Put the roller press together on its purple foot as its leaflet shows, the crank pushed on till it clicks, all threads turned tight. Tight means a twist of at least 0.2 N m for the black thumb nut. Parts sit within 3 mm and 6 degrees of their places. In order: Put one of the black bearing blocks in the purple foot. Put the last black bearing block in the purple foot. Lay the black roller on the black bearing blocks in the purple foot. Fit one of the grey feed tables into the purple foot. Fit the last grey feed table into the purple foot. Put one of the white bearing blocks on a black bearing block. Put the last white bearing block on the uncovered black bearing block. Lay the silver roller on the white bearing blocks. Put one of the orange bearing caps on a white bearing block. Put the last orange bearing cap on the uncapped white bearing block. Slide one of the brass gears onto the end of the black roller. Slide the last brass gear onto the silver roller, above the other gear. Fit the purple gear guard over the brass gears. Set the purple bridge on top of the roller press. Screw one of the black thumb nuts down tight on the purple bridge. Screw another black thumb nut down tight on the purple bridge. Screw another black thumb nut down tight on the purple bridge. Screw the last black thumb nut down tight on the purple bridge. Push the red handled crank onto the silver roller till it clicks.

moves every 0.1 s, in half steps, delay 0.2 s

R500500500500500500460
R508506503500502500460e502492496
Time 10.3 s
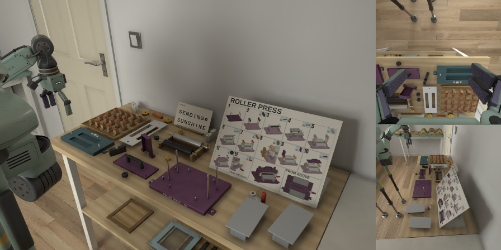C528 R379615508500600500421500562120e312597466

R519518510500504500460e506490503
R536536518500508500460e513498524
R555554529500514500460e519502541
R566566536500516500460e527498546
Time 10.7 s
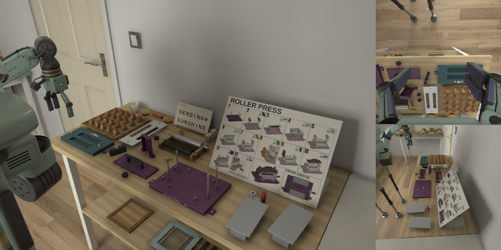C528 R384619510500600500423500564099e314596468

R570568537500516500460e532502554
R570568537502518498460e535512561
R574572537502518498466e539520565
R572570537502516498500e543522564
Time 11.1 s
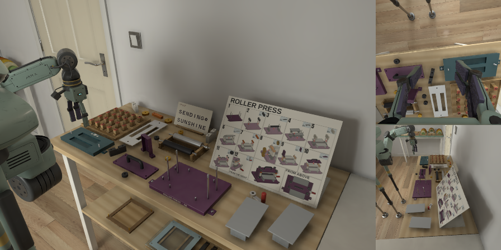C528 R398633517499600499432500573063e321597479

R572568537500516500500e547522564
R572570539500518498500e549526562
R572570539502518498500
R555562529502512498500
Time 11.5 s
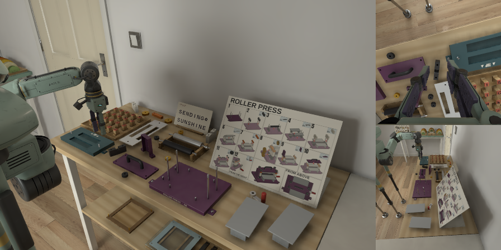C528 R413649525499600499442500581038e331602493

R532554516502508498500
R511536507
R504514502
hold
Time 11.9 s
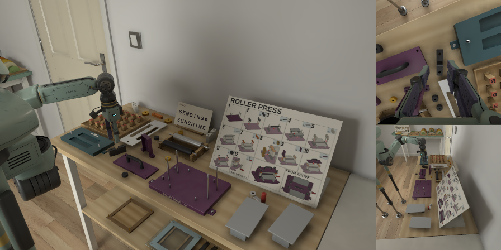C528 R421660529500600500447500585038e336607500

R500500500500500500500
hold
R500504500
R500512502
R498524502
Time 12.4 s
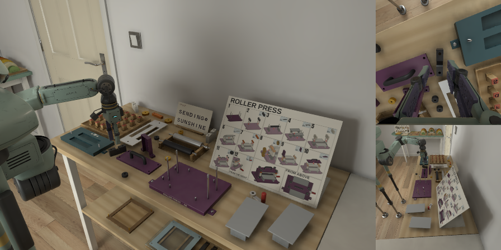C528 R421660529500600500447500585038e336608500

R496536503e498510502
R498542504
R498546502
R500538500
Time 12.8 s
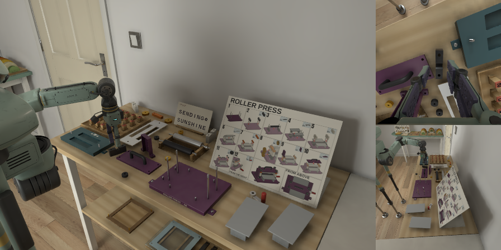C528 R421666530500600500447500585038e336610500

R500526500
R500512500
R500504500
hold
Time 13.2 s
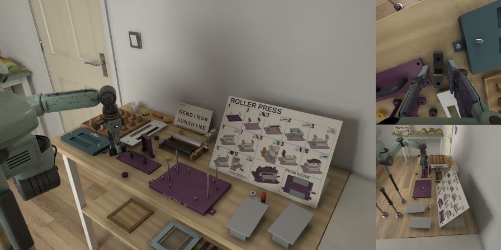C528 R421673530500600500447500585038e335614501

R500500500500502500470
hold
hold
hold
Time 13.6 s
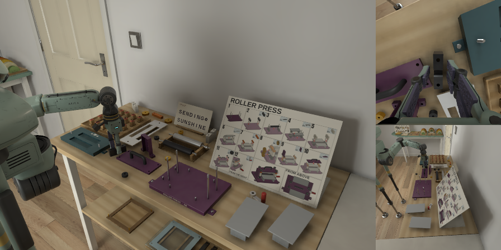C528 R421673530500600500448500585031e335614501

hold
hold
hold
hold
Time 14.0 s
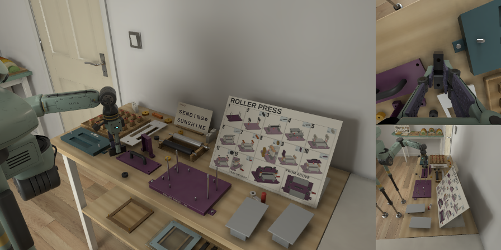C528 R421673530500600500448500585018e335614501

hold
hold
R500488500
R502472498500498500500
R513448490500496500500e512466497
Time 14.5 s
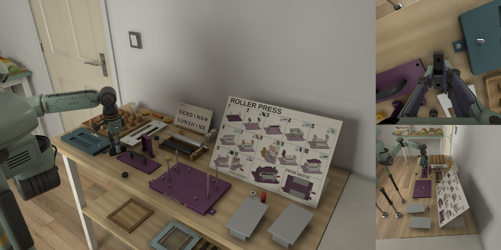C528 R421673530500600500448500585018e335613501

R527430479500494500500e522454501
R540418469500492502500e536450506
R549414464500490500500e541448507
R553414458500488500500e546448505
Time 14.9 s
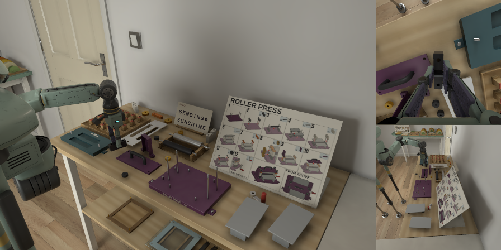C528 R425661527500600500445500583018e340605501

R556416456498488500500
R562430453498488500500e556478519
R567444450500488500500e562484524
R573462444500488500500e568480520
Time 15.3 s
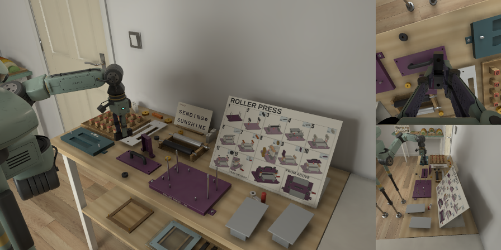C528 R434645519500600500439500579018e347597502

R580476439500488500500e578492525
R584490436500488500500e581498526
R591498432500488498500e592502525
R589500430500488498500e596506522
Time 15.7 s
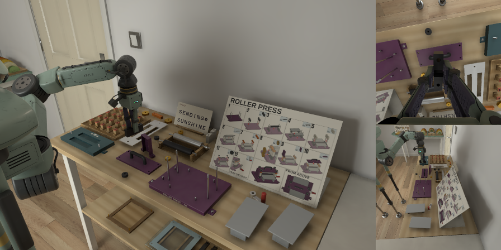C528 R452636505499600500431499572018e367593508

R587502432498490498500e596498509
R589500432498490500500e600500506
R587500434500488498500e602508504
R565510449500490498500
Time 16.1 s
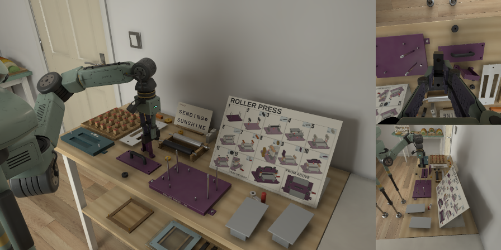C528 R470636491499600500425500566018e388593510

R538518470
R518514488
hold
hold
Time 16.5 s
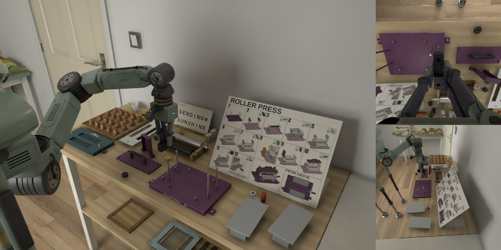C528 R482638481500600500422500562018e399595510

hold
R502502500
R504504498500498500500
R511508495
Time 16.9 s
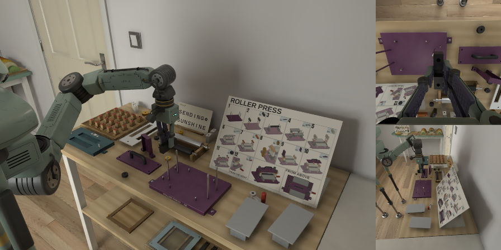C528 R483638481500600500422500562018e399595510

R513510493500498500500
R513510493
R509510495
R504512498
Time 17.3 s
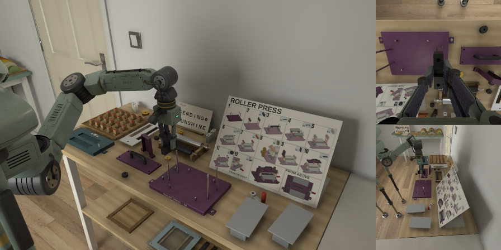C528 R485640480500600500421500561018e402595510

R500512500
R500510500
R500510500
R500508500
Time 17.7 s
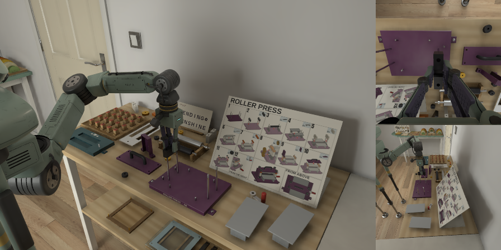C528 R486642480500600500421500561018e402597511

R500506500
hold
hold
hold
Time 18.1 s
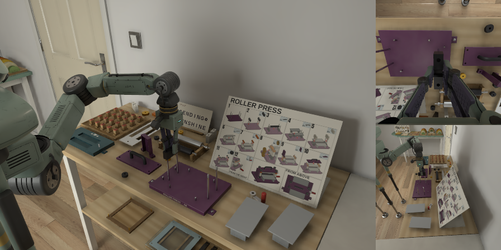C528 R486644480500600500421500561018e402597511

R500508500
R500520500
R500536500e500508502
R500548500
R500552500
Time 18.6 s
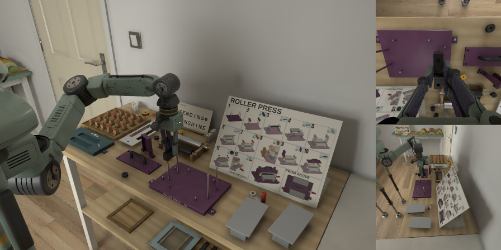C528 R486647480500600500421500561018e402599512

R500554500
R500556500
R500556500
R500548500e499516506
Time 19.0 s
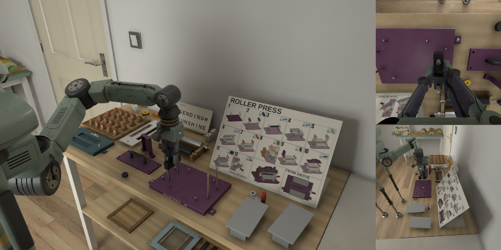C528 R486658480500600499421500561018e402604514

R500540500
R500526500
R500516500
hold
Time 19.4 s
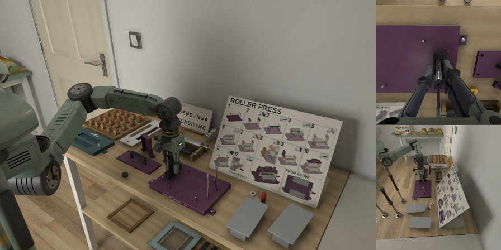C528 R486668480500600500421500561018e402607515

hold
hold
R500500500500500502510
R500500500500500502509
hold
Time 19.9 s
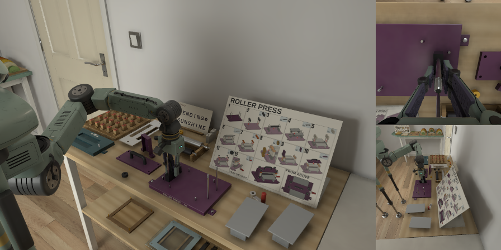C528 R486669480500600500421500561018e402608515

hold
hold
hold
hold
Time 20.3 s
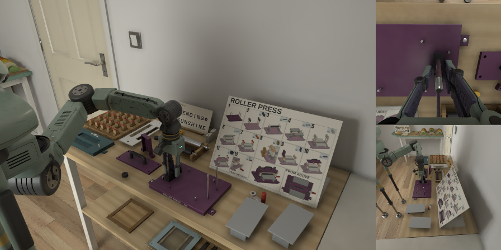C528 R486669480499600500421500561027e403608515

hold
R500488500
R500472500
R500450500
R500436500e497468490
R500426500e495462487
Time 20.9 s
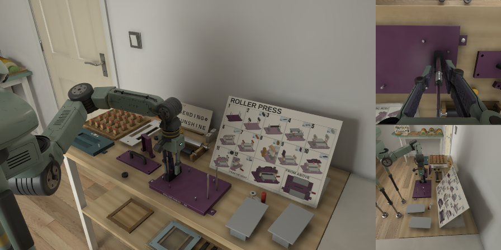C528 R486664480499600500421500561027e403606514

R500426500e497466488
R500428500e499468488
R500430500
R500446500
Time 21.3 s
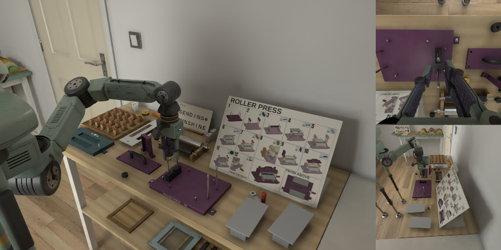C528 R486648480499600500421500561027e402598511

R500464500
R502482500
hold
hold
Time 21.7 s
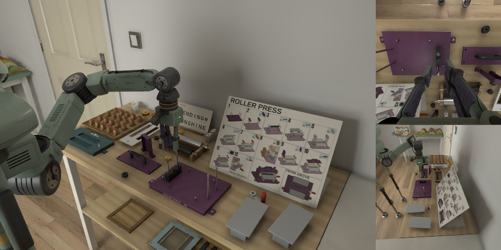C528 R486639480499600499421500561027e402595510

hold
B504502500
B514506500
B528512500
B541518500
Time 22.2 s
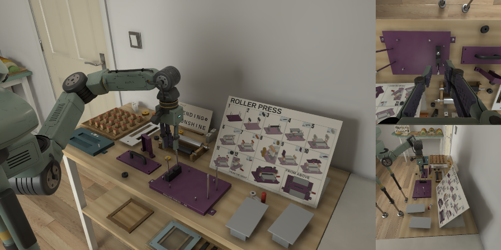C528 R486639482499600500421499561027e403595512

B550522501
B553523501
B550522500
B541518500
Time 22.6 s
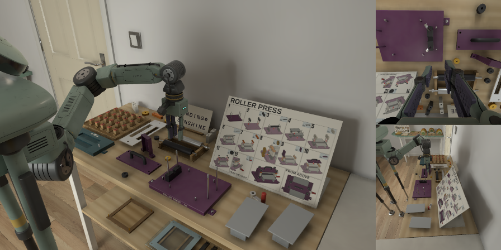C528 R491639503499600500421500561027e408595533

B530513500
B515506500
hold
hold
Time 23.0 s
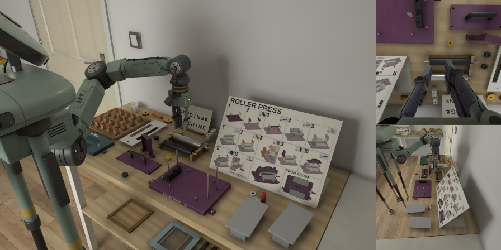C528 R495640517499600499421500561027e412595546

hold
hold
hold
hold
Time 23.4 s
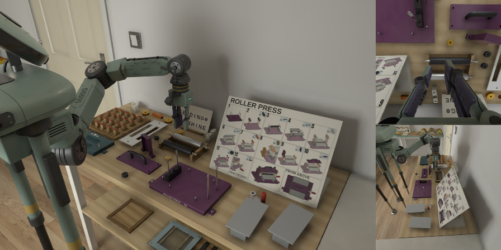C528 R495639517499600499421500561027e412595547

R513506508500504500500
R532512520500508500500
R556522535500512500500
R575530545500516500500
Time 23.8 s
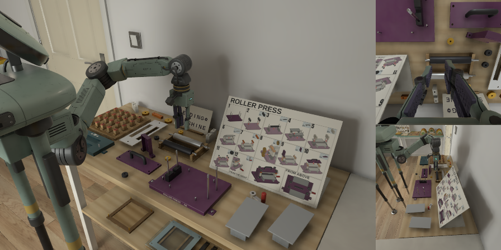C528 R498640519499600500422500563027e414596547

R584536552500518500500e565528492
R584536554500520498500e566522486
R588534557502520498500
R586534553502520498500
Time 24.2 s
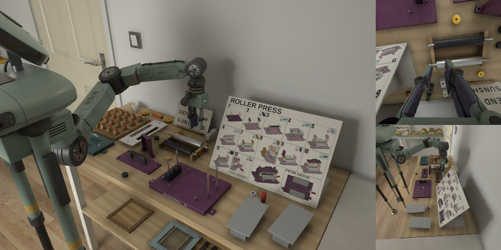C528 R515647529498600499431500573027e428602545

R586534553502520496500
R586534555502520496500
R586534555502518498500e585526450
R583536550502518498500e592522439
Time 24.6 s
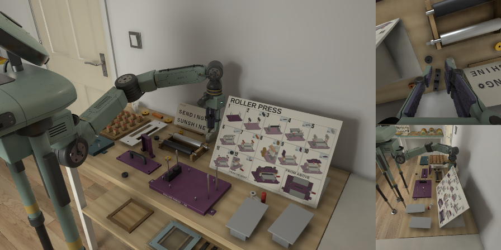C528 R533654540499600499442500582027e445609539

R558538535502514498500
R532536520
R511522509502502496500
hold
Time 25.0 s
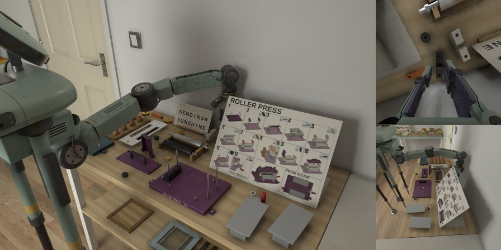C528 R545662548498600499450500587027e459615528

hold
hold
hold
hold
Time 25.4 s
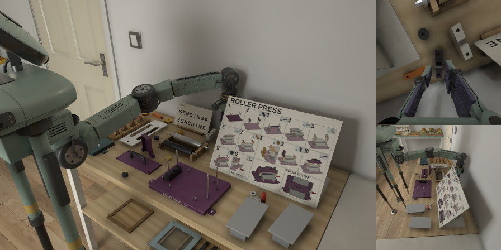C528 R546663548499600500451500587027e459615529

R500504500500500500511
R500508500
R498516500
R496524502
R498534502
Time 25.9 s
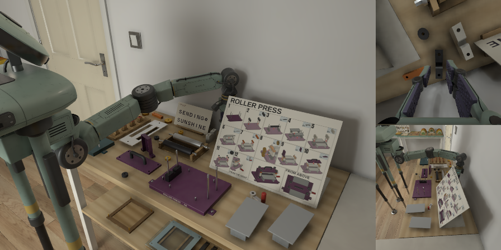C528 R546665548499600500451500587038e458616530

R500540500
R500532500
R500518500
R500508500
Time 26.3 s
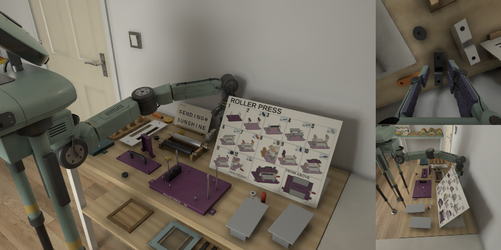C528 R545672548499600500451500587038e457620532

hold
hold
R500500500500500500470
hold
hold
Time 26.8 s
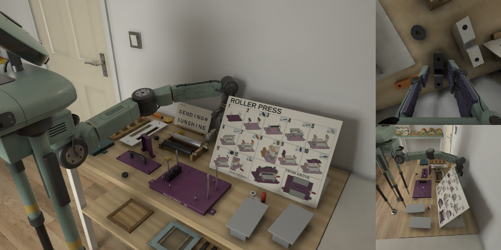C528 R545673548499600500451500587038e457620532

hold
hold
hold
hold
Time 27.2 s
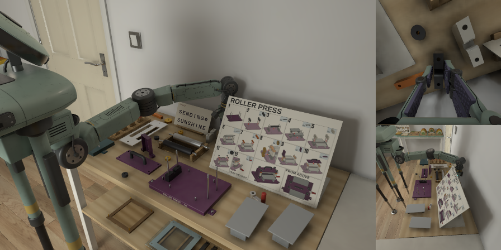C528 R545673548499600500451500587018e457620532

hold
hold
hold
R500488500
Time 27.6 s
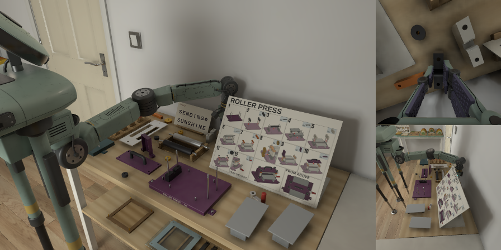C528 R545673548499600500451500587018e457620532

R498474498
R489452491500498500500
R478436481500496500500e476460511
R465422472500494500500e464450518
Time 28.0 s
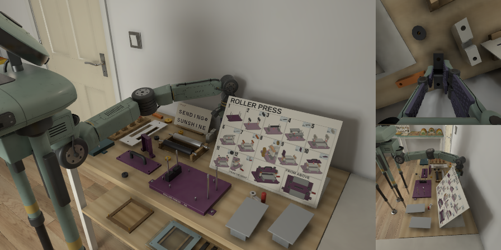C528 R545670548500600500451500587018e456618532

R456416462500492500500e459448519
R453414458500490500500e458450517
R453414456498490502500e461452509
R455420452498492502500
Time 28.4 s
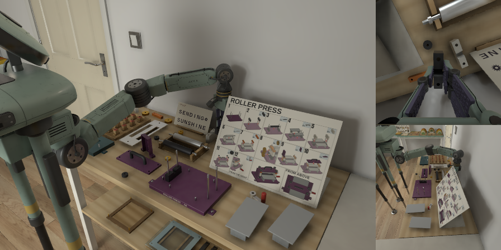C528 R537653541500600501446499584018e447607536

R456430444498492502500
R458444434498490502500
R460454427498490502500e474468501
R463468419500492502500e478470497
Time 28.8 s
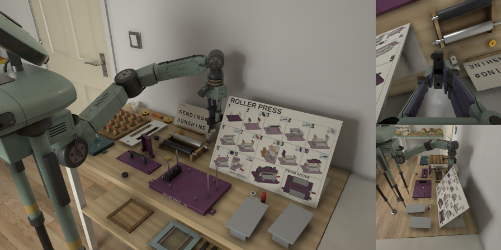C528 R528637531500600501441500581018e440599538

R467480409500492502500e484476496
R469492404498490502500e493484495
R472496398498490502500e497482492
R472498394498492500500e501482488
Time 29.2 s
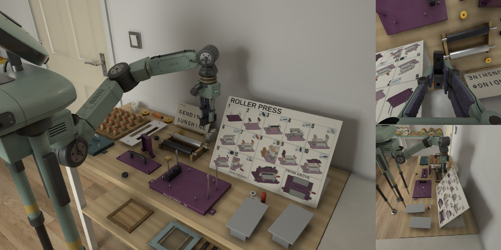C528 R520632513500600501436499577018e437593537

R470500394498492500500e513498492
R470500394498490500500e523512493
R472500396498490502500e528504485
R472500398498492502500e527494479
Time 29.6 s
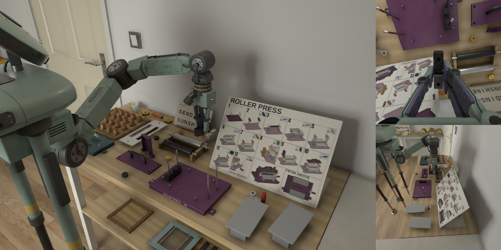C528 R514631491500600501431500572018e439592535

R472500396498492502500e539506477
R482504399498492500500e546510473
R498510413498492500500
R529520429500490500500
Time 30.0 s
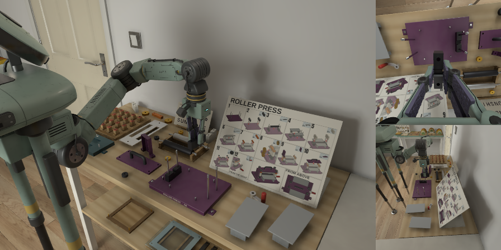C528 R508631470500600500426500567018e446592530

R557530448500490500500
R554538470
R536536484498498500500
R517520496498498498500
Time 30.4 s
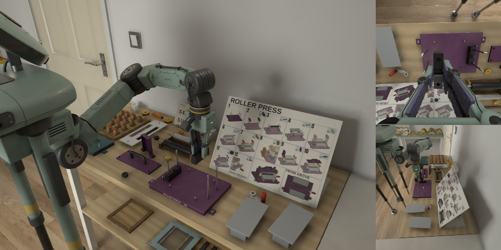C528 R515636456499600500422499562018e457594521

hold
hold
hold
R504500498
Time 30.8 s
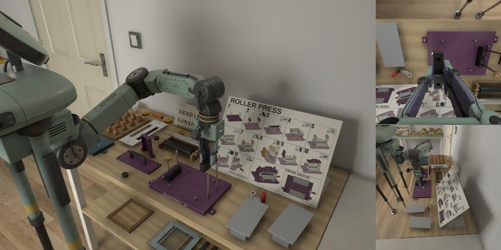C528 R518640455500600500421500562018e458596521

R507502495
R513504492
R515504490500498500500
R513508492
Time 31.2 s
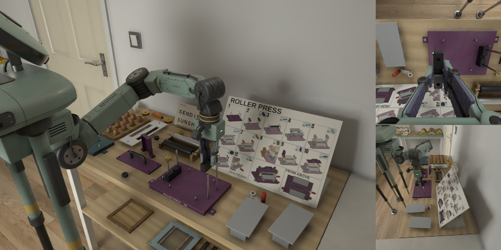C528 R519640454499600500421500562018e459596519

R507510495
R502512500e498498500
R500512500
R500508500
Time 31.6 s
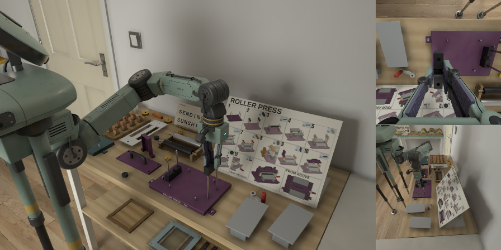C528 R521642453499600500421500561018e461596518

R500506500
hold
hold
hold
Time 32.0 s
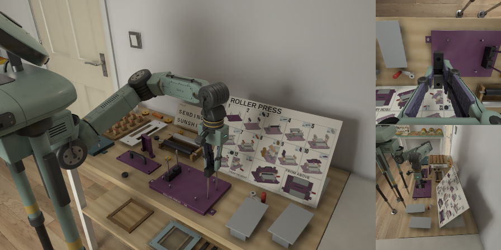C528 R521644453499600500421500561018e461597518

R500508500
R500520500
R500536500
R500546500
R500554500
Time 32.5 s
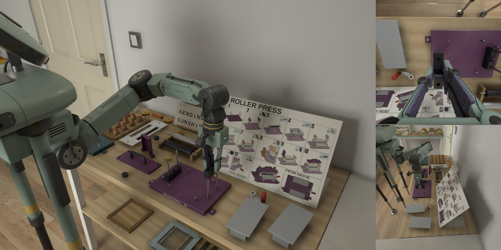C528 R521647453499600500421500561018e461599519

R500556500e503520508
R500554500
R498552500
R500550500
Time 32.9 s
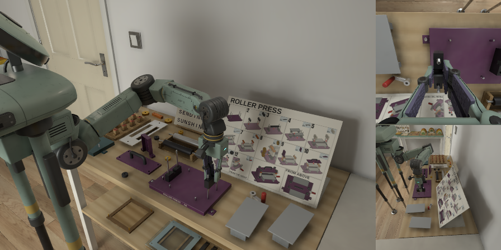C528 R521658453499600500421500561018e462604521

R500542500
R500528500
R500514500
hold
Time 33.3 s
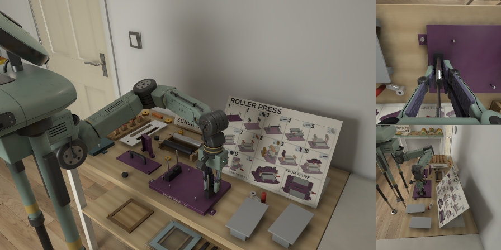C528 R521668453499600500421500561018e463608522

hold
R500502500500500500510
R500502500500500500509
hold
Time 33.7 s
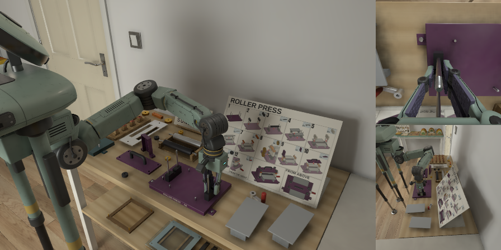C528 R521669453500600500421500561019e463609522

hold
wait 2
R500488500
R500474500
R500456500e495474495
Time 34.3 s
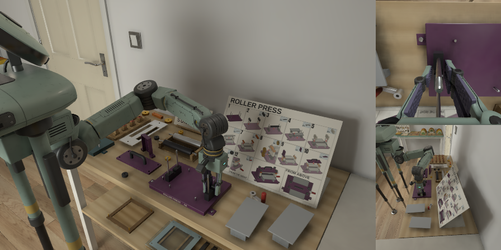C528 R521669453499600500421500561027e463608522

R500444500e493468493
R500436500e493468491
R500436500e495474491
R500438502e495474491
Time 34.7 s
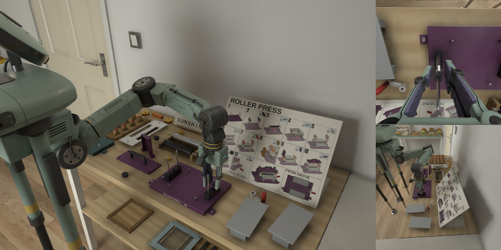C528 R521659453500600499421500561027e462603521

R497438506500504500523e493474493
R491442521500514500500e483478504
R483448538500524502500
R475460555502530502500
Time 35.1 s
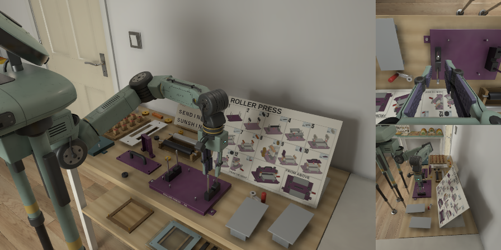C528 R521646454500600499422500563030e460597520

R472474565502536500500
R469486571502540500500
R469496575502540502500e454512547
R467500577504538502500
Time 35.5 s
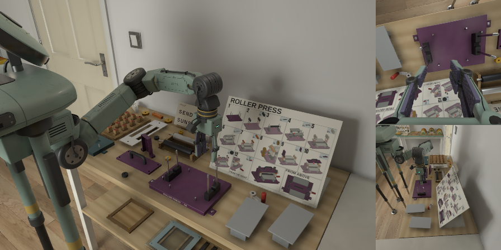C528 R516639464500600500436500577050e454597526

R467500577504538500500
R467500575502538500500
R467500577502540502500e447518540
R469500575502538502500e440496531
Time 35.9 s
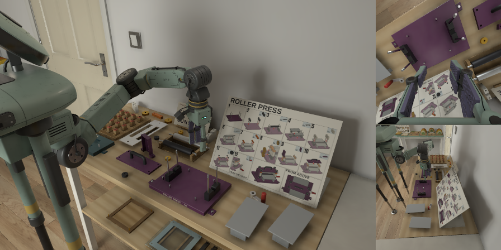C528 R509638482500600502465498593050e441602539

R469500575502538500500e436492529
R467500577502540500500e440506529
R467500577502540500500e439504525
R467502577504538502500e435494518
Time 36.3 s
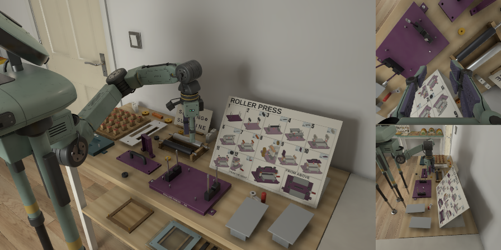C528 R502638498500600503492497600050e428603545

R467504573504538500500e440500517
R472516567502540500500e440500515
R474528561502540500500e444504513
R478542552502538500500e458524515
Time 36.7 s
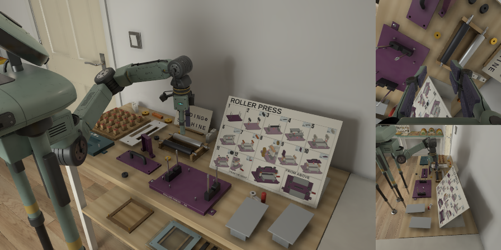C528 R495639514502600505521495598050e415603550

R480556546502540500500e464540518
R483566538502540500500e458526513
R486568533502536498500e459518509
R489560523502524498500e471524509
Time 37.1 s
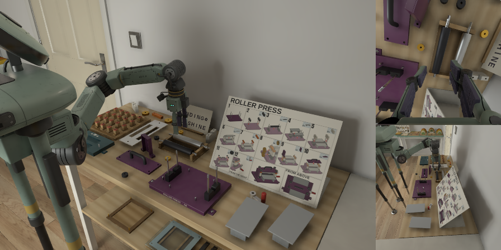C528 R491649525503600505548494587050e406609553

R495550511500514500500e487524507
R500530504
R500510500
R500500500
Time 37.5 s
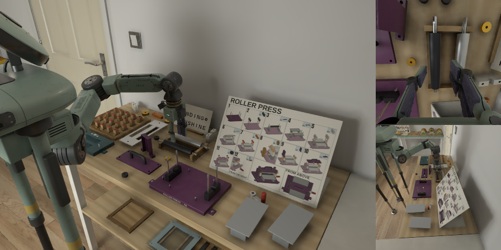C528 R489661529504600505562494578050e402613554

hold
hold
R496504500
R494510499
R490518501502498500500
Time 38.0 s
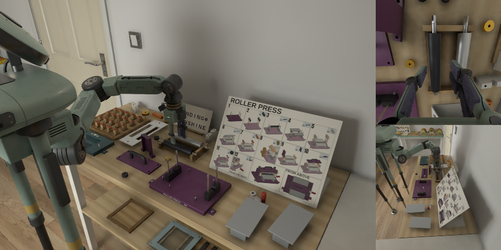C528 R489661529504600505562494578050e402613554

R490528501
R492538499
R496544500
R498534500
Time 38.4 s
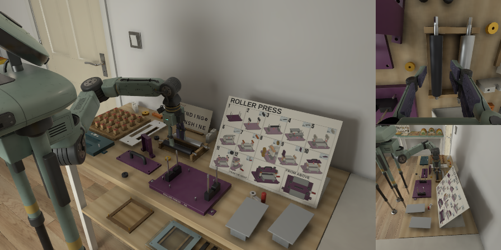C528 R487666529504600506561493579050e400616555

R500522500
R500510500
hold
hold
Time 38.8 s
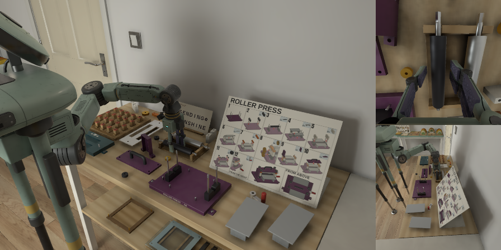C528 R487672529504600506561493579050e400619555

R500498500500500500467
hold
R500500500
hold
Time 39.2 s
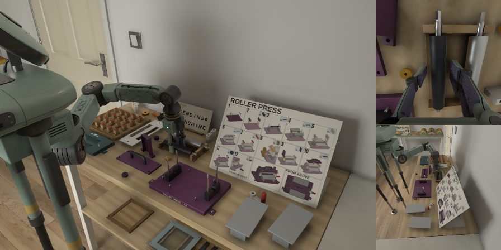C528 R487673529504600506561493579046e400619555

hold
hold
hold
hold
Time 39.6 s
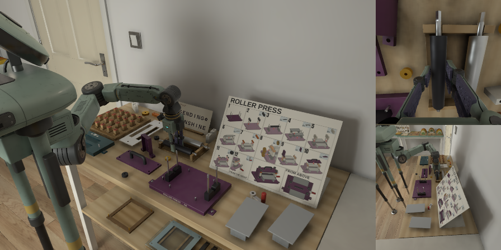C528 R487673529504600506561493579030e400619555

hold
hold
R500492500
R500480500e498484498
R501458494e505472495
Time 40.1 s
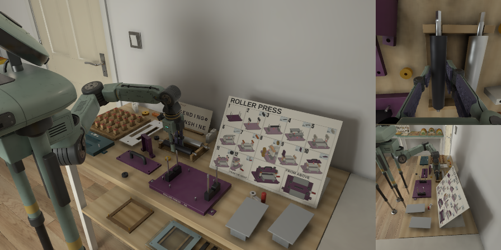C528 R487673529504600506561493579029e400619556

R504436484e509466493
R508416469498500500500e521462490
R512410453496500502500e532456488
R515410441496500502500e540452485
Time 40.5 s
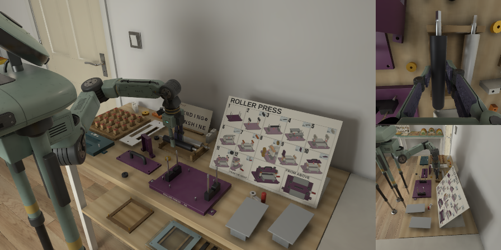C528 R487661526503600505561494579029e402613554

R516414435496500503500e545450481
R517426429496500503500e549456480
R519440422496500503500e551462478
R522456414496500502500e555466474
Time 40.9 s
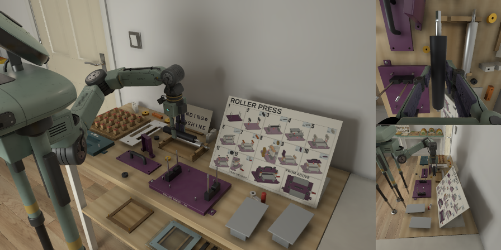C528 R491645513501600502561498579029e411603550

R523470408496500502500e558470473
R524482402494500501500e562476471
R524490398494500503500e568480468
R525494396e571484464
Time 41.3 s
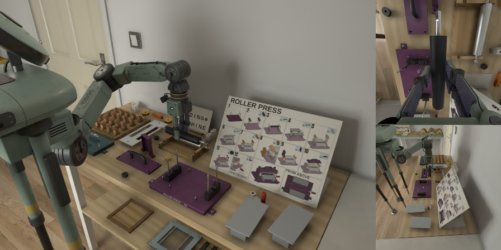C528 R495639494499600500561501579029e424597544

R524498398496502502500e569486460
R521512412496502502500e562504469
R516528435496500502500e558534483
R508542465
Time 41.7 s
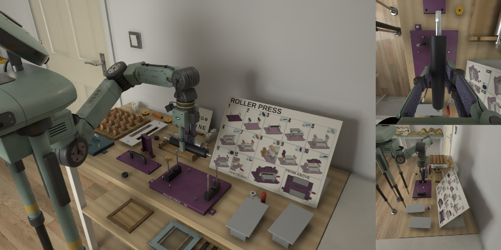C528 R500640472496600497562505579029e439595536

R503550488
R500548500
R498544502
R500542502
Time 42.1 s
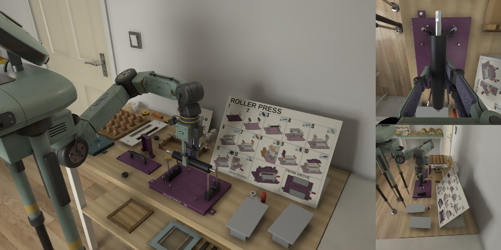C528 R501651468496600496561506579029e444602537

R500540500
R500530500
R498518500e498506504
R498504500e496500503
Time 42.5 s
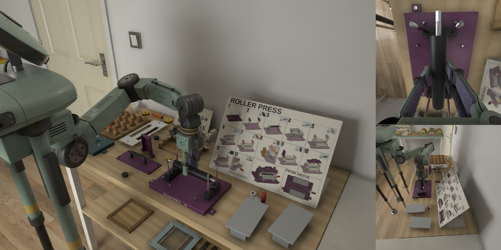C528 R501660468496600496561506579029e445607538

Re498498502
hold
hold
R500496500498500498500
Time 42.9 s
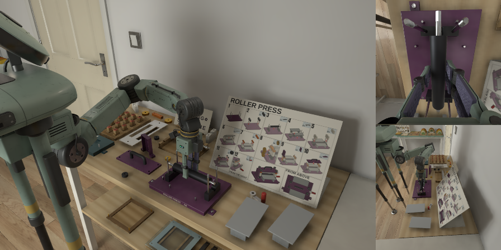C528 R501662468496600496561506579029e445608538

hold
R502496500497500496500
R502496498495500495500
R502500498495500495500
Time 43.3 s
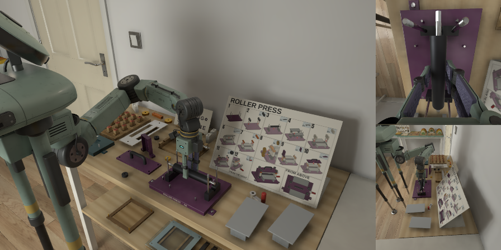C528 R501662468497600495561506579029e444608539

R500502498497500496500
R498506498
R498506500
R498502504
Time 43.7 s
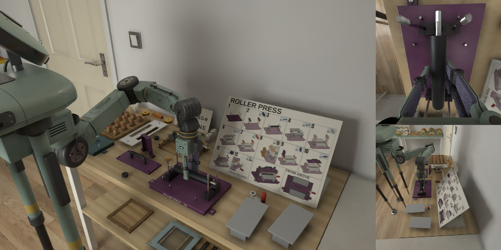C528 R502664468500600492561506579029e443610540

R496498503
R496496502502500502500
R498498500503500506500
R500500500503500506500e509486489
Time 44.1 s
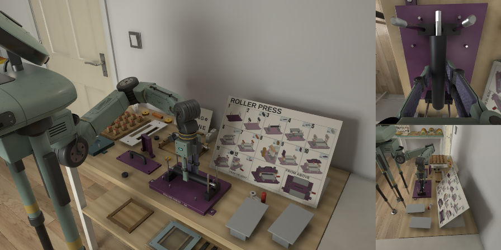C528 R501665468499600493561506579029e443611541

R502500498504500502500e509492491
R502498498e505494495
R500498498
hold
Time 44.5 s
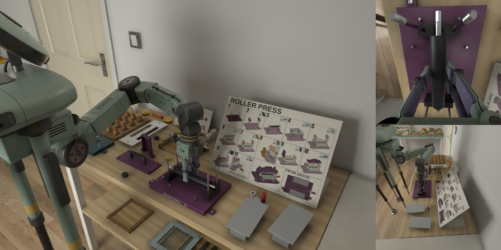C528 R501666468496600495561506579029e445610539

R500496500
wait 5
R498492498
hold
hold
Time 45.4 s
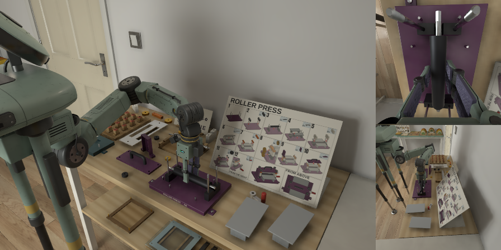C528 R501666468496600495561506579029e445610539

hold
R500496500
R500500500
R500504500
R500506500
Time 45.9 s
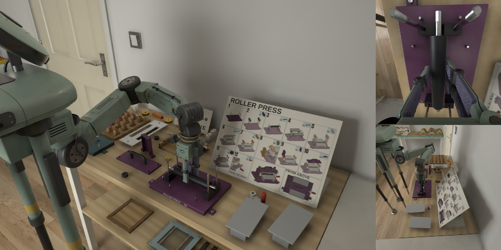C528 R501666468496600495561506579029e445610539

R500502500
R500500500
hold
hold
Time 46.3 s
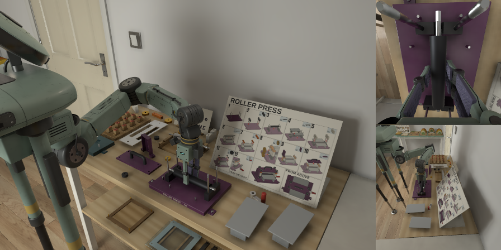C528 R501668468496600495561506579029e445611539

hold
R498498500500500500510
hold
hold
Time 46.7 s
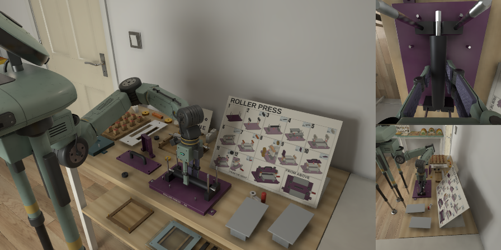C528 R501669468496600495561506579029e445611539

R500502500
hold
hold
hold
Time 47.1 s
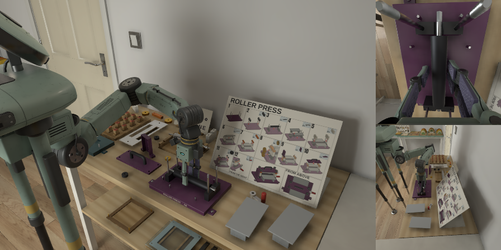C528 R501669468496600495561506579040e445611539

hold
R500482500
R498464496500504500540
R496450485502514498540
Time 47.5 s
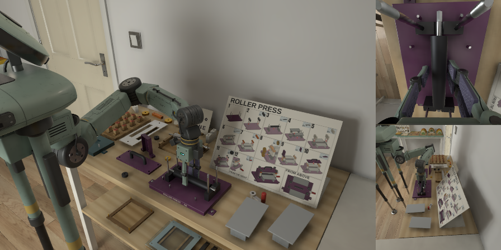C528 R501668468496600495561506579040e445611539

R491446473504526497540e510466481
R490442463505534495540
R491442461505536495540
R495448459505538495536
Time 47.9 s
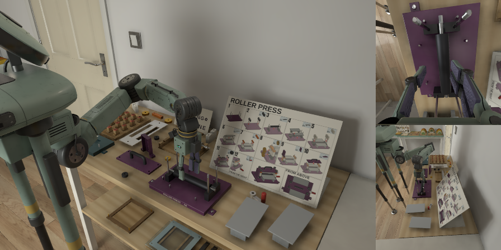C528 R500658464498600498571503570056e446606537

R503454456505538495500
R514464453503538492500
R522472452503538492500e533486464
R532482451503538492500e537490460
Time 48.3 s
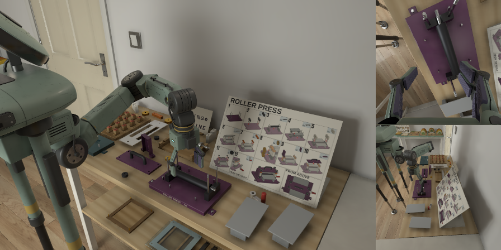C528 R500646453503600501589497545096e453601529

R542490449503538492500e541498457
R548500449501538492500e541506457
R552504454501536492500
R556508456499536492500
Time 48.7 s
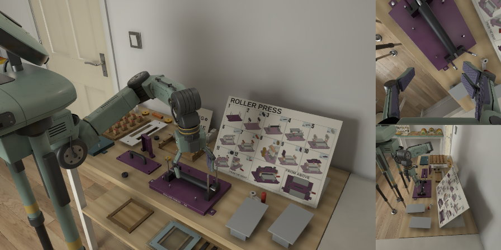C528 R508644443508600502598492518097e461600520

R558512457499538490500
R559516463499538490500e530518469
R558520467499538490500e525518473
R562524469497538492500e525526475
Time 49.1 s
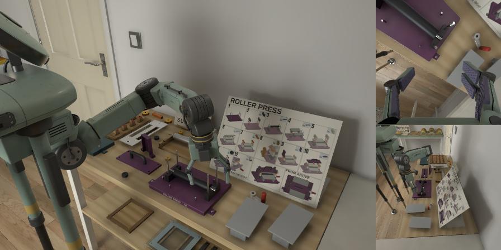C528 R520646434514599498599486491097e469604512

R564526471497536492500e523528477
R564526471495536489500
R562524471497536490500
R564526471497538492500
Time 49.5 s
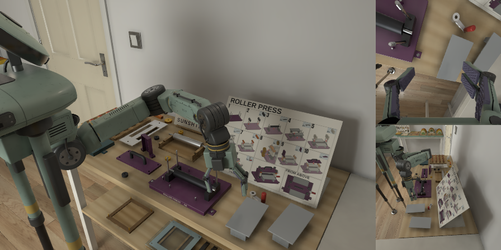C528 R533651427518598492592480465097e474610506

R562528473497536492500
R542532483497526494500
R521534490498512496500e502516500
R508522497498504496500
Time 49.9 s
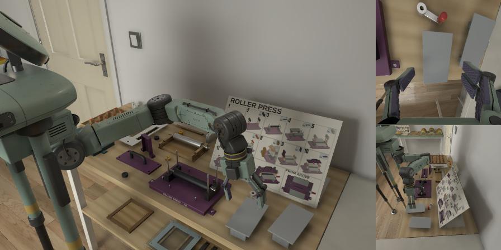C528 R545657422520597486579475444097e478616500

R502508500
hold
hold
R500508500
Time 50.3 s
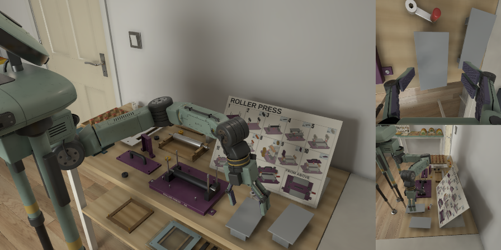C528 R546660421521597485578474443097e478617501

R500516500
R500530502
R500538502
R502542502500498500500
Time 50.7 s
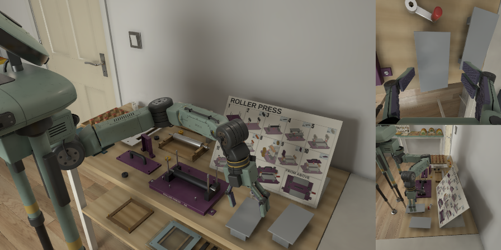C528 R546663421521596485578474443097e478619502

R500536500
R500526500
R500514500
R500506500
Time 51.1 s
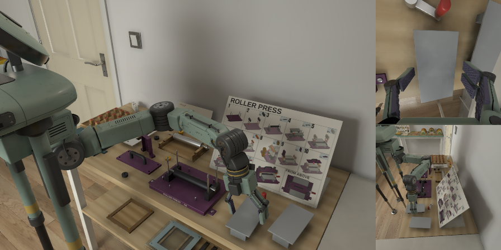C528 R546671422521596485578474444097e479623502

hold
hold
R500500500500500500467
hold
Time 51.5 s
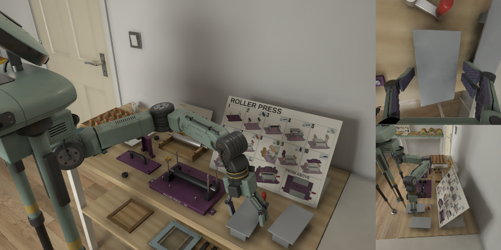C528 R546672422521596485578474444097e479624503

hold
hold
hold
hold
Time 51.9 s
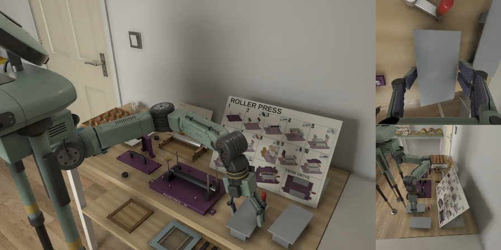C528 R546672422522596485578474444076e479624503

hold
hold
hold
hold
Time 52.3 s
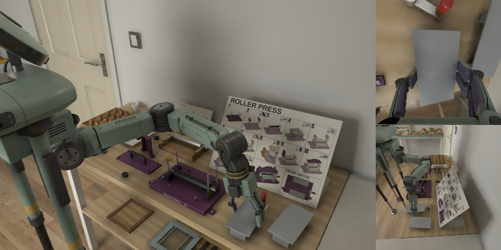C528 R546672422522596485578474444075e479624503

R500488500
R498474500502498500500e498482498
R494456503500490500500e496468500
R487444508500482500500e491462505
R478436515500472500500e489462509
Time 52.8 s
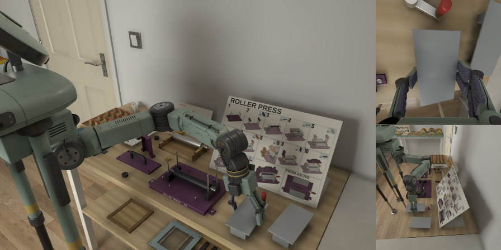C528 R546668422522597485579474445075e478620502

R474436517500464500500e487458508
R472436519500460502500e485454508
R472436519500462502500e485454504
R472436519500462500500e483454504
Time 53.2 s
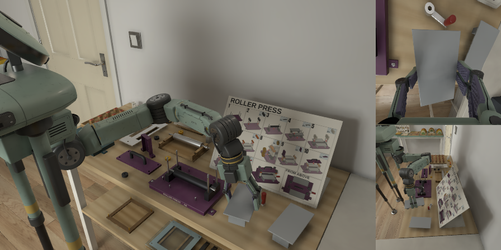C528 R541655425525596490589473464075e475611505

R472438519500462500500e484456502
R467442520500462500500e484458502
R465450522502462500500e481460504
R461458525502460502500e479462508
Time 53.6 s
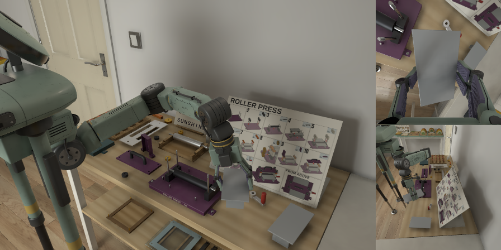C528 R535642429526596497596473490075e472602506

R458468527500462502500e476468513
R452476530500460500500
R446484534500460500500
R441492535500462502500
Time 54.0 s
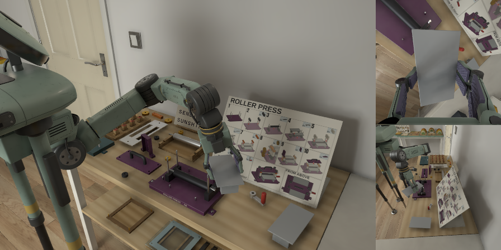C528 R526634435526596505595474518075e466595509

R439498539500462502500e466478530
R439500539500462502500e464476528
R439500537500462502500e464480528
R439500537502460502500e465482526
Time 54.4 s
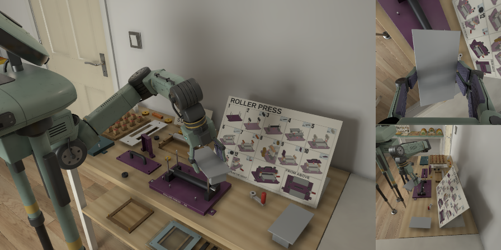C528 R514632442524596512586473544075e459591516

R439502537502460502500e465486526
R444508533500464502500e481510528
R450518530500470500500e490524529
R463546524500478500500
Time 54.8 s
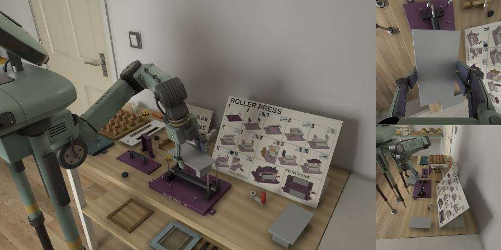C528 R501632450519596518570473567075e453589521

R478572513500486502500
R491586505
R498586502500498500500
R498576500e509526507
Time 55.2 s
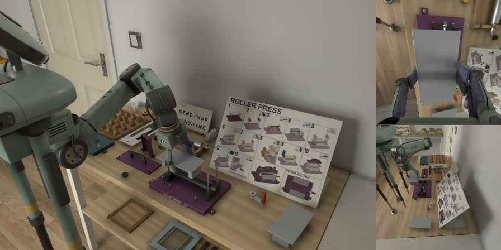C528 R494644455516596521559474576075e453596526

R500560498500500500500e507520505
R500540500e506516503
R500526500e504512502
hold
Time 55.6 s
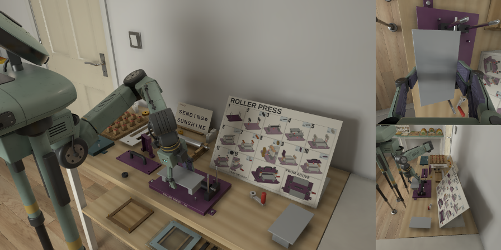C528 R494659455516596521559473576075e455601527

R500504500
R500500500
hold
hold
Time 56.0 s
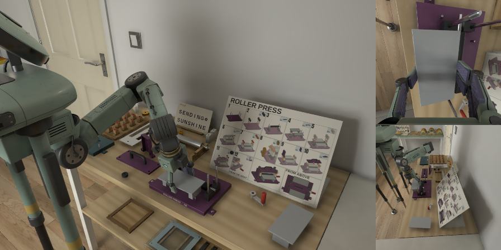C528 R494661455516596521559473576075e455601527

hold
R500500500
R502502500
R502506500
R502508498
R500510498
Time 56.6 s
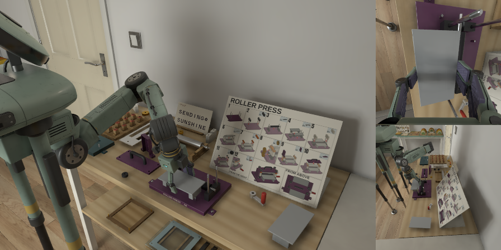C528 R494662455516596521559473576075e455602527

R500508500
R500508500
R498506500
R498504502
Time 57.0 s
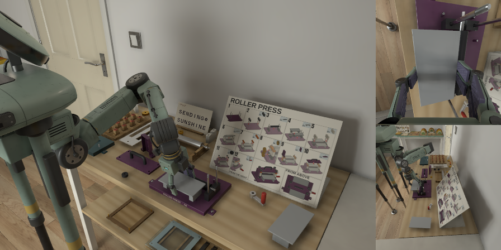C528 R495664454516596521559474576075e456603527

R498502500
R500502498
R502502498
R504504498
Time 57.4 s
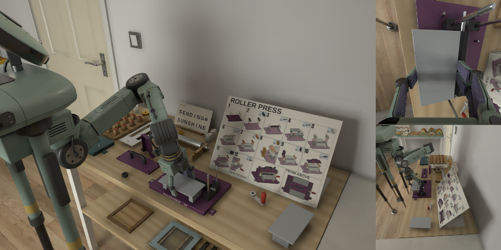C528 R494664454516596521559473576075e456603527

R502504500
R500502502
hold
R498500500
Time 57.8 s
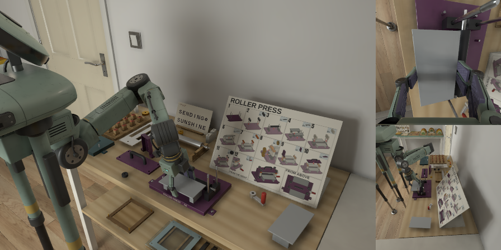C528 R495665455516596521559473576075e456603527

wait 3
R500502500
R500504500
R500508500
R500510498
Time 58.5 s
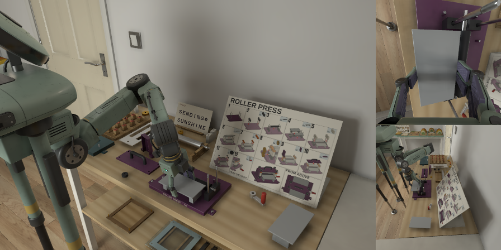C528 R495666455516596521559473576075e456604527

R500508498
R500506500
hold
hold
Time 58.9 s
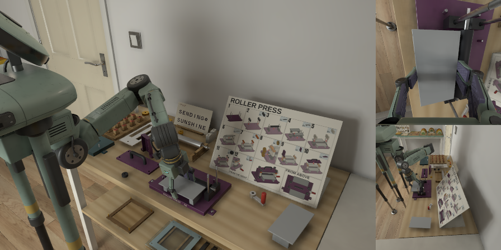C528 R495667454516596521559473576075e457605527

R500502500500500502510
R500502500500500502508
hold
hold
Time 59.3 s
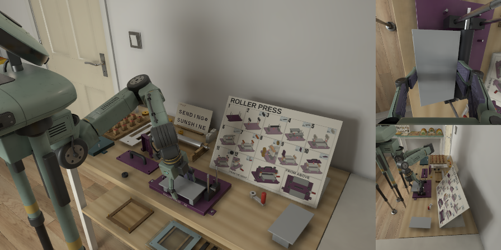C528 R495667454516596521559473576077e457605527

R500500500498500502500
R500494500489500509500
R500486500480498516500
R502478502474498519500e478526530
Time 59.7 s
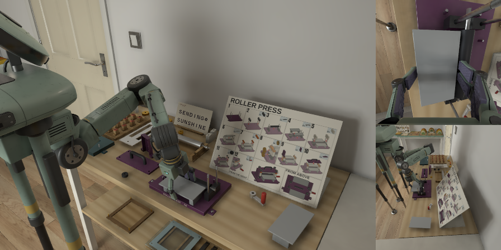C528 R494667454515597520559475576083e456606528

R502474502474500519500
R502476502482500514500
R500482500491500507500
R500490500
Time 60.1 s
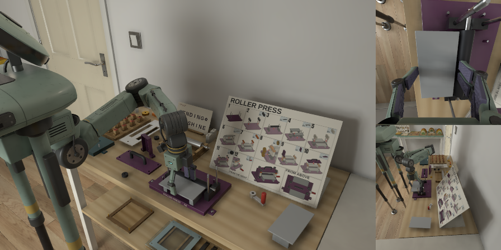C528 R495663455502600503561497579083e453611533

hold
hold
R500500500
hold
R504488497500498500500
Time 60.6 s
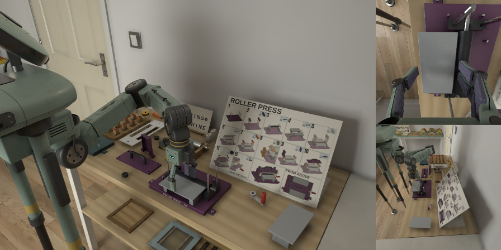C528 R495661455500600500561500579083e453611534

R513470493498492502500
R530454485498482502513
R551448476496472502500
R564444467494466501500e532464455
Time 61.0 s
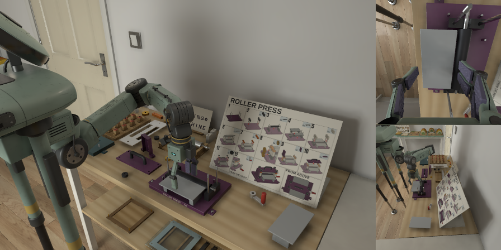C528 R497657454499600499557501582083e453610533

R569444466494462503500e532464451
R569448466494462501500e532470449
R573454464494462501500e533476448
R573464462494462501500e533480446
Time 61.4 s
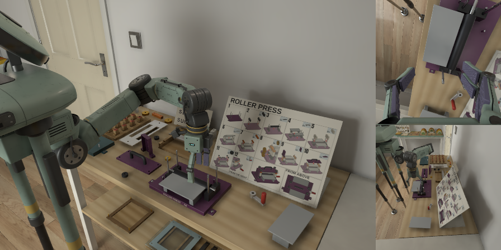C528 R512643446498600495531506595096e461602521

R575472463494462499500e533486444
R579480461494462497500e533492444
R583488460492462497500e533498442
R586498458492462497500e534502438
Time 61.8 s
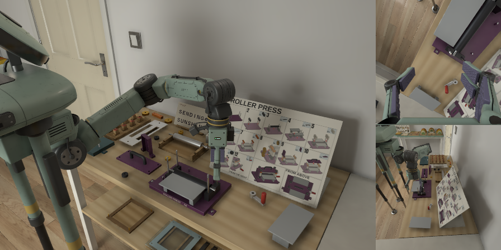C528 R528637438499599490504510599096e469599508

R583506460494462497500e534508434
R583512460494462497500e530510433
R581518459493462495500
R581528461493462495500
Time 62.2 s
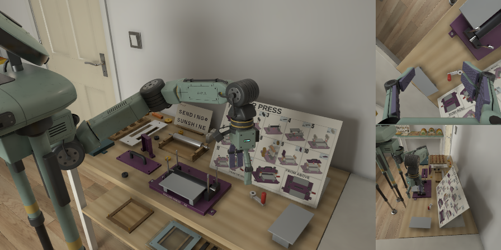C528 R545637429503599485477515596096e476600494

R579536463495462495500
R577544463495462495500
R573552464495462493500
R573556466495462493500
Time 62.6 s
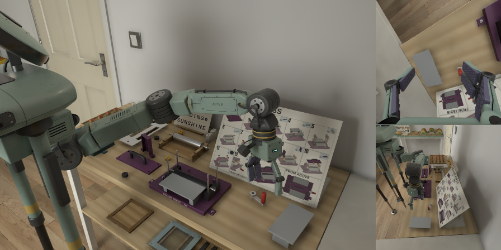C528 R561644421509598482452520585096e482605478

R570558468495462493500
R558556473497468494500
R538554482498480496500
R519538492498492496500
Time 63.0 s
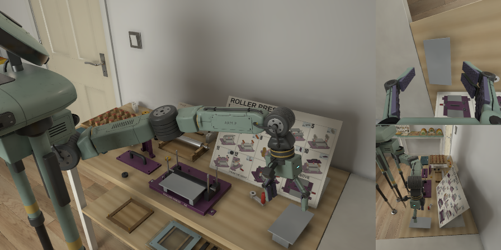C528 R575655414516597482432525569096e484613463

R506520499
R502504500500500498500
hold
hold
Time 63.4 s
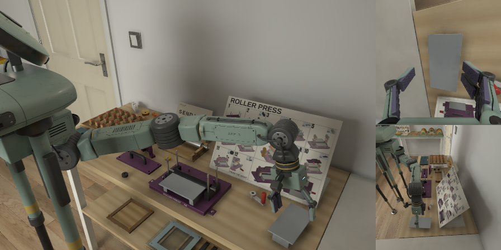C528 R577660413518597482430526566096e485616462

hold
hold
R500504502e500494504
R500510502
R500520504
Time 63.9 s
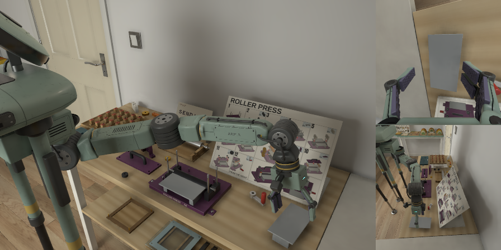C528 R577660413518597482430526567096e485615462

R500532504
R502540504
R500544500
R500534500
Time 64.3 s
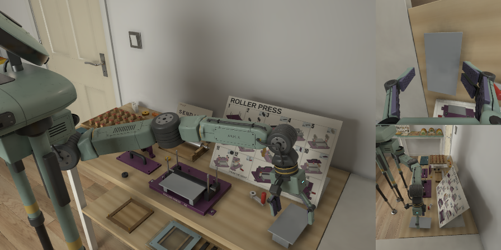C528 R577666414518597482430526566096e486618465

R500522500
R500510500
hold
hold
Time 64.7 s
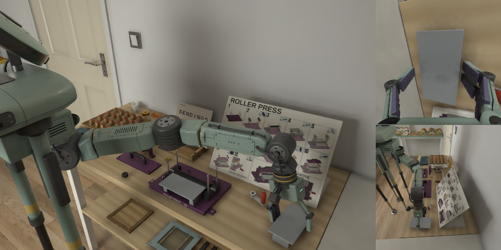C528 R577672414518597482430526567096e486620466

R500500500500500500467
hold
hold
hold
hold
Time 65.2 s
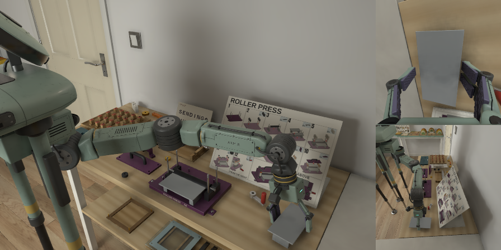C528 R577672414518597482430526567086e486620466

hold
hold
hold
hold
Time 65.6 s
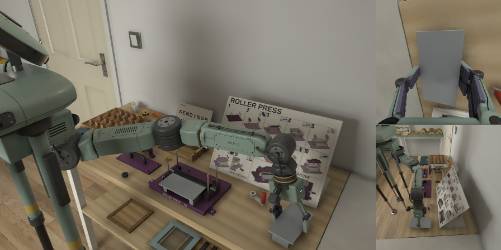C528 R577672414519597482430526567075e486620466

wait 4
R502502500
hold
R500502500
hold
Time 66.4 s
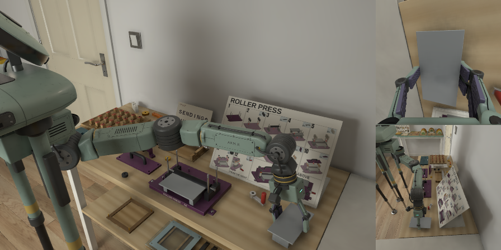C528 R578672414519597482430526567075e486620466

R500500500
R500490500
R498476502
R491454511500508500500
R480438520500518500500e492464531
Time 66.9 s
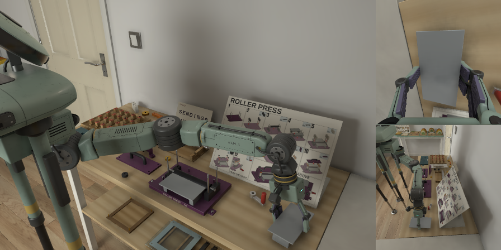C528 R578671414518597482430526567075e486619466

R468428530500528500500e488458551
R459426539500534500500e489460559
R457424543500538502500e483464556
R455426541500538502500e484466546
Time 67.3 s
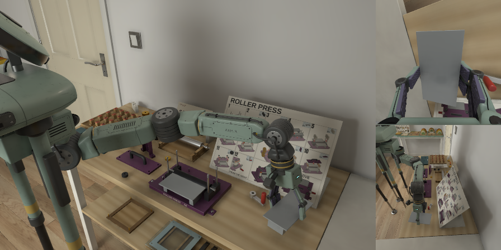C528 R573658419516597480441526576075e484612476

R453430543500538502500e482468546
R452436545500538502500
R450444548500540502500
R445452552500540500500
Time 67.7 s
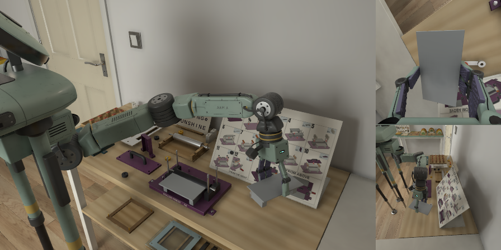C528 R563643428510597476463526589075e480605486

R441466557500540500500
R438476561500540502500e470488565
R434488563500538504500
R432494566500538502500
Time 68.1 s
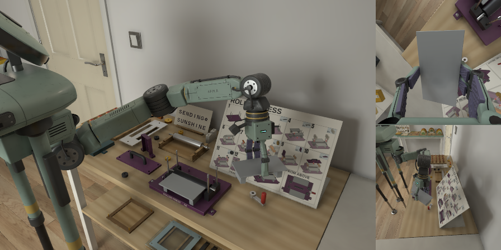C528 R552634439504597474491526596075e474602500

R432498566500538502500
R429498570500540502500e460510568
R430500566500538502500e458508561
R431500568500538502500e459510557
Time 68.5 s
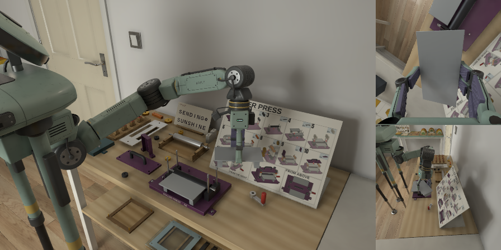C528 R537632453496597474517526595075e466604515

R431500568502540502500e457510553
R434502567500538502500e456510551
R439510559500534502500e450500546
R447524552500530502500e453500541
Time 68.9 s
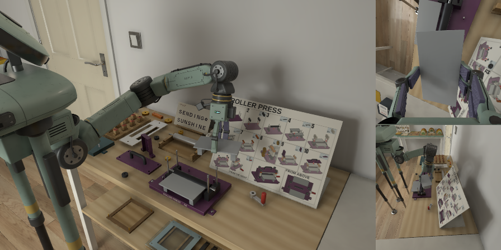C528 R523632468489597477543525587075e457606528

R463550538500522502500e468518534
R477574521500512502500e477522527
R491588509500506502500e480512520
R498584502e488518515
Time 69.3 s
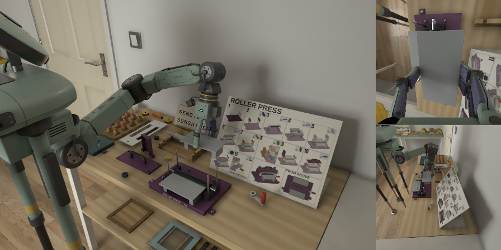C528 R513640477484597479558526577075e449608536

R500568502e497528512
R500556500e497526510
R500538500e499520506
R500522500e500514504
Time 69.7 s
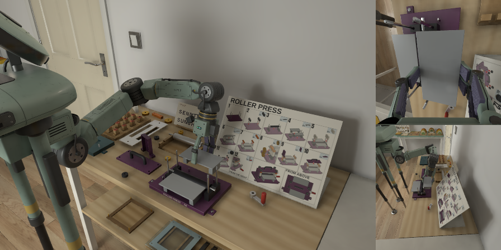C528 R513657478483596479559527576075e447613538

R500510500e498502502
R500504500
hold
hold
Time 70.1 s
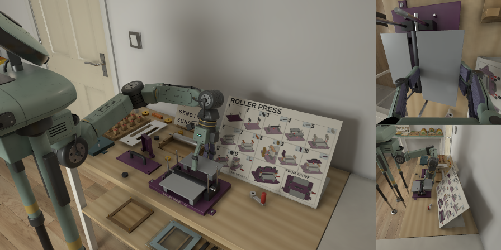C528 R513661478484596479559526576075e447614539

hold
R500500500502500500500
R498502500
R498502500502502500500
R498504500
R500508500502500502500
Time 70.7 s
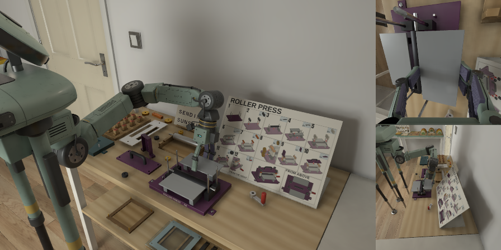C528 R512662478484597480559526576075e447614538

R500510500
R500508500
R498506502
R498504502
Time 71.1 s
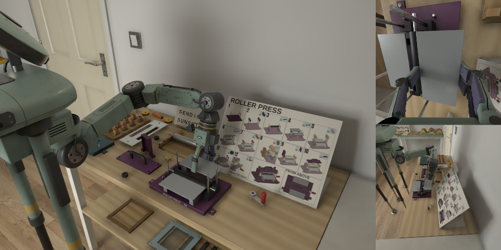C528 R512663478482597481559526576075e448615538

R500502500
R500502498500500500500
R502504498
hold
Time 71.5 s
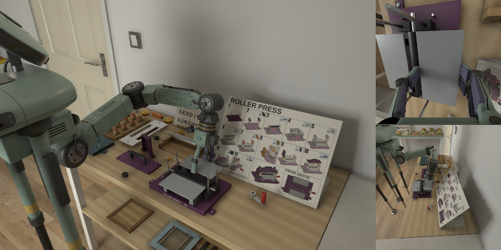C528 R512664478483597481559525576075e448615539

R502502500
R502502502
R500502502
hold
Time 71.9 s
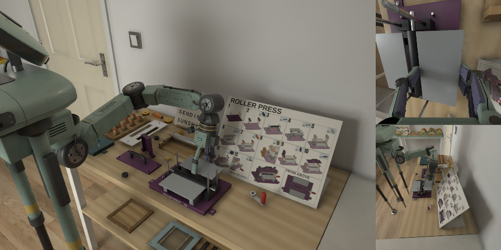C528 R512665478483597481559526576075e448616538

hold
R500500500
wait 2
R500502500
R500504500
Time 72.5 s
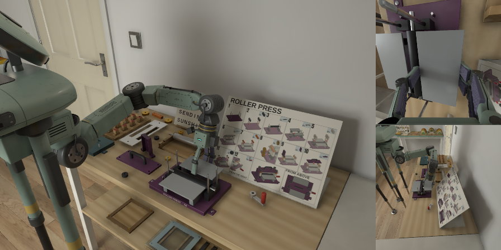C528 R512665478483597481559526576075e448616539

R500506500
R500508500
R500508500
R500506500
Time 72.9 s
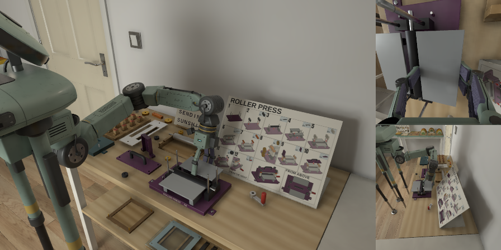C528 R512667478483597481559526576075e448617539

hold
R500502500
hold
hold
R500502500502500500510
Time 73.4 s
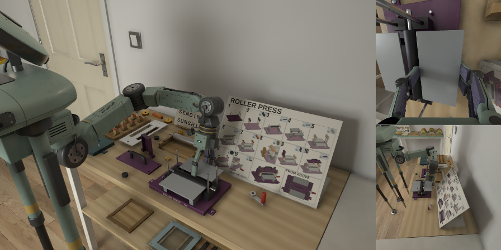C528 R512667478483597481559526576075e448617539

R500502500502500500508
hold
hold
R500496500505500495500
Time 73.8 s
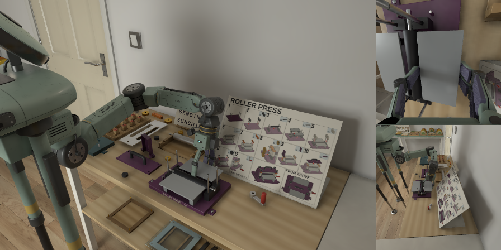C528 R512667478482597481559526576083e448617539

R500490500514500486500
R500482500522500481500
R498476500527500479500
R500474498522500483500e489452493
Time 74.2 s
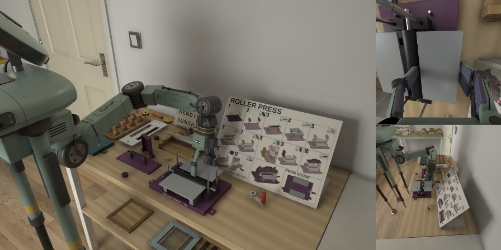C528 R512665478491599490561514578083e447613539

R500478498511500489500
R498484500504500497500
hold
R500498500
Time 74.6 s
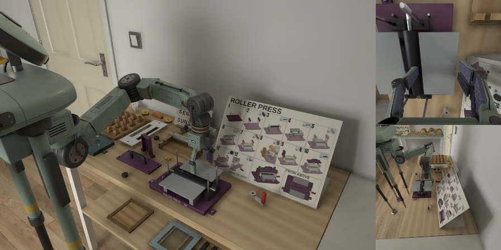C528 R512661477500600500562500579083e445606537

hold
hold
R492488515500502500500
R482478534500504500460
R466482562502504500460
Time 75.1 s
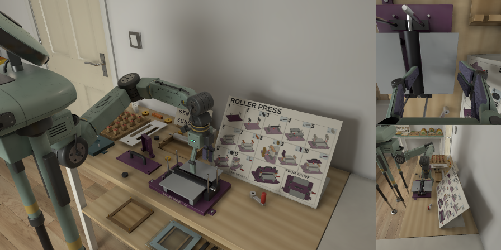C528 R512661478499600501562500579083e445606537

R454494585502506502460e429504540
R446500600503508504461e416506542
R446500600504508502500e415506536
R446500598504510502500e416510532
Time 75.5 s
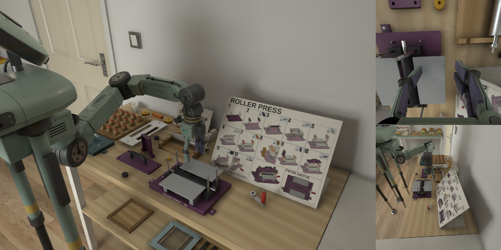C528 R503658495499600502565499576060e430606546

R446500600503510504500e418510526
R446500600503508504500e419514522
R448500598504508502500e421512517
R446500600504508502500e420512513
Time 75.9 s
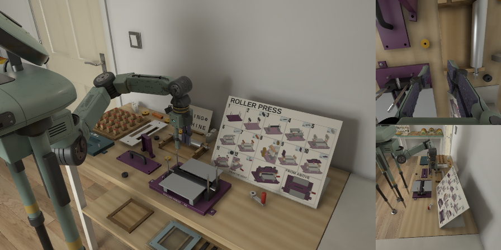C528 R492657516497600504570499571038e413609552

R446500600504508502500e423506507
R446500598503508504500e426478495
R445498602503508504500e429476491
R446498600504508502500e434494494
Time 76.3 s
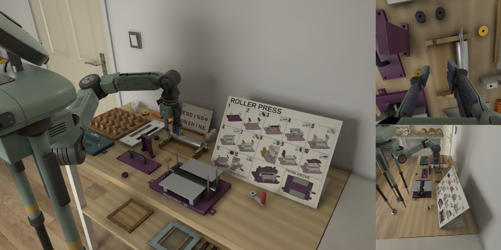C528 R480658537496600506575499567038e396609553

R446500600504508502500e442510497
R446500600504508502500e448508496
R446500600504508502500e454508495
R448500598506508503500e459506493
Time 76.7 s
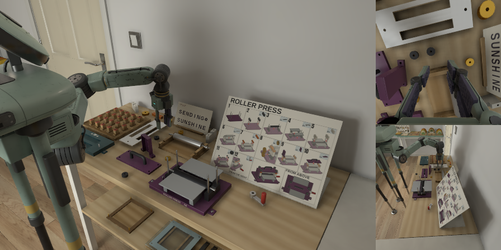C528 R469657559495600508579499562038e383609552

R446500600506508503500e464508494
R448498598504508502500e472506495
R448498598504508502500e476506495
R448500598504508502500e480504496
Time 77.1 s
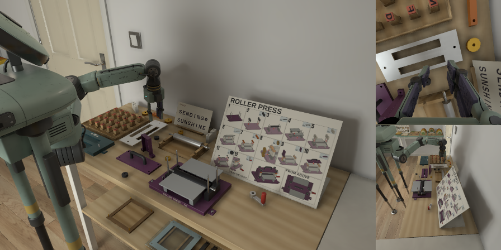C528 R458657580494599511582499557038e375611551

R448500598506508503500
R448500598506508503500
R448500598504508502500
R448500598504508502500e504502500
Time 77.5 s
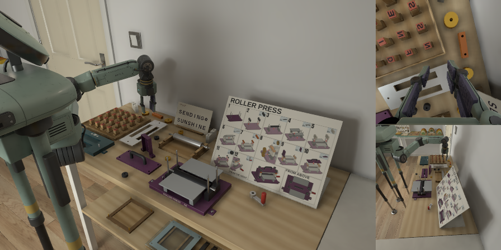C528 R447657601493599514585499552038e372613551

R448500598506508503500e510496501
R448498600506510503500e518500504
R448498600506510503500e525506507
R450500601506508503500e539508511
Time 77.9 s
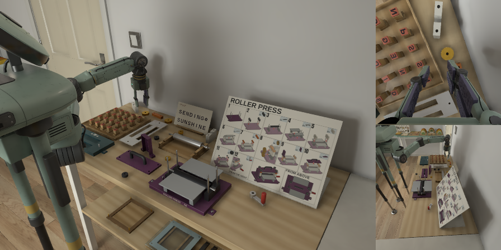C528 R435657622492598516589500546038e375613552

R453502593506508503500e545504509
R468514567
R484522536504502500500
R496518514
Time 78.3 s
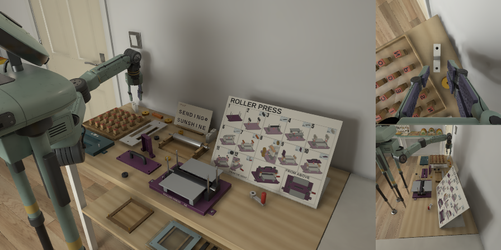C528 R425658641492598518591500542038e384615554

hold
hold
hold
R502500500
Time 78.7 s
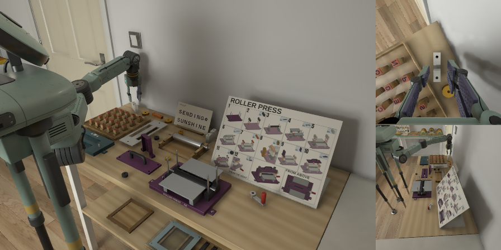C528 R425661642492598519591500541038e384616554

hold
R500502500
R498506500
R498514498500502500500
R496522498
R496530498
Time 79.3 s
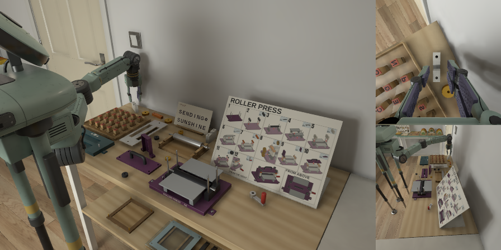C528 R424661642492598519591500541038e383617554

R496538500
R500538500
R500528500
R500512500
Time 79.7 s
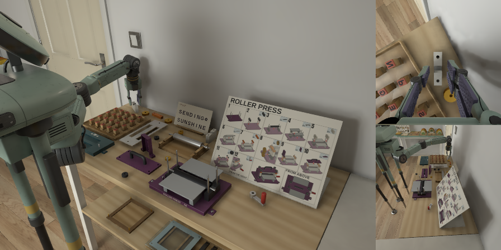C528 R424668642492598519591500541038e381621554

R498504500
hold
R500500500500500500470
hold
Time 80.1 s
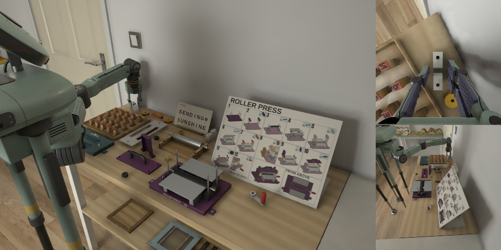C528 R424671642492598519591500541038e380622554

hold
hold
hold
hold
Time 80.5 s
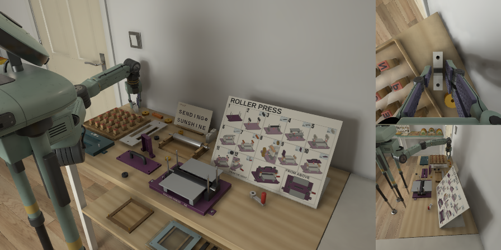C528 R424671642492598519591500541022e381622555

hold
hold
hold
hold
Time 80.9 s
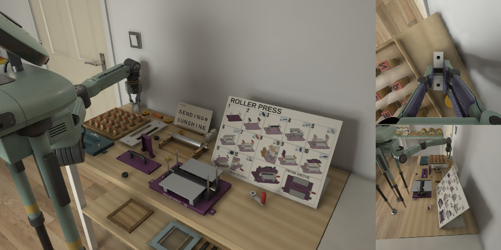C528 R424671642492598519591500541018e381622555

R500488500
R500472496
R506448483500504500500e491468493
R514428467500510500500e481456488
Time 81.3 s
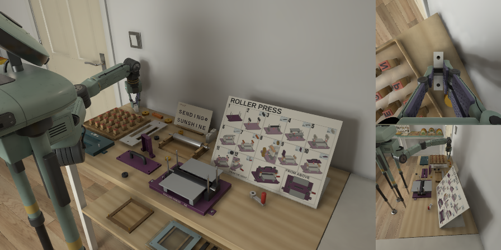C528 R424668642492598519591500540018e381621554

R520412454500514500500
R525408443500518500500
R526414437500518500500
R528424431498518500500e476460481
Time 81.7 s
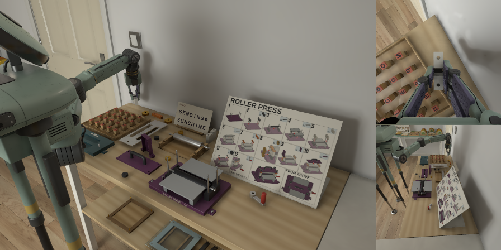C528 R427654634493598521594499533018e377614552

R531436423498520500500e476462481
R534450415498520500500e474472483
R537468408498518500500e474482485
R538480404498518500500e475488487
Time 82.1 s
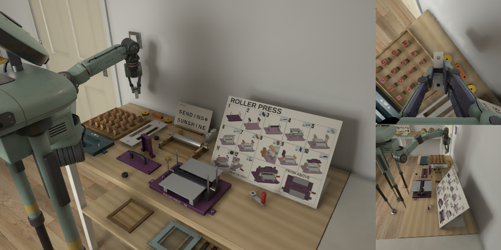C528 R434638617497597522598499518018e370604548

R540492398498518500500e477494489
R543498394496518500500e483494492
R545500393496518500500e491496495
R545500395498518500500e497494496
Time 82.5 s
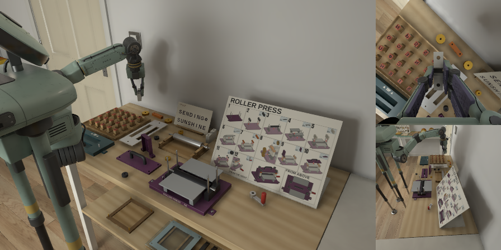C528 R442635596499597522600500505018e364602545

R543500394498520500500e500494498
R543500392498520500500e506494501
R543500394498518500500e514492502
R545500395498518500500e520488502
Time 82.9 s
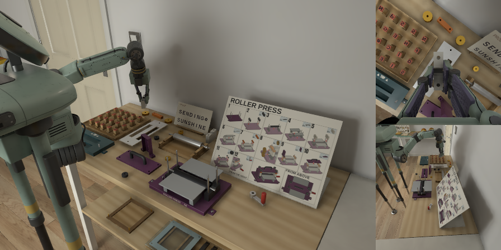C528 R451635573502597522600500491018e364600544

R545500393498518500500e528488505
R545500393498518500500e533488508
R545500395498518500500e539486509
R543498394498520500500e546480505
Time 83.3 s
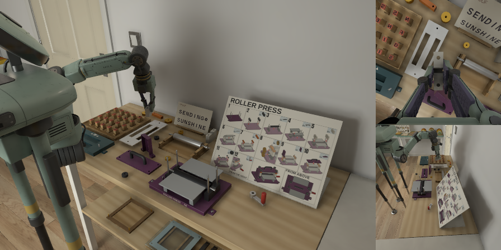C528 R460635551505597522598500478018e369598545

R545498391498520500500e554478504
R543500394498518500500e558478503
R545500393498518500500e568482506
R545500391498518500500e587502514
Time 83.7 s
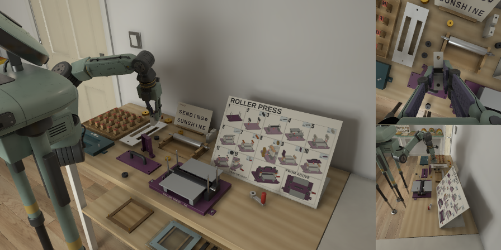C528 R468635528507598521594500465018e380593545

R545500393498520500500e594502509
R543500394498520500500e591492499
R543498392498518498500e605502497
R543500394498518498500e608502489
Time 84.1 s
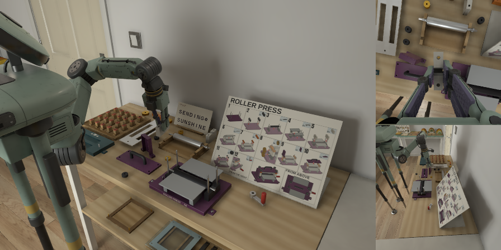C528 R477635506510598519588500452018e399591546

R545502395498518500500e606492476
R540500398500518500500e610502471
R529508423500514500500e587516480
R520518454498508500500e550512488
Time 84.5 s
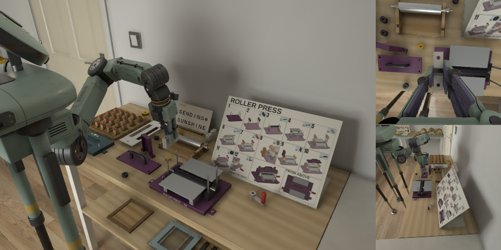C528 R486635483513598518581500441018e423591542

R508514481
hold
hold
hold
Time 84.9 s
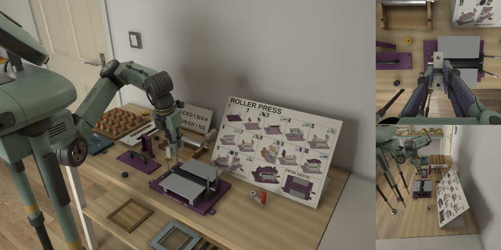C528 R489638477513598516579500438018e429592540

R498500502
R493500505
R485502508
R483504510500500498500
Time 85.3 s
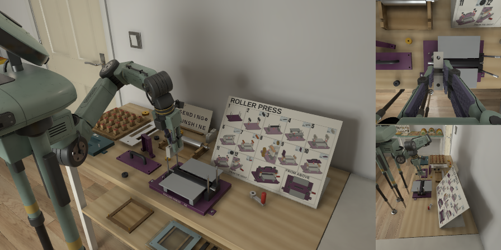C528 R488638477513598516579500438018e429593540

R485508508
R493510505
R498512502
R500512500
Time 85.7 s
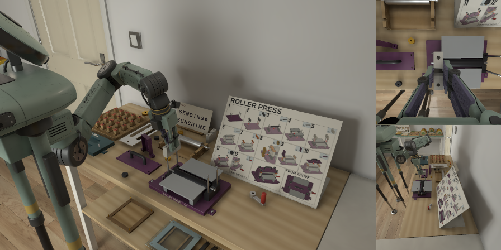C528 R485639479514598516579499438018e426594542

R498510500
R500506500
R500502500
hold
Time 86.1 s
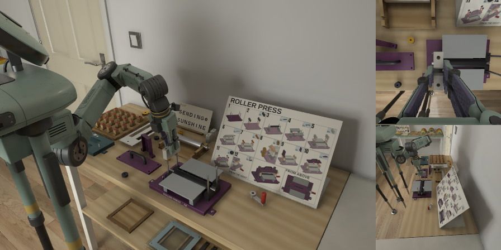C528 R485642479514598516579499438018e426595543

hold
R500510500
R500522500
R500538500e500508504
R498550500
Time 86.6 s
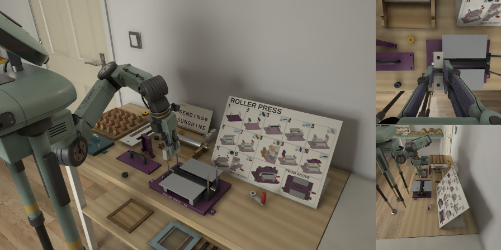C528 R485643479514598516579499438018e426596543

R498554502
R498550502500500500500
R498540502
R498528500
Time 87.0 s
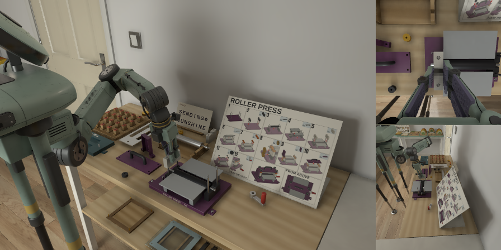C528 R485653479514598516579499439018e427600545

R500518500
R500510500
R500504500
hold
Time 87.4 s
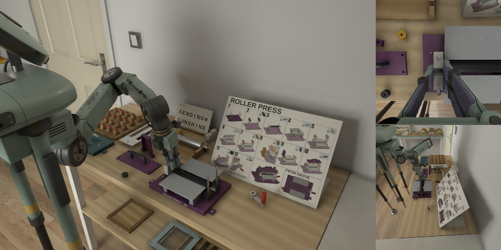C528 R485659479514598516579499439018e428602545

hold
R500500500500500500510
R500500500500500500509
hold
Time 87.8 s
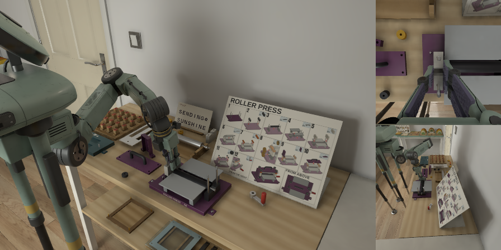C528 R485659479514598516579499439019e428602545

hold
hold
hold
R500490500
R500476500
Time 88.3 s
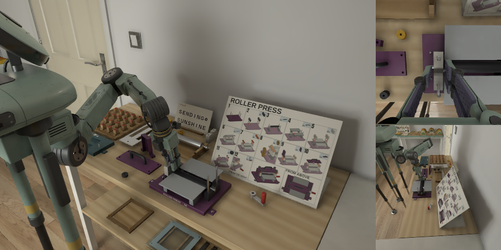C528 R485659479514598516579499439027e428602545

R500460502e493478493
R500446502e491472491
R499440508e487476494
R498440518500498502511
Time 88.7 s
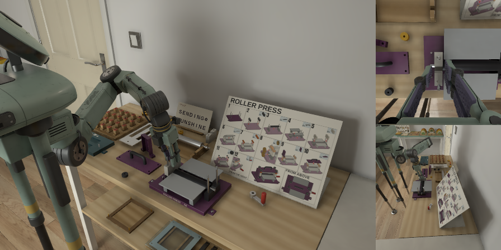C528 R485651479514598517579499439027e426598544

R495446546498498504500
R494456570496498503500
R505468589496496503500
R523480595496496503500e462522518
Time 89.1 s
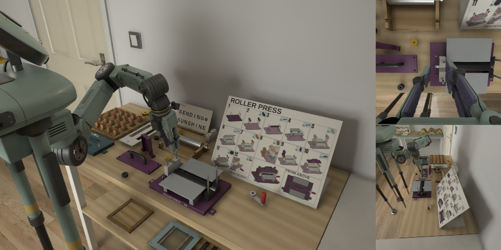C528 R484640488512598515579499439038e419598546

R541492596495496505500e480520512
R551500595495496505500e497520508
R557506592496496503500e509520505
R560512590496498503500e508502499
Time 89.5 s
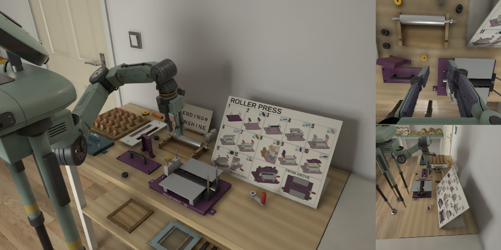C528 R491637508508599511581499442038e415603550

R560520584498498504500e513488493
R561526582498496502500e523498495
R563534576496496502500e537518496
R566542574496496502500e545528495
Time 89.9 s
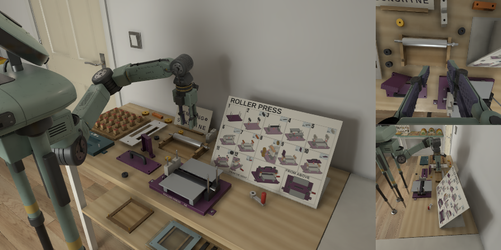C528 R502640524505600507582500443038e417603549

R570546575498498502500e553528492
R570548573498498502500e556528489
R568548571496496502500e564528484
R565548566496496502500e567526478
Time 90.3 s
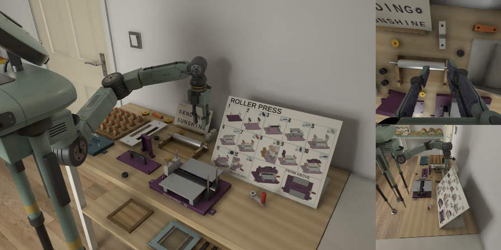C528 R518650542502600503584500445038e429609547

R547546546
R527544523502500500500
R511526507
R504510500
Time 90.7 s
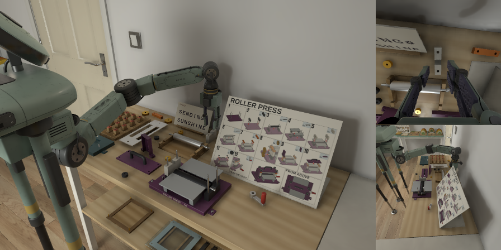C528 R528660552500600500585500447038e439615544

hold
hold
R500502500
R500508500
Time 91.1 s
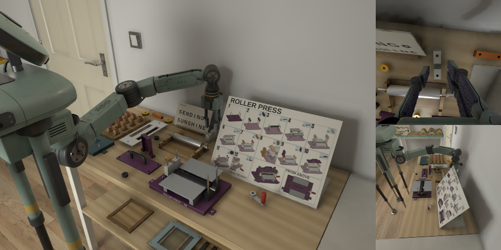C528 R528661552500600501585500447038e439616544

R498516500
R496524500
R496534500
R498538500498498500500
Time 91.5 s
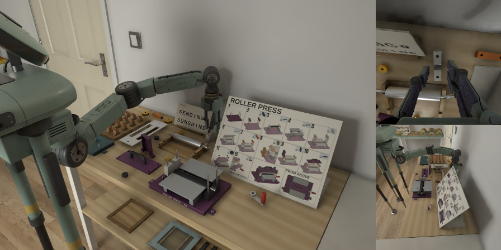C528 R528664552501600501585500447038e438617545

R500532500
R500520502500500500500
R500508500
hold
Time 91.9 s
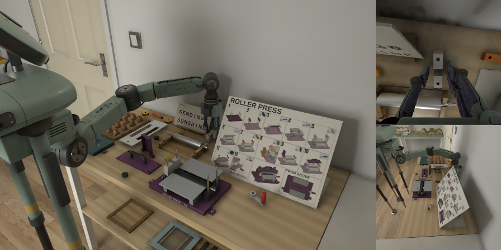C528 R527670552501600500585500447038e438621546

hold
R500500500500500500470
hold
hold
hold
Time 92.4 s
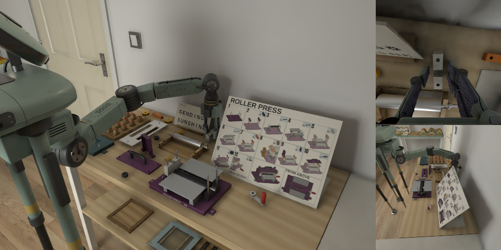C528 R528671552501600500585500447036e438621546

hold
hold
hold
hold
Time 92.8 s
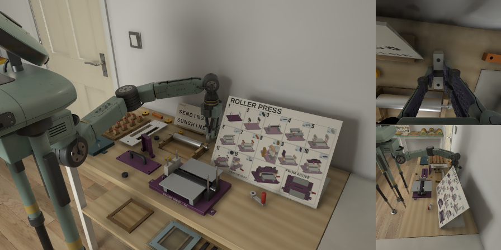C528 R527671552501600500585500447018e438621546

hold
hold
R500488500
R498474496e496480498
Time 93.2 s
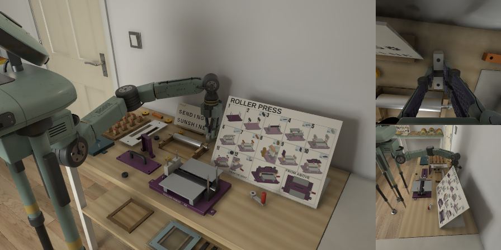C528 R527671552501600500585500447018e438621546

R490454479e492470499
R479440457500502500500e484464502
R469434436
R465430423500502500500
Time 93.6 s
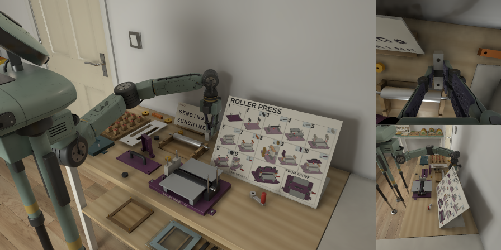C528 R525662548501600501585500447018e436616546

R462430417500502500500
R462432415498504502500e484462496
R464438415e487460492
R467442409498504502500e491462491
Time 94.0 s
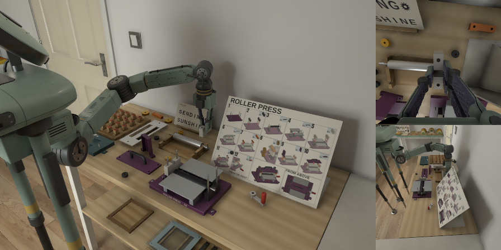C528 R518648531502600501584499445018e430609546

R471450406e503470488
R477462403e512474485
R484474397500502502500e520478482
R489482392500504502500e529478477
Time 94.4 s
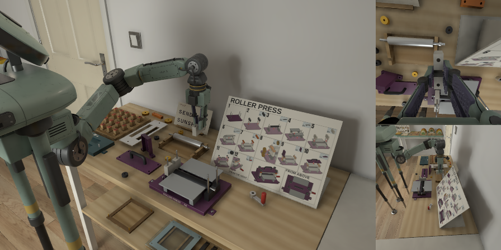C528 R511638512501600501583499444018e430602544

R493490388498504500500e537482474
R499496387498504500500e544484469
R507498388e551482462
R515500389498502500500e560484455
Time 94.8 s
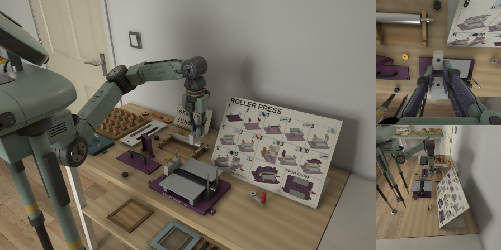C528 R509635489501600501581500442018e437597538

R529500397498502500500e565488447
R541500396498504500500e572492438
R552500400e573494428
R555502408500502498500e569494426
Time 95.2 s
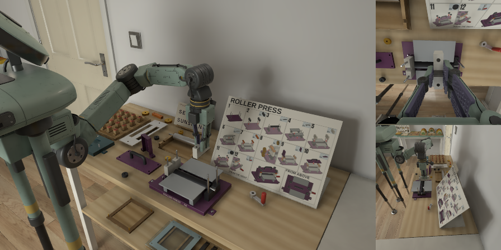C528 R515635466500600500580500440018e451594527

R545510431500502498500e551502444
R527516459e530506469
R514512484
R504504497
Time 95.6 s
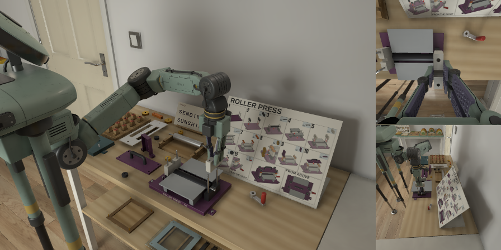C528 R524637451501600501579500439018e462594515

hold
R500500500
R500500500
R498500502
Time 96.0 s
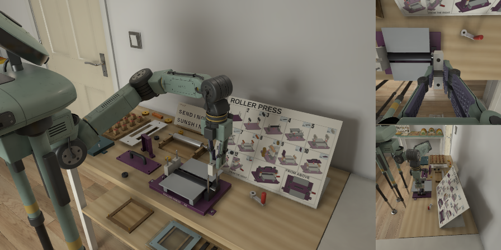C528 R524638450501600500579499439018e463595514

R493500505
R487502508
R482504512
R487508510
R493510505
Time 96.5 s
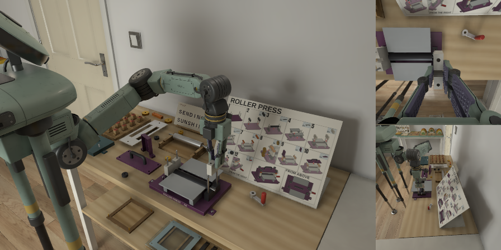C528 R522638451501600500579499439018e461595517

R498512502
R498512500
R500510500
R500506500
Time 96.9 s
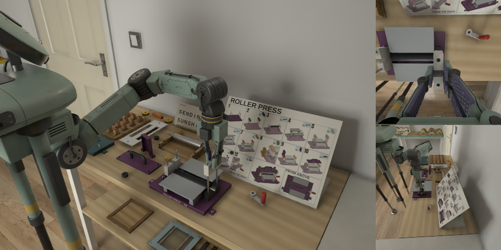C528 R521640453501600500579499439018e461596518

hold
R500500500
hold
hold
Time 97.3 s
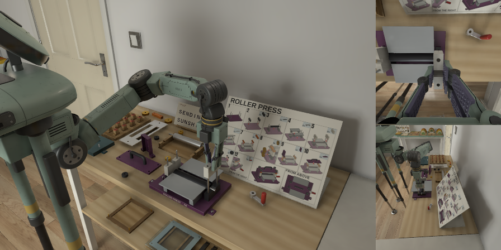C528 R521641453501600500579499439018e461597518

R500510500e498500502
R500522500e500504502
R500538500e501514506
R502550498e505522509
R500554498e505524509
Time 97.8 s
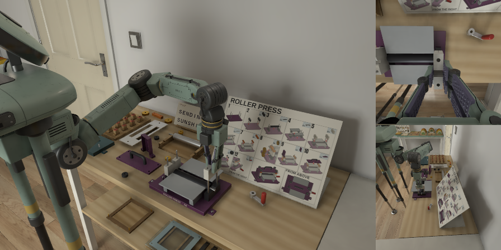C528 R521645453501600500579499439018e461597519

R500550498e505522507
R500540500e503518506
R500528500e502510504
R500518500
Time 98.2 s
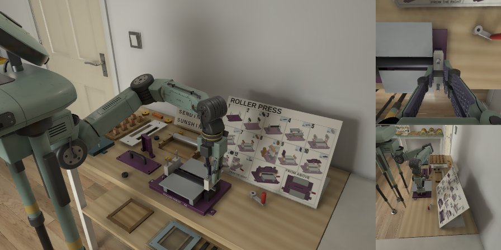C528 R521655452501600500579499439018e462602520

R500510500
R500504500
hold
R500500500
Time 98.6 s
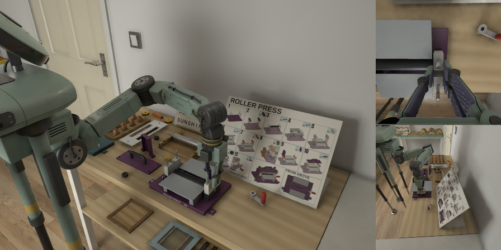C528 R521659452501600500579499439018e462604521

hold
R500500500500500500510
R500500500500500500509
hold
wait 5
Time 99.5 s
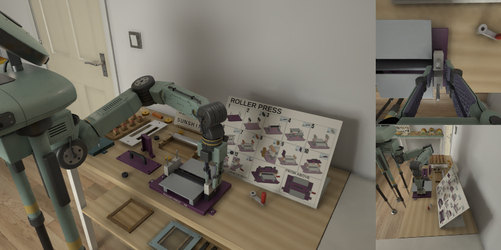C528 R521659452501600500579499439027e462604521

R500490500
R500476500
R500458500
R500444500
R500432500e493468489
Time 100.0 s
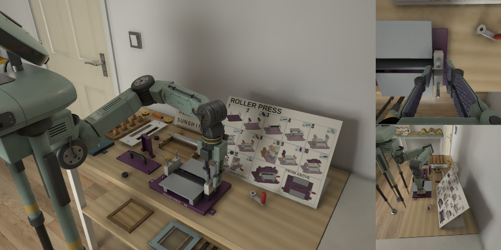C528 R521656452501600500579499439027e462602521

R498430504500500500523e491464489
R493442523500490502500e482470502
R488464549500478504500e472480519
R483482571500468504500
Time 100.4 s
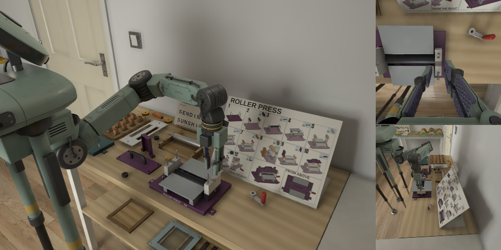C528 R521642453501600500580499439031e459596519

R480492582502462504500
R478500584501460506500
R478502582501462506500e451492536
R478502584501462506500e450490532
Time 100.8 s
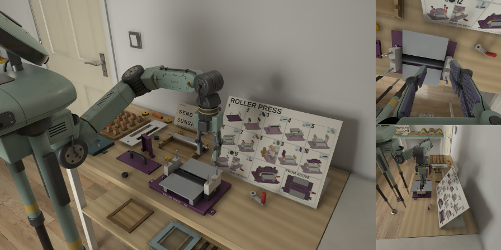C528 R517638468498600500592502460050e450594528

R478498584501462506500e452494530
R478500584501460506500e452498530
R480500582502462504500e454496527
R480500582502462504500e455496523
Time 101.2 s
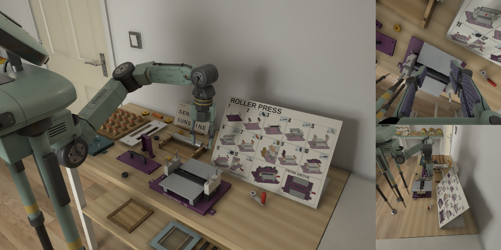C528 R513638484495600499599505484050e442593533

R478500582501462506500e457498521
R478504582501462506500e459500519
R480510582501462506500e459502519
R481516578500462504500e462506518
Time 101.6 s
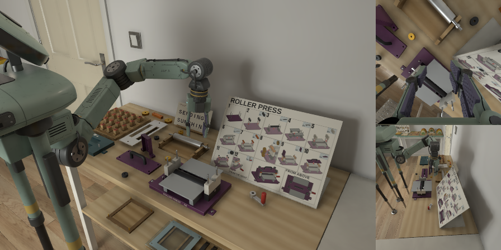C528 R508638503491600498598509516050e430593540

R481522576500462504500e464508518
R481530576500460504500e466512518
R481536572500462504500e470516518
R481542570498462504500e474518517
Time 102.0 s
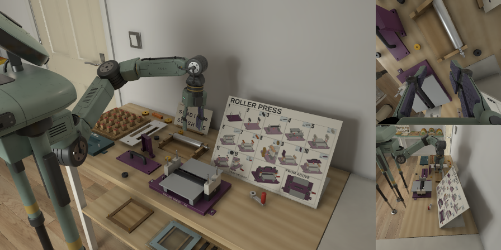C528 R504642520489599494589513543050e423595544

R482546568498462504500
R481548570498462504500
R484546565498464504500
R489546543500474502500
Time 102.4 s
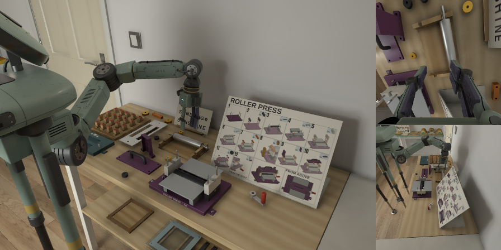C528 R500651535488599489573516566050e417600548

R493542523500486502500e491514507
R497526508
hold
hold
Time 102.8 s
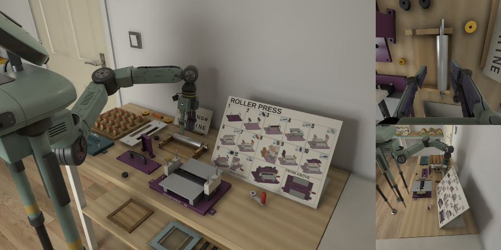C528 R498660543488598486561518577050e415603549

hold
hold
R500504500504498497500
R500512500509498493500
R498522498511498491500
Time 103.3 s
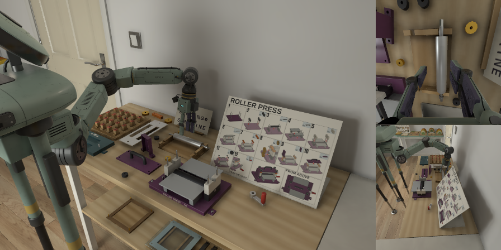C528 R498661543488598486562518577050e414603550

R498530500513498490500
R500540500
R500544500504500497500e493512505
R500536500e498510504
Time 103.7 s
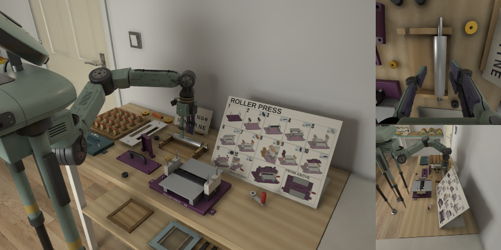C528 R498666543495600495561507579050e411604551

R498522500e498506502
R500508500
hold
R500500500500500500467
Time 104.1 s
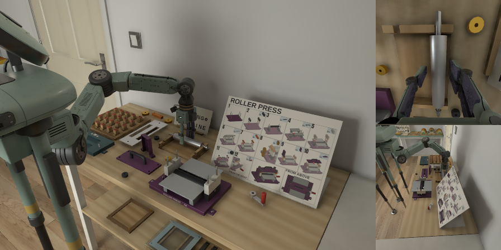C528 R498673543496600496561506579050e410606551

R500500500
hold
hold
hold
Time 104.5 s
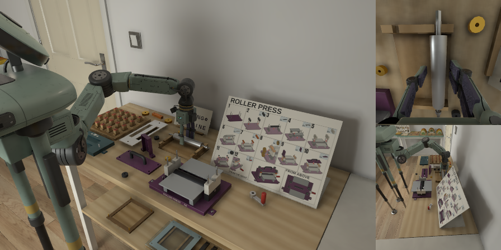C528 R498673543496600496561506579043e410606551

hold
hold
hold
hold
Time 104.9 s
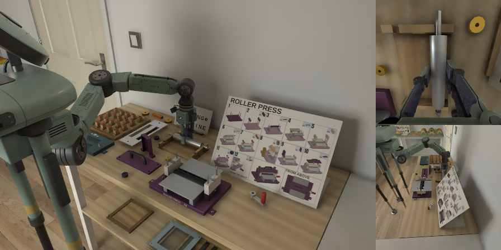C528 R498673543496600496561506579030e411606551

hold
R500490500
R500478498
R501458492
R502438482500500498500e500496500
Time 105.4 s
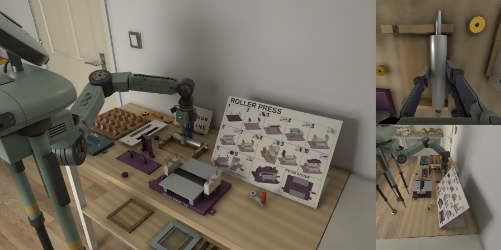C528 R498672543495600496561506579029e410605551

R502420464502500498500e500488496
R502414446502500496500e503468488
R504412432502500496500e510472487
R503416426502500496500e517482490
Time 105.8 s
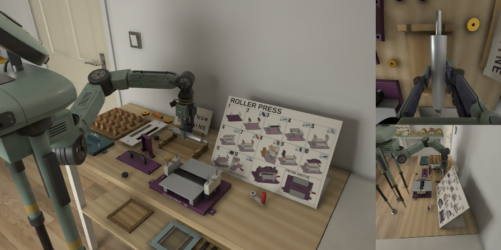C528 R498660538496600497561505579029e411601550

R503430424502500498500
R506440420502500498500
R505452410502500496500
R505466406504500497500e536494488
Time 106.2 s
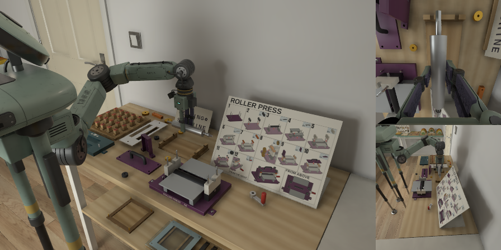C528 R499644522498600499561502579029e415596547

R506480400504500497500
R507490394
R505494392502500496500e555498480
R505494392e563508479
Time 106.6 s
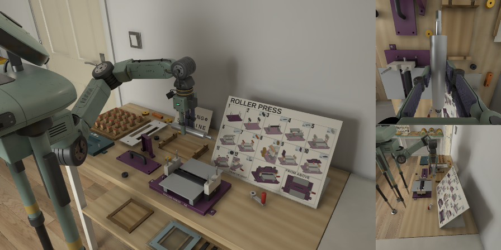C528 R500639502501600503561497579029e423594543

R505494394502502496500e562496471
R504498396502502496500e564500467
R503512412502500496500e564518473
R504532436e549524482
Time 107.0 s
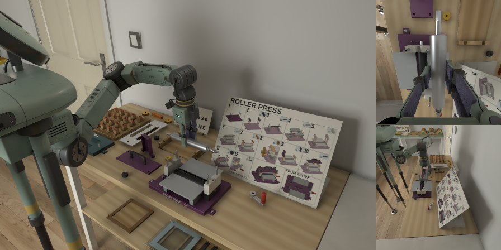C528 R501639479503600506561494579029e437594537

R502546466e527522495
R501546488e509520505
R500534500e501516508
R500520502e497510506
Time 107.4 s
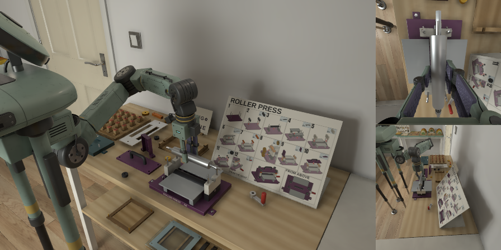C528 R501647467504600507561493579029e445599535

Re498504504
R498496500
hold
hold
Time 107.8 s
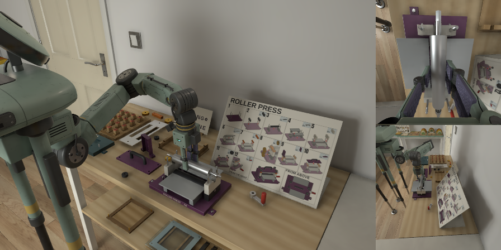C528 R501652468504600506561493579029e445601535

R500494500500500498500
R500496500498500496500
R500496500497500496500
R502496498495500493500
R502498498
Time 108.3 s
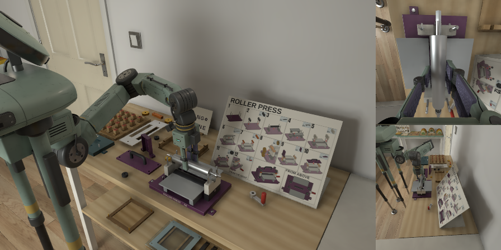C528 R501652468505600506561492579029e444601536

R500502498497500496500
R498504500
R498504502
R496502503
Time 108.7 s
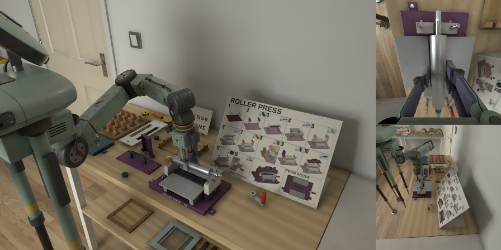C528 R502653467508600503561493579029e443603538

hold
R498496502502500502500
R498498500505500505500
R500500498505500505500
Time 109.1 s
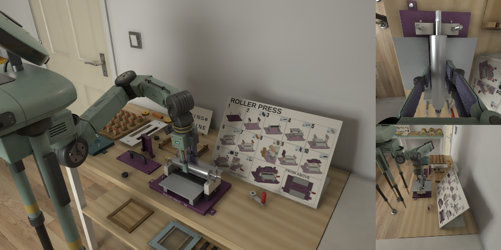C528 R501655468508600503561493579029e443603538

R500500498
R500498498
R500498498500500500500
hold
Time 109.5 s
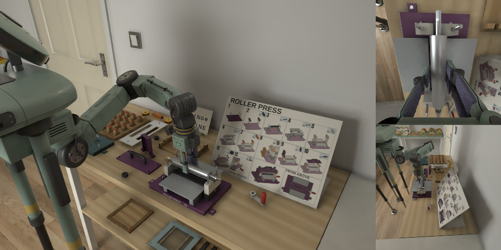C528 R501656468505600506561492579029e445603537

R500496500
hold
hold
R500496500
R500498500
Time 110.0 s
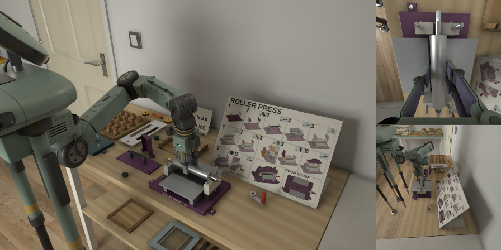C528 R501656468505600506561492579029e445603536

R498502500e498498500
R498504498e500498498
R500504498
R500500500
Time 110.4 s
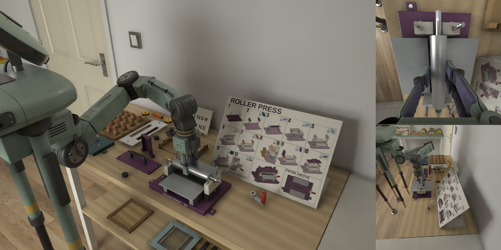C528 R501658468504600506561492579029e445603536

hold
hold
hold
hold
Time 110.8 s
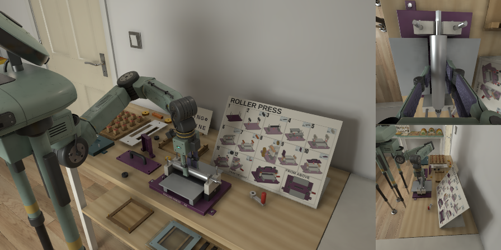C528 R501659468505600506561492579029e445604537

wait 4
R500498498500500500510
hold
R498500500
hold
hold
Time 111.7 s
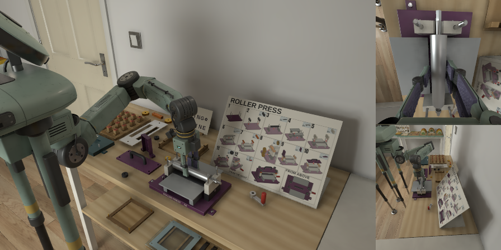C528 R501658467505600506561492579039e445604536

R500500500
hold
hold
R500482500
R498462500
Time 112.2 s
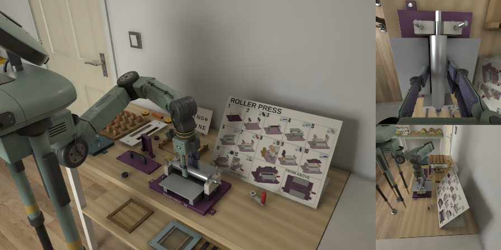C528 R501658468505600506561492579040e445604537

R490434503498502500500e484468496
R483414506
R479398506496500498500
R477396505496500498500
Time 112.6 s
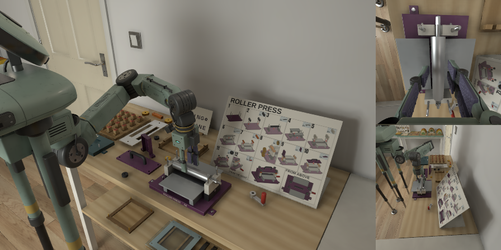C528 R500648468505600505561493579040e442598536

R479400510496500498500e472464495
R484408514e475464493
R495420526498502500500e480474496
R508432535496502498500
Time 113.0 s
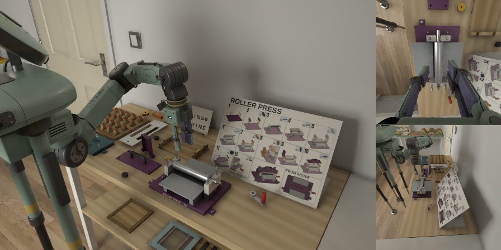C528 R495627470507600503561494579040e436591535

R524450549496500498500
R535464561496500498500
R547480574
R557492581496502498500e501516508
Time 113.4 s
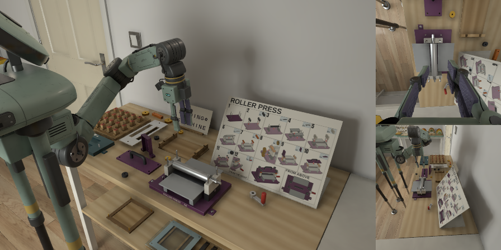C528 R498614478509600500562495578040e434590536

R562500584e505514505
R564502586498500496500e510514503
R564502586498500496500e516514500
R564502588497500496500e519512496
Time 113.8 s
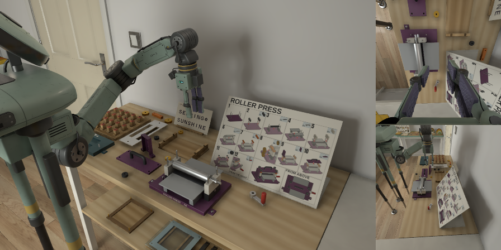C528 R510612495509600497563497578040e436594537

R566504589e523510491
R566508585498500496500e532510486
R565518578498500496500e534514486
R562530570498500496500e534518486
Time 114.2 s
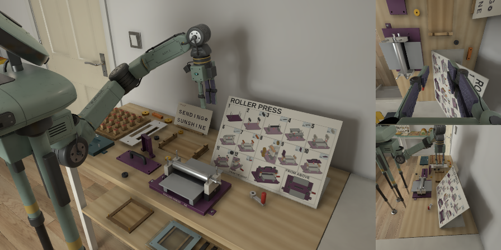C528 R522612511511599494563498578040e440596536

R563546564498500496500e536522486
R560556556498502496500
R561570550498502496500
R559578543498500496500
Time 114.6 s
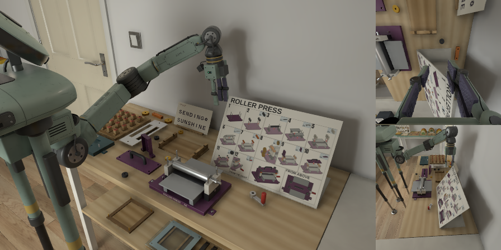C528 R537619528513599491563499578040e449601532

R558584537498500496500
R554584535498500496500
R549584530
R539580525500500498500
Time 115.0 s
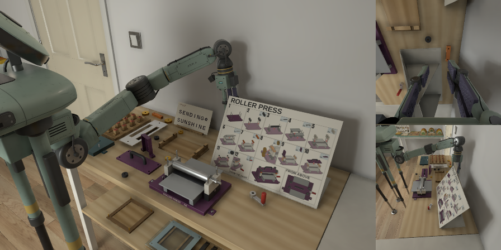C528 R549636537515598488564500577040e458609528

R526574515500500498500e513530495
R517568510
R509568505
R504560500500500498500
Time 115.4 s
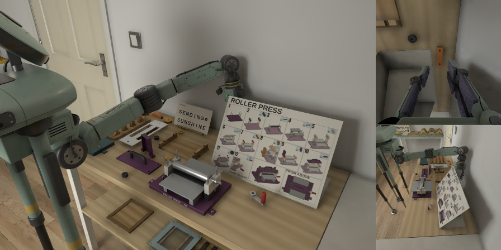C528 R556652541515598487564500577040e462616526

R500548500
R500530500
R500514498
hold
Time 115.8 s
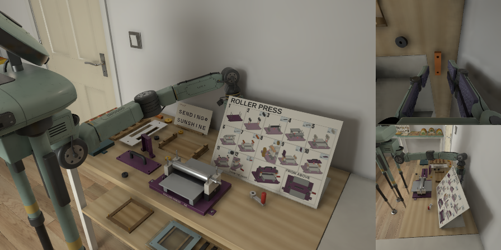C528 R556663542516598487564500577040e461622529

hold
R500504502
R498510502
R496518502
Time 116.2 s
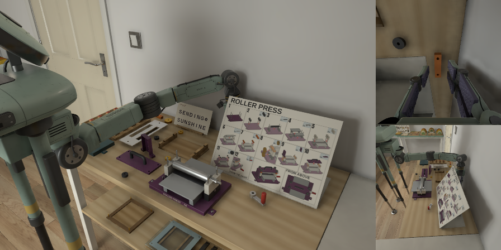C528 R557665542516598487564499577040e460623529

R496526502
R498534500
R500540500
R500534500
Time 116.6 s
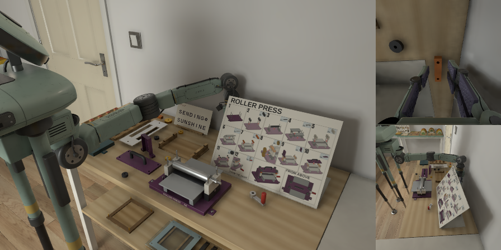C528 R556670542516598487564499577040e459626531

R500520502e498504504
hold
hold
R500500500
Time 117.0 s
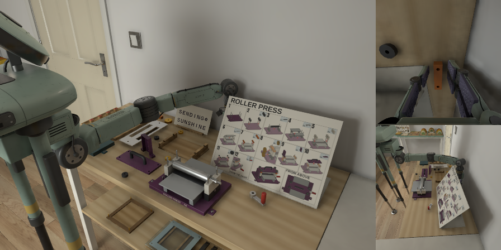C528 R556675542516598487564499577040e458628532

R500500500500500500468
hold
hold
hold
hold
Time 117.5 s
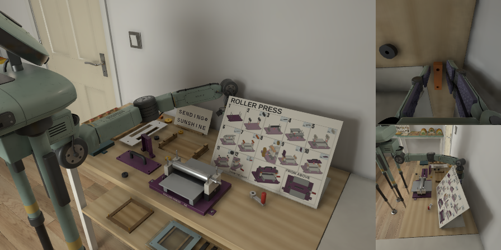C528 R556675542516598487564499577027e458628532

hold
hold
hold
hold
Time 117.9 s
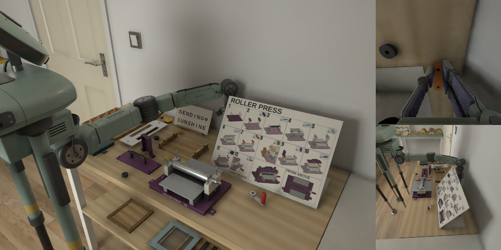C528 R556675542516598487564499577018e458628532

hold
R494494503
R485488506
R473478511
R464470514
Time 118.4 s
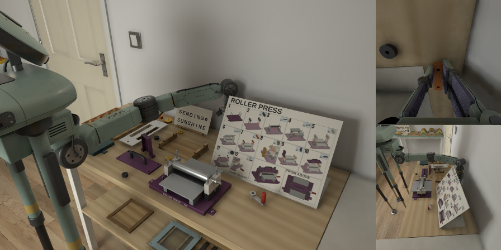C528 R555674542516598488564499577017e457628533

R460464517
R460462517
R458458513498504502500
R457448507498510502500e466472518
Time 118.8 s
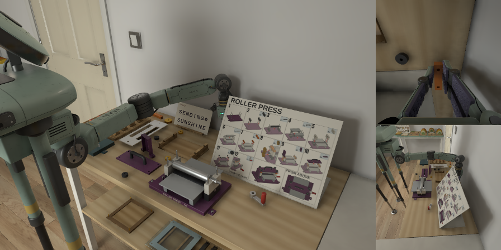C528 R548668546517598488564499577017e449626539

R454436498500516502500
R451424492500522500500
R450418484500528500500
R449414476500534502500
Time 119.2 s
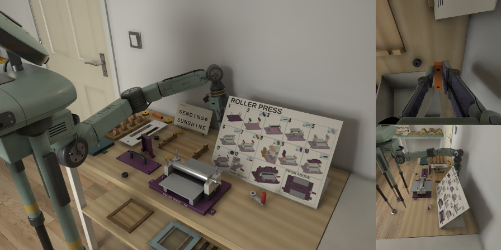C528 R538656546515598486570499572017e442620543

R454422460498536502500e478460501
R460436449498534502500e476450499
R466452433500534502500e480458498
R473470420500534500500e490480499
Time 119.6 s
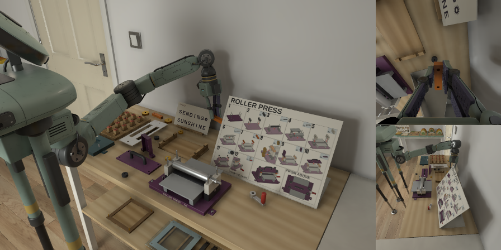C528 R528639540512598483585499553017e436611544

R481484405498534500500e502488496
R484494395498534502500e499478492
R485498389498534502500e507480489
R485500387498534500500e520492488
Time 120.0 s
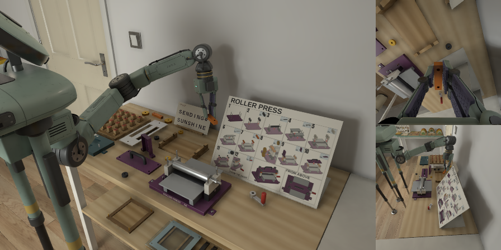C528 R522633522507598481595499530017e435606544

R486502383498534500500e526500487
R485500387500534500500e532498482
R485500387498534500500e537498478
R485500387498534500500e544498473
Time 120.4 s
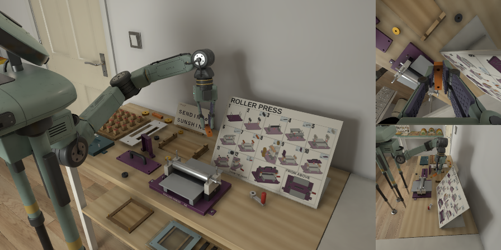C528 R519633499502598480600499507017e439605541

R487500390498534502500e546498469
R485500387500534500500e549494464
R485500387500534500500e551496460
R489500394498534500500e552498456
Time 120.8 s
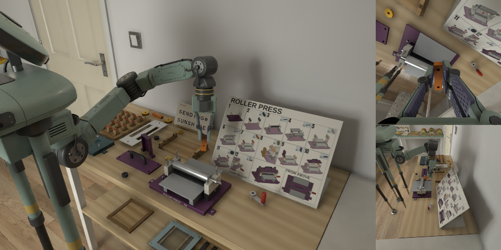C528 R516633478497598480599500484017e446604536

R501504411498534500500
R520512436498532500500
R549522476498532500500
R572530505500532500500
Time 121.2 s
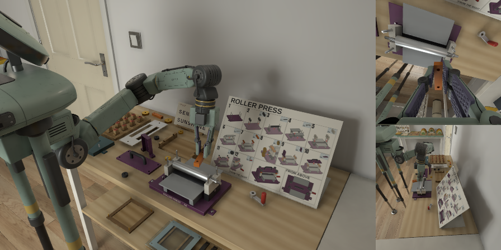C528 R514634455492598481590499457017e459604524

R564536518500524500500e532520472
R542534515500514498500
R519520510500506498500
hold
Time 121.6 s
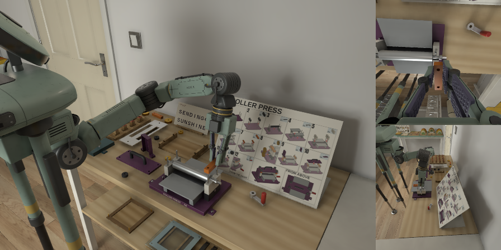C528 R526640454487598483580500440017e467609518

hold
R500500500
R500500500
R498500502
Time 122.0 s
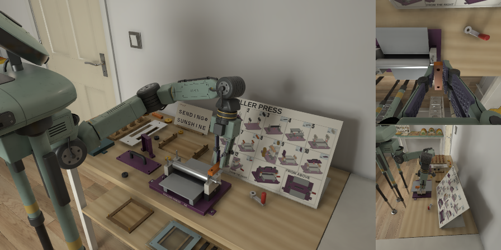C528 R528642455488598483579499439017e467610518

R493500505500500498500
R487502508502500498500
R484504512
R489508509
R493510505
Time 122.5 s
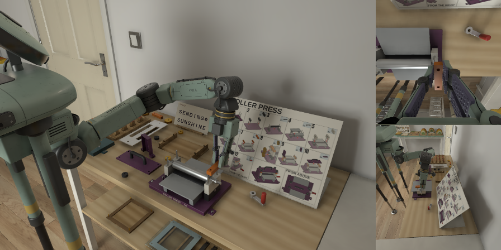C528 R526642456489598484579499439017e465610520

R498512502
R500512502
R500510500
R500508500
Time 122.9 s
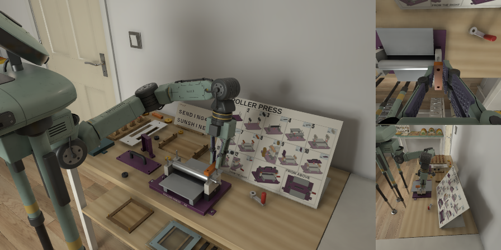C528 R525644458488598484579499439017e465611521

hold
hold
hold
R500514500
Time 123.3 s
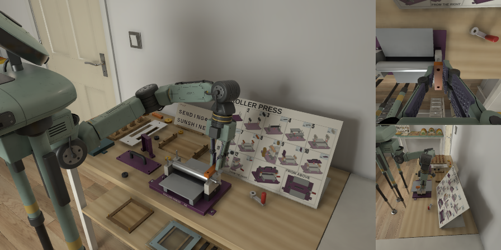C528 R525646458488598484579499439017e465612522

R502528498e498506504
R502530498e497510506
R500524500e497510506
R498516500
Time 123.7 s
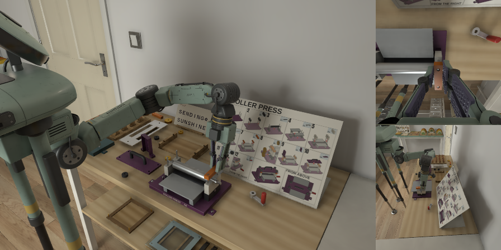C528 R525648458488598484579500439017e465613522

R498510502
R498506502
R498506502
R500506500
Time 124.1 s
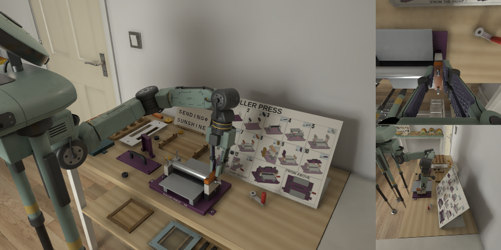C528 R525652458488598484579499439017e464615523

hold
hold
R500500500500500498510
hold
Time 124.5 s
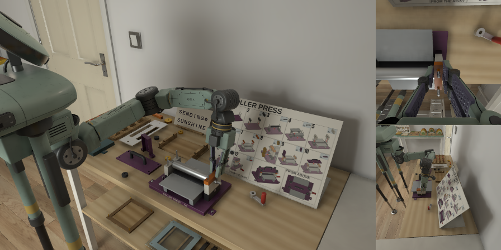C528 R525653458488598484579499439017e464615523

hold
hold
hold
hold
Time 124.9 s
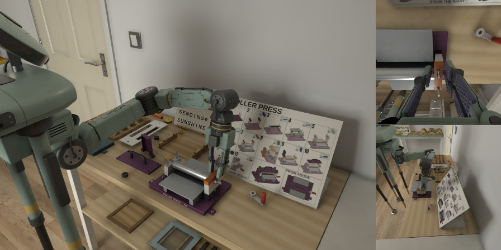C528 R525653458489598484579499439028e464615524

R500488500
R500476500
R500456500
R498442504502500502511
R489440521502494500500e488466503
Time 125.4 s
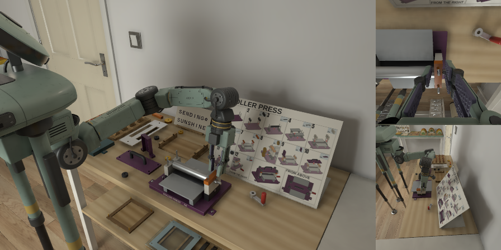C528 R525650458489598484579499439028e464613523

R480450546504488500500e469468522
R471470577506480499500e450478544
R462490594506476499500e437488557
R459500604508474499500e428492560
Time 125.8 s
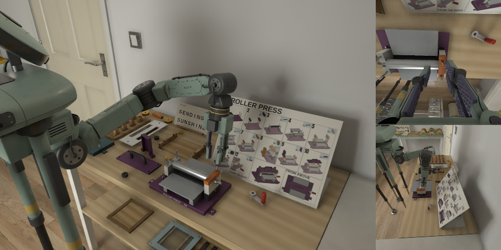C528 R522638464490598485583500444039e459607527

R459500604508474501500e427490554
R460500602508474501500e416472546
R459500604508472499500e413468540
R457500604508472499500e419480535
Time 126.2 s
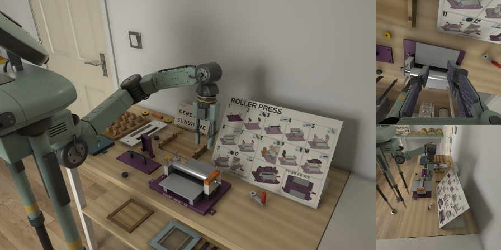C528 R514638486493599489592502460039e442604539

R459500604508474501500e426494531
R460500602508476501500e432498526
R459500604508474499500e431498524
R457500604508472499500e433498520
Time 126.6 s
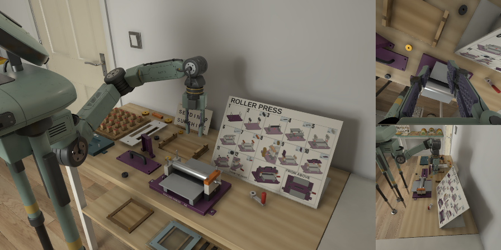C528 R505638508496600493598503479039e426602546

R457500604510472499500e436500516
R460500602510474499500e440498511
R460500602508474499500e445496507
R459500606508474501500e449496506
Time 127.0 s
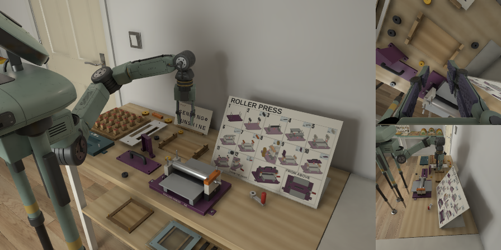C528 R497638530498600499600502499039e412602550

R459500604508474501500e453498504
R460504600510474499500e457500503
R460508598510474499500e461506503
R460514600508474501500e469506502
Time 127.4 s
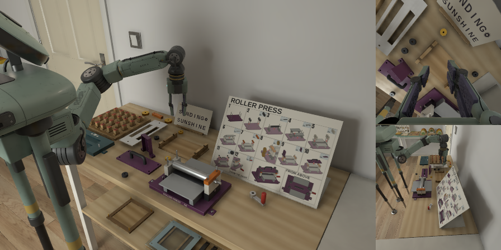C528 R488638552498600504598501519039e401602551

R460522600508474503500e475506503
R460530596508474503500e479510504
R460536596510472503500e483514504
R463540592508474503500e491516505
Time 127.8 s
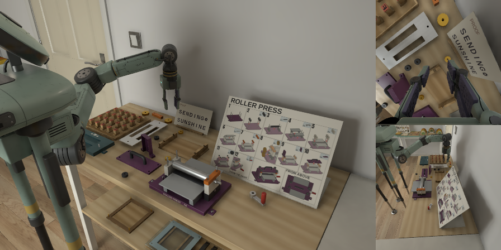C528 R480642573496600509593501537039e396603552

R462544594507474505500e495518505
R463546592507474505500e501520506
R465546590510474503500e505520507
R465548592510474503500e509520505
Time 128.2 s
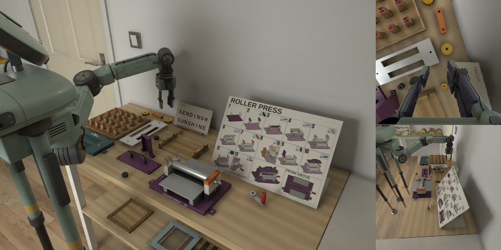C528 R471650593491599512584501555039e395607553

R466546585508476503500
R477544560506482503500
R490542531504490502500
R499526512
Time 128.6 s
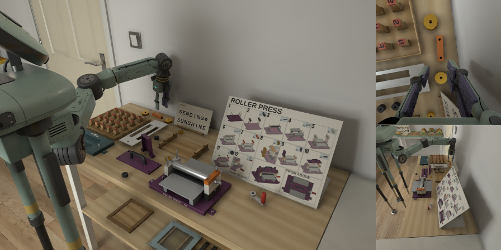C528 R464660612486598514572500569039e398612554

hold
hold
hold
R500504498
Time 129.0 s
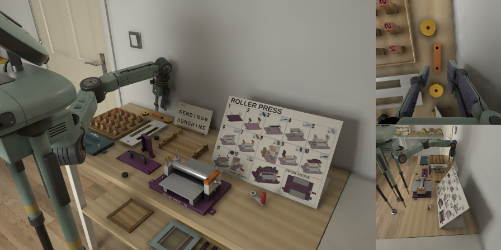C528 R463665614485598515570500571039e398614555

R498508498
R496518498
R496526498500500498500
R498534498
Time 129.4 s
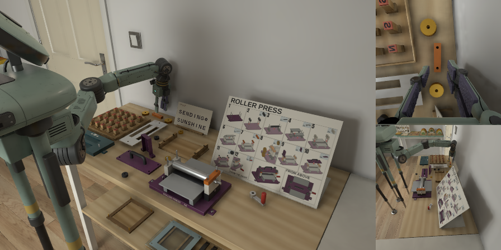C528 R463666614485598515570500571039e397615555

R500538500
R500532500
R500520500
R500508500
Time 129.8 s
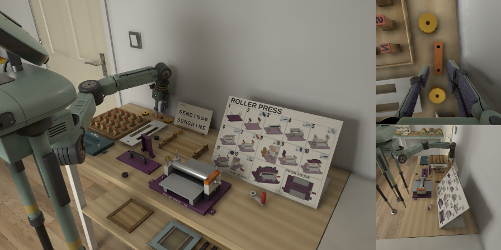C528 R463673614485598515570499571039e396619556

R500504500
hold
R500500500500500500469
hold
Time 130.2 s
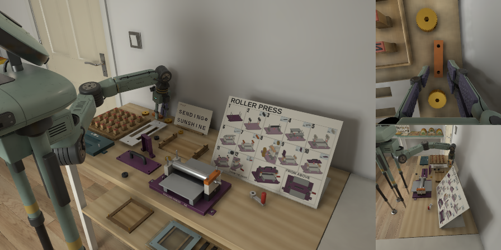C528 R463675614485598515570499571039e395620556

hold
hold
hold
hold
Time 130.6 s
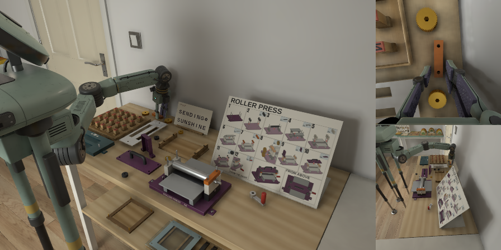C528 R463675614485598515570499571023e395620556

hold
hold
hold
hold
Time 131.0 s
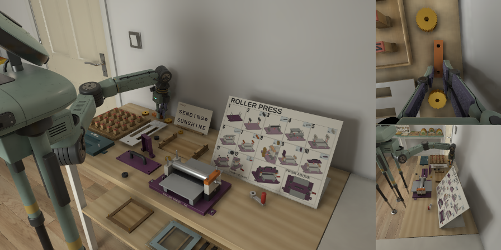C528 R463675614485598515570499571018e395620556

R500488500e502486498
R500474496
R505454478500492500500
R507444459500482500500
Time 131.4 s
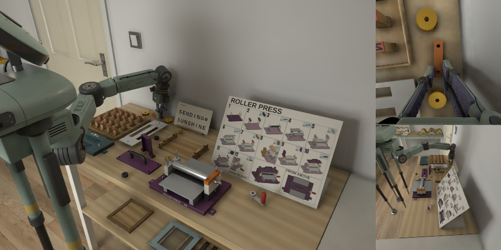C528 R463673614485598515570499571017e396617555

R512436437500472500500
R515432423498464500500e501458490
R516430415498460502500
R516432413498460502500
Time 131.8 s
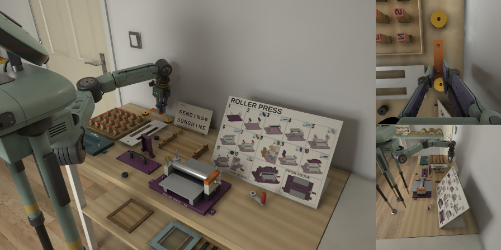C528 R464661604484598514559498581017e394611554

R519438410498460502500
R517444409498462500500e509464489
R519452408498460500500e508464487
R520460404498460500500e508466487
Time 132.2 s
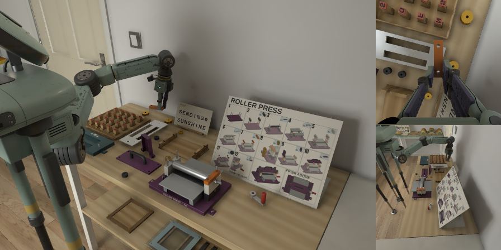C528 R468648585480598508534499594017e396603551

R520472400498460502500
R520480398498462502500
R521490394498462500500
R523496390498460500500e511480491
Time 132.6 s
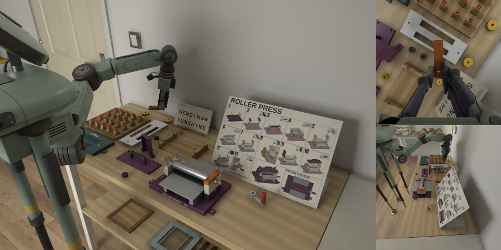C528 R471641568479598503509498600017e397598549

R524500388498460500500e516476488
R523500390498460500500e518476488
R523500390498460500500e519482490
R523500392498460500500e526502499
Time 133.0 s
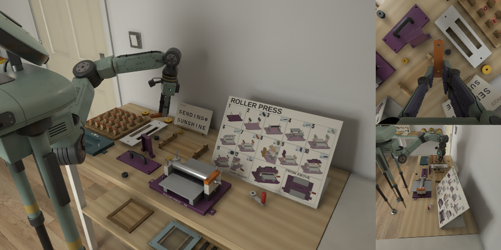C528 R475639545479598498481498598017e399593547

R523502390498460500500e532508502
R523502390498460500500e538516505
R523500390498462500500e540510501
R521500390498462500500e546514500
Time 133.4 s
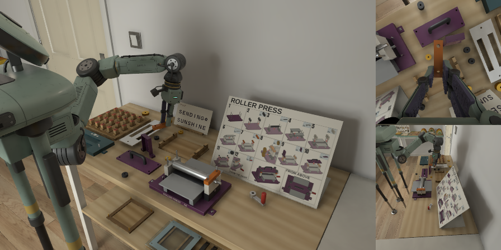C528 R480639519481598492451498587017e406592546

R523498392498462500500e550520500
R523502396498462500500e553518498
R518510420498470500500e539512497
R510516453498482500500e526518501
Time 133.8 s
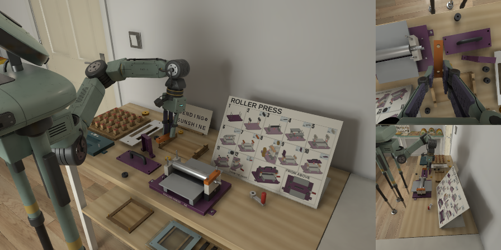C528 R485639496484598486429498570017e417595546

R504514480e511518505
Re503510504
hold
hold
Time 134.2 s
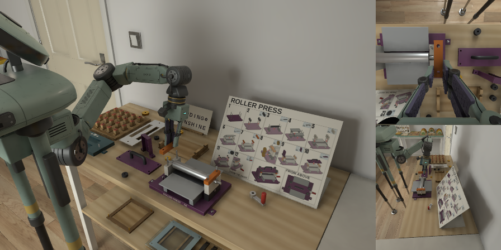C528 R487642487486598484421499562017e421598546

R502500496
R507502493
R511502489500498500500
R516504488500498498500
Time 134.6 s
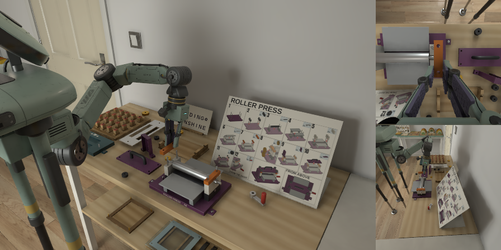C528 R487642487486598484421499562017e422598546

R511506489
R507508495
R502510498
R500512500
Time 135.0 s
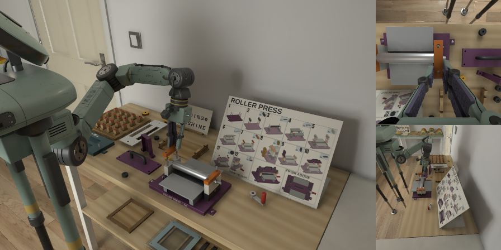C528 R489643485487598484421499561017e424598545

R500510500
R500508500
hold
hold
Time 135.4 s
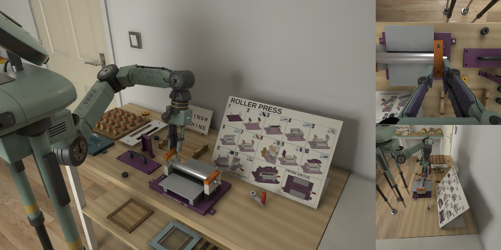C528 R490645485487598484421499561017e424599545

hold
R500514502
R498530502
R498534500
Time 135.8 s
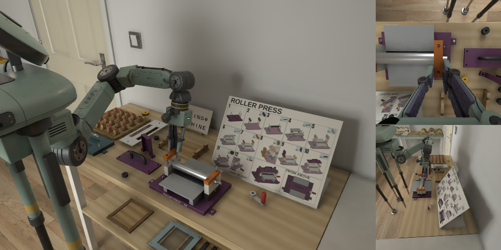C528 R490646485487598484421500561017e424599545

R500526500
R500518500
R500512500
R500506498
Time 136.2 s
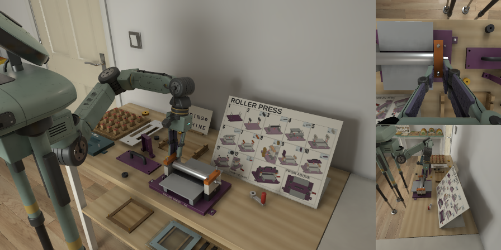C528 R489652485487598484421499561017e424602547

hold
hold
R500500500500500500510
hold
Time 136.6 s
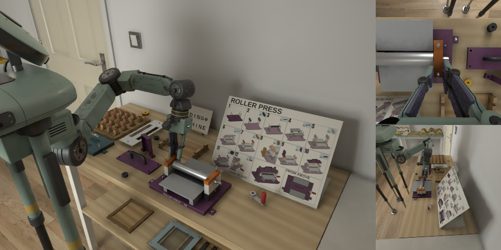C528 R490653485487598484421499561017e424603547

hold
hold
hold
hold
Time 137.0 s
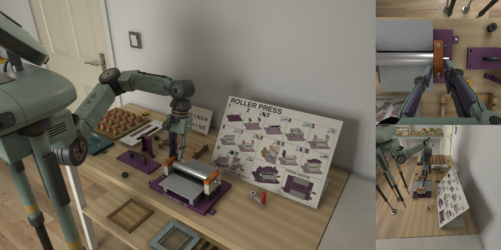C528 R489653485487598484421499561028e424603547

R500488500e498488496
R500472500e497482494
R500452500e499476490
R500440500e499474490
R500446500e499476490
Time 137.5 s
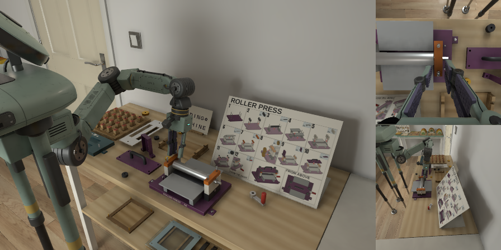C528 R489649485487598484421499561027e424600546

R500464500
R500484500
hold
hold
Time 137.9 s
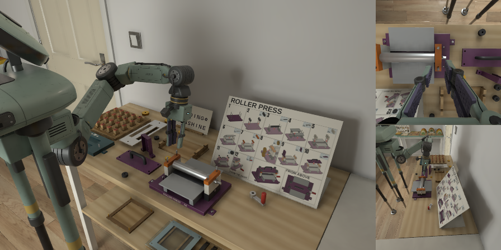C528 R490639485487598484421500561028e424596544

R500500500
hold
B496497500
B486490500
B474480500
B465472500
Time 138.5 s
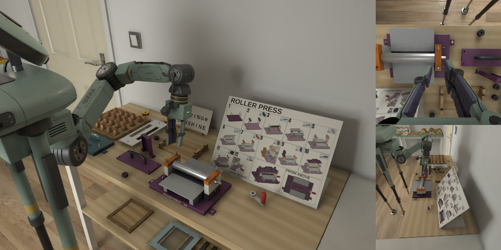C528 R490639484487598484421500561028e424596543

B462470499
B467474499
B477482500
hold
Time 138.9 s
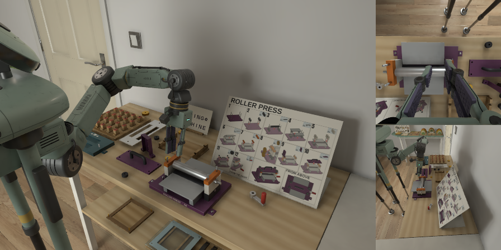C528 R490639465487598484421499561028e424596522

hold
hold
hold
hold
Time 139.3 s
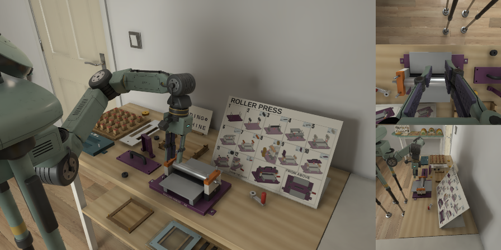C528 R490639461487598484421499561028e424596520

hold
R500500504500500500528
R498500518502502498500
R495500538504502497500
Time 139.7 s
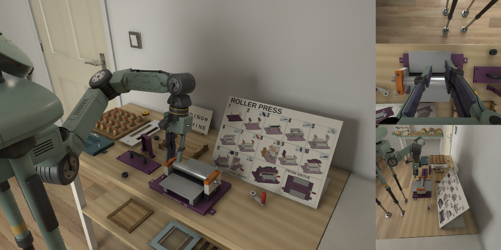C528 R490639461487598484421499561028e424596520

R490500569507504493500
R487500593509506491500
R487500609511508489500e437514521
R487500609511508489500e438512517
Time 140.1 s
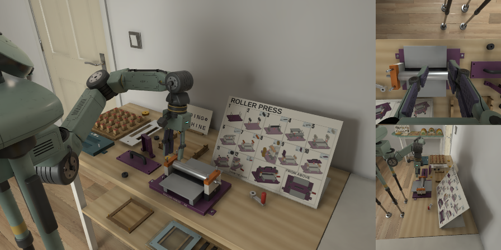C528 R488639471490599488422500563051e416598523

R487500611511508489500e438516515
R485500609513508490500e442520513
R487500611513508490500e444516509
R487500607513508490500
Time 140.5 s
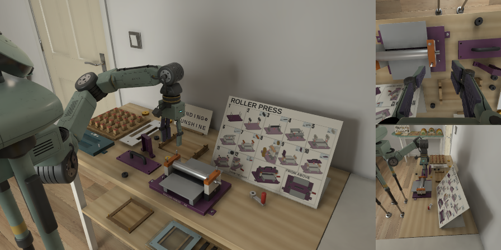C528 R486639491497600495426501567056e406601526

R487502611514508488500
R487502609512508487500
R487500611511508489500e457518503
R487498611513508490500e462514501
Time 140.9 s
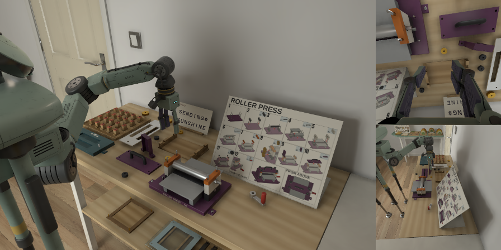C528 R483639518507600504430501572056e393607528

R487500607513508490500e464518502
R487504609514508488500e468520502
R487508607512508487500e473526503
R487514607512506487500e473530503
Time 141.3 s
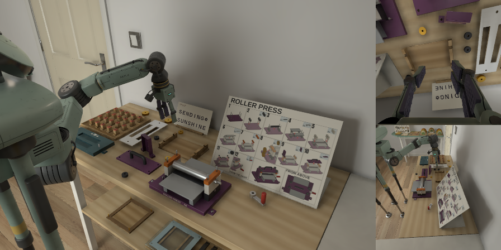C528 R480639541515598511435501576056e385610529

R487522605512506487500e477532503
R488530601512508487500e479534504
R490538602512508487500e478538501
R490544600512508485500
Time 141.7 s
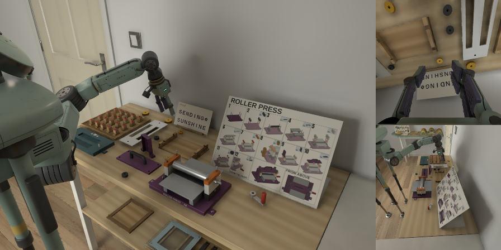C528 R477643563524595518439501579056e381617530

R490548600512508485500
R490550600510508485500
R491550596510506487500
R491550590510506487500e502536502
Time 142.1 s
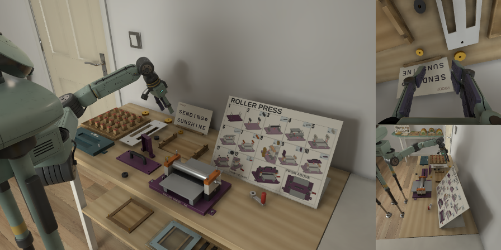C528 R475652584534591523444501583056e379627530

R494548564507504491500
R498542534505502495500
R503526510
R502510502502500498500
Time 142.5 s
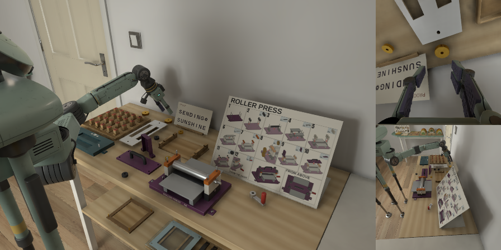C528 R473662600542587525448501585056e379633531

hold
hold
hold
hold
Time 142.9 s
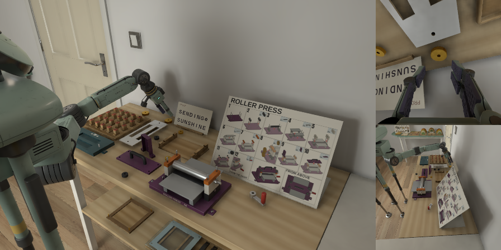C528 R473664601543587526448500585056e379635531

R502500500
R502500502
R502500502
hold
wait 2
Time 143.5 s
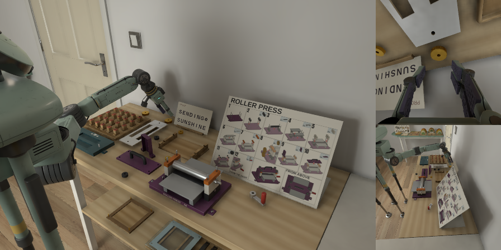C528 R474664601543587526448500585056e379635531

R500504500
R498508500500498500500
R496518500500496500500
R496524500500496500500
R498534498
R500538498
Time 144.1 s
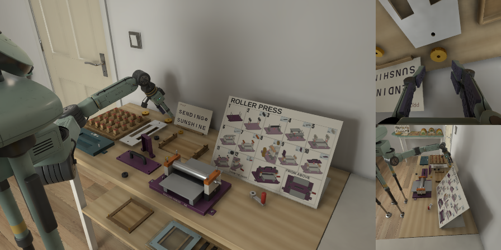C528 R473667601542587527446500584055e378637530

R500532500
R498520502
R498508500
hold
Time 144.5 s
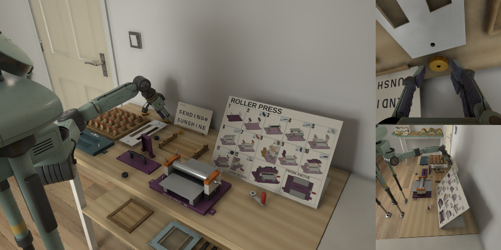C528 R473674601542587527446500584056e378640530

R500502500
hold
R500502500500500502471
hold
hold
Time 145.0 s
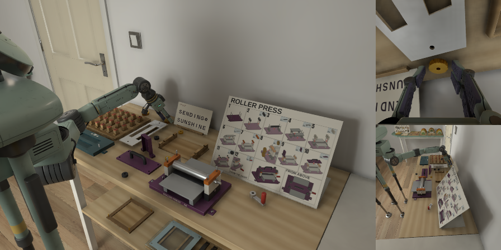C528 R473674601542587527446500584055e378640530

hold
hold
hold
hold
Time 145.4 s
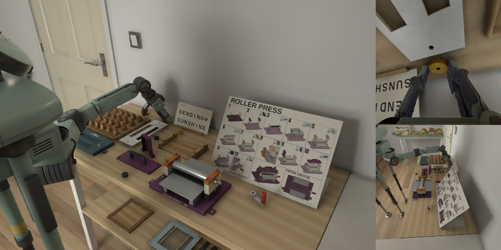C528 R473674601541587527446499584039e378640530

hold
hold
hold
R502490500
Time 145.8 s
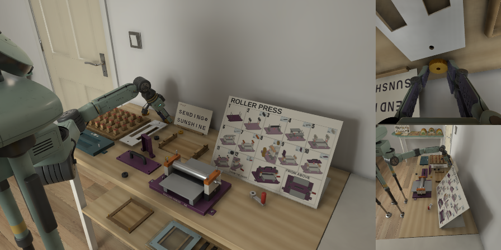C528 R473674601541587527446499584038e378640530

R502476498498498500500e502480502
R501454492496490503500e506464503
R498440482491484509500
R497432473486478514500
R496434469484472516500
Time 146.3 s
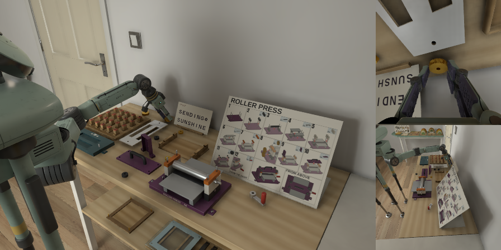C528 R473668600539588527442501581038e380634531

R496434465482470518500e540430501
R496436463480470518500
R497442459480470518500
R498452453480468516500
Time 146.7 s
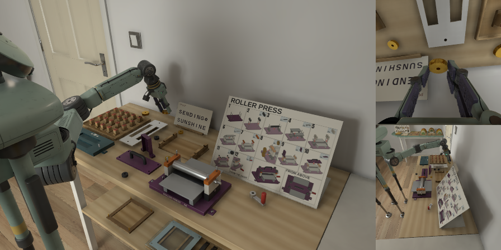C528 R472654593523595522427502568038e388620531

R497466445478470513500
R495476439476470511500e523476497
R496486433474470511500e509468491
R497494427475470509500e501468492
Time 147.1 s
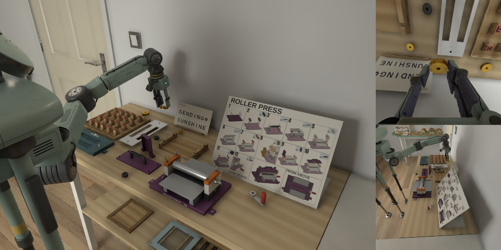C528 R471645583509599510413503550038e394613530

R495498425475470509500e493470491
R495500423473470507500e489476493
R495500423473470507500
R495500423473470507500
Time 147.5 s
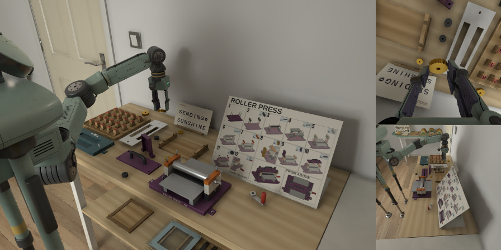C528 R470643567501600494404503529038e393607528

R495500421473468505500e483524506
R495500421471470503500e477528505
R497500423472470501500
R497500423472470499500
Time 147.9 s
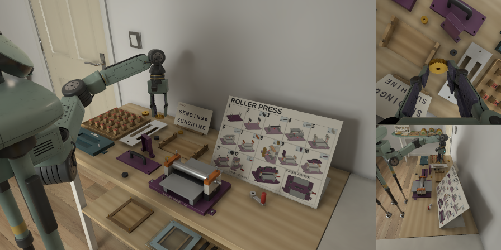C528 R469643551501597476400502506038e389610529

R497500423472470495500
R497498423473470493500
R497498423473470491500e440524493
R499498423473470491500
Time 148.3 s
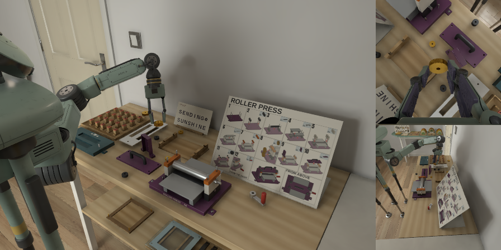C528 R468643534510591459401503483038e380615529

R497500423473468491500
R499502425473468491500
R498508431473470489500
R500518436473470489500
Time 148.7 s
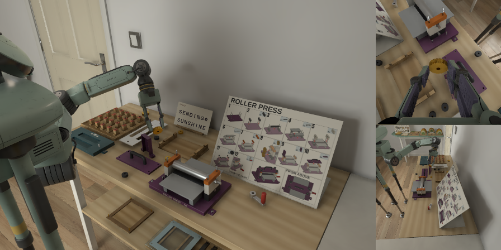C528 R468643518525581447408503461038e367621527

R499528441475470487500
R498538447478470485500
R500550452478468481500e425570457
R501556458478468481500e427576451
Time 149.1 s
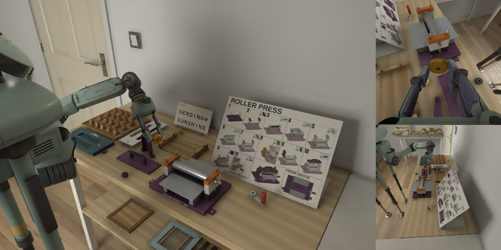C528 R467648505543569442419501442038e354633522

R501558460480470481500e434580446
R502558464484474484500
R503546476491484489500
R506534487497492496500
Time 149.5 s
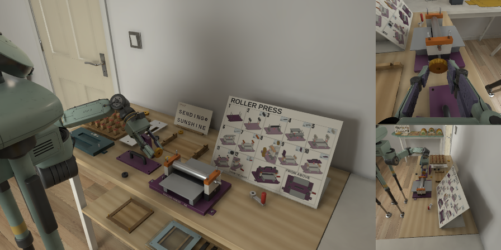C528 R467660496563554444434500425038e341649512

R505520495
hold
hold
hold
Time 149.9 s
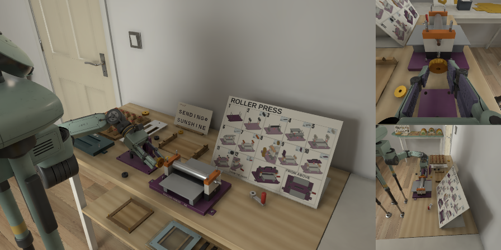C528 R468666494568550446438500421038e339652509

hold
R502500496
R509502493498500500500
R516508488
R520510484498500500500
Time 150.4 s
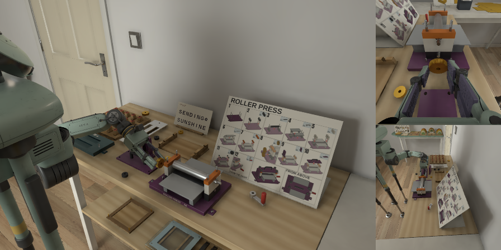C528 R469666493568550446438500421038e340652510

R522510481498500500500
R522510483496500502500
R520506486
R513504492
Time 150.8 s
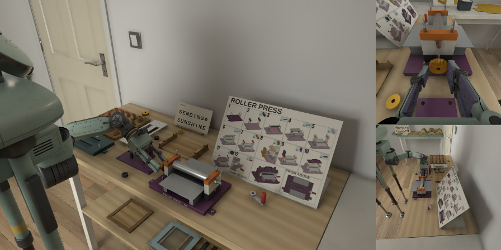C528 R474669489568549445438498422038e344653512

R509502491
R509500493
R507498495
hold
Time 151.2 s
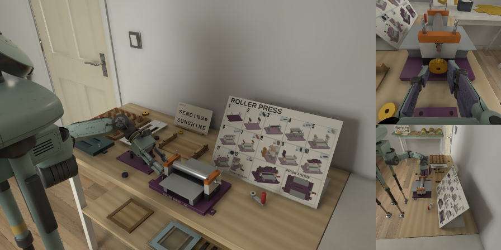C528 R476669487568549445438497422038e346653514

hold
R500500500
hold
hold
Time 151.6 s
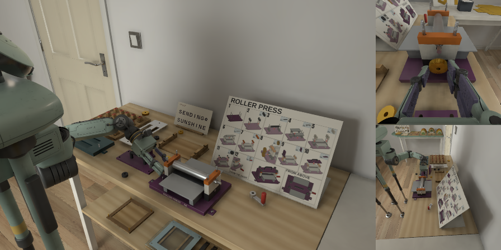C528 R476669487568549445438498422038e346653514

hold
R502498498
R504498497
R507500495
R507500495
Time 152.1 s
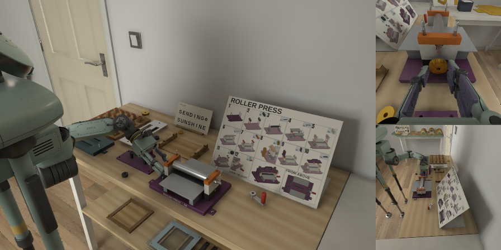C528 R477669487567549445438497422038e346653515

R507500495
R504498497
hold
hold
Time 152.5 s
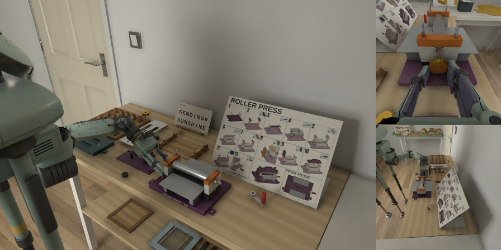C528 R478669486567549445438497422038e348652515

R500500500
hold
R500500500500500500510
R500500500500500500509
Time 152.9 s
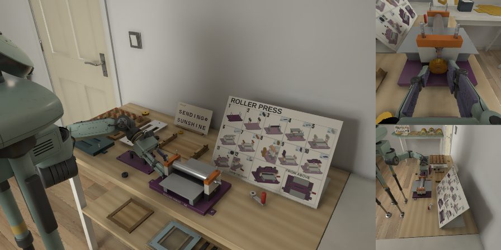C528 R478669486568549445438497422038e348652515

hold
hold
hold
hold
hold
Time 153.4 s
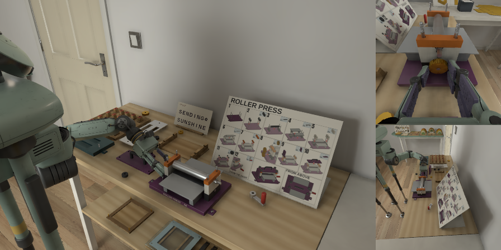C528 R478669486568549445438497422046e348652516

hold
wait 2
R491492507e490492497
R480482518502500500508
R474468533505506505500
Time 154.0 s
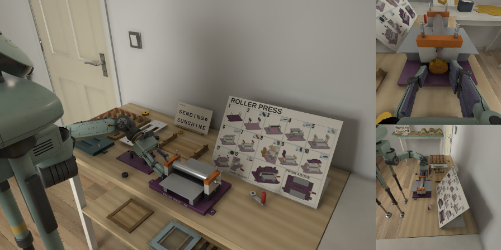C528 R478669486567549445438497422048e347652515

R474454545509516509500
R477442558512524514500
R480436562516528516500
R482438568518530516500e556422539
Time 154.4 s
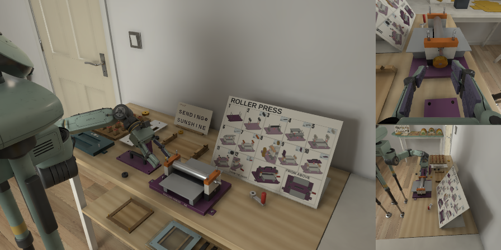C528 R473661493561554443433498426055e347648516

R481450572520530517500
R479468578522530515500
R478478586525530513500
R477492592525530511500
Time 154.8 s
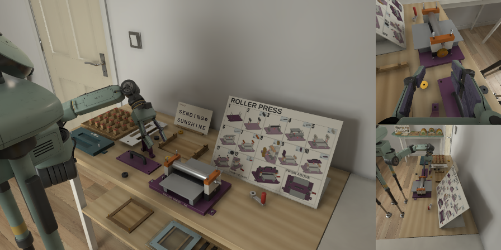C528 R468649510540570441417499444055e359630524

R477498594525532509500e550460516
R476502598525532509500e551462514
R476502596525530511500e549458510
R474504596527528511500e544442503
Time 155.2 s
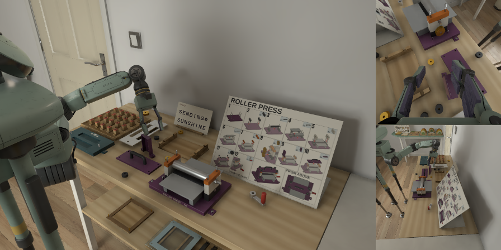C528 R463648530522582447407502464055e370623528

R474504596527530509500e541430497
R474500600527530507500e539436495
R476500598528530505500e537460496
R476502600530530504500e534478500
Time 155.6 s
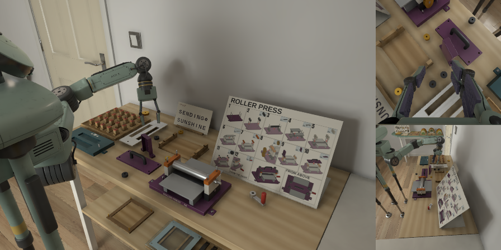C528 R458648550507591459401501484055e379611528

R476502598528528501500e530488502
R474502600529530497500e520490500
R476502600529530495500
R476502602529530495500
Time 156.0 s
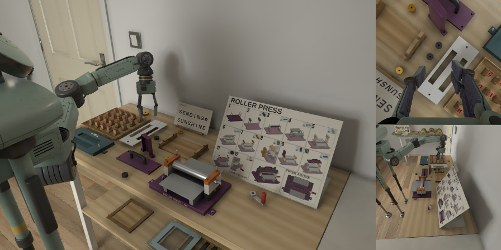C528 R453648571501597476400502506055e385608528

R478502600529530495500
R476502598529530495500
R476502600529530495500e510500499
R478506596529530495500e510500501
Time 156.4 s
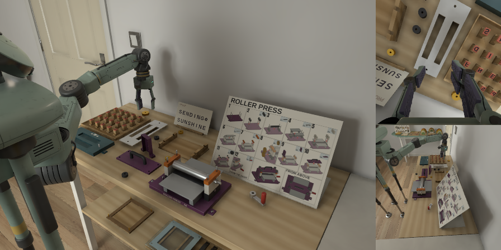C528 R448649591502600495404503528055e389608529

R478510596529530493500e505514505
R479522594527530491500
R481534588526530489500
R482548584526530487500
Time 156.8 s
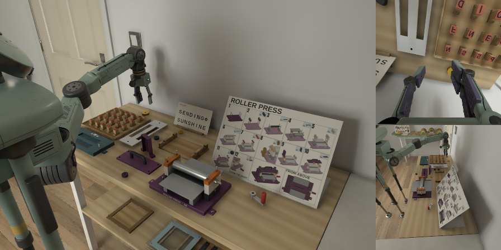C528 R444651611508599512412501548055e391611529

R485554577524528487500
R489554555517520490500
R494548530511510493500
R499528512506504497500
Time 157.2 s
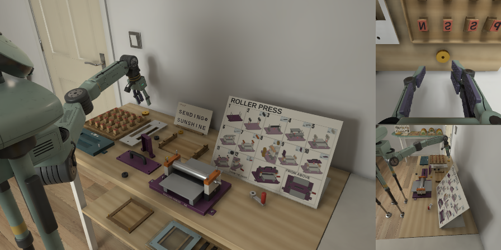C528 R441661626520595523423500564055e390619531

hold
R500500502
hold
R500502500
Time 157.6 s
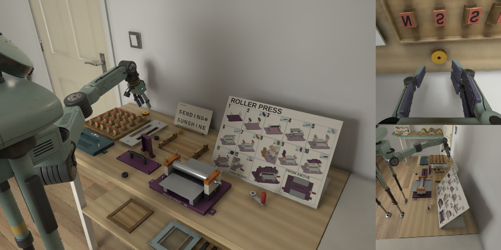C528 R440665627522594526424500565055e388622531

R500504500
R498508500500498500500
R496518500500496500500
R496526500500496500500
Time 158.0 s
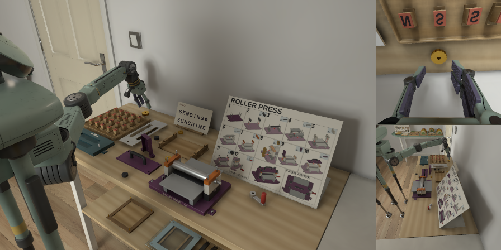C528 R440665627522594526424500565055e388622531

R498536500
R500540500500498500500e492514501
R500532500
R500518500
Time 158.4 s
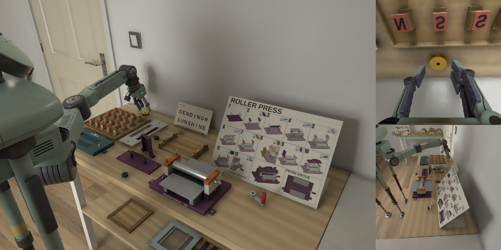C528 R440673627521594526423500563055e386626531

hold
hold
hold
hold
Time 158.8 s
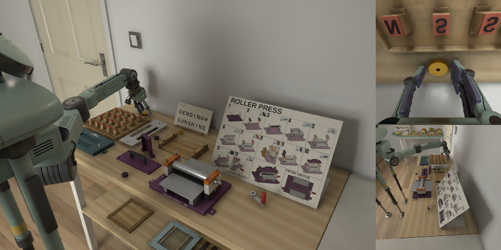C528 R440675627521594526422500563055e385626531

R500502500500500500471
hold
hold
hold
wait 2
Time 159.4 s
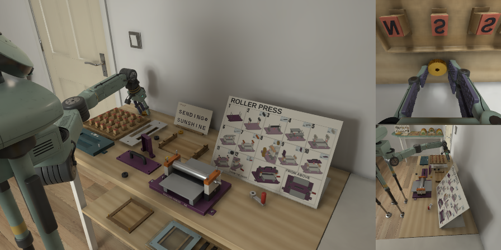C528 R439674627521594527422499563039e385626531

hold
hold
hold
hold
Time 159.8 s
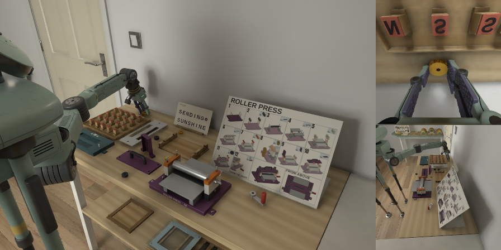C528 R439674627521594527422499563038e385626531

R502492500
R502476498498500500500
R503452488494494503500
R505436474489486507500
R507424461483478510500
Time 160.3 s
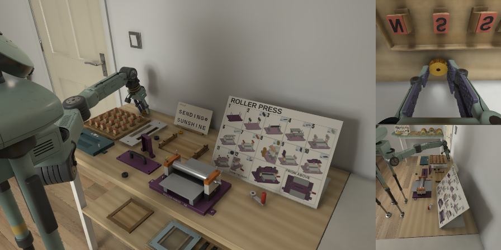C528 R440670626520595525422500562038e387624531

R510424451478474512500
R511426443474474513500
R511436439474474513500
R514448433473472511500e548462490
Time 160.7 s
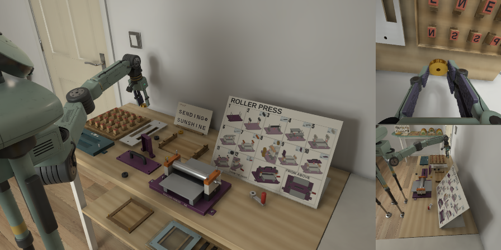C528 R441655617509599514412501547038e395614530

R515458425473472511500
R516472419471472509500
R518486414471472505500
R519494410471474503500
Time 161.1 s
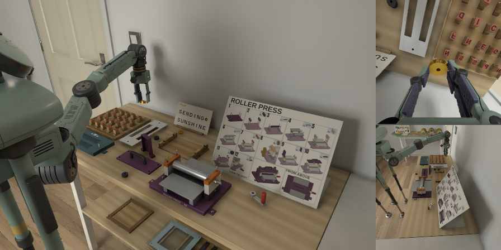C528 R445646602501600496404502529038e401609529

R519496406469474502500e466496498
R520498404469472504500e468492496
R519498406469472502500e466488496
R519500406470472500500e458492495
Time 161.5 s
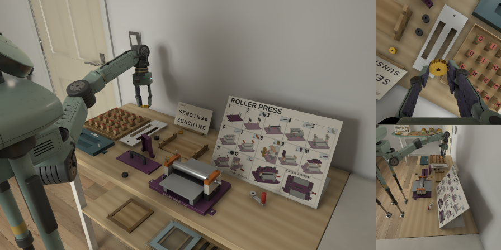C528 R449645582501597476400503509038e393608529

R520500404468472500500e458498495
R521500406470472498500
R521498408470472496500
R521498408471474492500
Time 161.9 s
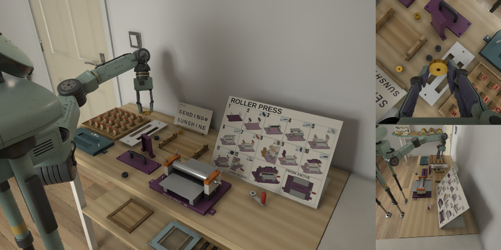C528 R453645562507590458401502488038e384607528

R521498406471474490500e440522493
R523498406471472488500e435530490
R523498408471472488500e437542490
R523498406471472486500e433544486
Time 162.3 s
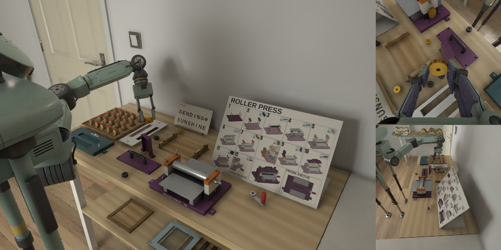C528 R457645543521580444405503469038e372612526

R521496408471472486500e432538480
R521496406471472486500e436554480
R521498408471472486500e442574481
R523506412473472487500e444574477
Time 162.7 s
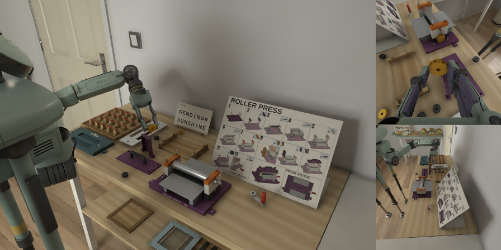C528 R462644523540566436414503450038e358621523

R522514414474472485500
R520526418476472481500e444588463
R517540424478472481500e443596455
R519548430480474480500e449586452
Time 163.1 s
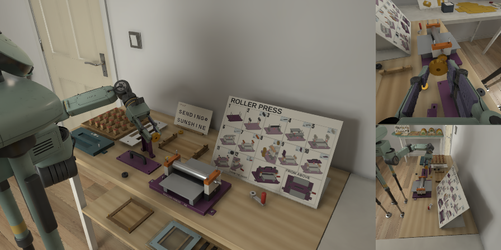C528 R466648505558549435426501433038e347636517

R517546440484476482500e459570453
R513542459489484489500e476550467
R509532477
R505518493
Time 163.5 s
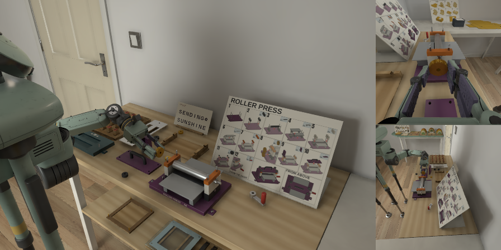C528 R470657493573534441437500422038e338652509

R502506498
hold
hold
R504500497500500498500
R509500493
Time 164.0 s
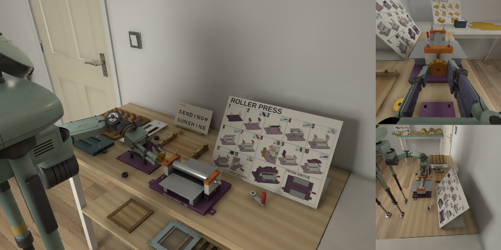C528 R470660492574534441438500422038e338653508

R516500488502500496500
R520498482
R520498482502500496500
R516500486
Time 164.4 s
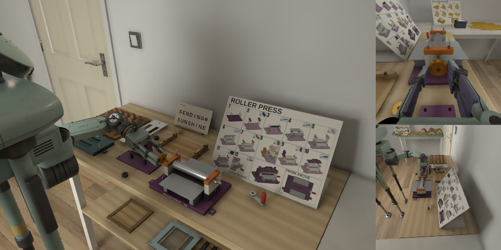C528 R473660490574533442438502422038e340653510

R513500492
R509500493
R507500495
R504500497
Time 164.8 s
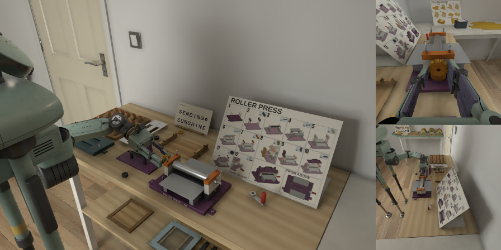C528 R476660487574533442438503422038e342653511

hold
hold
hold
hold
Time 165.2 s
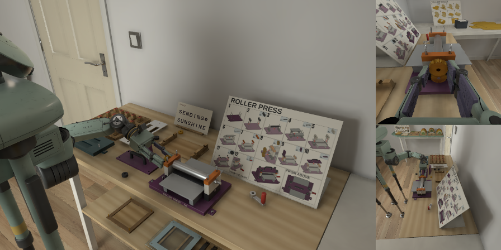C528 R477660487574533442438503422038e342653512

hold
hold
R498498500
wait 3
R502498498
hold
R507498495
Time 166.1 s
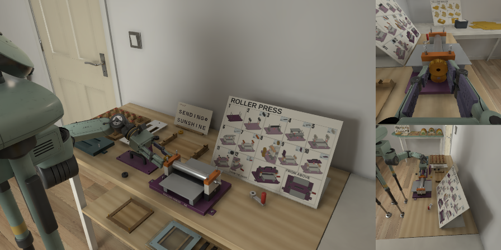C528 R477660487574533442438503422038e342653512

R509498493
R507498493
R504498497
hold
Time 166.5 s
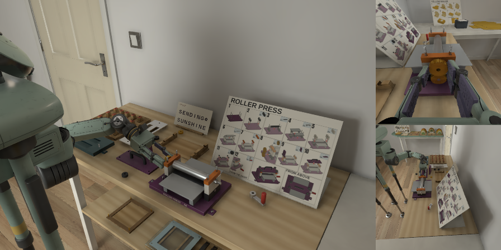C528 R478660486574533442438503422038e344652513

hold
hold
R500500500500500500510
R500500500500500500509
hold
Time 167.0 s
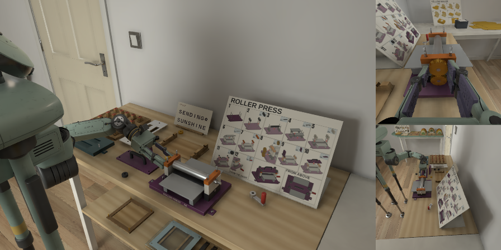C528 R479660485574533442438503422038e344652513

hold
hold
hold
hold
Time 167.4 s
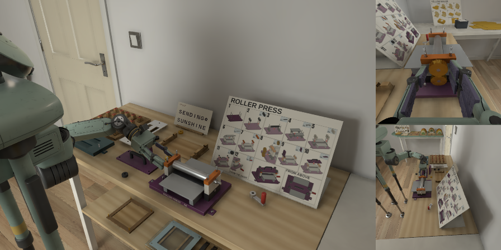C528 R479660485574533442438503422047e344652513

hold
R489494509
R478488517502500500492
R473478527507500507500
R474470529512500516500
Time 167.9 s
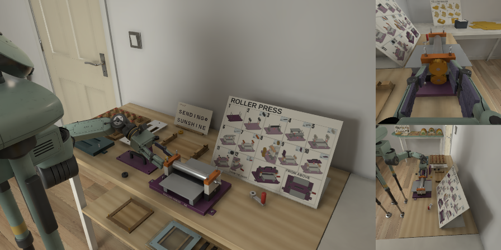C528 R476658487574534442438504422047e342652512

R478464532517500524500e498400514
R482460530521500529500
R484458530524502531500
R486462531524500531500
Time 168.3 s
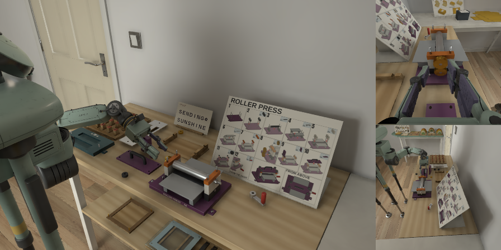C528 R471651494568552448437503422039e341634514

R484464534524500531500
R482470536524500531500
R479478542524500533500
R479486544524500533500e534440502
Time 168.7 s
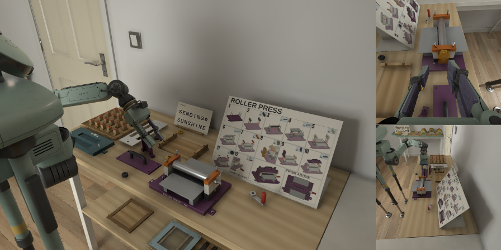C528 R468644501553574459436503423039e347611514

R478492548524500531500e537464509
R476498549522500531500e537478512
R476502551524500531500e537478512
R473502553524500533500e540486517
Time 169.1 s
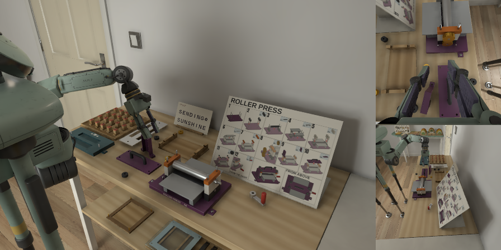C528 R463642511534590473436501423039e354602515

R474502551524500533500e542498521
R476502551524500531500e540492517
R483502540519506522500
R487502527514512516500
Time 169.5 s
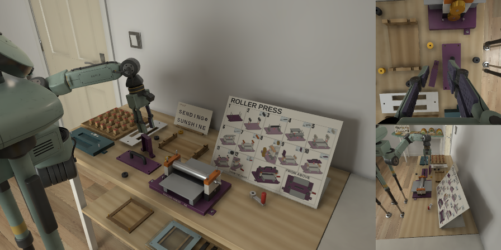C528 R458642522512599490436500423039e362600519

R489504521510514513500
R490502519511520511500
R495502511507552507500
R498500504504586502500e508524513
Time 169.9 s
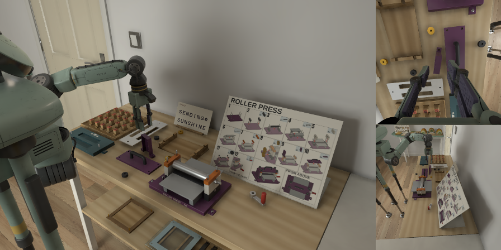C528 R455642527502600498428500431039e366597519

R500502502500602500500e507522511
R500500500500608500500
R500500500500610500500e508530515
R500502500500608500500e503510504
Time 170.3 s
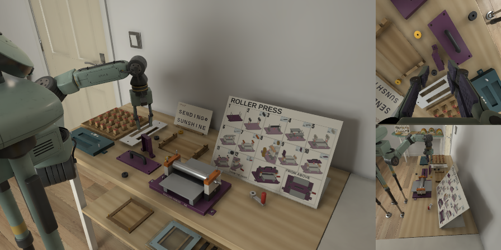C528 R455642527500600499400500493039e368603522

R500500500500608500500e504504502
R500500500500610500500e502498500
R500500500500606500500e502498500
R500500500500608500500e500496498
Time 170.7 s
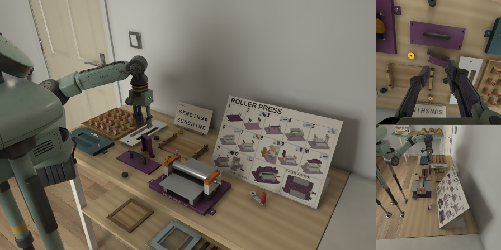C528 R455642527500600499425500567039e368605523

R500500500500610500500e502504502
R500500500500608500500e502504502
R500500500500610500500e498496498
R500500500500610500500e498496498
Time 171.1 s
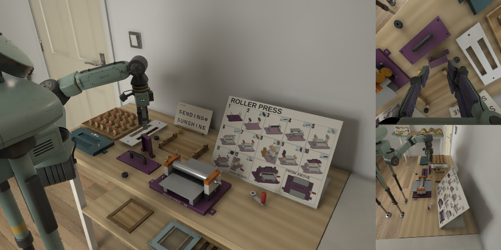C528 R455642527499600500494500600039e369605523

R500500500500608500500e498496498
R500502500500604500500e500510504
R500514500500572500500e496502500
R500526500500540500500e491494495
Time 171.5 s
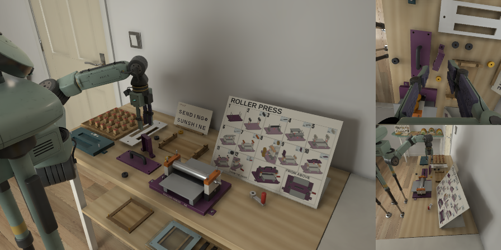C528 R455642527499600500567500575039e368605523

R500520500e495492495
R500506500e496496498
hold
R500500500500500500500
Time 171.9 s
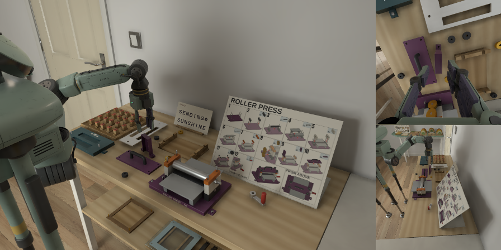C528 R455646527499600500579500562039e367604523

R500502500
R500510500
R500522500
R500536500500498498500
R498544498
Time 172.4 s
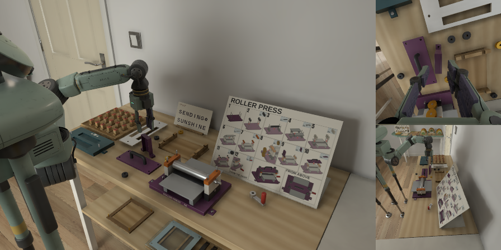C528 R455647527499600501579500562039e367605523

R498538498500498500500
R500522500e498502500
R502510500e498500500
R500502500e498500500
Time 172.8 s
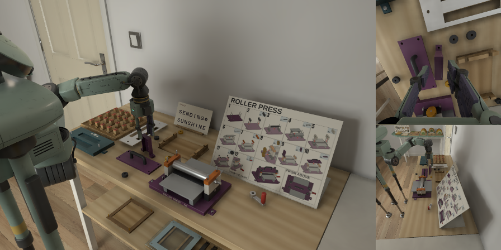C528 R455655527500600500578500563039e366609524

hold
hold
R500500500500500500469
hold
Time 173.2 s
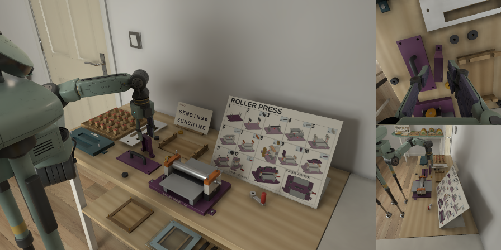C528 R455656527500600500578500563039e366609524

hold
hold
hold
hold
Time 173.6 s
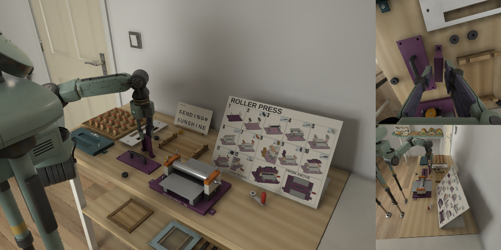C528 R455656527500600501578500563019e366609524

hold
hold
hold
hold
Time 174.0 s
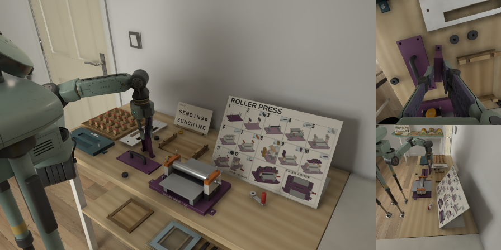C528 R455656527500600500578500563018e366609524

R500488500
R500474498500498500500
R503464492500490500500
R508462487500480500500
R510464483500470500500e509460489
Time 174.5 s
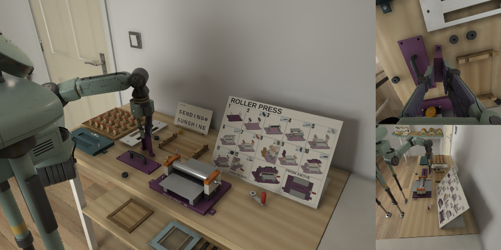C528 R455652527500600501577500564018e366607523

R513466477500464500500e511460489
R513466475500460500500e511462489
R513468475500460500500e512464487
R513470477500460500500e512464487
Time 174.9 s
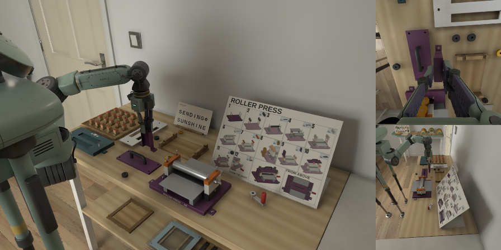C528 R457644523500600501561500580018e369599521

R513472475500460500500e517482496
R515474474500460500500e520496504
R515478472498460500500e520494502
R516482470498462500500e521498507
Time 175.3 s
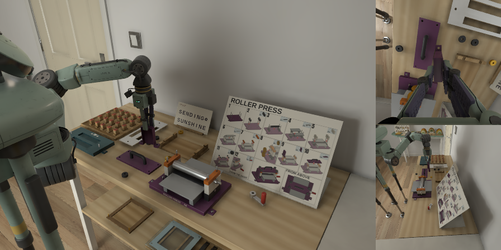C528 R460638517500600501534499594018e372594520

R518486468500460500500e523498507
R520494466500460500500
R518498466500460500500e522490501
R518498464500460500500e525502507
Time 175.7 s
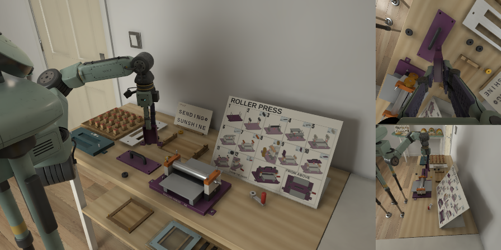C528 R464635511499600500506500600018e377592520

R520500464500462500500e529512512
R520502464498462500500e531510510
R520504464500460500500e526498505
R518508466500460500500e527504507
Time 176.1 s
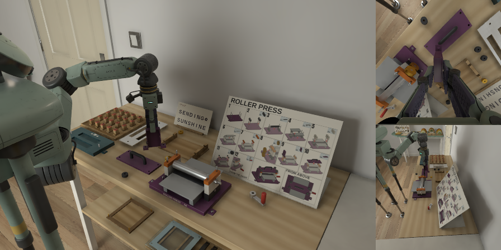C528 R468635503499600500477500597018e383593522

R518510464500460500500e527506507
R520512466498460500500e528504505
R518514468500460500500e529510508
R518516466500460500500e528506505
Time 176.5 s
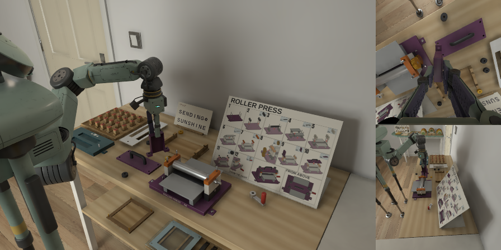C528 R472636496499600500450499586018e389593523

R518518468500462498500e528506503
R518522470500466500500e529516510
R515528476498476500500e525518509
R512530485498486500500e516510504
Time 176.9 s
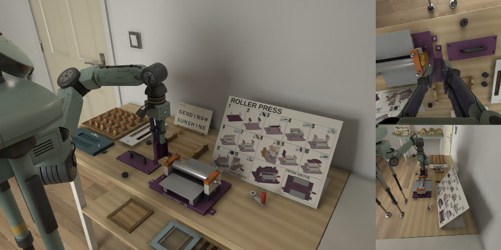C528 R475640489499600500427499568018e395596524

R507526491e508506503
Re504506502
R500504500
R500500500
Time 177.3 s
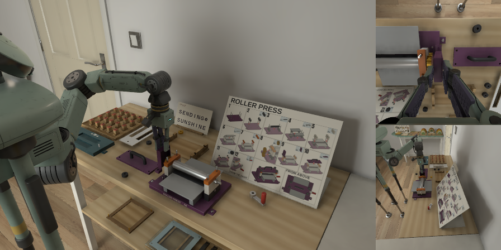C528 R478646486499600499421500562018e398597525

hold
hold
R504500498
R509500495502500500500
R515502490
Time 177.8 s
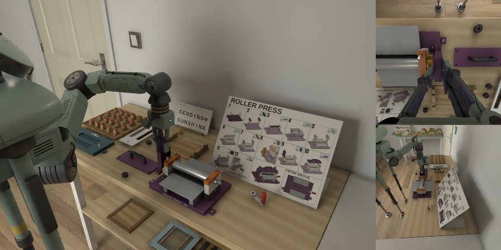C528 R478646486499600499421500562018e397598525

R520504486
R515506490
R509508493
R504510497
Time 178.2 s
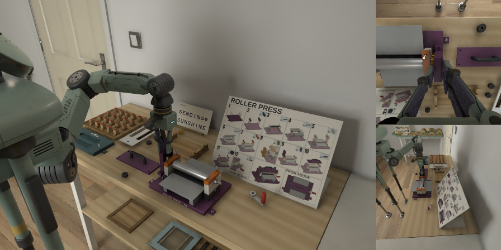C528 R481646483499600500421499562018e402597525

R500512498
R500510500
R500506500500498500500
hold
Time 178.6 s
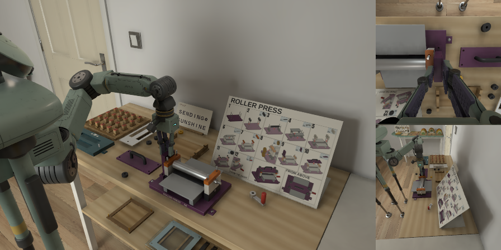C528 R482649483499600500421499562018e403598525

R500502500
hold
hold
hold
R500504500
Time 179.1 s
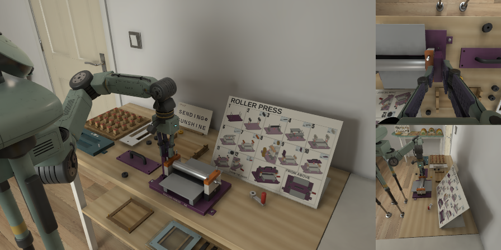C528 R482649483499600500421499561018e403598525

R500508500
R500510500
R500508500
R500506500
hold
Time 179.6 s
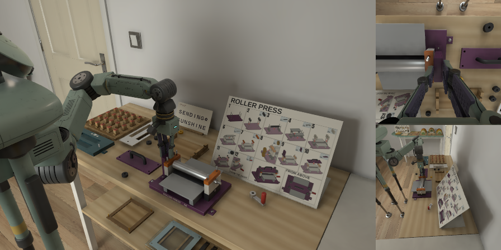C528 R482651483499600500421499561018e403599525

hold
R500504500500500500510
hold
hold
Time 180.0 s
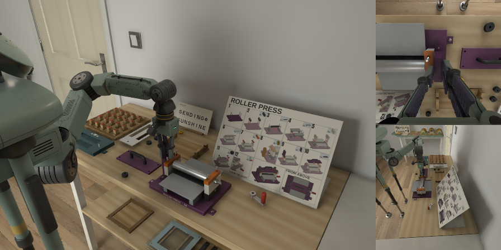C528 R482651483500600500421500561019e403599525

hold
R500504500
hold
hold
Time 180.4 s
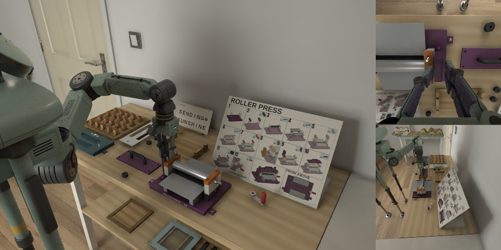C528 R482651483500600500421500561027e403599525

hold
R500490500
R500474500
R500450500e499476490
R500434500e498468486
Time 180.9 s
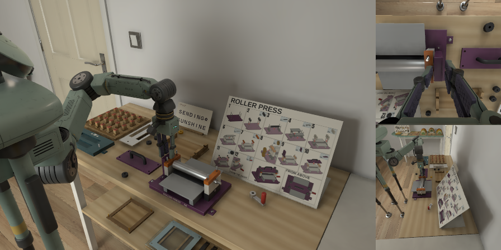C528 R482649483500600500421500561028e403598525

R500442500e499474488
R500460500e501484492
R500480500e500492496
hold
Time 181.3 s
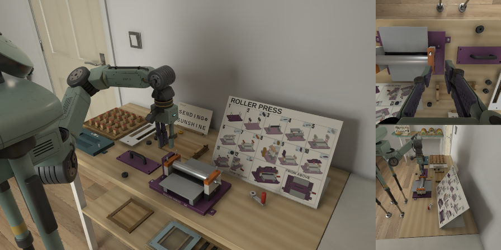C528 R482637483500600500421500561028e402593523

hold
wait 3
B500497500
B500492500
B501485500
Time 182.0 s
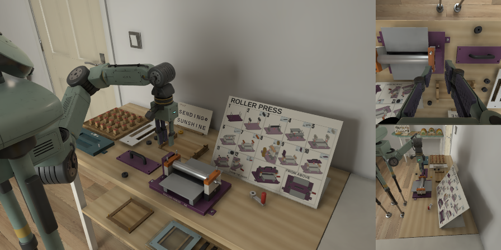C528 R482637483500600500421500561028e403593522

B501479500
B500474500
B500469500
B500465500
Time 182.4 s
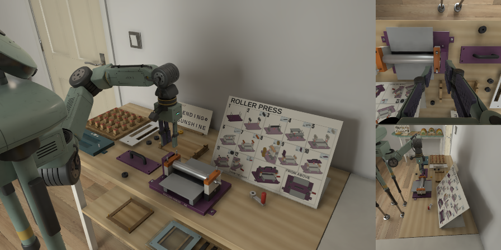C528 R487637479500600500421500561028e409593518

B500462500
B500459500
B501458500
B501457500
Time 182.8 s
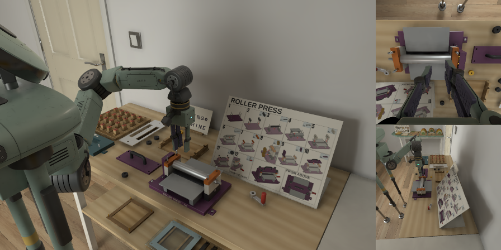C528 R499637470500600500421500561028e422593508

B500458500
B500459500
B500461500
B501464500
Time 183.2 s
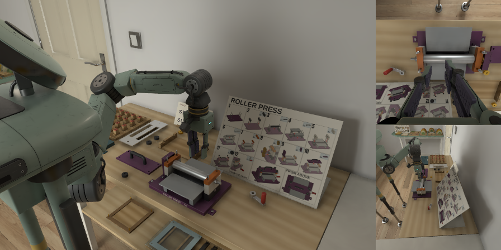C528 R513637459500600500421500561028e436593497

B501468500
B500473500
B500478500
B500483500
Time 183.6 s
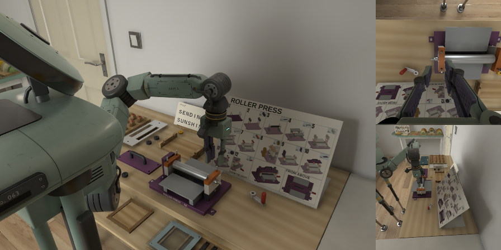C528 R525637450500600500421500561028e447593489

B500489500
hold
hold
hold
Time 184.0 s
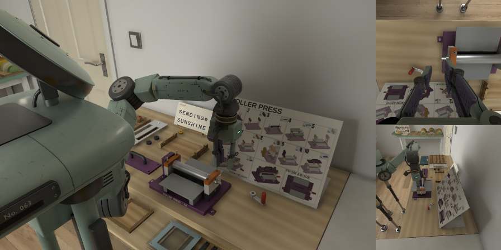C528 R530637446499600500421500561028e451593486

hold
hold
hold
hold
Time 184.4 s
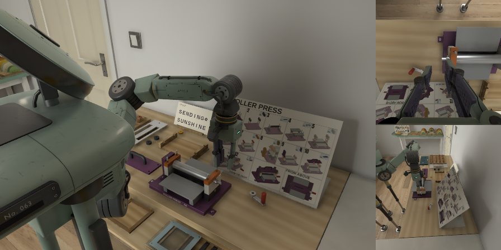C528 R530637446500600500421500561028e451593486

R487500510500506500510
R469500522500516500500
R449500540500526500500
R433500552500534500500
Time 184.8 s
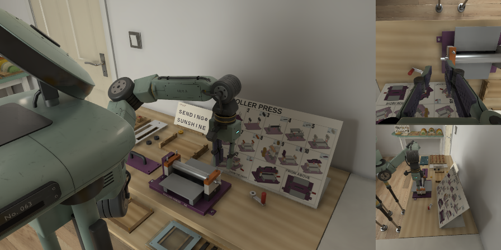C528 R527637448500600500424500565034e448595487

R422500559500540500500e416542510
R420500561500540500500e404520494
R422500561500540502500e400498480
R422500559500540502500e402498474
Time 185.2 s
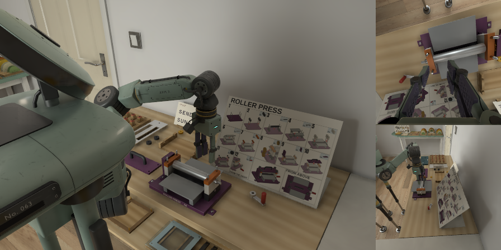C528 R512637460501600500444500583038e430602489

R422500559502540502500e405498468
R422500559502540500500e408500463
R420500561500542500500e414502459
R420500561500542502500e419500456
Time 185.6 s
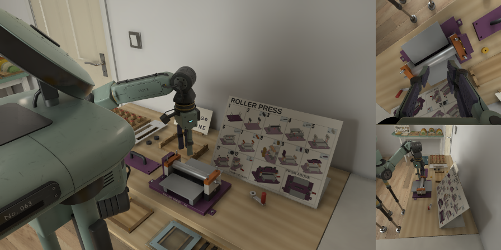C528 R496637473501600500471500596038e410602482

R422502561500540502500e427496453
R422506559502540500500e433498452
R424514559502542500500e437500452
R425520557502542500500e446512459
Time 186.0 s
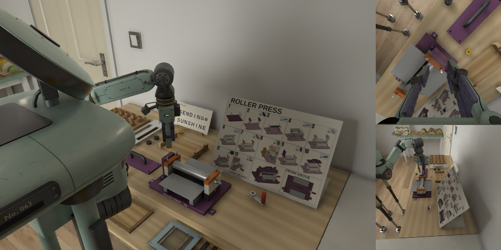C528 R480637485501600500500500600038e394603473

R429528554500540502500e452512462
R431536554500540500500e458518467
R429544554502540500500e460512463
R431548552502540500500e463524469
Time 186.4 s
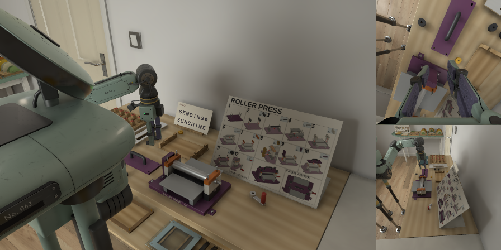C528 R464643497501600500529500596038e383606465

R433548550502540502500e471516472
R438550547502538500500e475516475
R454548535502528500500e482516484
R476542517500516500500e489522495
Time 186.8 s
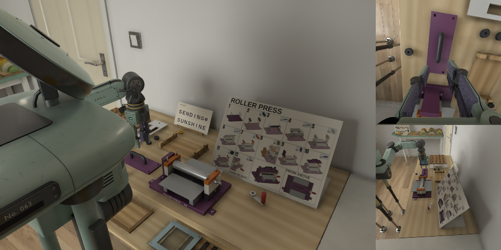C528 R450653508501600500555500583038e376610459

R493526507e496512500
R500510502502502500500e500504500
hold
hold
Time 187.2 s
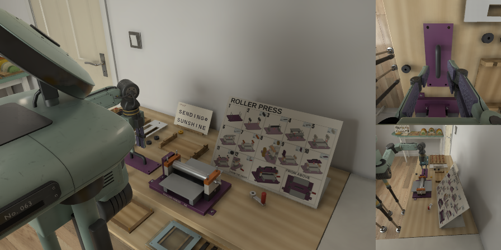C528 R447660511501600500561500579038e375613458

R500510500
R500522500
R498534498500500502500
R498542498
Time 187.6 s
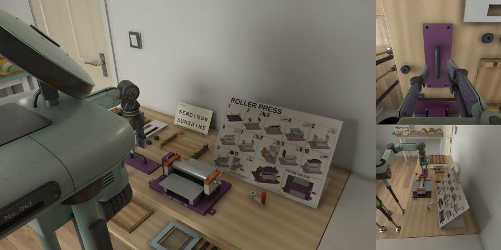C528 R447662511501600500561499579038e374614458

R500536500
R500522502
hold
R500502498
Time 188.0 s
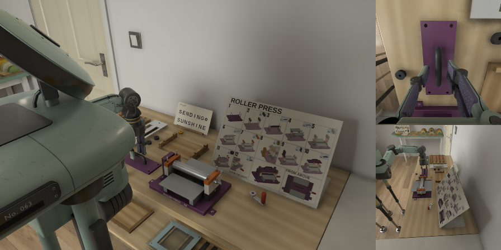C528 R447669511500600500561500579038e374617459

R500500500500500500462
R500500500
hold
hold
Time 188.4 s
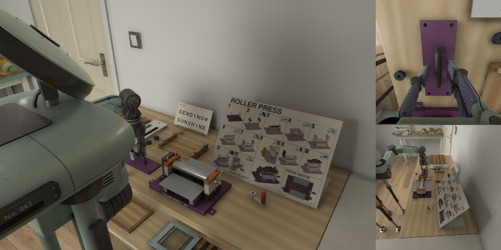C528 R447669511500600500561500579033e374618459

hold
hold
hold
hold
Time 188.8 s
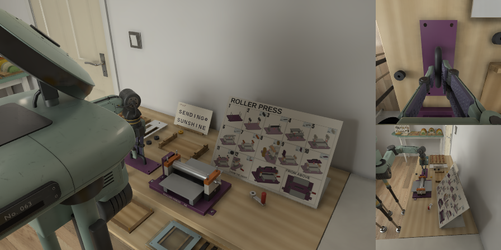C528 R447669511500600500561500579014e374618458

hold
hold
R500488500e502486498
R502472498
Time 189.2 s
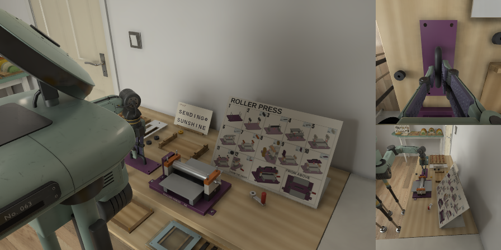C528 R447669511500600500561500579013e374618458

R511448491
R522426483
R533412474e520448504
R542406469e524442505
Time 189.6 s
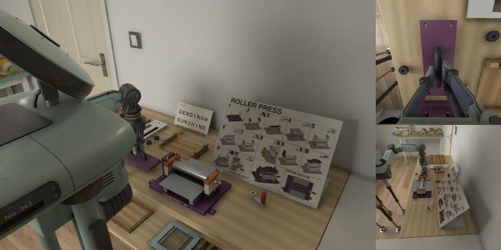C528 R449659509500600500561500579013e375612459

R546402465e529442508
R546408465e531446508
R551418462e533448508
R558430457e536464518
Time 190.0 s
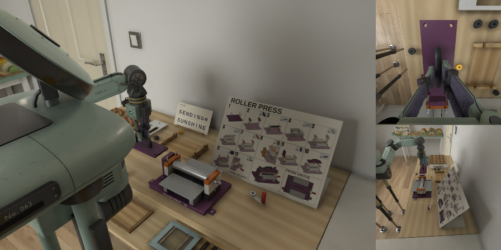C528 R458639502500600500561500579013e381600460

R567448448e540484533
R573468442e544492538
R580486439e551496542
R584496436e557496545
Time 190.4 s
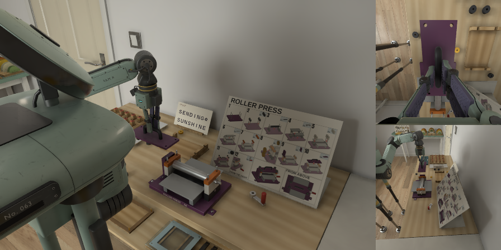C528 R472628491500600500561500579013e390595465

R587506434e560486537
R587514434e563474528
R585522434e570488537
R582526435e575504543
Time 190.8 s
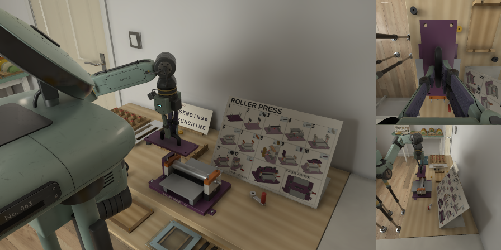C528 R490629477499600500561500579013e403591473

R560530455
R536530472
R516518488
hold
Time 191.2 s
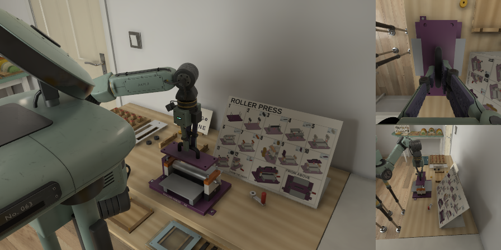C528 R503635466499600500561500579013e415592480

hold
hold
hold
R500500500
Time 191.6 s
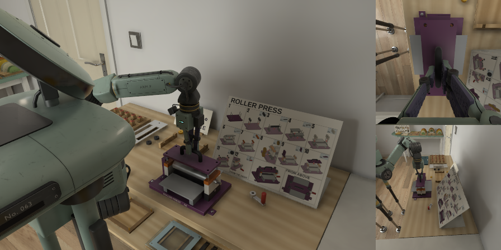C528 R503636466500600500561500579013e416592480

hold
R500502500
R500504500
R500508500
R500508500
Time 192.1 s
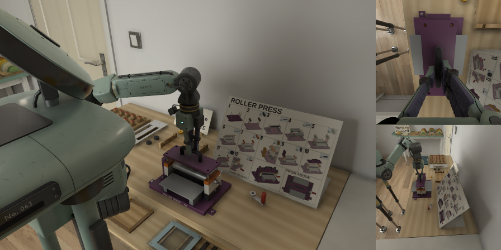C528 R503637466500600500561500579013e416593480

R500506500
R500504500
R498504502
R498502500
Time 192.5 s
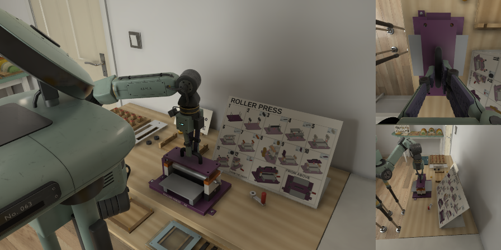C528 R503638466500600500561500579013e416593481

R500500498
R502500498
hold
R502502502
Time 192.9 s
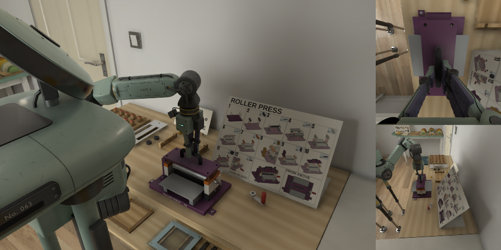C528 R503639466500600500561500579013e416594481

hold
hold
R498500500
hold
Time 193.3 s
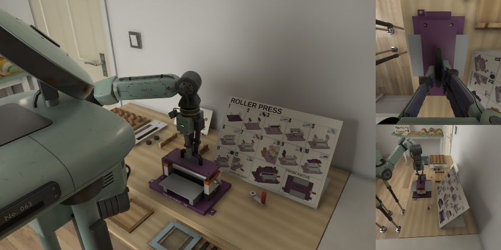C528 R504640466500600500561500579013e416594481

hold
hold
R500500500
R500504500
R500506498
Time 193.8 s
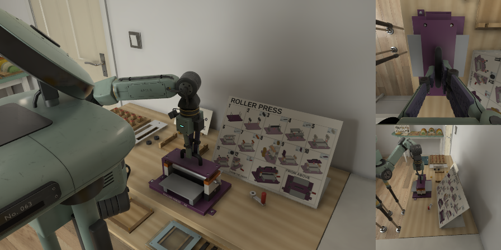C528 R503640466500600500561500579013e416594481

R500508498
R500506500
R500504500
R500502500
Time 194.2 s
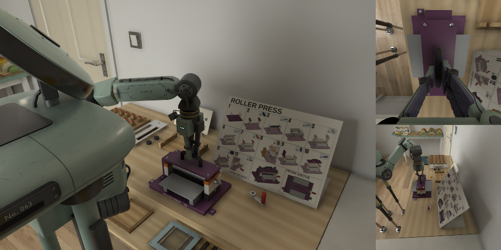C528 R504642466500600500561500579013e416595481

hold
hold
hold
R500502500
R500504500
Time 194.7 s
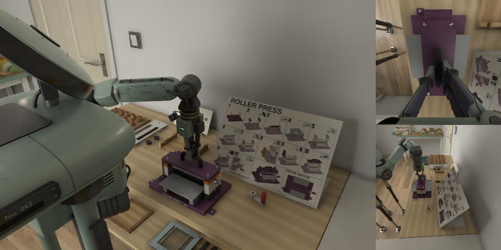C528 R504642466500600500561500579013e416595481

R500506500e500496498
R500506500
hold
hold
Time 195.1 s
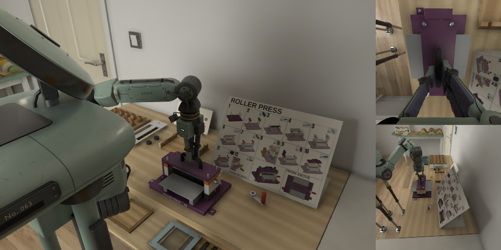C528 R504644466500600500561500579013e415595481

hold
R500500500500498500510
R500500500500498500508
hold
hold
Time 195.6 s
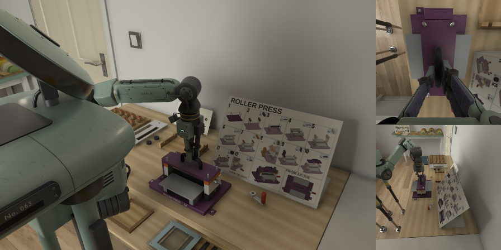C528 R504644466500600500561500580017e415595481

hold
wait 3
R500484500
R498466502
R493450509
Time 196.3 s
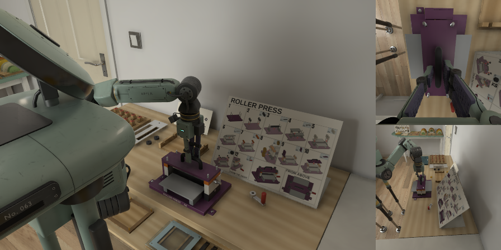C528 R504644466500600500561500580021e415595481

R485444524500500500514e490486487
R467464552e473502489
R452486577e461522493
R443500592e454532495
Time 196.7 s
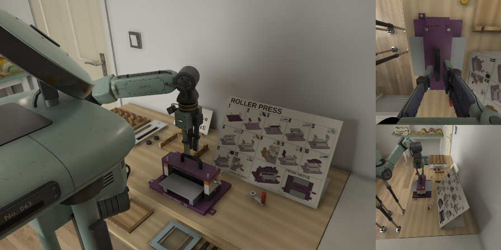C528 R502635469500600500561500580022e414593480

R443502592e459530493
R445500588e465524492
R443500590e471522492
R445502592e475514491
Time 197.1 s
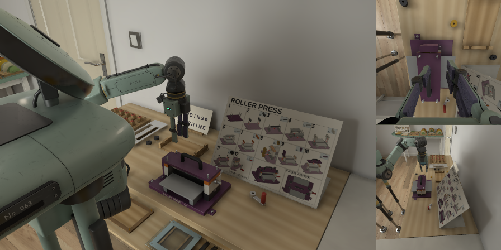C528 R490633488500600500561500580035e403600478

R445504592e476492481
R445508590e482490484
R446512584e487504492
R450524583e490520503
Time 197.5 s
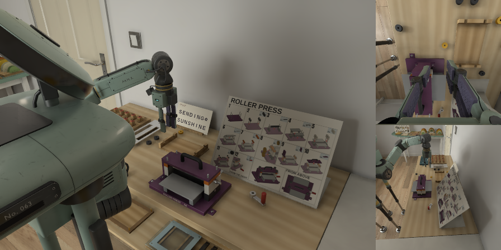C528 R478633508500600499560501580035e399600475

R452534579e491526505
R455548575e493530507
R457558571e493526505
R459568570e494512501
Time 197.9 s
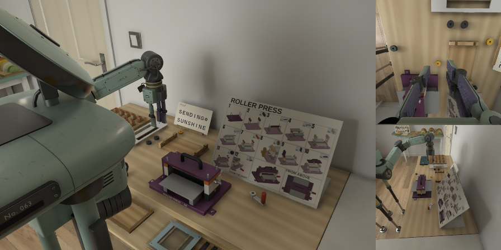C528 R468638525500600499561501580035e397605476

R460572566e494514501
R460574564e497528508
R465576560e499538510
R477566540e499532508
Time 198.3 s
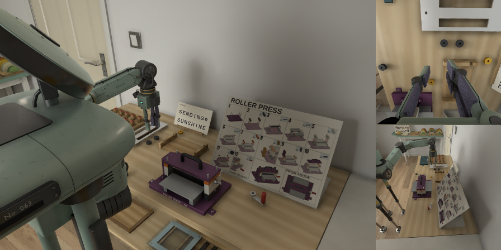C528 R459652539500600499560501580035e396610477

R489550521
R497528508
R500510502
hold
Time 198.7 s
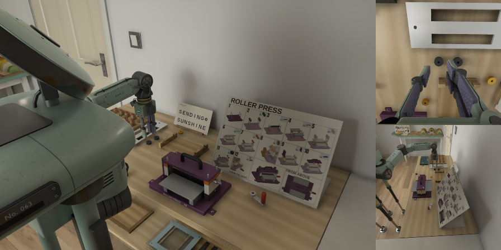C528 R455665546500600499561500580035e396615479

hold
R500506500
R500514500500502500500
R500526500
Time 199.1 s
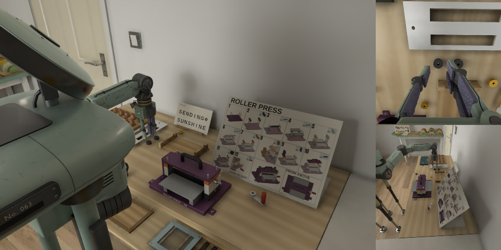C528 R455665546500600500561500580035e396616479

R500536500
R498538500
R498532500
R500520500
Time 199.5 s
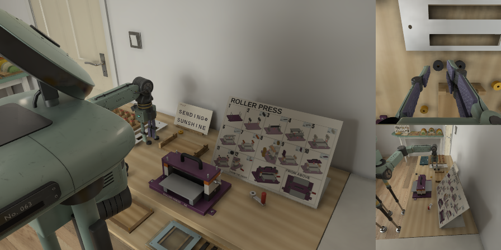C528 R454671546500600500561500579035e395620479

R502512500
Re498496498
R500502500
hold
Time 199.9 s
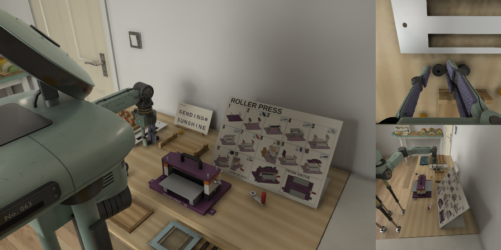C528 R454675546500600500561500579035e395621479

R500500500500500500477
hold
hold
hold
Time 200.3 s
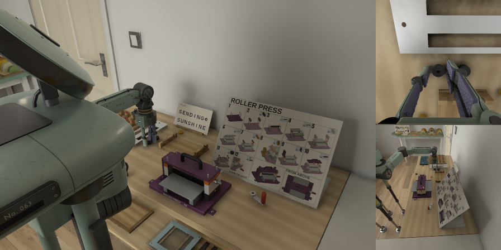C528 R454675546500600500561500579034e395621479

hold
hold
hold
hold
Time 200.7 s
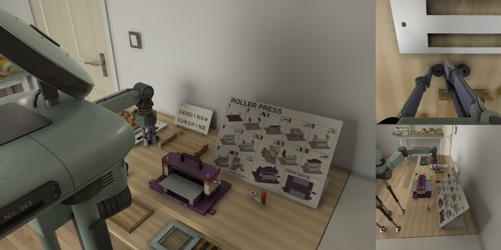C528 R454675546500600500561500579024e395620479

hold
hold
R500488500
R500474498
R507466489502490500500
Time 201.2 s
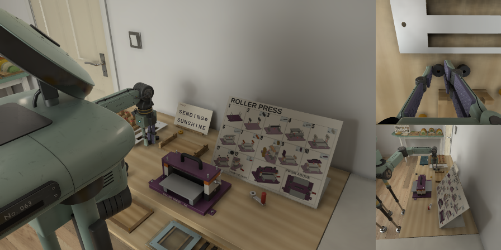C528 R454675546500600500561500579024e395620479

R515466480500478500500
R520472468500470500500
R525476461500464500500e497474492
R527476457500460500500
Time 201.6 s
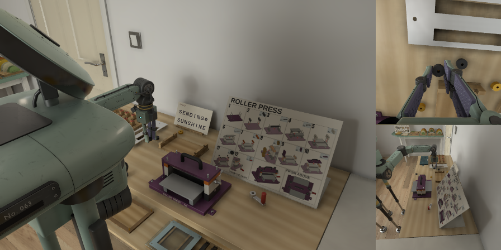C528 R457668542500600501550499586024e394617478

R527476459498458500500
R527478461498460500500
R527480459498460500500
R527478457498460500500e497474490
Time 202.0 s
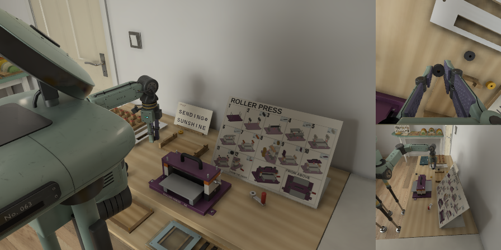C528 R463663534499600501523499597024e394612476

R527478457500460498500e501470490
R527478459500460500500e503472492
R527478459498458500500e507474495
R529478459498458500500e505472493
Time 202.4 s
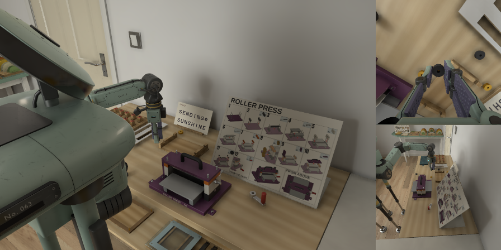C528 R468659524499600501493499600024e394606474

R527478459500460500500e507472493
R527478459500462500500e507472493
R527478457498460498500e506488499
R527478457498460498500e505502505
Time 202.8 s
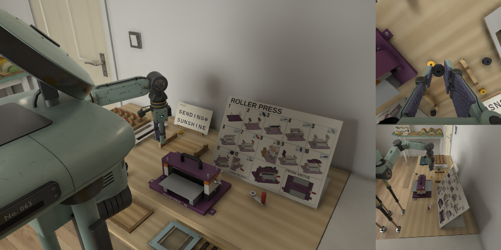C528 R474654516499600501464499593024e395600473

R527478459500460500500e508494503
R527478459500460500500e510488501
R527478459500460500500e513498508
R527478459498458500500e513496508
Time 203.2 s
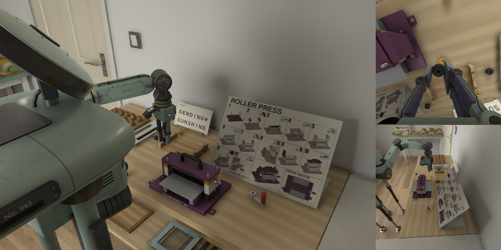C528 R480649507500600501439499579024e397599473

R527480461498460500500e514484502
R527478459500460500500e515494508
R529478457500460500500e517496508
R527480459498460500500
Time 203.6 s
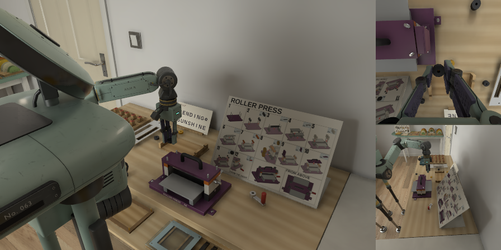C528 R485644498500600501418499557024e400597474

R527480461498462500500e518484502
R520492470500470500500e513502510
R512508481500482500500e507516513
R505512491498492500500e501514508
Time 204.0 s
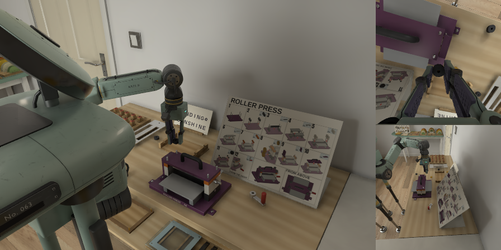C528 R491641490499600500406499534024e403595475

Re500506504
hold
hold
hold
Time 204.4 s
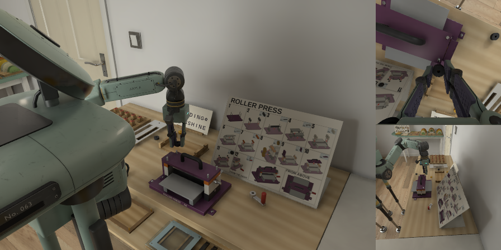C528 R491642489499600499405500531024e403597477

R498500496
R497502490
R496504485
R496508485
R497508490
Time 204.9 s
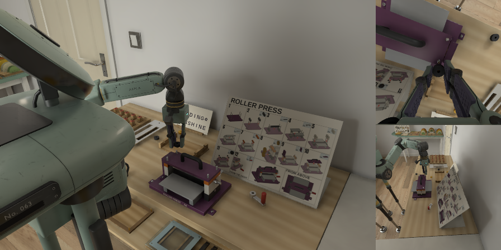C528 R491643487499600500405499531024e403597476

R497510494
R498512498
R500510500
R500506502
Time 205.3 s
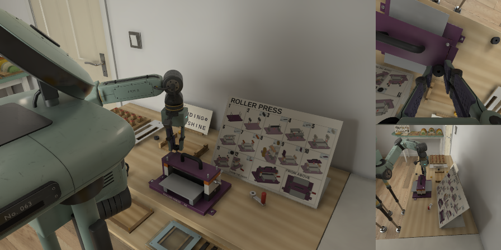C528 R490645485499600499405500531024e402598476

hold
hold
R500500500
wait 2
R500504500
R500508500
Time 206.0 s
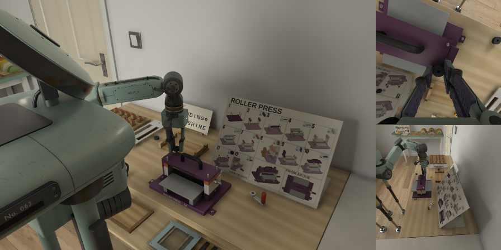C528 R490646485499600499405500531024e402598476

R500510500
R500508500500506498500
R500506500500546498500e499524510
R502502500500588500500
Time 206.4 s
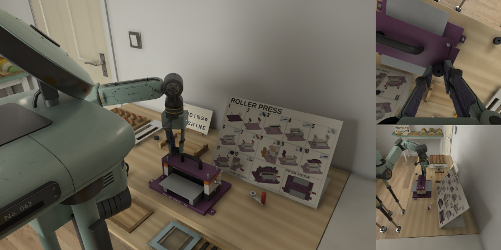C528 R490647485499600499405500531024e401599476

R500502500500610500500e511550526
R500502500500616500500e503522510
R500502500500614500500e500506502
R500502500500612498500e498500498
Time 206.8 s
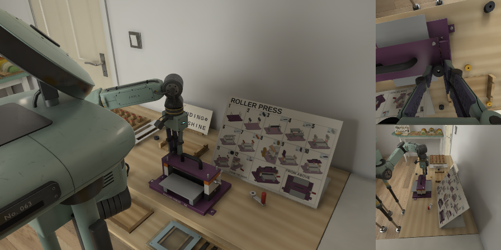C528 R490648485499600500450500587024e402607480

R500502502500612500500e496496498
R500502502500612500500e498500500
R500502502500614500500e498506502
R500502502500614500500e502510504
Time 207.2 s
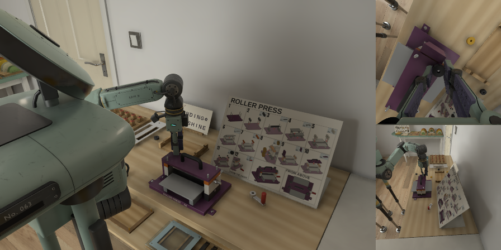C528 R490648485500600500529500596024e402606480

R500502502500612500500e496498498
R500502502500614498500e496500498
R500502504500612500500e496502500
R500502504500614500500e496496498
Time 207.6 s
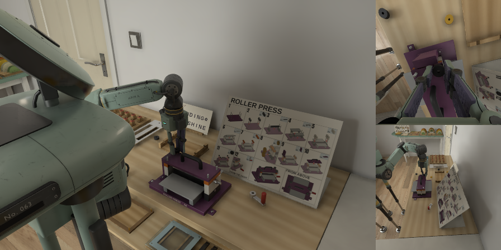C528 R490648485500600500590500543024e402607480

R500502504500612500500e498502500
R500500504500612500500e496502500
R500500504500612498500e500508502
R500500504500612498500e498498498
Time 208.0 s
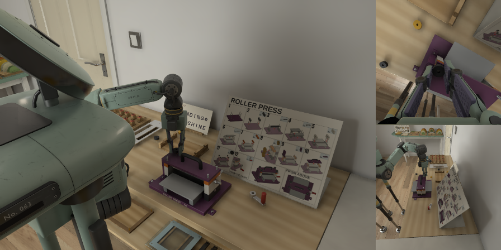C528 R490648485500600500593500462024e402607480

R502500504500612500500e502508504
R502500504500606500500
R502500504500568498500e507530513
R502500502500524498500
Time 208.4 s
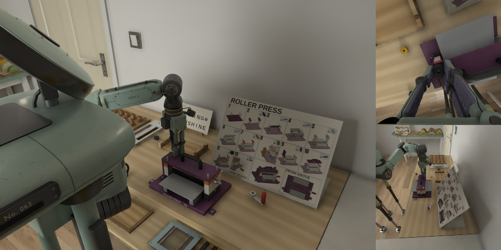C528 R490648485500600500536500407023e403610481

hold
hold
R502500502502498500510
R502500502502488500509
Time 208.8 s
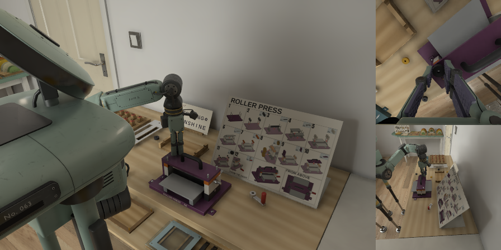C528 R490648485500600499526499403023e403611482

R500500502500452500500e493478489
R498500500500412498500
R500498500500392498500e489450474
R500500498500388500500
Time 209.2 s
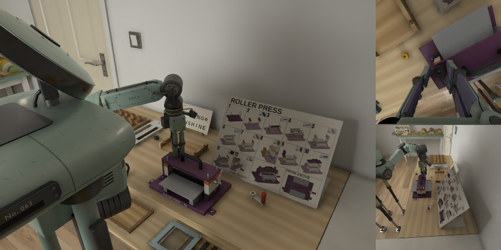C528 R490648486500600500556500417033e402607480

R500500500500388500500
R500500500500390500500e497476488
R500498500500388500500e498492496
R500500498500390500500e500496498
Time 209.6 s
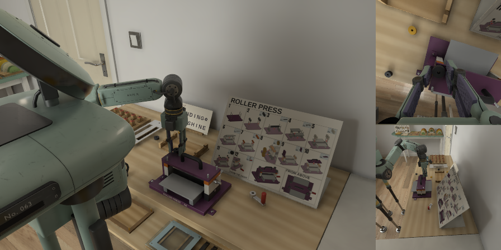C528 R490648485500600500599500484033e401598476

R502500498500390500500e500502502
R500500500500390500500e500498500
R500500500500390500500e500500500
R500500500500388500500e502502500
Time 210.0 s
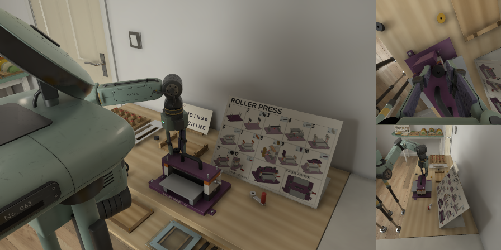C528 R490648485500600500585500552033e401598476

R502500500500390500500e502496498
R502500500500390500500e502500502
R500500500500388500500e502498500
R500500500500388500500e502502502
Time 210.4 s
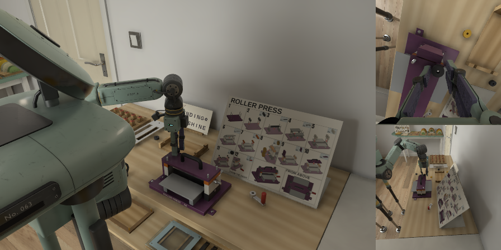C528 R490648485500600500511500599033e401598475

R500500502500388500500e502504502
R502500502500388500500e498496498
R500500500500388500500e500502500
R500500500500390500500e500500500
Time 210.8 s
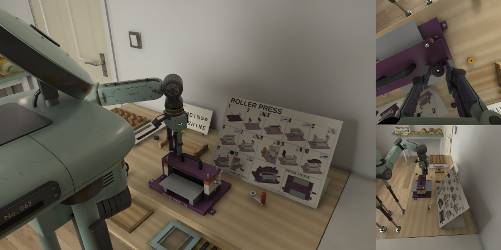C528 R490648485500600500435500576033e401598475

R500500502500390500500e500500500
R500500502500388500500e500500500
R498500500500386500500e498498498
R498500500500388500500e498506502
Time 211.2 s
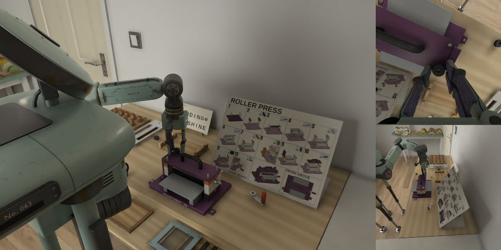C528 R490648486500600500400500505033e401598476

R500500500500388500500e499512506
R500500500500390500500e500502500
R500500500500390500500
R498500500500396500480e497486492
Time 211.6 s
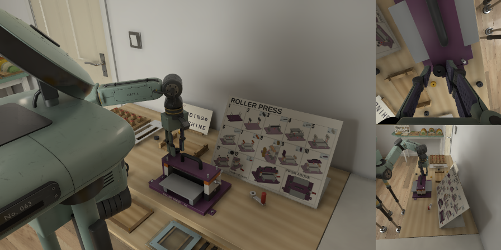C528 R490648486500600500421500438033e401599476

R500500500500432500500
R500502500500484500500e501514508
R500500500500544500500
R502500502500588500500
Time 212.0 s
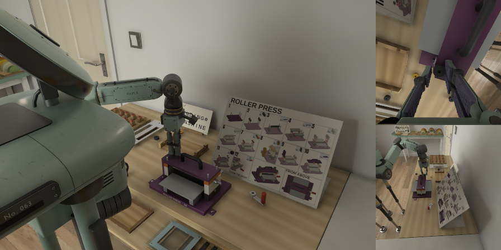C528 R490648485500600500468500405024e401597475

R502500502500608500500e509552527
R502500502500612500500e504528515
R502500502500616500500e503516508
R502500502500614500500e502502502
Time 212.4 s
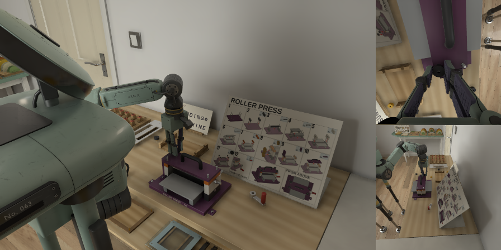C528 R490648485500600500414499450023e402606480

R502500502500614500500e502508504
R500500502500614498500e500498498
R500500502500612500500e498496498
R500500502500612500500e498494498
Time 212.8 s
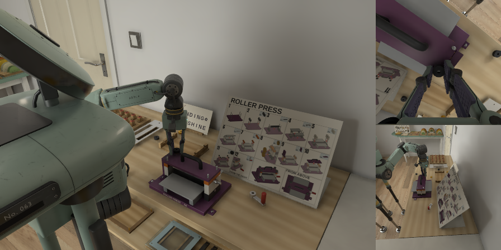C528 R490648485500600500405500530023e402607480

R500500502500616500500e500506502
R500500502500614500500e500500500
R500500502500614500500e498496498
R500500502500612500500e498500500
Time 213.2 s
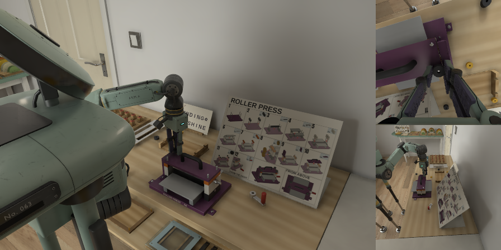C528 R490648485499600500457500590023e402607480

R500500502500612500500e496496498
R500500502500616500500e500506502
R500500502500614500500e498502500
R500500502500614500500e498504500
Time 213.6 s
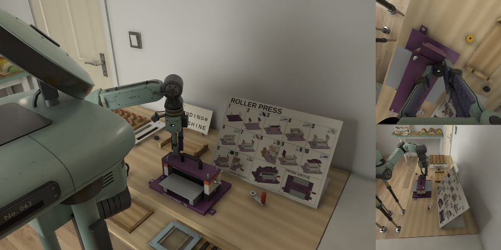C528 R490648485500600500537500593023e402607480

R500500504500612500500e498498498
R500500504500612500500e497492496
R500500504500614500500e498500500
R500500504500614500500e498496498
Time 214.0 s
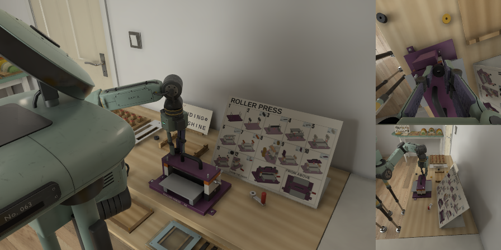C528 R490648485500600500593500536023e402607480

R500500504500612500500e500506502
R500500504500614500500e500500500
R502500504500616500500e502502502
R502500504500614500500e502498500
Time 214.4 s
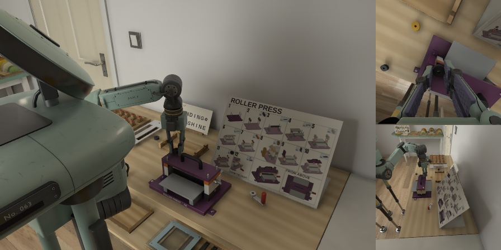C528 R489648485500600500590500457023e402607480

R502500504500614500500e503514506
R502500504500606500500
R502500502500568500500
R502500502500528498500
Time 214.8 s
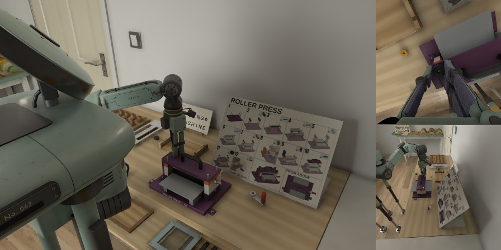C528 R490648485500600500531500405023e403611481

Re498498498
hold
hold
R500500502500498500510
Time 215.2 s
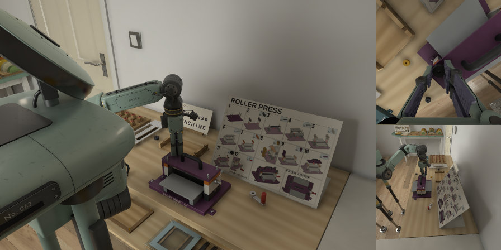C528 R490648485500600500519500402023e403612482

R500500502500490500509
R500500502500452500500e495480491
R500500500500412500500e490462483
R500500498502392500500e487446474
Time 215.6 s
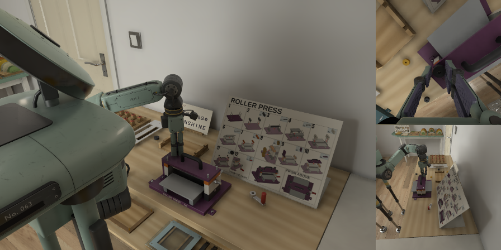C528 R490648486500600500533500406032e402610481

R500500498500386500500
R500498500500388498500e493450473
R500500500500386498500e496472483
R500500498500388500500e499488494
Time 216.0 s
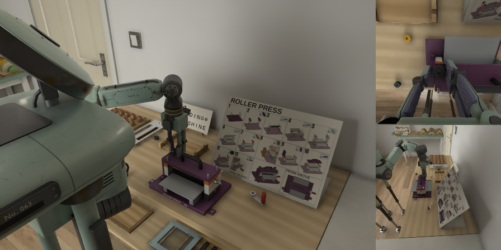C528 R490648485500600500591500459032e401600476

R500500498500386500500e502500500
R500500500500388500500e503510506
R502500500500390500500e502504504
R502500500500388500500e504500502
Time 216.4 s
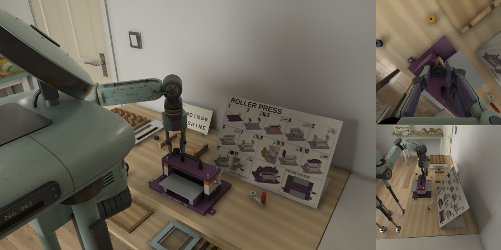C528 R490648485500600500592500539032e400599476

R500500500500388500500e502504502
R500500500500386500500e500496498
R502500500500388500500e502498500
R500500500500388500500e502498500
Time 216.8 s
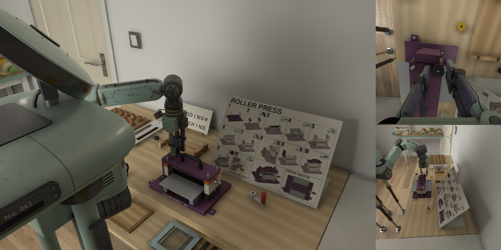C528 R490648485500600500534500594032e401599476

R500500500500388500500e500500500
R500500502500388500500e502502502
R502500502500388500500e502498500
R500500502500386500500e502504502
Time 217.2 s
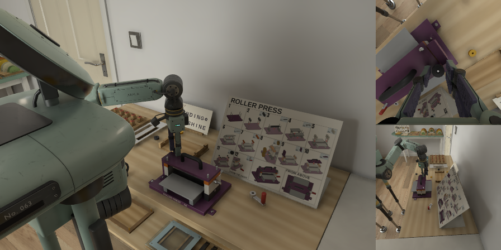C528 R490648485500600500455500589032e401599476

R500500500500386500500e500498498
R500500500500386500500e498500500
R500500500500386500500e498502500
R500500500500388500500e498498498
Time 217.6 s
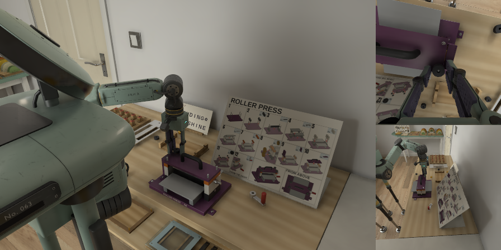C528 R490648486500600500404500527032e401598476

R498500502500388500500e498502500
R498498502500386500500e498498498
R500500500500390500500e498500500
R500500500500386500500
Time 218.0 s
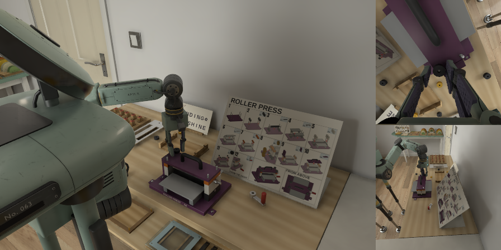C528 R490648486500600500414500448032e401598476

R500500500500394500480e497478488
R498500500500432500500
R500500500500484500500
R502500502500544500500
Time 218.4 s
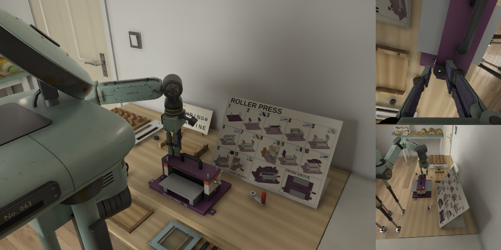C528 R490648486500600500465500406028e401595474

R502500502500590498500
R502500502500610498500
R502500502500614498500e509550525
R502500502500612498500e505522511
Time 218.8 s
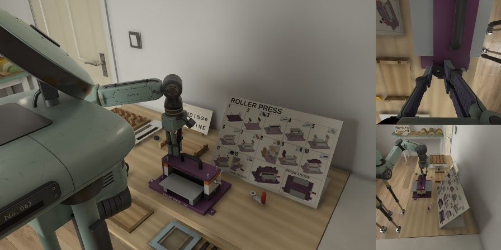C528 R490648485500600499425499434023e401603478

R502500500500612498500e505514507
R502500500500614498500e502504502
R502500500500614498500e502504502
R502500500500614498500e498496498
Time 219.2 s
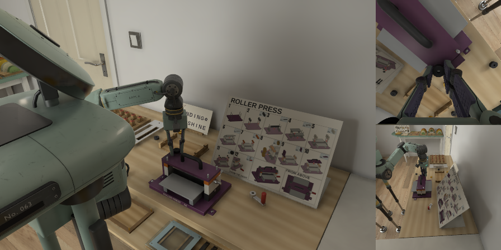C528 R490648485499600499400499509023e402607480

R502500500500612498500e498494496
R500500500500612498500e498502500
R500500500500614498500e496504500
R500500500500614500500e500510504
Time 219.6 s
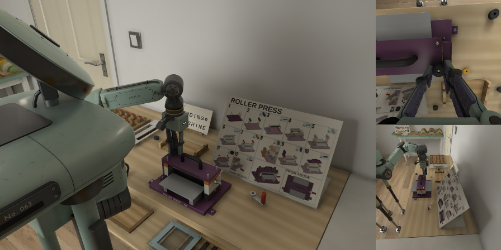C528 R490648485499600500440500580023e402606480

R500500500500614500500e498498498
R500500502500612500500e498496498
R500500502500614500500e496496498
R498498502500614500500e500508502
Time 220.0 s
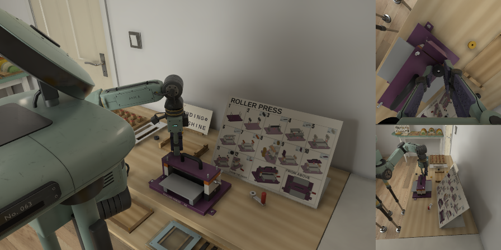C528 R490648485500600500518500598023e402607480

R498498502500612500500e498504500
R500498502500612500500e498496498
R500498504500612500500e500498500
R500498504500612500500e498496498
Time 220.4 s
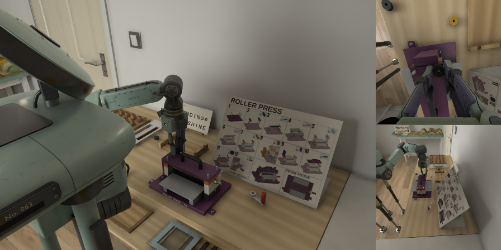C528 R490648485500600501585500553023e402607480

R500498504500614500500e498498498
R500498504500612500500e498496498
R500498504500612500500e502504502
R500498504500612500500e500504502
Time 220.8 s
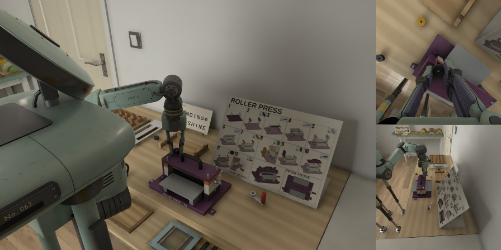C528 R490648485500600500597500474023e401607480

R502498504500612500500e505516509
R502498504500612500500e506532515
R502498504500604500500
R502498504500568498500
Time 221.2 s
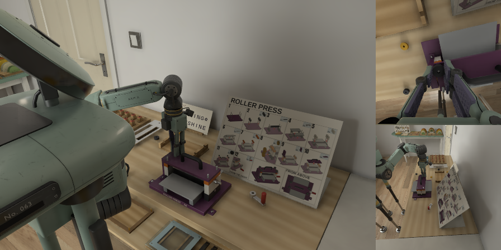C528 R489648485500600500547500412023e402611481

hold
hold
hold
R502498502500498500510
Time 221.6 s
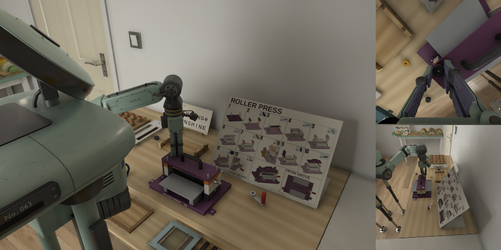C528 R489648485500600500519500402023e404616483

R502498502500490500500e497488496
R502498502500452498500e493474489
R500498500500410498500e488462482
R500500500500392500500e487452478
R500500500500388500500
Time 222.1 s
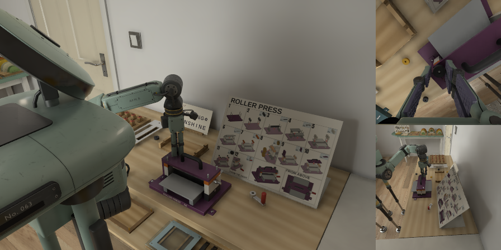C528 R490648486500600500541500409033e402611481

R500500498500388500500e491446473
R498500498500390500500
R500498500500388500500e498472486
R500498500500388500500e499488494
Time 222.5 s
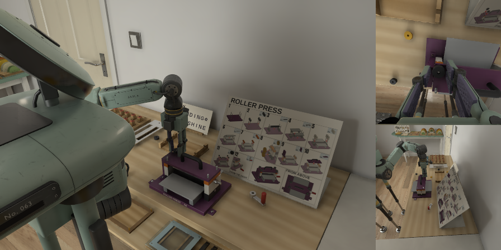C528 R490648485500600500591500458033e401603478

R500500500500388500500e500496498
R500500498500388500500e502502502
R502500500500388500500e502496500
R502500500500388500500e502500502
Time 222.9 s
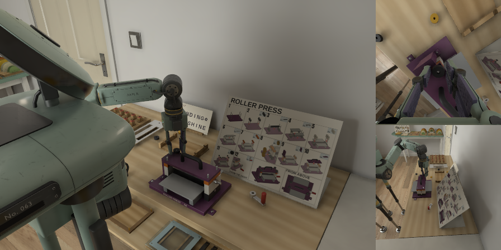C528 R490648485500600500588500547033e401599476

R500500500500388500500e502500500
R500500500500388500500e502500500
R500500500500388500500e502500500
R502500500500390500500e502496498
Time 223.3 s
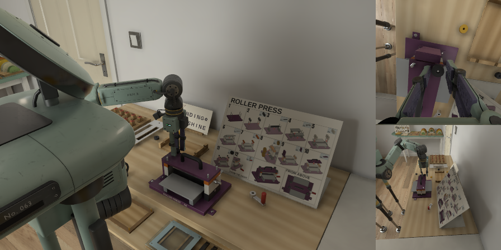C528 R490648485500600500525500597033e401598476

R500500500500386500500e502502502
R500500502500388500500e501510506
R500500502500388500500e500504502
R500500502500388500500e502504502
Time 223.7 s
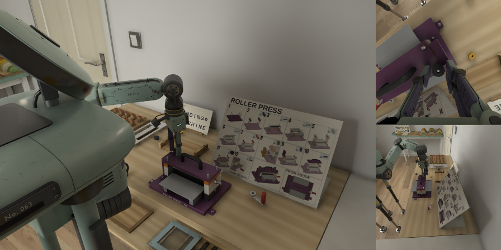C528 R490648485500600500447500585033e401599476

R500500500500386500500e500500500
R500500500500388500500e500500500
R500500500500386500500e500502500
R500500500500386500500e498498498
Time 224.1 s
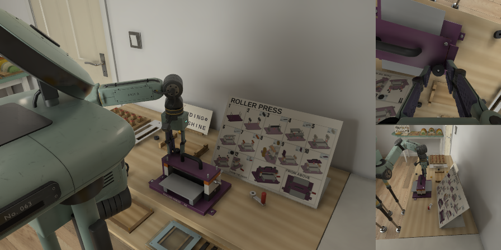C528 R490648486500600500402500519033e401599476

R500500500500390500500e498500500
R498500500500388500500e497490494
R498500500500386500500e497490494
R498500500500398500479e497490494
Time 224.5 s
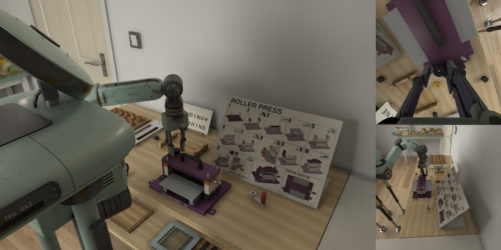C528 R490648486500600500413500450033e401599476

R500500500500436500500
R500500502500484500500
R502500500500544500500
R502500504500588498500
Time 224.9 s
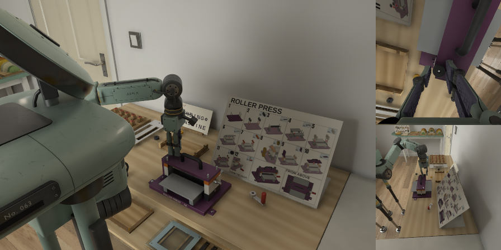C528 R490648485500600499466499406026e401596475

R502500502500612498500
R502500504502616500500e509550525
R502500504502618500500e507520511
R502500502500614498500e502504502
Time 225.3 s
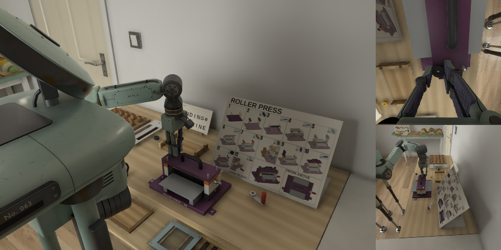C528 R490648485500600499418499443024e402607480

R502500502500614498500e500496498
R502500502500616498500e500496498
R502500502500616498500e502502500
R502500502500616498500e498502500
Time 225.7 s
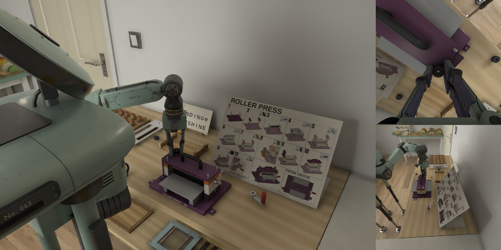C528 R490648485499600499402500521023e402606480

R502498502500614498500e502506502
R502498500500614498500e498496498
R502498500500616498500e498500500
R502498500500618498500e498500500
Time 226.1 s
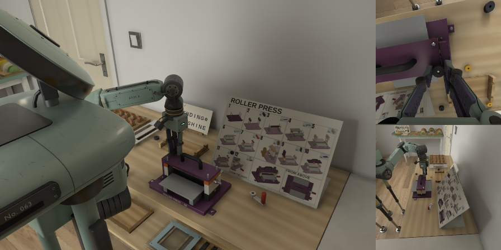C528 R490648485499600500449500586023e402607480

R502498500500614498500e500508502
R500498500498614498500e498504500
R500498500498614500500e498498498
R500498500498616500500e498502500
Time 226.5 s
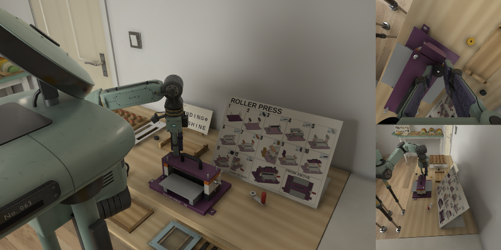C528 R490648485499600501529500596023e402607480

R500498500498614500500e498498498
R500498500500614500500e498500500
R500498502500610500500e498500500
R500498502500612500500e500506502
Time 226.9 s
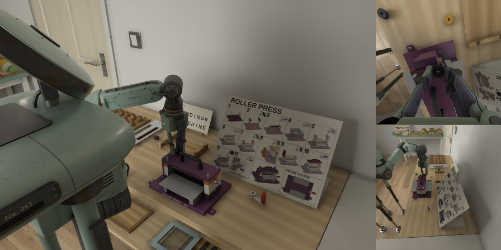C528 R490648485500600501591500542023e402607480

R500498502500612500500e500502500
R500498502500614500500e498496498
R500498502500614500500e500500500
R500498502500614500500e505522511
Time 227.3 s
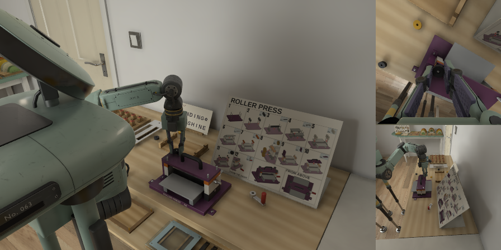C528 R490648485500600500593500463023e402607480

R500498504500612500500e505518509
R500498504500606500500e505508505
R500498504500568500500
hold
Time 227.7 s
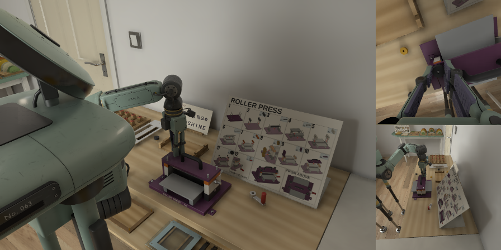C528 R490648485501600500536500407023e402610481

hold
R500498504500500500500
hold
hold
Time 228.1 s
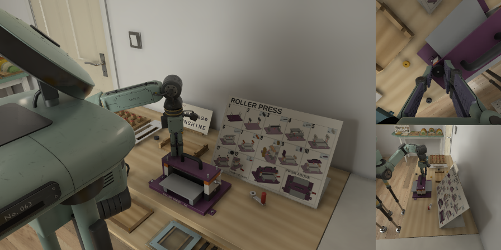C528 R490648485500600500517500401023e402611481

R500498504500496500510
R500498504500488500509
R500498504500450500500e495474489
R500498500500410500500e492452479
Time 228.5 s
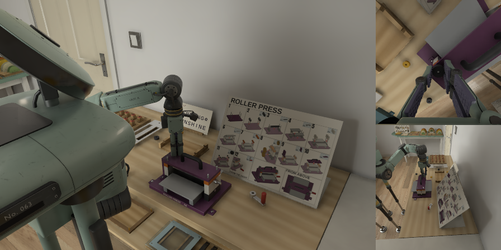C528 R490648485500600500517500402026e402611481

R498498498500392500500
R498500498500388500500e493448473
R500500498500384500500e496462481
R500500498500388500500e499480490
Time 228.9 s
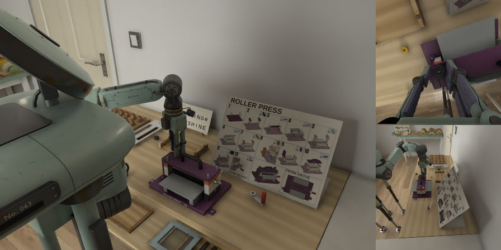C528 R490648485500600500573500431033e401601477

R500500500500388500500e500500500
R500500500500388500500e500498498
R502500500500388500500e502498500
R500500500500388500500e502502502
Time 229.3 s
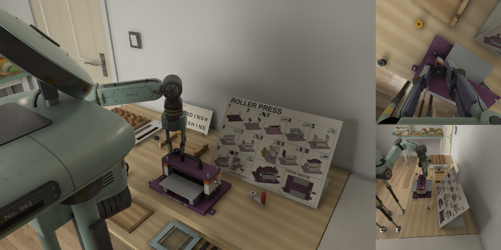C528 R490648485500600500600500508033e401598476

R500500500500386500500e500496498
R500500500500386500500e502500500
R502498500500388500500e503508506
R502500500500386500500e502504504
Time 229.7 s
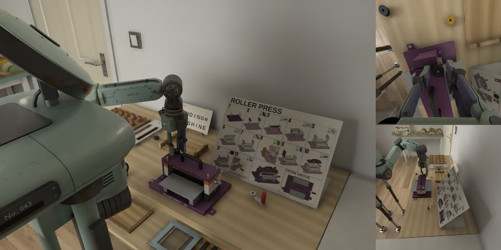C528 R490648485500600500563500578033e401598475

R500500500500384500500e502504502
R500500500500386500500e500498498
R502500500500388500500e500500500
R500500500500388500500e502502502
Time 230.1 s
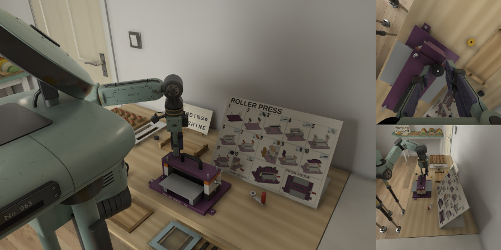C528 R490648485500600500484500599033e401599476

R500500500500386500500e500498500
R500500502500386500500e500500500
R500500502500388500500e500498498
R500500502500386500500e498500500
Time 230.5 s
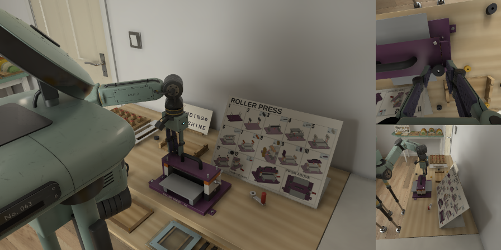C528 R490648485500600500417500556033e401598476

R500500500500388500500e498502502
R500500500500388500500e498498498
R498500500500386500500e498504500
R498500500500386500500
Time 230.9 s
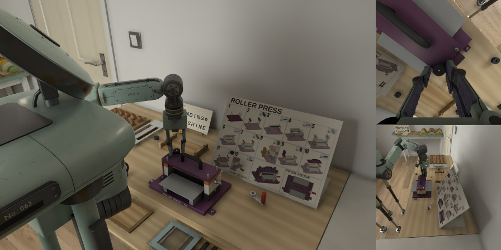C528 R490648486500600500403500476033e401598476

R500500500500388500500e498494496
R500500500500394500500
R500500500500432500500
hold
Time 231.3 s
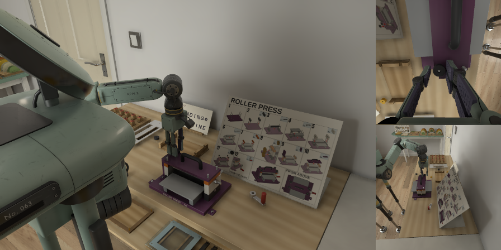C528 R490648485500600500452500412033e401597474

R500500500500496500500
hold
R500500500500500500480
R500500500500502500500
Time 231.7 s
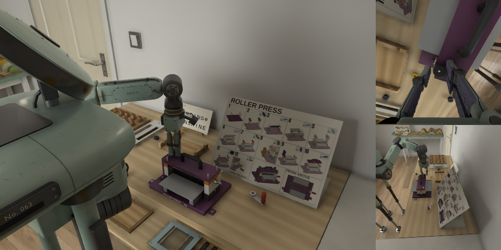C528 R490648486500600500470500404033e401595474

R500500500500510500500
R500500500500546500500
R502500502500586498500
R502500502500604500500
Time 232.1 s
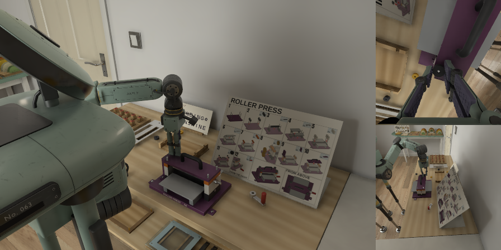C528 R490648485500600500464500407024e401595474

R502500502500606500500
R502500502500610500500e506526515
R502500502500610498500e502508504
R502500502500610500500e500492498
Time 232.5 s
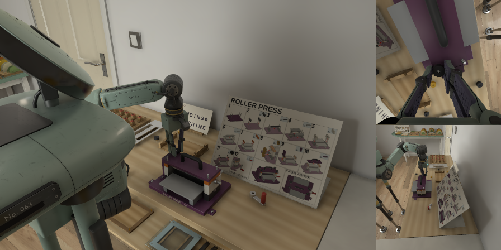C528 R490648485500600499407499464024e402607480

R502500502500608500500e502504502
R502500502500608498500e500502500
R502498502500610498500e500500500
R502498502500608498500e498494498
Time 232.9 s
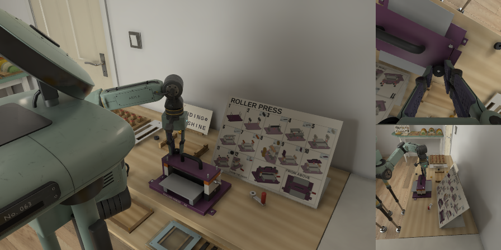C528 R490648485499600499409500542024e402607480

R502498502500606498500e500506502
R500498502500610498500e496500498
R500498502500608498500e497494496
R500498502500610498500e498498498
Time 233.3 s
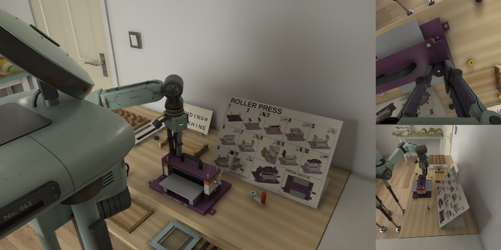C528 R490648485499600500465500594024e402607480

R500498502500610500500e500500500
R500498502500608500500e500504502
R500498502500606500500e498496498
R500498502500608500500e500506502
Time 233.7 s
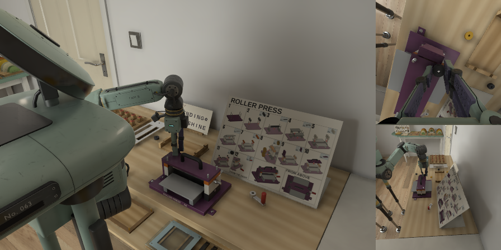C528 R490648485499600500543500590024e402607480

R500498502500608500500e498498498
R500498502500610500500e498496498
R500498502500606500500e497492496
R502498502500592498500e500506502
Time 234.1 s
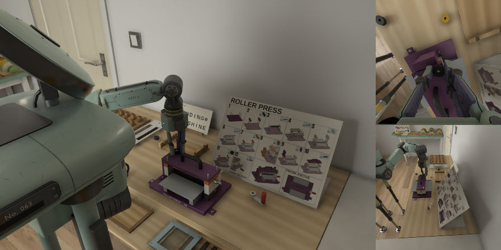C528 R490648485500600500594500534024e402607480

R502498502500574498500e500502500
R500498500500568500500e498496498
R500498500500566500500e500500500
R500498500500566500500e501514506
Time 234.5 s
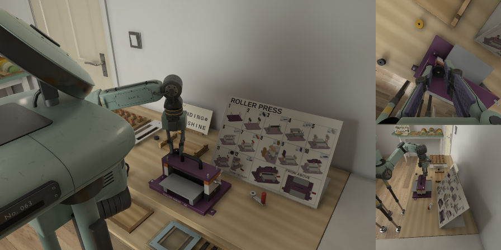C528 R490648485500600500597500477023e402607480

R498498500500568500500e500496498
R498498500500566500500e498496498
R498498500500568500500
R498498502500568500500e507528513
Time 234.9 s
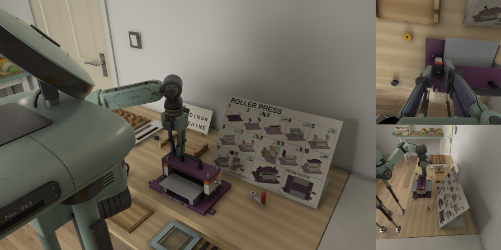C528 R490648485501600500577500436025e401607480

R502500502500564500500e507518509
R502500502500564500500e502494498
R500500502500562500500e500494498
R500500502500540500500
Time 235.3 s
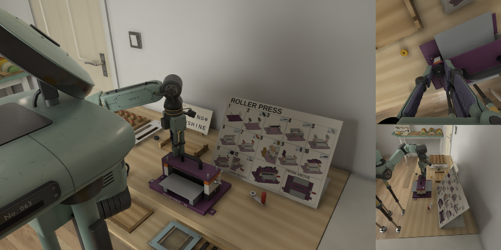C528 R490648485500600500539500408024e402610481

R498500502
hold
hold
R498500502502502500510
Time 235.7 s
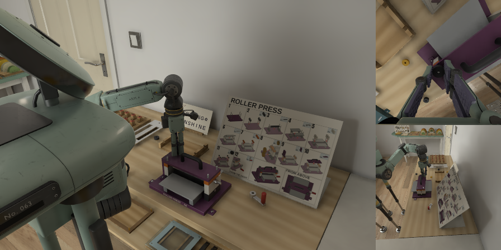C528 R490648485500600499523499403023e403610481

R498500502502502500509
R498500502500500500500
hold
hold
hold
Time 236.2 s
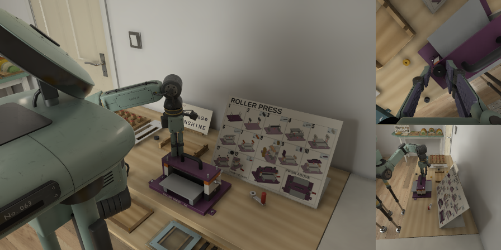C528 R490648486500600500522500403032e402610481

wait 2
R500500500500492500500
R500500500500458500500e495478489
R500500500500422500500
R498498498500402500500e493452477
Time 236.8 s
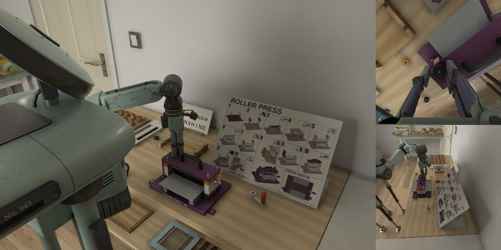C528 R490648485500600500528500404032e402609481

R498500500500400500500
R500500500500400500500
R500500500500408500480e499484492
R500498500500444500500
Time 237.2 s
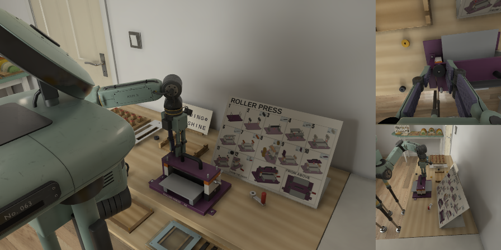C528 R490648485500600500583500444032e401600476

R500500500500486500500
R500500500500522500500
R500500500500548500500
R500500500500558500500e504530515
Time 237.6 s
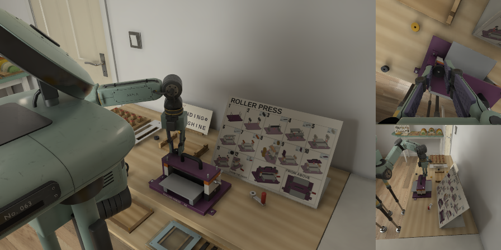C528 R490648485500600500596500472024e401600477

R500502500500560500500
R500502500500562500500e505528513
R498502500500564500500
R498502502500564500500
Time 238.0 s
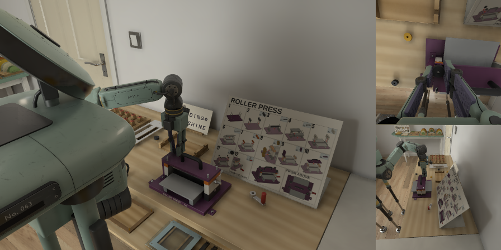C528 R490648485500600500578500437025e402607480

R500502502500560500500e508528513
R502502502500560500500
R500502502500556500500e507520509
R500502502500536500500
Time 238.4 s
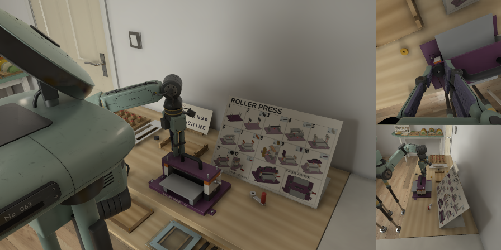C528 R490648485500600500548500412024e403611482

R498502502500514500500
R498502502
hold
R498502502500502500510
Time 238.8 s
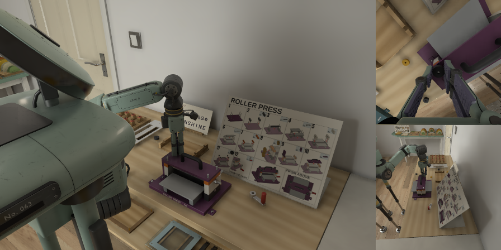C528 R490648485501600500523500403023e403614483

R498502502500500502509
hold
R500500500500500500500
hold
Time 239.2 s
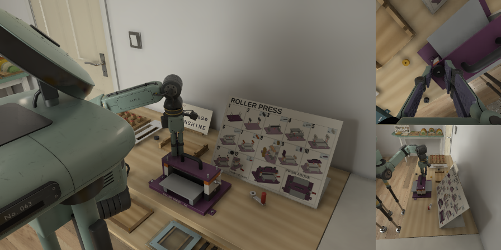C528 R490648486500600500523500403029e403614483

hold
hold
R500500500500492500500
R500500500500458500500
R500500500500424500500e490464485
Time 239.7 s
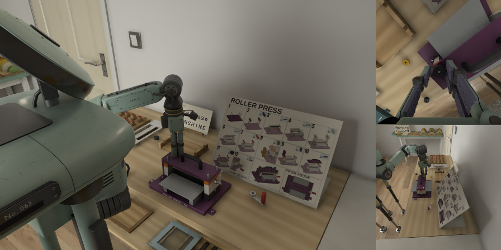C528 R490648486500600500523500403032e403614483

R500500498500406500500
R498500498500404500500e490454479
R500500500500404500500
R500500500500410500480e495454477
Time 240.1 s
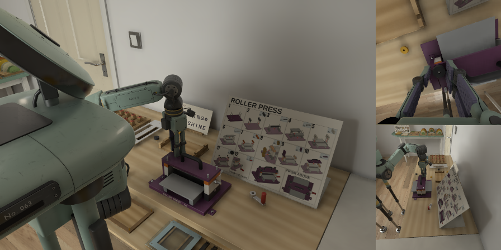C528 R490648485500600500570500429032e401606480

R500500500500444500500
R500498500500486500500
R500498500500522500500
R500498500500546498500
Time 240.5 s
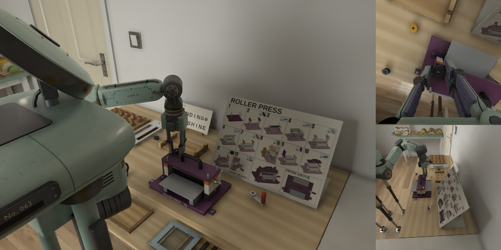C528 R490649485500600500596500472024e401600477

R500498500500558498500e503528512
R500498500500562500500
R500498500500560500500e507524513
R498498500500562500500
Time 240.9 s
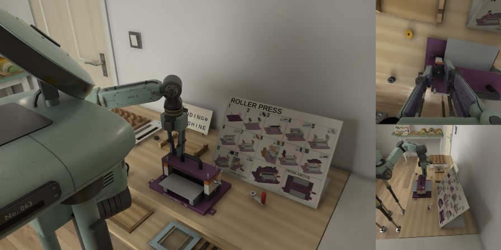C528 R490649485501600500583500444024e401606479

R498498500500564500500
R500498500500562500500e507526511
R500498502500560500500
R500498500500556500500
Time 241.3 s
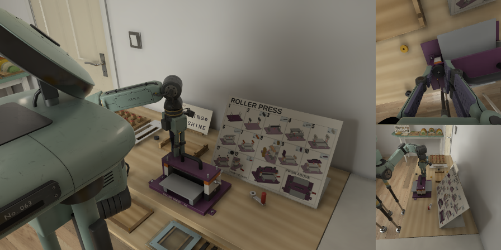C528 R490649485501600500550500414024e403612482

R498498500500536500500e505510505
R498498502
hold
hold
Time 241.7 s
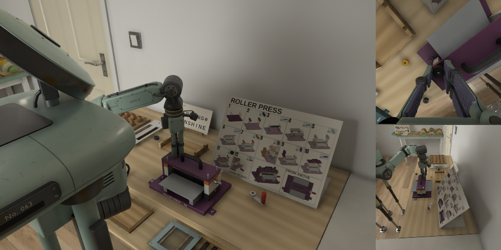C528 R490649485501600500521500402023e403615483

R498498502500502502510
R498498502500502502509
hold
hold
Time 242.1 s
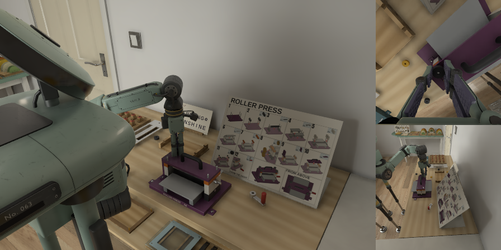C528 R490649485500600500520500402027e404615483

hold
hold
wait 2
R498482500e495474491
R494466501500496500510e490450481
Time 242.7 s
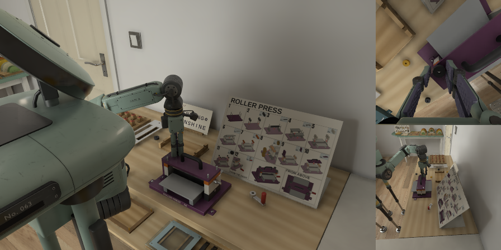C528 R490649485500600500520500402032e404615483

R479454508500484500500e479452473
R462450514500472500500e470464468
R451450520500464500500e464472465
R451456524500462500500e464474465
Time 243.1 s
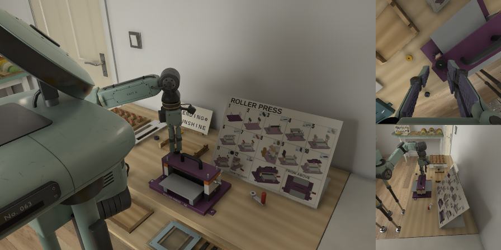C528 R485640487500600500531500405042e400606478

R454464533500460500500
R459474543500462500500
R463484554500462500500e486490484
R466492564500460502500e493488489
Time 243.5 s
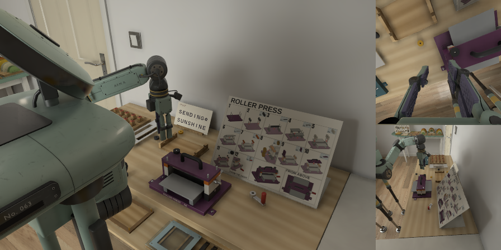C528 R476632494501600500556500417042e393602472

R470498569500460502500e499490494
R474502569502462500500e504492498
R476508570502462500500e506494501
R477514570502460500500e509496505
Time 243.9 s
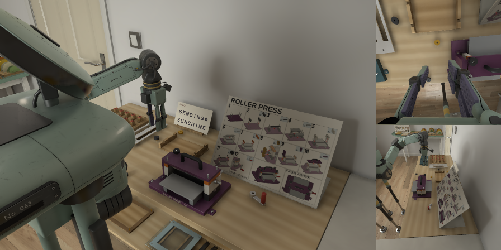C528 R469631508500600499577499437042e393600471

R484520567502460500500e511500509
R488526565502460500500e513502512
R491534561500462500500
R492542564502460500500
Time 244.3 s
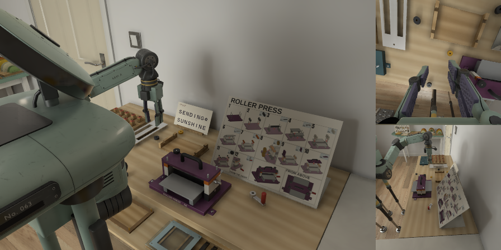C528 R466635522500600499592499462042e395600472

R495546560502462500500
R495548560502462500500
R497548560502460500500e522514521
R497550560500460500500e524514521
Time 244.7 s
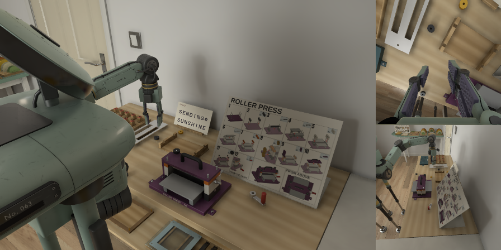C528 R464644535500600499599500489042e399604477

R499550558502462500500e524518521
R499550558502462500500e527522523
R497548560502460500500e529524524
R497548556502464500500e528524521
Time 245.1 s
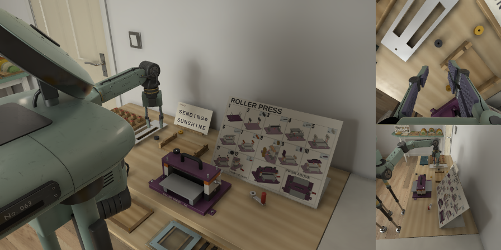C528 R463654548500600499598500519042e404607481

R499546538502476500500e518522516
R500542520502486500500e507518509
R501528506
hold
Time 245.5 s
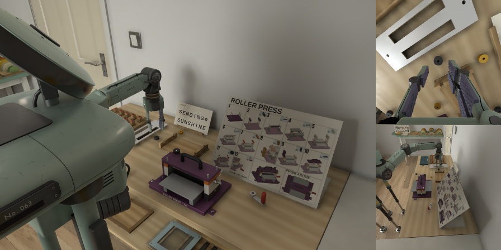C528 R463664556500600499593500537042e409612485

hold
hold
R500510500
R500522500
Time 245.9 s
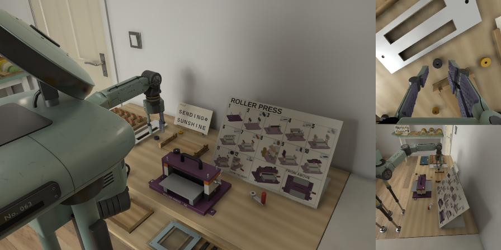C528 R463665556500600500593500538042e408612485

R498538500
R498546500
R498538500
R500522500
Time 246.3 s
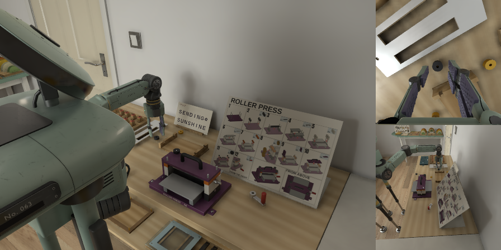C528 R462672557500600500593500538042e407616485

R500510500
hold
hold
R500500500500500500470
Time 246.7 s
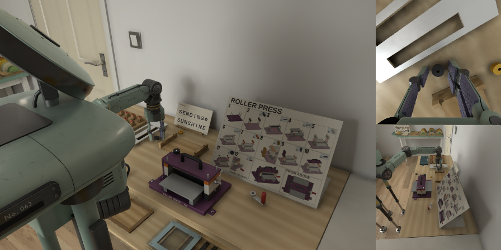C528 R462675557500600500593500538042e407618485

hold
hold
hold
hold
hold
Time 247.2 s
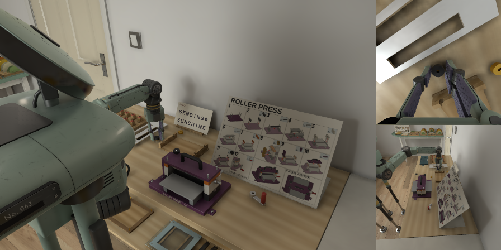C528 R462675557500600500593500538024e407618485

hold
hold
hold
hold
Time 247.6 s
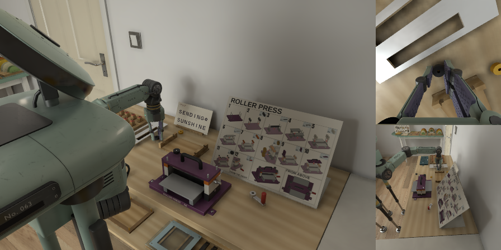C528 R462675557500600500593500538023e407618485

R500486500
R500474498500498500500e504478498
R503462492500490500500e501472494
R504456484500482500500
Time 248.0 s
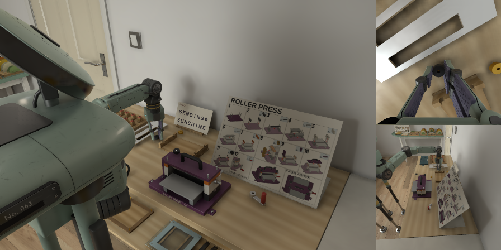C528 R462673556500600500592500538023e407616485

R507454477500472500500
R508458471500464500500
R508460469500462500500
R508460467498462500500e492468485
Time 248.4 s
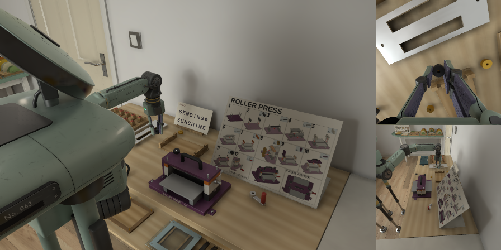C528 R464664552500600501583499555023e405611483

R510458467498460500500
R508458467498460500500
R508460469498462500500
R508458469500462500500e496466483
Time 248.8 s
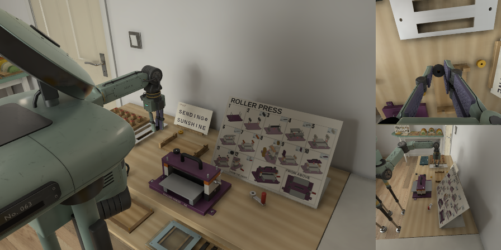C528 R466655545500600501564500577023e403604480

R510458467500462500500e498460482
R510460467498462500500e496470483
R510464465498462500500e493494493
R510468463500460500500e489500493
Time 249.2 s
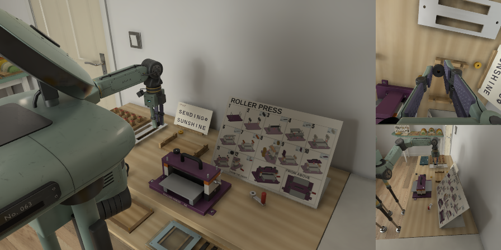C528 R467646538500600500540500592023e402597476

R509476461500460500500e491490489
R511480457498460500500
R513488455498462500500e489498493
R514494453498462500500e487506494
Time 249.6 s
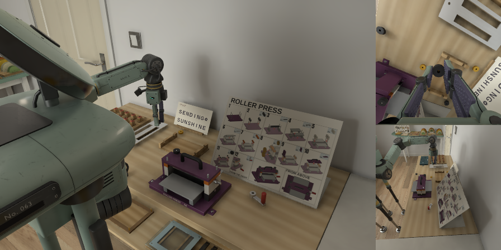C528 R469641529500600501512499599023e400596474

R512498451498462500500
R514500449500462500500
R514498449500462500500e489504495
R514500447498460500500e488510497
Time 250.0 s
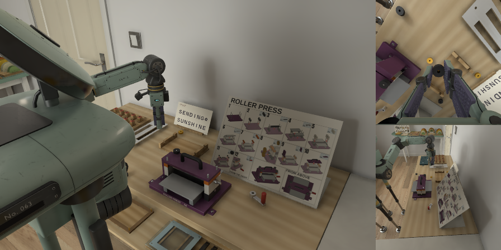C528 R472640519500600501484499599023e397595471

R514502449498460500500
R514500447498460500500e493498493
R514498447500462500500e492508499
R514500449500462500500
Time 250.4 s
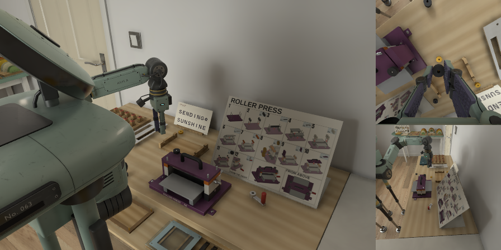C528 R475640508500600500456499590023e395595470

R514500449498462500500e495496493
R514500449498460500500e496506502
R514500449498460500500e496504500
R514500449498460500500e499490494
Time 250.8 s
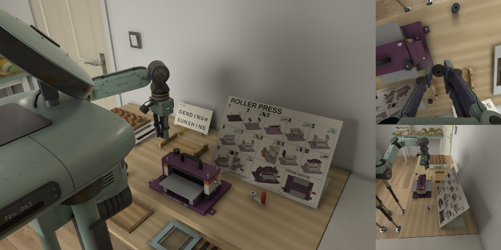C528 R478640497500600501433499574023e394596469

R514500447500462500500e500500500
R514500447500462500500e500502502
R514500449498462500500e502500502
R514500451498462500500e503504506
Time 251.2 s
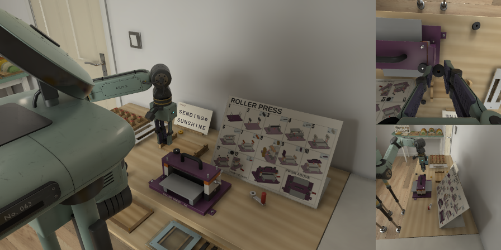C528 R481640486500600501415499552023e394595469

R510510463500472500500e503510508
R507518479500484500500
R503514490498492500500
hold
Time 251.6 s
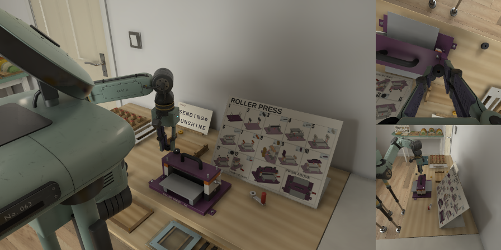C528 R483642478500600501406499534023e395596470

hold
hold
R498500498
R497502496
R495504489498500502500
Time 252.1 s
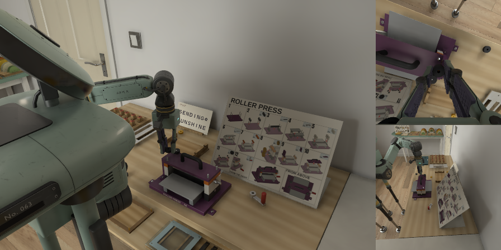C528 R483642478500600500405500532023e394596470

R495506487
R495508487498500502500
R495508489
R497510494
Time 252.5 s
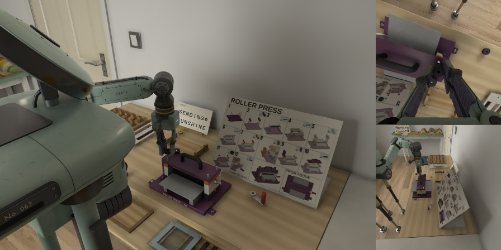C528 R482643476499600499405499532023e394596470

R498512498
R500510500
R500506500
hold
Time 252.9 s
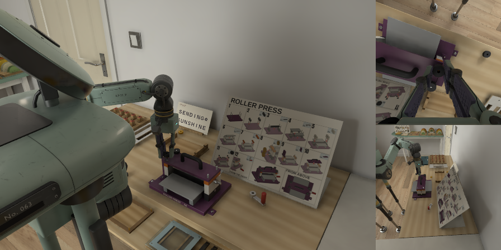C528 R482645475499600498405499532023e393597470

hold
hold
R500504500
R500508500
R500510500
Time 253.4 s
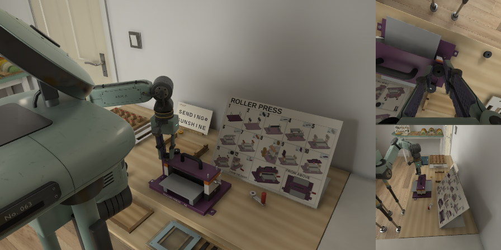C528 R482646475499600498405499532023e393598470

R500508500500508500500
R500506500500546502500e506522517
R500504500500588502500
R500502500500610500500e509536523
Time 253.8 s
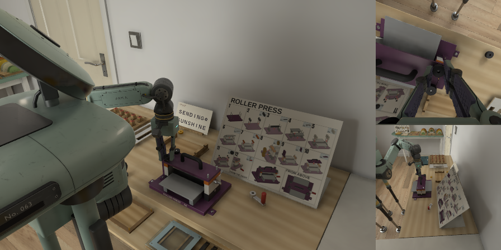C528 R482648475499600498407500538023e393600471

R498502500500612500500e505522513
R498502500500616500500e502508504
R498502502500616500500e500498498
R498502502500616500500e498504500
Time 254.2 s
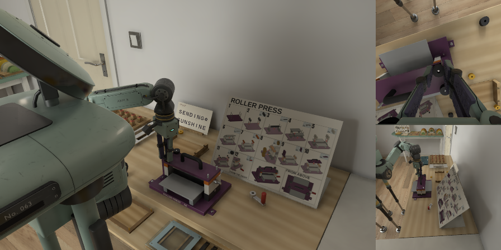C528 R482648474498600500460499592023e395606475

R498502502500616500500e496502498
R498502502500616500500e495498495
R498502502500614500500e496506500
R498502504500616500500e494506497
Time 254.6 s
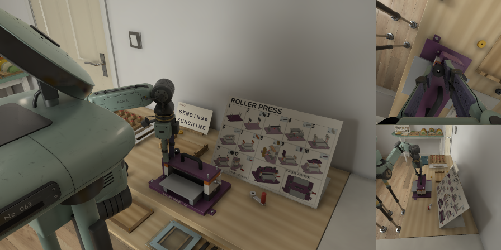C528 R482648474498600501541499591023e394606474

R498502504500614500500e495502495
R498502504502614500500e494510499
R498502504500614500500e494508499
R498502504500616500500e493502495
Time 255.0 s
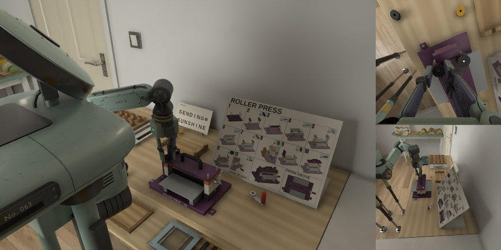C528 R481648474500600502595499531023e393607474

R500502504502616500500e493500495
R500502504500614500500e494502497
R500502504500614500500e494506499
R500502504500616498500e500516504
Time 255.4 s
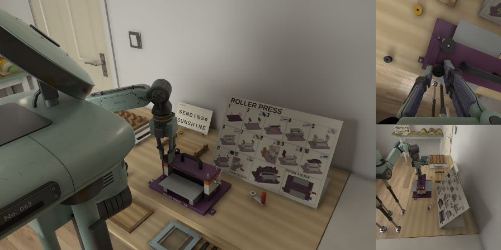C528 R481648474501600501587499450023e392607474

R500502504500610498500e508538517
R500502504500568500500
R500502504500526500500
hold
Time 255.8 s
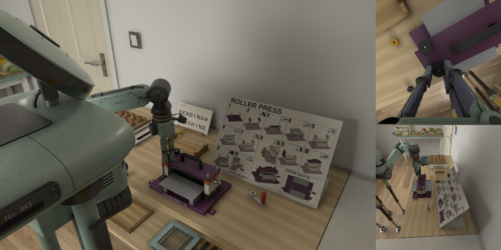C528 R481648474502600500526499404023e393612476

hold
R500502502500498500510
R500502502500490500509
R500500502500454500500e492472485
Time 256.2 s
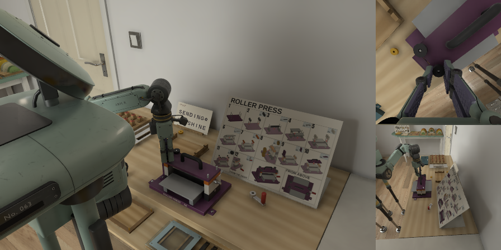C528 R481648474502600499522499402023e394613476

R500498500502414500500e485444470
R500498498502394500500e486434464
R500500500500388500500e488436462
R500500500500388498500e494466479
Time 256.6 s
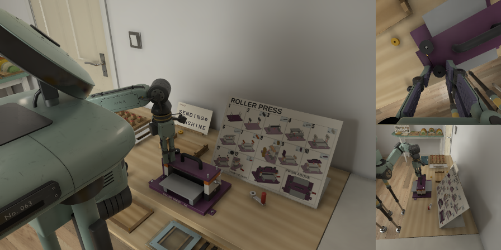C528 R481648475502600501560500420032e391604472

R500500500500390498500e499480488
R500500498500390500500e502488496
R500500500500388500500e506498503
R500500500500390500500e507506509
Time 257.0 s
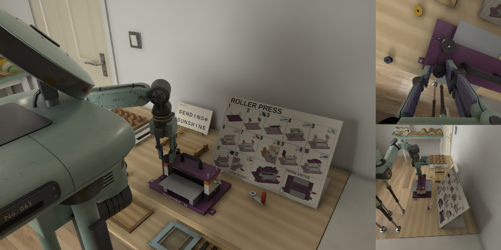C528 R481648475501600502599499489032e391597468

R502500500500390500500e507500507
R502500498500390500500e508494503
R500500500500388500500e506496501
R500500500500390500500e504496500
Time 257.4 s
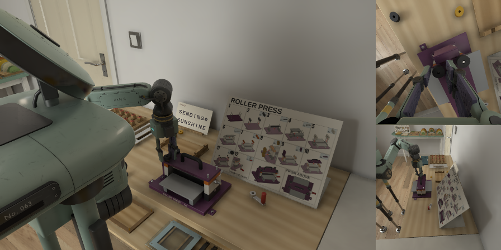C528 R481648475499600502576499565032e393597469

R500500500500390500500e504498502
R500500500500390500500e501506506
R500500500500388500500e502500502
R502500500500388500500e502494498
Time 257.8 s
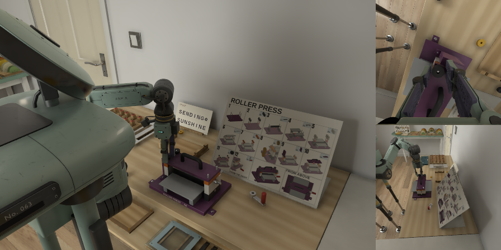C528 R482648474498600501506499600032e393597470

R502500500500388500500e502502502
R500500502500388500500e499512506
R500500502500392500500e496500498
R500500502500388500500e497498496
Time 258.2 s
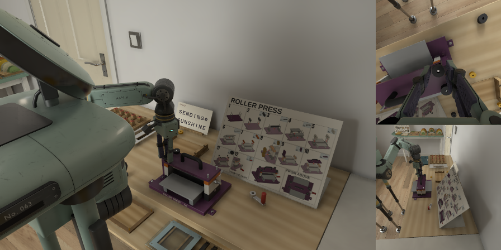C528 R482648475498600499432499573032e393598470

R500500500500390500500e496506500
R500500500500390500500e494506499
R498500500500390500500e494504497
R498500500500390500500e493502495
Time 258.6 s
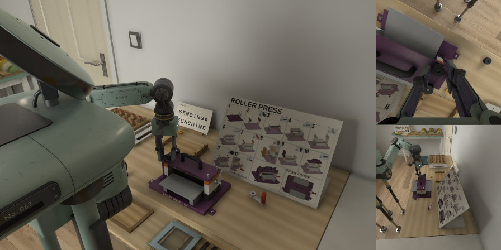C528 R482648475499600498400499500032e393598470

R500500502500388500500e493494491
R500500502500392500500e493494491
R500500500500396500480e493486487
R500500498500434500500
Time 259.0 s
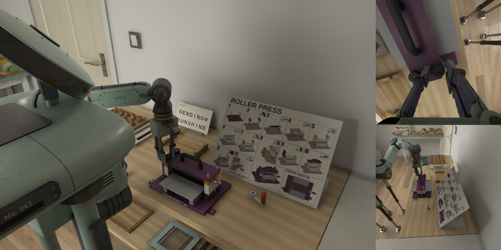C528 R481648475501600498431499428032e391597468

R500500500500484500500
R500500500500544500500
R502500502500588498500
R502500502500610498500
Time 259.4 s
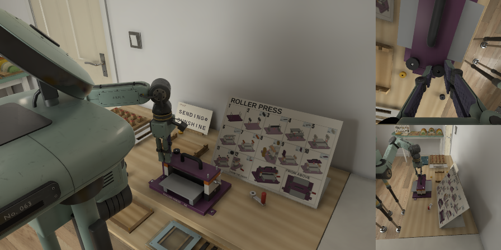C528 R481648475502600498458499409024e391597468

R502500502500614500500e514550534
R502500502500616500500e512522518
R502500502500614498500e506498503
R502500502500614500500e505498505
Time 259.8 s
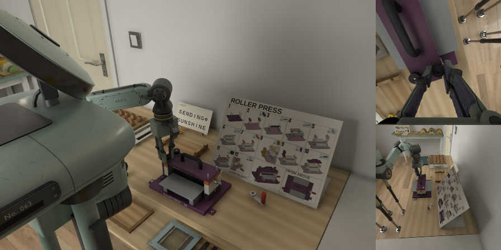C528 R481648475500600497406499465023e394607475

R500500500500614500500e505500505
R500500500500614498500e502494498
R500500500500612500500e501484494
R500500500500614500500e500498500
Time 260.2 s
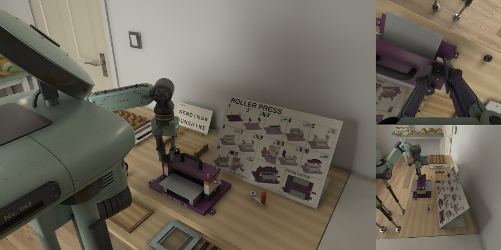C528 R482648475498600498411499545023e395606475

R500500500500614500500e498500500
R498500500500614500500e498498498
R498500500500612500500e500506502
R498500502500614500500e496504500
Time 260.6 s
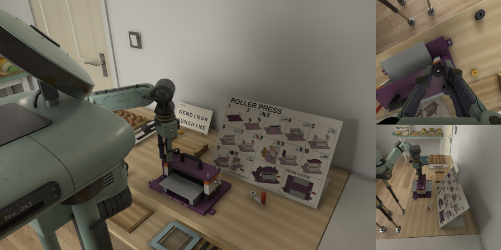C528 R482648474497600500472499596023e395605475

R498500502500614500500e493496493
R498502502500612500500e494504497
R498502502500614500500e494506497
R498502502500614500500e493502495
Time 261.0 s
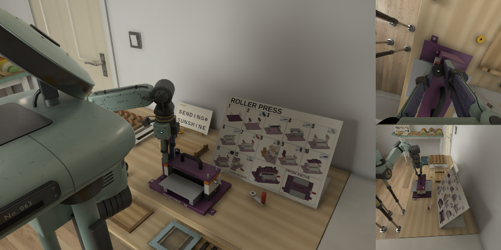C528 R482648474498600502551499586023e394606474

R498502502500612500500e494510499
R498502504500612500500e494510499
R498502504500612500500e495502495
R498502504500612500500e496510500
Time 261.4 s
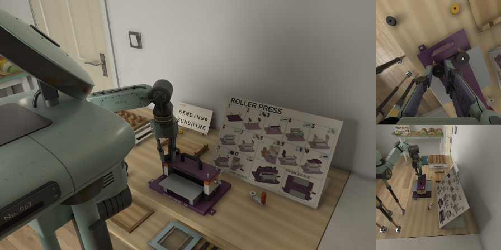C528 R482648474500600503598499519023e393607474

R498502504500610500500e498508500
R498502504500610500500e495500495
R500502504500614500500e498508502
R500502504500614500500e506534517
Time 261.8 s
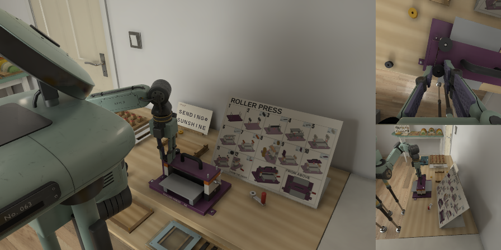C528 R481648474502600501581499442023e392608474

R500502504500604500500
R500502504500566500500e510540519
R500502504500524500500
hold
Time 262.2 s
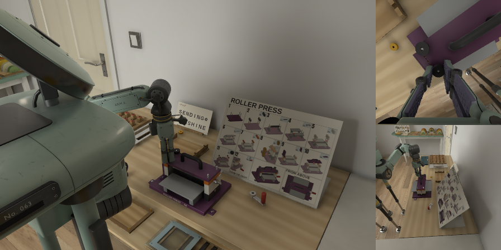C528 R481648474502600500517499402023e394615477

hold
R500502504500498500510
R500502504500490500509
R500500502500452500500e493474487
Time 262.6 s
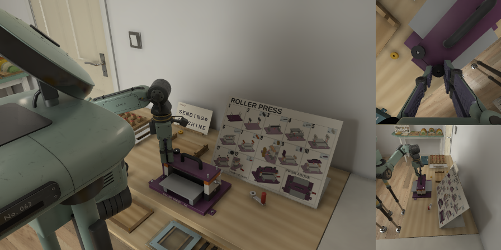C528 R481648474502600499513499401024e394615477

R500498500500412500500e485450474
R500498498502390500500e484434466
R500500498500388500500e488434464
R500500500500386500500e492434463
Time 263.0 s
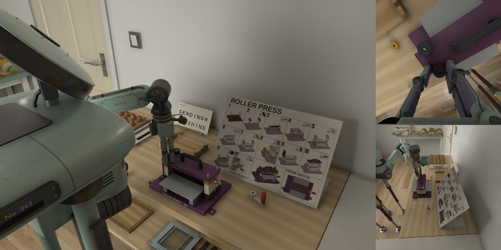C528 R481648475502600501553499415032e392607473

R500500500500388500500e498462480
R500500500500388500500e502490496
R500500498500390498500e504498500
R500500498500388500500e504498502
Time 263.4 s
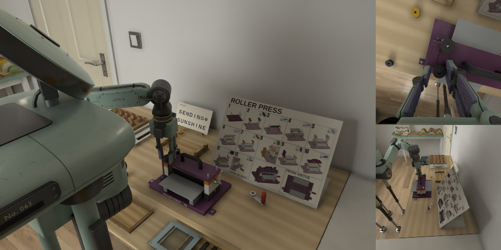C528 R481648475501600502598500482032e391598469

R500500498500386500500e507502507
R502500500500386500500e507506509
R502500502500388500500e506492501
R500500500500386500500e506494501
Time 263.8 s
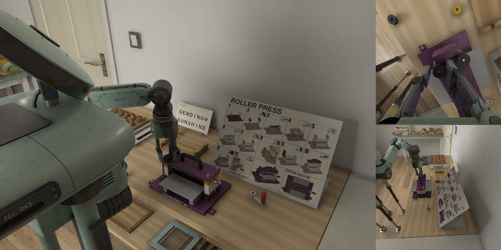C528 R481648474499600502581499559032e392598469

R500500500500388500500e505500505
R500500500500386500500e503504504
R500500500500388500500e504500502
R500500500500388500500e502500500
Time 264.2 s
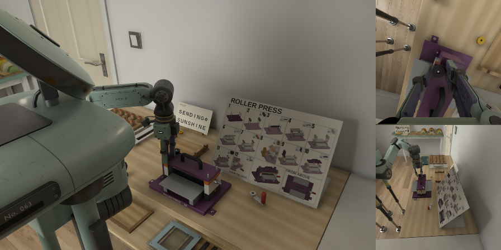C528 R482648475498600501511499599032e393597470

R500500500500386500500e500500500
R500500502500386500500e500502500
R500500502500386500500e500508504
R500500500500388500500e496500498
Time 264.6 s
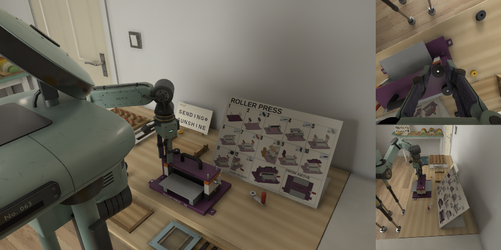C528 R482648475498600499434499576032e393597470

R500500500500388500500e497496494
R500500500500390500500e494504497
R500500502500388500500e494510501
R500500502500388500500e493498495
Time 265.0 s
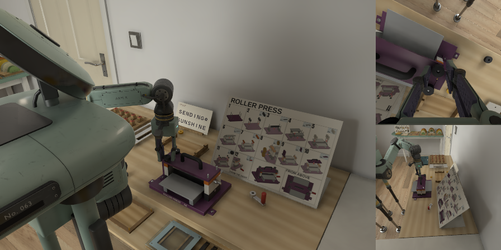C528 R482648475499600498400499503032e393598469

R500500500500386500500e493498493
R500500500500388500500e492484485
R500500500500398500480e493490489
R498500500500434500500e496504500
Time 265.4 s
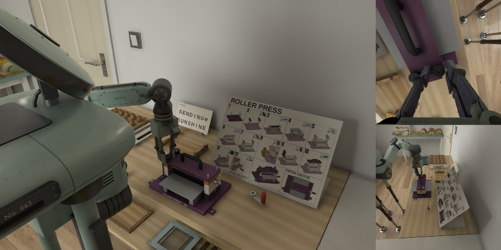C528 R482648475501600498429499429032e391597468

R500500500500484500500
R502500502500544500500
R502500502500588500500
R502500502500610498500e514562538
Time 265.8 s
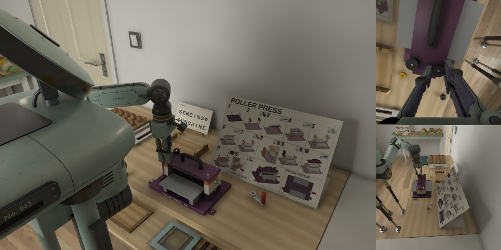C528 R481648475501600498457499410024e391599469

R502500500500614498500e510530519
R502500500500616500500e508514513
R502500500500616500500e509502507
R500500500500614500500e506492501
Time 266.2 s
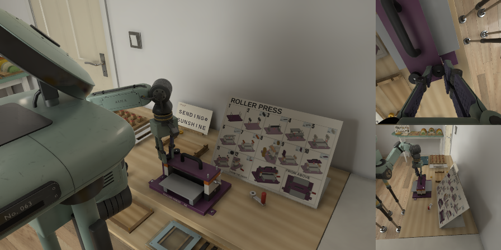C528 R482648475500600498406499465024e393607474

R500500500500612500500e502486496
R500500500500612500500e504498502
R498500500500616500500e502498500
R498500500500614500500e500494498
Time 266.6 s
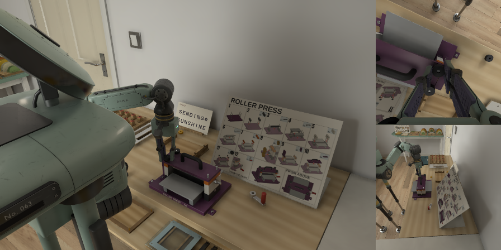C528 R482648475498600498411499546024e395606475

R498500500500614500500e502502502
R498500500500612500500e500500500
R498500502500614500500e497496496
R498500502502610500500e500504500
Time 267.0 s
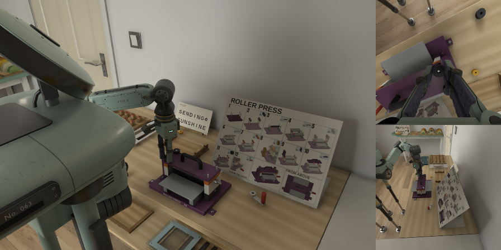C528 R482648474498600500474500597024e395606475

R498500502502610500500e496502498
R498498502502612500500e493494493
R498498504502614500500e494504497
R498498504502614500500e494504497
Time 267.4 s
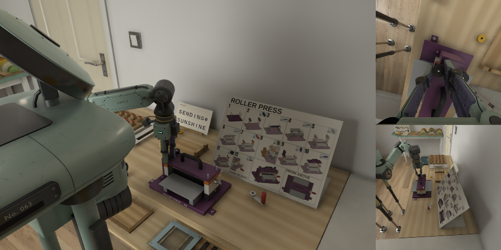C528 R482648474498600501552500585024e394606474

R498498504502610500500e491498493
R498498504500612500500e492504497
R498498504500612498500e492508497
R500498504500612498500e493500495
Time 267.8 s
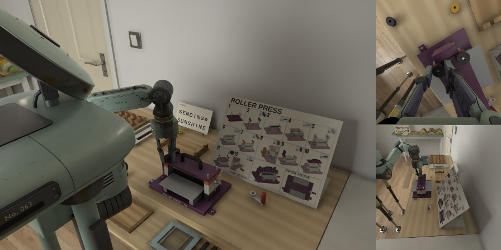C528 R481648474500600502598500519023e393607474

R500498504502614498500e496508500
R500498504502614498500e498508500
R500498504500614498500e499520506
R500498504500614498500
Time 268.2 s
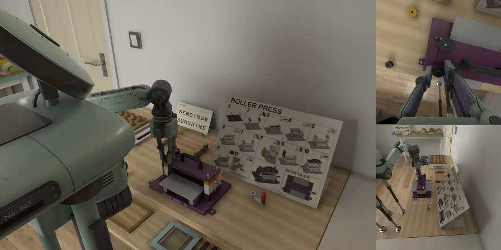C528 R481648474502600501581499441023e392608474

R500498504500604498500e513556526
R502498504500566498500
R500498502500526500500
hold
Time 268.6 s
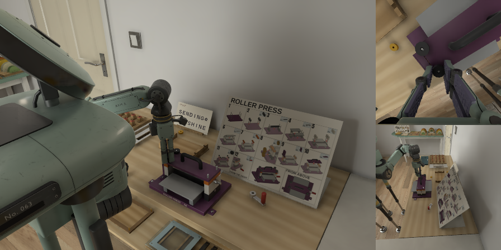C528 R481648475502600500517499401023e394616478

hold
R500498502500496500510
R500498502500488500509
R500498502500452500500e490474487
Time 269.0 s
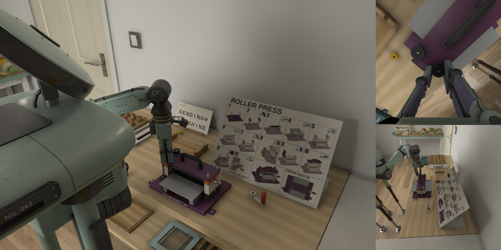C528 R481648475502600500511499401024e395617478

R500500500500412500500e483450474
R500500500500390498500
R500498498500386498500e486436464
R500500498500388500500e490430463
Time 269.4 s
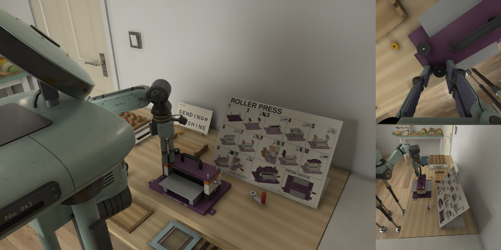C528 R481648475502600501552500415033e392609474

R500500500500388500500e497450473
R500500500500386500500e501474488
R500500500500388500500e504494500
R500500498500386500500e505504507
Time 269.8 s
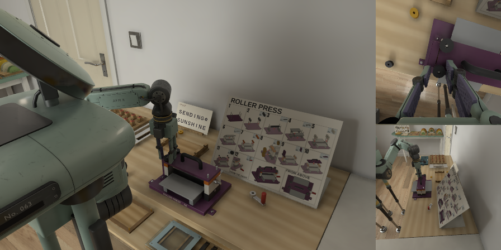C528 R481648475501600502598500480033e391598469

R502500498500388500500e504496502
R502498500500388500500e504488498
R500498500500388500500e506498503
R500500500500386500500e505508509
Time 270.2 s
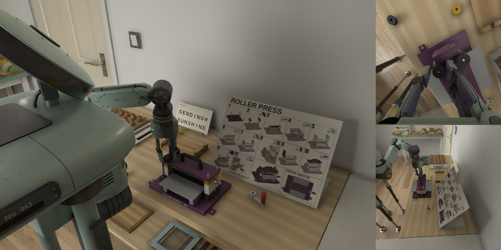C528 R481648475499600502581500559033e392597469

R500502500500388500500e505504507
R500500500500386500500e504498502
R502500500500388500500e502498500
R502500502500388500500e502498500
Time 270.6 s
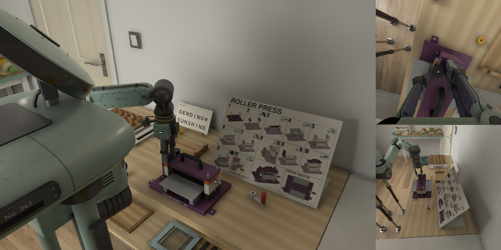C528 R481648474498600501511499599033e393597470

R500500502500388500500e500500500
R500500500500390500500e500508504
R500500500500390500500e498500498
R500500500500386500500e497498496
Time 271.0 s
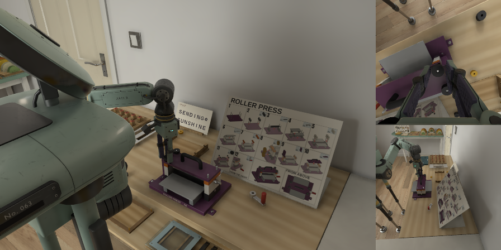C528 R482648475498600499435499576033e393598470

R500500500500388500500e496506500
R500500502500386500500e496512503
R500500502500386500500e495498493
R498500500500388500500e493498493
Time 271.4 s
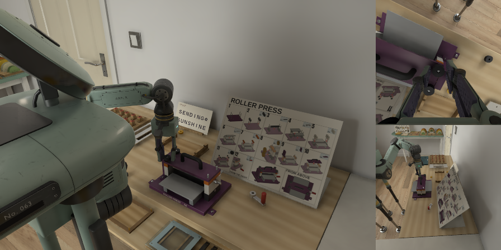C528 R482648475499600498401499515033e393598470

R498500500500388500500e494504497
R500500500500390500500e493494491
R500500500500396500480e494484485
R500500500500432500500
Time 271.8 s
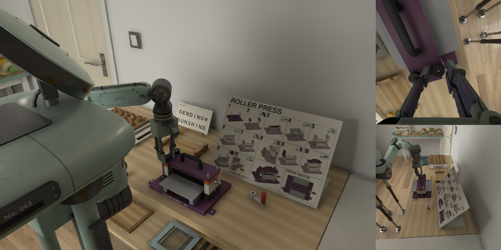C528 R481648475501600498429499430033e391598468

R500500500500484500500
R500500500500544500500
R500500502500588500500
R500500502500610500500
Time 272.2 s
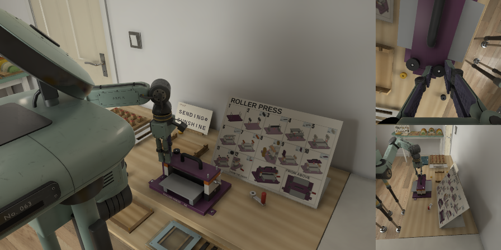C528 R481648475502600498457499410024e391598468

R500500502500614500500e513544530
R500500502500616500500e508516513
R500500500500614500500e505500505
R500500500500614500500e504496502
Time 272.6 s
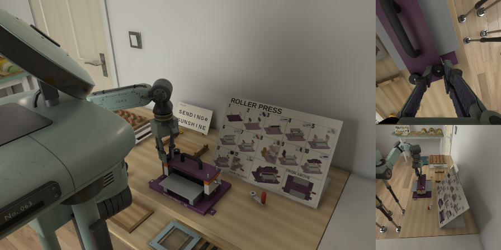C528 R482648475500600497406499466023e394607474

R500500500500612500500e504494500
R498500502500614500500e502498500
R498500502500612500500e502498500
R498500502500614500500e500498500
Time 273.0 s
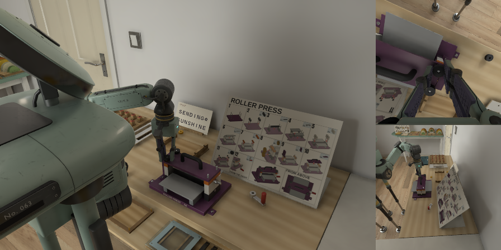C528 R482648475498600498411499546023e395606475

R498498502500612500500e500496498
R498498502500612500500e498500498
R498498502500612500500e496500498
R498498502500614500500e496500498
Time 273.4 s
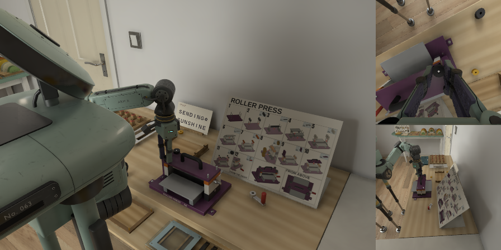C528 R482648474497600500474499597023e395606475

R498498502500614500500e496500498
R498498504500610500500e494502497
R498498504500612500500e495500495
R498498504500614500500e495502495
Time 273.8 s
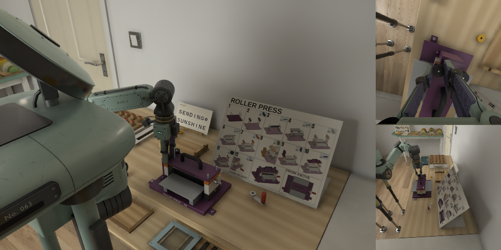C528 R482648474498600502553499585023e394606475

R498498504500612500500e494504497
R498498504500614500500e494504497
R500498504500614500500e494502497
R500498504502614500500e496504498
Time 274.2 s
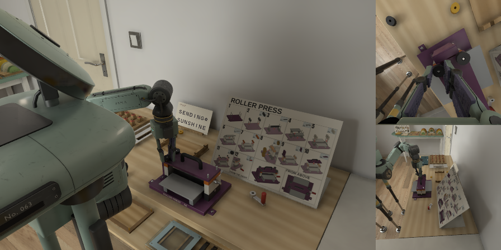C528 R481648474500600502598499518023e393607474

R500498504502614500500e494502497
R500498504500612500500e494500497
R500498504500612498500e500514504
R500498504500612498500e508538517
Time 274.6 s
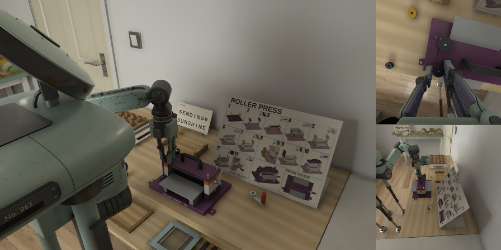C528 R481648474502600501580499440023e392608474

R500498504500606498500
R500498502500568498500e514536518
R500498502500526500500
hold
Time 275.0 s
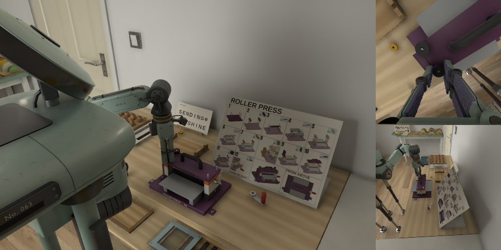C528 R481649475502600500516499401023e394616478

hold
R500498502500498500510
R500498502500488500509
R500498502500450500500e492474487
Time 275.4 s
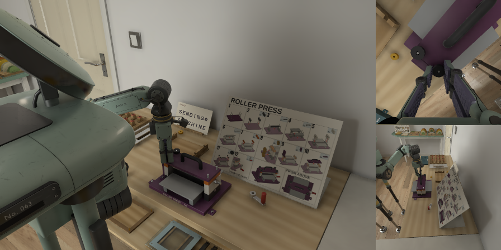C528 R481649475502600499511499401023e394616478

R500498500500412500500e485450474
R500498498500392500500e486438468
R500500498500388500500e486434464
R500500500500388500500
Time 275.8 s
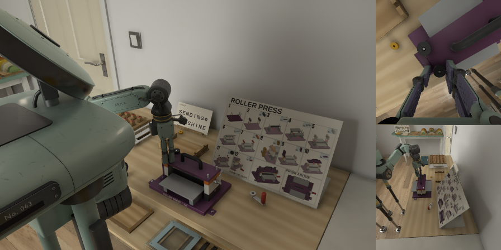C528 R481648475502600501553499415032e392607473

R500500500500388500500e496464479
R500500500500386500500e499486494
R500500498500390500500e502488496
R500500498502390500500e504492500
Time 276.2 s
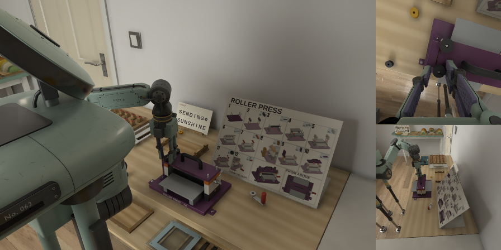C528 R481648475501600502598500481032e391599469

R500500498502388500500e505500505
R502500500500386500500e505500505
R502500502500388500500e506496503
R500498500500388500500e505504507
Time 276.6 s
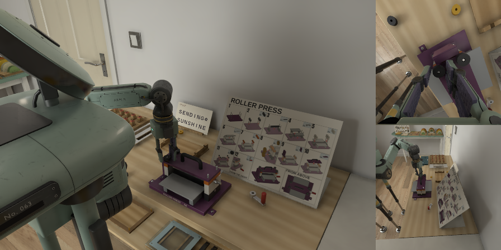C528 R481648474499600503581499558032e392598469

R500498500500388500500e504498502
R500500500500388500500e502494498
R500500500500386500500e502500502
R500500500500388500500e501510506
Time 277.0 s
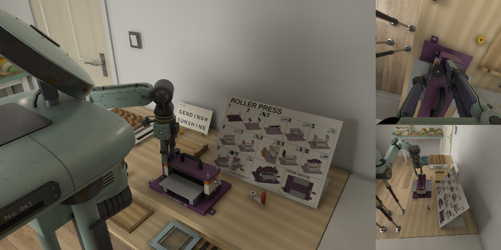C528 R481648475498600501523499597032e393597470

R502500502500388500500e500498500
R502502500500386500500e498498498
R500500500500388500500e498506502
R500500502500388500500e496508502
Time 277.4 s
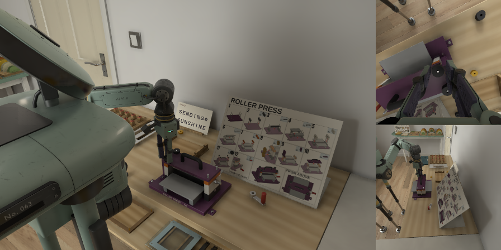C528 R482648475498600499436499576032e393597470

R500500502500388500500e496502498
R500500500500386500500e495500495
R498500500500386500500e493500493
R498500500500386500500e493502495
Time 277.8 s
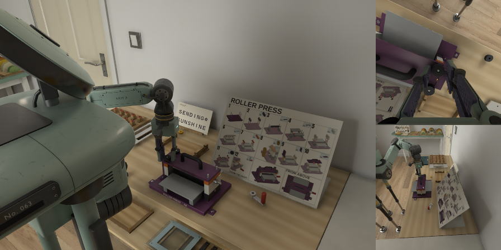C528 R482648475499600498400499506032e393598470

R500500500500388500500e494508499
R500500500500388500500e495490489
R500500500500396500500e495494491
R498500500500436500500e496504500
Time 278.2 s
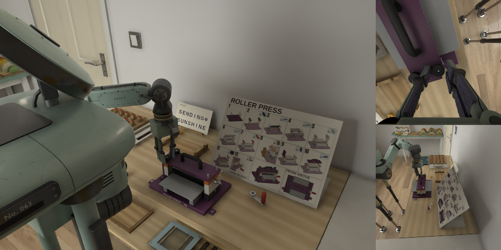C528 R482648475501600498429499430032e391597468

R500500500500476500500
hold
R500500500
R500500500500502500480
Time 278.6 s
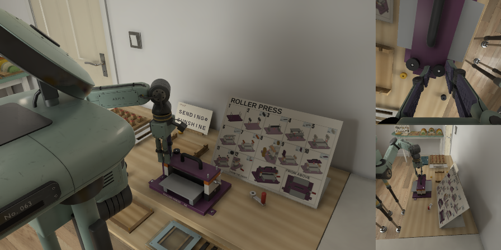C528 R481648475502600498462499408032e391598468

hold
R500500500500510500500
R500500500500546500500
R502500502500584500500
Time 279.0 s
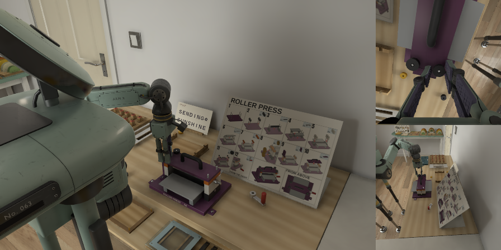C528 R481648475502600498460499408024e391598468

R502500502500604500500
R502500502500606498500e510530519
R502500502500608498500e505508507
R502500502500608500500e504496502
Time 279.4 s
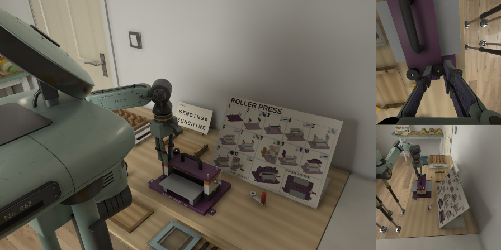C528 R481648475500600498415499447024e393607474

R502500500500610500500e506490501
R500500500500606500500e504494500
R500500500500606500500e504500502
R500500500500608500500e502496500
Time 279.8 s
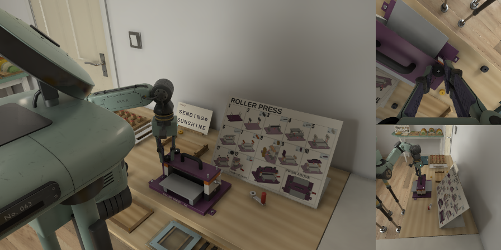C528 R482648475498600498403499522023e394606475

R500500500500608500500e500496500
R500500500500608500500e498494498
R498500500500608500500e498498498
R498498500500608500500e500506502
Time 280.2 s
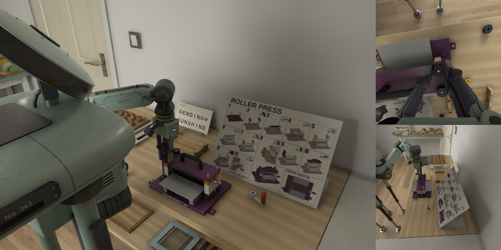C528 R482648475497600500447499585023e395606475

R498498500500608500500e496500498
R498498502500606500500e495492493
R498498502500608500500e494502497
R498498502500606500500e495500495
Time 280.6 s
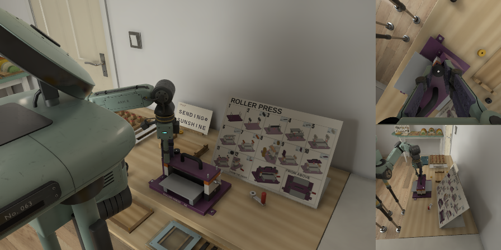C528 R482648474498600501513499599023e395606475

R498498502500606500500e494508499
R498498502500606500500e494508499
R498498504500610500500e494506497
R498498504500606500500e496510500
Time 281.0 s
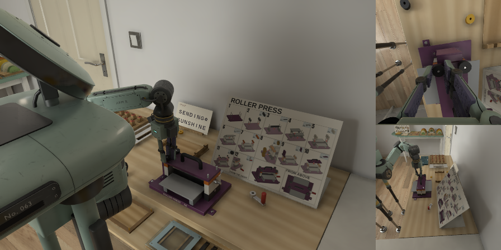C528 R482648474500600503585499553023e393607474

R498498504500592500500e496504498
R498498504500576500500e496502498
R498498504502568500500e498506500
R498498502502566500500e497496496
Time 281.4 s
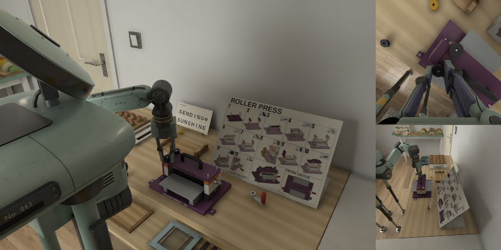C528 R481648474501600502599499487024e392607474

R500498504500566500500e498502500
R500498504500566500500e498498498
R500500502500566500500e496500498
R498500502502564500500
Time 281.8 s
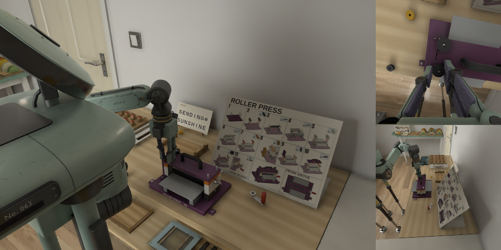C528 R481648475502600501582499443024e392608474

R498500502500564500500e504530515
R498500502500566500500
R498500502500566500500e508536517
R496500502500562500500
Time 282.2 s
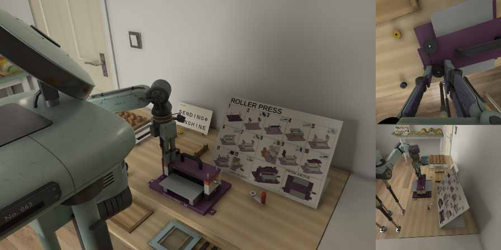C528 R482648475503600500548499412024e393612476

R498500502500540500500
hold
hold
hold
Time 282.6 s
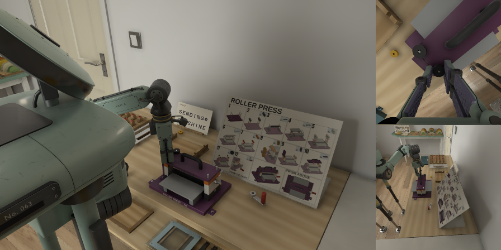C528 R481648475503600500516499401024e394617478

R500500502500502500510
R500500502500502500509
hold
hold
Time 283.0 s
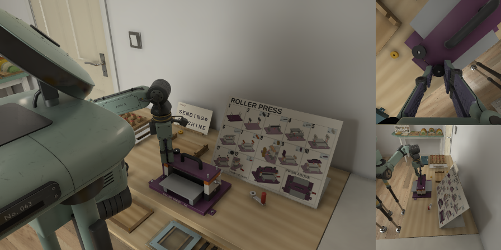C528 R481648475503600500515499401028e394617478

hold
hold
R500484500
R498466500500498500500e502478496
R488448503500494500500e495466487
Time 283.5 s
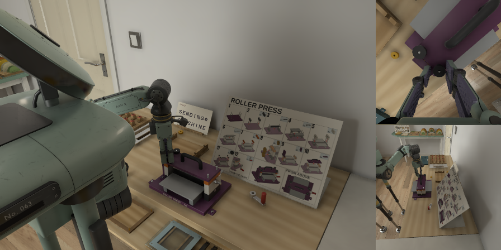C528 R481648475503600500515499401033e395617478

R471444507500490502510e479462475
R442460517500478502500e446460445
R415486524500468502500e422480426
R402502526500464502500e420508426
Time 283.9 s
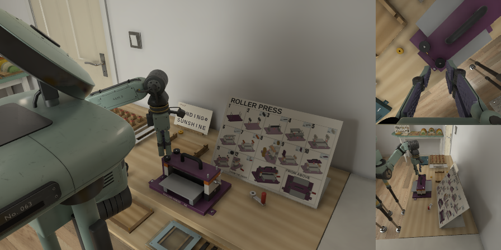C528 R477638476502600500520499402035e389609472

R404510525500464502500e427504419
R413522524500462502500e436494414
R421536521500462502500e445504423
R429556518500462502500e457524440
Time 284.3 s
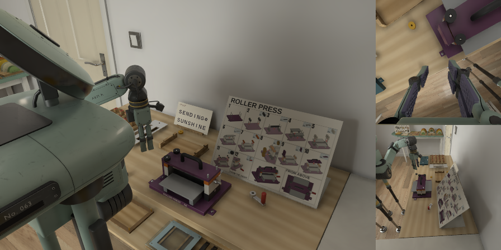C528 R457638482502600500545499411043e374609455

R440572517500464502500e464536451
R446584514500464502500e467540454
R452586512500466502500
R469574508502476502500
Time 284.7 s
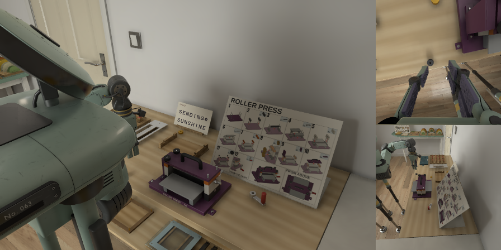C528 R443651486501600500568499427043e365616444

R485554504502486502500
R496528502
hold
hold
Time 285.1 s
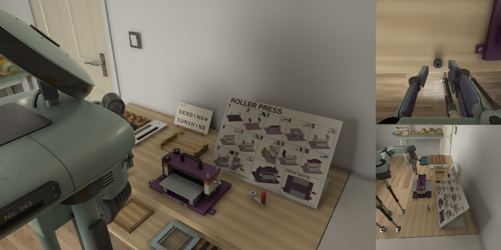C528 R437665487500600500579500438043e362623440

hold
R500510498e497502496
R498522498e497504494
R498536498
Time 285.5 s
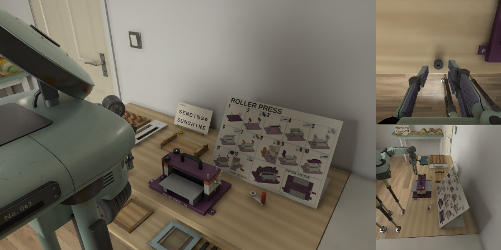C528 R437666487500600500579500438043e362623440

R500544500500500498500
R500536500
R498522498
hold
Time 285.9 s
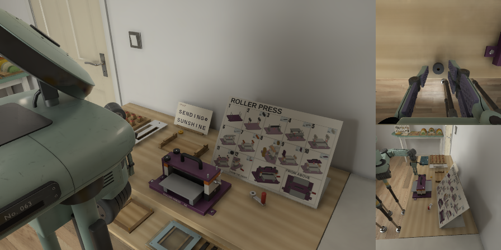C528 R437674487500600500579500438043e361627439

R500504500
hold
R500500500500500500470
hold
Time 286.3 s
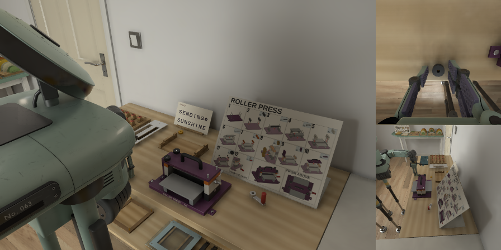C528 R437675487500600500579500438043e361628439

hold
hold
hold
hold
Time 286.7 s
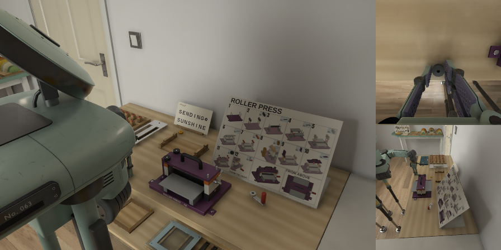C528 R437675487500600500579500438025e361628439

hold
hold
hold
hold
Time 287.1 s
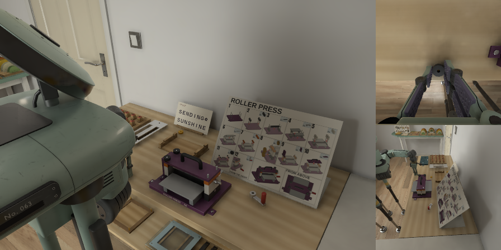C528 R437675487500600500579500438024e361628439

R500488500
R502474500500498500500
R508462497500490500500e503470504
R513454493500480500500e505460505
R519452490500472500500
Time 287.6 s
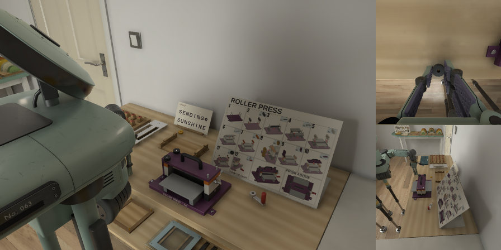C528 R437672487501600500579500439024e362625439

R526452489500464500500
R527454489500462500500
R527454489498462500500e515448510
R527454489498462500500e517446508
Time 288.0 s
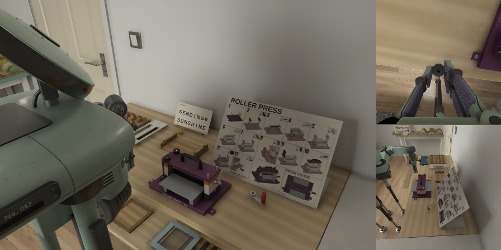C528 R442662484500600501591500458024e364616441

R527454489500460500500e518446504
R528454487500460500500e516448500
R528454487500460500500e518446498
R527454489500462498500e520450498
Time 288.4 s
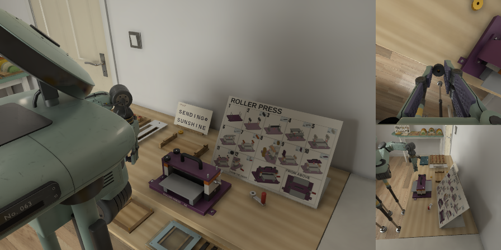C528 R447652482500600501599500486024e368604442

R527454489500462498500e519468508
R527454489498462500500e518480518
R527454489498460500500e521486525
R528454487500460500500e520496533
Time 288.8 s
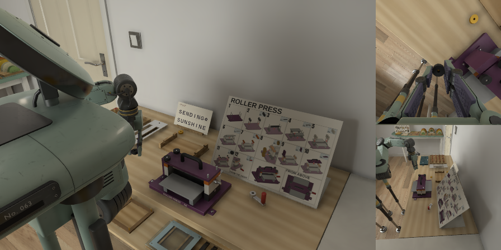C528 R452643480500600501599500511024e371597443

R528456487500460500500e521504541
R532462488500462500500e525504543
R534470486498462500500e528492534
R538476482500460500500e530488532
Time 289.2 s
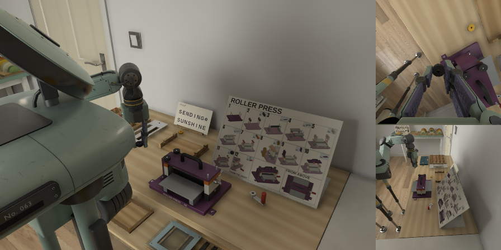C528 R459632477500600501591499542024e377596451

R541482481500460500500e534494538
R545490479500462500500e537502547
R549496480498462500500e540506549
R551498480500460500500e541496541
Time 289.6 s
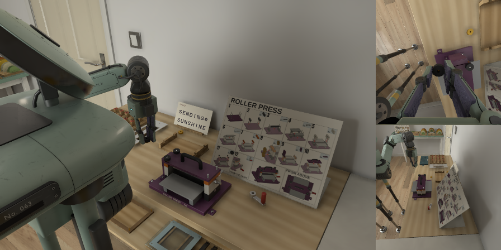C528 R467627473500600501575500566024e384595459

R551500478500460500500e542492535
R551500478500460498500e544494536
R551500478500460498500e545490532
R551500478500460500500e547488530
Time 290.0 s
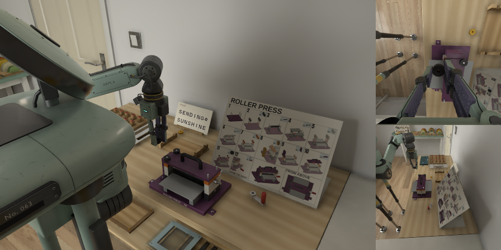C528 R478627468499600501553500585024e393593468

R551500478500460500500e546482522
R549504478500462498500e542480515
R549506478500462498500e546490522
R549510478500460500500e552504533
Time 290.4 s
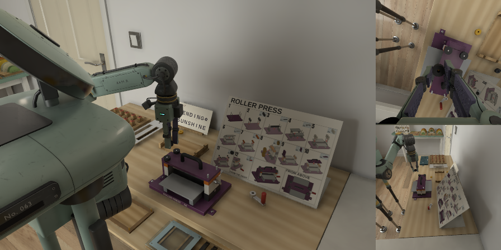C528 R487627464499600501530500595024e401591472

R549512480498460500500e558514537
R547516479500460498500e553510531
R547520479500460498500e551508526
R547522479500462500500e552504522
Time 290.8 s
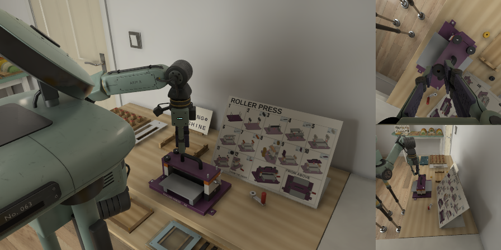C528 R499629459499600500498500600024e415590479

R547522481500462500500e554508523
R547522481500462498500e552508518
R547522479500460498500e552512518
R545524479500460498500e554512517
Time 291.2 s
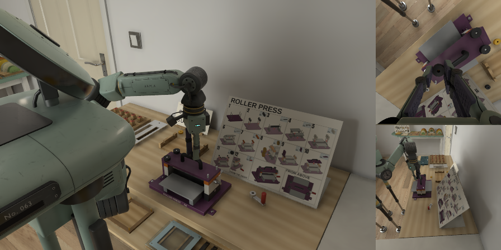C528 R509634455499600500470499595024e427591483

R543524481500464500500e552514516
R532526484500472500500e544524517
R519526490500482498500e525524513
R508518497e509512505
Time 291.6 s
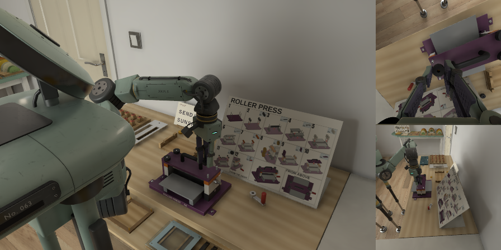C528 R518639450499600500445499583024e438595486

hold
hold
hold
R498500498
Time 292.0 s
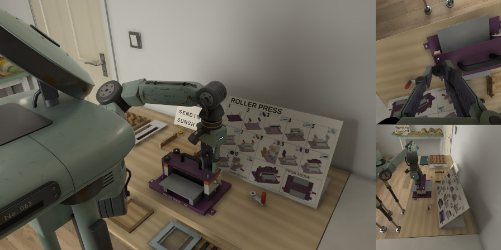C528 R520642450500600500440500580024e439596487

R497502496500500502500
R493502493498500502500
R489504491498500502500
R489506493498500502500
R493508495
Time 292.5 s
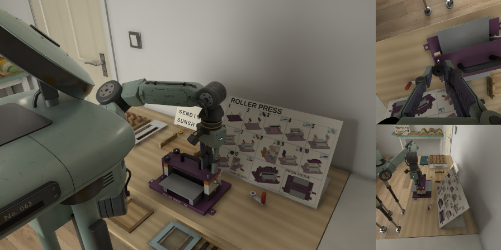C528 R519643448499600499440500580024e439597487

R496510498
R498512498
R498510500
R500506500
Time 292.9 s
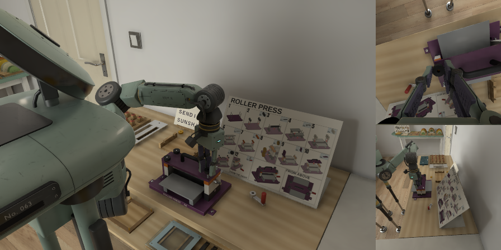C528 R517644447498600499440500580024e438597488

hold
hold
hold
R500504500
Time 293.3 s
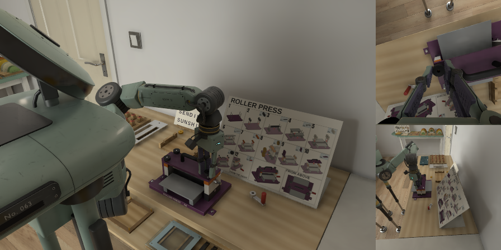C528 R517646447498600499440500580024e438598488

R500508500
R500510500
R500508500500508500500
R500506500500546500500
R500502498500586500500e522542517
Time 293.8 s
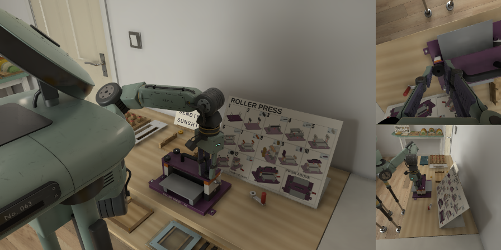C528 R517647447498600499441500581024e438599488

R500502498500606502500e524538515
R500502498500612500500e513520508
R498502500500614500500e504504500
R498502500500612500500e498498500
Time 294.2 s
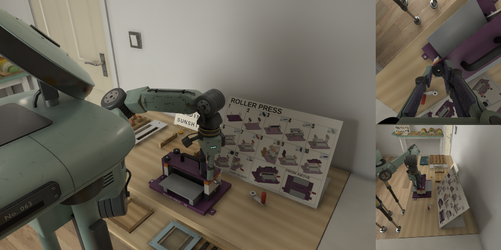C528 R517647447498600500487500599024e442605491

R498502500500610500500e496496498
R500502500500610500500e496494498
R500502502500612500500e498506502
R500500502500614500500e494502501
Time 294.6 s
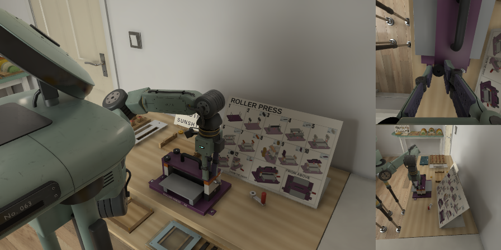C528 R517647447498600502571500570024e442605491

R500500502500614500500e496508503
R500500502500612500500e496506502
R500500502500614500500e494504501
R500500502500612500500e494500499
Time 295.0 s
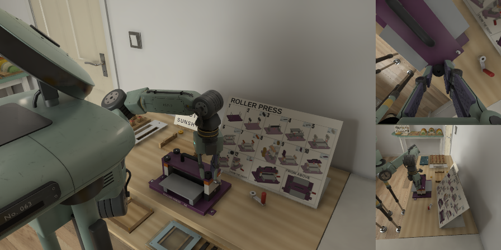C528 R517647447500600502600500495024e441606491

R500500502500610500500e492498499
R502500502500612500500e490500501
R502500502500610500500e498510504
R502500502500612500500e496504502
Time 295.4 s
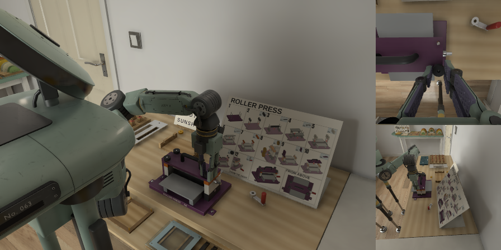C528 R516647447502600501565500424024e440606491

R502500502500614500500e503518506
R502500502500606500500e513538512
R502500500498566500500
R502500500498526500500
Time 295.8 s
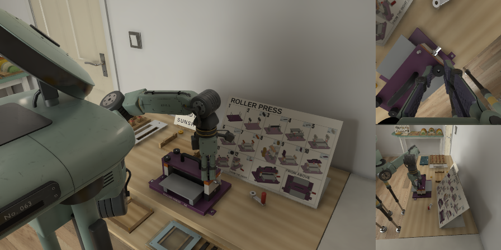C528 R516648447502600500489500401024e441611492

hold
hold
R502500500500496498510
R502500500500488498508
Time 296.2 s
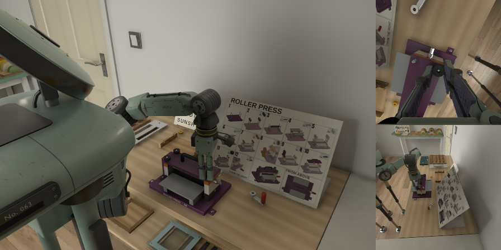C528 R517648447502600499469500405024e442613493

R500500500500452500500e487472492
R498500498500414500500e478448485
R498500498500394500500e474438479
R498500500500388500500e475438477
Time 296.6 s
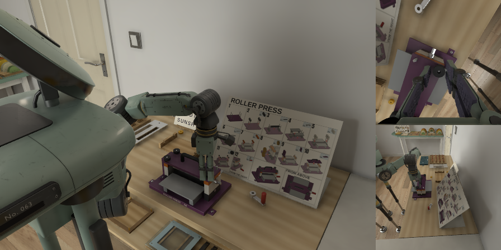C528 R517648448502600500492500400032e439608491

R500500500498390500500e486458482
R500498500500388500500e493472489
R500500498500388500500e502490496
R500500498500390500500e508504503
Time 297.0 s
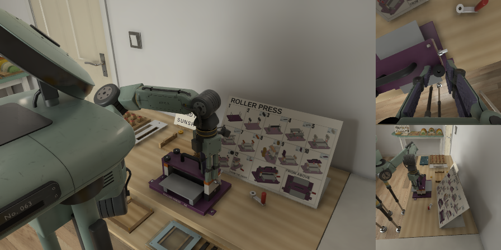C528 R517648447502600501567500426032e436598488

R502500498500388500500e506498501
R502500500500388500500e506496499
R500500500500390500500e508502501
R500500500500388500500e504498500
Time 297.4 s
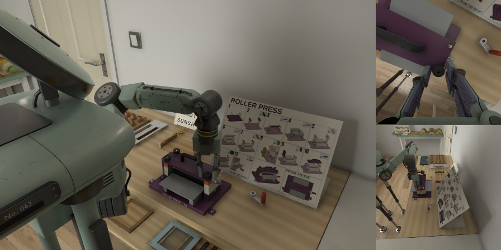C528 R517648447500600502600500497032e438597487

R502500500500388500500e504498500
R502500500500388500500e506506503
R500500500500390500500e502502500
R500500500500388500500e502502500
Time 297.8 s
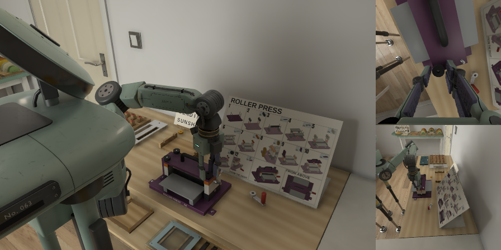C528 R517648447498600502571500571032e439597488

R502500500500390500500e498494498
R502500502500388500500e498496498
R500500502500388500500e500506502
R498500500500390500500e496506502
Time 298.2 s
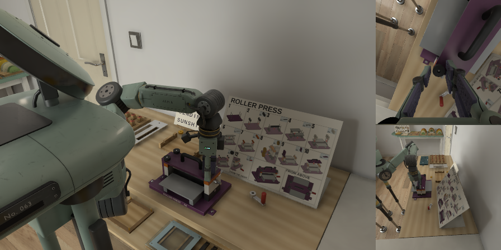C528 R517648447498600500497500600032e438597487

R500500500500388500500e496500500
R500500502500390500500e498508502
R500500502500388500500e494502499
R500500502500390500500e492500499
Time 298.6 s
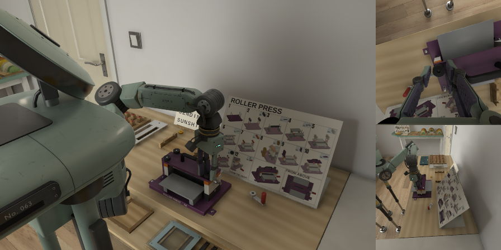C528 R517647447498600499425500567032e438598488

R498500500500392500500e496506502
R498500500500390500500e494502499
R500500500500390500500e492496497
R500500500500396500481
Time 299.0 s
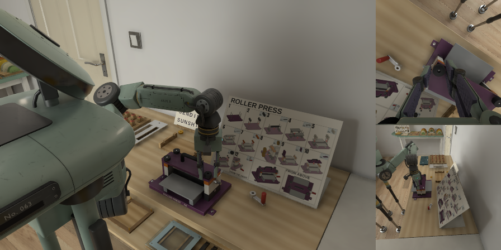C528 R517648447500600498400500492032e436598488

R500500500500436500500
R500500500500484500500
R500500500500544500500
R500500500500588500500
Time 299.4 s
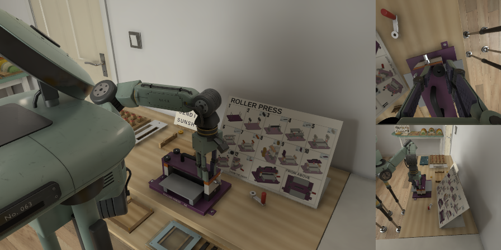C528 R517648447501600498421500438025e434595486

R502500500498610500500
R502500500498612500500e528552521
R502500500500614500500e517522510
R500500500500614500500e508500501
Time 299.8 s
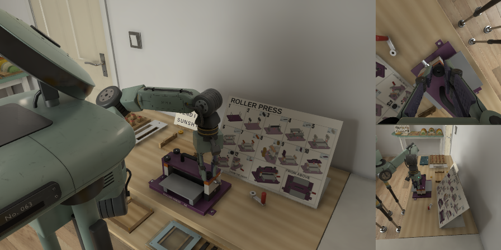C528 R517648447500600498401500485024e438604490

R500500500500612500500e508504501
R500500500500614500500e506498499
R500500500500614500500e502488496
R500500500500614500500e506494499
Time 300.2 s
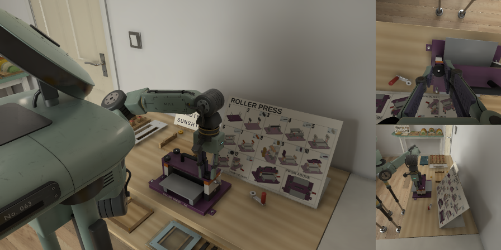C528 R517648447498600498429500571023e442607491

R500500500500614500500e502494498
R500500500500612500500e504502500
R500500500500614500500e504502500
R500500500500612500500e500500500
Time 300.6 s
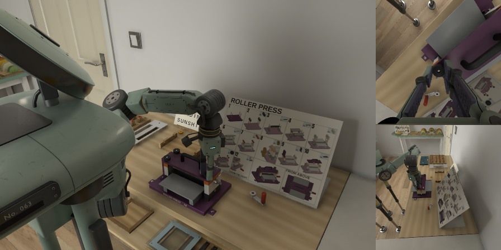C528 R517648447497600500504500600023e442606491

R500500500500614500500e496496500
R500500500500614500500e494496499
R500500500498614500500e492496499
R500500500500612500500e496506502
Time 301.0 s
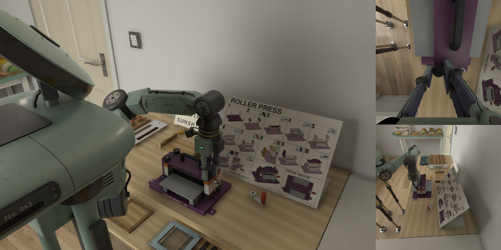C528 R517648447498600502576500565023e442606491

R500500500500614500500e494504501
R500500500500612500500e498508502
R500500500500612500500e496506502
R502498500500612500500e492496499
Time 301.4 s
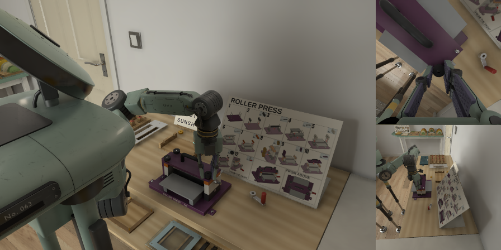C528 R517648447501600503599500488023e441607491

R502498500500612500500e496500500
R502498500500614500500e496506502
R502498500500614500500e494504501
R502498500500612500500e504510502
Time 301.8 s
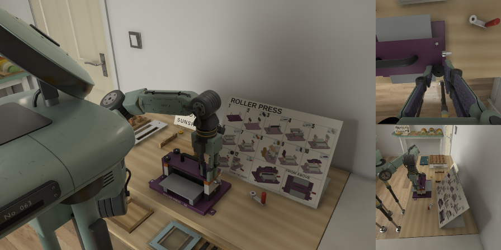C528 R517648447502600502559500419023e439607491

R502498500500612500500e515534510
R502498500500604500500
R502498500500566500500e517530508
hold
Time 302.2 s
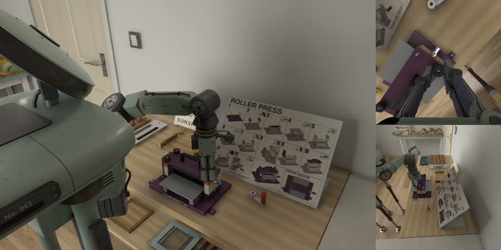C528 R517648447503600499481500402023e442614493

R500498500500504500500
hold
R500498500500500500510
R500498500500498500509
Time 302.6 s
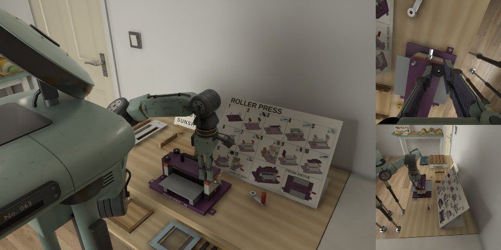C528 R517648447502600499462500408023e442615493

R500498500500490500500
R500500500500452500500
R500502500500412500500e479454487
R498500500500392500500e472438481
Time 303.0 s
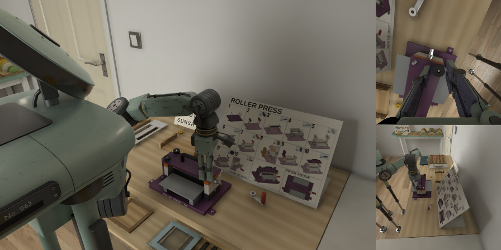C528 R517647447503600499476500403033e442613493

R498498498500386500500e475434477
R500500498500386500500e477436475
R500500498500386500500e490464487
R500500500500390500500e497484494
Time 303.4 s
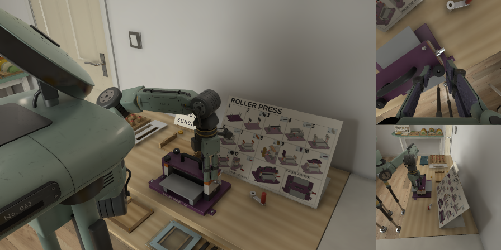C528 R517648447502600501544500410033e438603490

R500500500498388500500e502494498
R500500500500388500500e506502503
R500500498500388500500e506496499
R502500498500390500500e504492497
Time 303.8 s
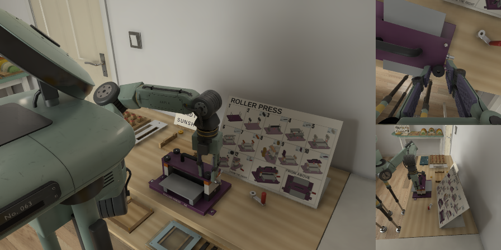C528 R517648447500600502598500482033e437598488

R502498500500388500500e508502501
R502500500500386500500e506500501
R500500500500388500500e504498498
R500500500500386500500e506506503
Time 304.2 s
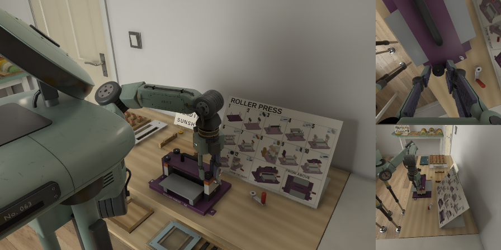C528 R517648447499600502581500558033e438597487

R500500502500388500500e502502500
R502500502500388500500e500498498
R502500500500386500500e502506502
R500500500500386500500e498502500
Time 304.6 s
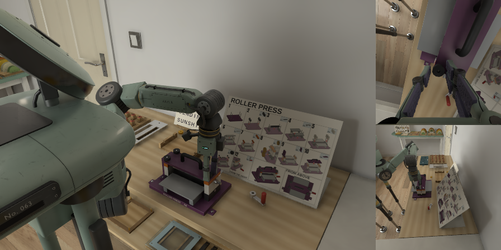C528 R517648447498600500513500599033e438597487

R500500502500388500500e496500500
R500500502500388500500e498508504
R500500500500388500500e494502501
R500500500500390500500e492498499
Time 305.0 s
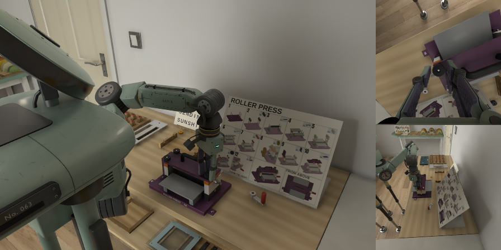C528 R517647447498600499435500576033e438598488

R498500500500388500500e494506501
R498500502500386500500e492502499
R500500502500386500500e492498497
R500500500500388500500e489484493
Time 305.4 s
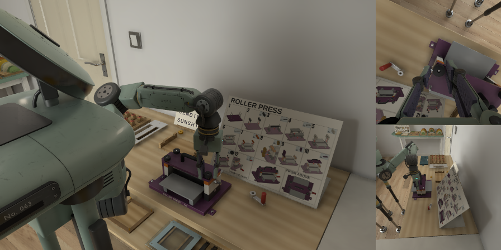C528 R517648448500600498400500504033e436598488

R500500500500396500480e491490495
R498500500500436500500
R500500500500486500500
R502500500500544500500
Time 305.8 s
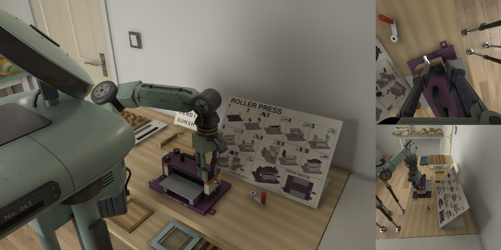C528 R517648448501600498420500440025e435596487

R502500500500588500500
R502500500498608500500
R502500500498616500500e524542517
R502500500500614500500e517520508
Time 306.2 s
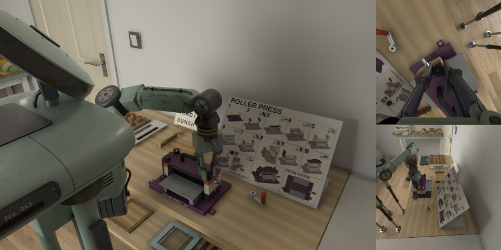C528 R517648447500600498401500487024e439605490

R502500498500616500500e510500501
R502498498500612500500e502490498
R502498498500614500500e504496500
R500498498500614500500e504494498
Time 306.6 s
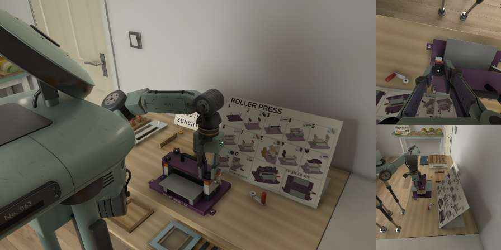C528 R517648447498600498423499564023e441606491

R500498498500612500500e506500501
R500498498500614500500e504500500
R500498498498616500500e502500500
R500498498498616500500e498494498
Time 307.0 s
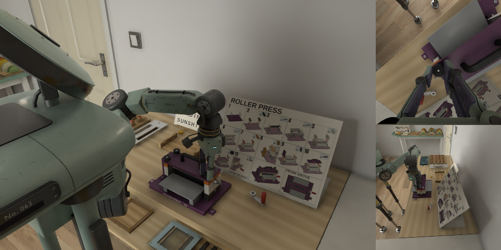C528 R517648447497600500494499600023e442606491

R500498500500612500500e498494498
R500498500500610500500e496498500
R500498500500612500500e500506502
R500498500500614500500e496500500
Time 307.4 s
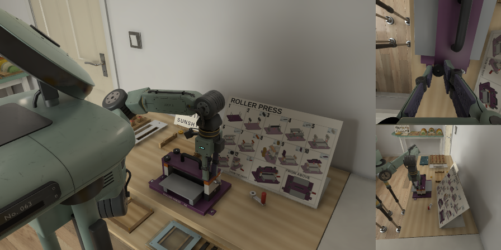C528 R517648447499600502570499572023e442605491

R500498500500616500500e498506502
R500498500500612500500e496504502
R500498502500614502500e492494499
R500498502500612502500e494498499
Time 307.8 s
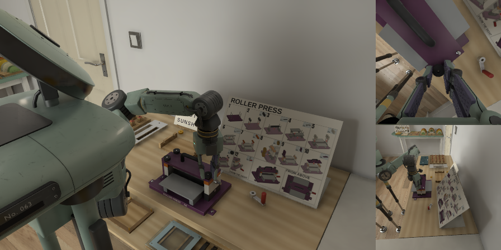C528 R517648447501600503600499497023e441607491

R500498502500614500500e496504500
R500498502500614500500e494506501
R500498502500612500500e496502500
R502498502500612500500e496500500
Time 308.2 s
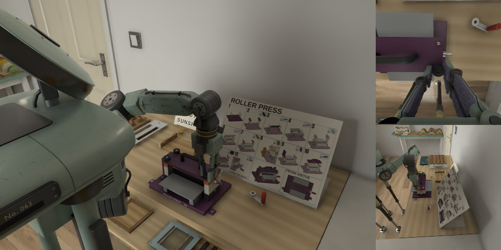C528 R517648447502600501566500425023e440607491

R502498502500614500500e503518506
R502498502500614500500
R502498502500606500500e526556515
R502498502500568500500
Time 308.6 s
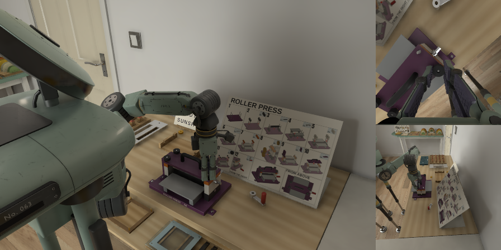C528 R517648447502600499490500401023e441612493

hold
R502498500500504500500
hold
R502498500500498500510
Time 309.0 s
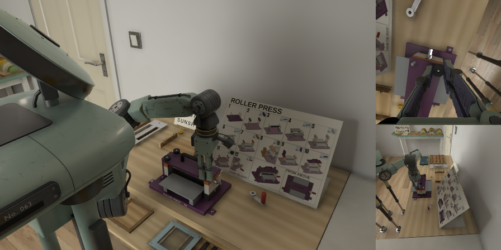C528 R517648447502600499460500408023e443617494

R502498500500496500509
R502498500500490500500
R500500500500452500500e485472494
R498500500500412500500
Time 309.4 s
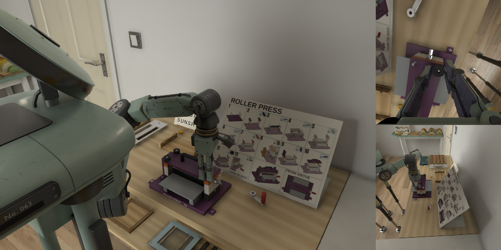C528 R517648447502600499463500407033e444616494

R498500500500390500500e472440483
R498500498500388500500
R500500500500386500500e475434475
R500498498500388500500e484454482
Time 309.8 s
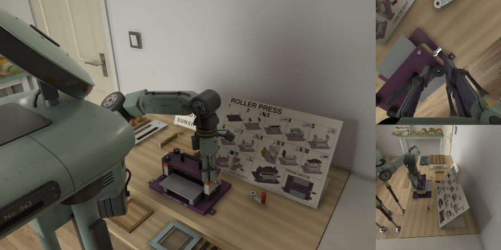C528 R517648447502600501533500406032e438605491

R500498500500388500500e493470487
R500500498500386498500e502490496
R500500500500388500500e506502503
R500500498500388500500e506496499
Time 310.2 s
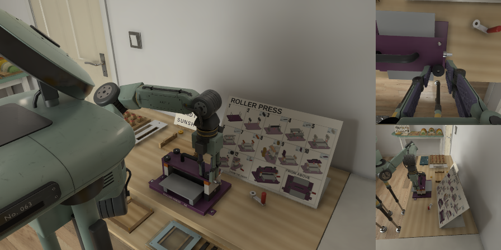C528 R517648447501600502592500460032e437598488

R502500500500386500500e506496499
R502500500500386500500e508504503
R500500500500386500500e504498500
R500500500500388500500e504498498
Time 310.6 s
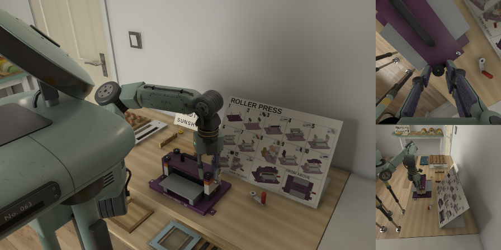C528 R517647447499600502592500540032e438598488

R502500500500388500500e504504502
R502500500500386500500e502500500
R500500500500388500500e500500500
R500500500500388500500e496496498
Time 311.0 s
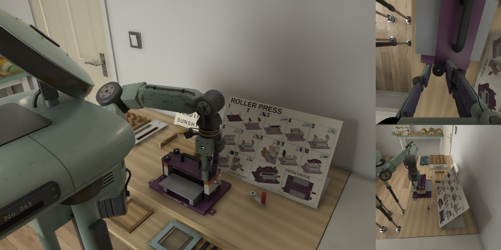C528 R517648447498600501533500594032e439597488

R500500502500388500500e496500500
R500500502500388500500e498506502
R500500502500388500500e494502499
R500500502500388500500e494500499
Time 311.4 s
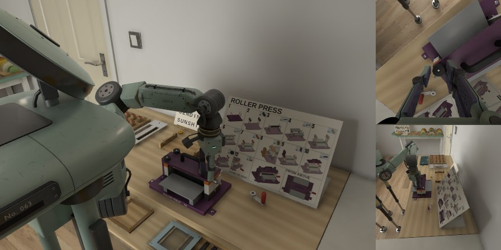C528 R517648447498600499453500588032e438598488

R500500500500388500500e496508503
R500500500500386500500e497512506
R500500500500388500500e492500499
R498500500500388500500e492500499
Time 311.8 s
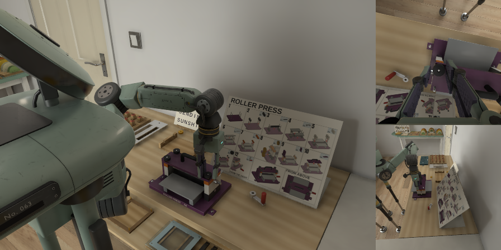C528 R517648447499600498403500526032e437599488

R498500500500386500500
R500500502500394500480e485476488
R500500502500434500500
R500500500500486500500
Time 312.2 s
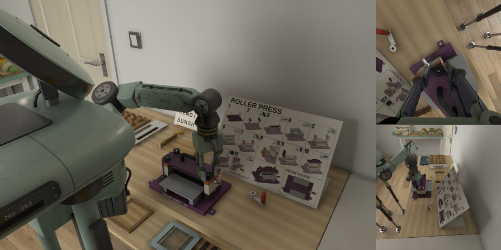C528 R517648448501600498415500448032e435595486

R500500500500544500500
R502500500500588500500
R502500500500608500500
R502500500500616500500e530554522
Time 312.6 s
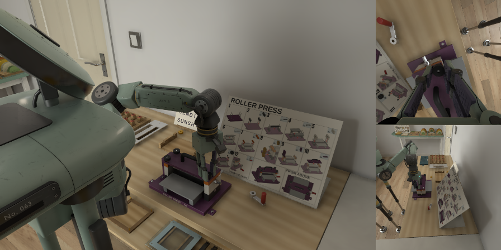C528 R517648447500600498406500467024e437600489

R502500500500612500500e517526510
R502500500500612500500e506504503
R502500500500614500500e502496500
R500500500500612500500e504494498
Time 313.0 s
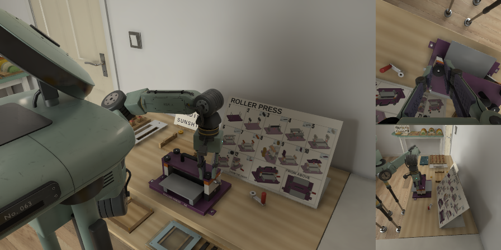C528 R517648447499600498408500539024e441607491

R500500500500612500500e502494498
R500500500500612500500e506502501
R500500500500614500500e504496498
R500500500500612500500e504500500
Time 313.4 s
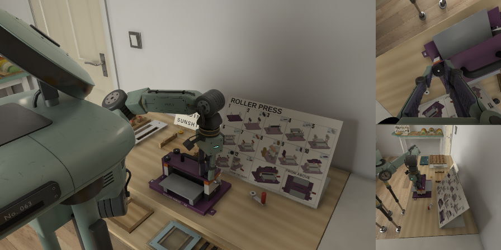C528 R517648447498600500476500597024e442606491

R500500500500612500500e502500500
R500500500500614500500e497490496
R500500500500612500500e496496498
R500500500500612500500e498502500
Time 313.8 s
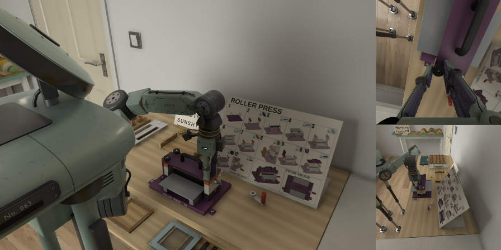C528 R517648447498600502555500584024e442606491

R500500500500614500500e496502502
R500500500500614500500e498506502
R500500502500612500500e494504501
R500500502500614500500e490498499
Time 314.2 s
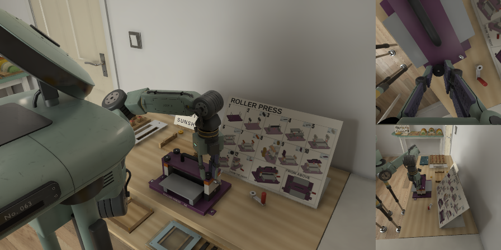C528 R517648447500600503599500517024e441606491

R500500502500614500500e492504501
R500500502500612500500e494502499
R500500502500610500500e496506502
R500500502500612500500e498508502
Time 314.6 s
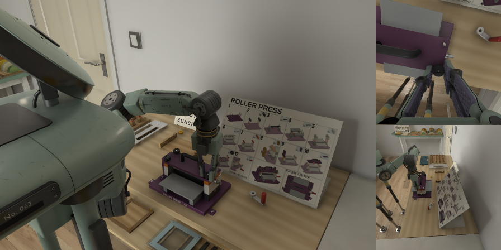C528 R517648447502600502579500439024e440607491

R502500502500614500500e500504500
R502500502500614500500e500508502
R502500502500614500500e513532510
R502500502500608500500e523546513
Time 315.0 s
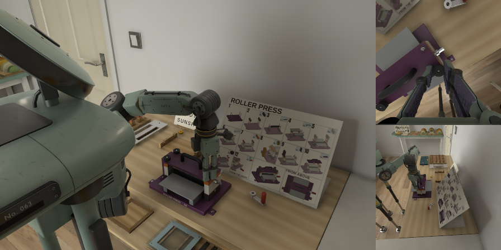C528 R517648447502600500510500400024e439608492

R502500502500568500500
hold
R500500500
R500500500500500498500
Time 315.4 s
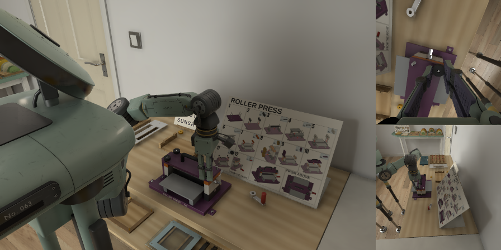C528 R517648447502600499460500409024e443615493

hold
R500500500500500500510
R500500502500498500509
R500500500500490500500
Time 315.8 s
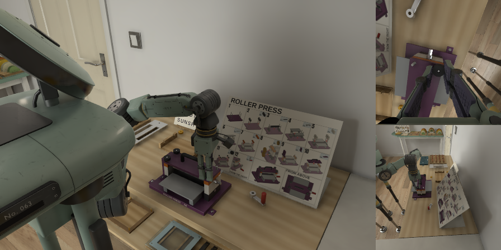C528 R517648447502600499459500409025e443615493

R500500500500452500500e487476494
R500500498500412500500e477452487
R498500500500392500500
R498500498500388500500e476438479
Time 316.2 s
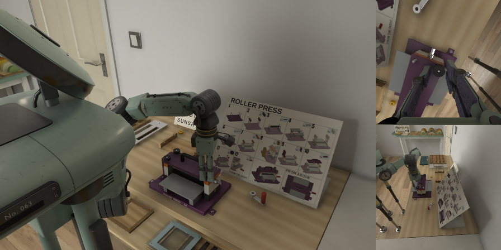C528 R517648448502600500492500400033e440610492

R500500500500388500500
R500498498500388500500e490462485
R500500500500388500500e497478490
R500500500500388500500e502490496
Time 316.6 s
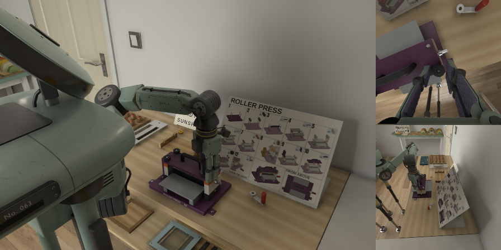C528 R517648447502600502568500426033e436599488

R500500498500388500500e508500501
R502500498500388500500e506496499
R502500500500388500500e504494498
R500498500500388500500e508504503
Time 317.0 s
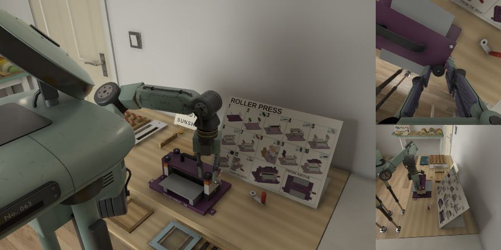C528 R517648447500600502600500500033e437597488

R500500500500388500500e504500500
R502502500500388500500e502496498
R502500500500386500500e506504503
R500500500500388500500e502502500
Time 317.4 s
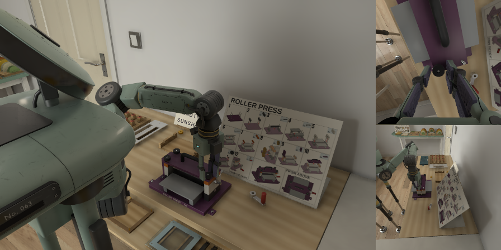C528 R517648447498600502568500573033e438597487

R500500502500388500500e498498498
R500500502500388500500e502506502
R500500500500388500500e498502502
R502500500500388500500e496500500
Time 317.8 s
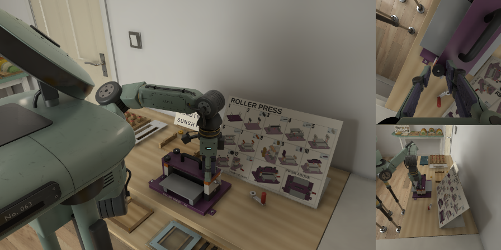C528 R517648447498600500492500600033e438598488

R500500502500386500500e498508502
R500500502500386500500e494504501
R500500502500386500500e492500499
R498500500500388500500e496506502
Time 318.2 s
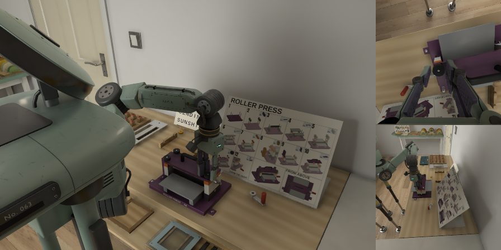C528 R517648448499600498421500562033e437598488

R498500500500388500500e492500499
R500500500500388500500e492496497
R500500500500386500500e489486493
R500500500500394500480e491490495
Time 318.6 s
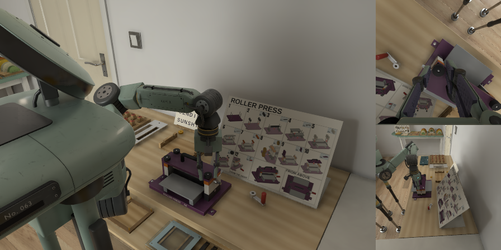C528 R517648448500600498401500485033e436598488

R498500500500436500500
R500500500500484500500
R500500500500544500500
R502500500500588500500
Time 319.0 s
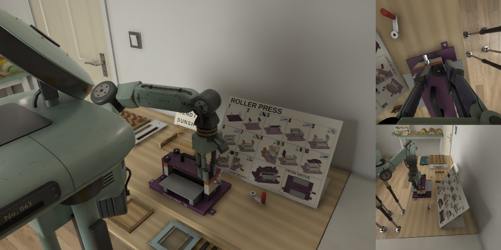C528 R517648448501600498420500440025e435596487

R502500500498610500500
R502500500500614500500e524542517
R500500500500614500500e517518506
R500500500500612500500e506500501
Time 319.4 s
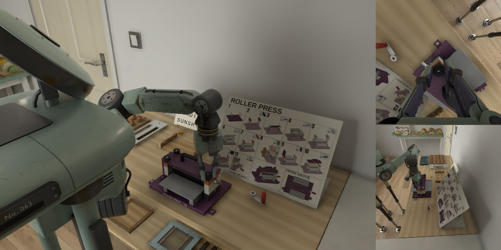C528 R517648448500600498400500509024e440607491

R500500500500612500500e504490497
R500500500500614500500e506496499
R500500500500612500500e506496499
R500500500500614500500e506502501
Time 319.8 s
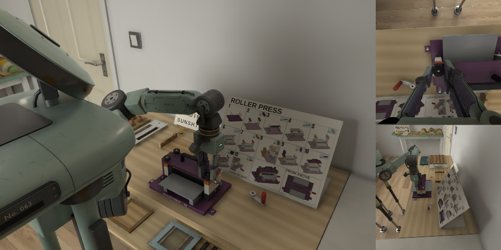C528 R517648447498600498430500572023e441606491

R500500500500612500500e504500500
R500500500500610500500e502496498
R500500500500614500500e498492498
R500500500500612500500e496496500
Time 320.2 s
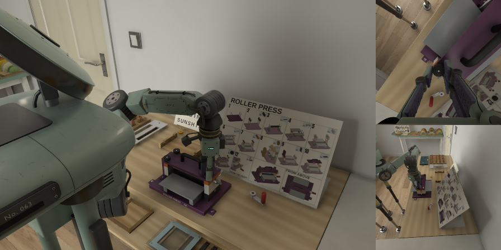C528 R517648447498600501516500599023e442606491

R500500502500612500500e494496499
R500500502500614500500e498506502
R500500502500612500500e496504502
R500500502500614500500e498506502
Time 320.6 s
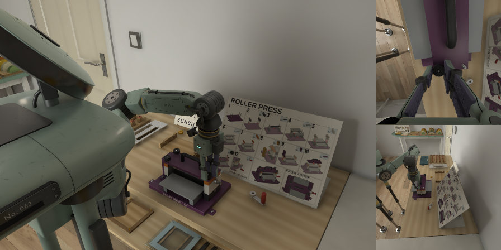C528 R517648447499600502583500556023e442606491

R500500502500612500500e496504502
R500500502500614500500e494502499
R500500502500616500500e492500499
R500500502500616500500e492500499
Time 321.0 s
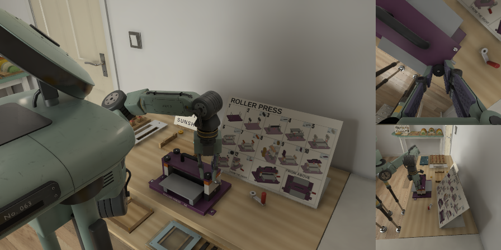C528 R517648447501600502597500478024e441607491

R500500500500616500500e494502501
R500500500500614500500e502510502
R498500500500614500500e496506502
R498500502500616500500e503518504
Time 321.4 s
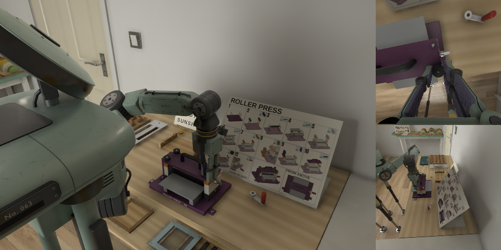C528 R517648447503600501550500413024e440607491

R498500502500616500500e515544512
R500500502500608500500e525552513
R500500500500568502500
R498502500502530500500
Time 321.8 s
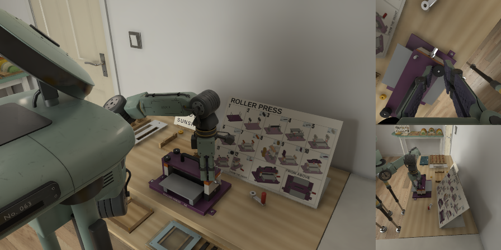C528 R517648447503600499473499404024e442614493

R498502502500506500500
hold
R498502502500500502510
R498502502500500502509
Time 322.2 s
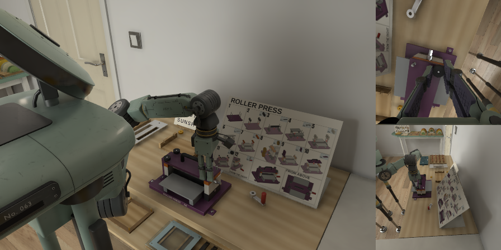C528 R517648447503600499460500408023e443616494

hold
hold
hold
hold
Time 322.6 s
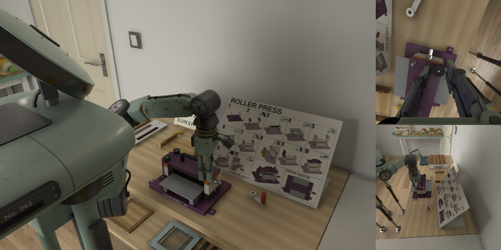C528 R517648448502600499460499408032e443616494

hold
R500500500500492500500
R500500500500458500500e489478495
R500500500500422500500
R498498500500404500500e476448485
R500498498500402500500
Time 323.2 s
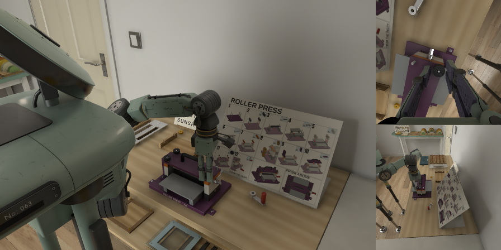C528 R517648448502600499480499402032e441612493

R500500498500402500500e478442479
R500500498500404500500
R500500500500402500500e488462484
R500500500500400498500e495480491
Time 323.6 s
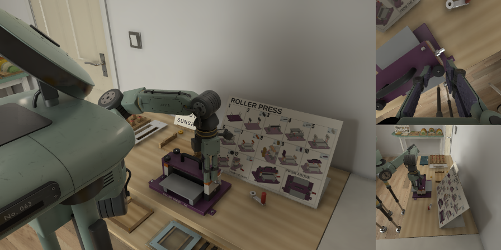C528 R517648447502600501549500413032e437600489

R500500500500400500500e504496498
R500498498500406500480
R500500498500442500500
R500500500500486500500
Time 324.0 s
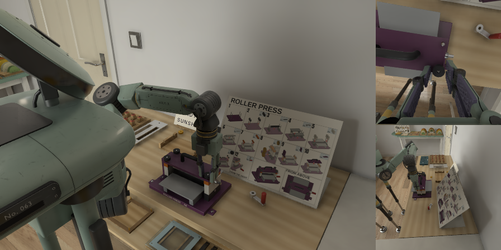C528 R517648447501600502594500467032e436597487

R500500502500542500500
R500500502500582500500
R500500500500586500500e515552522
R498500498500576500500
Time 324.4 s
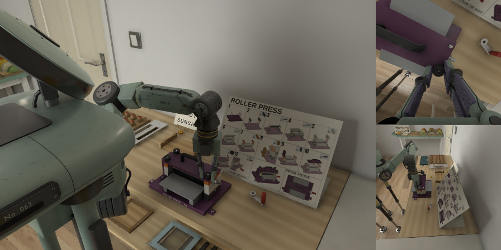C528 R517648447501600502593500464024e438602489

R498500500500568500500e509528509
R500500500500566500500e498502500
R500500500500566500500e496502500
R500500500500564500500e502514504
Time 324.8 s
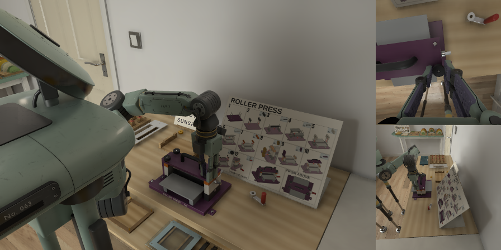C528 R517648447502600501562500421024e439607491

R500500500500566500500e496502502
R498500500500564500500e498504502
R498500500500566500500e507518505
R500500502500568500500
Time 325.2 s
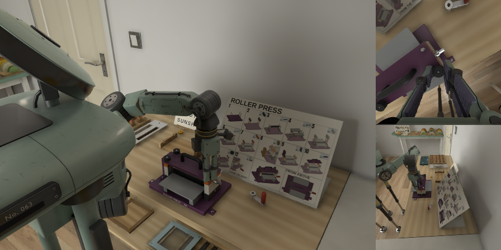C528 R517648447503600500521500402025e439608491

R502500500500564500500e513532510
R500500500500562500500
R500500500500540500500
hold
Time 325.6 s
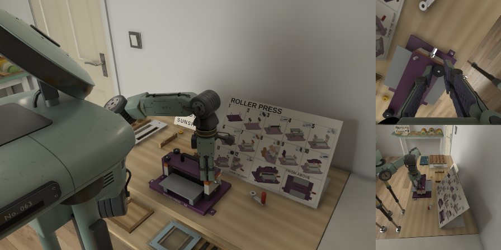C528 R517648447503600500474500403024e442614493

hold
R498500502500502502510
R498500502500502502509
hold
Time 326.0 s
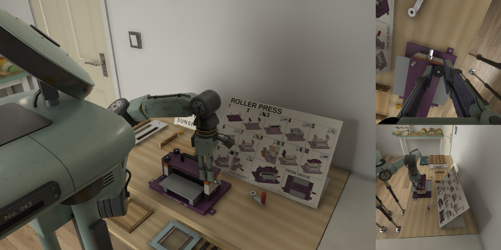C528 R517648447503600499463500407023e443615494

hold
hold
hold
R498484498500498500500
R495470493500496500510
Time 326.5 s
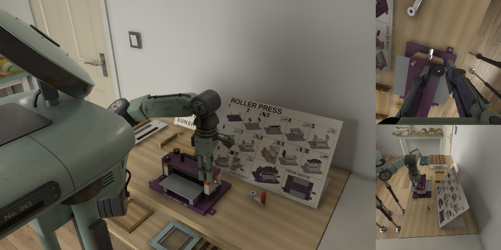C528 R517648448502600499463500407033e443615494

R475468473500484500500e489466491
R454474450500472502500e475456487
R439478434500466502500e470450482
R436482430500462502500e468448480
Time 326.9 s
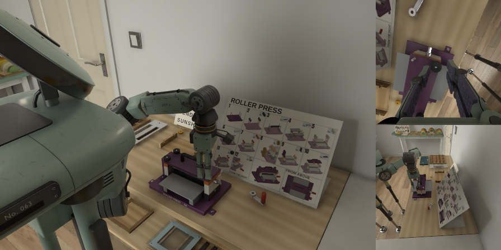C528 R513643444502600499470500405042e440609492

R439486438500460504500e466450480
R442486447498460504500e462456477
R455488468498460504500e460466479
R468490494498460504500e458478481
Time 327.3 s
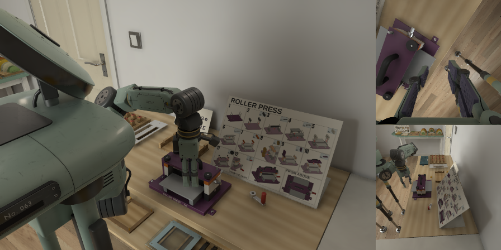C528 R500639430501600500497500400042e433599488

R483494522498460504500e455490487
R495496546498460504500e455500489
R506498569498460504500e459506491
R516498587498462504500e464510494
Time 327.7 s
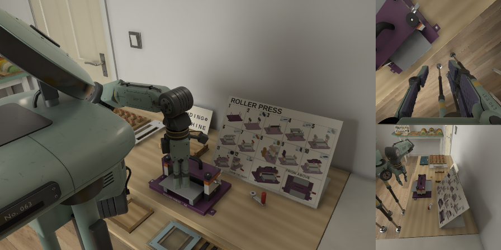C528 R494637431499600499526500403042e424596484

R521498595498462502500e472508495
R521500597500460502500e478504495
R521500597500460502500e487498494
R523500597500460502500e495496495
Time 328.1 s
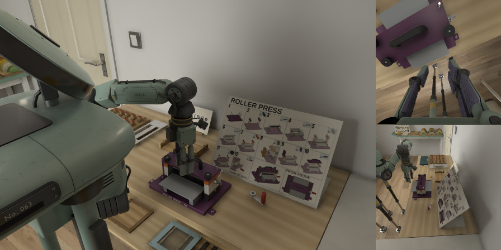C528 R498637449497600496553498415042e417598483

R521500597500462502500e500496498
R522500599502462502500e506494501
R521500595502462502500e512494501
R523500597500460502500e518494504
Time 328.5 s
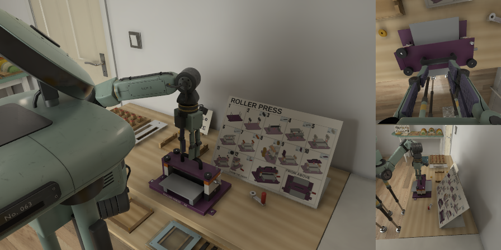C528 R502637469497600493575498433042e417597483

R523502597500460500500e523498507
R527504594502462500500e529496508
R529510590502462502500e535500510
R536518587500460502500e545504513
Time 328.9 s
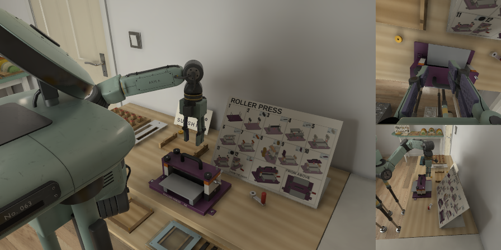C528 R507637490497600491591499458042e422597484

R539528579500462500500e545508513
R546534572500462500500e547514514
R550542567500462500500e554520517
R557550565500460500500e558526517
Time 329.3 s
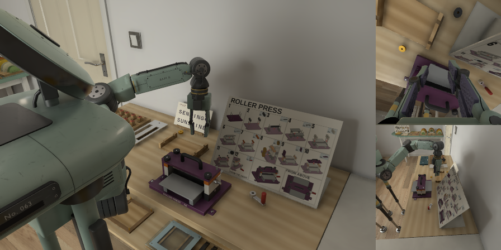C528 R514642508499599489599500485042e432598487

R559554563500460498500e564530518
R559554561500462498500e565532514
R559556560500462498500e565532510
R558554557500462498500
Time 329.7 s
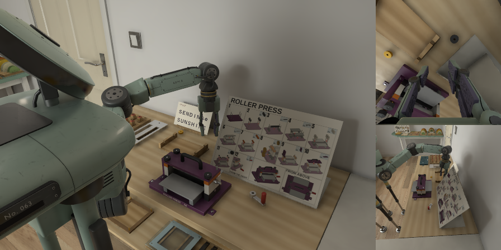C528 R526652521502599487599500514042e445605491

R542552539500474500500
R524544521502486500500
R511528507502494498500
hold
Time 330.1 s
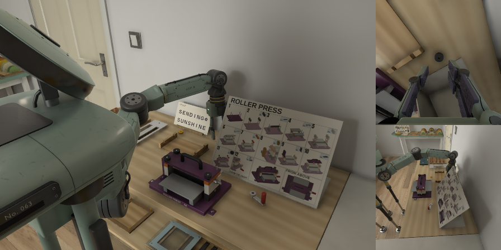C528 R535663531504599487593501536042e456611492

hold
hold
hold
R498504500
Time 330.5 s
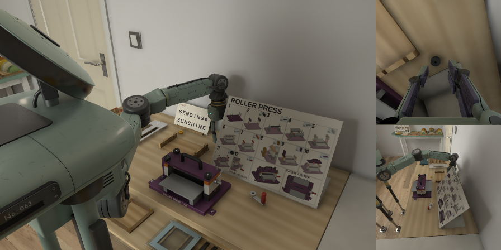C528 R536665532505599487593500537042e456612492

R496508500
R492516499
R490524499
R492536499e486510502
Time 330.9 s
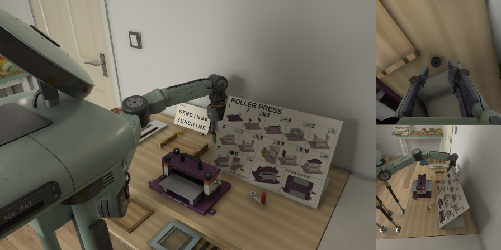C528 R535667532505599488593500537042e455613492

R496540500
R500532500
R500518500
R500508500
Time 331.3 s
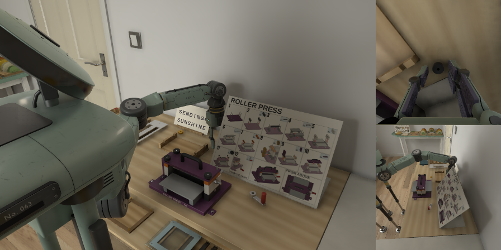C528 R534674531505599487593500537042e453616493

hold
hold
R500500500500500500470
hold
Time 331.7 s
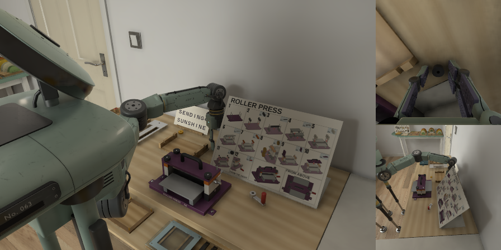C528 R534675531505599488593500537042e453616493

hold
hold
hold
hold
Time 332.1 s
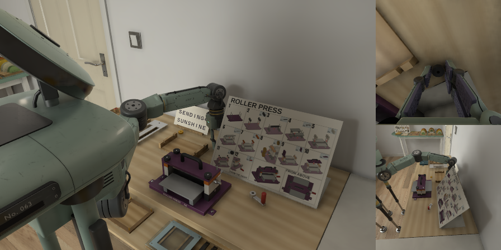C528 R534675531505599488593500537025e453616493

hold
hold
hold
hold
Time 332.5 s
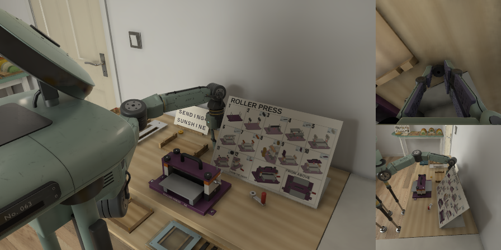C528 R534675531505599488593500537024e453616493

R500488500
R498472498500498500500
R493450493500490500500
R486436486500478500500e477456491
R481426478500468500500
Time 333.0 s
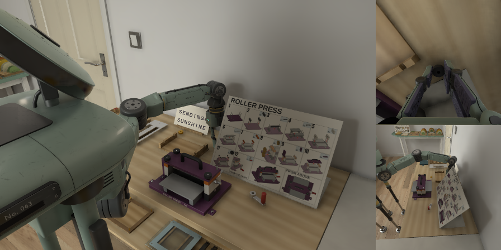C528 R533670531506599488592500540024e452614493

R477422473500464500500
R475418473498460500500
R475422471498460500500
R476426469498460502500e463470486
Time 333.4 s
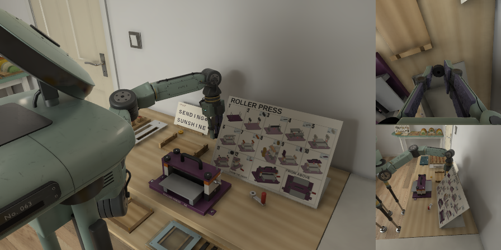C528 R529653526509599490578499562024e444604490

R476432465498460502500e467472486
R479440457498460500500e465484490
R482452447500460500500e463490491
R485468438500460502500e464502496
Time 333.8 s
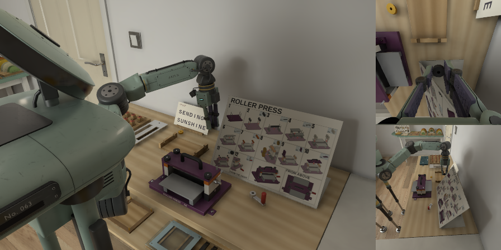C528 R524639518512599493557499582024e436597487

R488478430498460502500e466500494
R489490420498460500500e467496492
R492496416498460500500e470502494
R492498412498460500500e476502495
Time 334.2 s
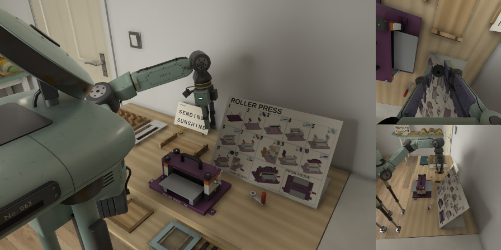C528 R521634504513599497530499595024e428597486

R492500412498460500500e486510500
R492500412498460500500e488500497
R493502410498460500500e496502500
R493500410498460502500e502498500
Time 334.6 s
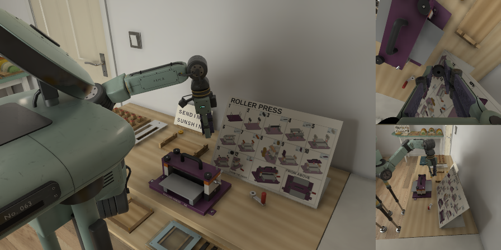C528 R519633485514599501501499600024e423597485

R494500413498460500500e504490497
R494500413498460500500e512492499
R492502414498462500500e516492500
R496502417498460500500e528494503
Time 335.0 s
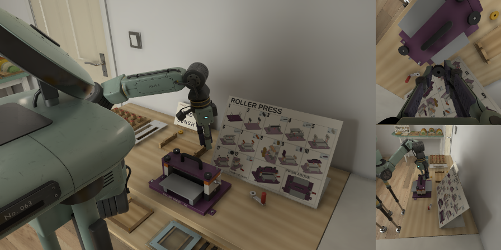C528 R517633467513599505472499596024e424595484

R500504430498460502500e534488502
R511508457498460502500e541500509
R524516487498460500500e541502509
R540522523498460500500e539508511
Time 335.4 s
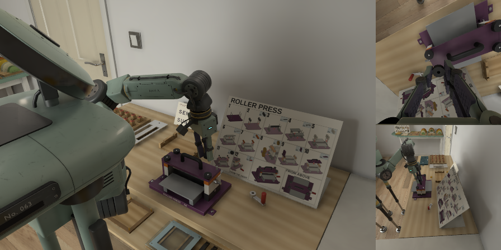C528 R517634452511599508445499584024e431594485

R547526544500462500500e544522515
R539530543500470498500e532530516
R525530527502482498500
R510518513502492498500
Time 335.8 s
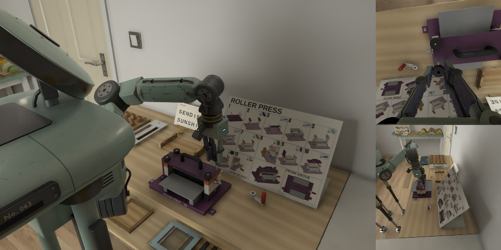C528 R526640459508599510425500566023e439598488

R503506504
hold
hold
R498500498
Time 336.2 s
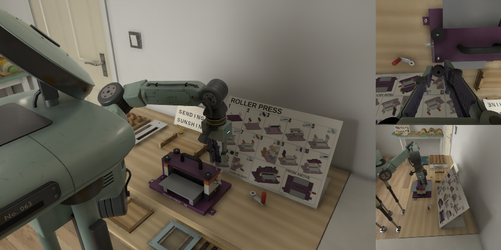C528 R527642460509599511423500564023e440598488

R497502496
R493504491498500502500
R491504489
R491506489
R493508491
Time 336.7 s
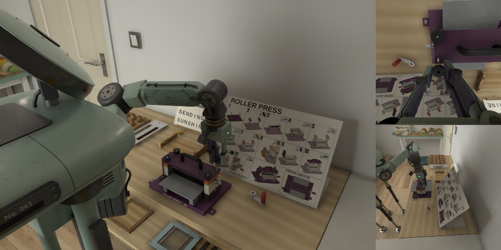C528 R526643459508599510423500564023e439599488

R497510494498500500500
R498512498
R500510500
R500506500
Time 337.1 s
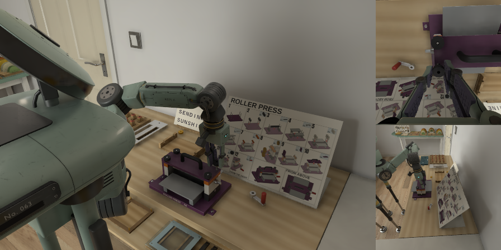C528 R525645457508599509423500564023e439600489

hold
hold
hold
R500504500
R500508500
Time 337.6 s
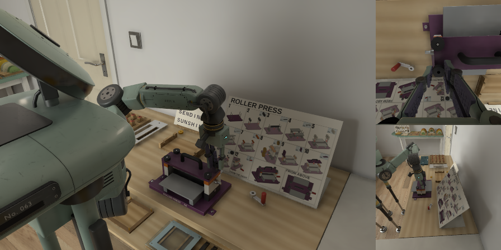C528 R525646457508599509423500564023e439600489

R500508500
R500506500
R500504500
hold
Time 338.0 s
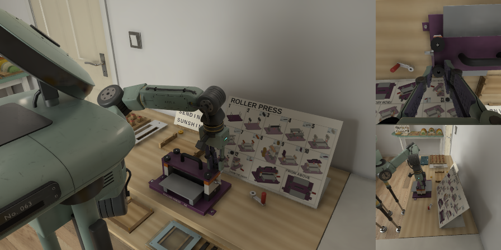C528 R525647457508599509423500564023e439601489

hold
R500500500500500500510
R500500500500500500509
hold
hold
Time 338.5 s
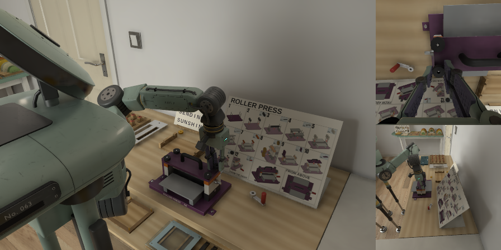C528 R525647457508599509423500564024e439601489

hold
hold
R500500502495500505500
R502500502489500509500
R504502502487500510500
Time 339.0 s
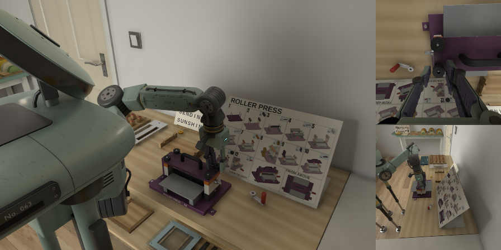C528 R525647458508599509423500564033e439601489

R502502502487494510500
R500502502491458507500e501480492
R500500500498420502500e493468487
R500498500502402500500e495484493
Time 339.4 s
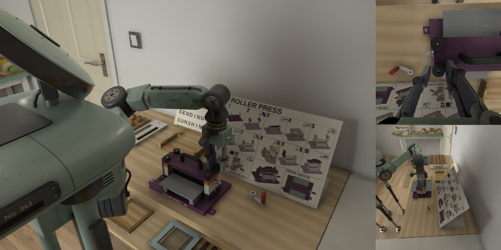C528 R525648458500600500420500560033e442601489

R500500500500398500500e496494498
R500500502500398500500e498500500
R500500500500398500500
R500500500500400500500e496494498
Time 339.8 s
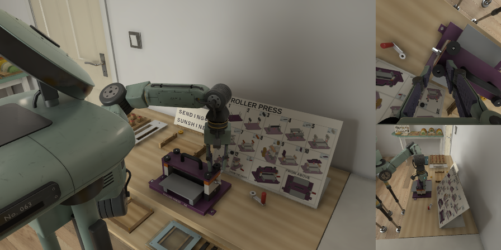C528 R525648458500600500400500493033e441598488

R500500500500406500500e496494498
R500500500500440500500
R500500500500476500500
hold
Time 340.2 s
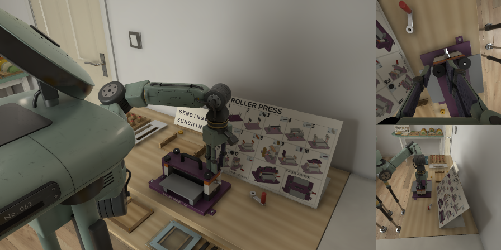C528 R525648458500600499427500431033e440596487

R500500500
R500500500500502500480
hold
R500500500500510500500
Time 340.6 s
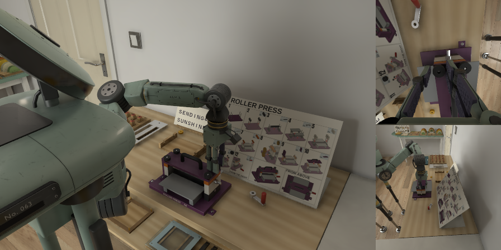C528 R525648458500600499431500428033e440596487

R500500500500548500500
R500500500500588500500
R500500502500606500500
R500500502500612500500e516544516
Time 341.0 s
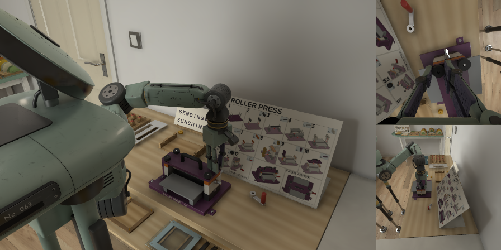C528 R525648458500600499411500454024e442601489

R500500502500612500500e505514505
R500500502500612500500e503512504
R500500502500612500500e500500500
R500500502500612500500e498496500
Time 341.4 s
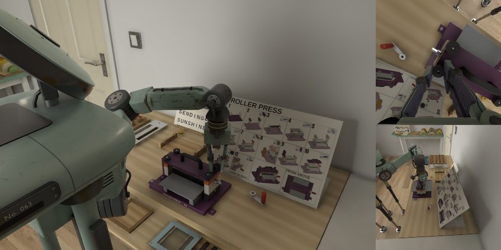C528 R525648458500600500406500534023e444607491

R500500502500610500500e496492498
R500500502500610500500e500502500
R500500502500612500500e500500500
R500500502500612500500e502506502
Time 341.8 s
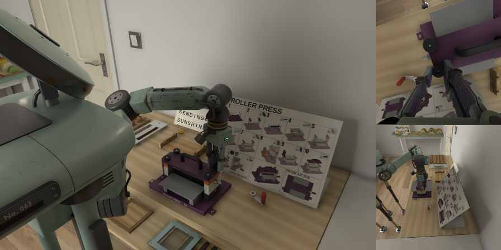C528 R525648458500600500460500592023e444607491

R500500502500612500500e498498500
R502500502500614500500e496492498
R502500502500612500500e498498500
R502500502500612500500e498498500
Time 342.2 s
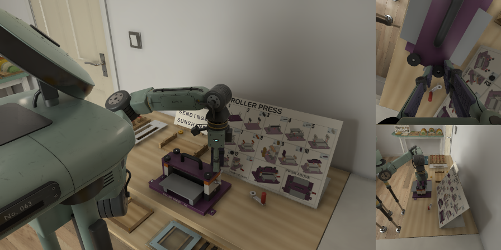C528 R525648458500600500539500592023e444607491

R502500502500610500500e500502500
R502500502500610500500e498500500
R502500502500612500500e500504502
R502500502500612500500e496492498
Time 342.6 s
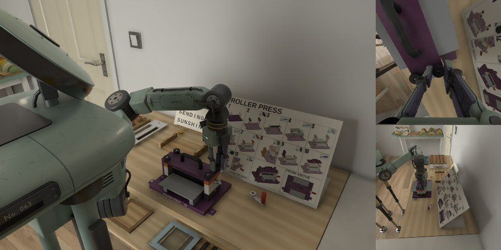C528 R525648458500600501594500534023e444607491

R502500502500614500500e500502500
R502500502500610500500e498498500
R502500502500610500500e502506502
R502500502500610500500e500498500
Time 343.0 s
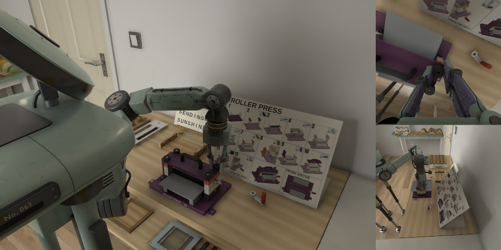C528 R525648458500600500593500464023e443607491

R502500502500614500500e502506502
R500500500500612500500e498498500
R500500500500612500500e502508502
R500500500500602500500e509520505
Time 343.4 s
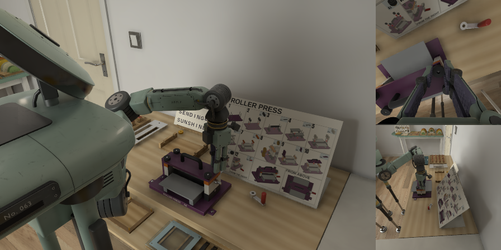C528 R525648458500600500527500404023e444608492

R500500502500566500500
hold
hold
R500500500500500500500
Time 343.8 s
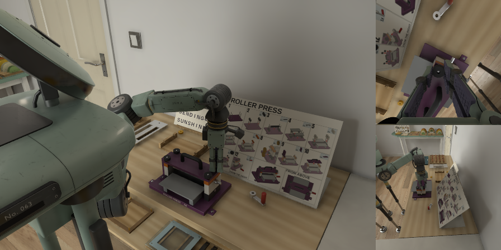C528 R525648458500600500479500402023e445611493

R500500500500500500510
R500500502500498500509
R500500502500488500500
R500500500500452500500e491480495
R500500498500412500500
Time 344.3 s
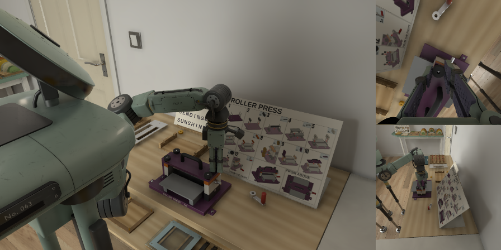C528 R525648458500600500479500402031e445611493

R500500500500392500500e482454486
R500500500500388500500e480446481
R500500500500388500500
R500500500500386500500e491476491
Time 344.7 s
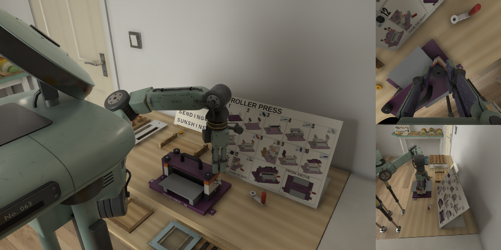C528 R525648458500600500540500409032e442602490

R500500500500388500500e497490496
R500500500500390500500e500500500
R500498500500388500500e502506502
R500500500500390500500e500500500
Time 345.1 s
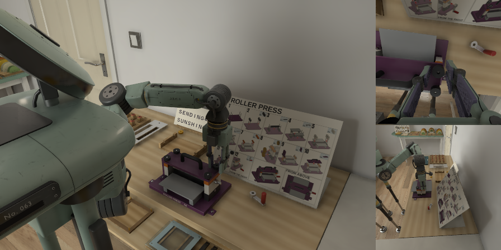C528 R525648458500600500595500468032e441598488

R500500500502388500500e502504502
R500500500502388500500
R500500500500390500500e500496498
R500500500500390500500e498498500
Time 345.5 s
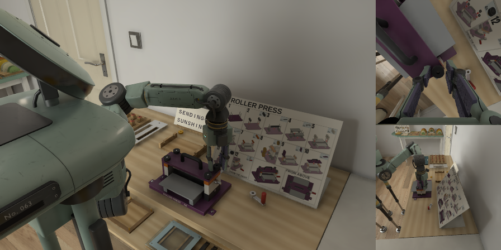C528 R525648458500600501588500547032e441598488

R500500500500390500500e502504502
R500500500500386500500e502506502
R500500500500388500500e500500500
R500500500500388500500e500504502
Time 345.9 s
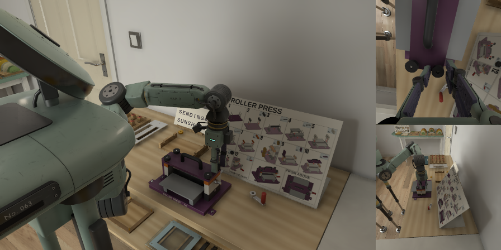C528 R525648458499600501527500596032e441599488

R500500500500388500500e500500500
R500500500500390500500e500504502
R500500500500386500500e496494498
R500500500500388500500e498496498
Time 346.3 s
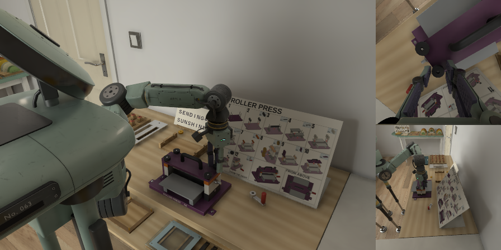C528 R525648458499600500448500585032e441599488

R500500500500388500500e500502500
R500500500500386500500e498500500
R500500500500390500500e500504502
R500500500500386500500
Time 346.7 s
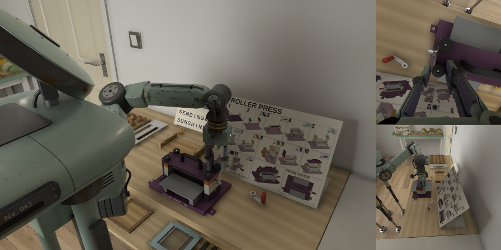C528 R525648458500600500402500521032e441598488

R500500500500388500500e497490496
R500500500500394500480e496494498
R500500500500434500500
R500500500500484500500
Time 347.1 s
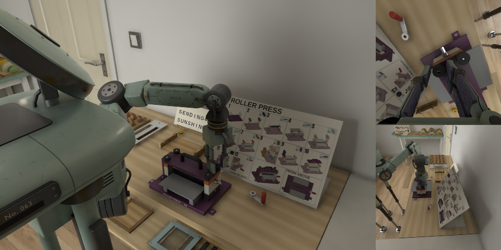C528 R525648458500600500418500443032e440597488

R500500500500544500500
R500500500500588500500
R500500500500610500500
R500500500500614500500e518548516
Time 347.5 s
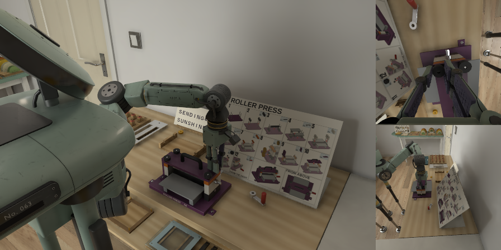C528 R525648458500600500422500438024e441598488

R500500500500616500500e507520507
R500500500500612500500e504508502
R500500500500612500500e500498500
R500500500500612500500e500498500
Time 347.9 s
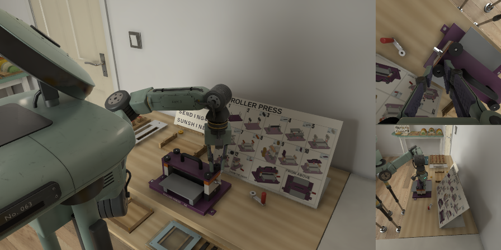C528 R525648458500600500403500525023e444607491

R498500500500610500500e498494498
R498500502500614500500e500502500
R498500502500612500500e500502500
R500498502500614500500e502506502
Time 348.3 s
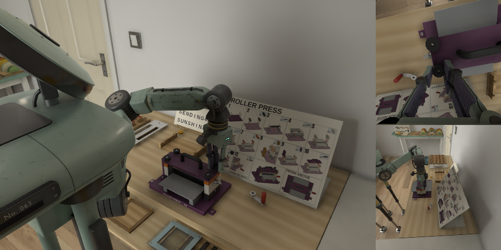C528 R525648458500600500451500587023e444607491

R500498502500614500500e500500500
R500498502500610500500e496492498
R500498504500612500500e498500500
R500498504500614500500e498500500
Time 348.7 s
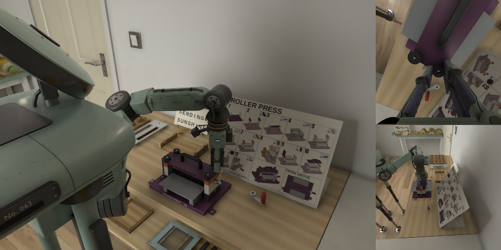C528 R525648458500600500531500595023e444607491

R500498504500610500500e500500500
R502498504500612500500e496490498
R502498504500612500500e502502500
R502498504500614500500e500498498
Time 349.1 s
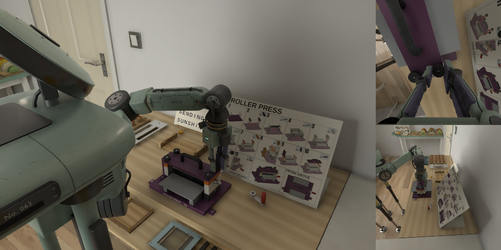C528 R525648458500600500591500542023e443607491

R502498504500612500500e506506501
R502498502500614500500e500498500
R502498502500614498500e500500500
R502498502500612498500e498494498
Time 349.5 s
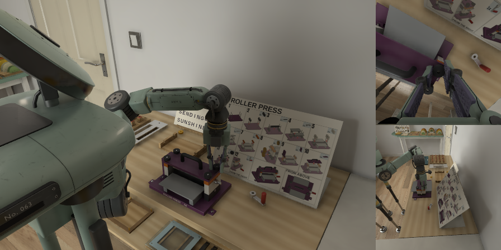C528 R525648458500600500596500472023e443607492

R502498502500612498500e500502500
R502498502500612498500e500500500
R502498500500612498500e505516505
R502498500500604498500e511528507
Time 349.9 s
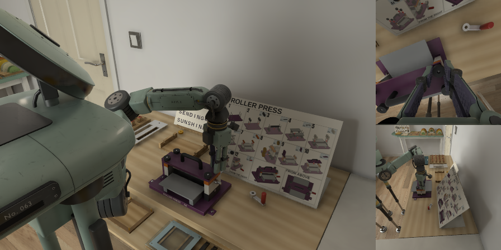C528 R525648458500600500534500406023e444607492

R502498500500568498500
hold
hold
hold
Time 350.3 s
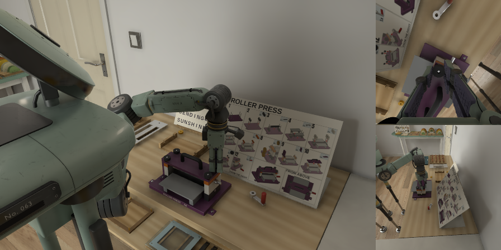C528 R525648458500600500476500403023e445611493

R502498500500498500510
R502498500500490500509
R500498500500452500500e491480495
R498500500500412500500e483464490
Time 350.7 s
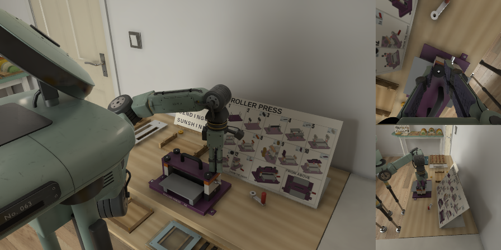C528 R525648458500600500475500403027e445611493

R500500500500390500500e480452485
R500500500500388498500
R500500500500386498500e480452481
R500498500500386500500e491472489
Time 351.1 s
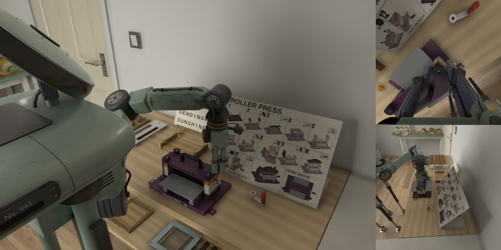C528 R525648458500600500537500407032e442603490

R500498500500388500500e498488496
R500500500500390500500e498502502
R500500500500388500500
R500500500500388500500e498496498
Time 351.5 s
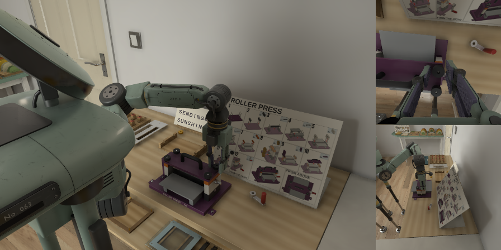C528 R525648458500600501594500465032e441599488

R500500500500388500500e502506502
R500500500500390500500e500504502
R500500500500386500500e502504502
R500500500500386500500e500500500
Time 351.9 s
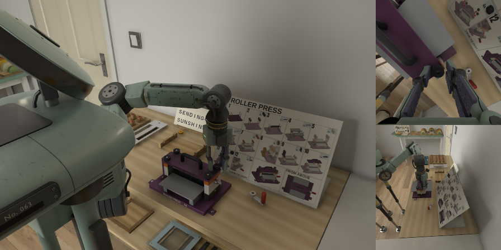C528 R525648458500600500590500544032e441598488

R500500500500386500500e502504502
R500500500500388500500e502504502
R500500500500388500500e500498500
R500500500500388500500e502504502
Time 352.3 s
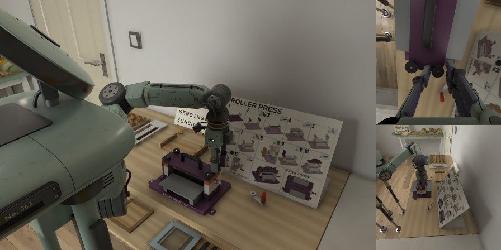C528 R525648458500600500528500596032e441599488

R500500500500386500500
R500500500500386500500e500498498
R500500500500388500500e500498498
R500500500500388500500e500504502
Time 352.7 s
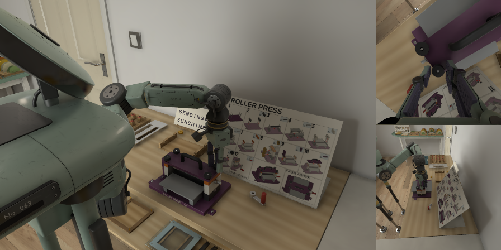C528 R525648458500600500449500586032e441598488

R500500500500386500500e500504502
R500500500500388500500e498500500
R500500500500388500500e500504502
R500500500500386500500
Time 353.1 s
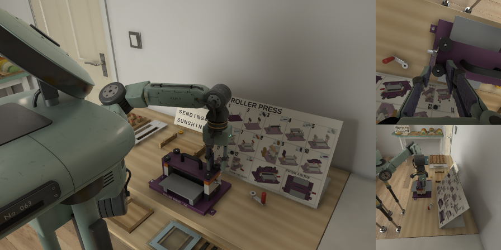C528 R525648458500600500402500522032e441598488

R500500500500388500500e498496498
R500500500500394500480e497494496
R500500500500434500500
R500500500500484500500
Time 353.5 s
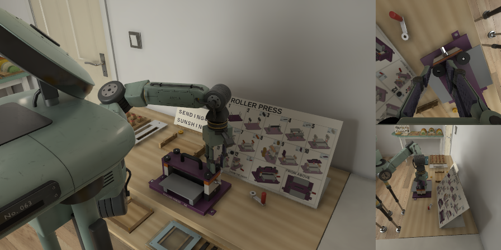C528 R525648458500600500418500443032e440597488

R500500500500544500500
R500500500500590500500
R500500500500610500500
R500500500500612500500e518548518
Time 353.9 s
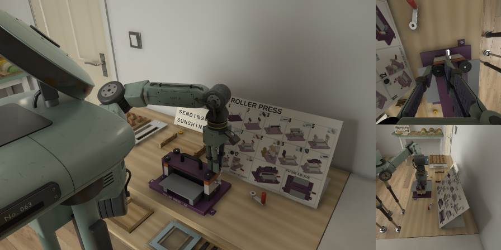C528 R525648458500600500416500445024e441601489

R500500500500612500500e507518507
R500500500500612500500e504508502
R500500500500612500500e498498500
R498500500500614500500e498498500
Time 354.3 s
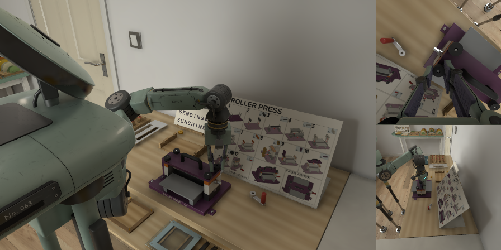C528 R525648458500600500403500524023e444607491

R498500500500614500500e496494498
R498500502500612500500e500504500
R498500502500612500500e498500500
R500500502500614500500e502506502
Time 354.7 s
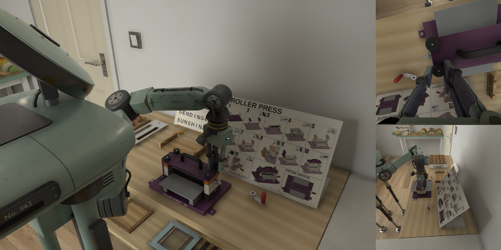C528 R525648458500600500451500587023e444607491

R500500502500612500500e500500500
R500500502500614500500e496494498
R500500504500614500500e498500500
R500500504500612500500e500500500
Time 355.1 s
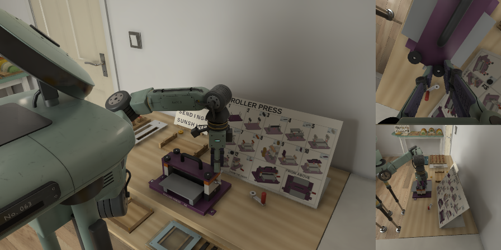C528 R525648458500600500532500595023e444607491

R500498504500614500500e502502500
R502498504500614500500e500500500
R502498504500612500500e502502500
R502498504500614500500e498492498
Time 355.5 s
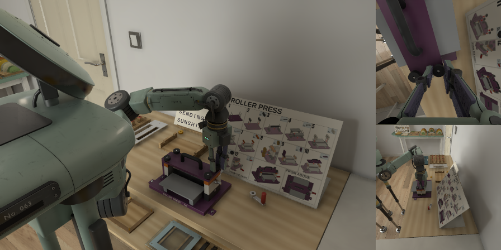C528 R525648458500600500591500541023e443607492

R502498504500612500500e502502500
R502498502500610500500e500500500
R502498502502614500500e502500500
R502498502500614500500e498492498
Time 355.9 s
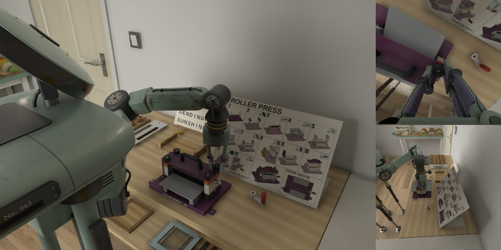C528 R525648458500600500592500462023e443608492

R502498502500612500500e500500500
R502498502500614498500e502498498
R502498500500614498500e505514505
R502498500500604498500
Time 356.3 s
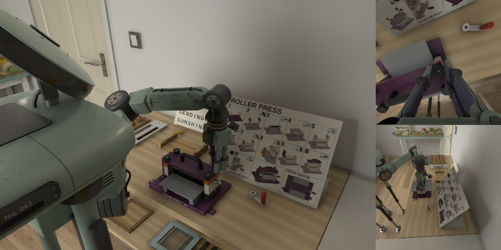C528 R525648458500600500534500406023e443607492

R502498500500566498500e509526507
hold
R502498500500504498500
hold
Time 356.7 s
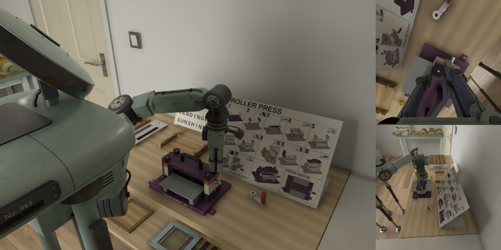C528 R525648458500600500474500403023e445612493

hold
R502498500500498500510
R502498500500490500509
R502498500500452498500e489480495
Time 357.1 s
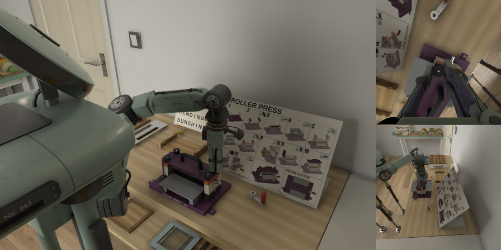C528 R525648458500600500474500403023e445612493

R500498500500410498500e481460488
R498500500500388500500
R500500500500386500500e482448482
R500500500500390500500
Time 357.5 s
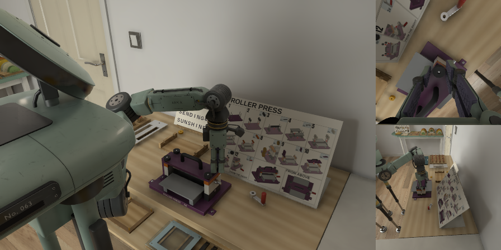C528 R525648458500600500506500400032e444607492

R500498500500388500500e491476491
R500500500500386498500e498492496
R500500500500386498500e498500500
R498500500500386500500e502504502
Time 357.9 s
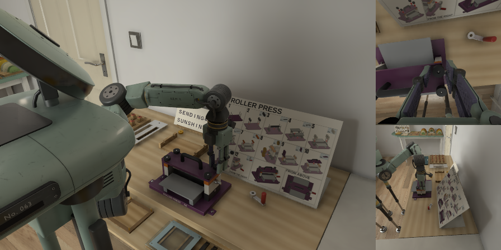C528 R525648458500600500583500445032e441599488

R500500500500388500500e500498500
R502500500500386500500e500496498
R500500500500386500500e498492496
R500500500500388500500e502502500
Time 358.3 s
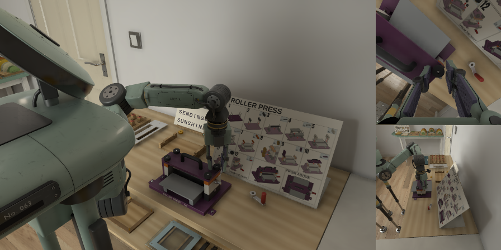C528 R525648458500600501597500525032e441598488

R500500500500386500500e500500500
R500500500500390500500e502504502
R500500500500386500500e502504502
R500500500500386500500e500498500
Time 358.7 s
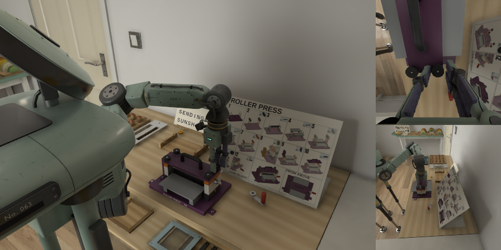C528 R525648458500600501548500588032e441598488

R500500500500388500500e500504502
R500500500500386500500
R500500500500388500500e498498500
R500498500500386500500e498498500
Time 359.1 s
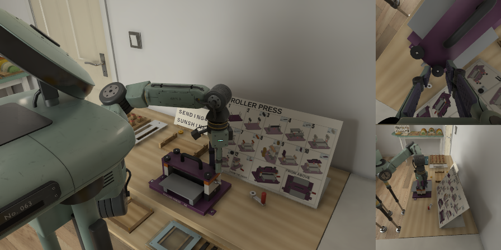C528 R525648458500600500468500595032e441598488

R500500500500386500500e500504502
R500500500500388500500e500504502
R500500500500390500500e498500500
R500500500500388500500e498504502
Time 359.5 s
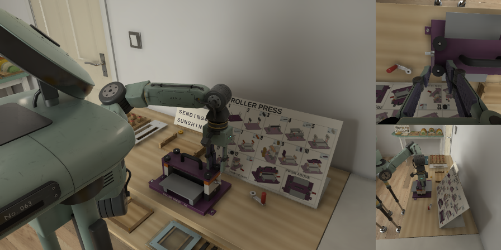C528 R525648458499600500408499540032e441598488

R500500500500388500500
R500500500500388500500e498498500
R500500500500396500480
R500502500500432500500
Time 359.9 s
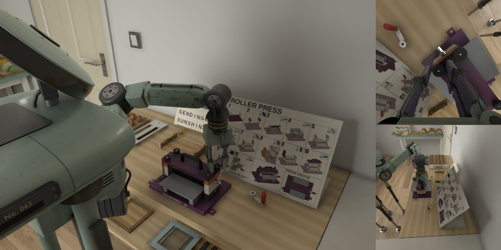C528 R525648458500600500408500461032e440597488

R500500500500484500500
R500500500500544500500
R502500500500588498500
R502500500500612498500
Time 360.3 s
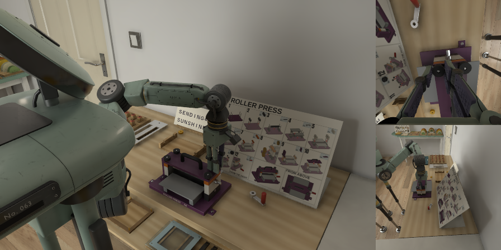C528 R525648458500600499427499432024e440597488

R502500500500614500500
R502500500500614500500e507520507
R500500500500614500500e504508502
R500500500500614500500e498498500
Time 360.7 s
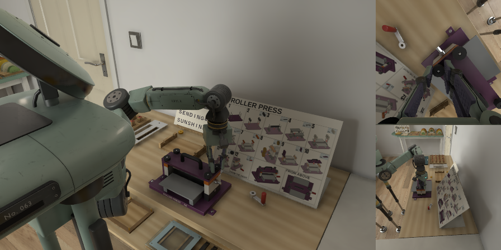C528 R525648458500600500400500503024e444607491

R500500500500616500500e502506502
R500500500500614500500e498498500
R500500500500612500500e500500500
R500500500500614500500e498494498
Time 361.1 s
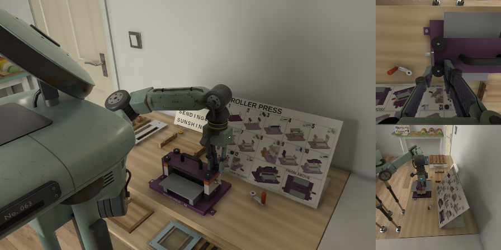C528 R525648458500600500434500576023e444607491

R500500502500612500500e500502500
R500500502498614500500e498500500
R500500502500614500500e494496499
R500500502500610500500e500500500
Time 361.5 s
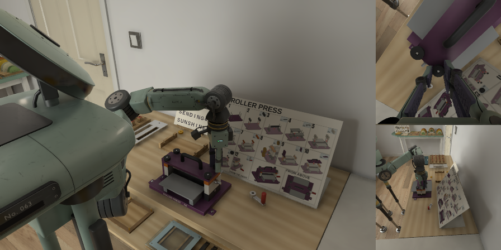C528 R525648458500600501512499599023e444607491

R500500502500612500500e500502500
R500500502500614500500e500506502
R500500502500614500500e500500500
R500500502500612500500e500502500
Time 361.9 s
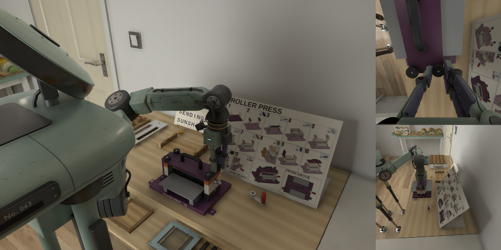C528 R525648458500600500581500559023e444607491

R500500502500612500500e498494498
R500500502500612500500e502504500
R502500502500612500500e500500500
R502500502500614500500e504508502
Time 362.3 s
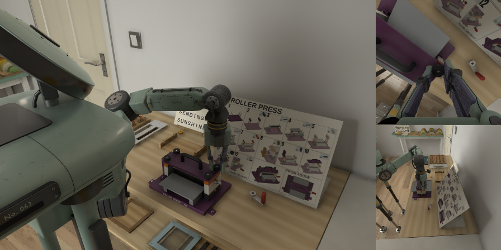C528 R525648458501600500598499481023e443607492

R502500502500612500500e500498500
R502500502500612500500e504508502
R502500502500612500500e500500500
R502500502500612500500e504508502
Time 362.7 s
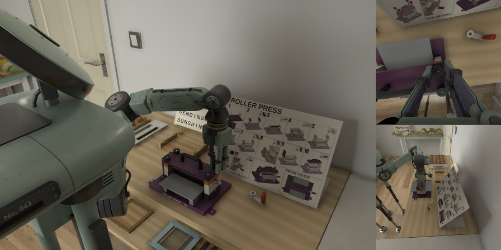C528 R525648458500600500552500415023e443608492

R502500502500604500500e509524507
R502500502500568500500
hold
hold
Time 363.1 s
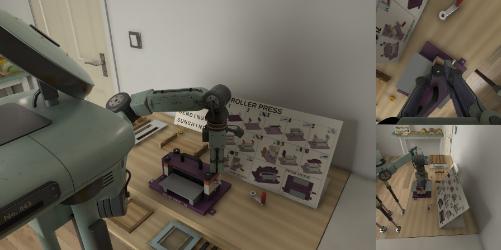C528 R525648458500600500479500402023e445611493

hold
R502500500500498500510
R502500500500490500509
R502500502500454500500e491480495
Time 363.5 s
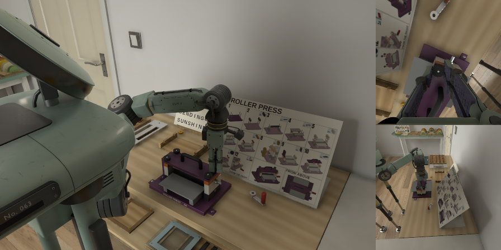C528 R525648458500600499474499403023e445612493

R500500500500414500500e483460488
R500498500500396500500
R500498500500392500500e482452484
R500500500500394500500
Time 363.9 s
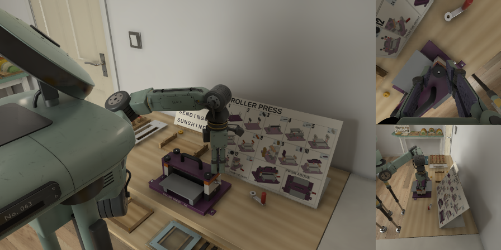C528 R525648458500600500526500403033e443605491

R500500500502392500500e492466487
R500500500500394500500e495484493
R500500500500392498500e500502500
R498500500500390500500e500504502
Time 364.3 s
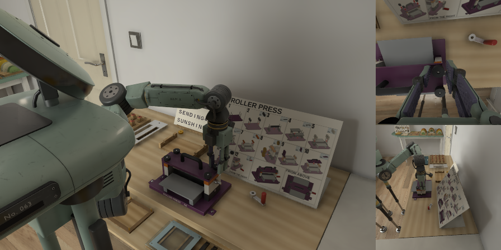C528 R525648458500600500581500441033e441599488

R500500500500392500500e502506502
R500500500500392500500e500496498
R500500500500394500500e500496498
R500500500500394500500e502504502
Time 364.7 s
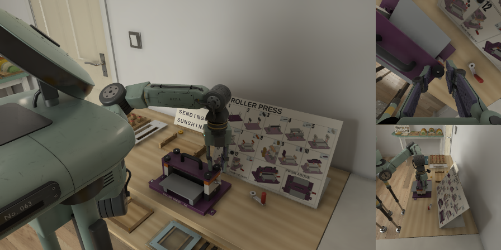C528 R525648458500600500597500526033e441599488

R500500500500392500500e502500500
R500500500500392500500e500500500
R500500500500392500500e502494496
R500500500500394500500e504506502
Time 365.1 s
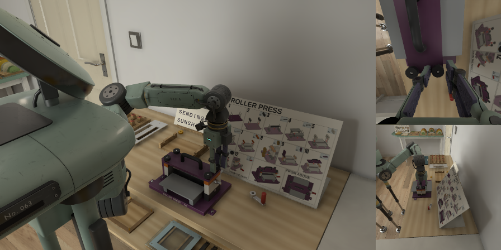C528 R525648458500600500550500587033e441599488

R500500500500392500500
R500500500500392500500e500500500
R500500500500390500500e500500500
R500500500500394500500e502506502
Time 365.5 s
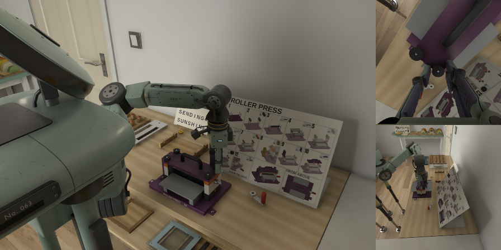C528 R525648458500600500474499596033e441598488

R500500500500398500480e500502500
R500500500500436500500
R500500500500486500500
R500500502500538500500
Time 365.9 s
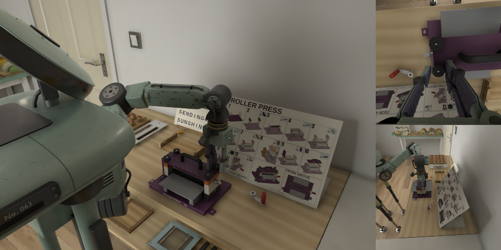C528 R525648458500600500420500560025e441598488

R500500502500578500500
R500500502500596500500
R500500502500602500500e510536513
R500500502500602500500e502510504
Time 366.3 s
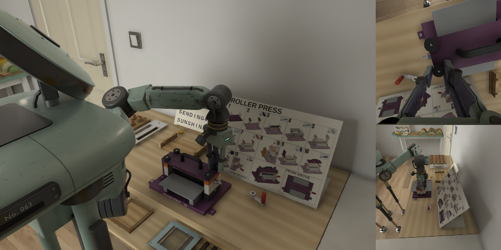C528 R525648458500600500454500589023e443605491

R500500502500602500500e504508502
R500500502500602500500e498498500
R500500504500600500500e500502500
R500500504500600500500e496492498
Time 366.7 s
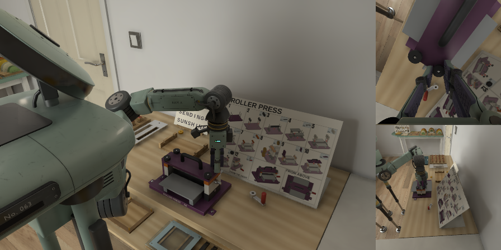C528 R525648458500600500525500597023e444607492

R500500504500600500500e500500500
R500500504500602500500e496492498
R502500504500598500500e500502500
R502500504500600500500e500500500
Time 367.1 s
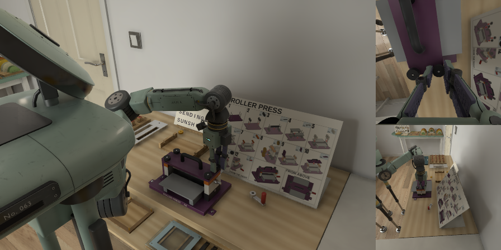C528 R525648458500600500578500563023e444607491

R502500504500602500500e502502500
R502500502500602500500e496496500
R502500502500598500500e498498500
R502500502500588500500
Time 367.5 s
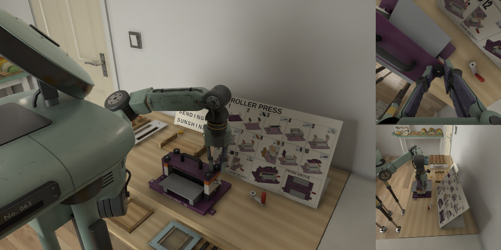C528 R525649458500600500599500488023e443607491

R502500502500574500500e502502500
R502500500500568500500e497486496
R500498498502568500500
R498498498500568500500e503514504
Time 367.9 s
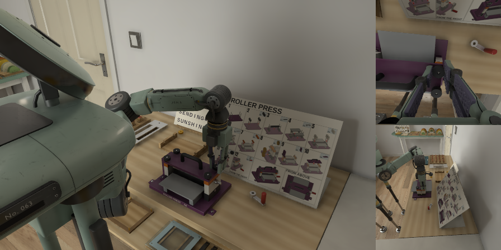C528 R525649458500600500577500437023e443607491

R498498500500568500500e496496500
R498498500500566500500e496496500
R498498500500566500500
R498498500500568500500e509526507
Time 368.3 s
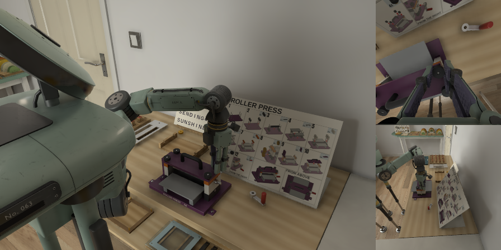C528 R525649458501600500541500409023e443607491

R500498500500568500500
R502498500500566500500e511522505
R500498500500560500500
R500498500500540500500
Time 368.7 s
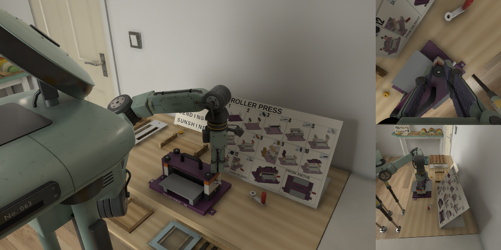C528 R525649458500600500495500400024e445612493

hold
R498498500500504500500
hold
R498498502500502500510
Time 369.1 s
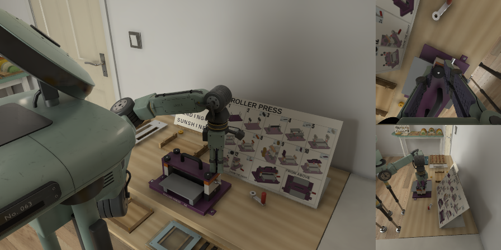C528 R525649458501600500478500402023e446615493

R498498502500502500509
hold
hold
hold
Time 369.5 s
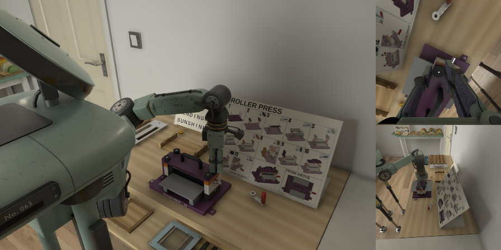C528 R525649458501600500477500403032e446615493

hold
R500482498500498502500e497466492
R504464498502498504505e500436484
R521446496502494514500e537422476
R535438494503490523500e574430473
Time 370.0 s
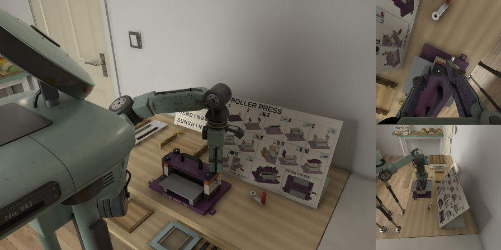C528 R525645458499600500478500403034e446608492

R537448492503484523500e574446473
R525464493502480516500e551462478
R519474496503478512500e537470480
R517478496503474510500e530474482
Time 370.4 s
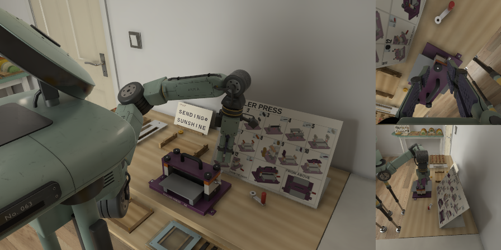C528 R532634457484599501488499401037e459596486

R511486495501446508500e512474485
R506494497500414504500e485472488
R502498500500398500500e474488499
R500500500500394500500e469508508
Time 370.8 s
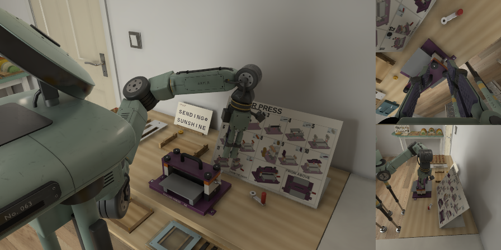C528 R534631456479598494527500404037e462591483

R500500498500394500500e468518514
R502500500500392500500e464520516
R502500500500392500500e460516513
R502500500500398500500e460518511
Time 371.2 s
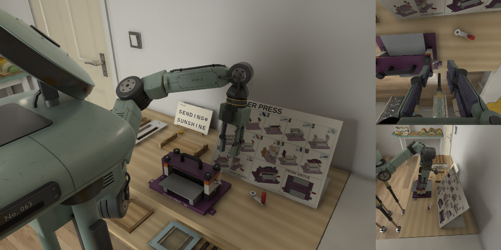C528 R534631456488598483581500442037e457592484

R504500498500426500500
R506500499498452500500e487514507
R506500499498468500500e499520510
R506500499498470500500
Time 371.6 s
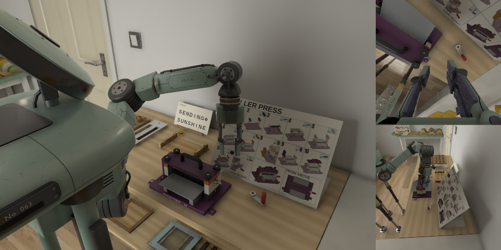C528 R535631455501598478600500505037e449595487

R506500499498470500500
R510500497496472500500
R535502492485474494500
R562508485475476491500
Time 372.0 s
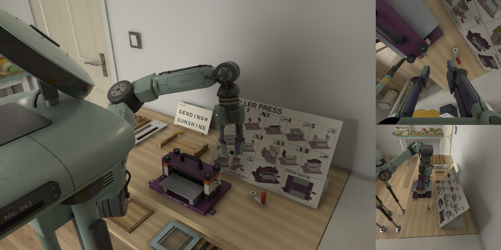C528 R537631455506597477596500526037e448597487

R566528484469482488500e524548517
R560548485468484484500e510564521
R546568489466484482500e491582525
R537580492466486482500e479598526
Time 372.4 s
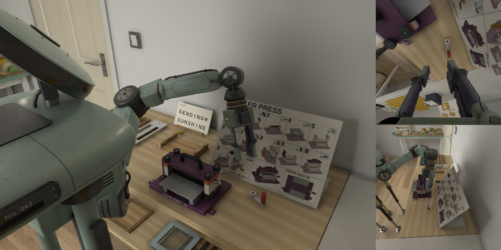C528 R550636452518590460591499540037e453606491

R533584492468486482500e473604521
R531584492470486482500e478602513
R521572494479490487500e483578506
R510556497489494493500
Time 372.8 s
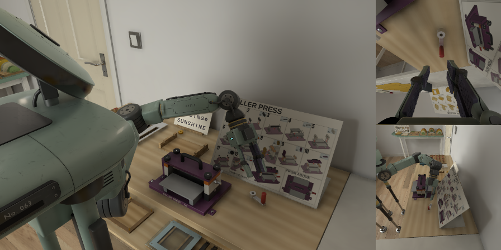C528 R557653450533575443587500550037e449626495

R502530500
R500510500
hold
hold
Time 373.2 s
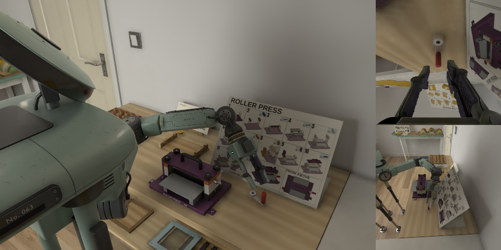C528 R559661450537571440585499552037e447634495

R502506496
R505514491
R510528483
R515538478
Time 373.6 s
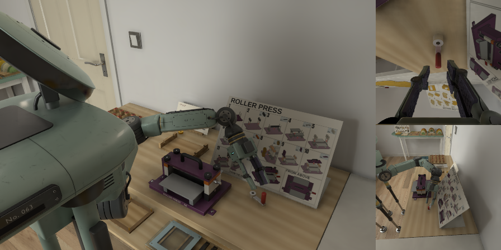C528 R559662449537571440585499552037e448634495

R515540476500498500500
R513536477e510510499
R510526485e510502499
R507516491
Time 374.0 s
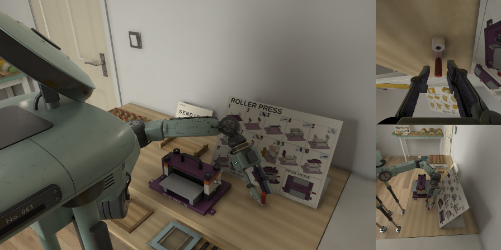C528 R562670444537571440585500553037e450638495

hold
hold
hold
R500500500500500500463
hold
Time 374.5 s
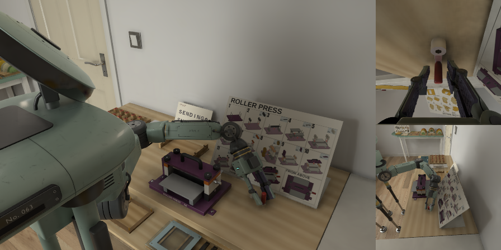C528 R563672443537571440585500553037e451638495

hold
hold
hold
hold
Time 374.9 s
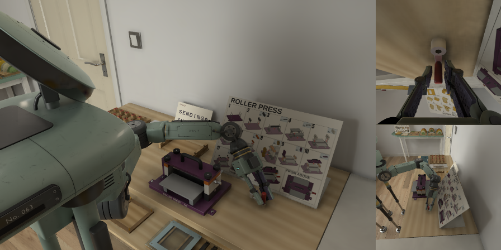C528 R563672443537571440585500553018e451638495

hold
hold
hold
hold
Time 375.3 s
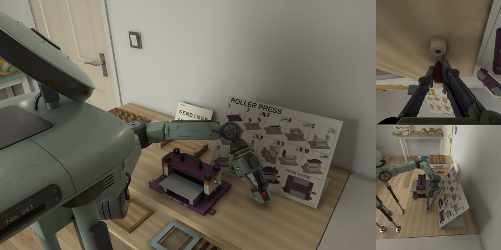C528 R563672443537571440585500553015e451638495

R500488500
R498478500
R496474500505498505500
R490478499513496512500
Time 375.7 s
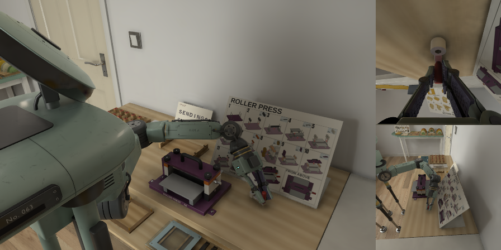C528 R563670443537571440585500553015e451637495

R486486498522494517500
R482494496528494519500e515416492
R480500496530494522500e522412487
R480502498529492524500e528416481
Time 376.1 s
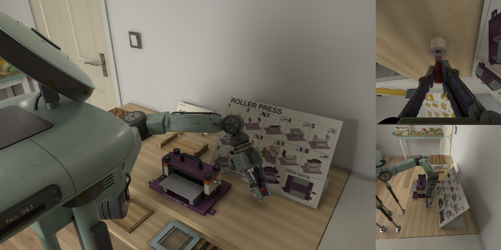C528 R560667442531582453583501556015e454624494

R482500498529492524500e533422478
R480500496529492524500
R480500496529492524500e539448477
R480500498530494522500e543470481
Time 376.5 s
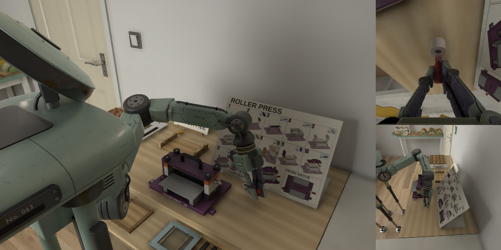C528 R556667442518595473579502561015e460607490

R480500496529494524500e551482482
R480500496529492524500e553488482
R480500498529492526500e557494481
R480500498527492525500e557496479
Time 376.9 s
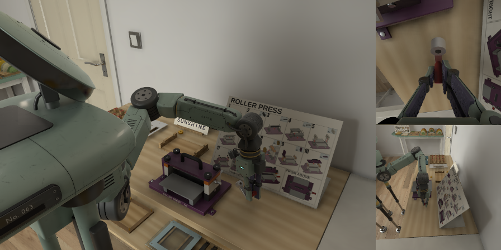C528 R552667441504600495575501566015e469603486

R480498496527492527500e558486473
R480498496527492527500e556476467
R480498496525494527500e553474462
R480500496525492527500e553478460
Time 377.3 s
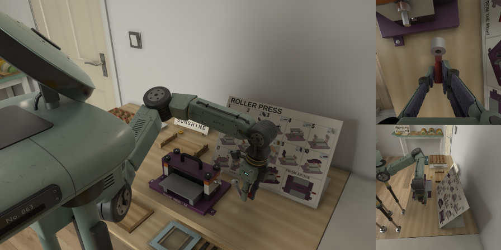C528 R547667440484598514571501570015e481600480

R480498496525492527500e553484460
R480498496525492527500e553488460
R478498497525492529500
R480498498525492527500
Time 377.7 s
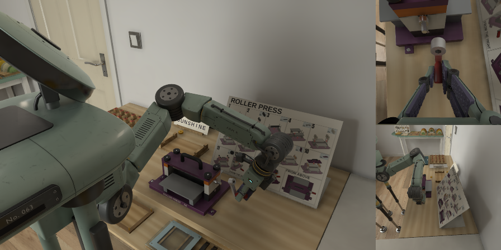C528 R543667440465589530567502574015e492596472

R480498496525494527500
R482500496523494525500e543502465
R484510500516496516500e525496475
R487518505507498507500e508492487
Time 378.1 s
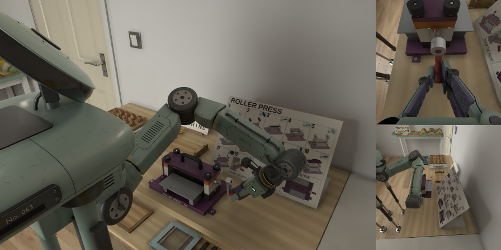C528 R539667439447573542563500578015e501597464

R491514505
hold
R500500500
hold
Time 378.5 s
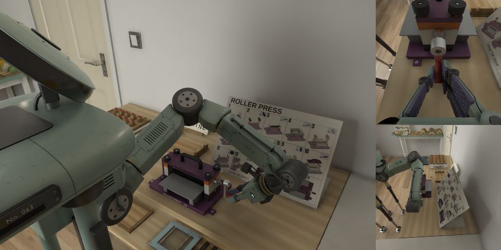C528 R537669440444570544562500579015e502596463

R500502500
R500504502502500498500
R498506504504500497500
R495510507507500495500
R493514511509500493500
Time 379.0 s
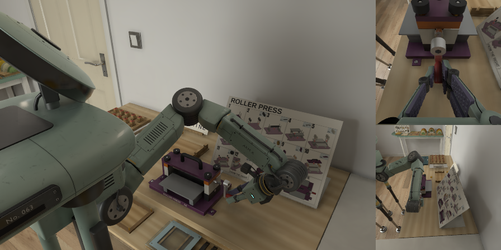C528 R537670440445570545562498579015e502596463

R493514511509500493500
R493512511507500495500
R493506509
R491502507
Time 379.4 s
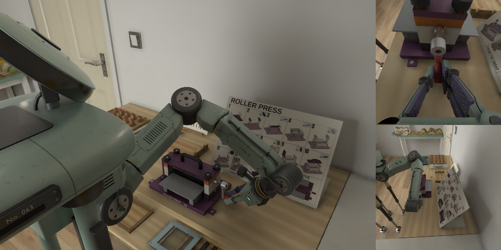C528 R535673442448570549562490578015e501595464

R491500505
R491498505
R493498505
R493498505
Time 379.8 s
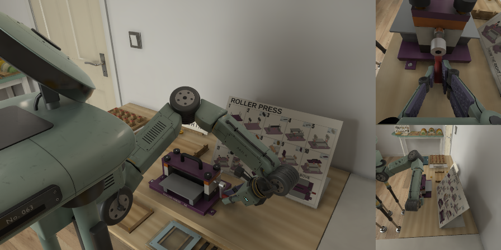C528 R534673444448570549562490578015e500595465

hold
hold
hold
hold
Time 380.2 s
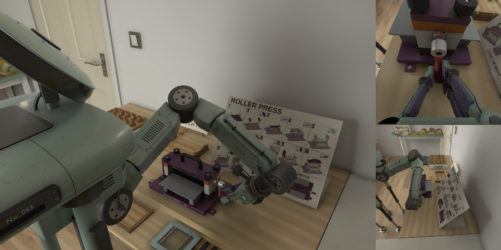C528 R533673444448570549562490578015e499595465

hold
hold
R500502498
hold
hold
hold
R500500500500500500525
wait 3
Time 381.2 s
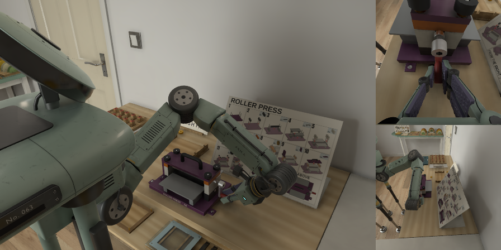C528 R533673444448570549562490578019e499595465

hold
hold
R500498500
R502492498e501490494
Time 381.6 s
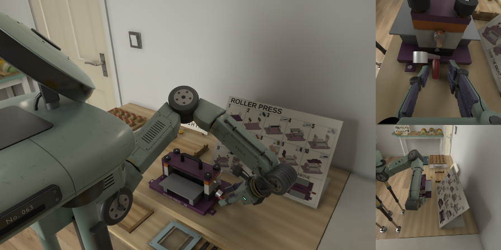C528 R533673444448570549562490578040e499595465

R502482496
R505472493
R503466494498498500500
R500464496498498502500
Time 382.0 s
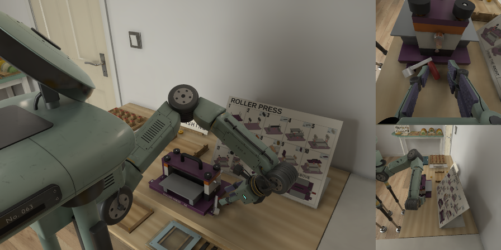C528 R533670444448570550562490578040e499593464

R496466502
R492468503498500502500e482478498
R487474507
R487486508
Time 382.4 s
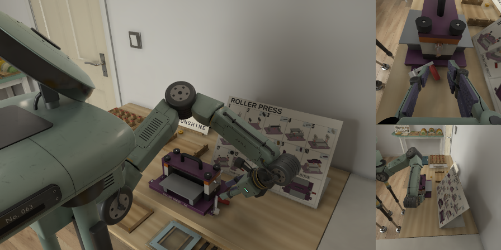C528 R533663443448570548561492579040e496589464

R491496507
hold
hold
R500500500500500500470
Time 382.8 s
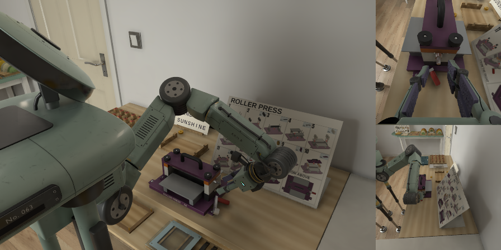C528 R531660444448571548561492579040e494587465

hold
hold
hold
hold
hold
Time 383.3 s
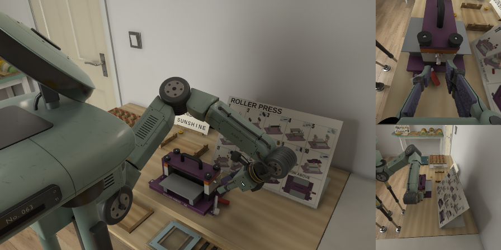C528 R531660444448571548561492579023e494587465

hold
hold
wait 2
R504500497500500500523
R511500491
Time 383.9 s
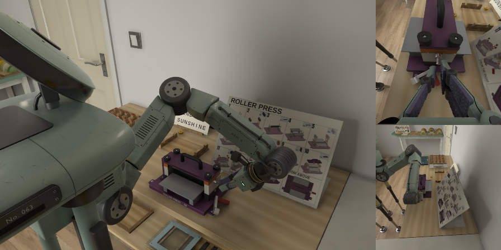C528 R531660444447570548561492579009e494587465

R518502488500494500500e521502494
R520504488500486498500e521504494
R517508492501476494500e512508499
R513510495499468492500e506512503
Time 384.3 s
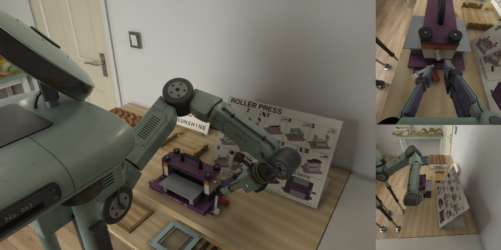C528 R534660442445571545557492582032e497588463

R510508497499464492500e501508506
R512508499499464494500e499508506
R512508499499466494500
R512508497499466494500
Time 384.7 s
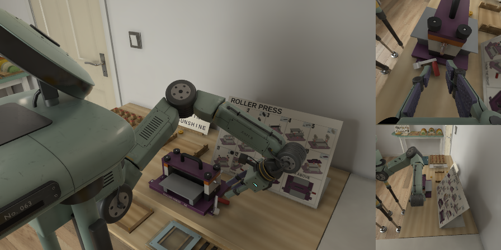C528 R536662442441573533538490592033e498590464

R508506497501472494500
R506504499500482496500
hold
hold
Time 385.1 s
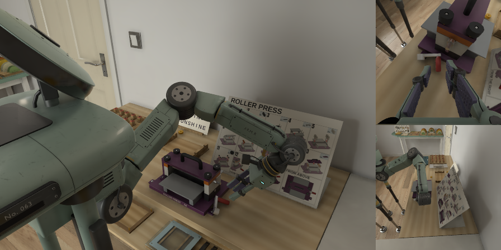C528 R539664441438576518516489598033e498592466

hold
R494506501500500498495
R490512503
R481520504502502500500
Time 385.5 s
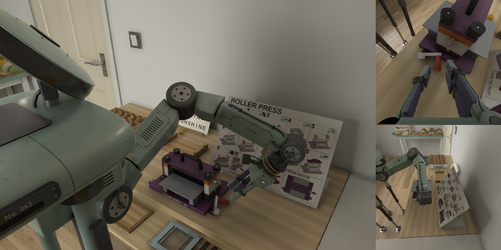C528 R539664441438577518515489598032e497592466

R475526505504504500500
R473530507e489498509
R473530507
R479526508
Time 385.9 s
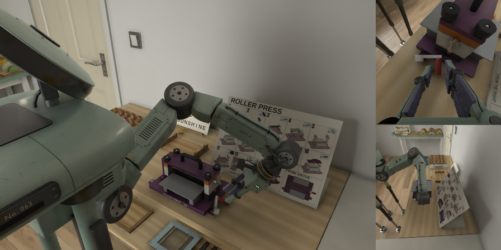C528 R534669442439576520517487598028e495592468

R483522506
R490514503
R494508501
hold
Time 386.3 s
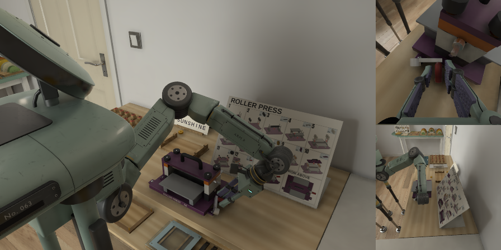C528 R530674444439576520517487598027e494593470

hold
R498500500500500500473
hold
hold
R500502500
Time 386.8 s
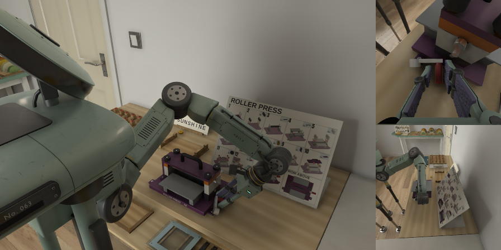C528 R530674444439576520517487598025e493593470

hold
hold
hold
hold
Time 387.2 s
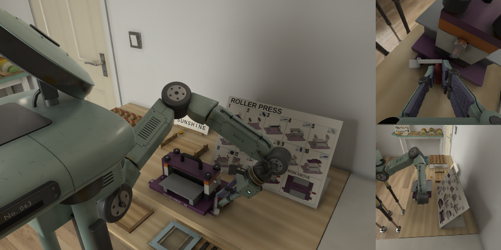C528 R530674444439576520516487598015e493593470

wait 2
R502496498
R506490497
R513480495e504504498
R515472494e506514503
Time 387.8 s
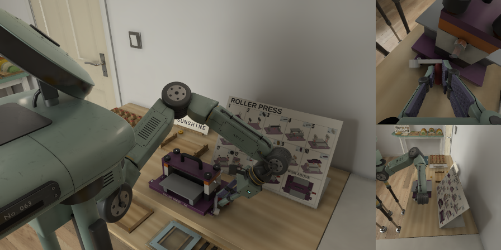C528 R530674444439576520517487598015e493593470

R517468494e506508501
R517466494
R517466490
R517468492
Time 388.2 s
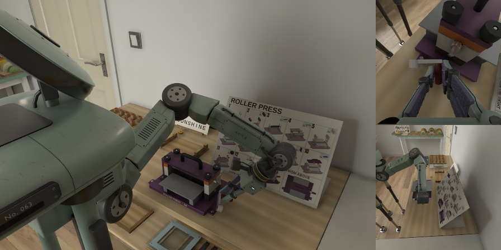C528 R533668442439577520516487598015e494594470

R515476496
R508484497
hold
hold
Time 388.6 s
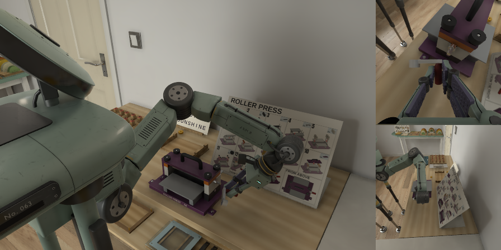C528 R536662441439576520516487598015e496593468

R500500500
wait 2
R500492500
R500482500
R500466500
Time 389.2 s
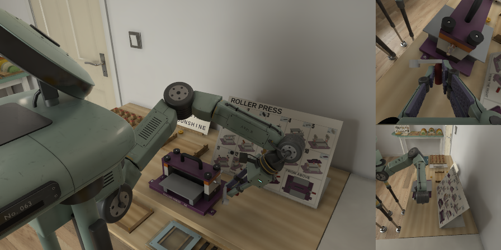C528 R537661441439576520517487598015e496592468

R500456500e491476489
R500460500e492474487
R500474500e495480489
R500486500
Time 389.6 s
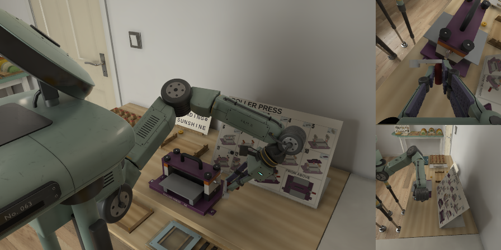C528 R537653441439577520516487598015e494588466

hold
R500500500
hold
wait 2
B497500500
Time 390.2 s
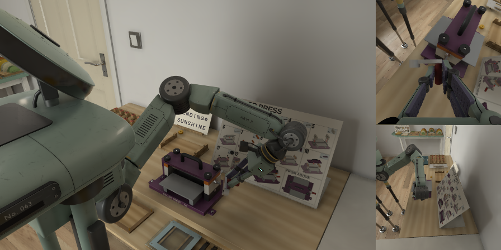C528 R537651441439576520517487598015e494587465

B487500500
B473500500
B459500500
B449500500
B442500500
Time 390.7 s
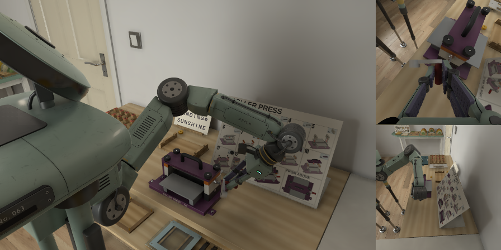C528 R532652435438576520516488598015e488587458

B437500500
B436500500
B441500500
B447500500
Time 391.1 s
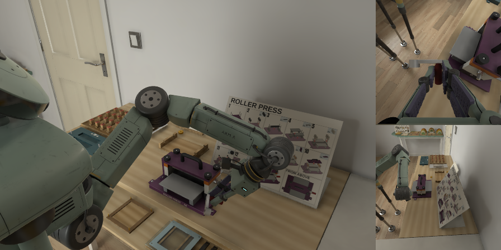C528 R517651415439576520516487598015e472587437

B458500500
B470500500
B484500500
hold
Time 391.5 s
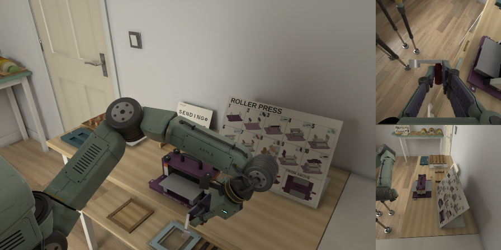C528 R504651398439576521517487598015e460587422

hold
hold
hold
hold
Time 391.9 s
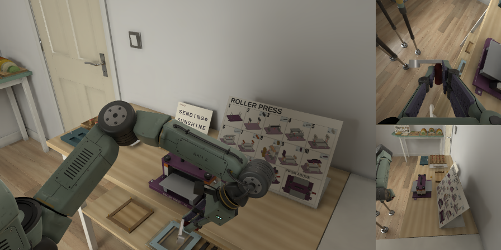C528 R502651397439576520517487598015e459587421

hold
hold
R504502502501498494500
R509504505500498486500e486506514
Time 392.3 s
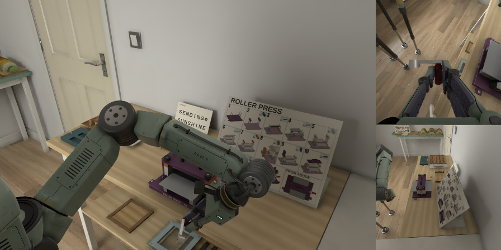C528 R502651397439576520517487598015e460587421

R517508508499496476500e479516528
R523510509498494468500e469524539
R527510511498494464500e465524540
R527512511501494462500e462518534
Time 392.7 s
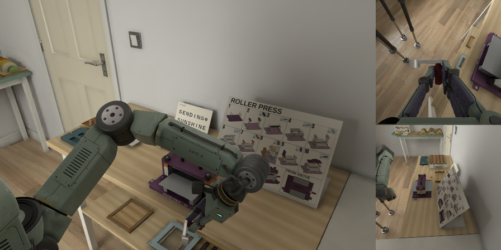C528 R506653398451585518511486598015e455590426

R529512512501494462500e461526536
R529510512499494462500e459528535
R527510513499494462500e458520531
R527510513499494462500e454514529
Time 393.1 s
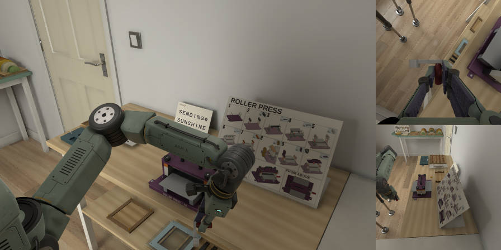C528 R512655401476596516503484599015e447595434

R527510511499494462500e458534533
R527510511499494462500e460544533
R529510512501494462500e460536527
R529510512501494462500e459524521
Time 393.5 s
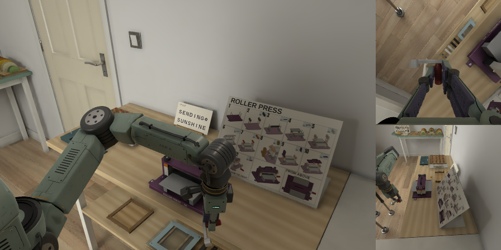C528 R518658403503599515494485599015e439601441

R527510511501494462500
R527510513503494462500
R527508513503494462500
R527508513505494462500
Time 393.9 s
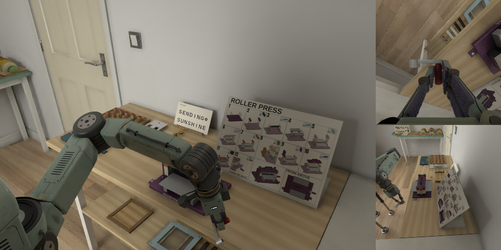C528 R524660406529594516486487598015e430606445

R527510513505494462500
R527510513507494463500
R527508513507492463500e474528511
R527508513507494461500e477532509
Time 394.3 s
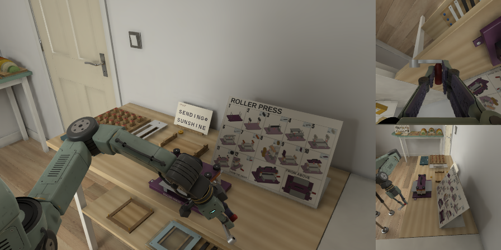C528 R530661408553582521478489597015e424612448

R527508513507494463500
R527508513507494463500
R527510513507494463500
R525508513507494463500
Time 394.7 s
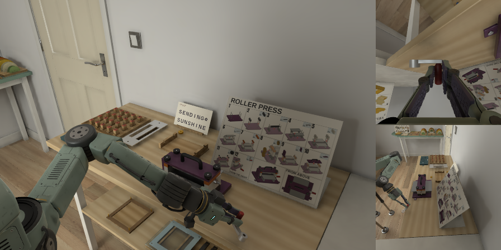C528 R535663411572564527471492595015e420620450

R525508513505494462500
R525508513507494463500
R519516508506494470500e502572496
R513524506505496478500e498560496
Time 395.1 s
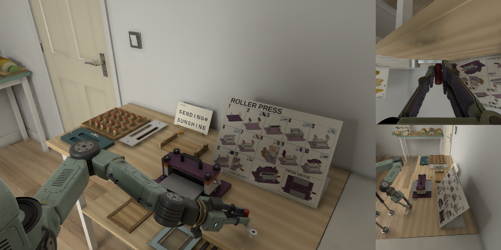C528 R541665414585541533465497594015e419637451

R508526503501498488500e498540496
R502522502
R500512500
hold
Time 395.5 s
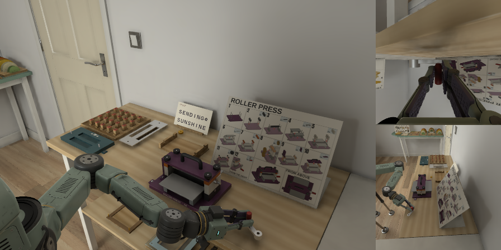C528 R543670415588532535463500593015e419646450

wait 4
R500500502
hold
hold
hold
R500504500
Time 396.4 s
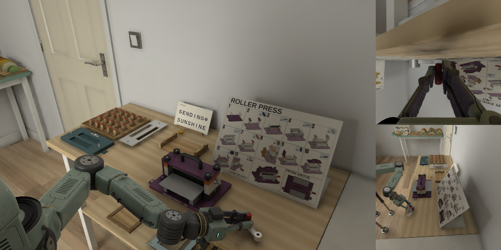C528 R543670415588532535463500593015e418646450

R500508500
R500512500
R500514500
R500514500
R500510500
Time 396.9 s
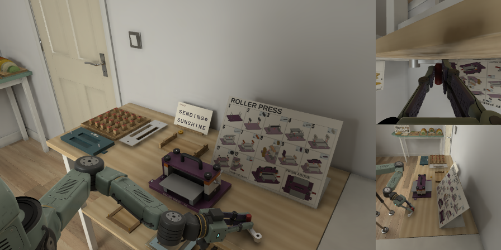C528 R543672415588532535463500593015e418648450

R500506500
hold
hold
R500502500500500500515
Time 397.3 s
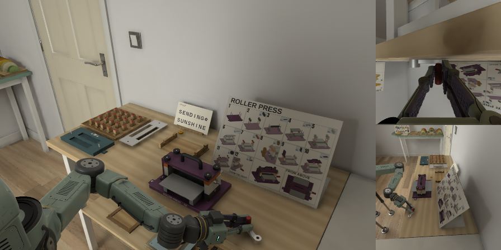C528 R543674415588532535463500593015e418649450

hold
hold
hold
hold
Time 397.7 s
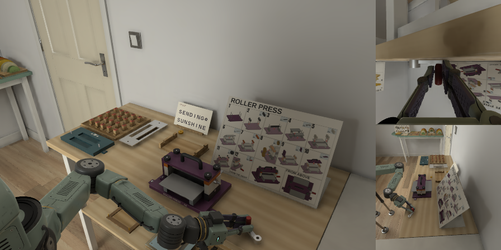C528 R543674415588532535463499593025e418649450

hold
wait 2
R494492497
R489482495e496482503
R481468492500498500500
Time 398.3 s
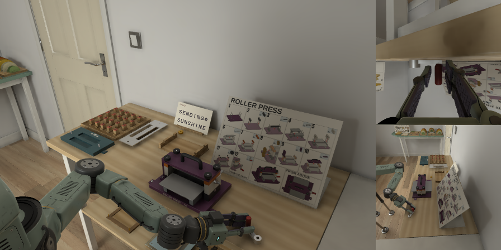C528 R542674415588532535463500593030e418649450

R477460491500494502508
R483466490496486503500
R495478491493476505500
R507488495493468507500e586498488
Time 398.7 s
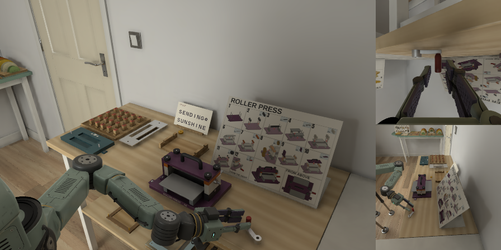C528 R538666413586533539459500591038e419645450

R511494495493464507500e597496483
R511494493491462507500e602500474
R511496495491462507500
R511496495491462509500
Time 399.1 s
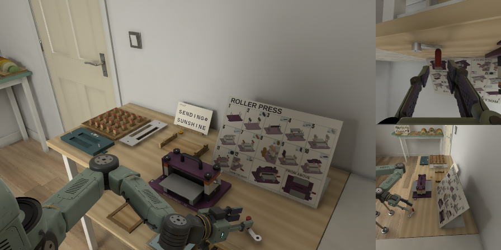C528 R540664412572540556438503578038e437645447

R511496493493460509500
R509496493493462507500e583484460
R509496493491462507500e575424465
R511494495491462507500
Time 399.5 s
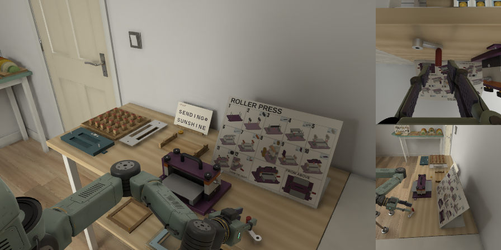C528 R542664410552548571419502558038e455645439

R509492495491462507500e560372455
R509496493489464507500e550388452
R509490493490462503500e544414449
R509494491488462503500e540442450
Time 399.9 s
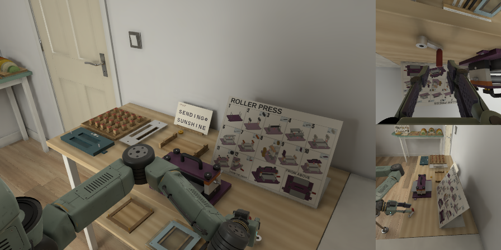C528 R544663409529555579406501534038e468621430

R509494493488464501500e534452454
R509494493488464501500e529464457
R509496493488464499500e527470459
R511496491488462499500e527476459
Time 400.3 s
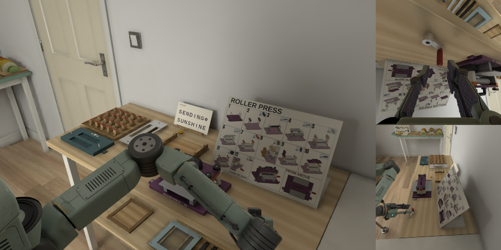C528 R545661408507561579400502507038e475611420

R511494491488464499500e525480461
R511494491488464497500e523482460
R509496493488464497500e521484462
R509496493488464497500e521488462
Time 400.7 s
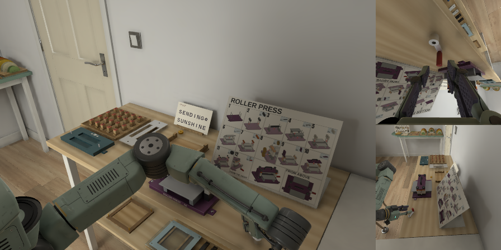C528 R548660406487568572402503479038e481606411

R511494491488462499500e521490458
R511494491488462499500e521492458
R511496491488466497500e519492462
R507512495492478497500e513504479
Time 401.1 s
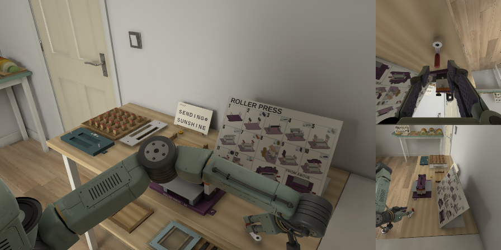C528 R550659404469574560412501453038e486604402

R502524498496488500500e509514493
R500522500
hold
hold
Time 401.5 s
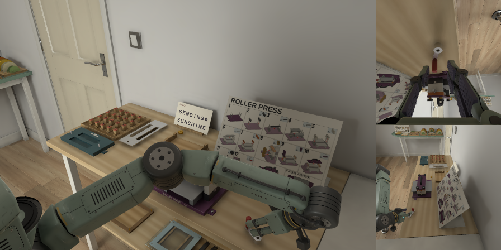C528 R551663404463576553418500443038e488606399

hold
R500508500
R500518500
R500532500
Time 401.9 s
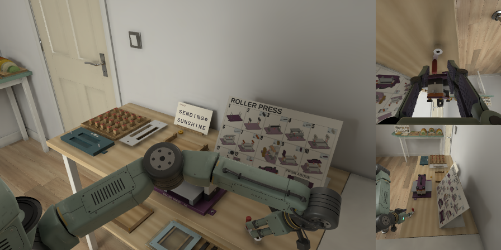C528 R551663404463576553418500443038e488606399

R502542500500502498500
R502540500
R500532500
R500520498
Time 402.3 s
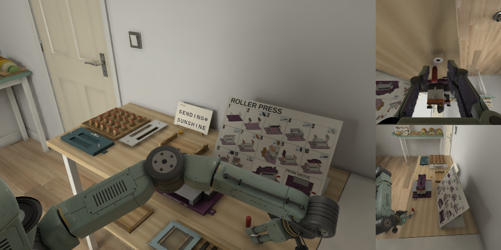C528 R551671404464577554417501444038e489610401

R500512498
hold
hold
R500502500498500500471
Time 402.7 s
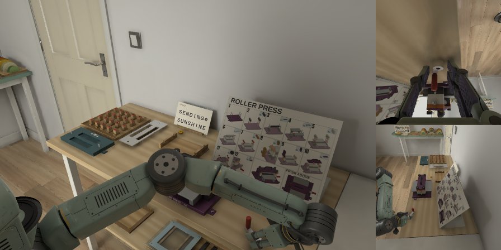C528 R551674403464577554417501444038e489611401

hold
hold
hold
hold
hold
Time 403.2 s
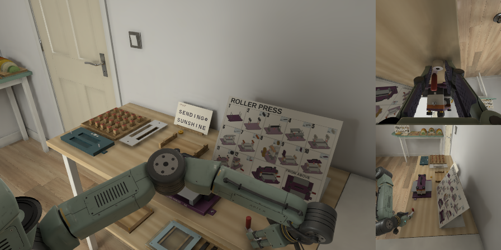C528 R551674403464577553417500444022e489611401

hold
hold
hold
hold
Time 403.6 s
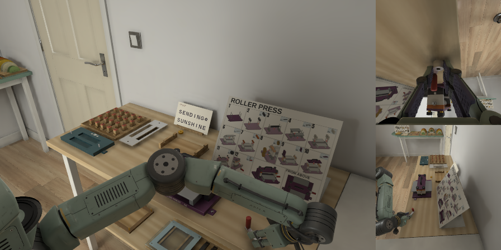C528 R551674403464577553417500444021e489611401

R500488502
R500476502500502500500e496482498
R500470504496510502500e489476505
R497474508490518501500e482472518
R496482514484524500500
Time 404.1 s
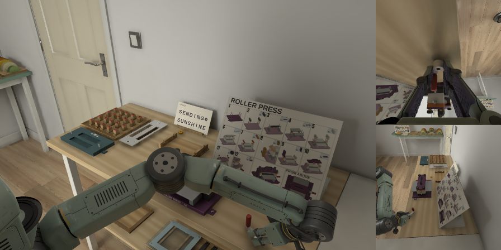C528 R551671404465577553416500445021e488608401

R496488516480530502500
R494494515478532501500
R494494515478532501500
R494494515480532502500
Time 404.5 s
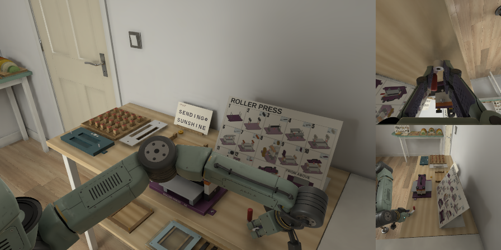C528 R550667406474583549407493463021e481604409

R496494516480534502500
R496494516478534501500e461490538
R494494515478534501500
R494494515478534501500
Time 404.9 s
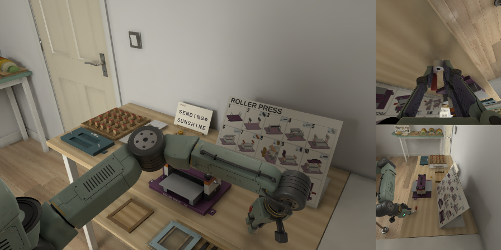C528 R549666409485590541401489488021e474602418

R494494515478532501500
R494494515480532502500
R494494515481532504500
R494494515481534508500e482506518
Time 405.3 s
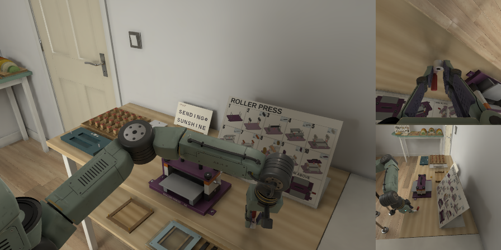C528 R548665413492596529402488514021e466603425

R494494515483532510500
R494494515484532512500
R492494515486534514500
R492494515486532516500
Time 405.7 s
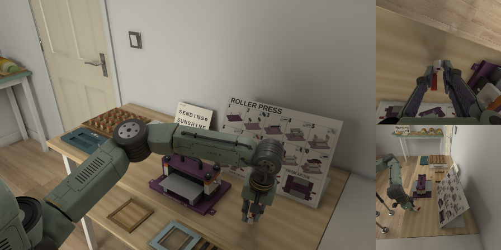C528 R547663416492598518409486539021e464605428

R492494515488532517500
R492494515488534517500
R492494515488534517500
R494492515488534517500e518504486
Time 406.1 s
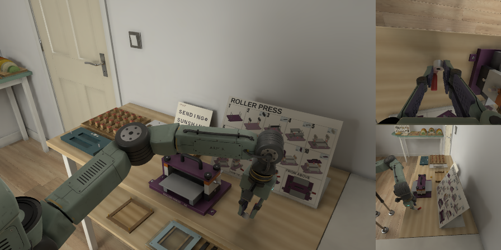C528 R545662419484598511423481561021e466608428

R494494515488532517500e518502484
R492492517488532517500
R492494517488534517500
R492494517490534519500e523494475
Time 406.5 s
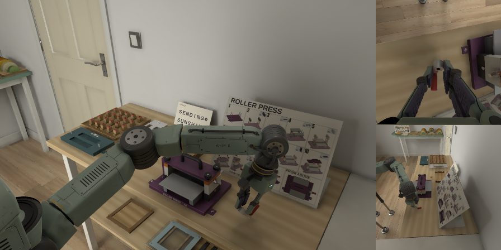C528 R543661423474596506443479580021e470609425

R492492515494534519500e524488471
R494490517496534520500e524492469
R492492517498534520500e522488468
R492492517500534520500e522480464
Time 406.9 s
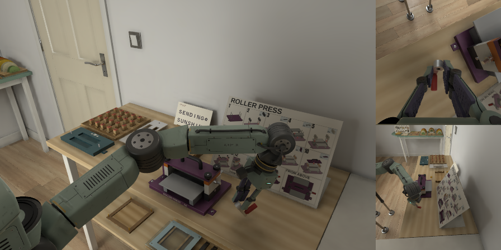C528 R542659426463593508467479592021e475608419

R494492517504534521500e521478462
R494492517506534521500e521478462
R494492519506534521500e516482468
R494492519506532521500e511488473
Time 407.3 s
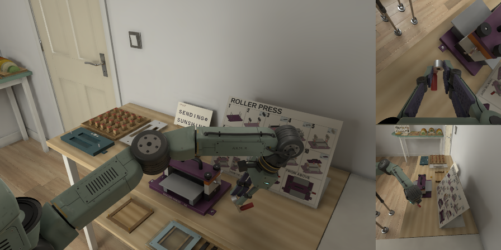C528 R540658430453586518495476597021e480604412

R492492519506532521500e509488479
R494492517506534521500
R494492517504534521500
R494492517504534521500
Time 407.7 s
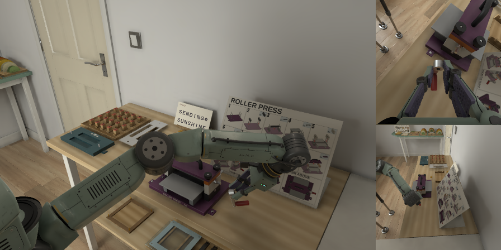C528 R539656434446577534521474594021e482602407

R494492517506534521500
R494492517506534521500
R494496517504530519500
R490506515503520512500
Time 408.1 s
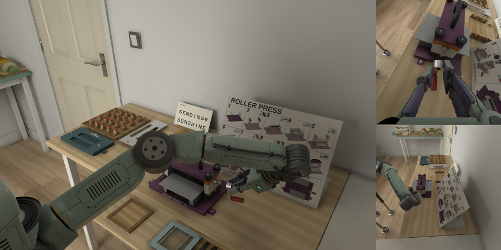C528 R537654438446568550548476584021e481600407

R491516511502508504500
R493514507
R498506502
R500500498500500500500
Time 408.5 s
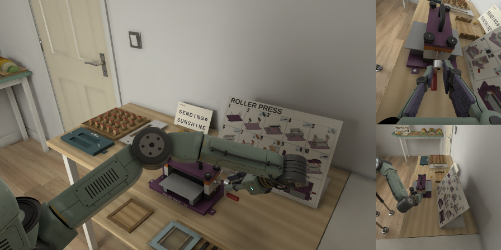C528 R536656441448563558560479577021e479599409

hold
R500500500
R498504502502500498500
R496508503504502497500
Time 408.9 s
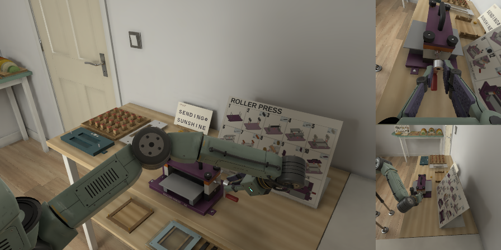C528 R536656441448563558560479577021e479599409

R493510505509502493500
R491512505513500492500
R489512507511500493500
R489510507507500495500e486502518
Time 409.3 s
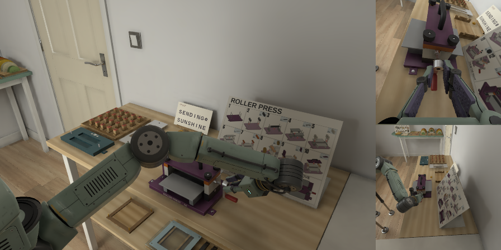C528 R535658441450562560560474576021e478598410

R491504507
R491500507
R493498505
R493500505
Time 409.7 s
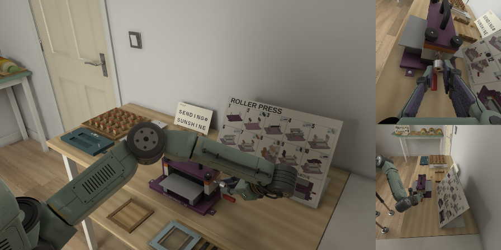C528 R532660443453561564559468574021e475597414

hold
hold
hold
R498502502
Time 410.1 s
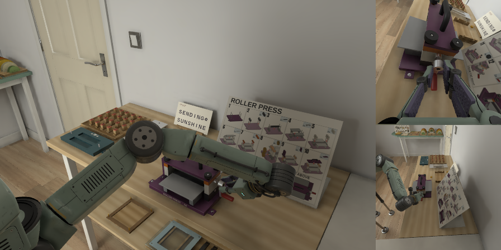C528 R532660444452560564559467574021e475597414

R496502503
R493502505
R491502507
R489502509
R489502509
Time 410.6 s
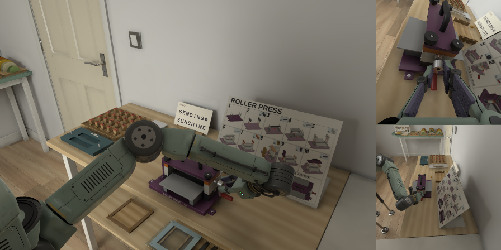C528 R531660444453560564559468574021e474597415

R491502507
hold
R493502505
hold
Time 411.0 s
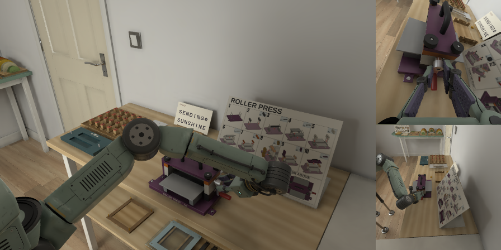C528 R530659445453561564559467574021e472596416

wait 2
R498502502
R502502498
R507502495
R509502495
R509502493
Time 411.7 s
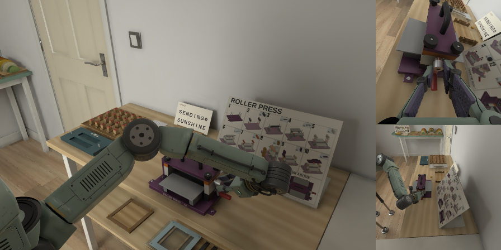C528 R530659445452560564559468574021e473597415

hold
hold
R505502495496502502500
R504502497491502505500
R502502498485502510500
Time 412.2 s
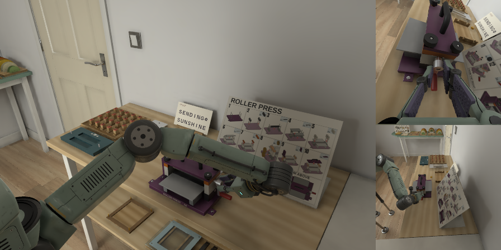C528 R530659445452560564558468574021e474597415

R500502500480502512500
R498502500482500512500
R498502500489500509500
hold
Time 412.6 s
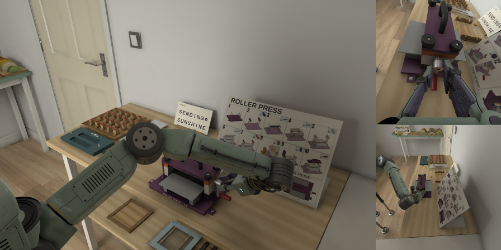C528 R530659445448562559560478577021e475599415

R498502500498500502500
hold
hold
R498502502500500500510
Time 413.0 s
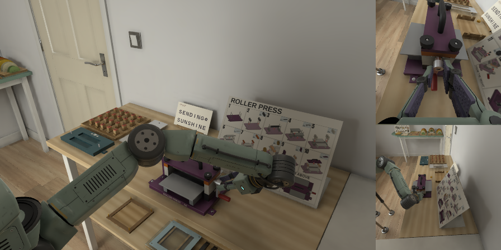C528 R530659445446563556561484577021e475601415

hold
hold
hold
hold
hold
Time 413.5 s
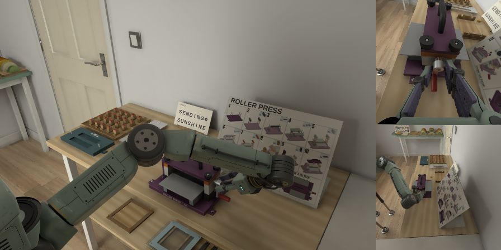C528 R530660445446563556561484577031e475601416

hold
hold
R507494495496500498500e503492492
R512486487495500495500
R519472480491500491500
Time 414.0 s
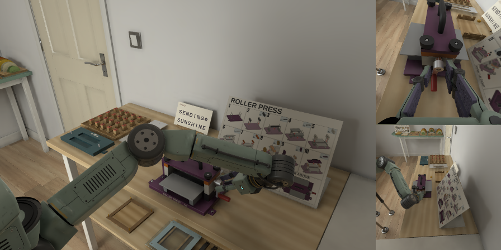C528 R530659445446564555561485578031e475600415

R523462477488500486529
R520446480484500484500
R514434488482500482500
R509428491480500481500e474460501
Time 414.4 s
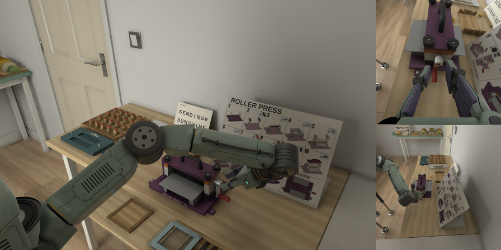C528 R535651440452573549560486579038e474596414

R509426493480500481500
R507428491480500481500
R507434493482500482500
R504446497488500486500
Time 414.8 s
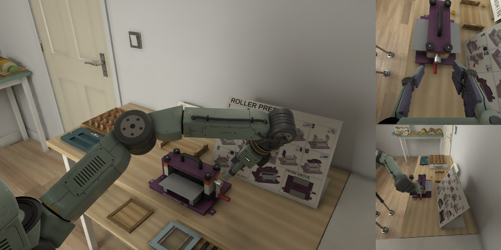C528 R536636438463585537558490581060e469589414

R502464496491500491500
R502484498
hold
R500502500500500500500
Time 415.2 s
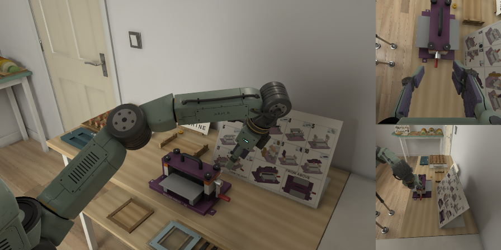C528 R537627438470590531558491581060e466586414

hold
R500500500
hold
hold
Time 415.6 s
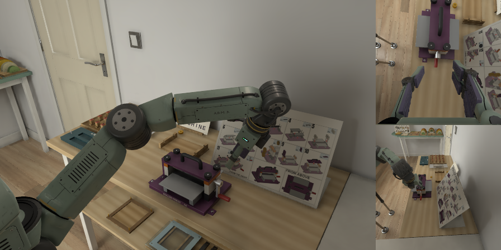C528 R537627438470590531558491581060e466586415

hold
hold
hold
hold
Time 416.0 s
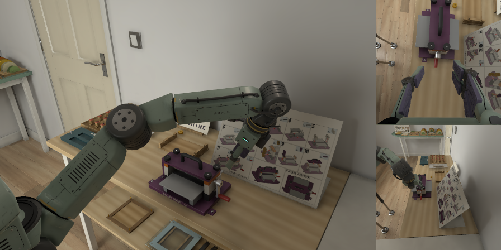C528 R537627438470590531558491581060e466586414

hold
hold
hold
hold
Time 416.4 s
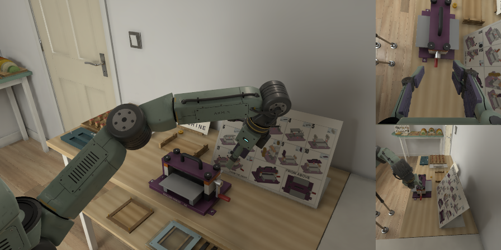C528 R537627438470590531558491581060e466586414

done
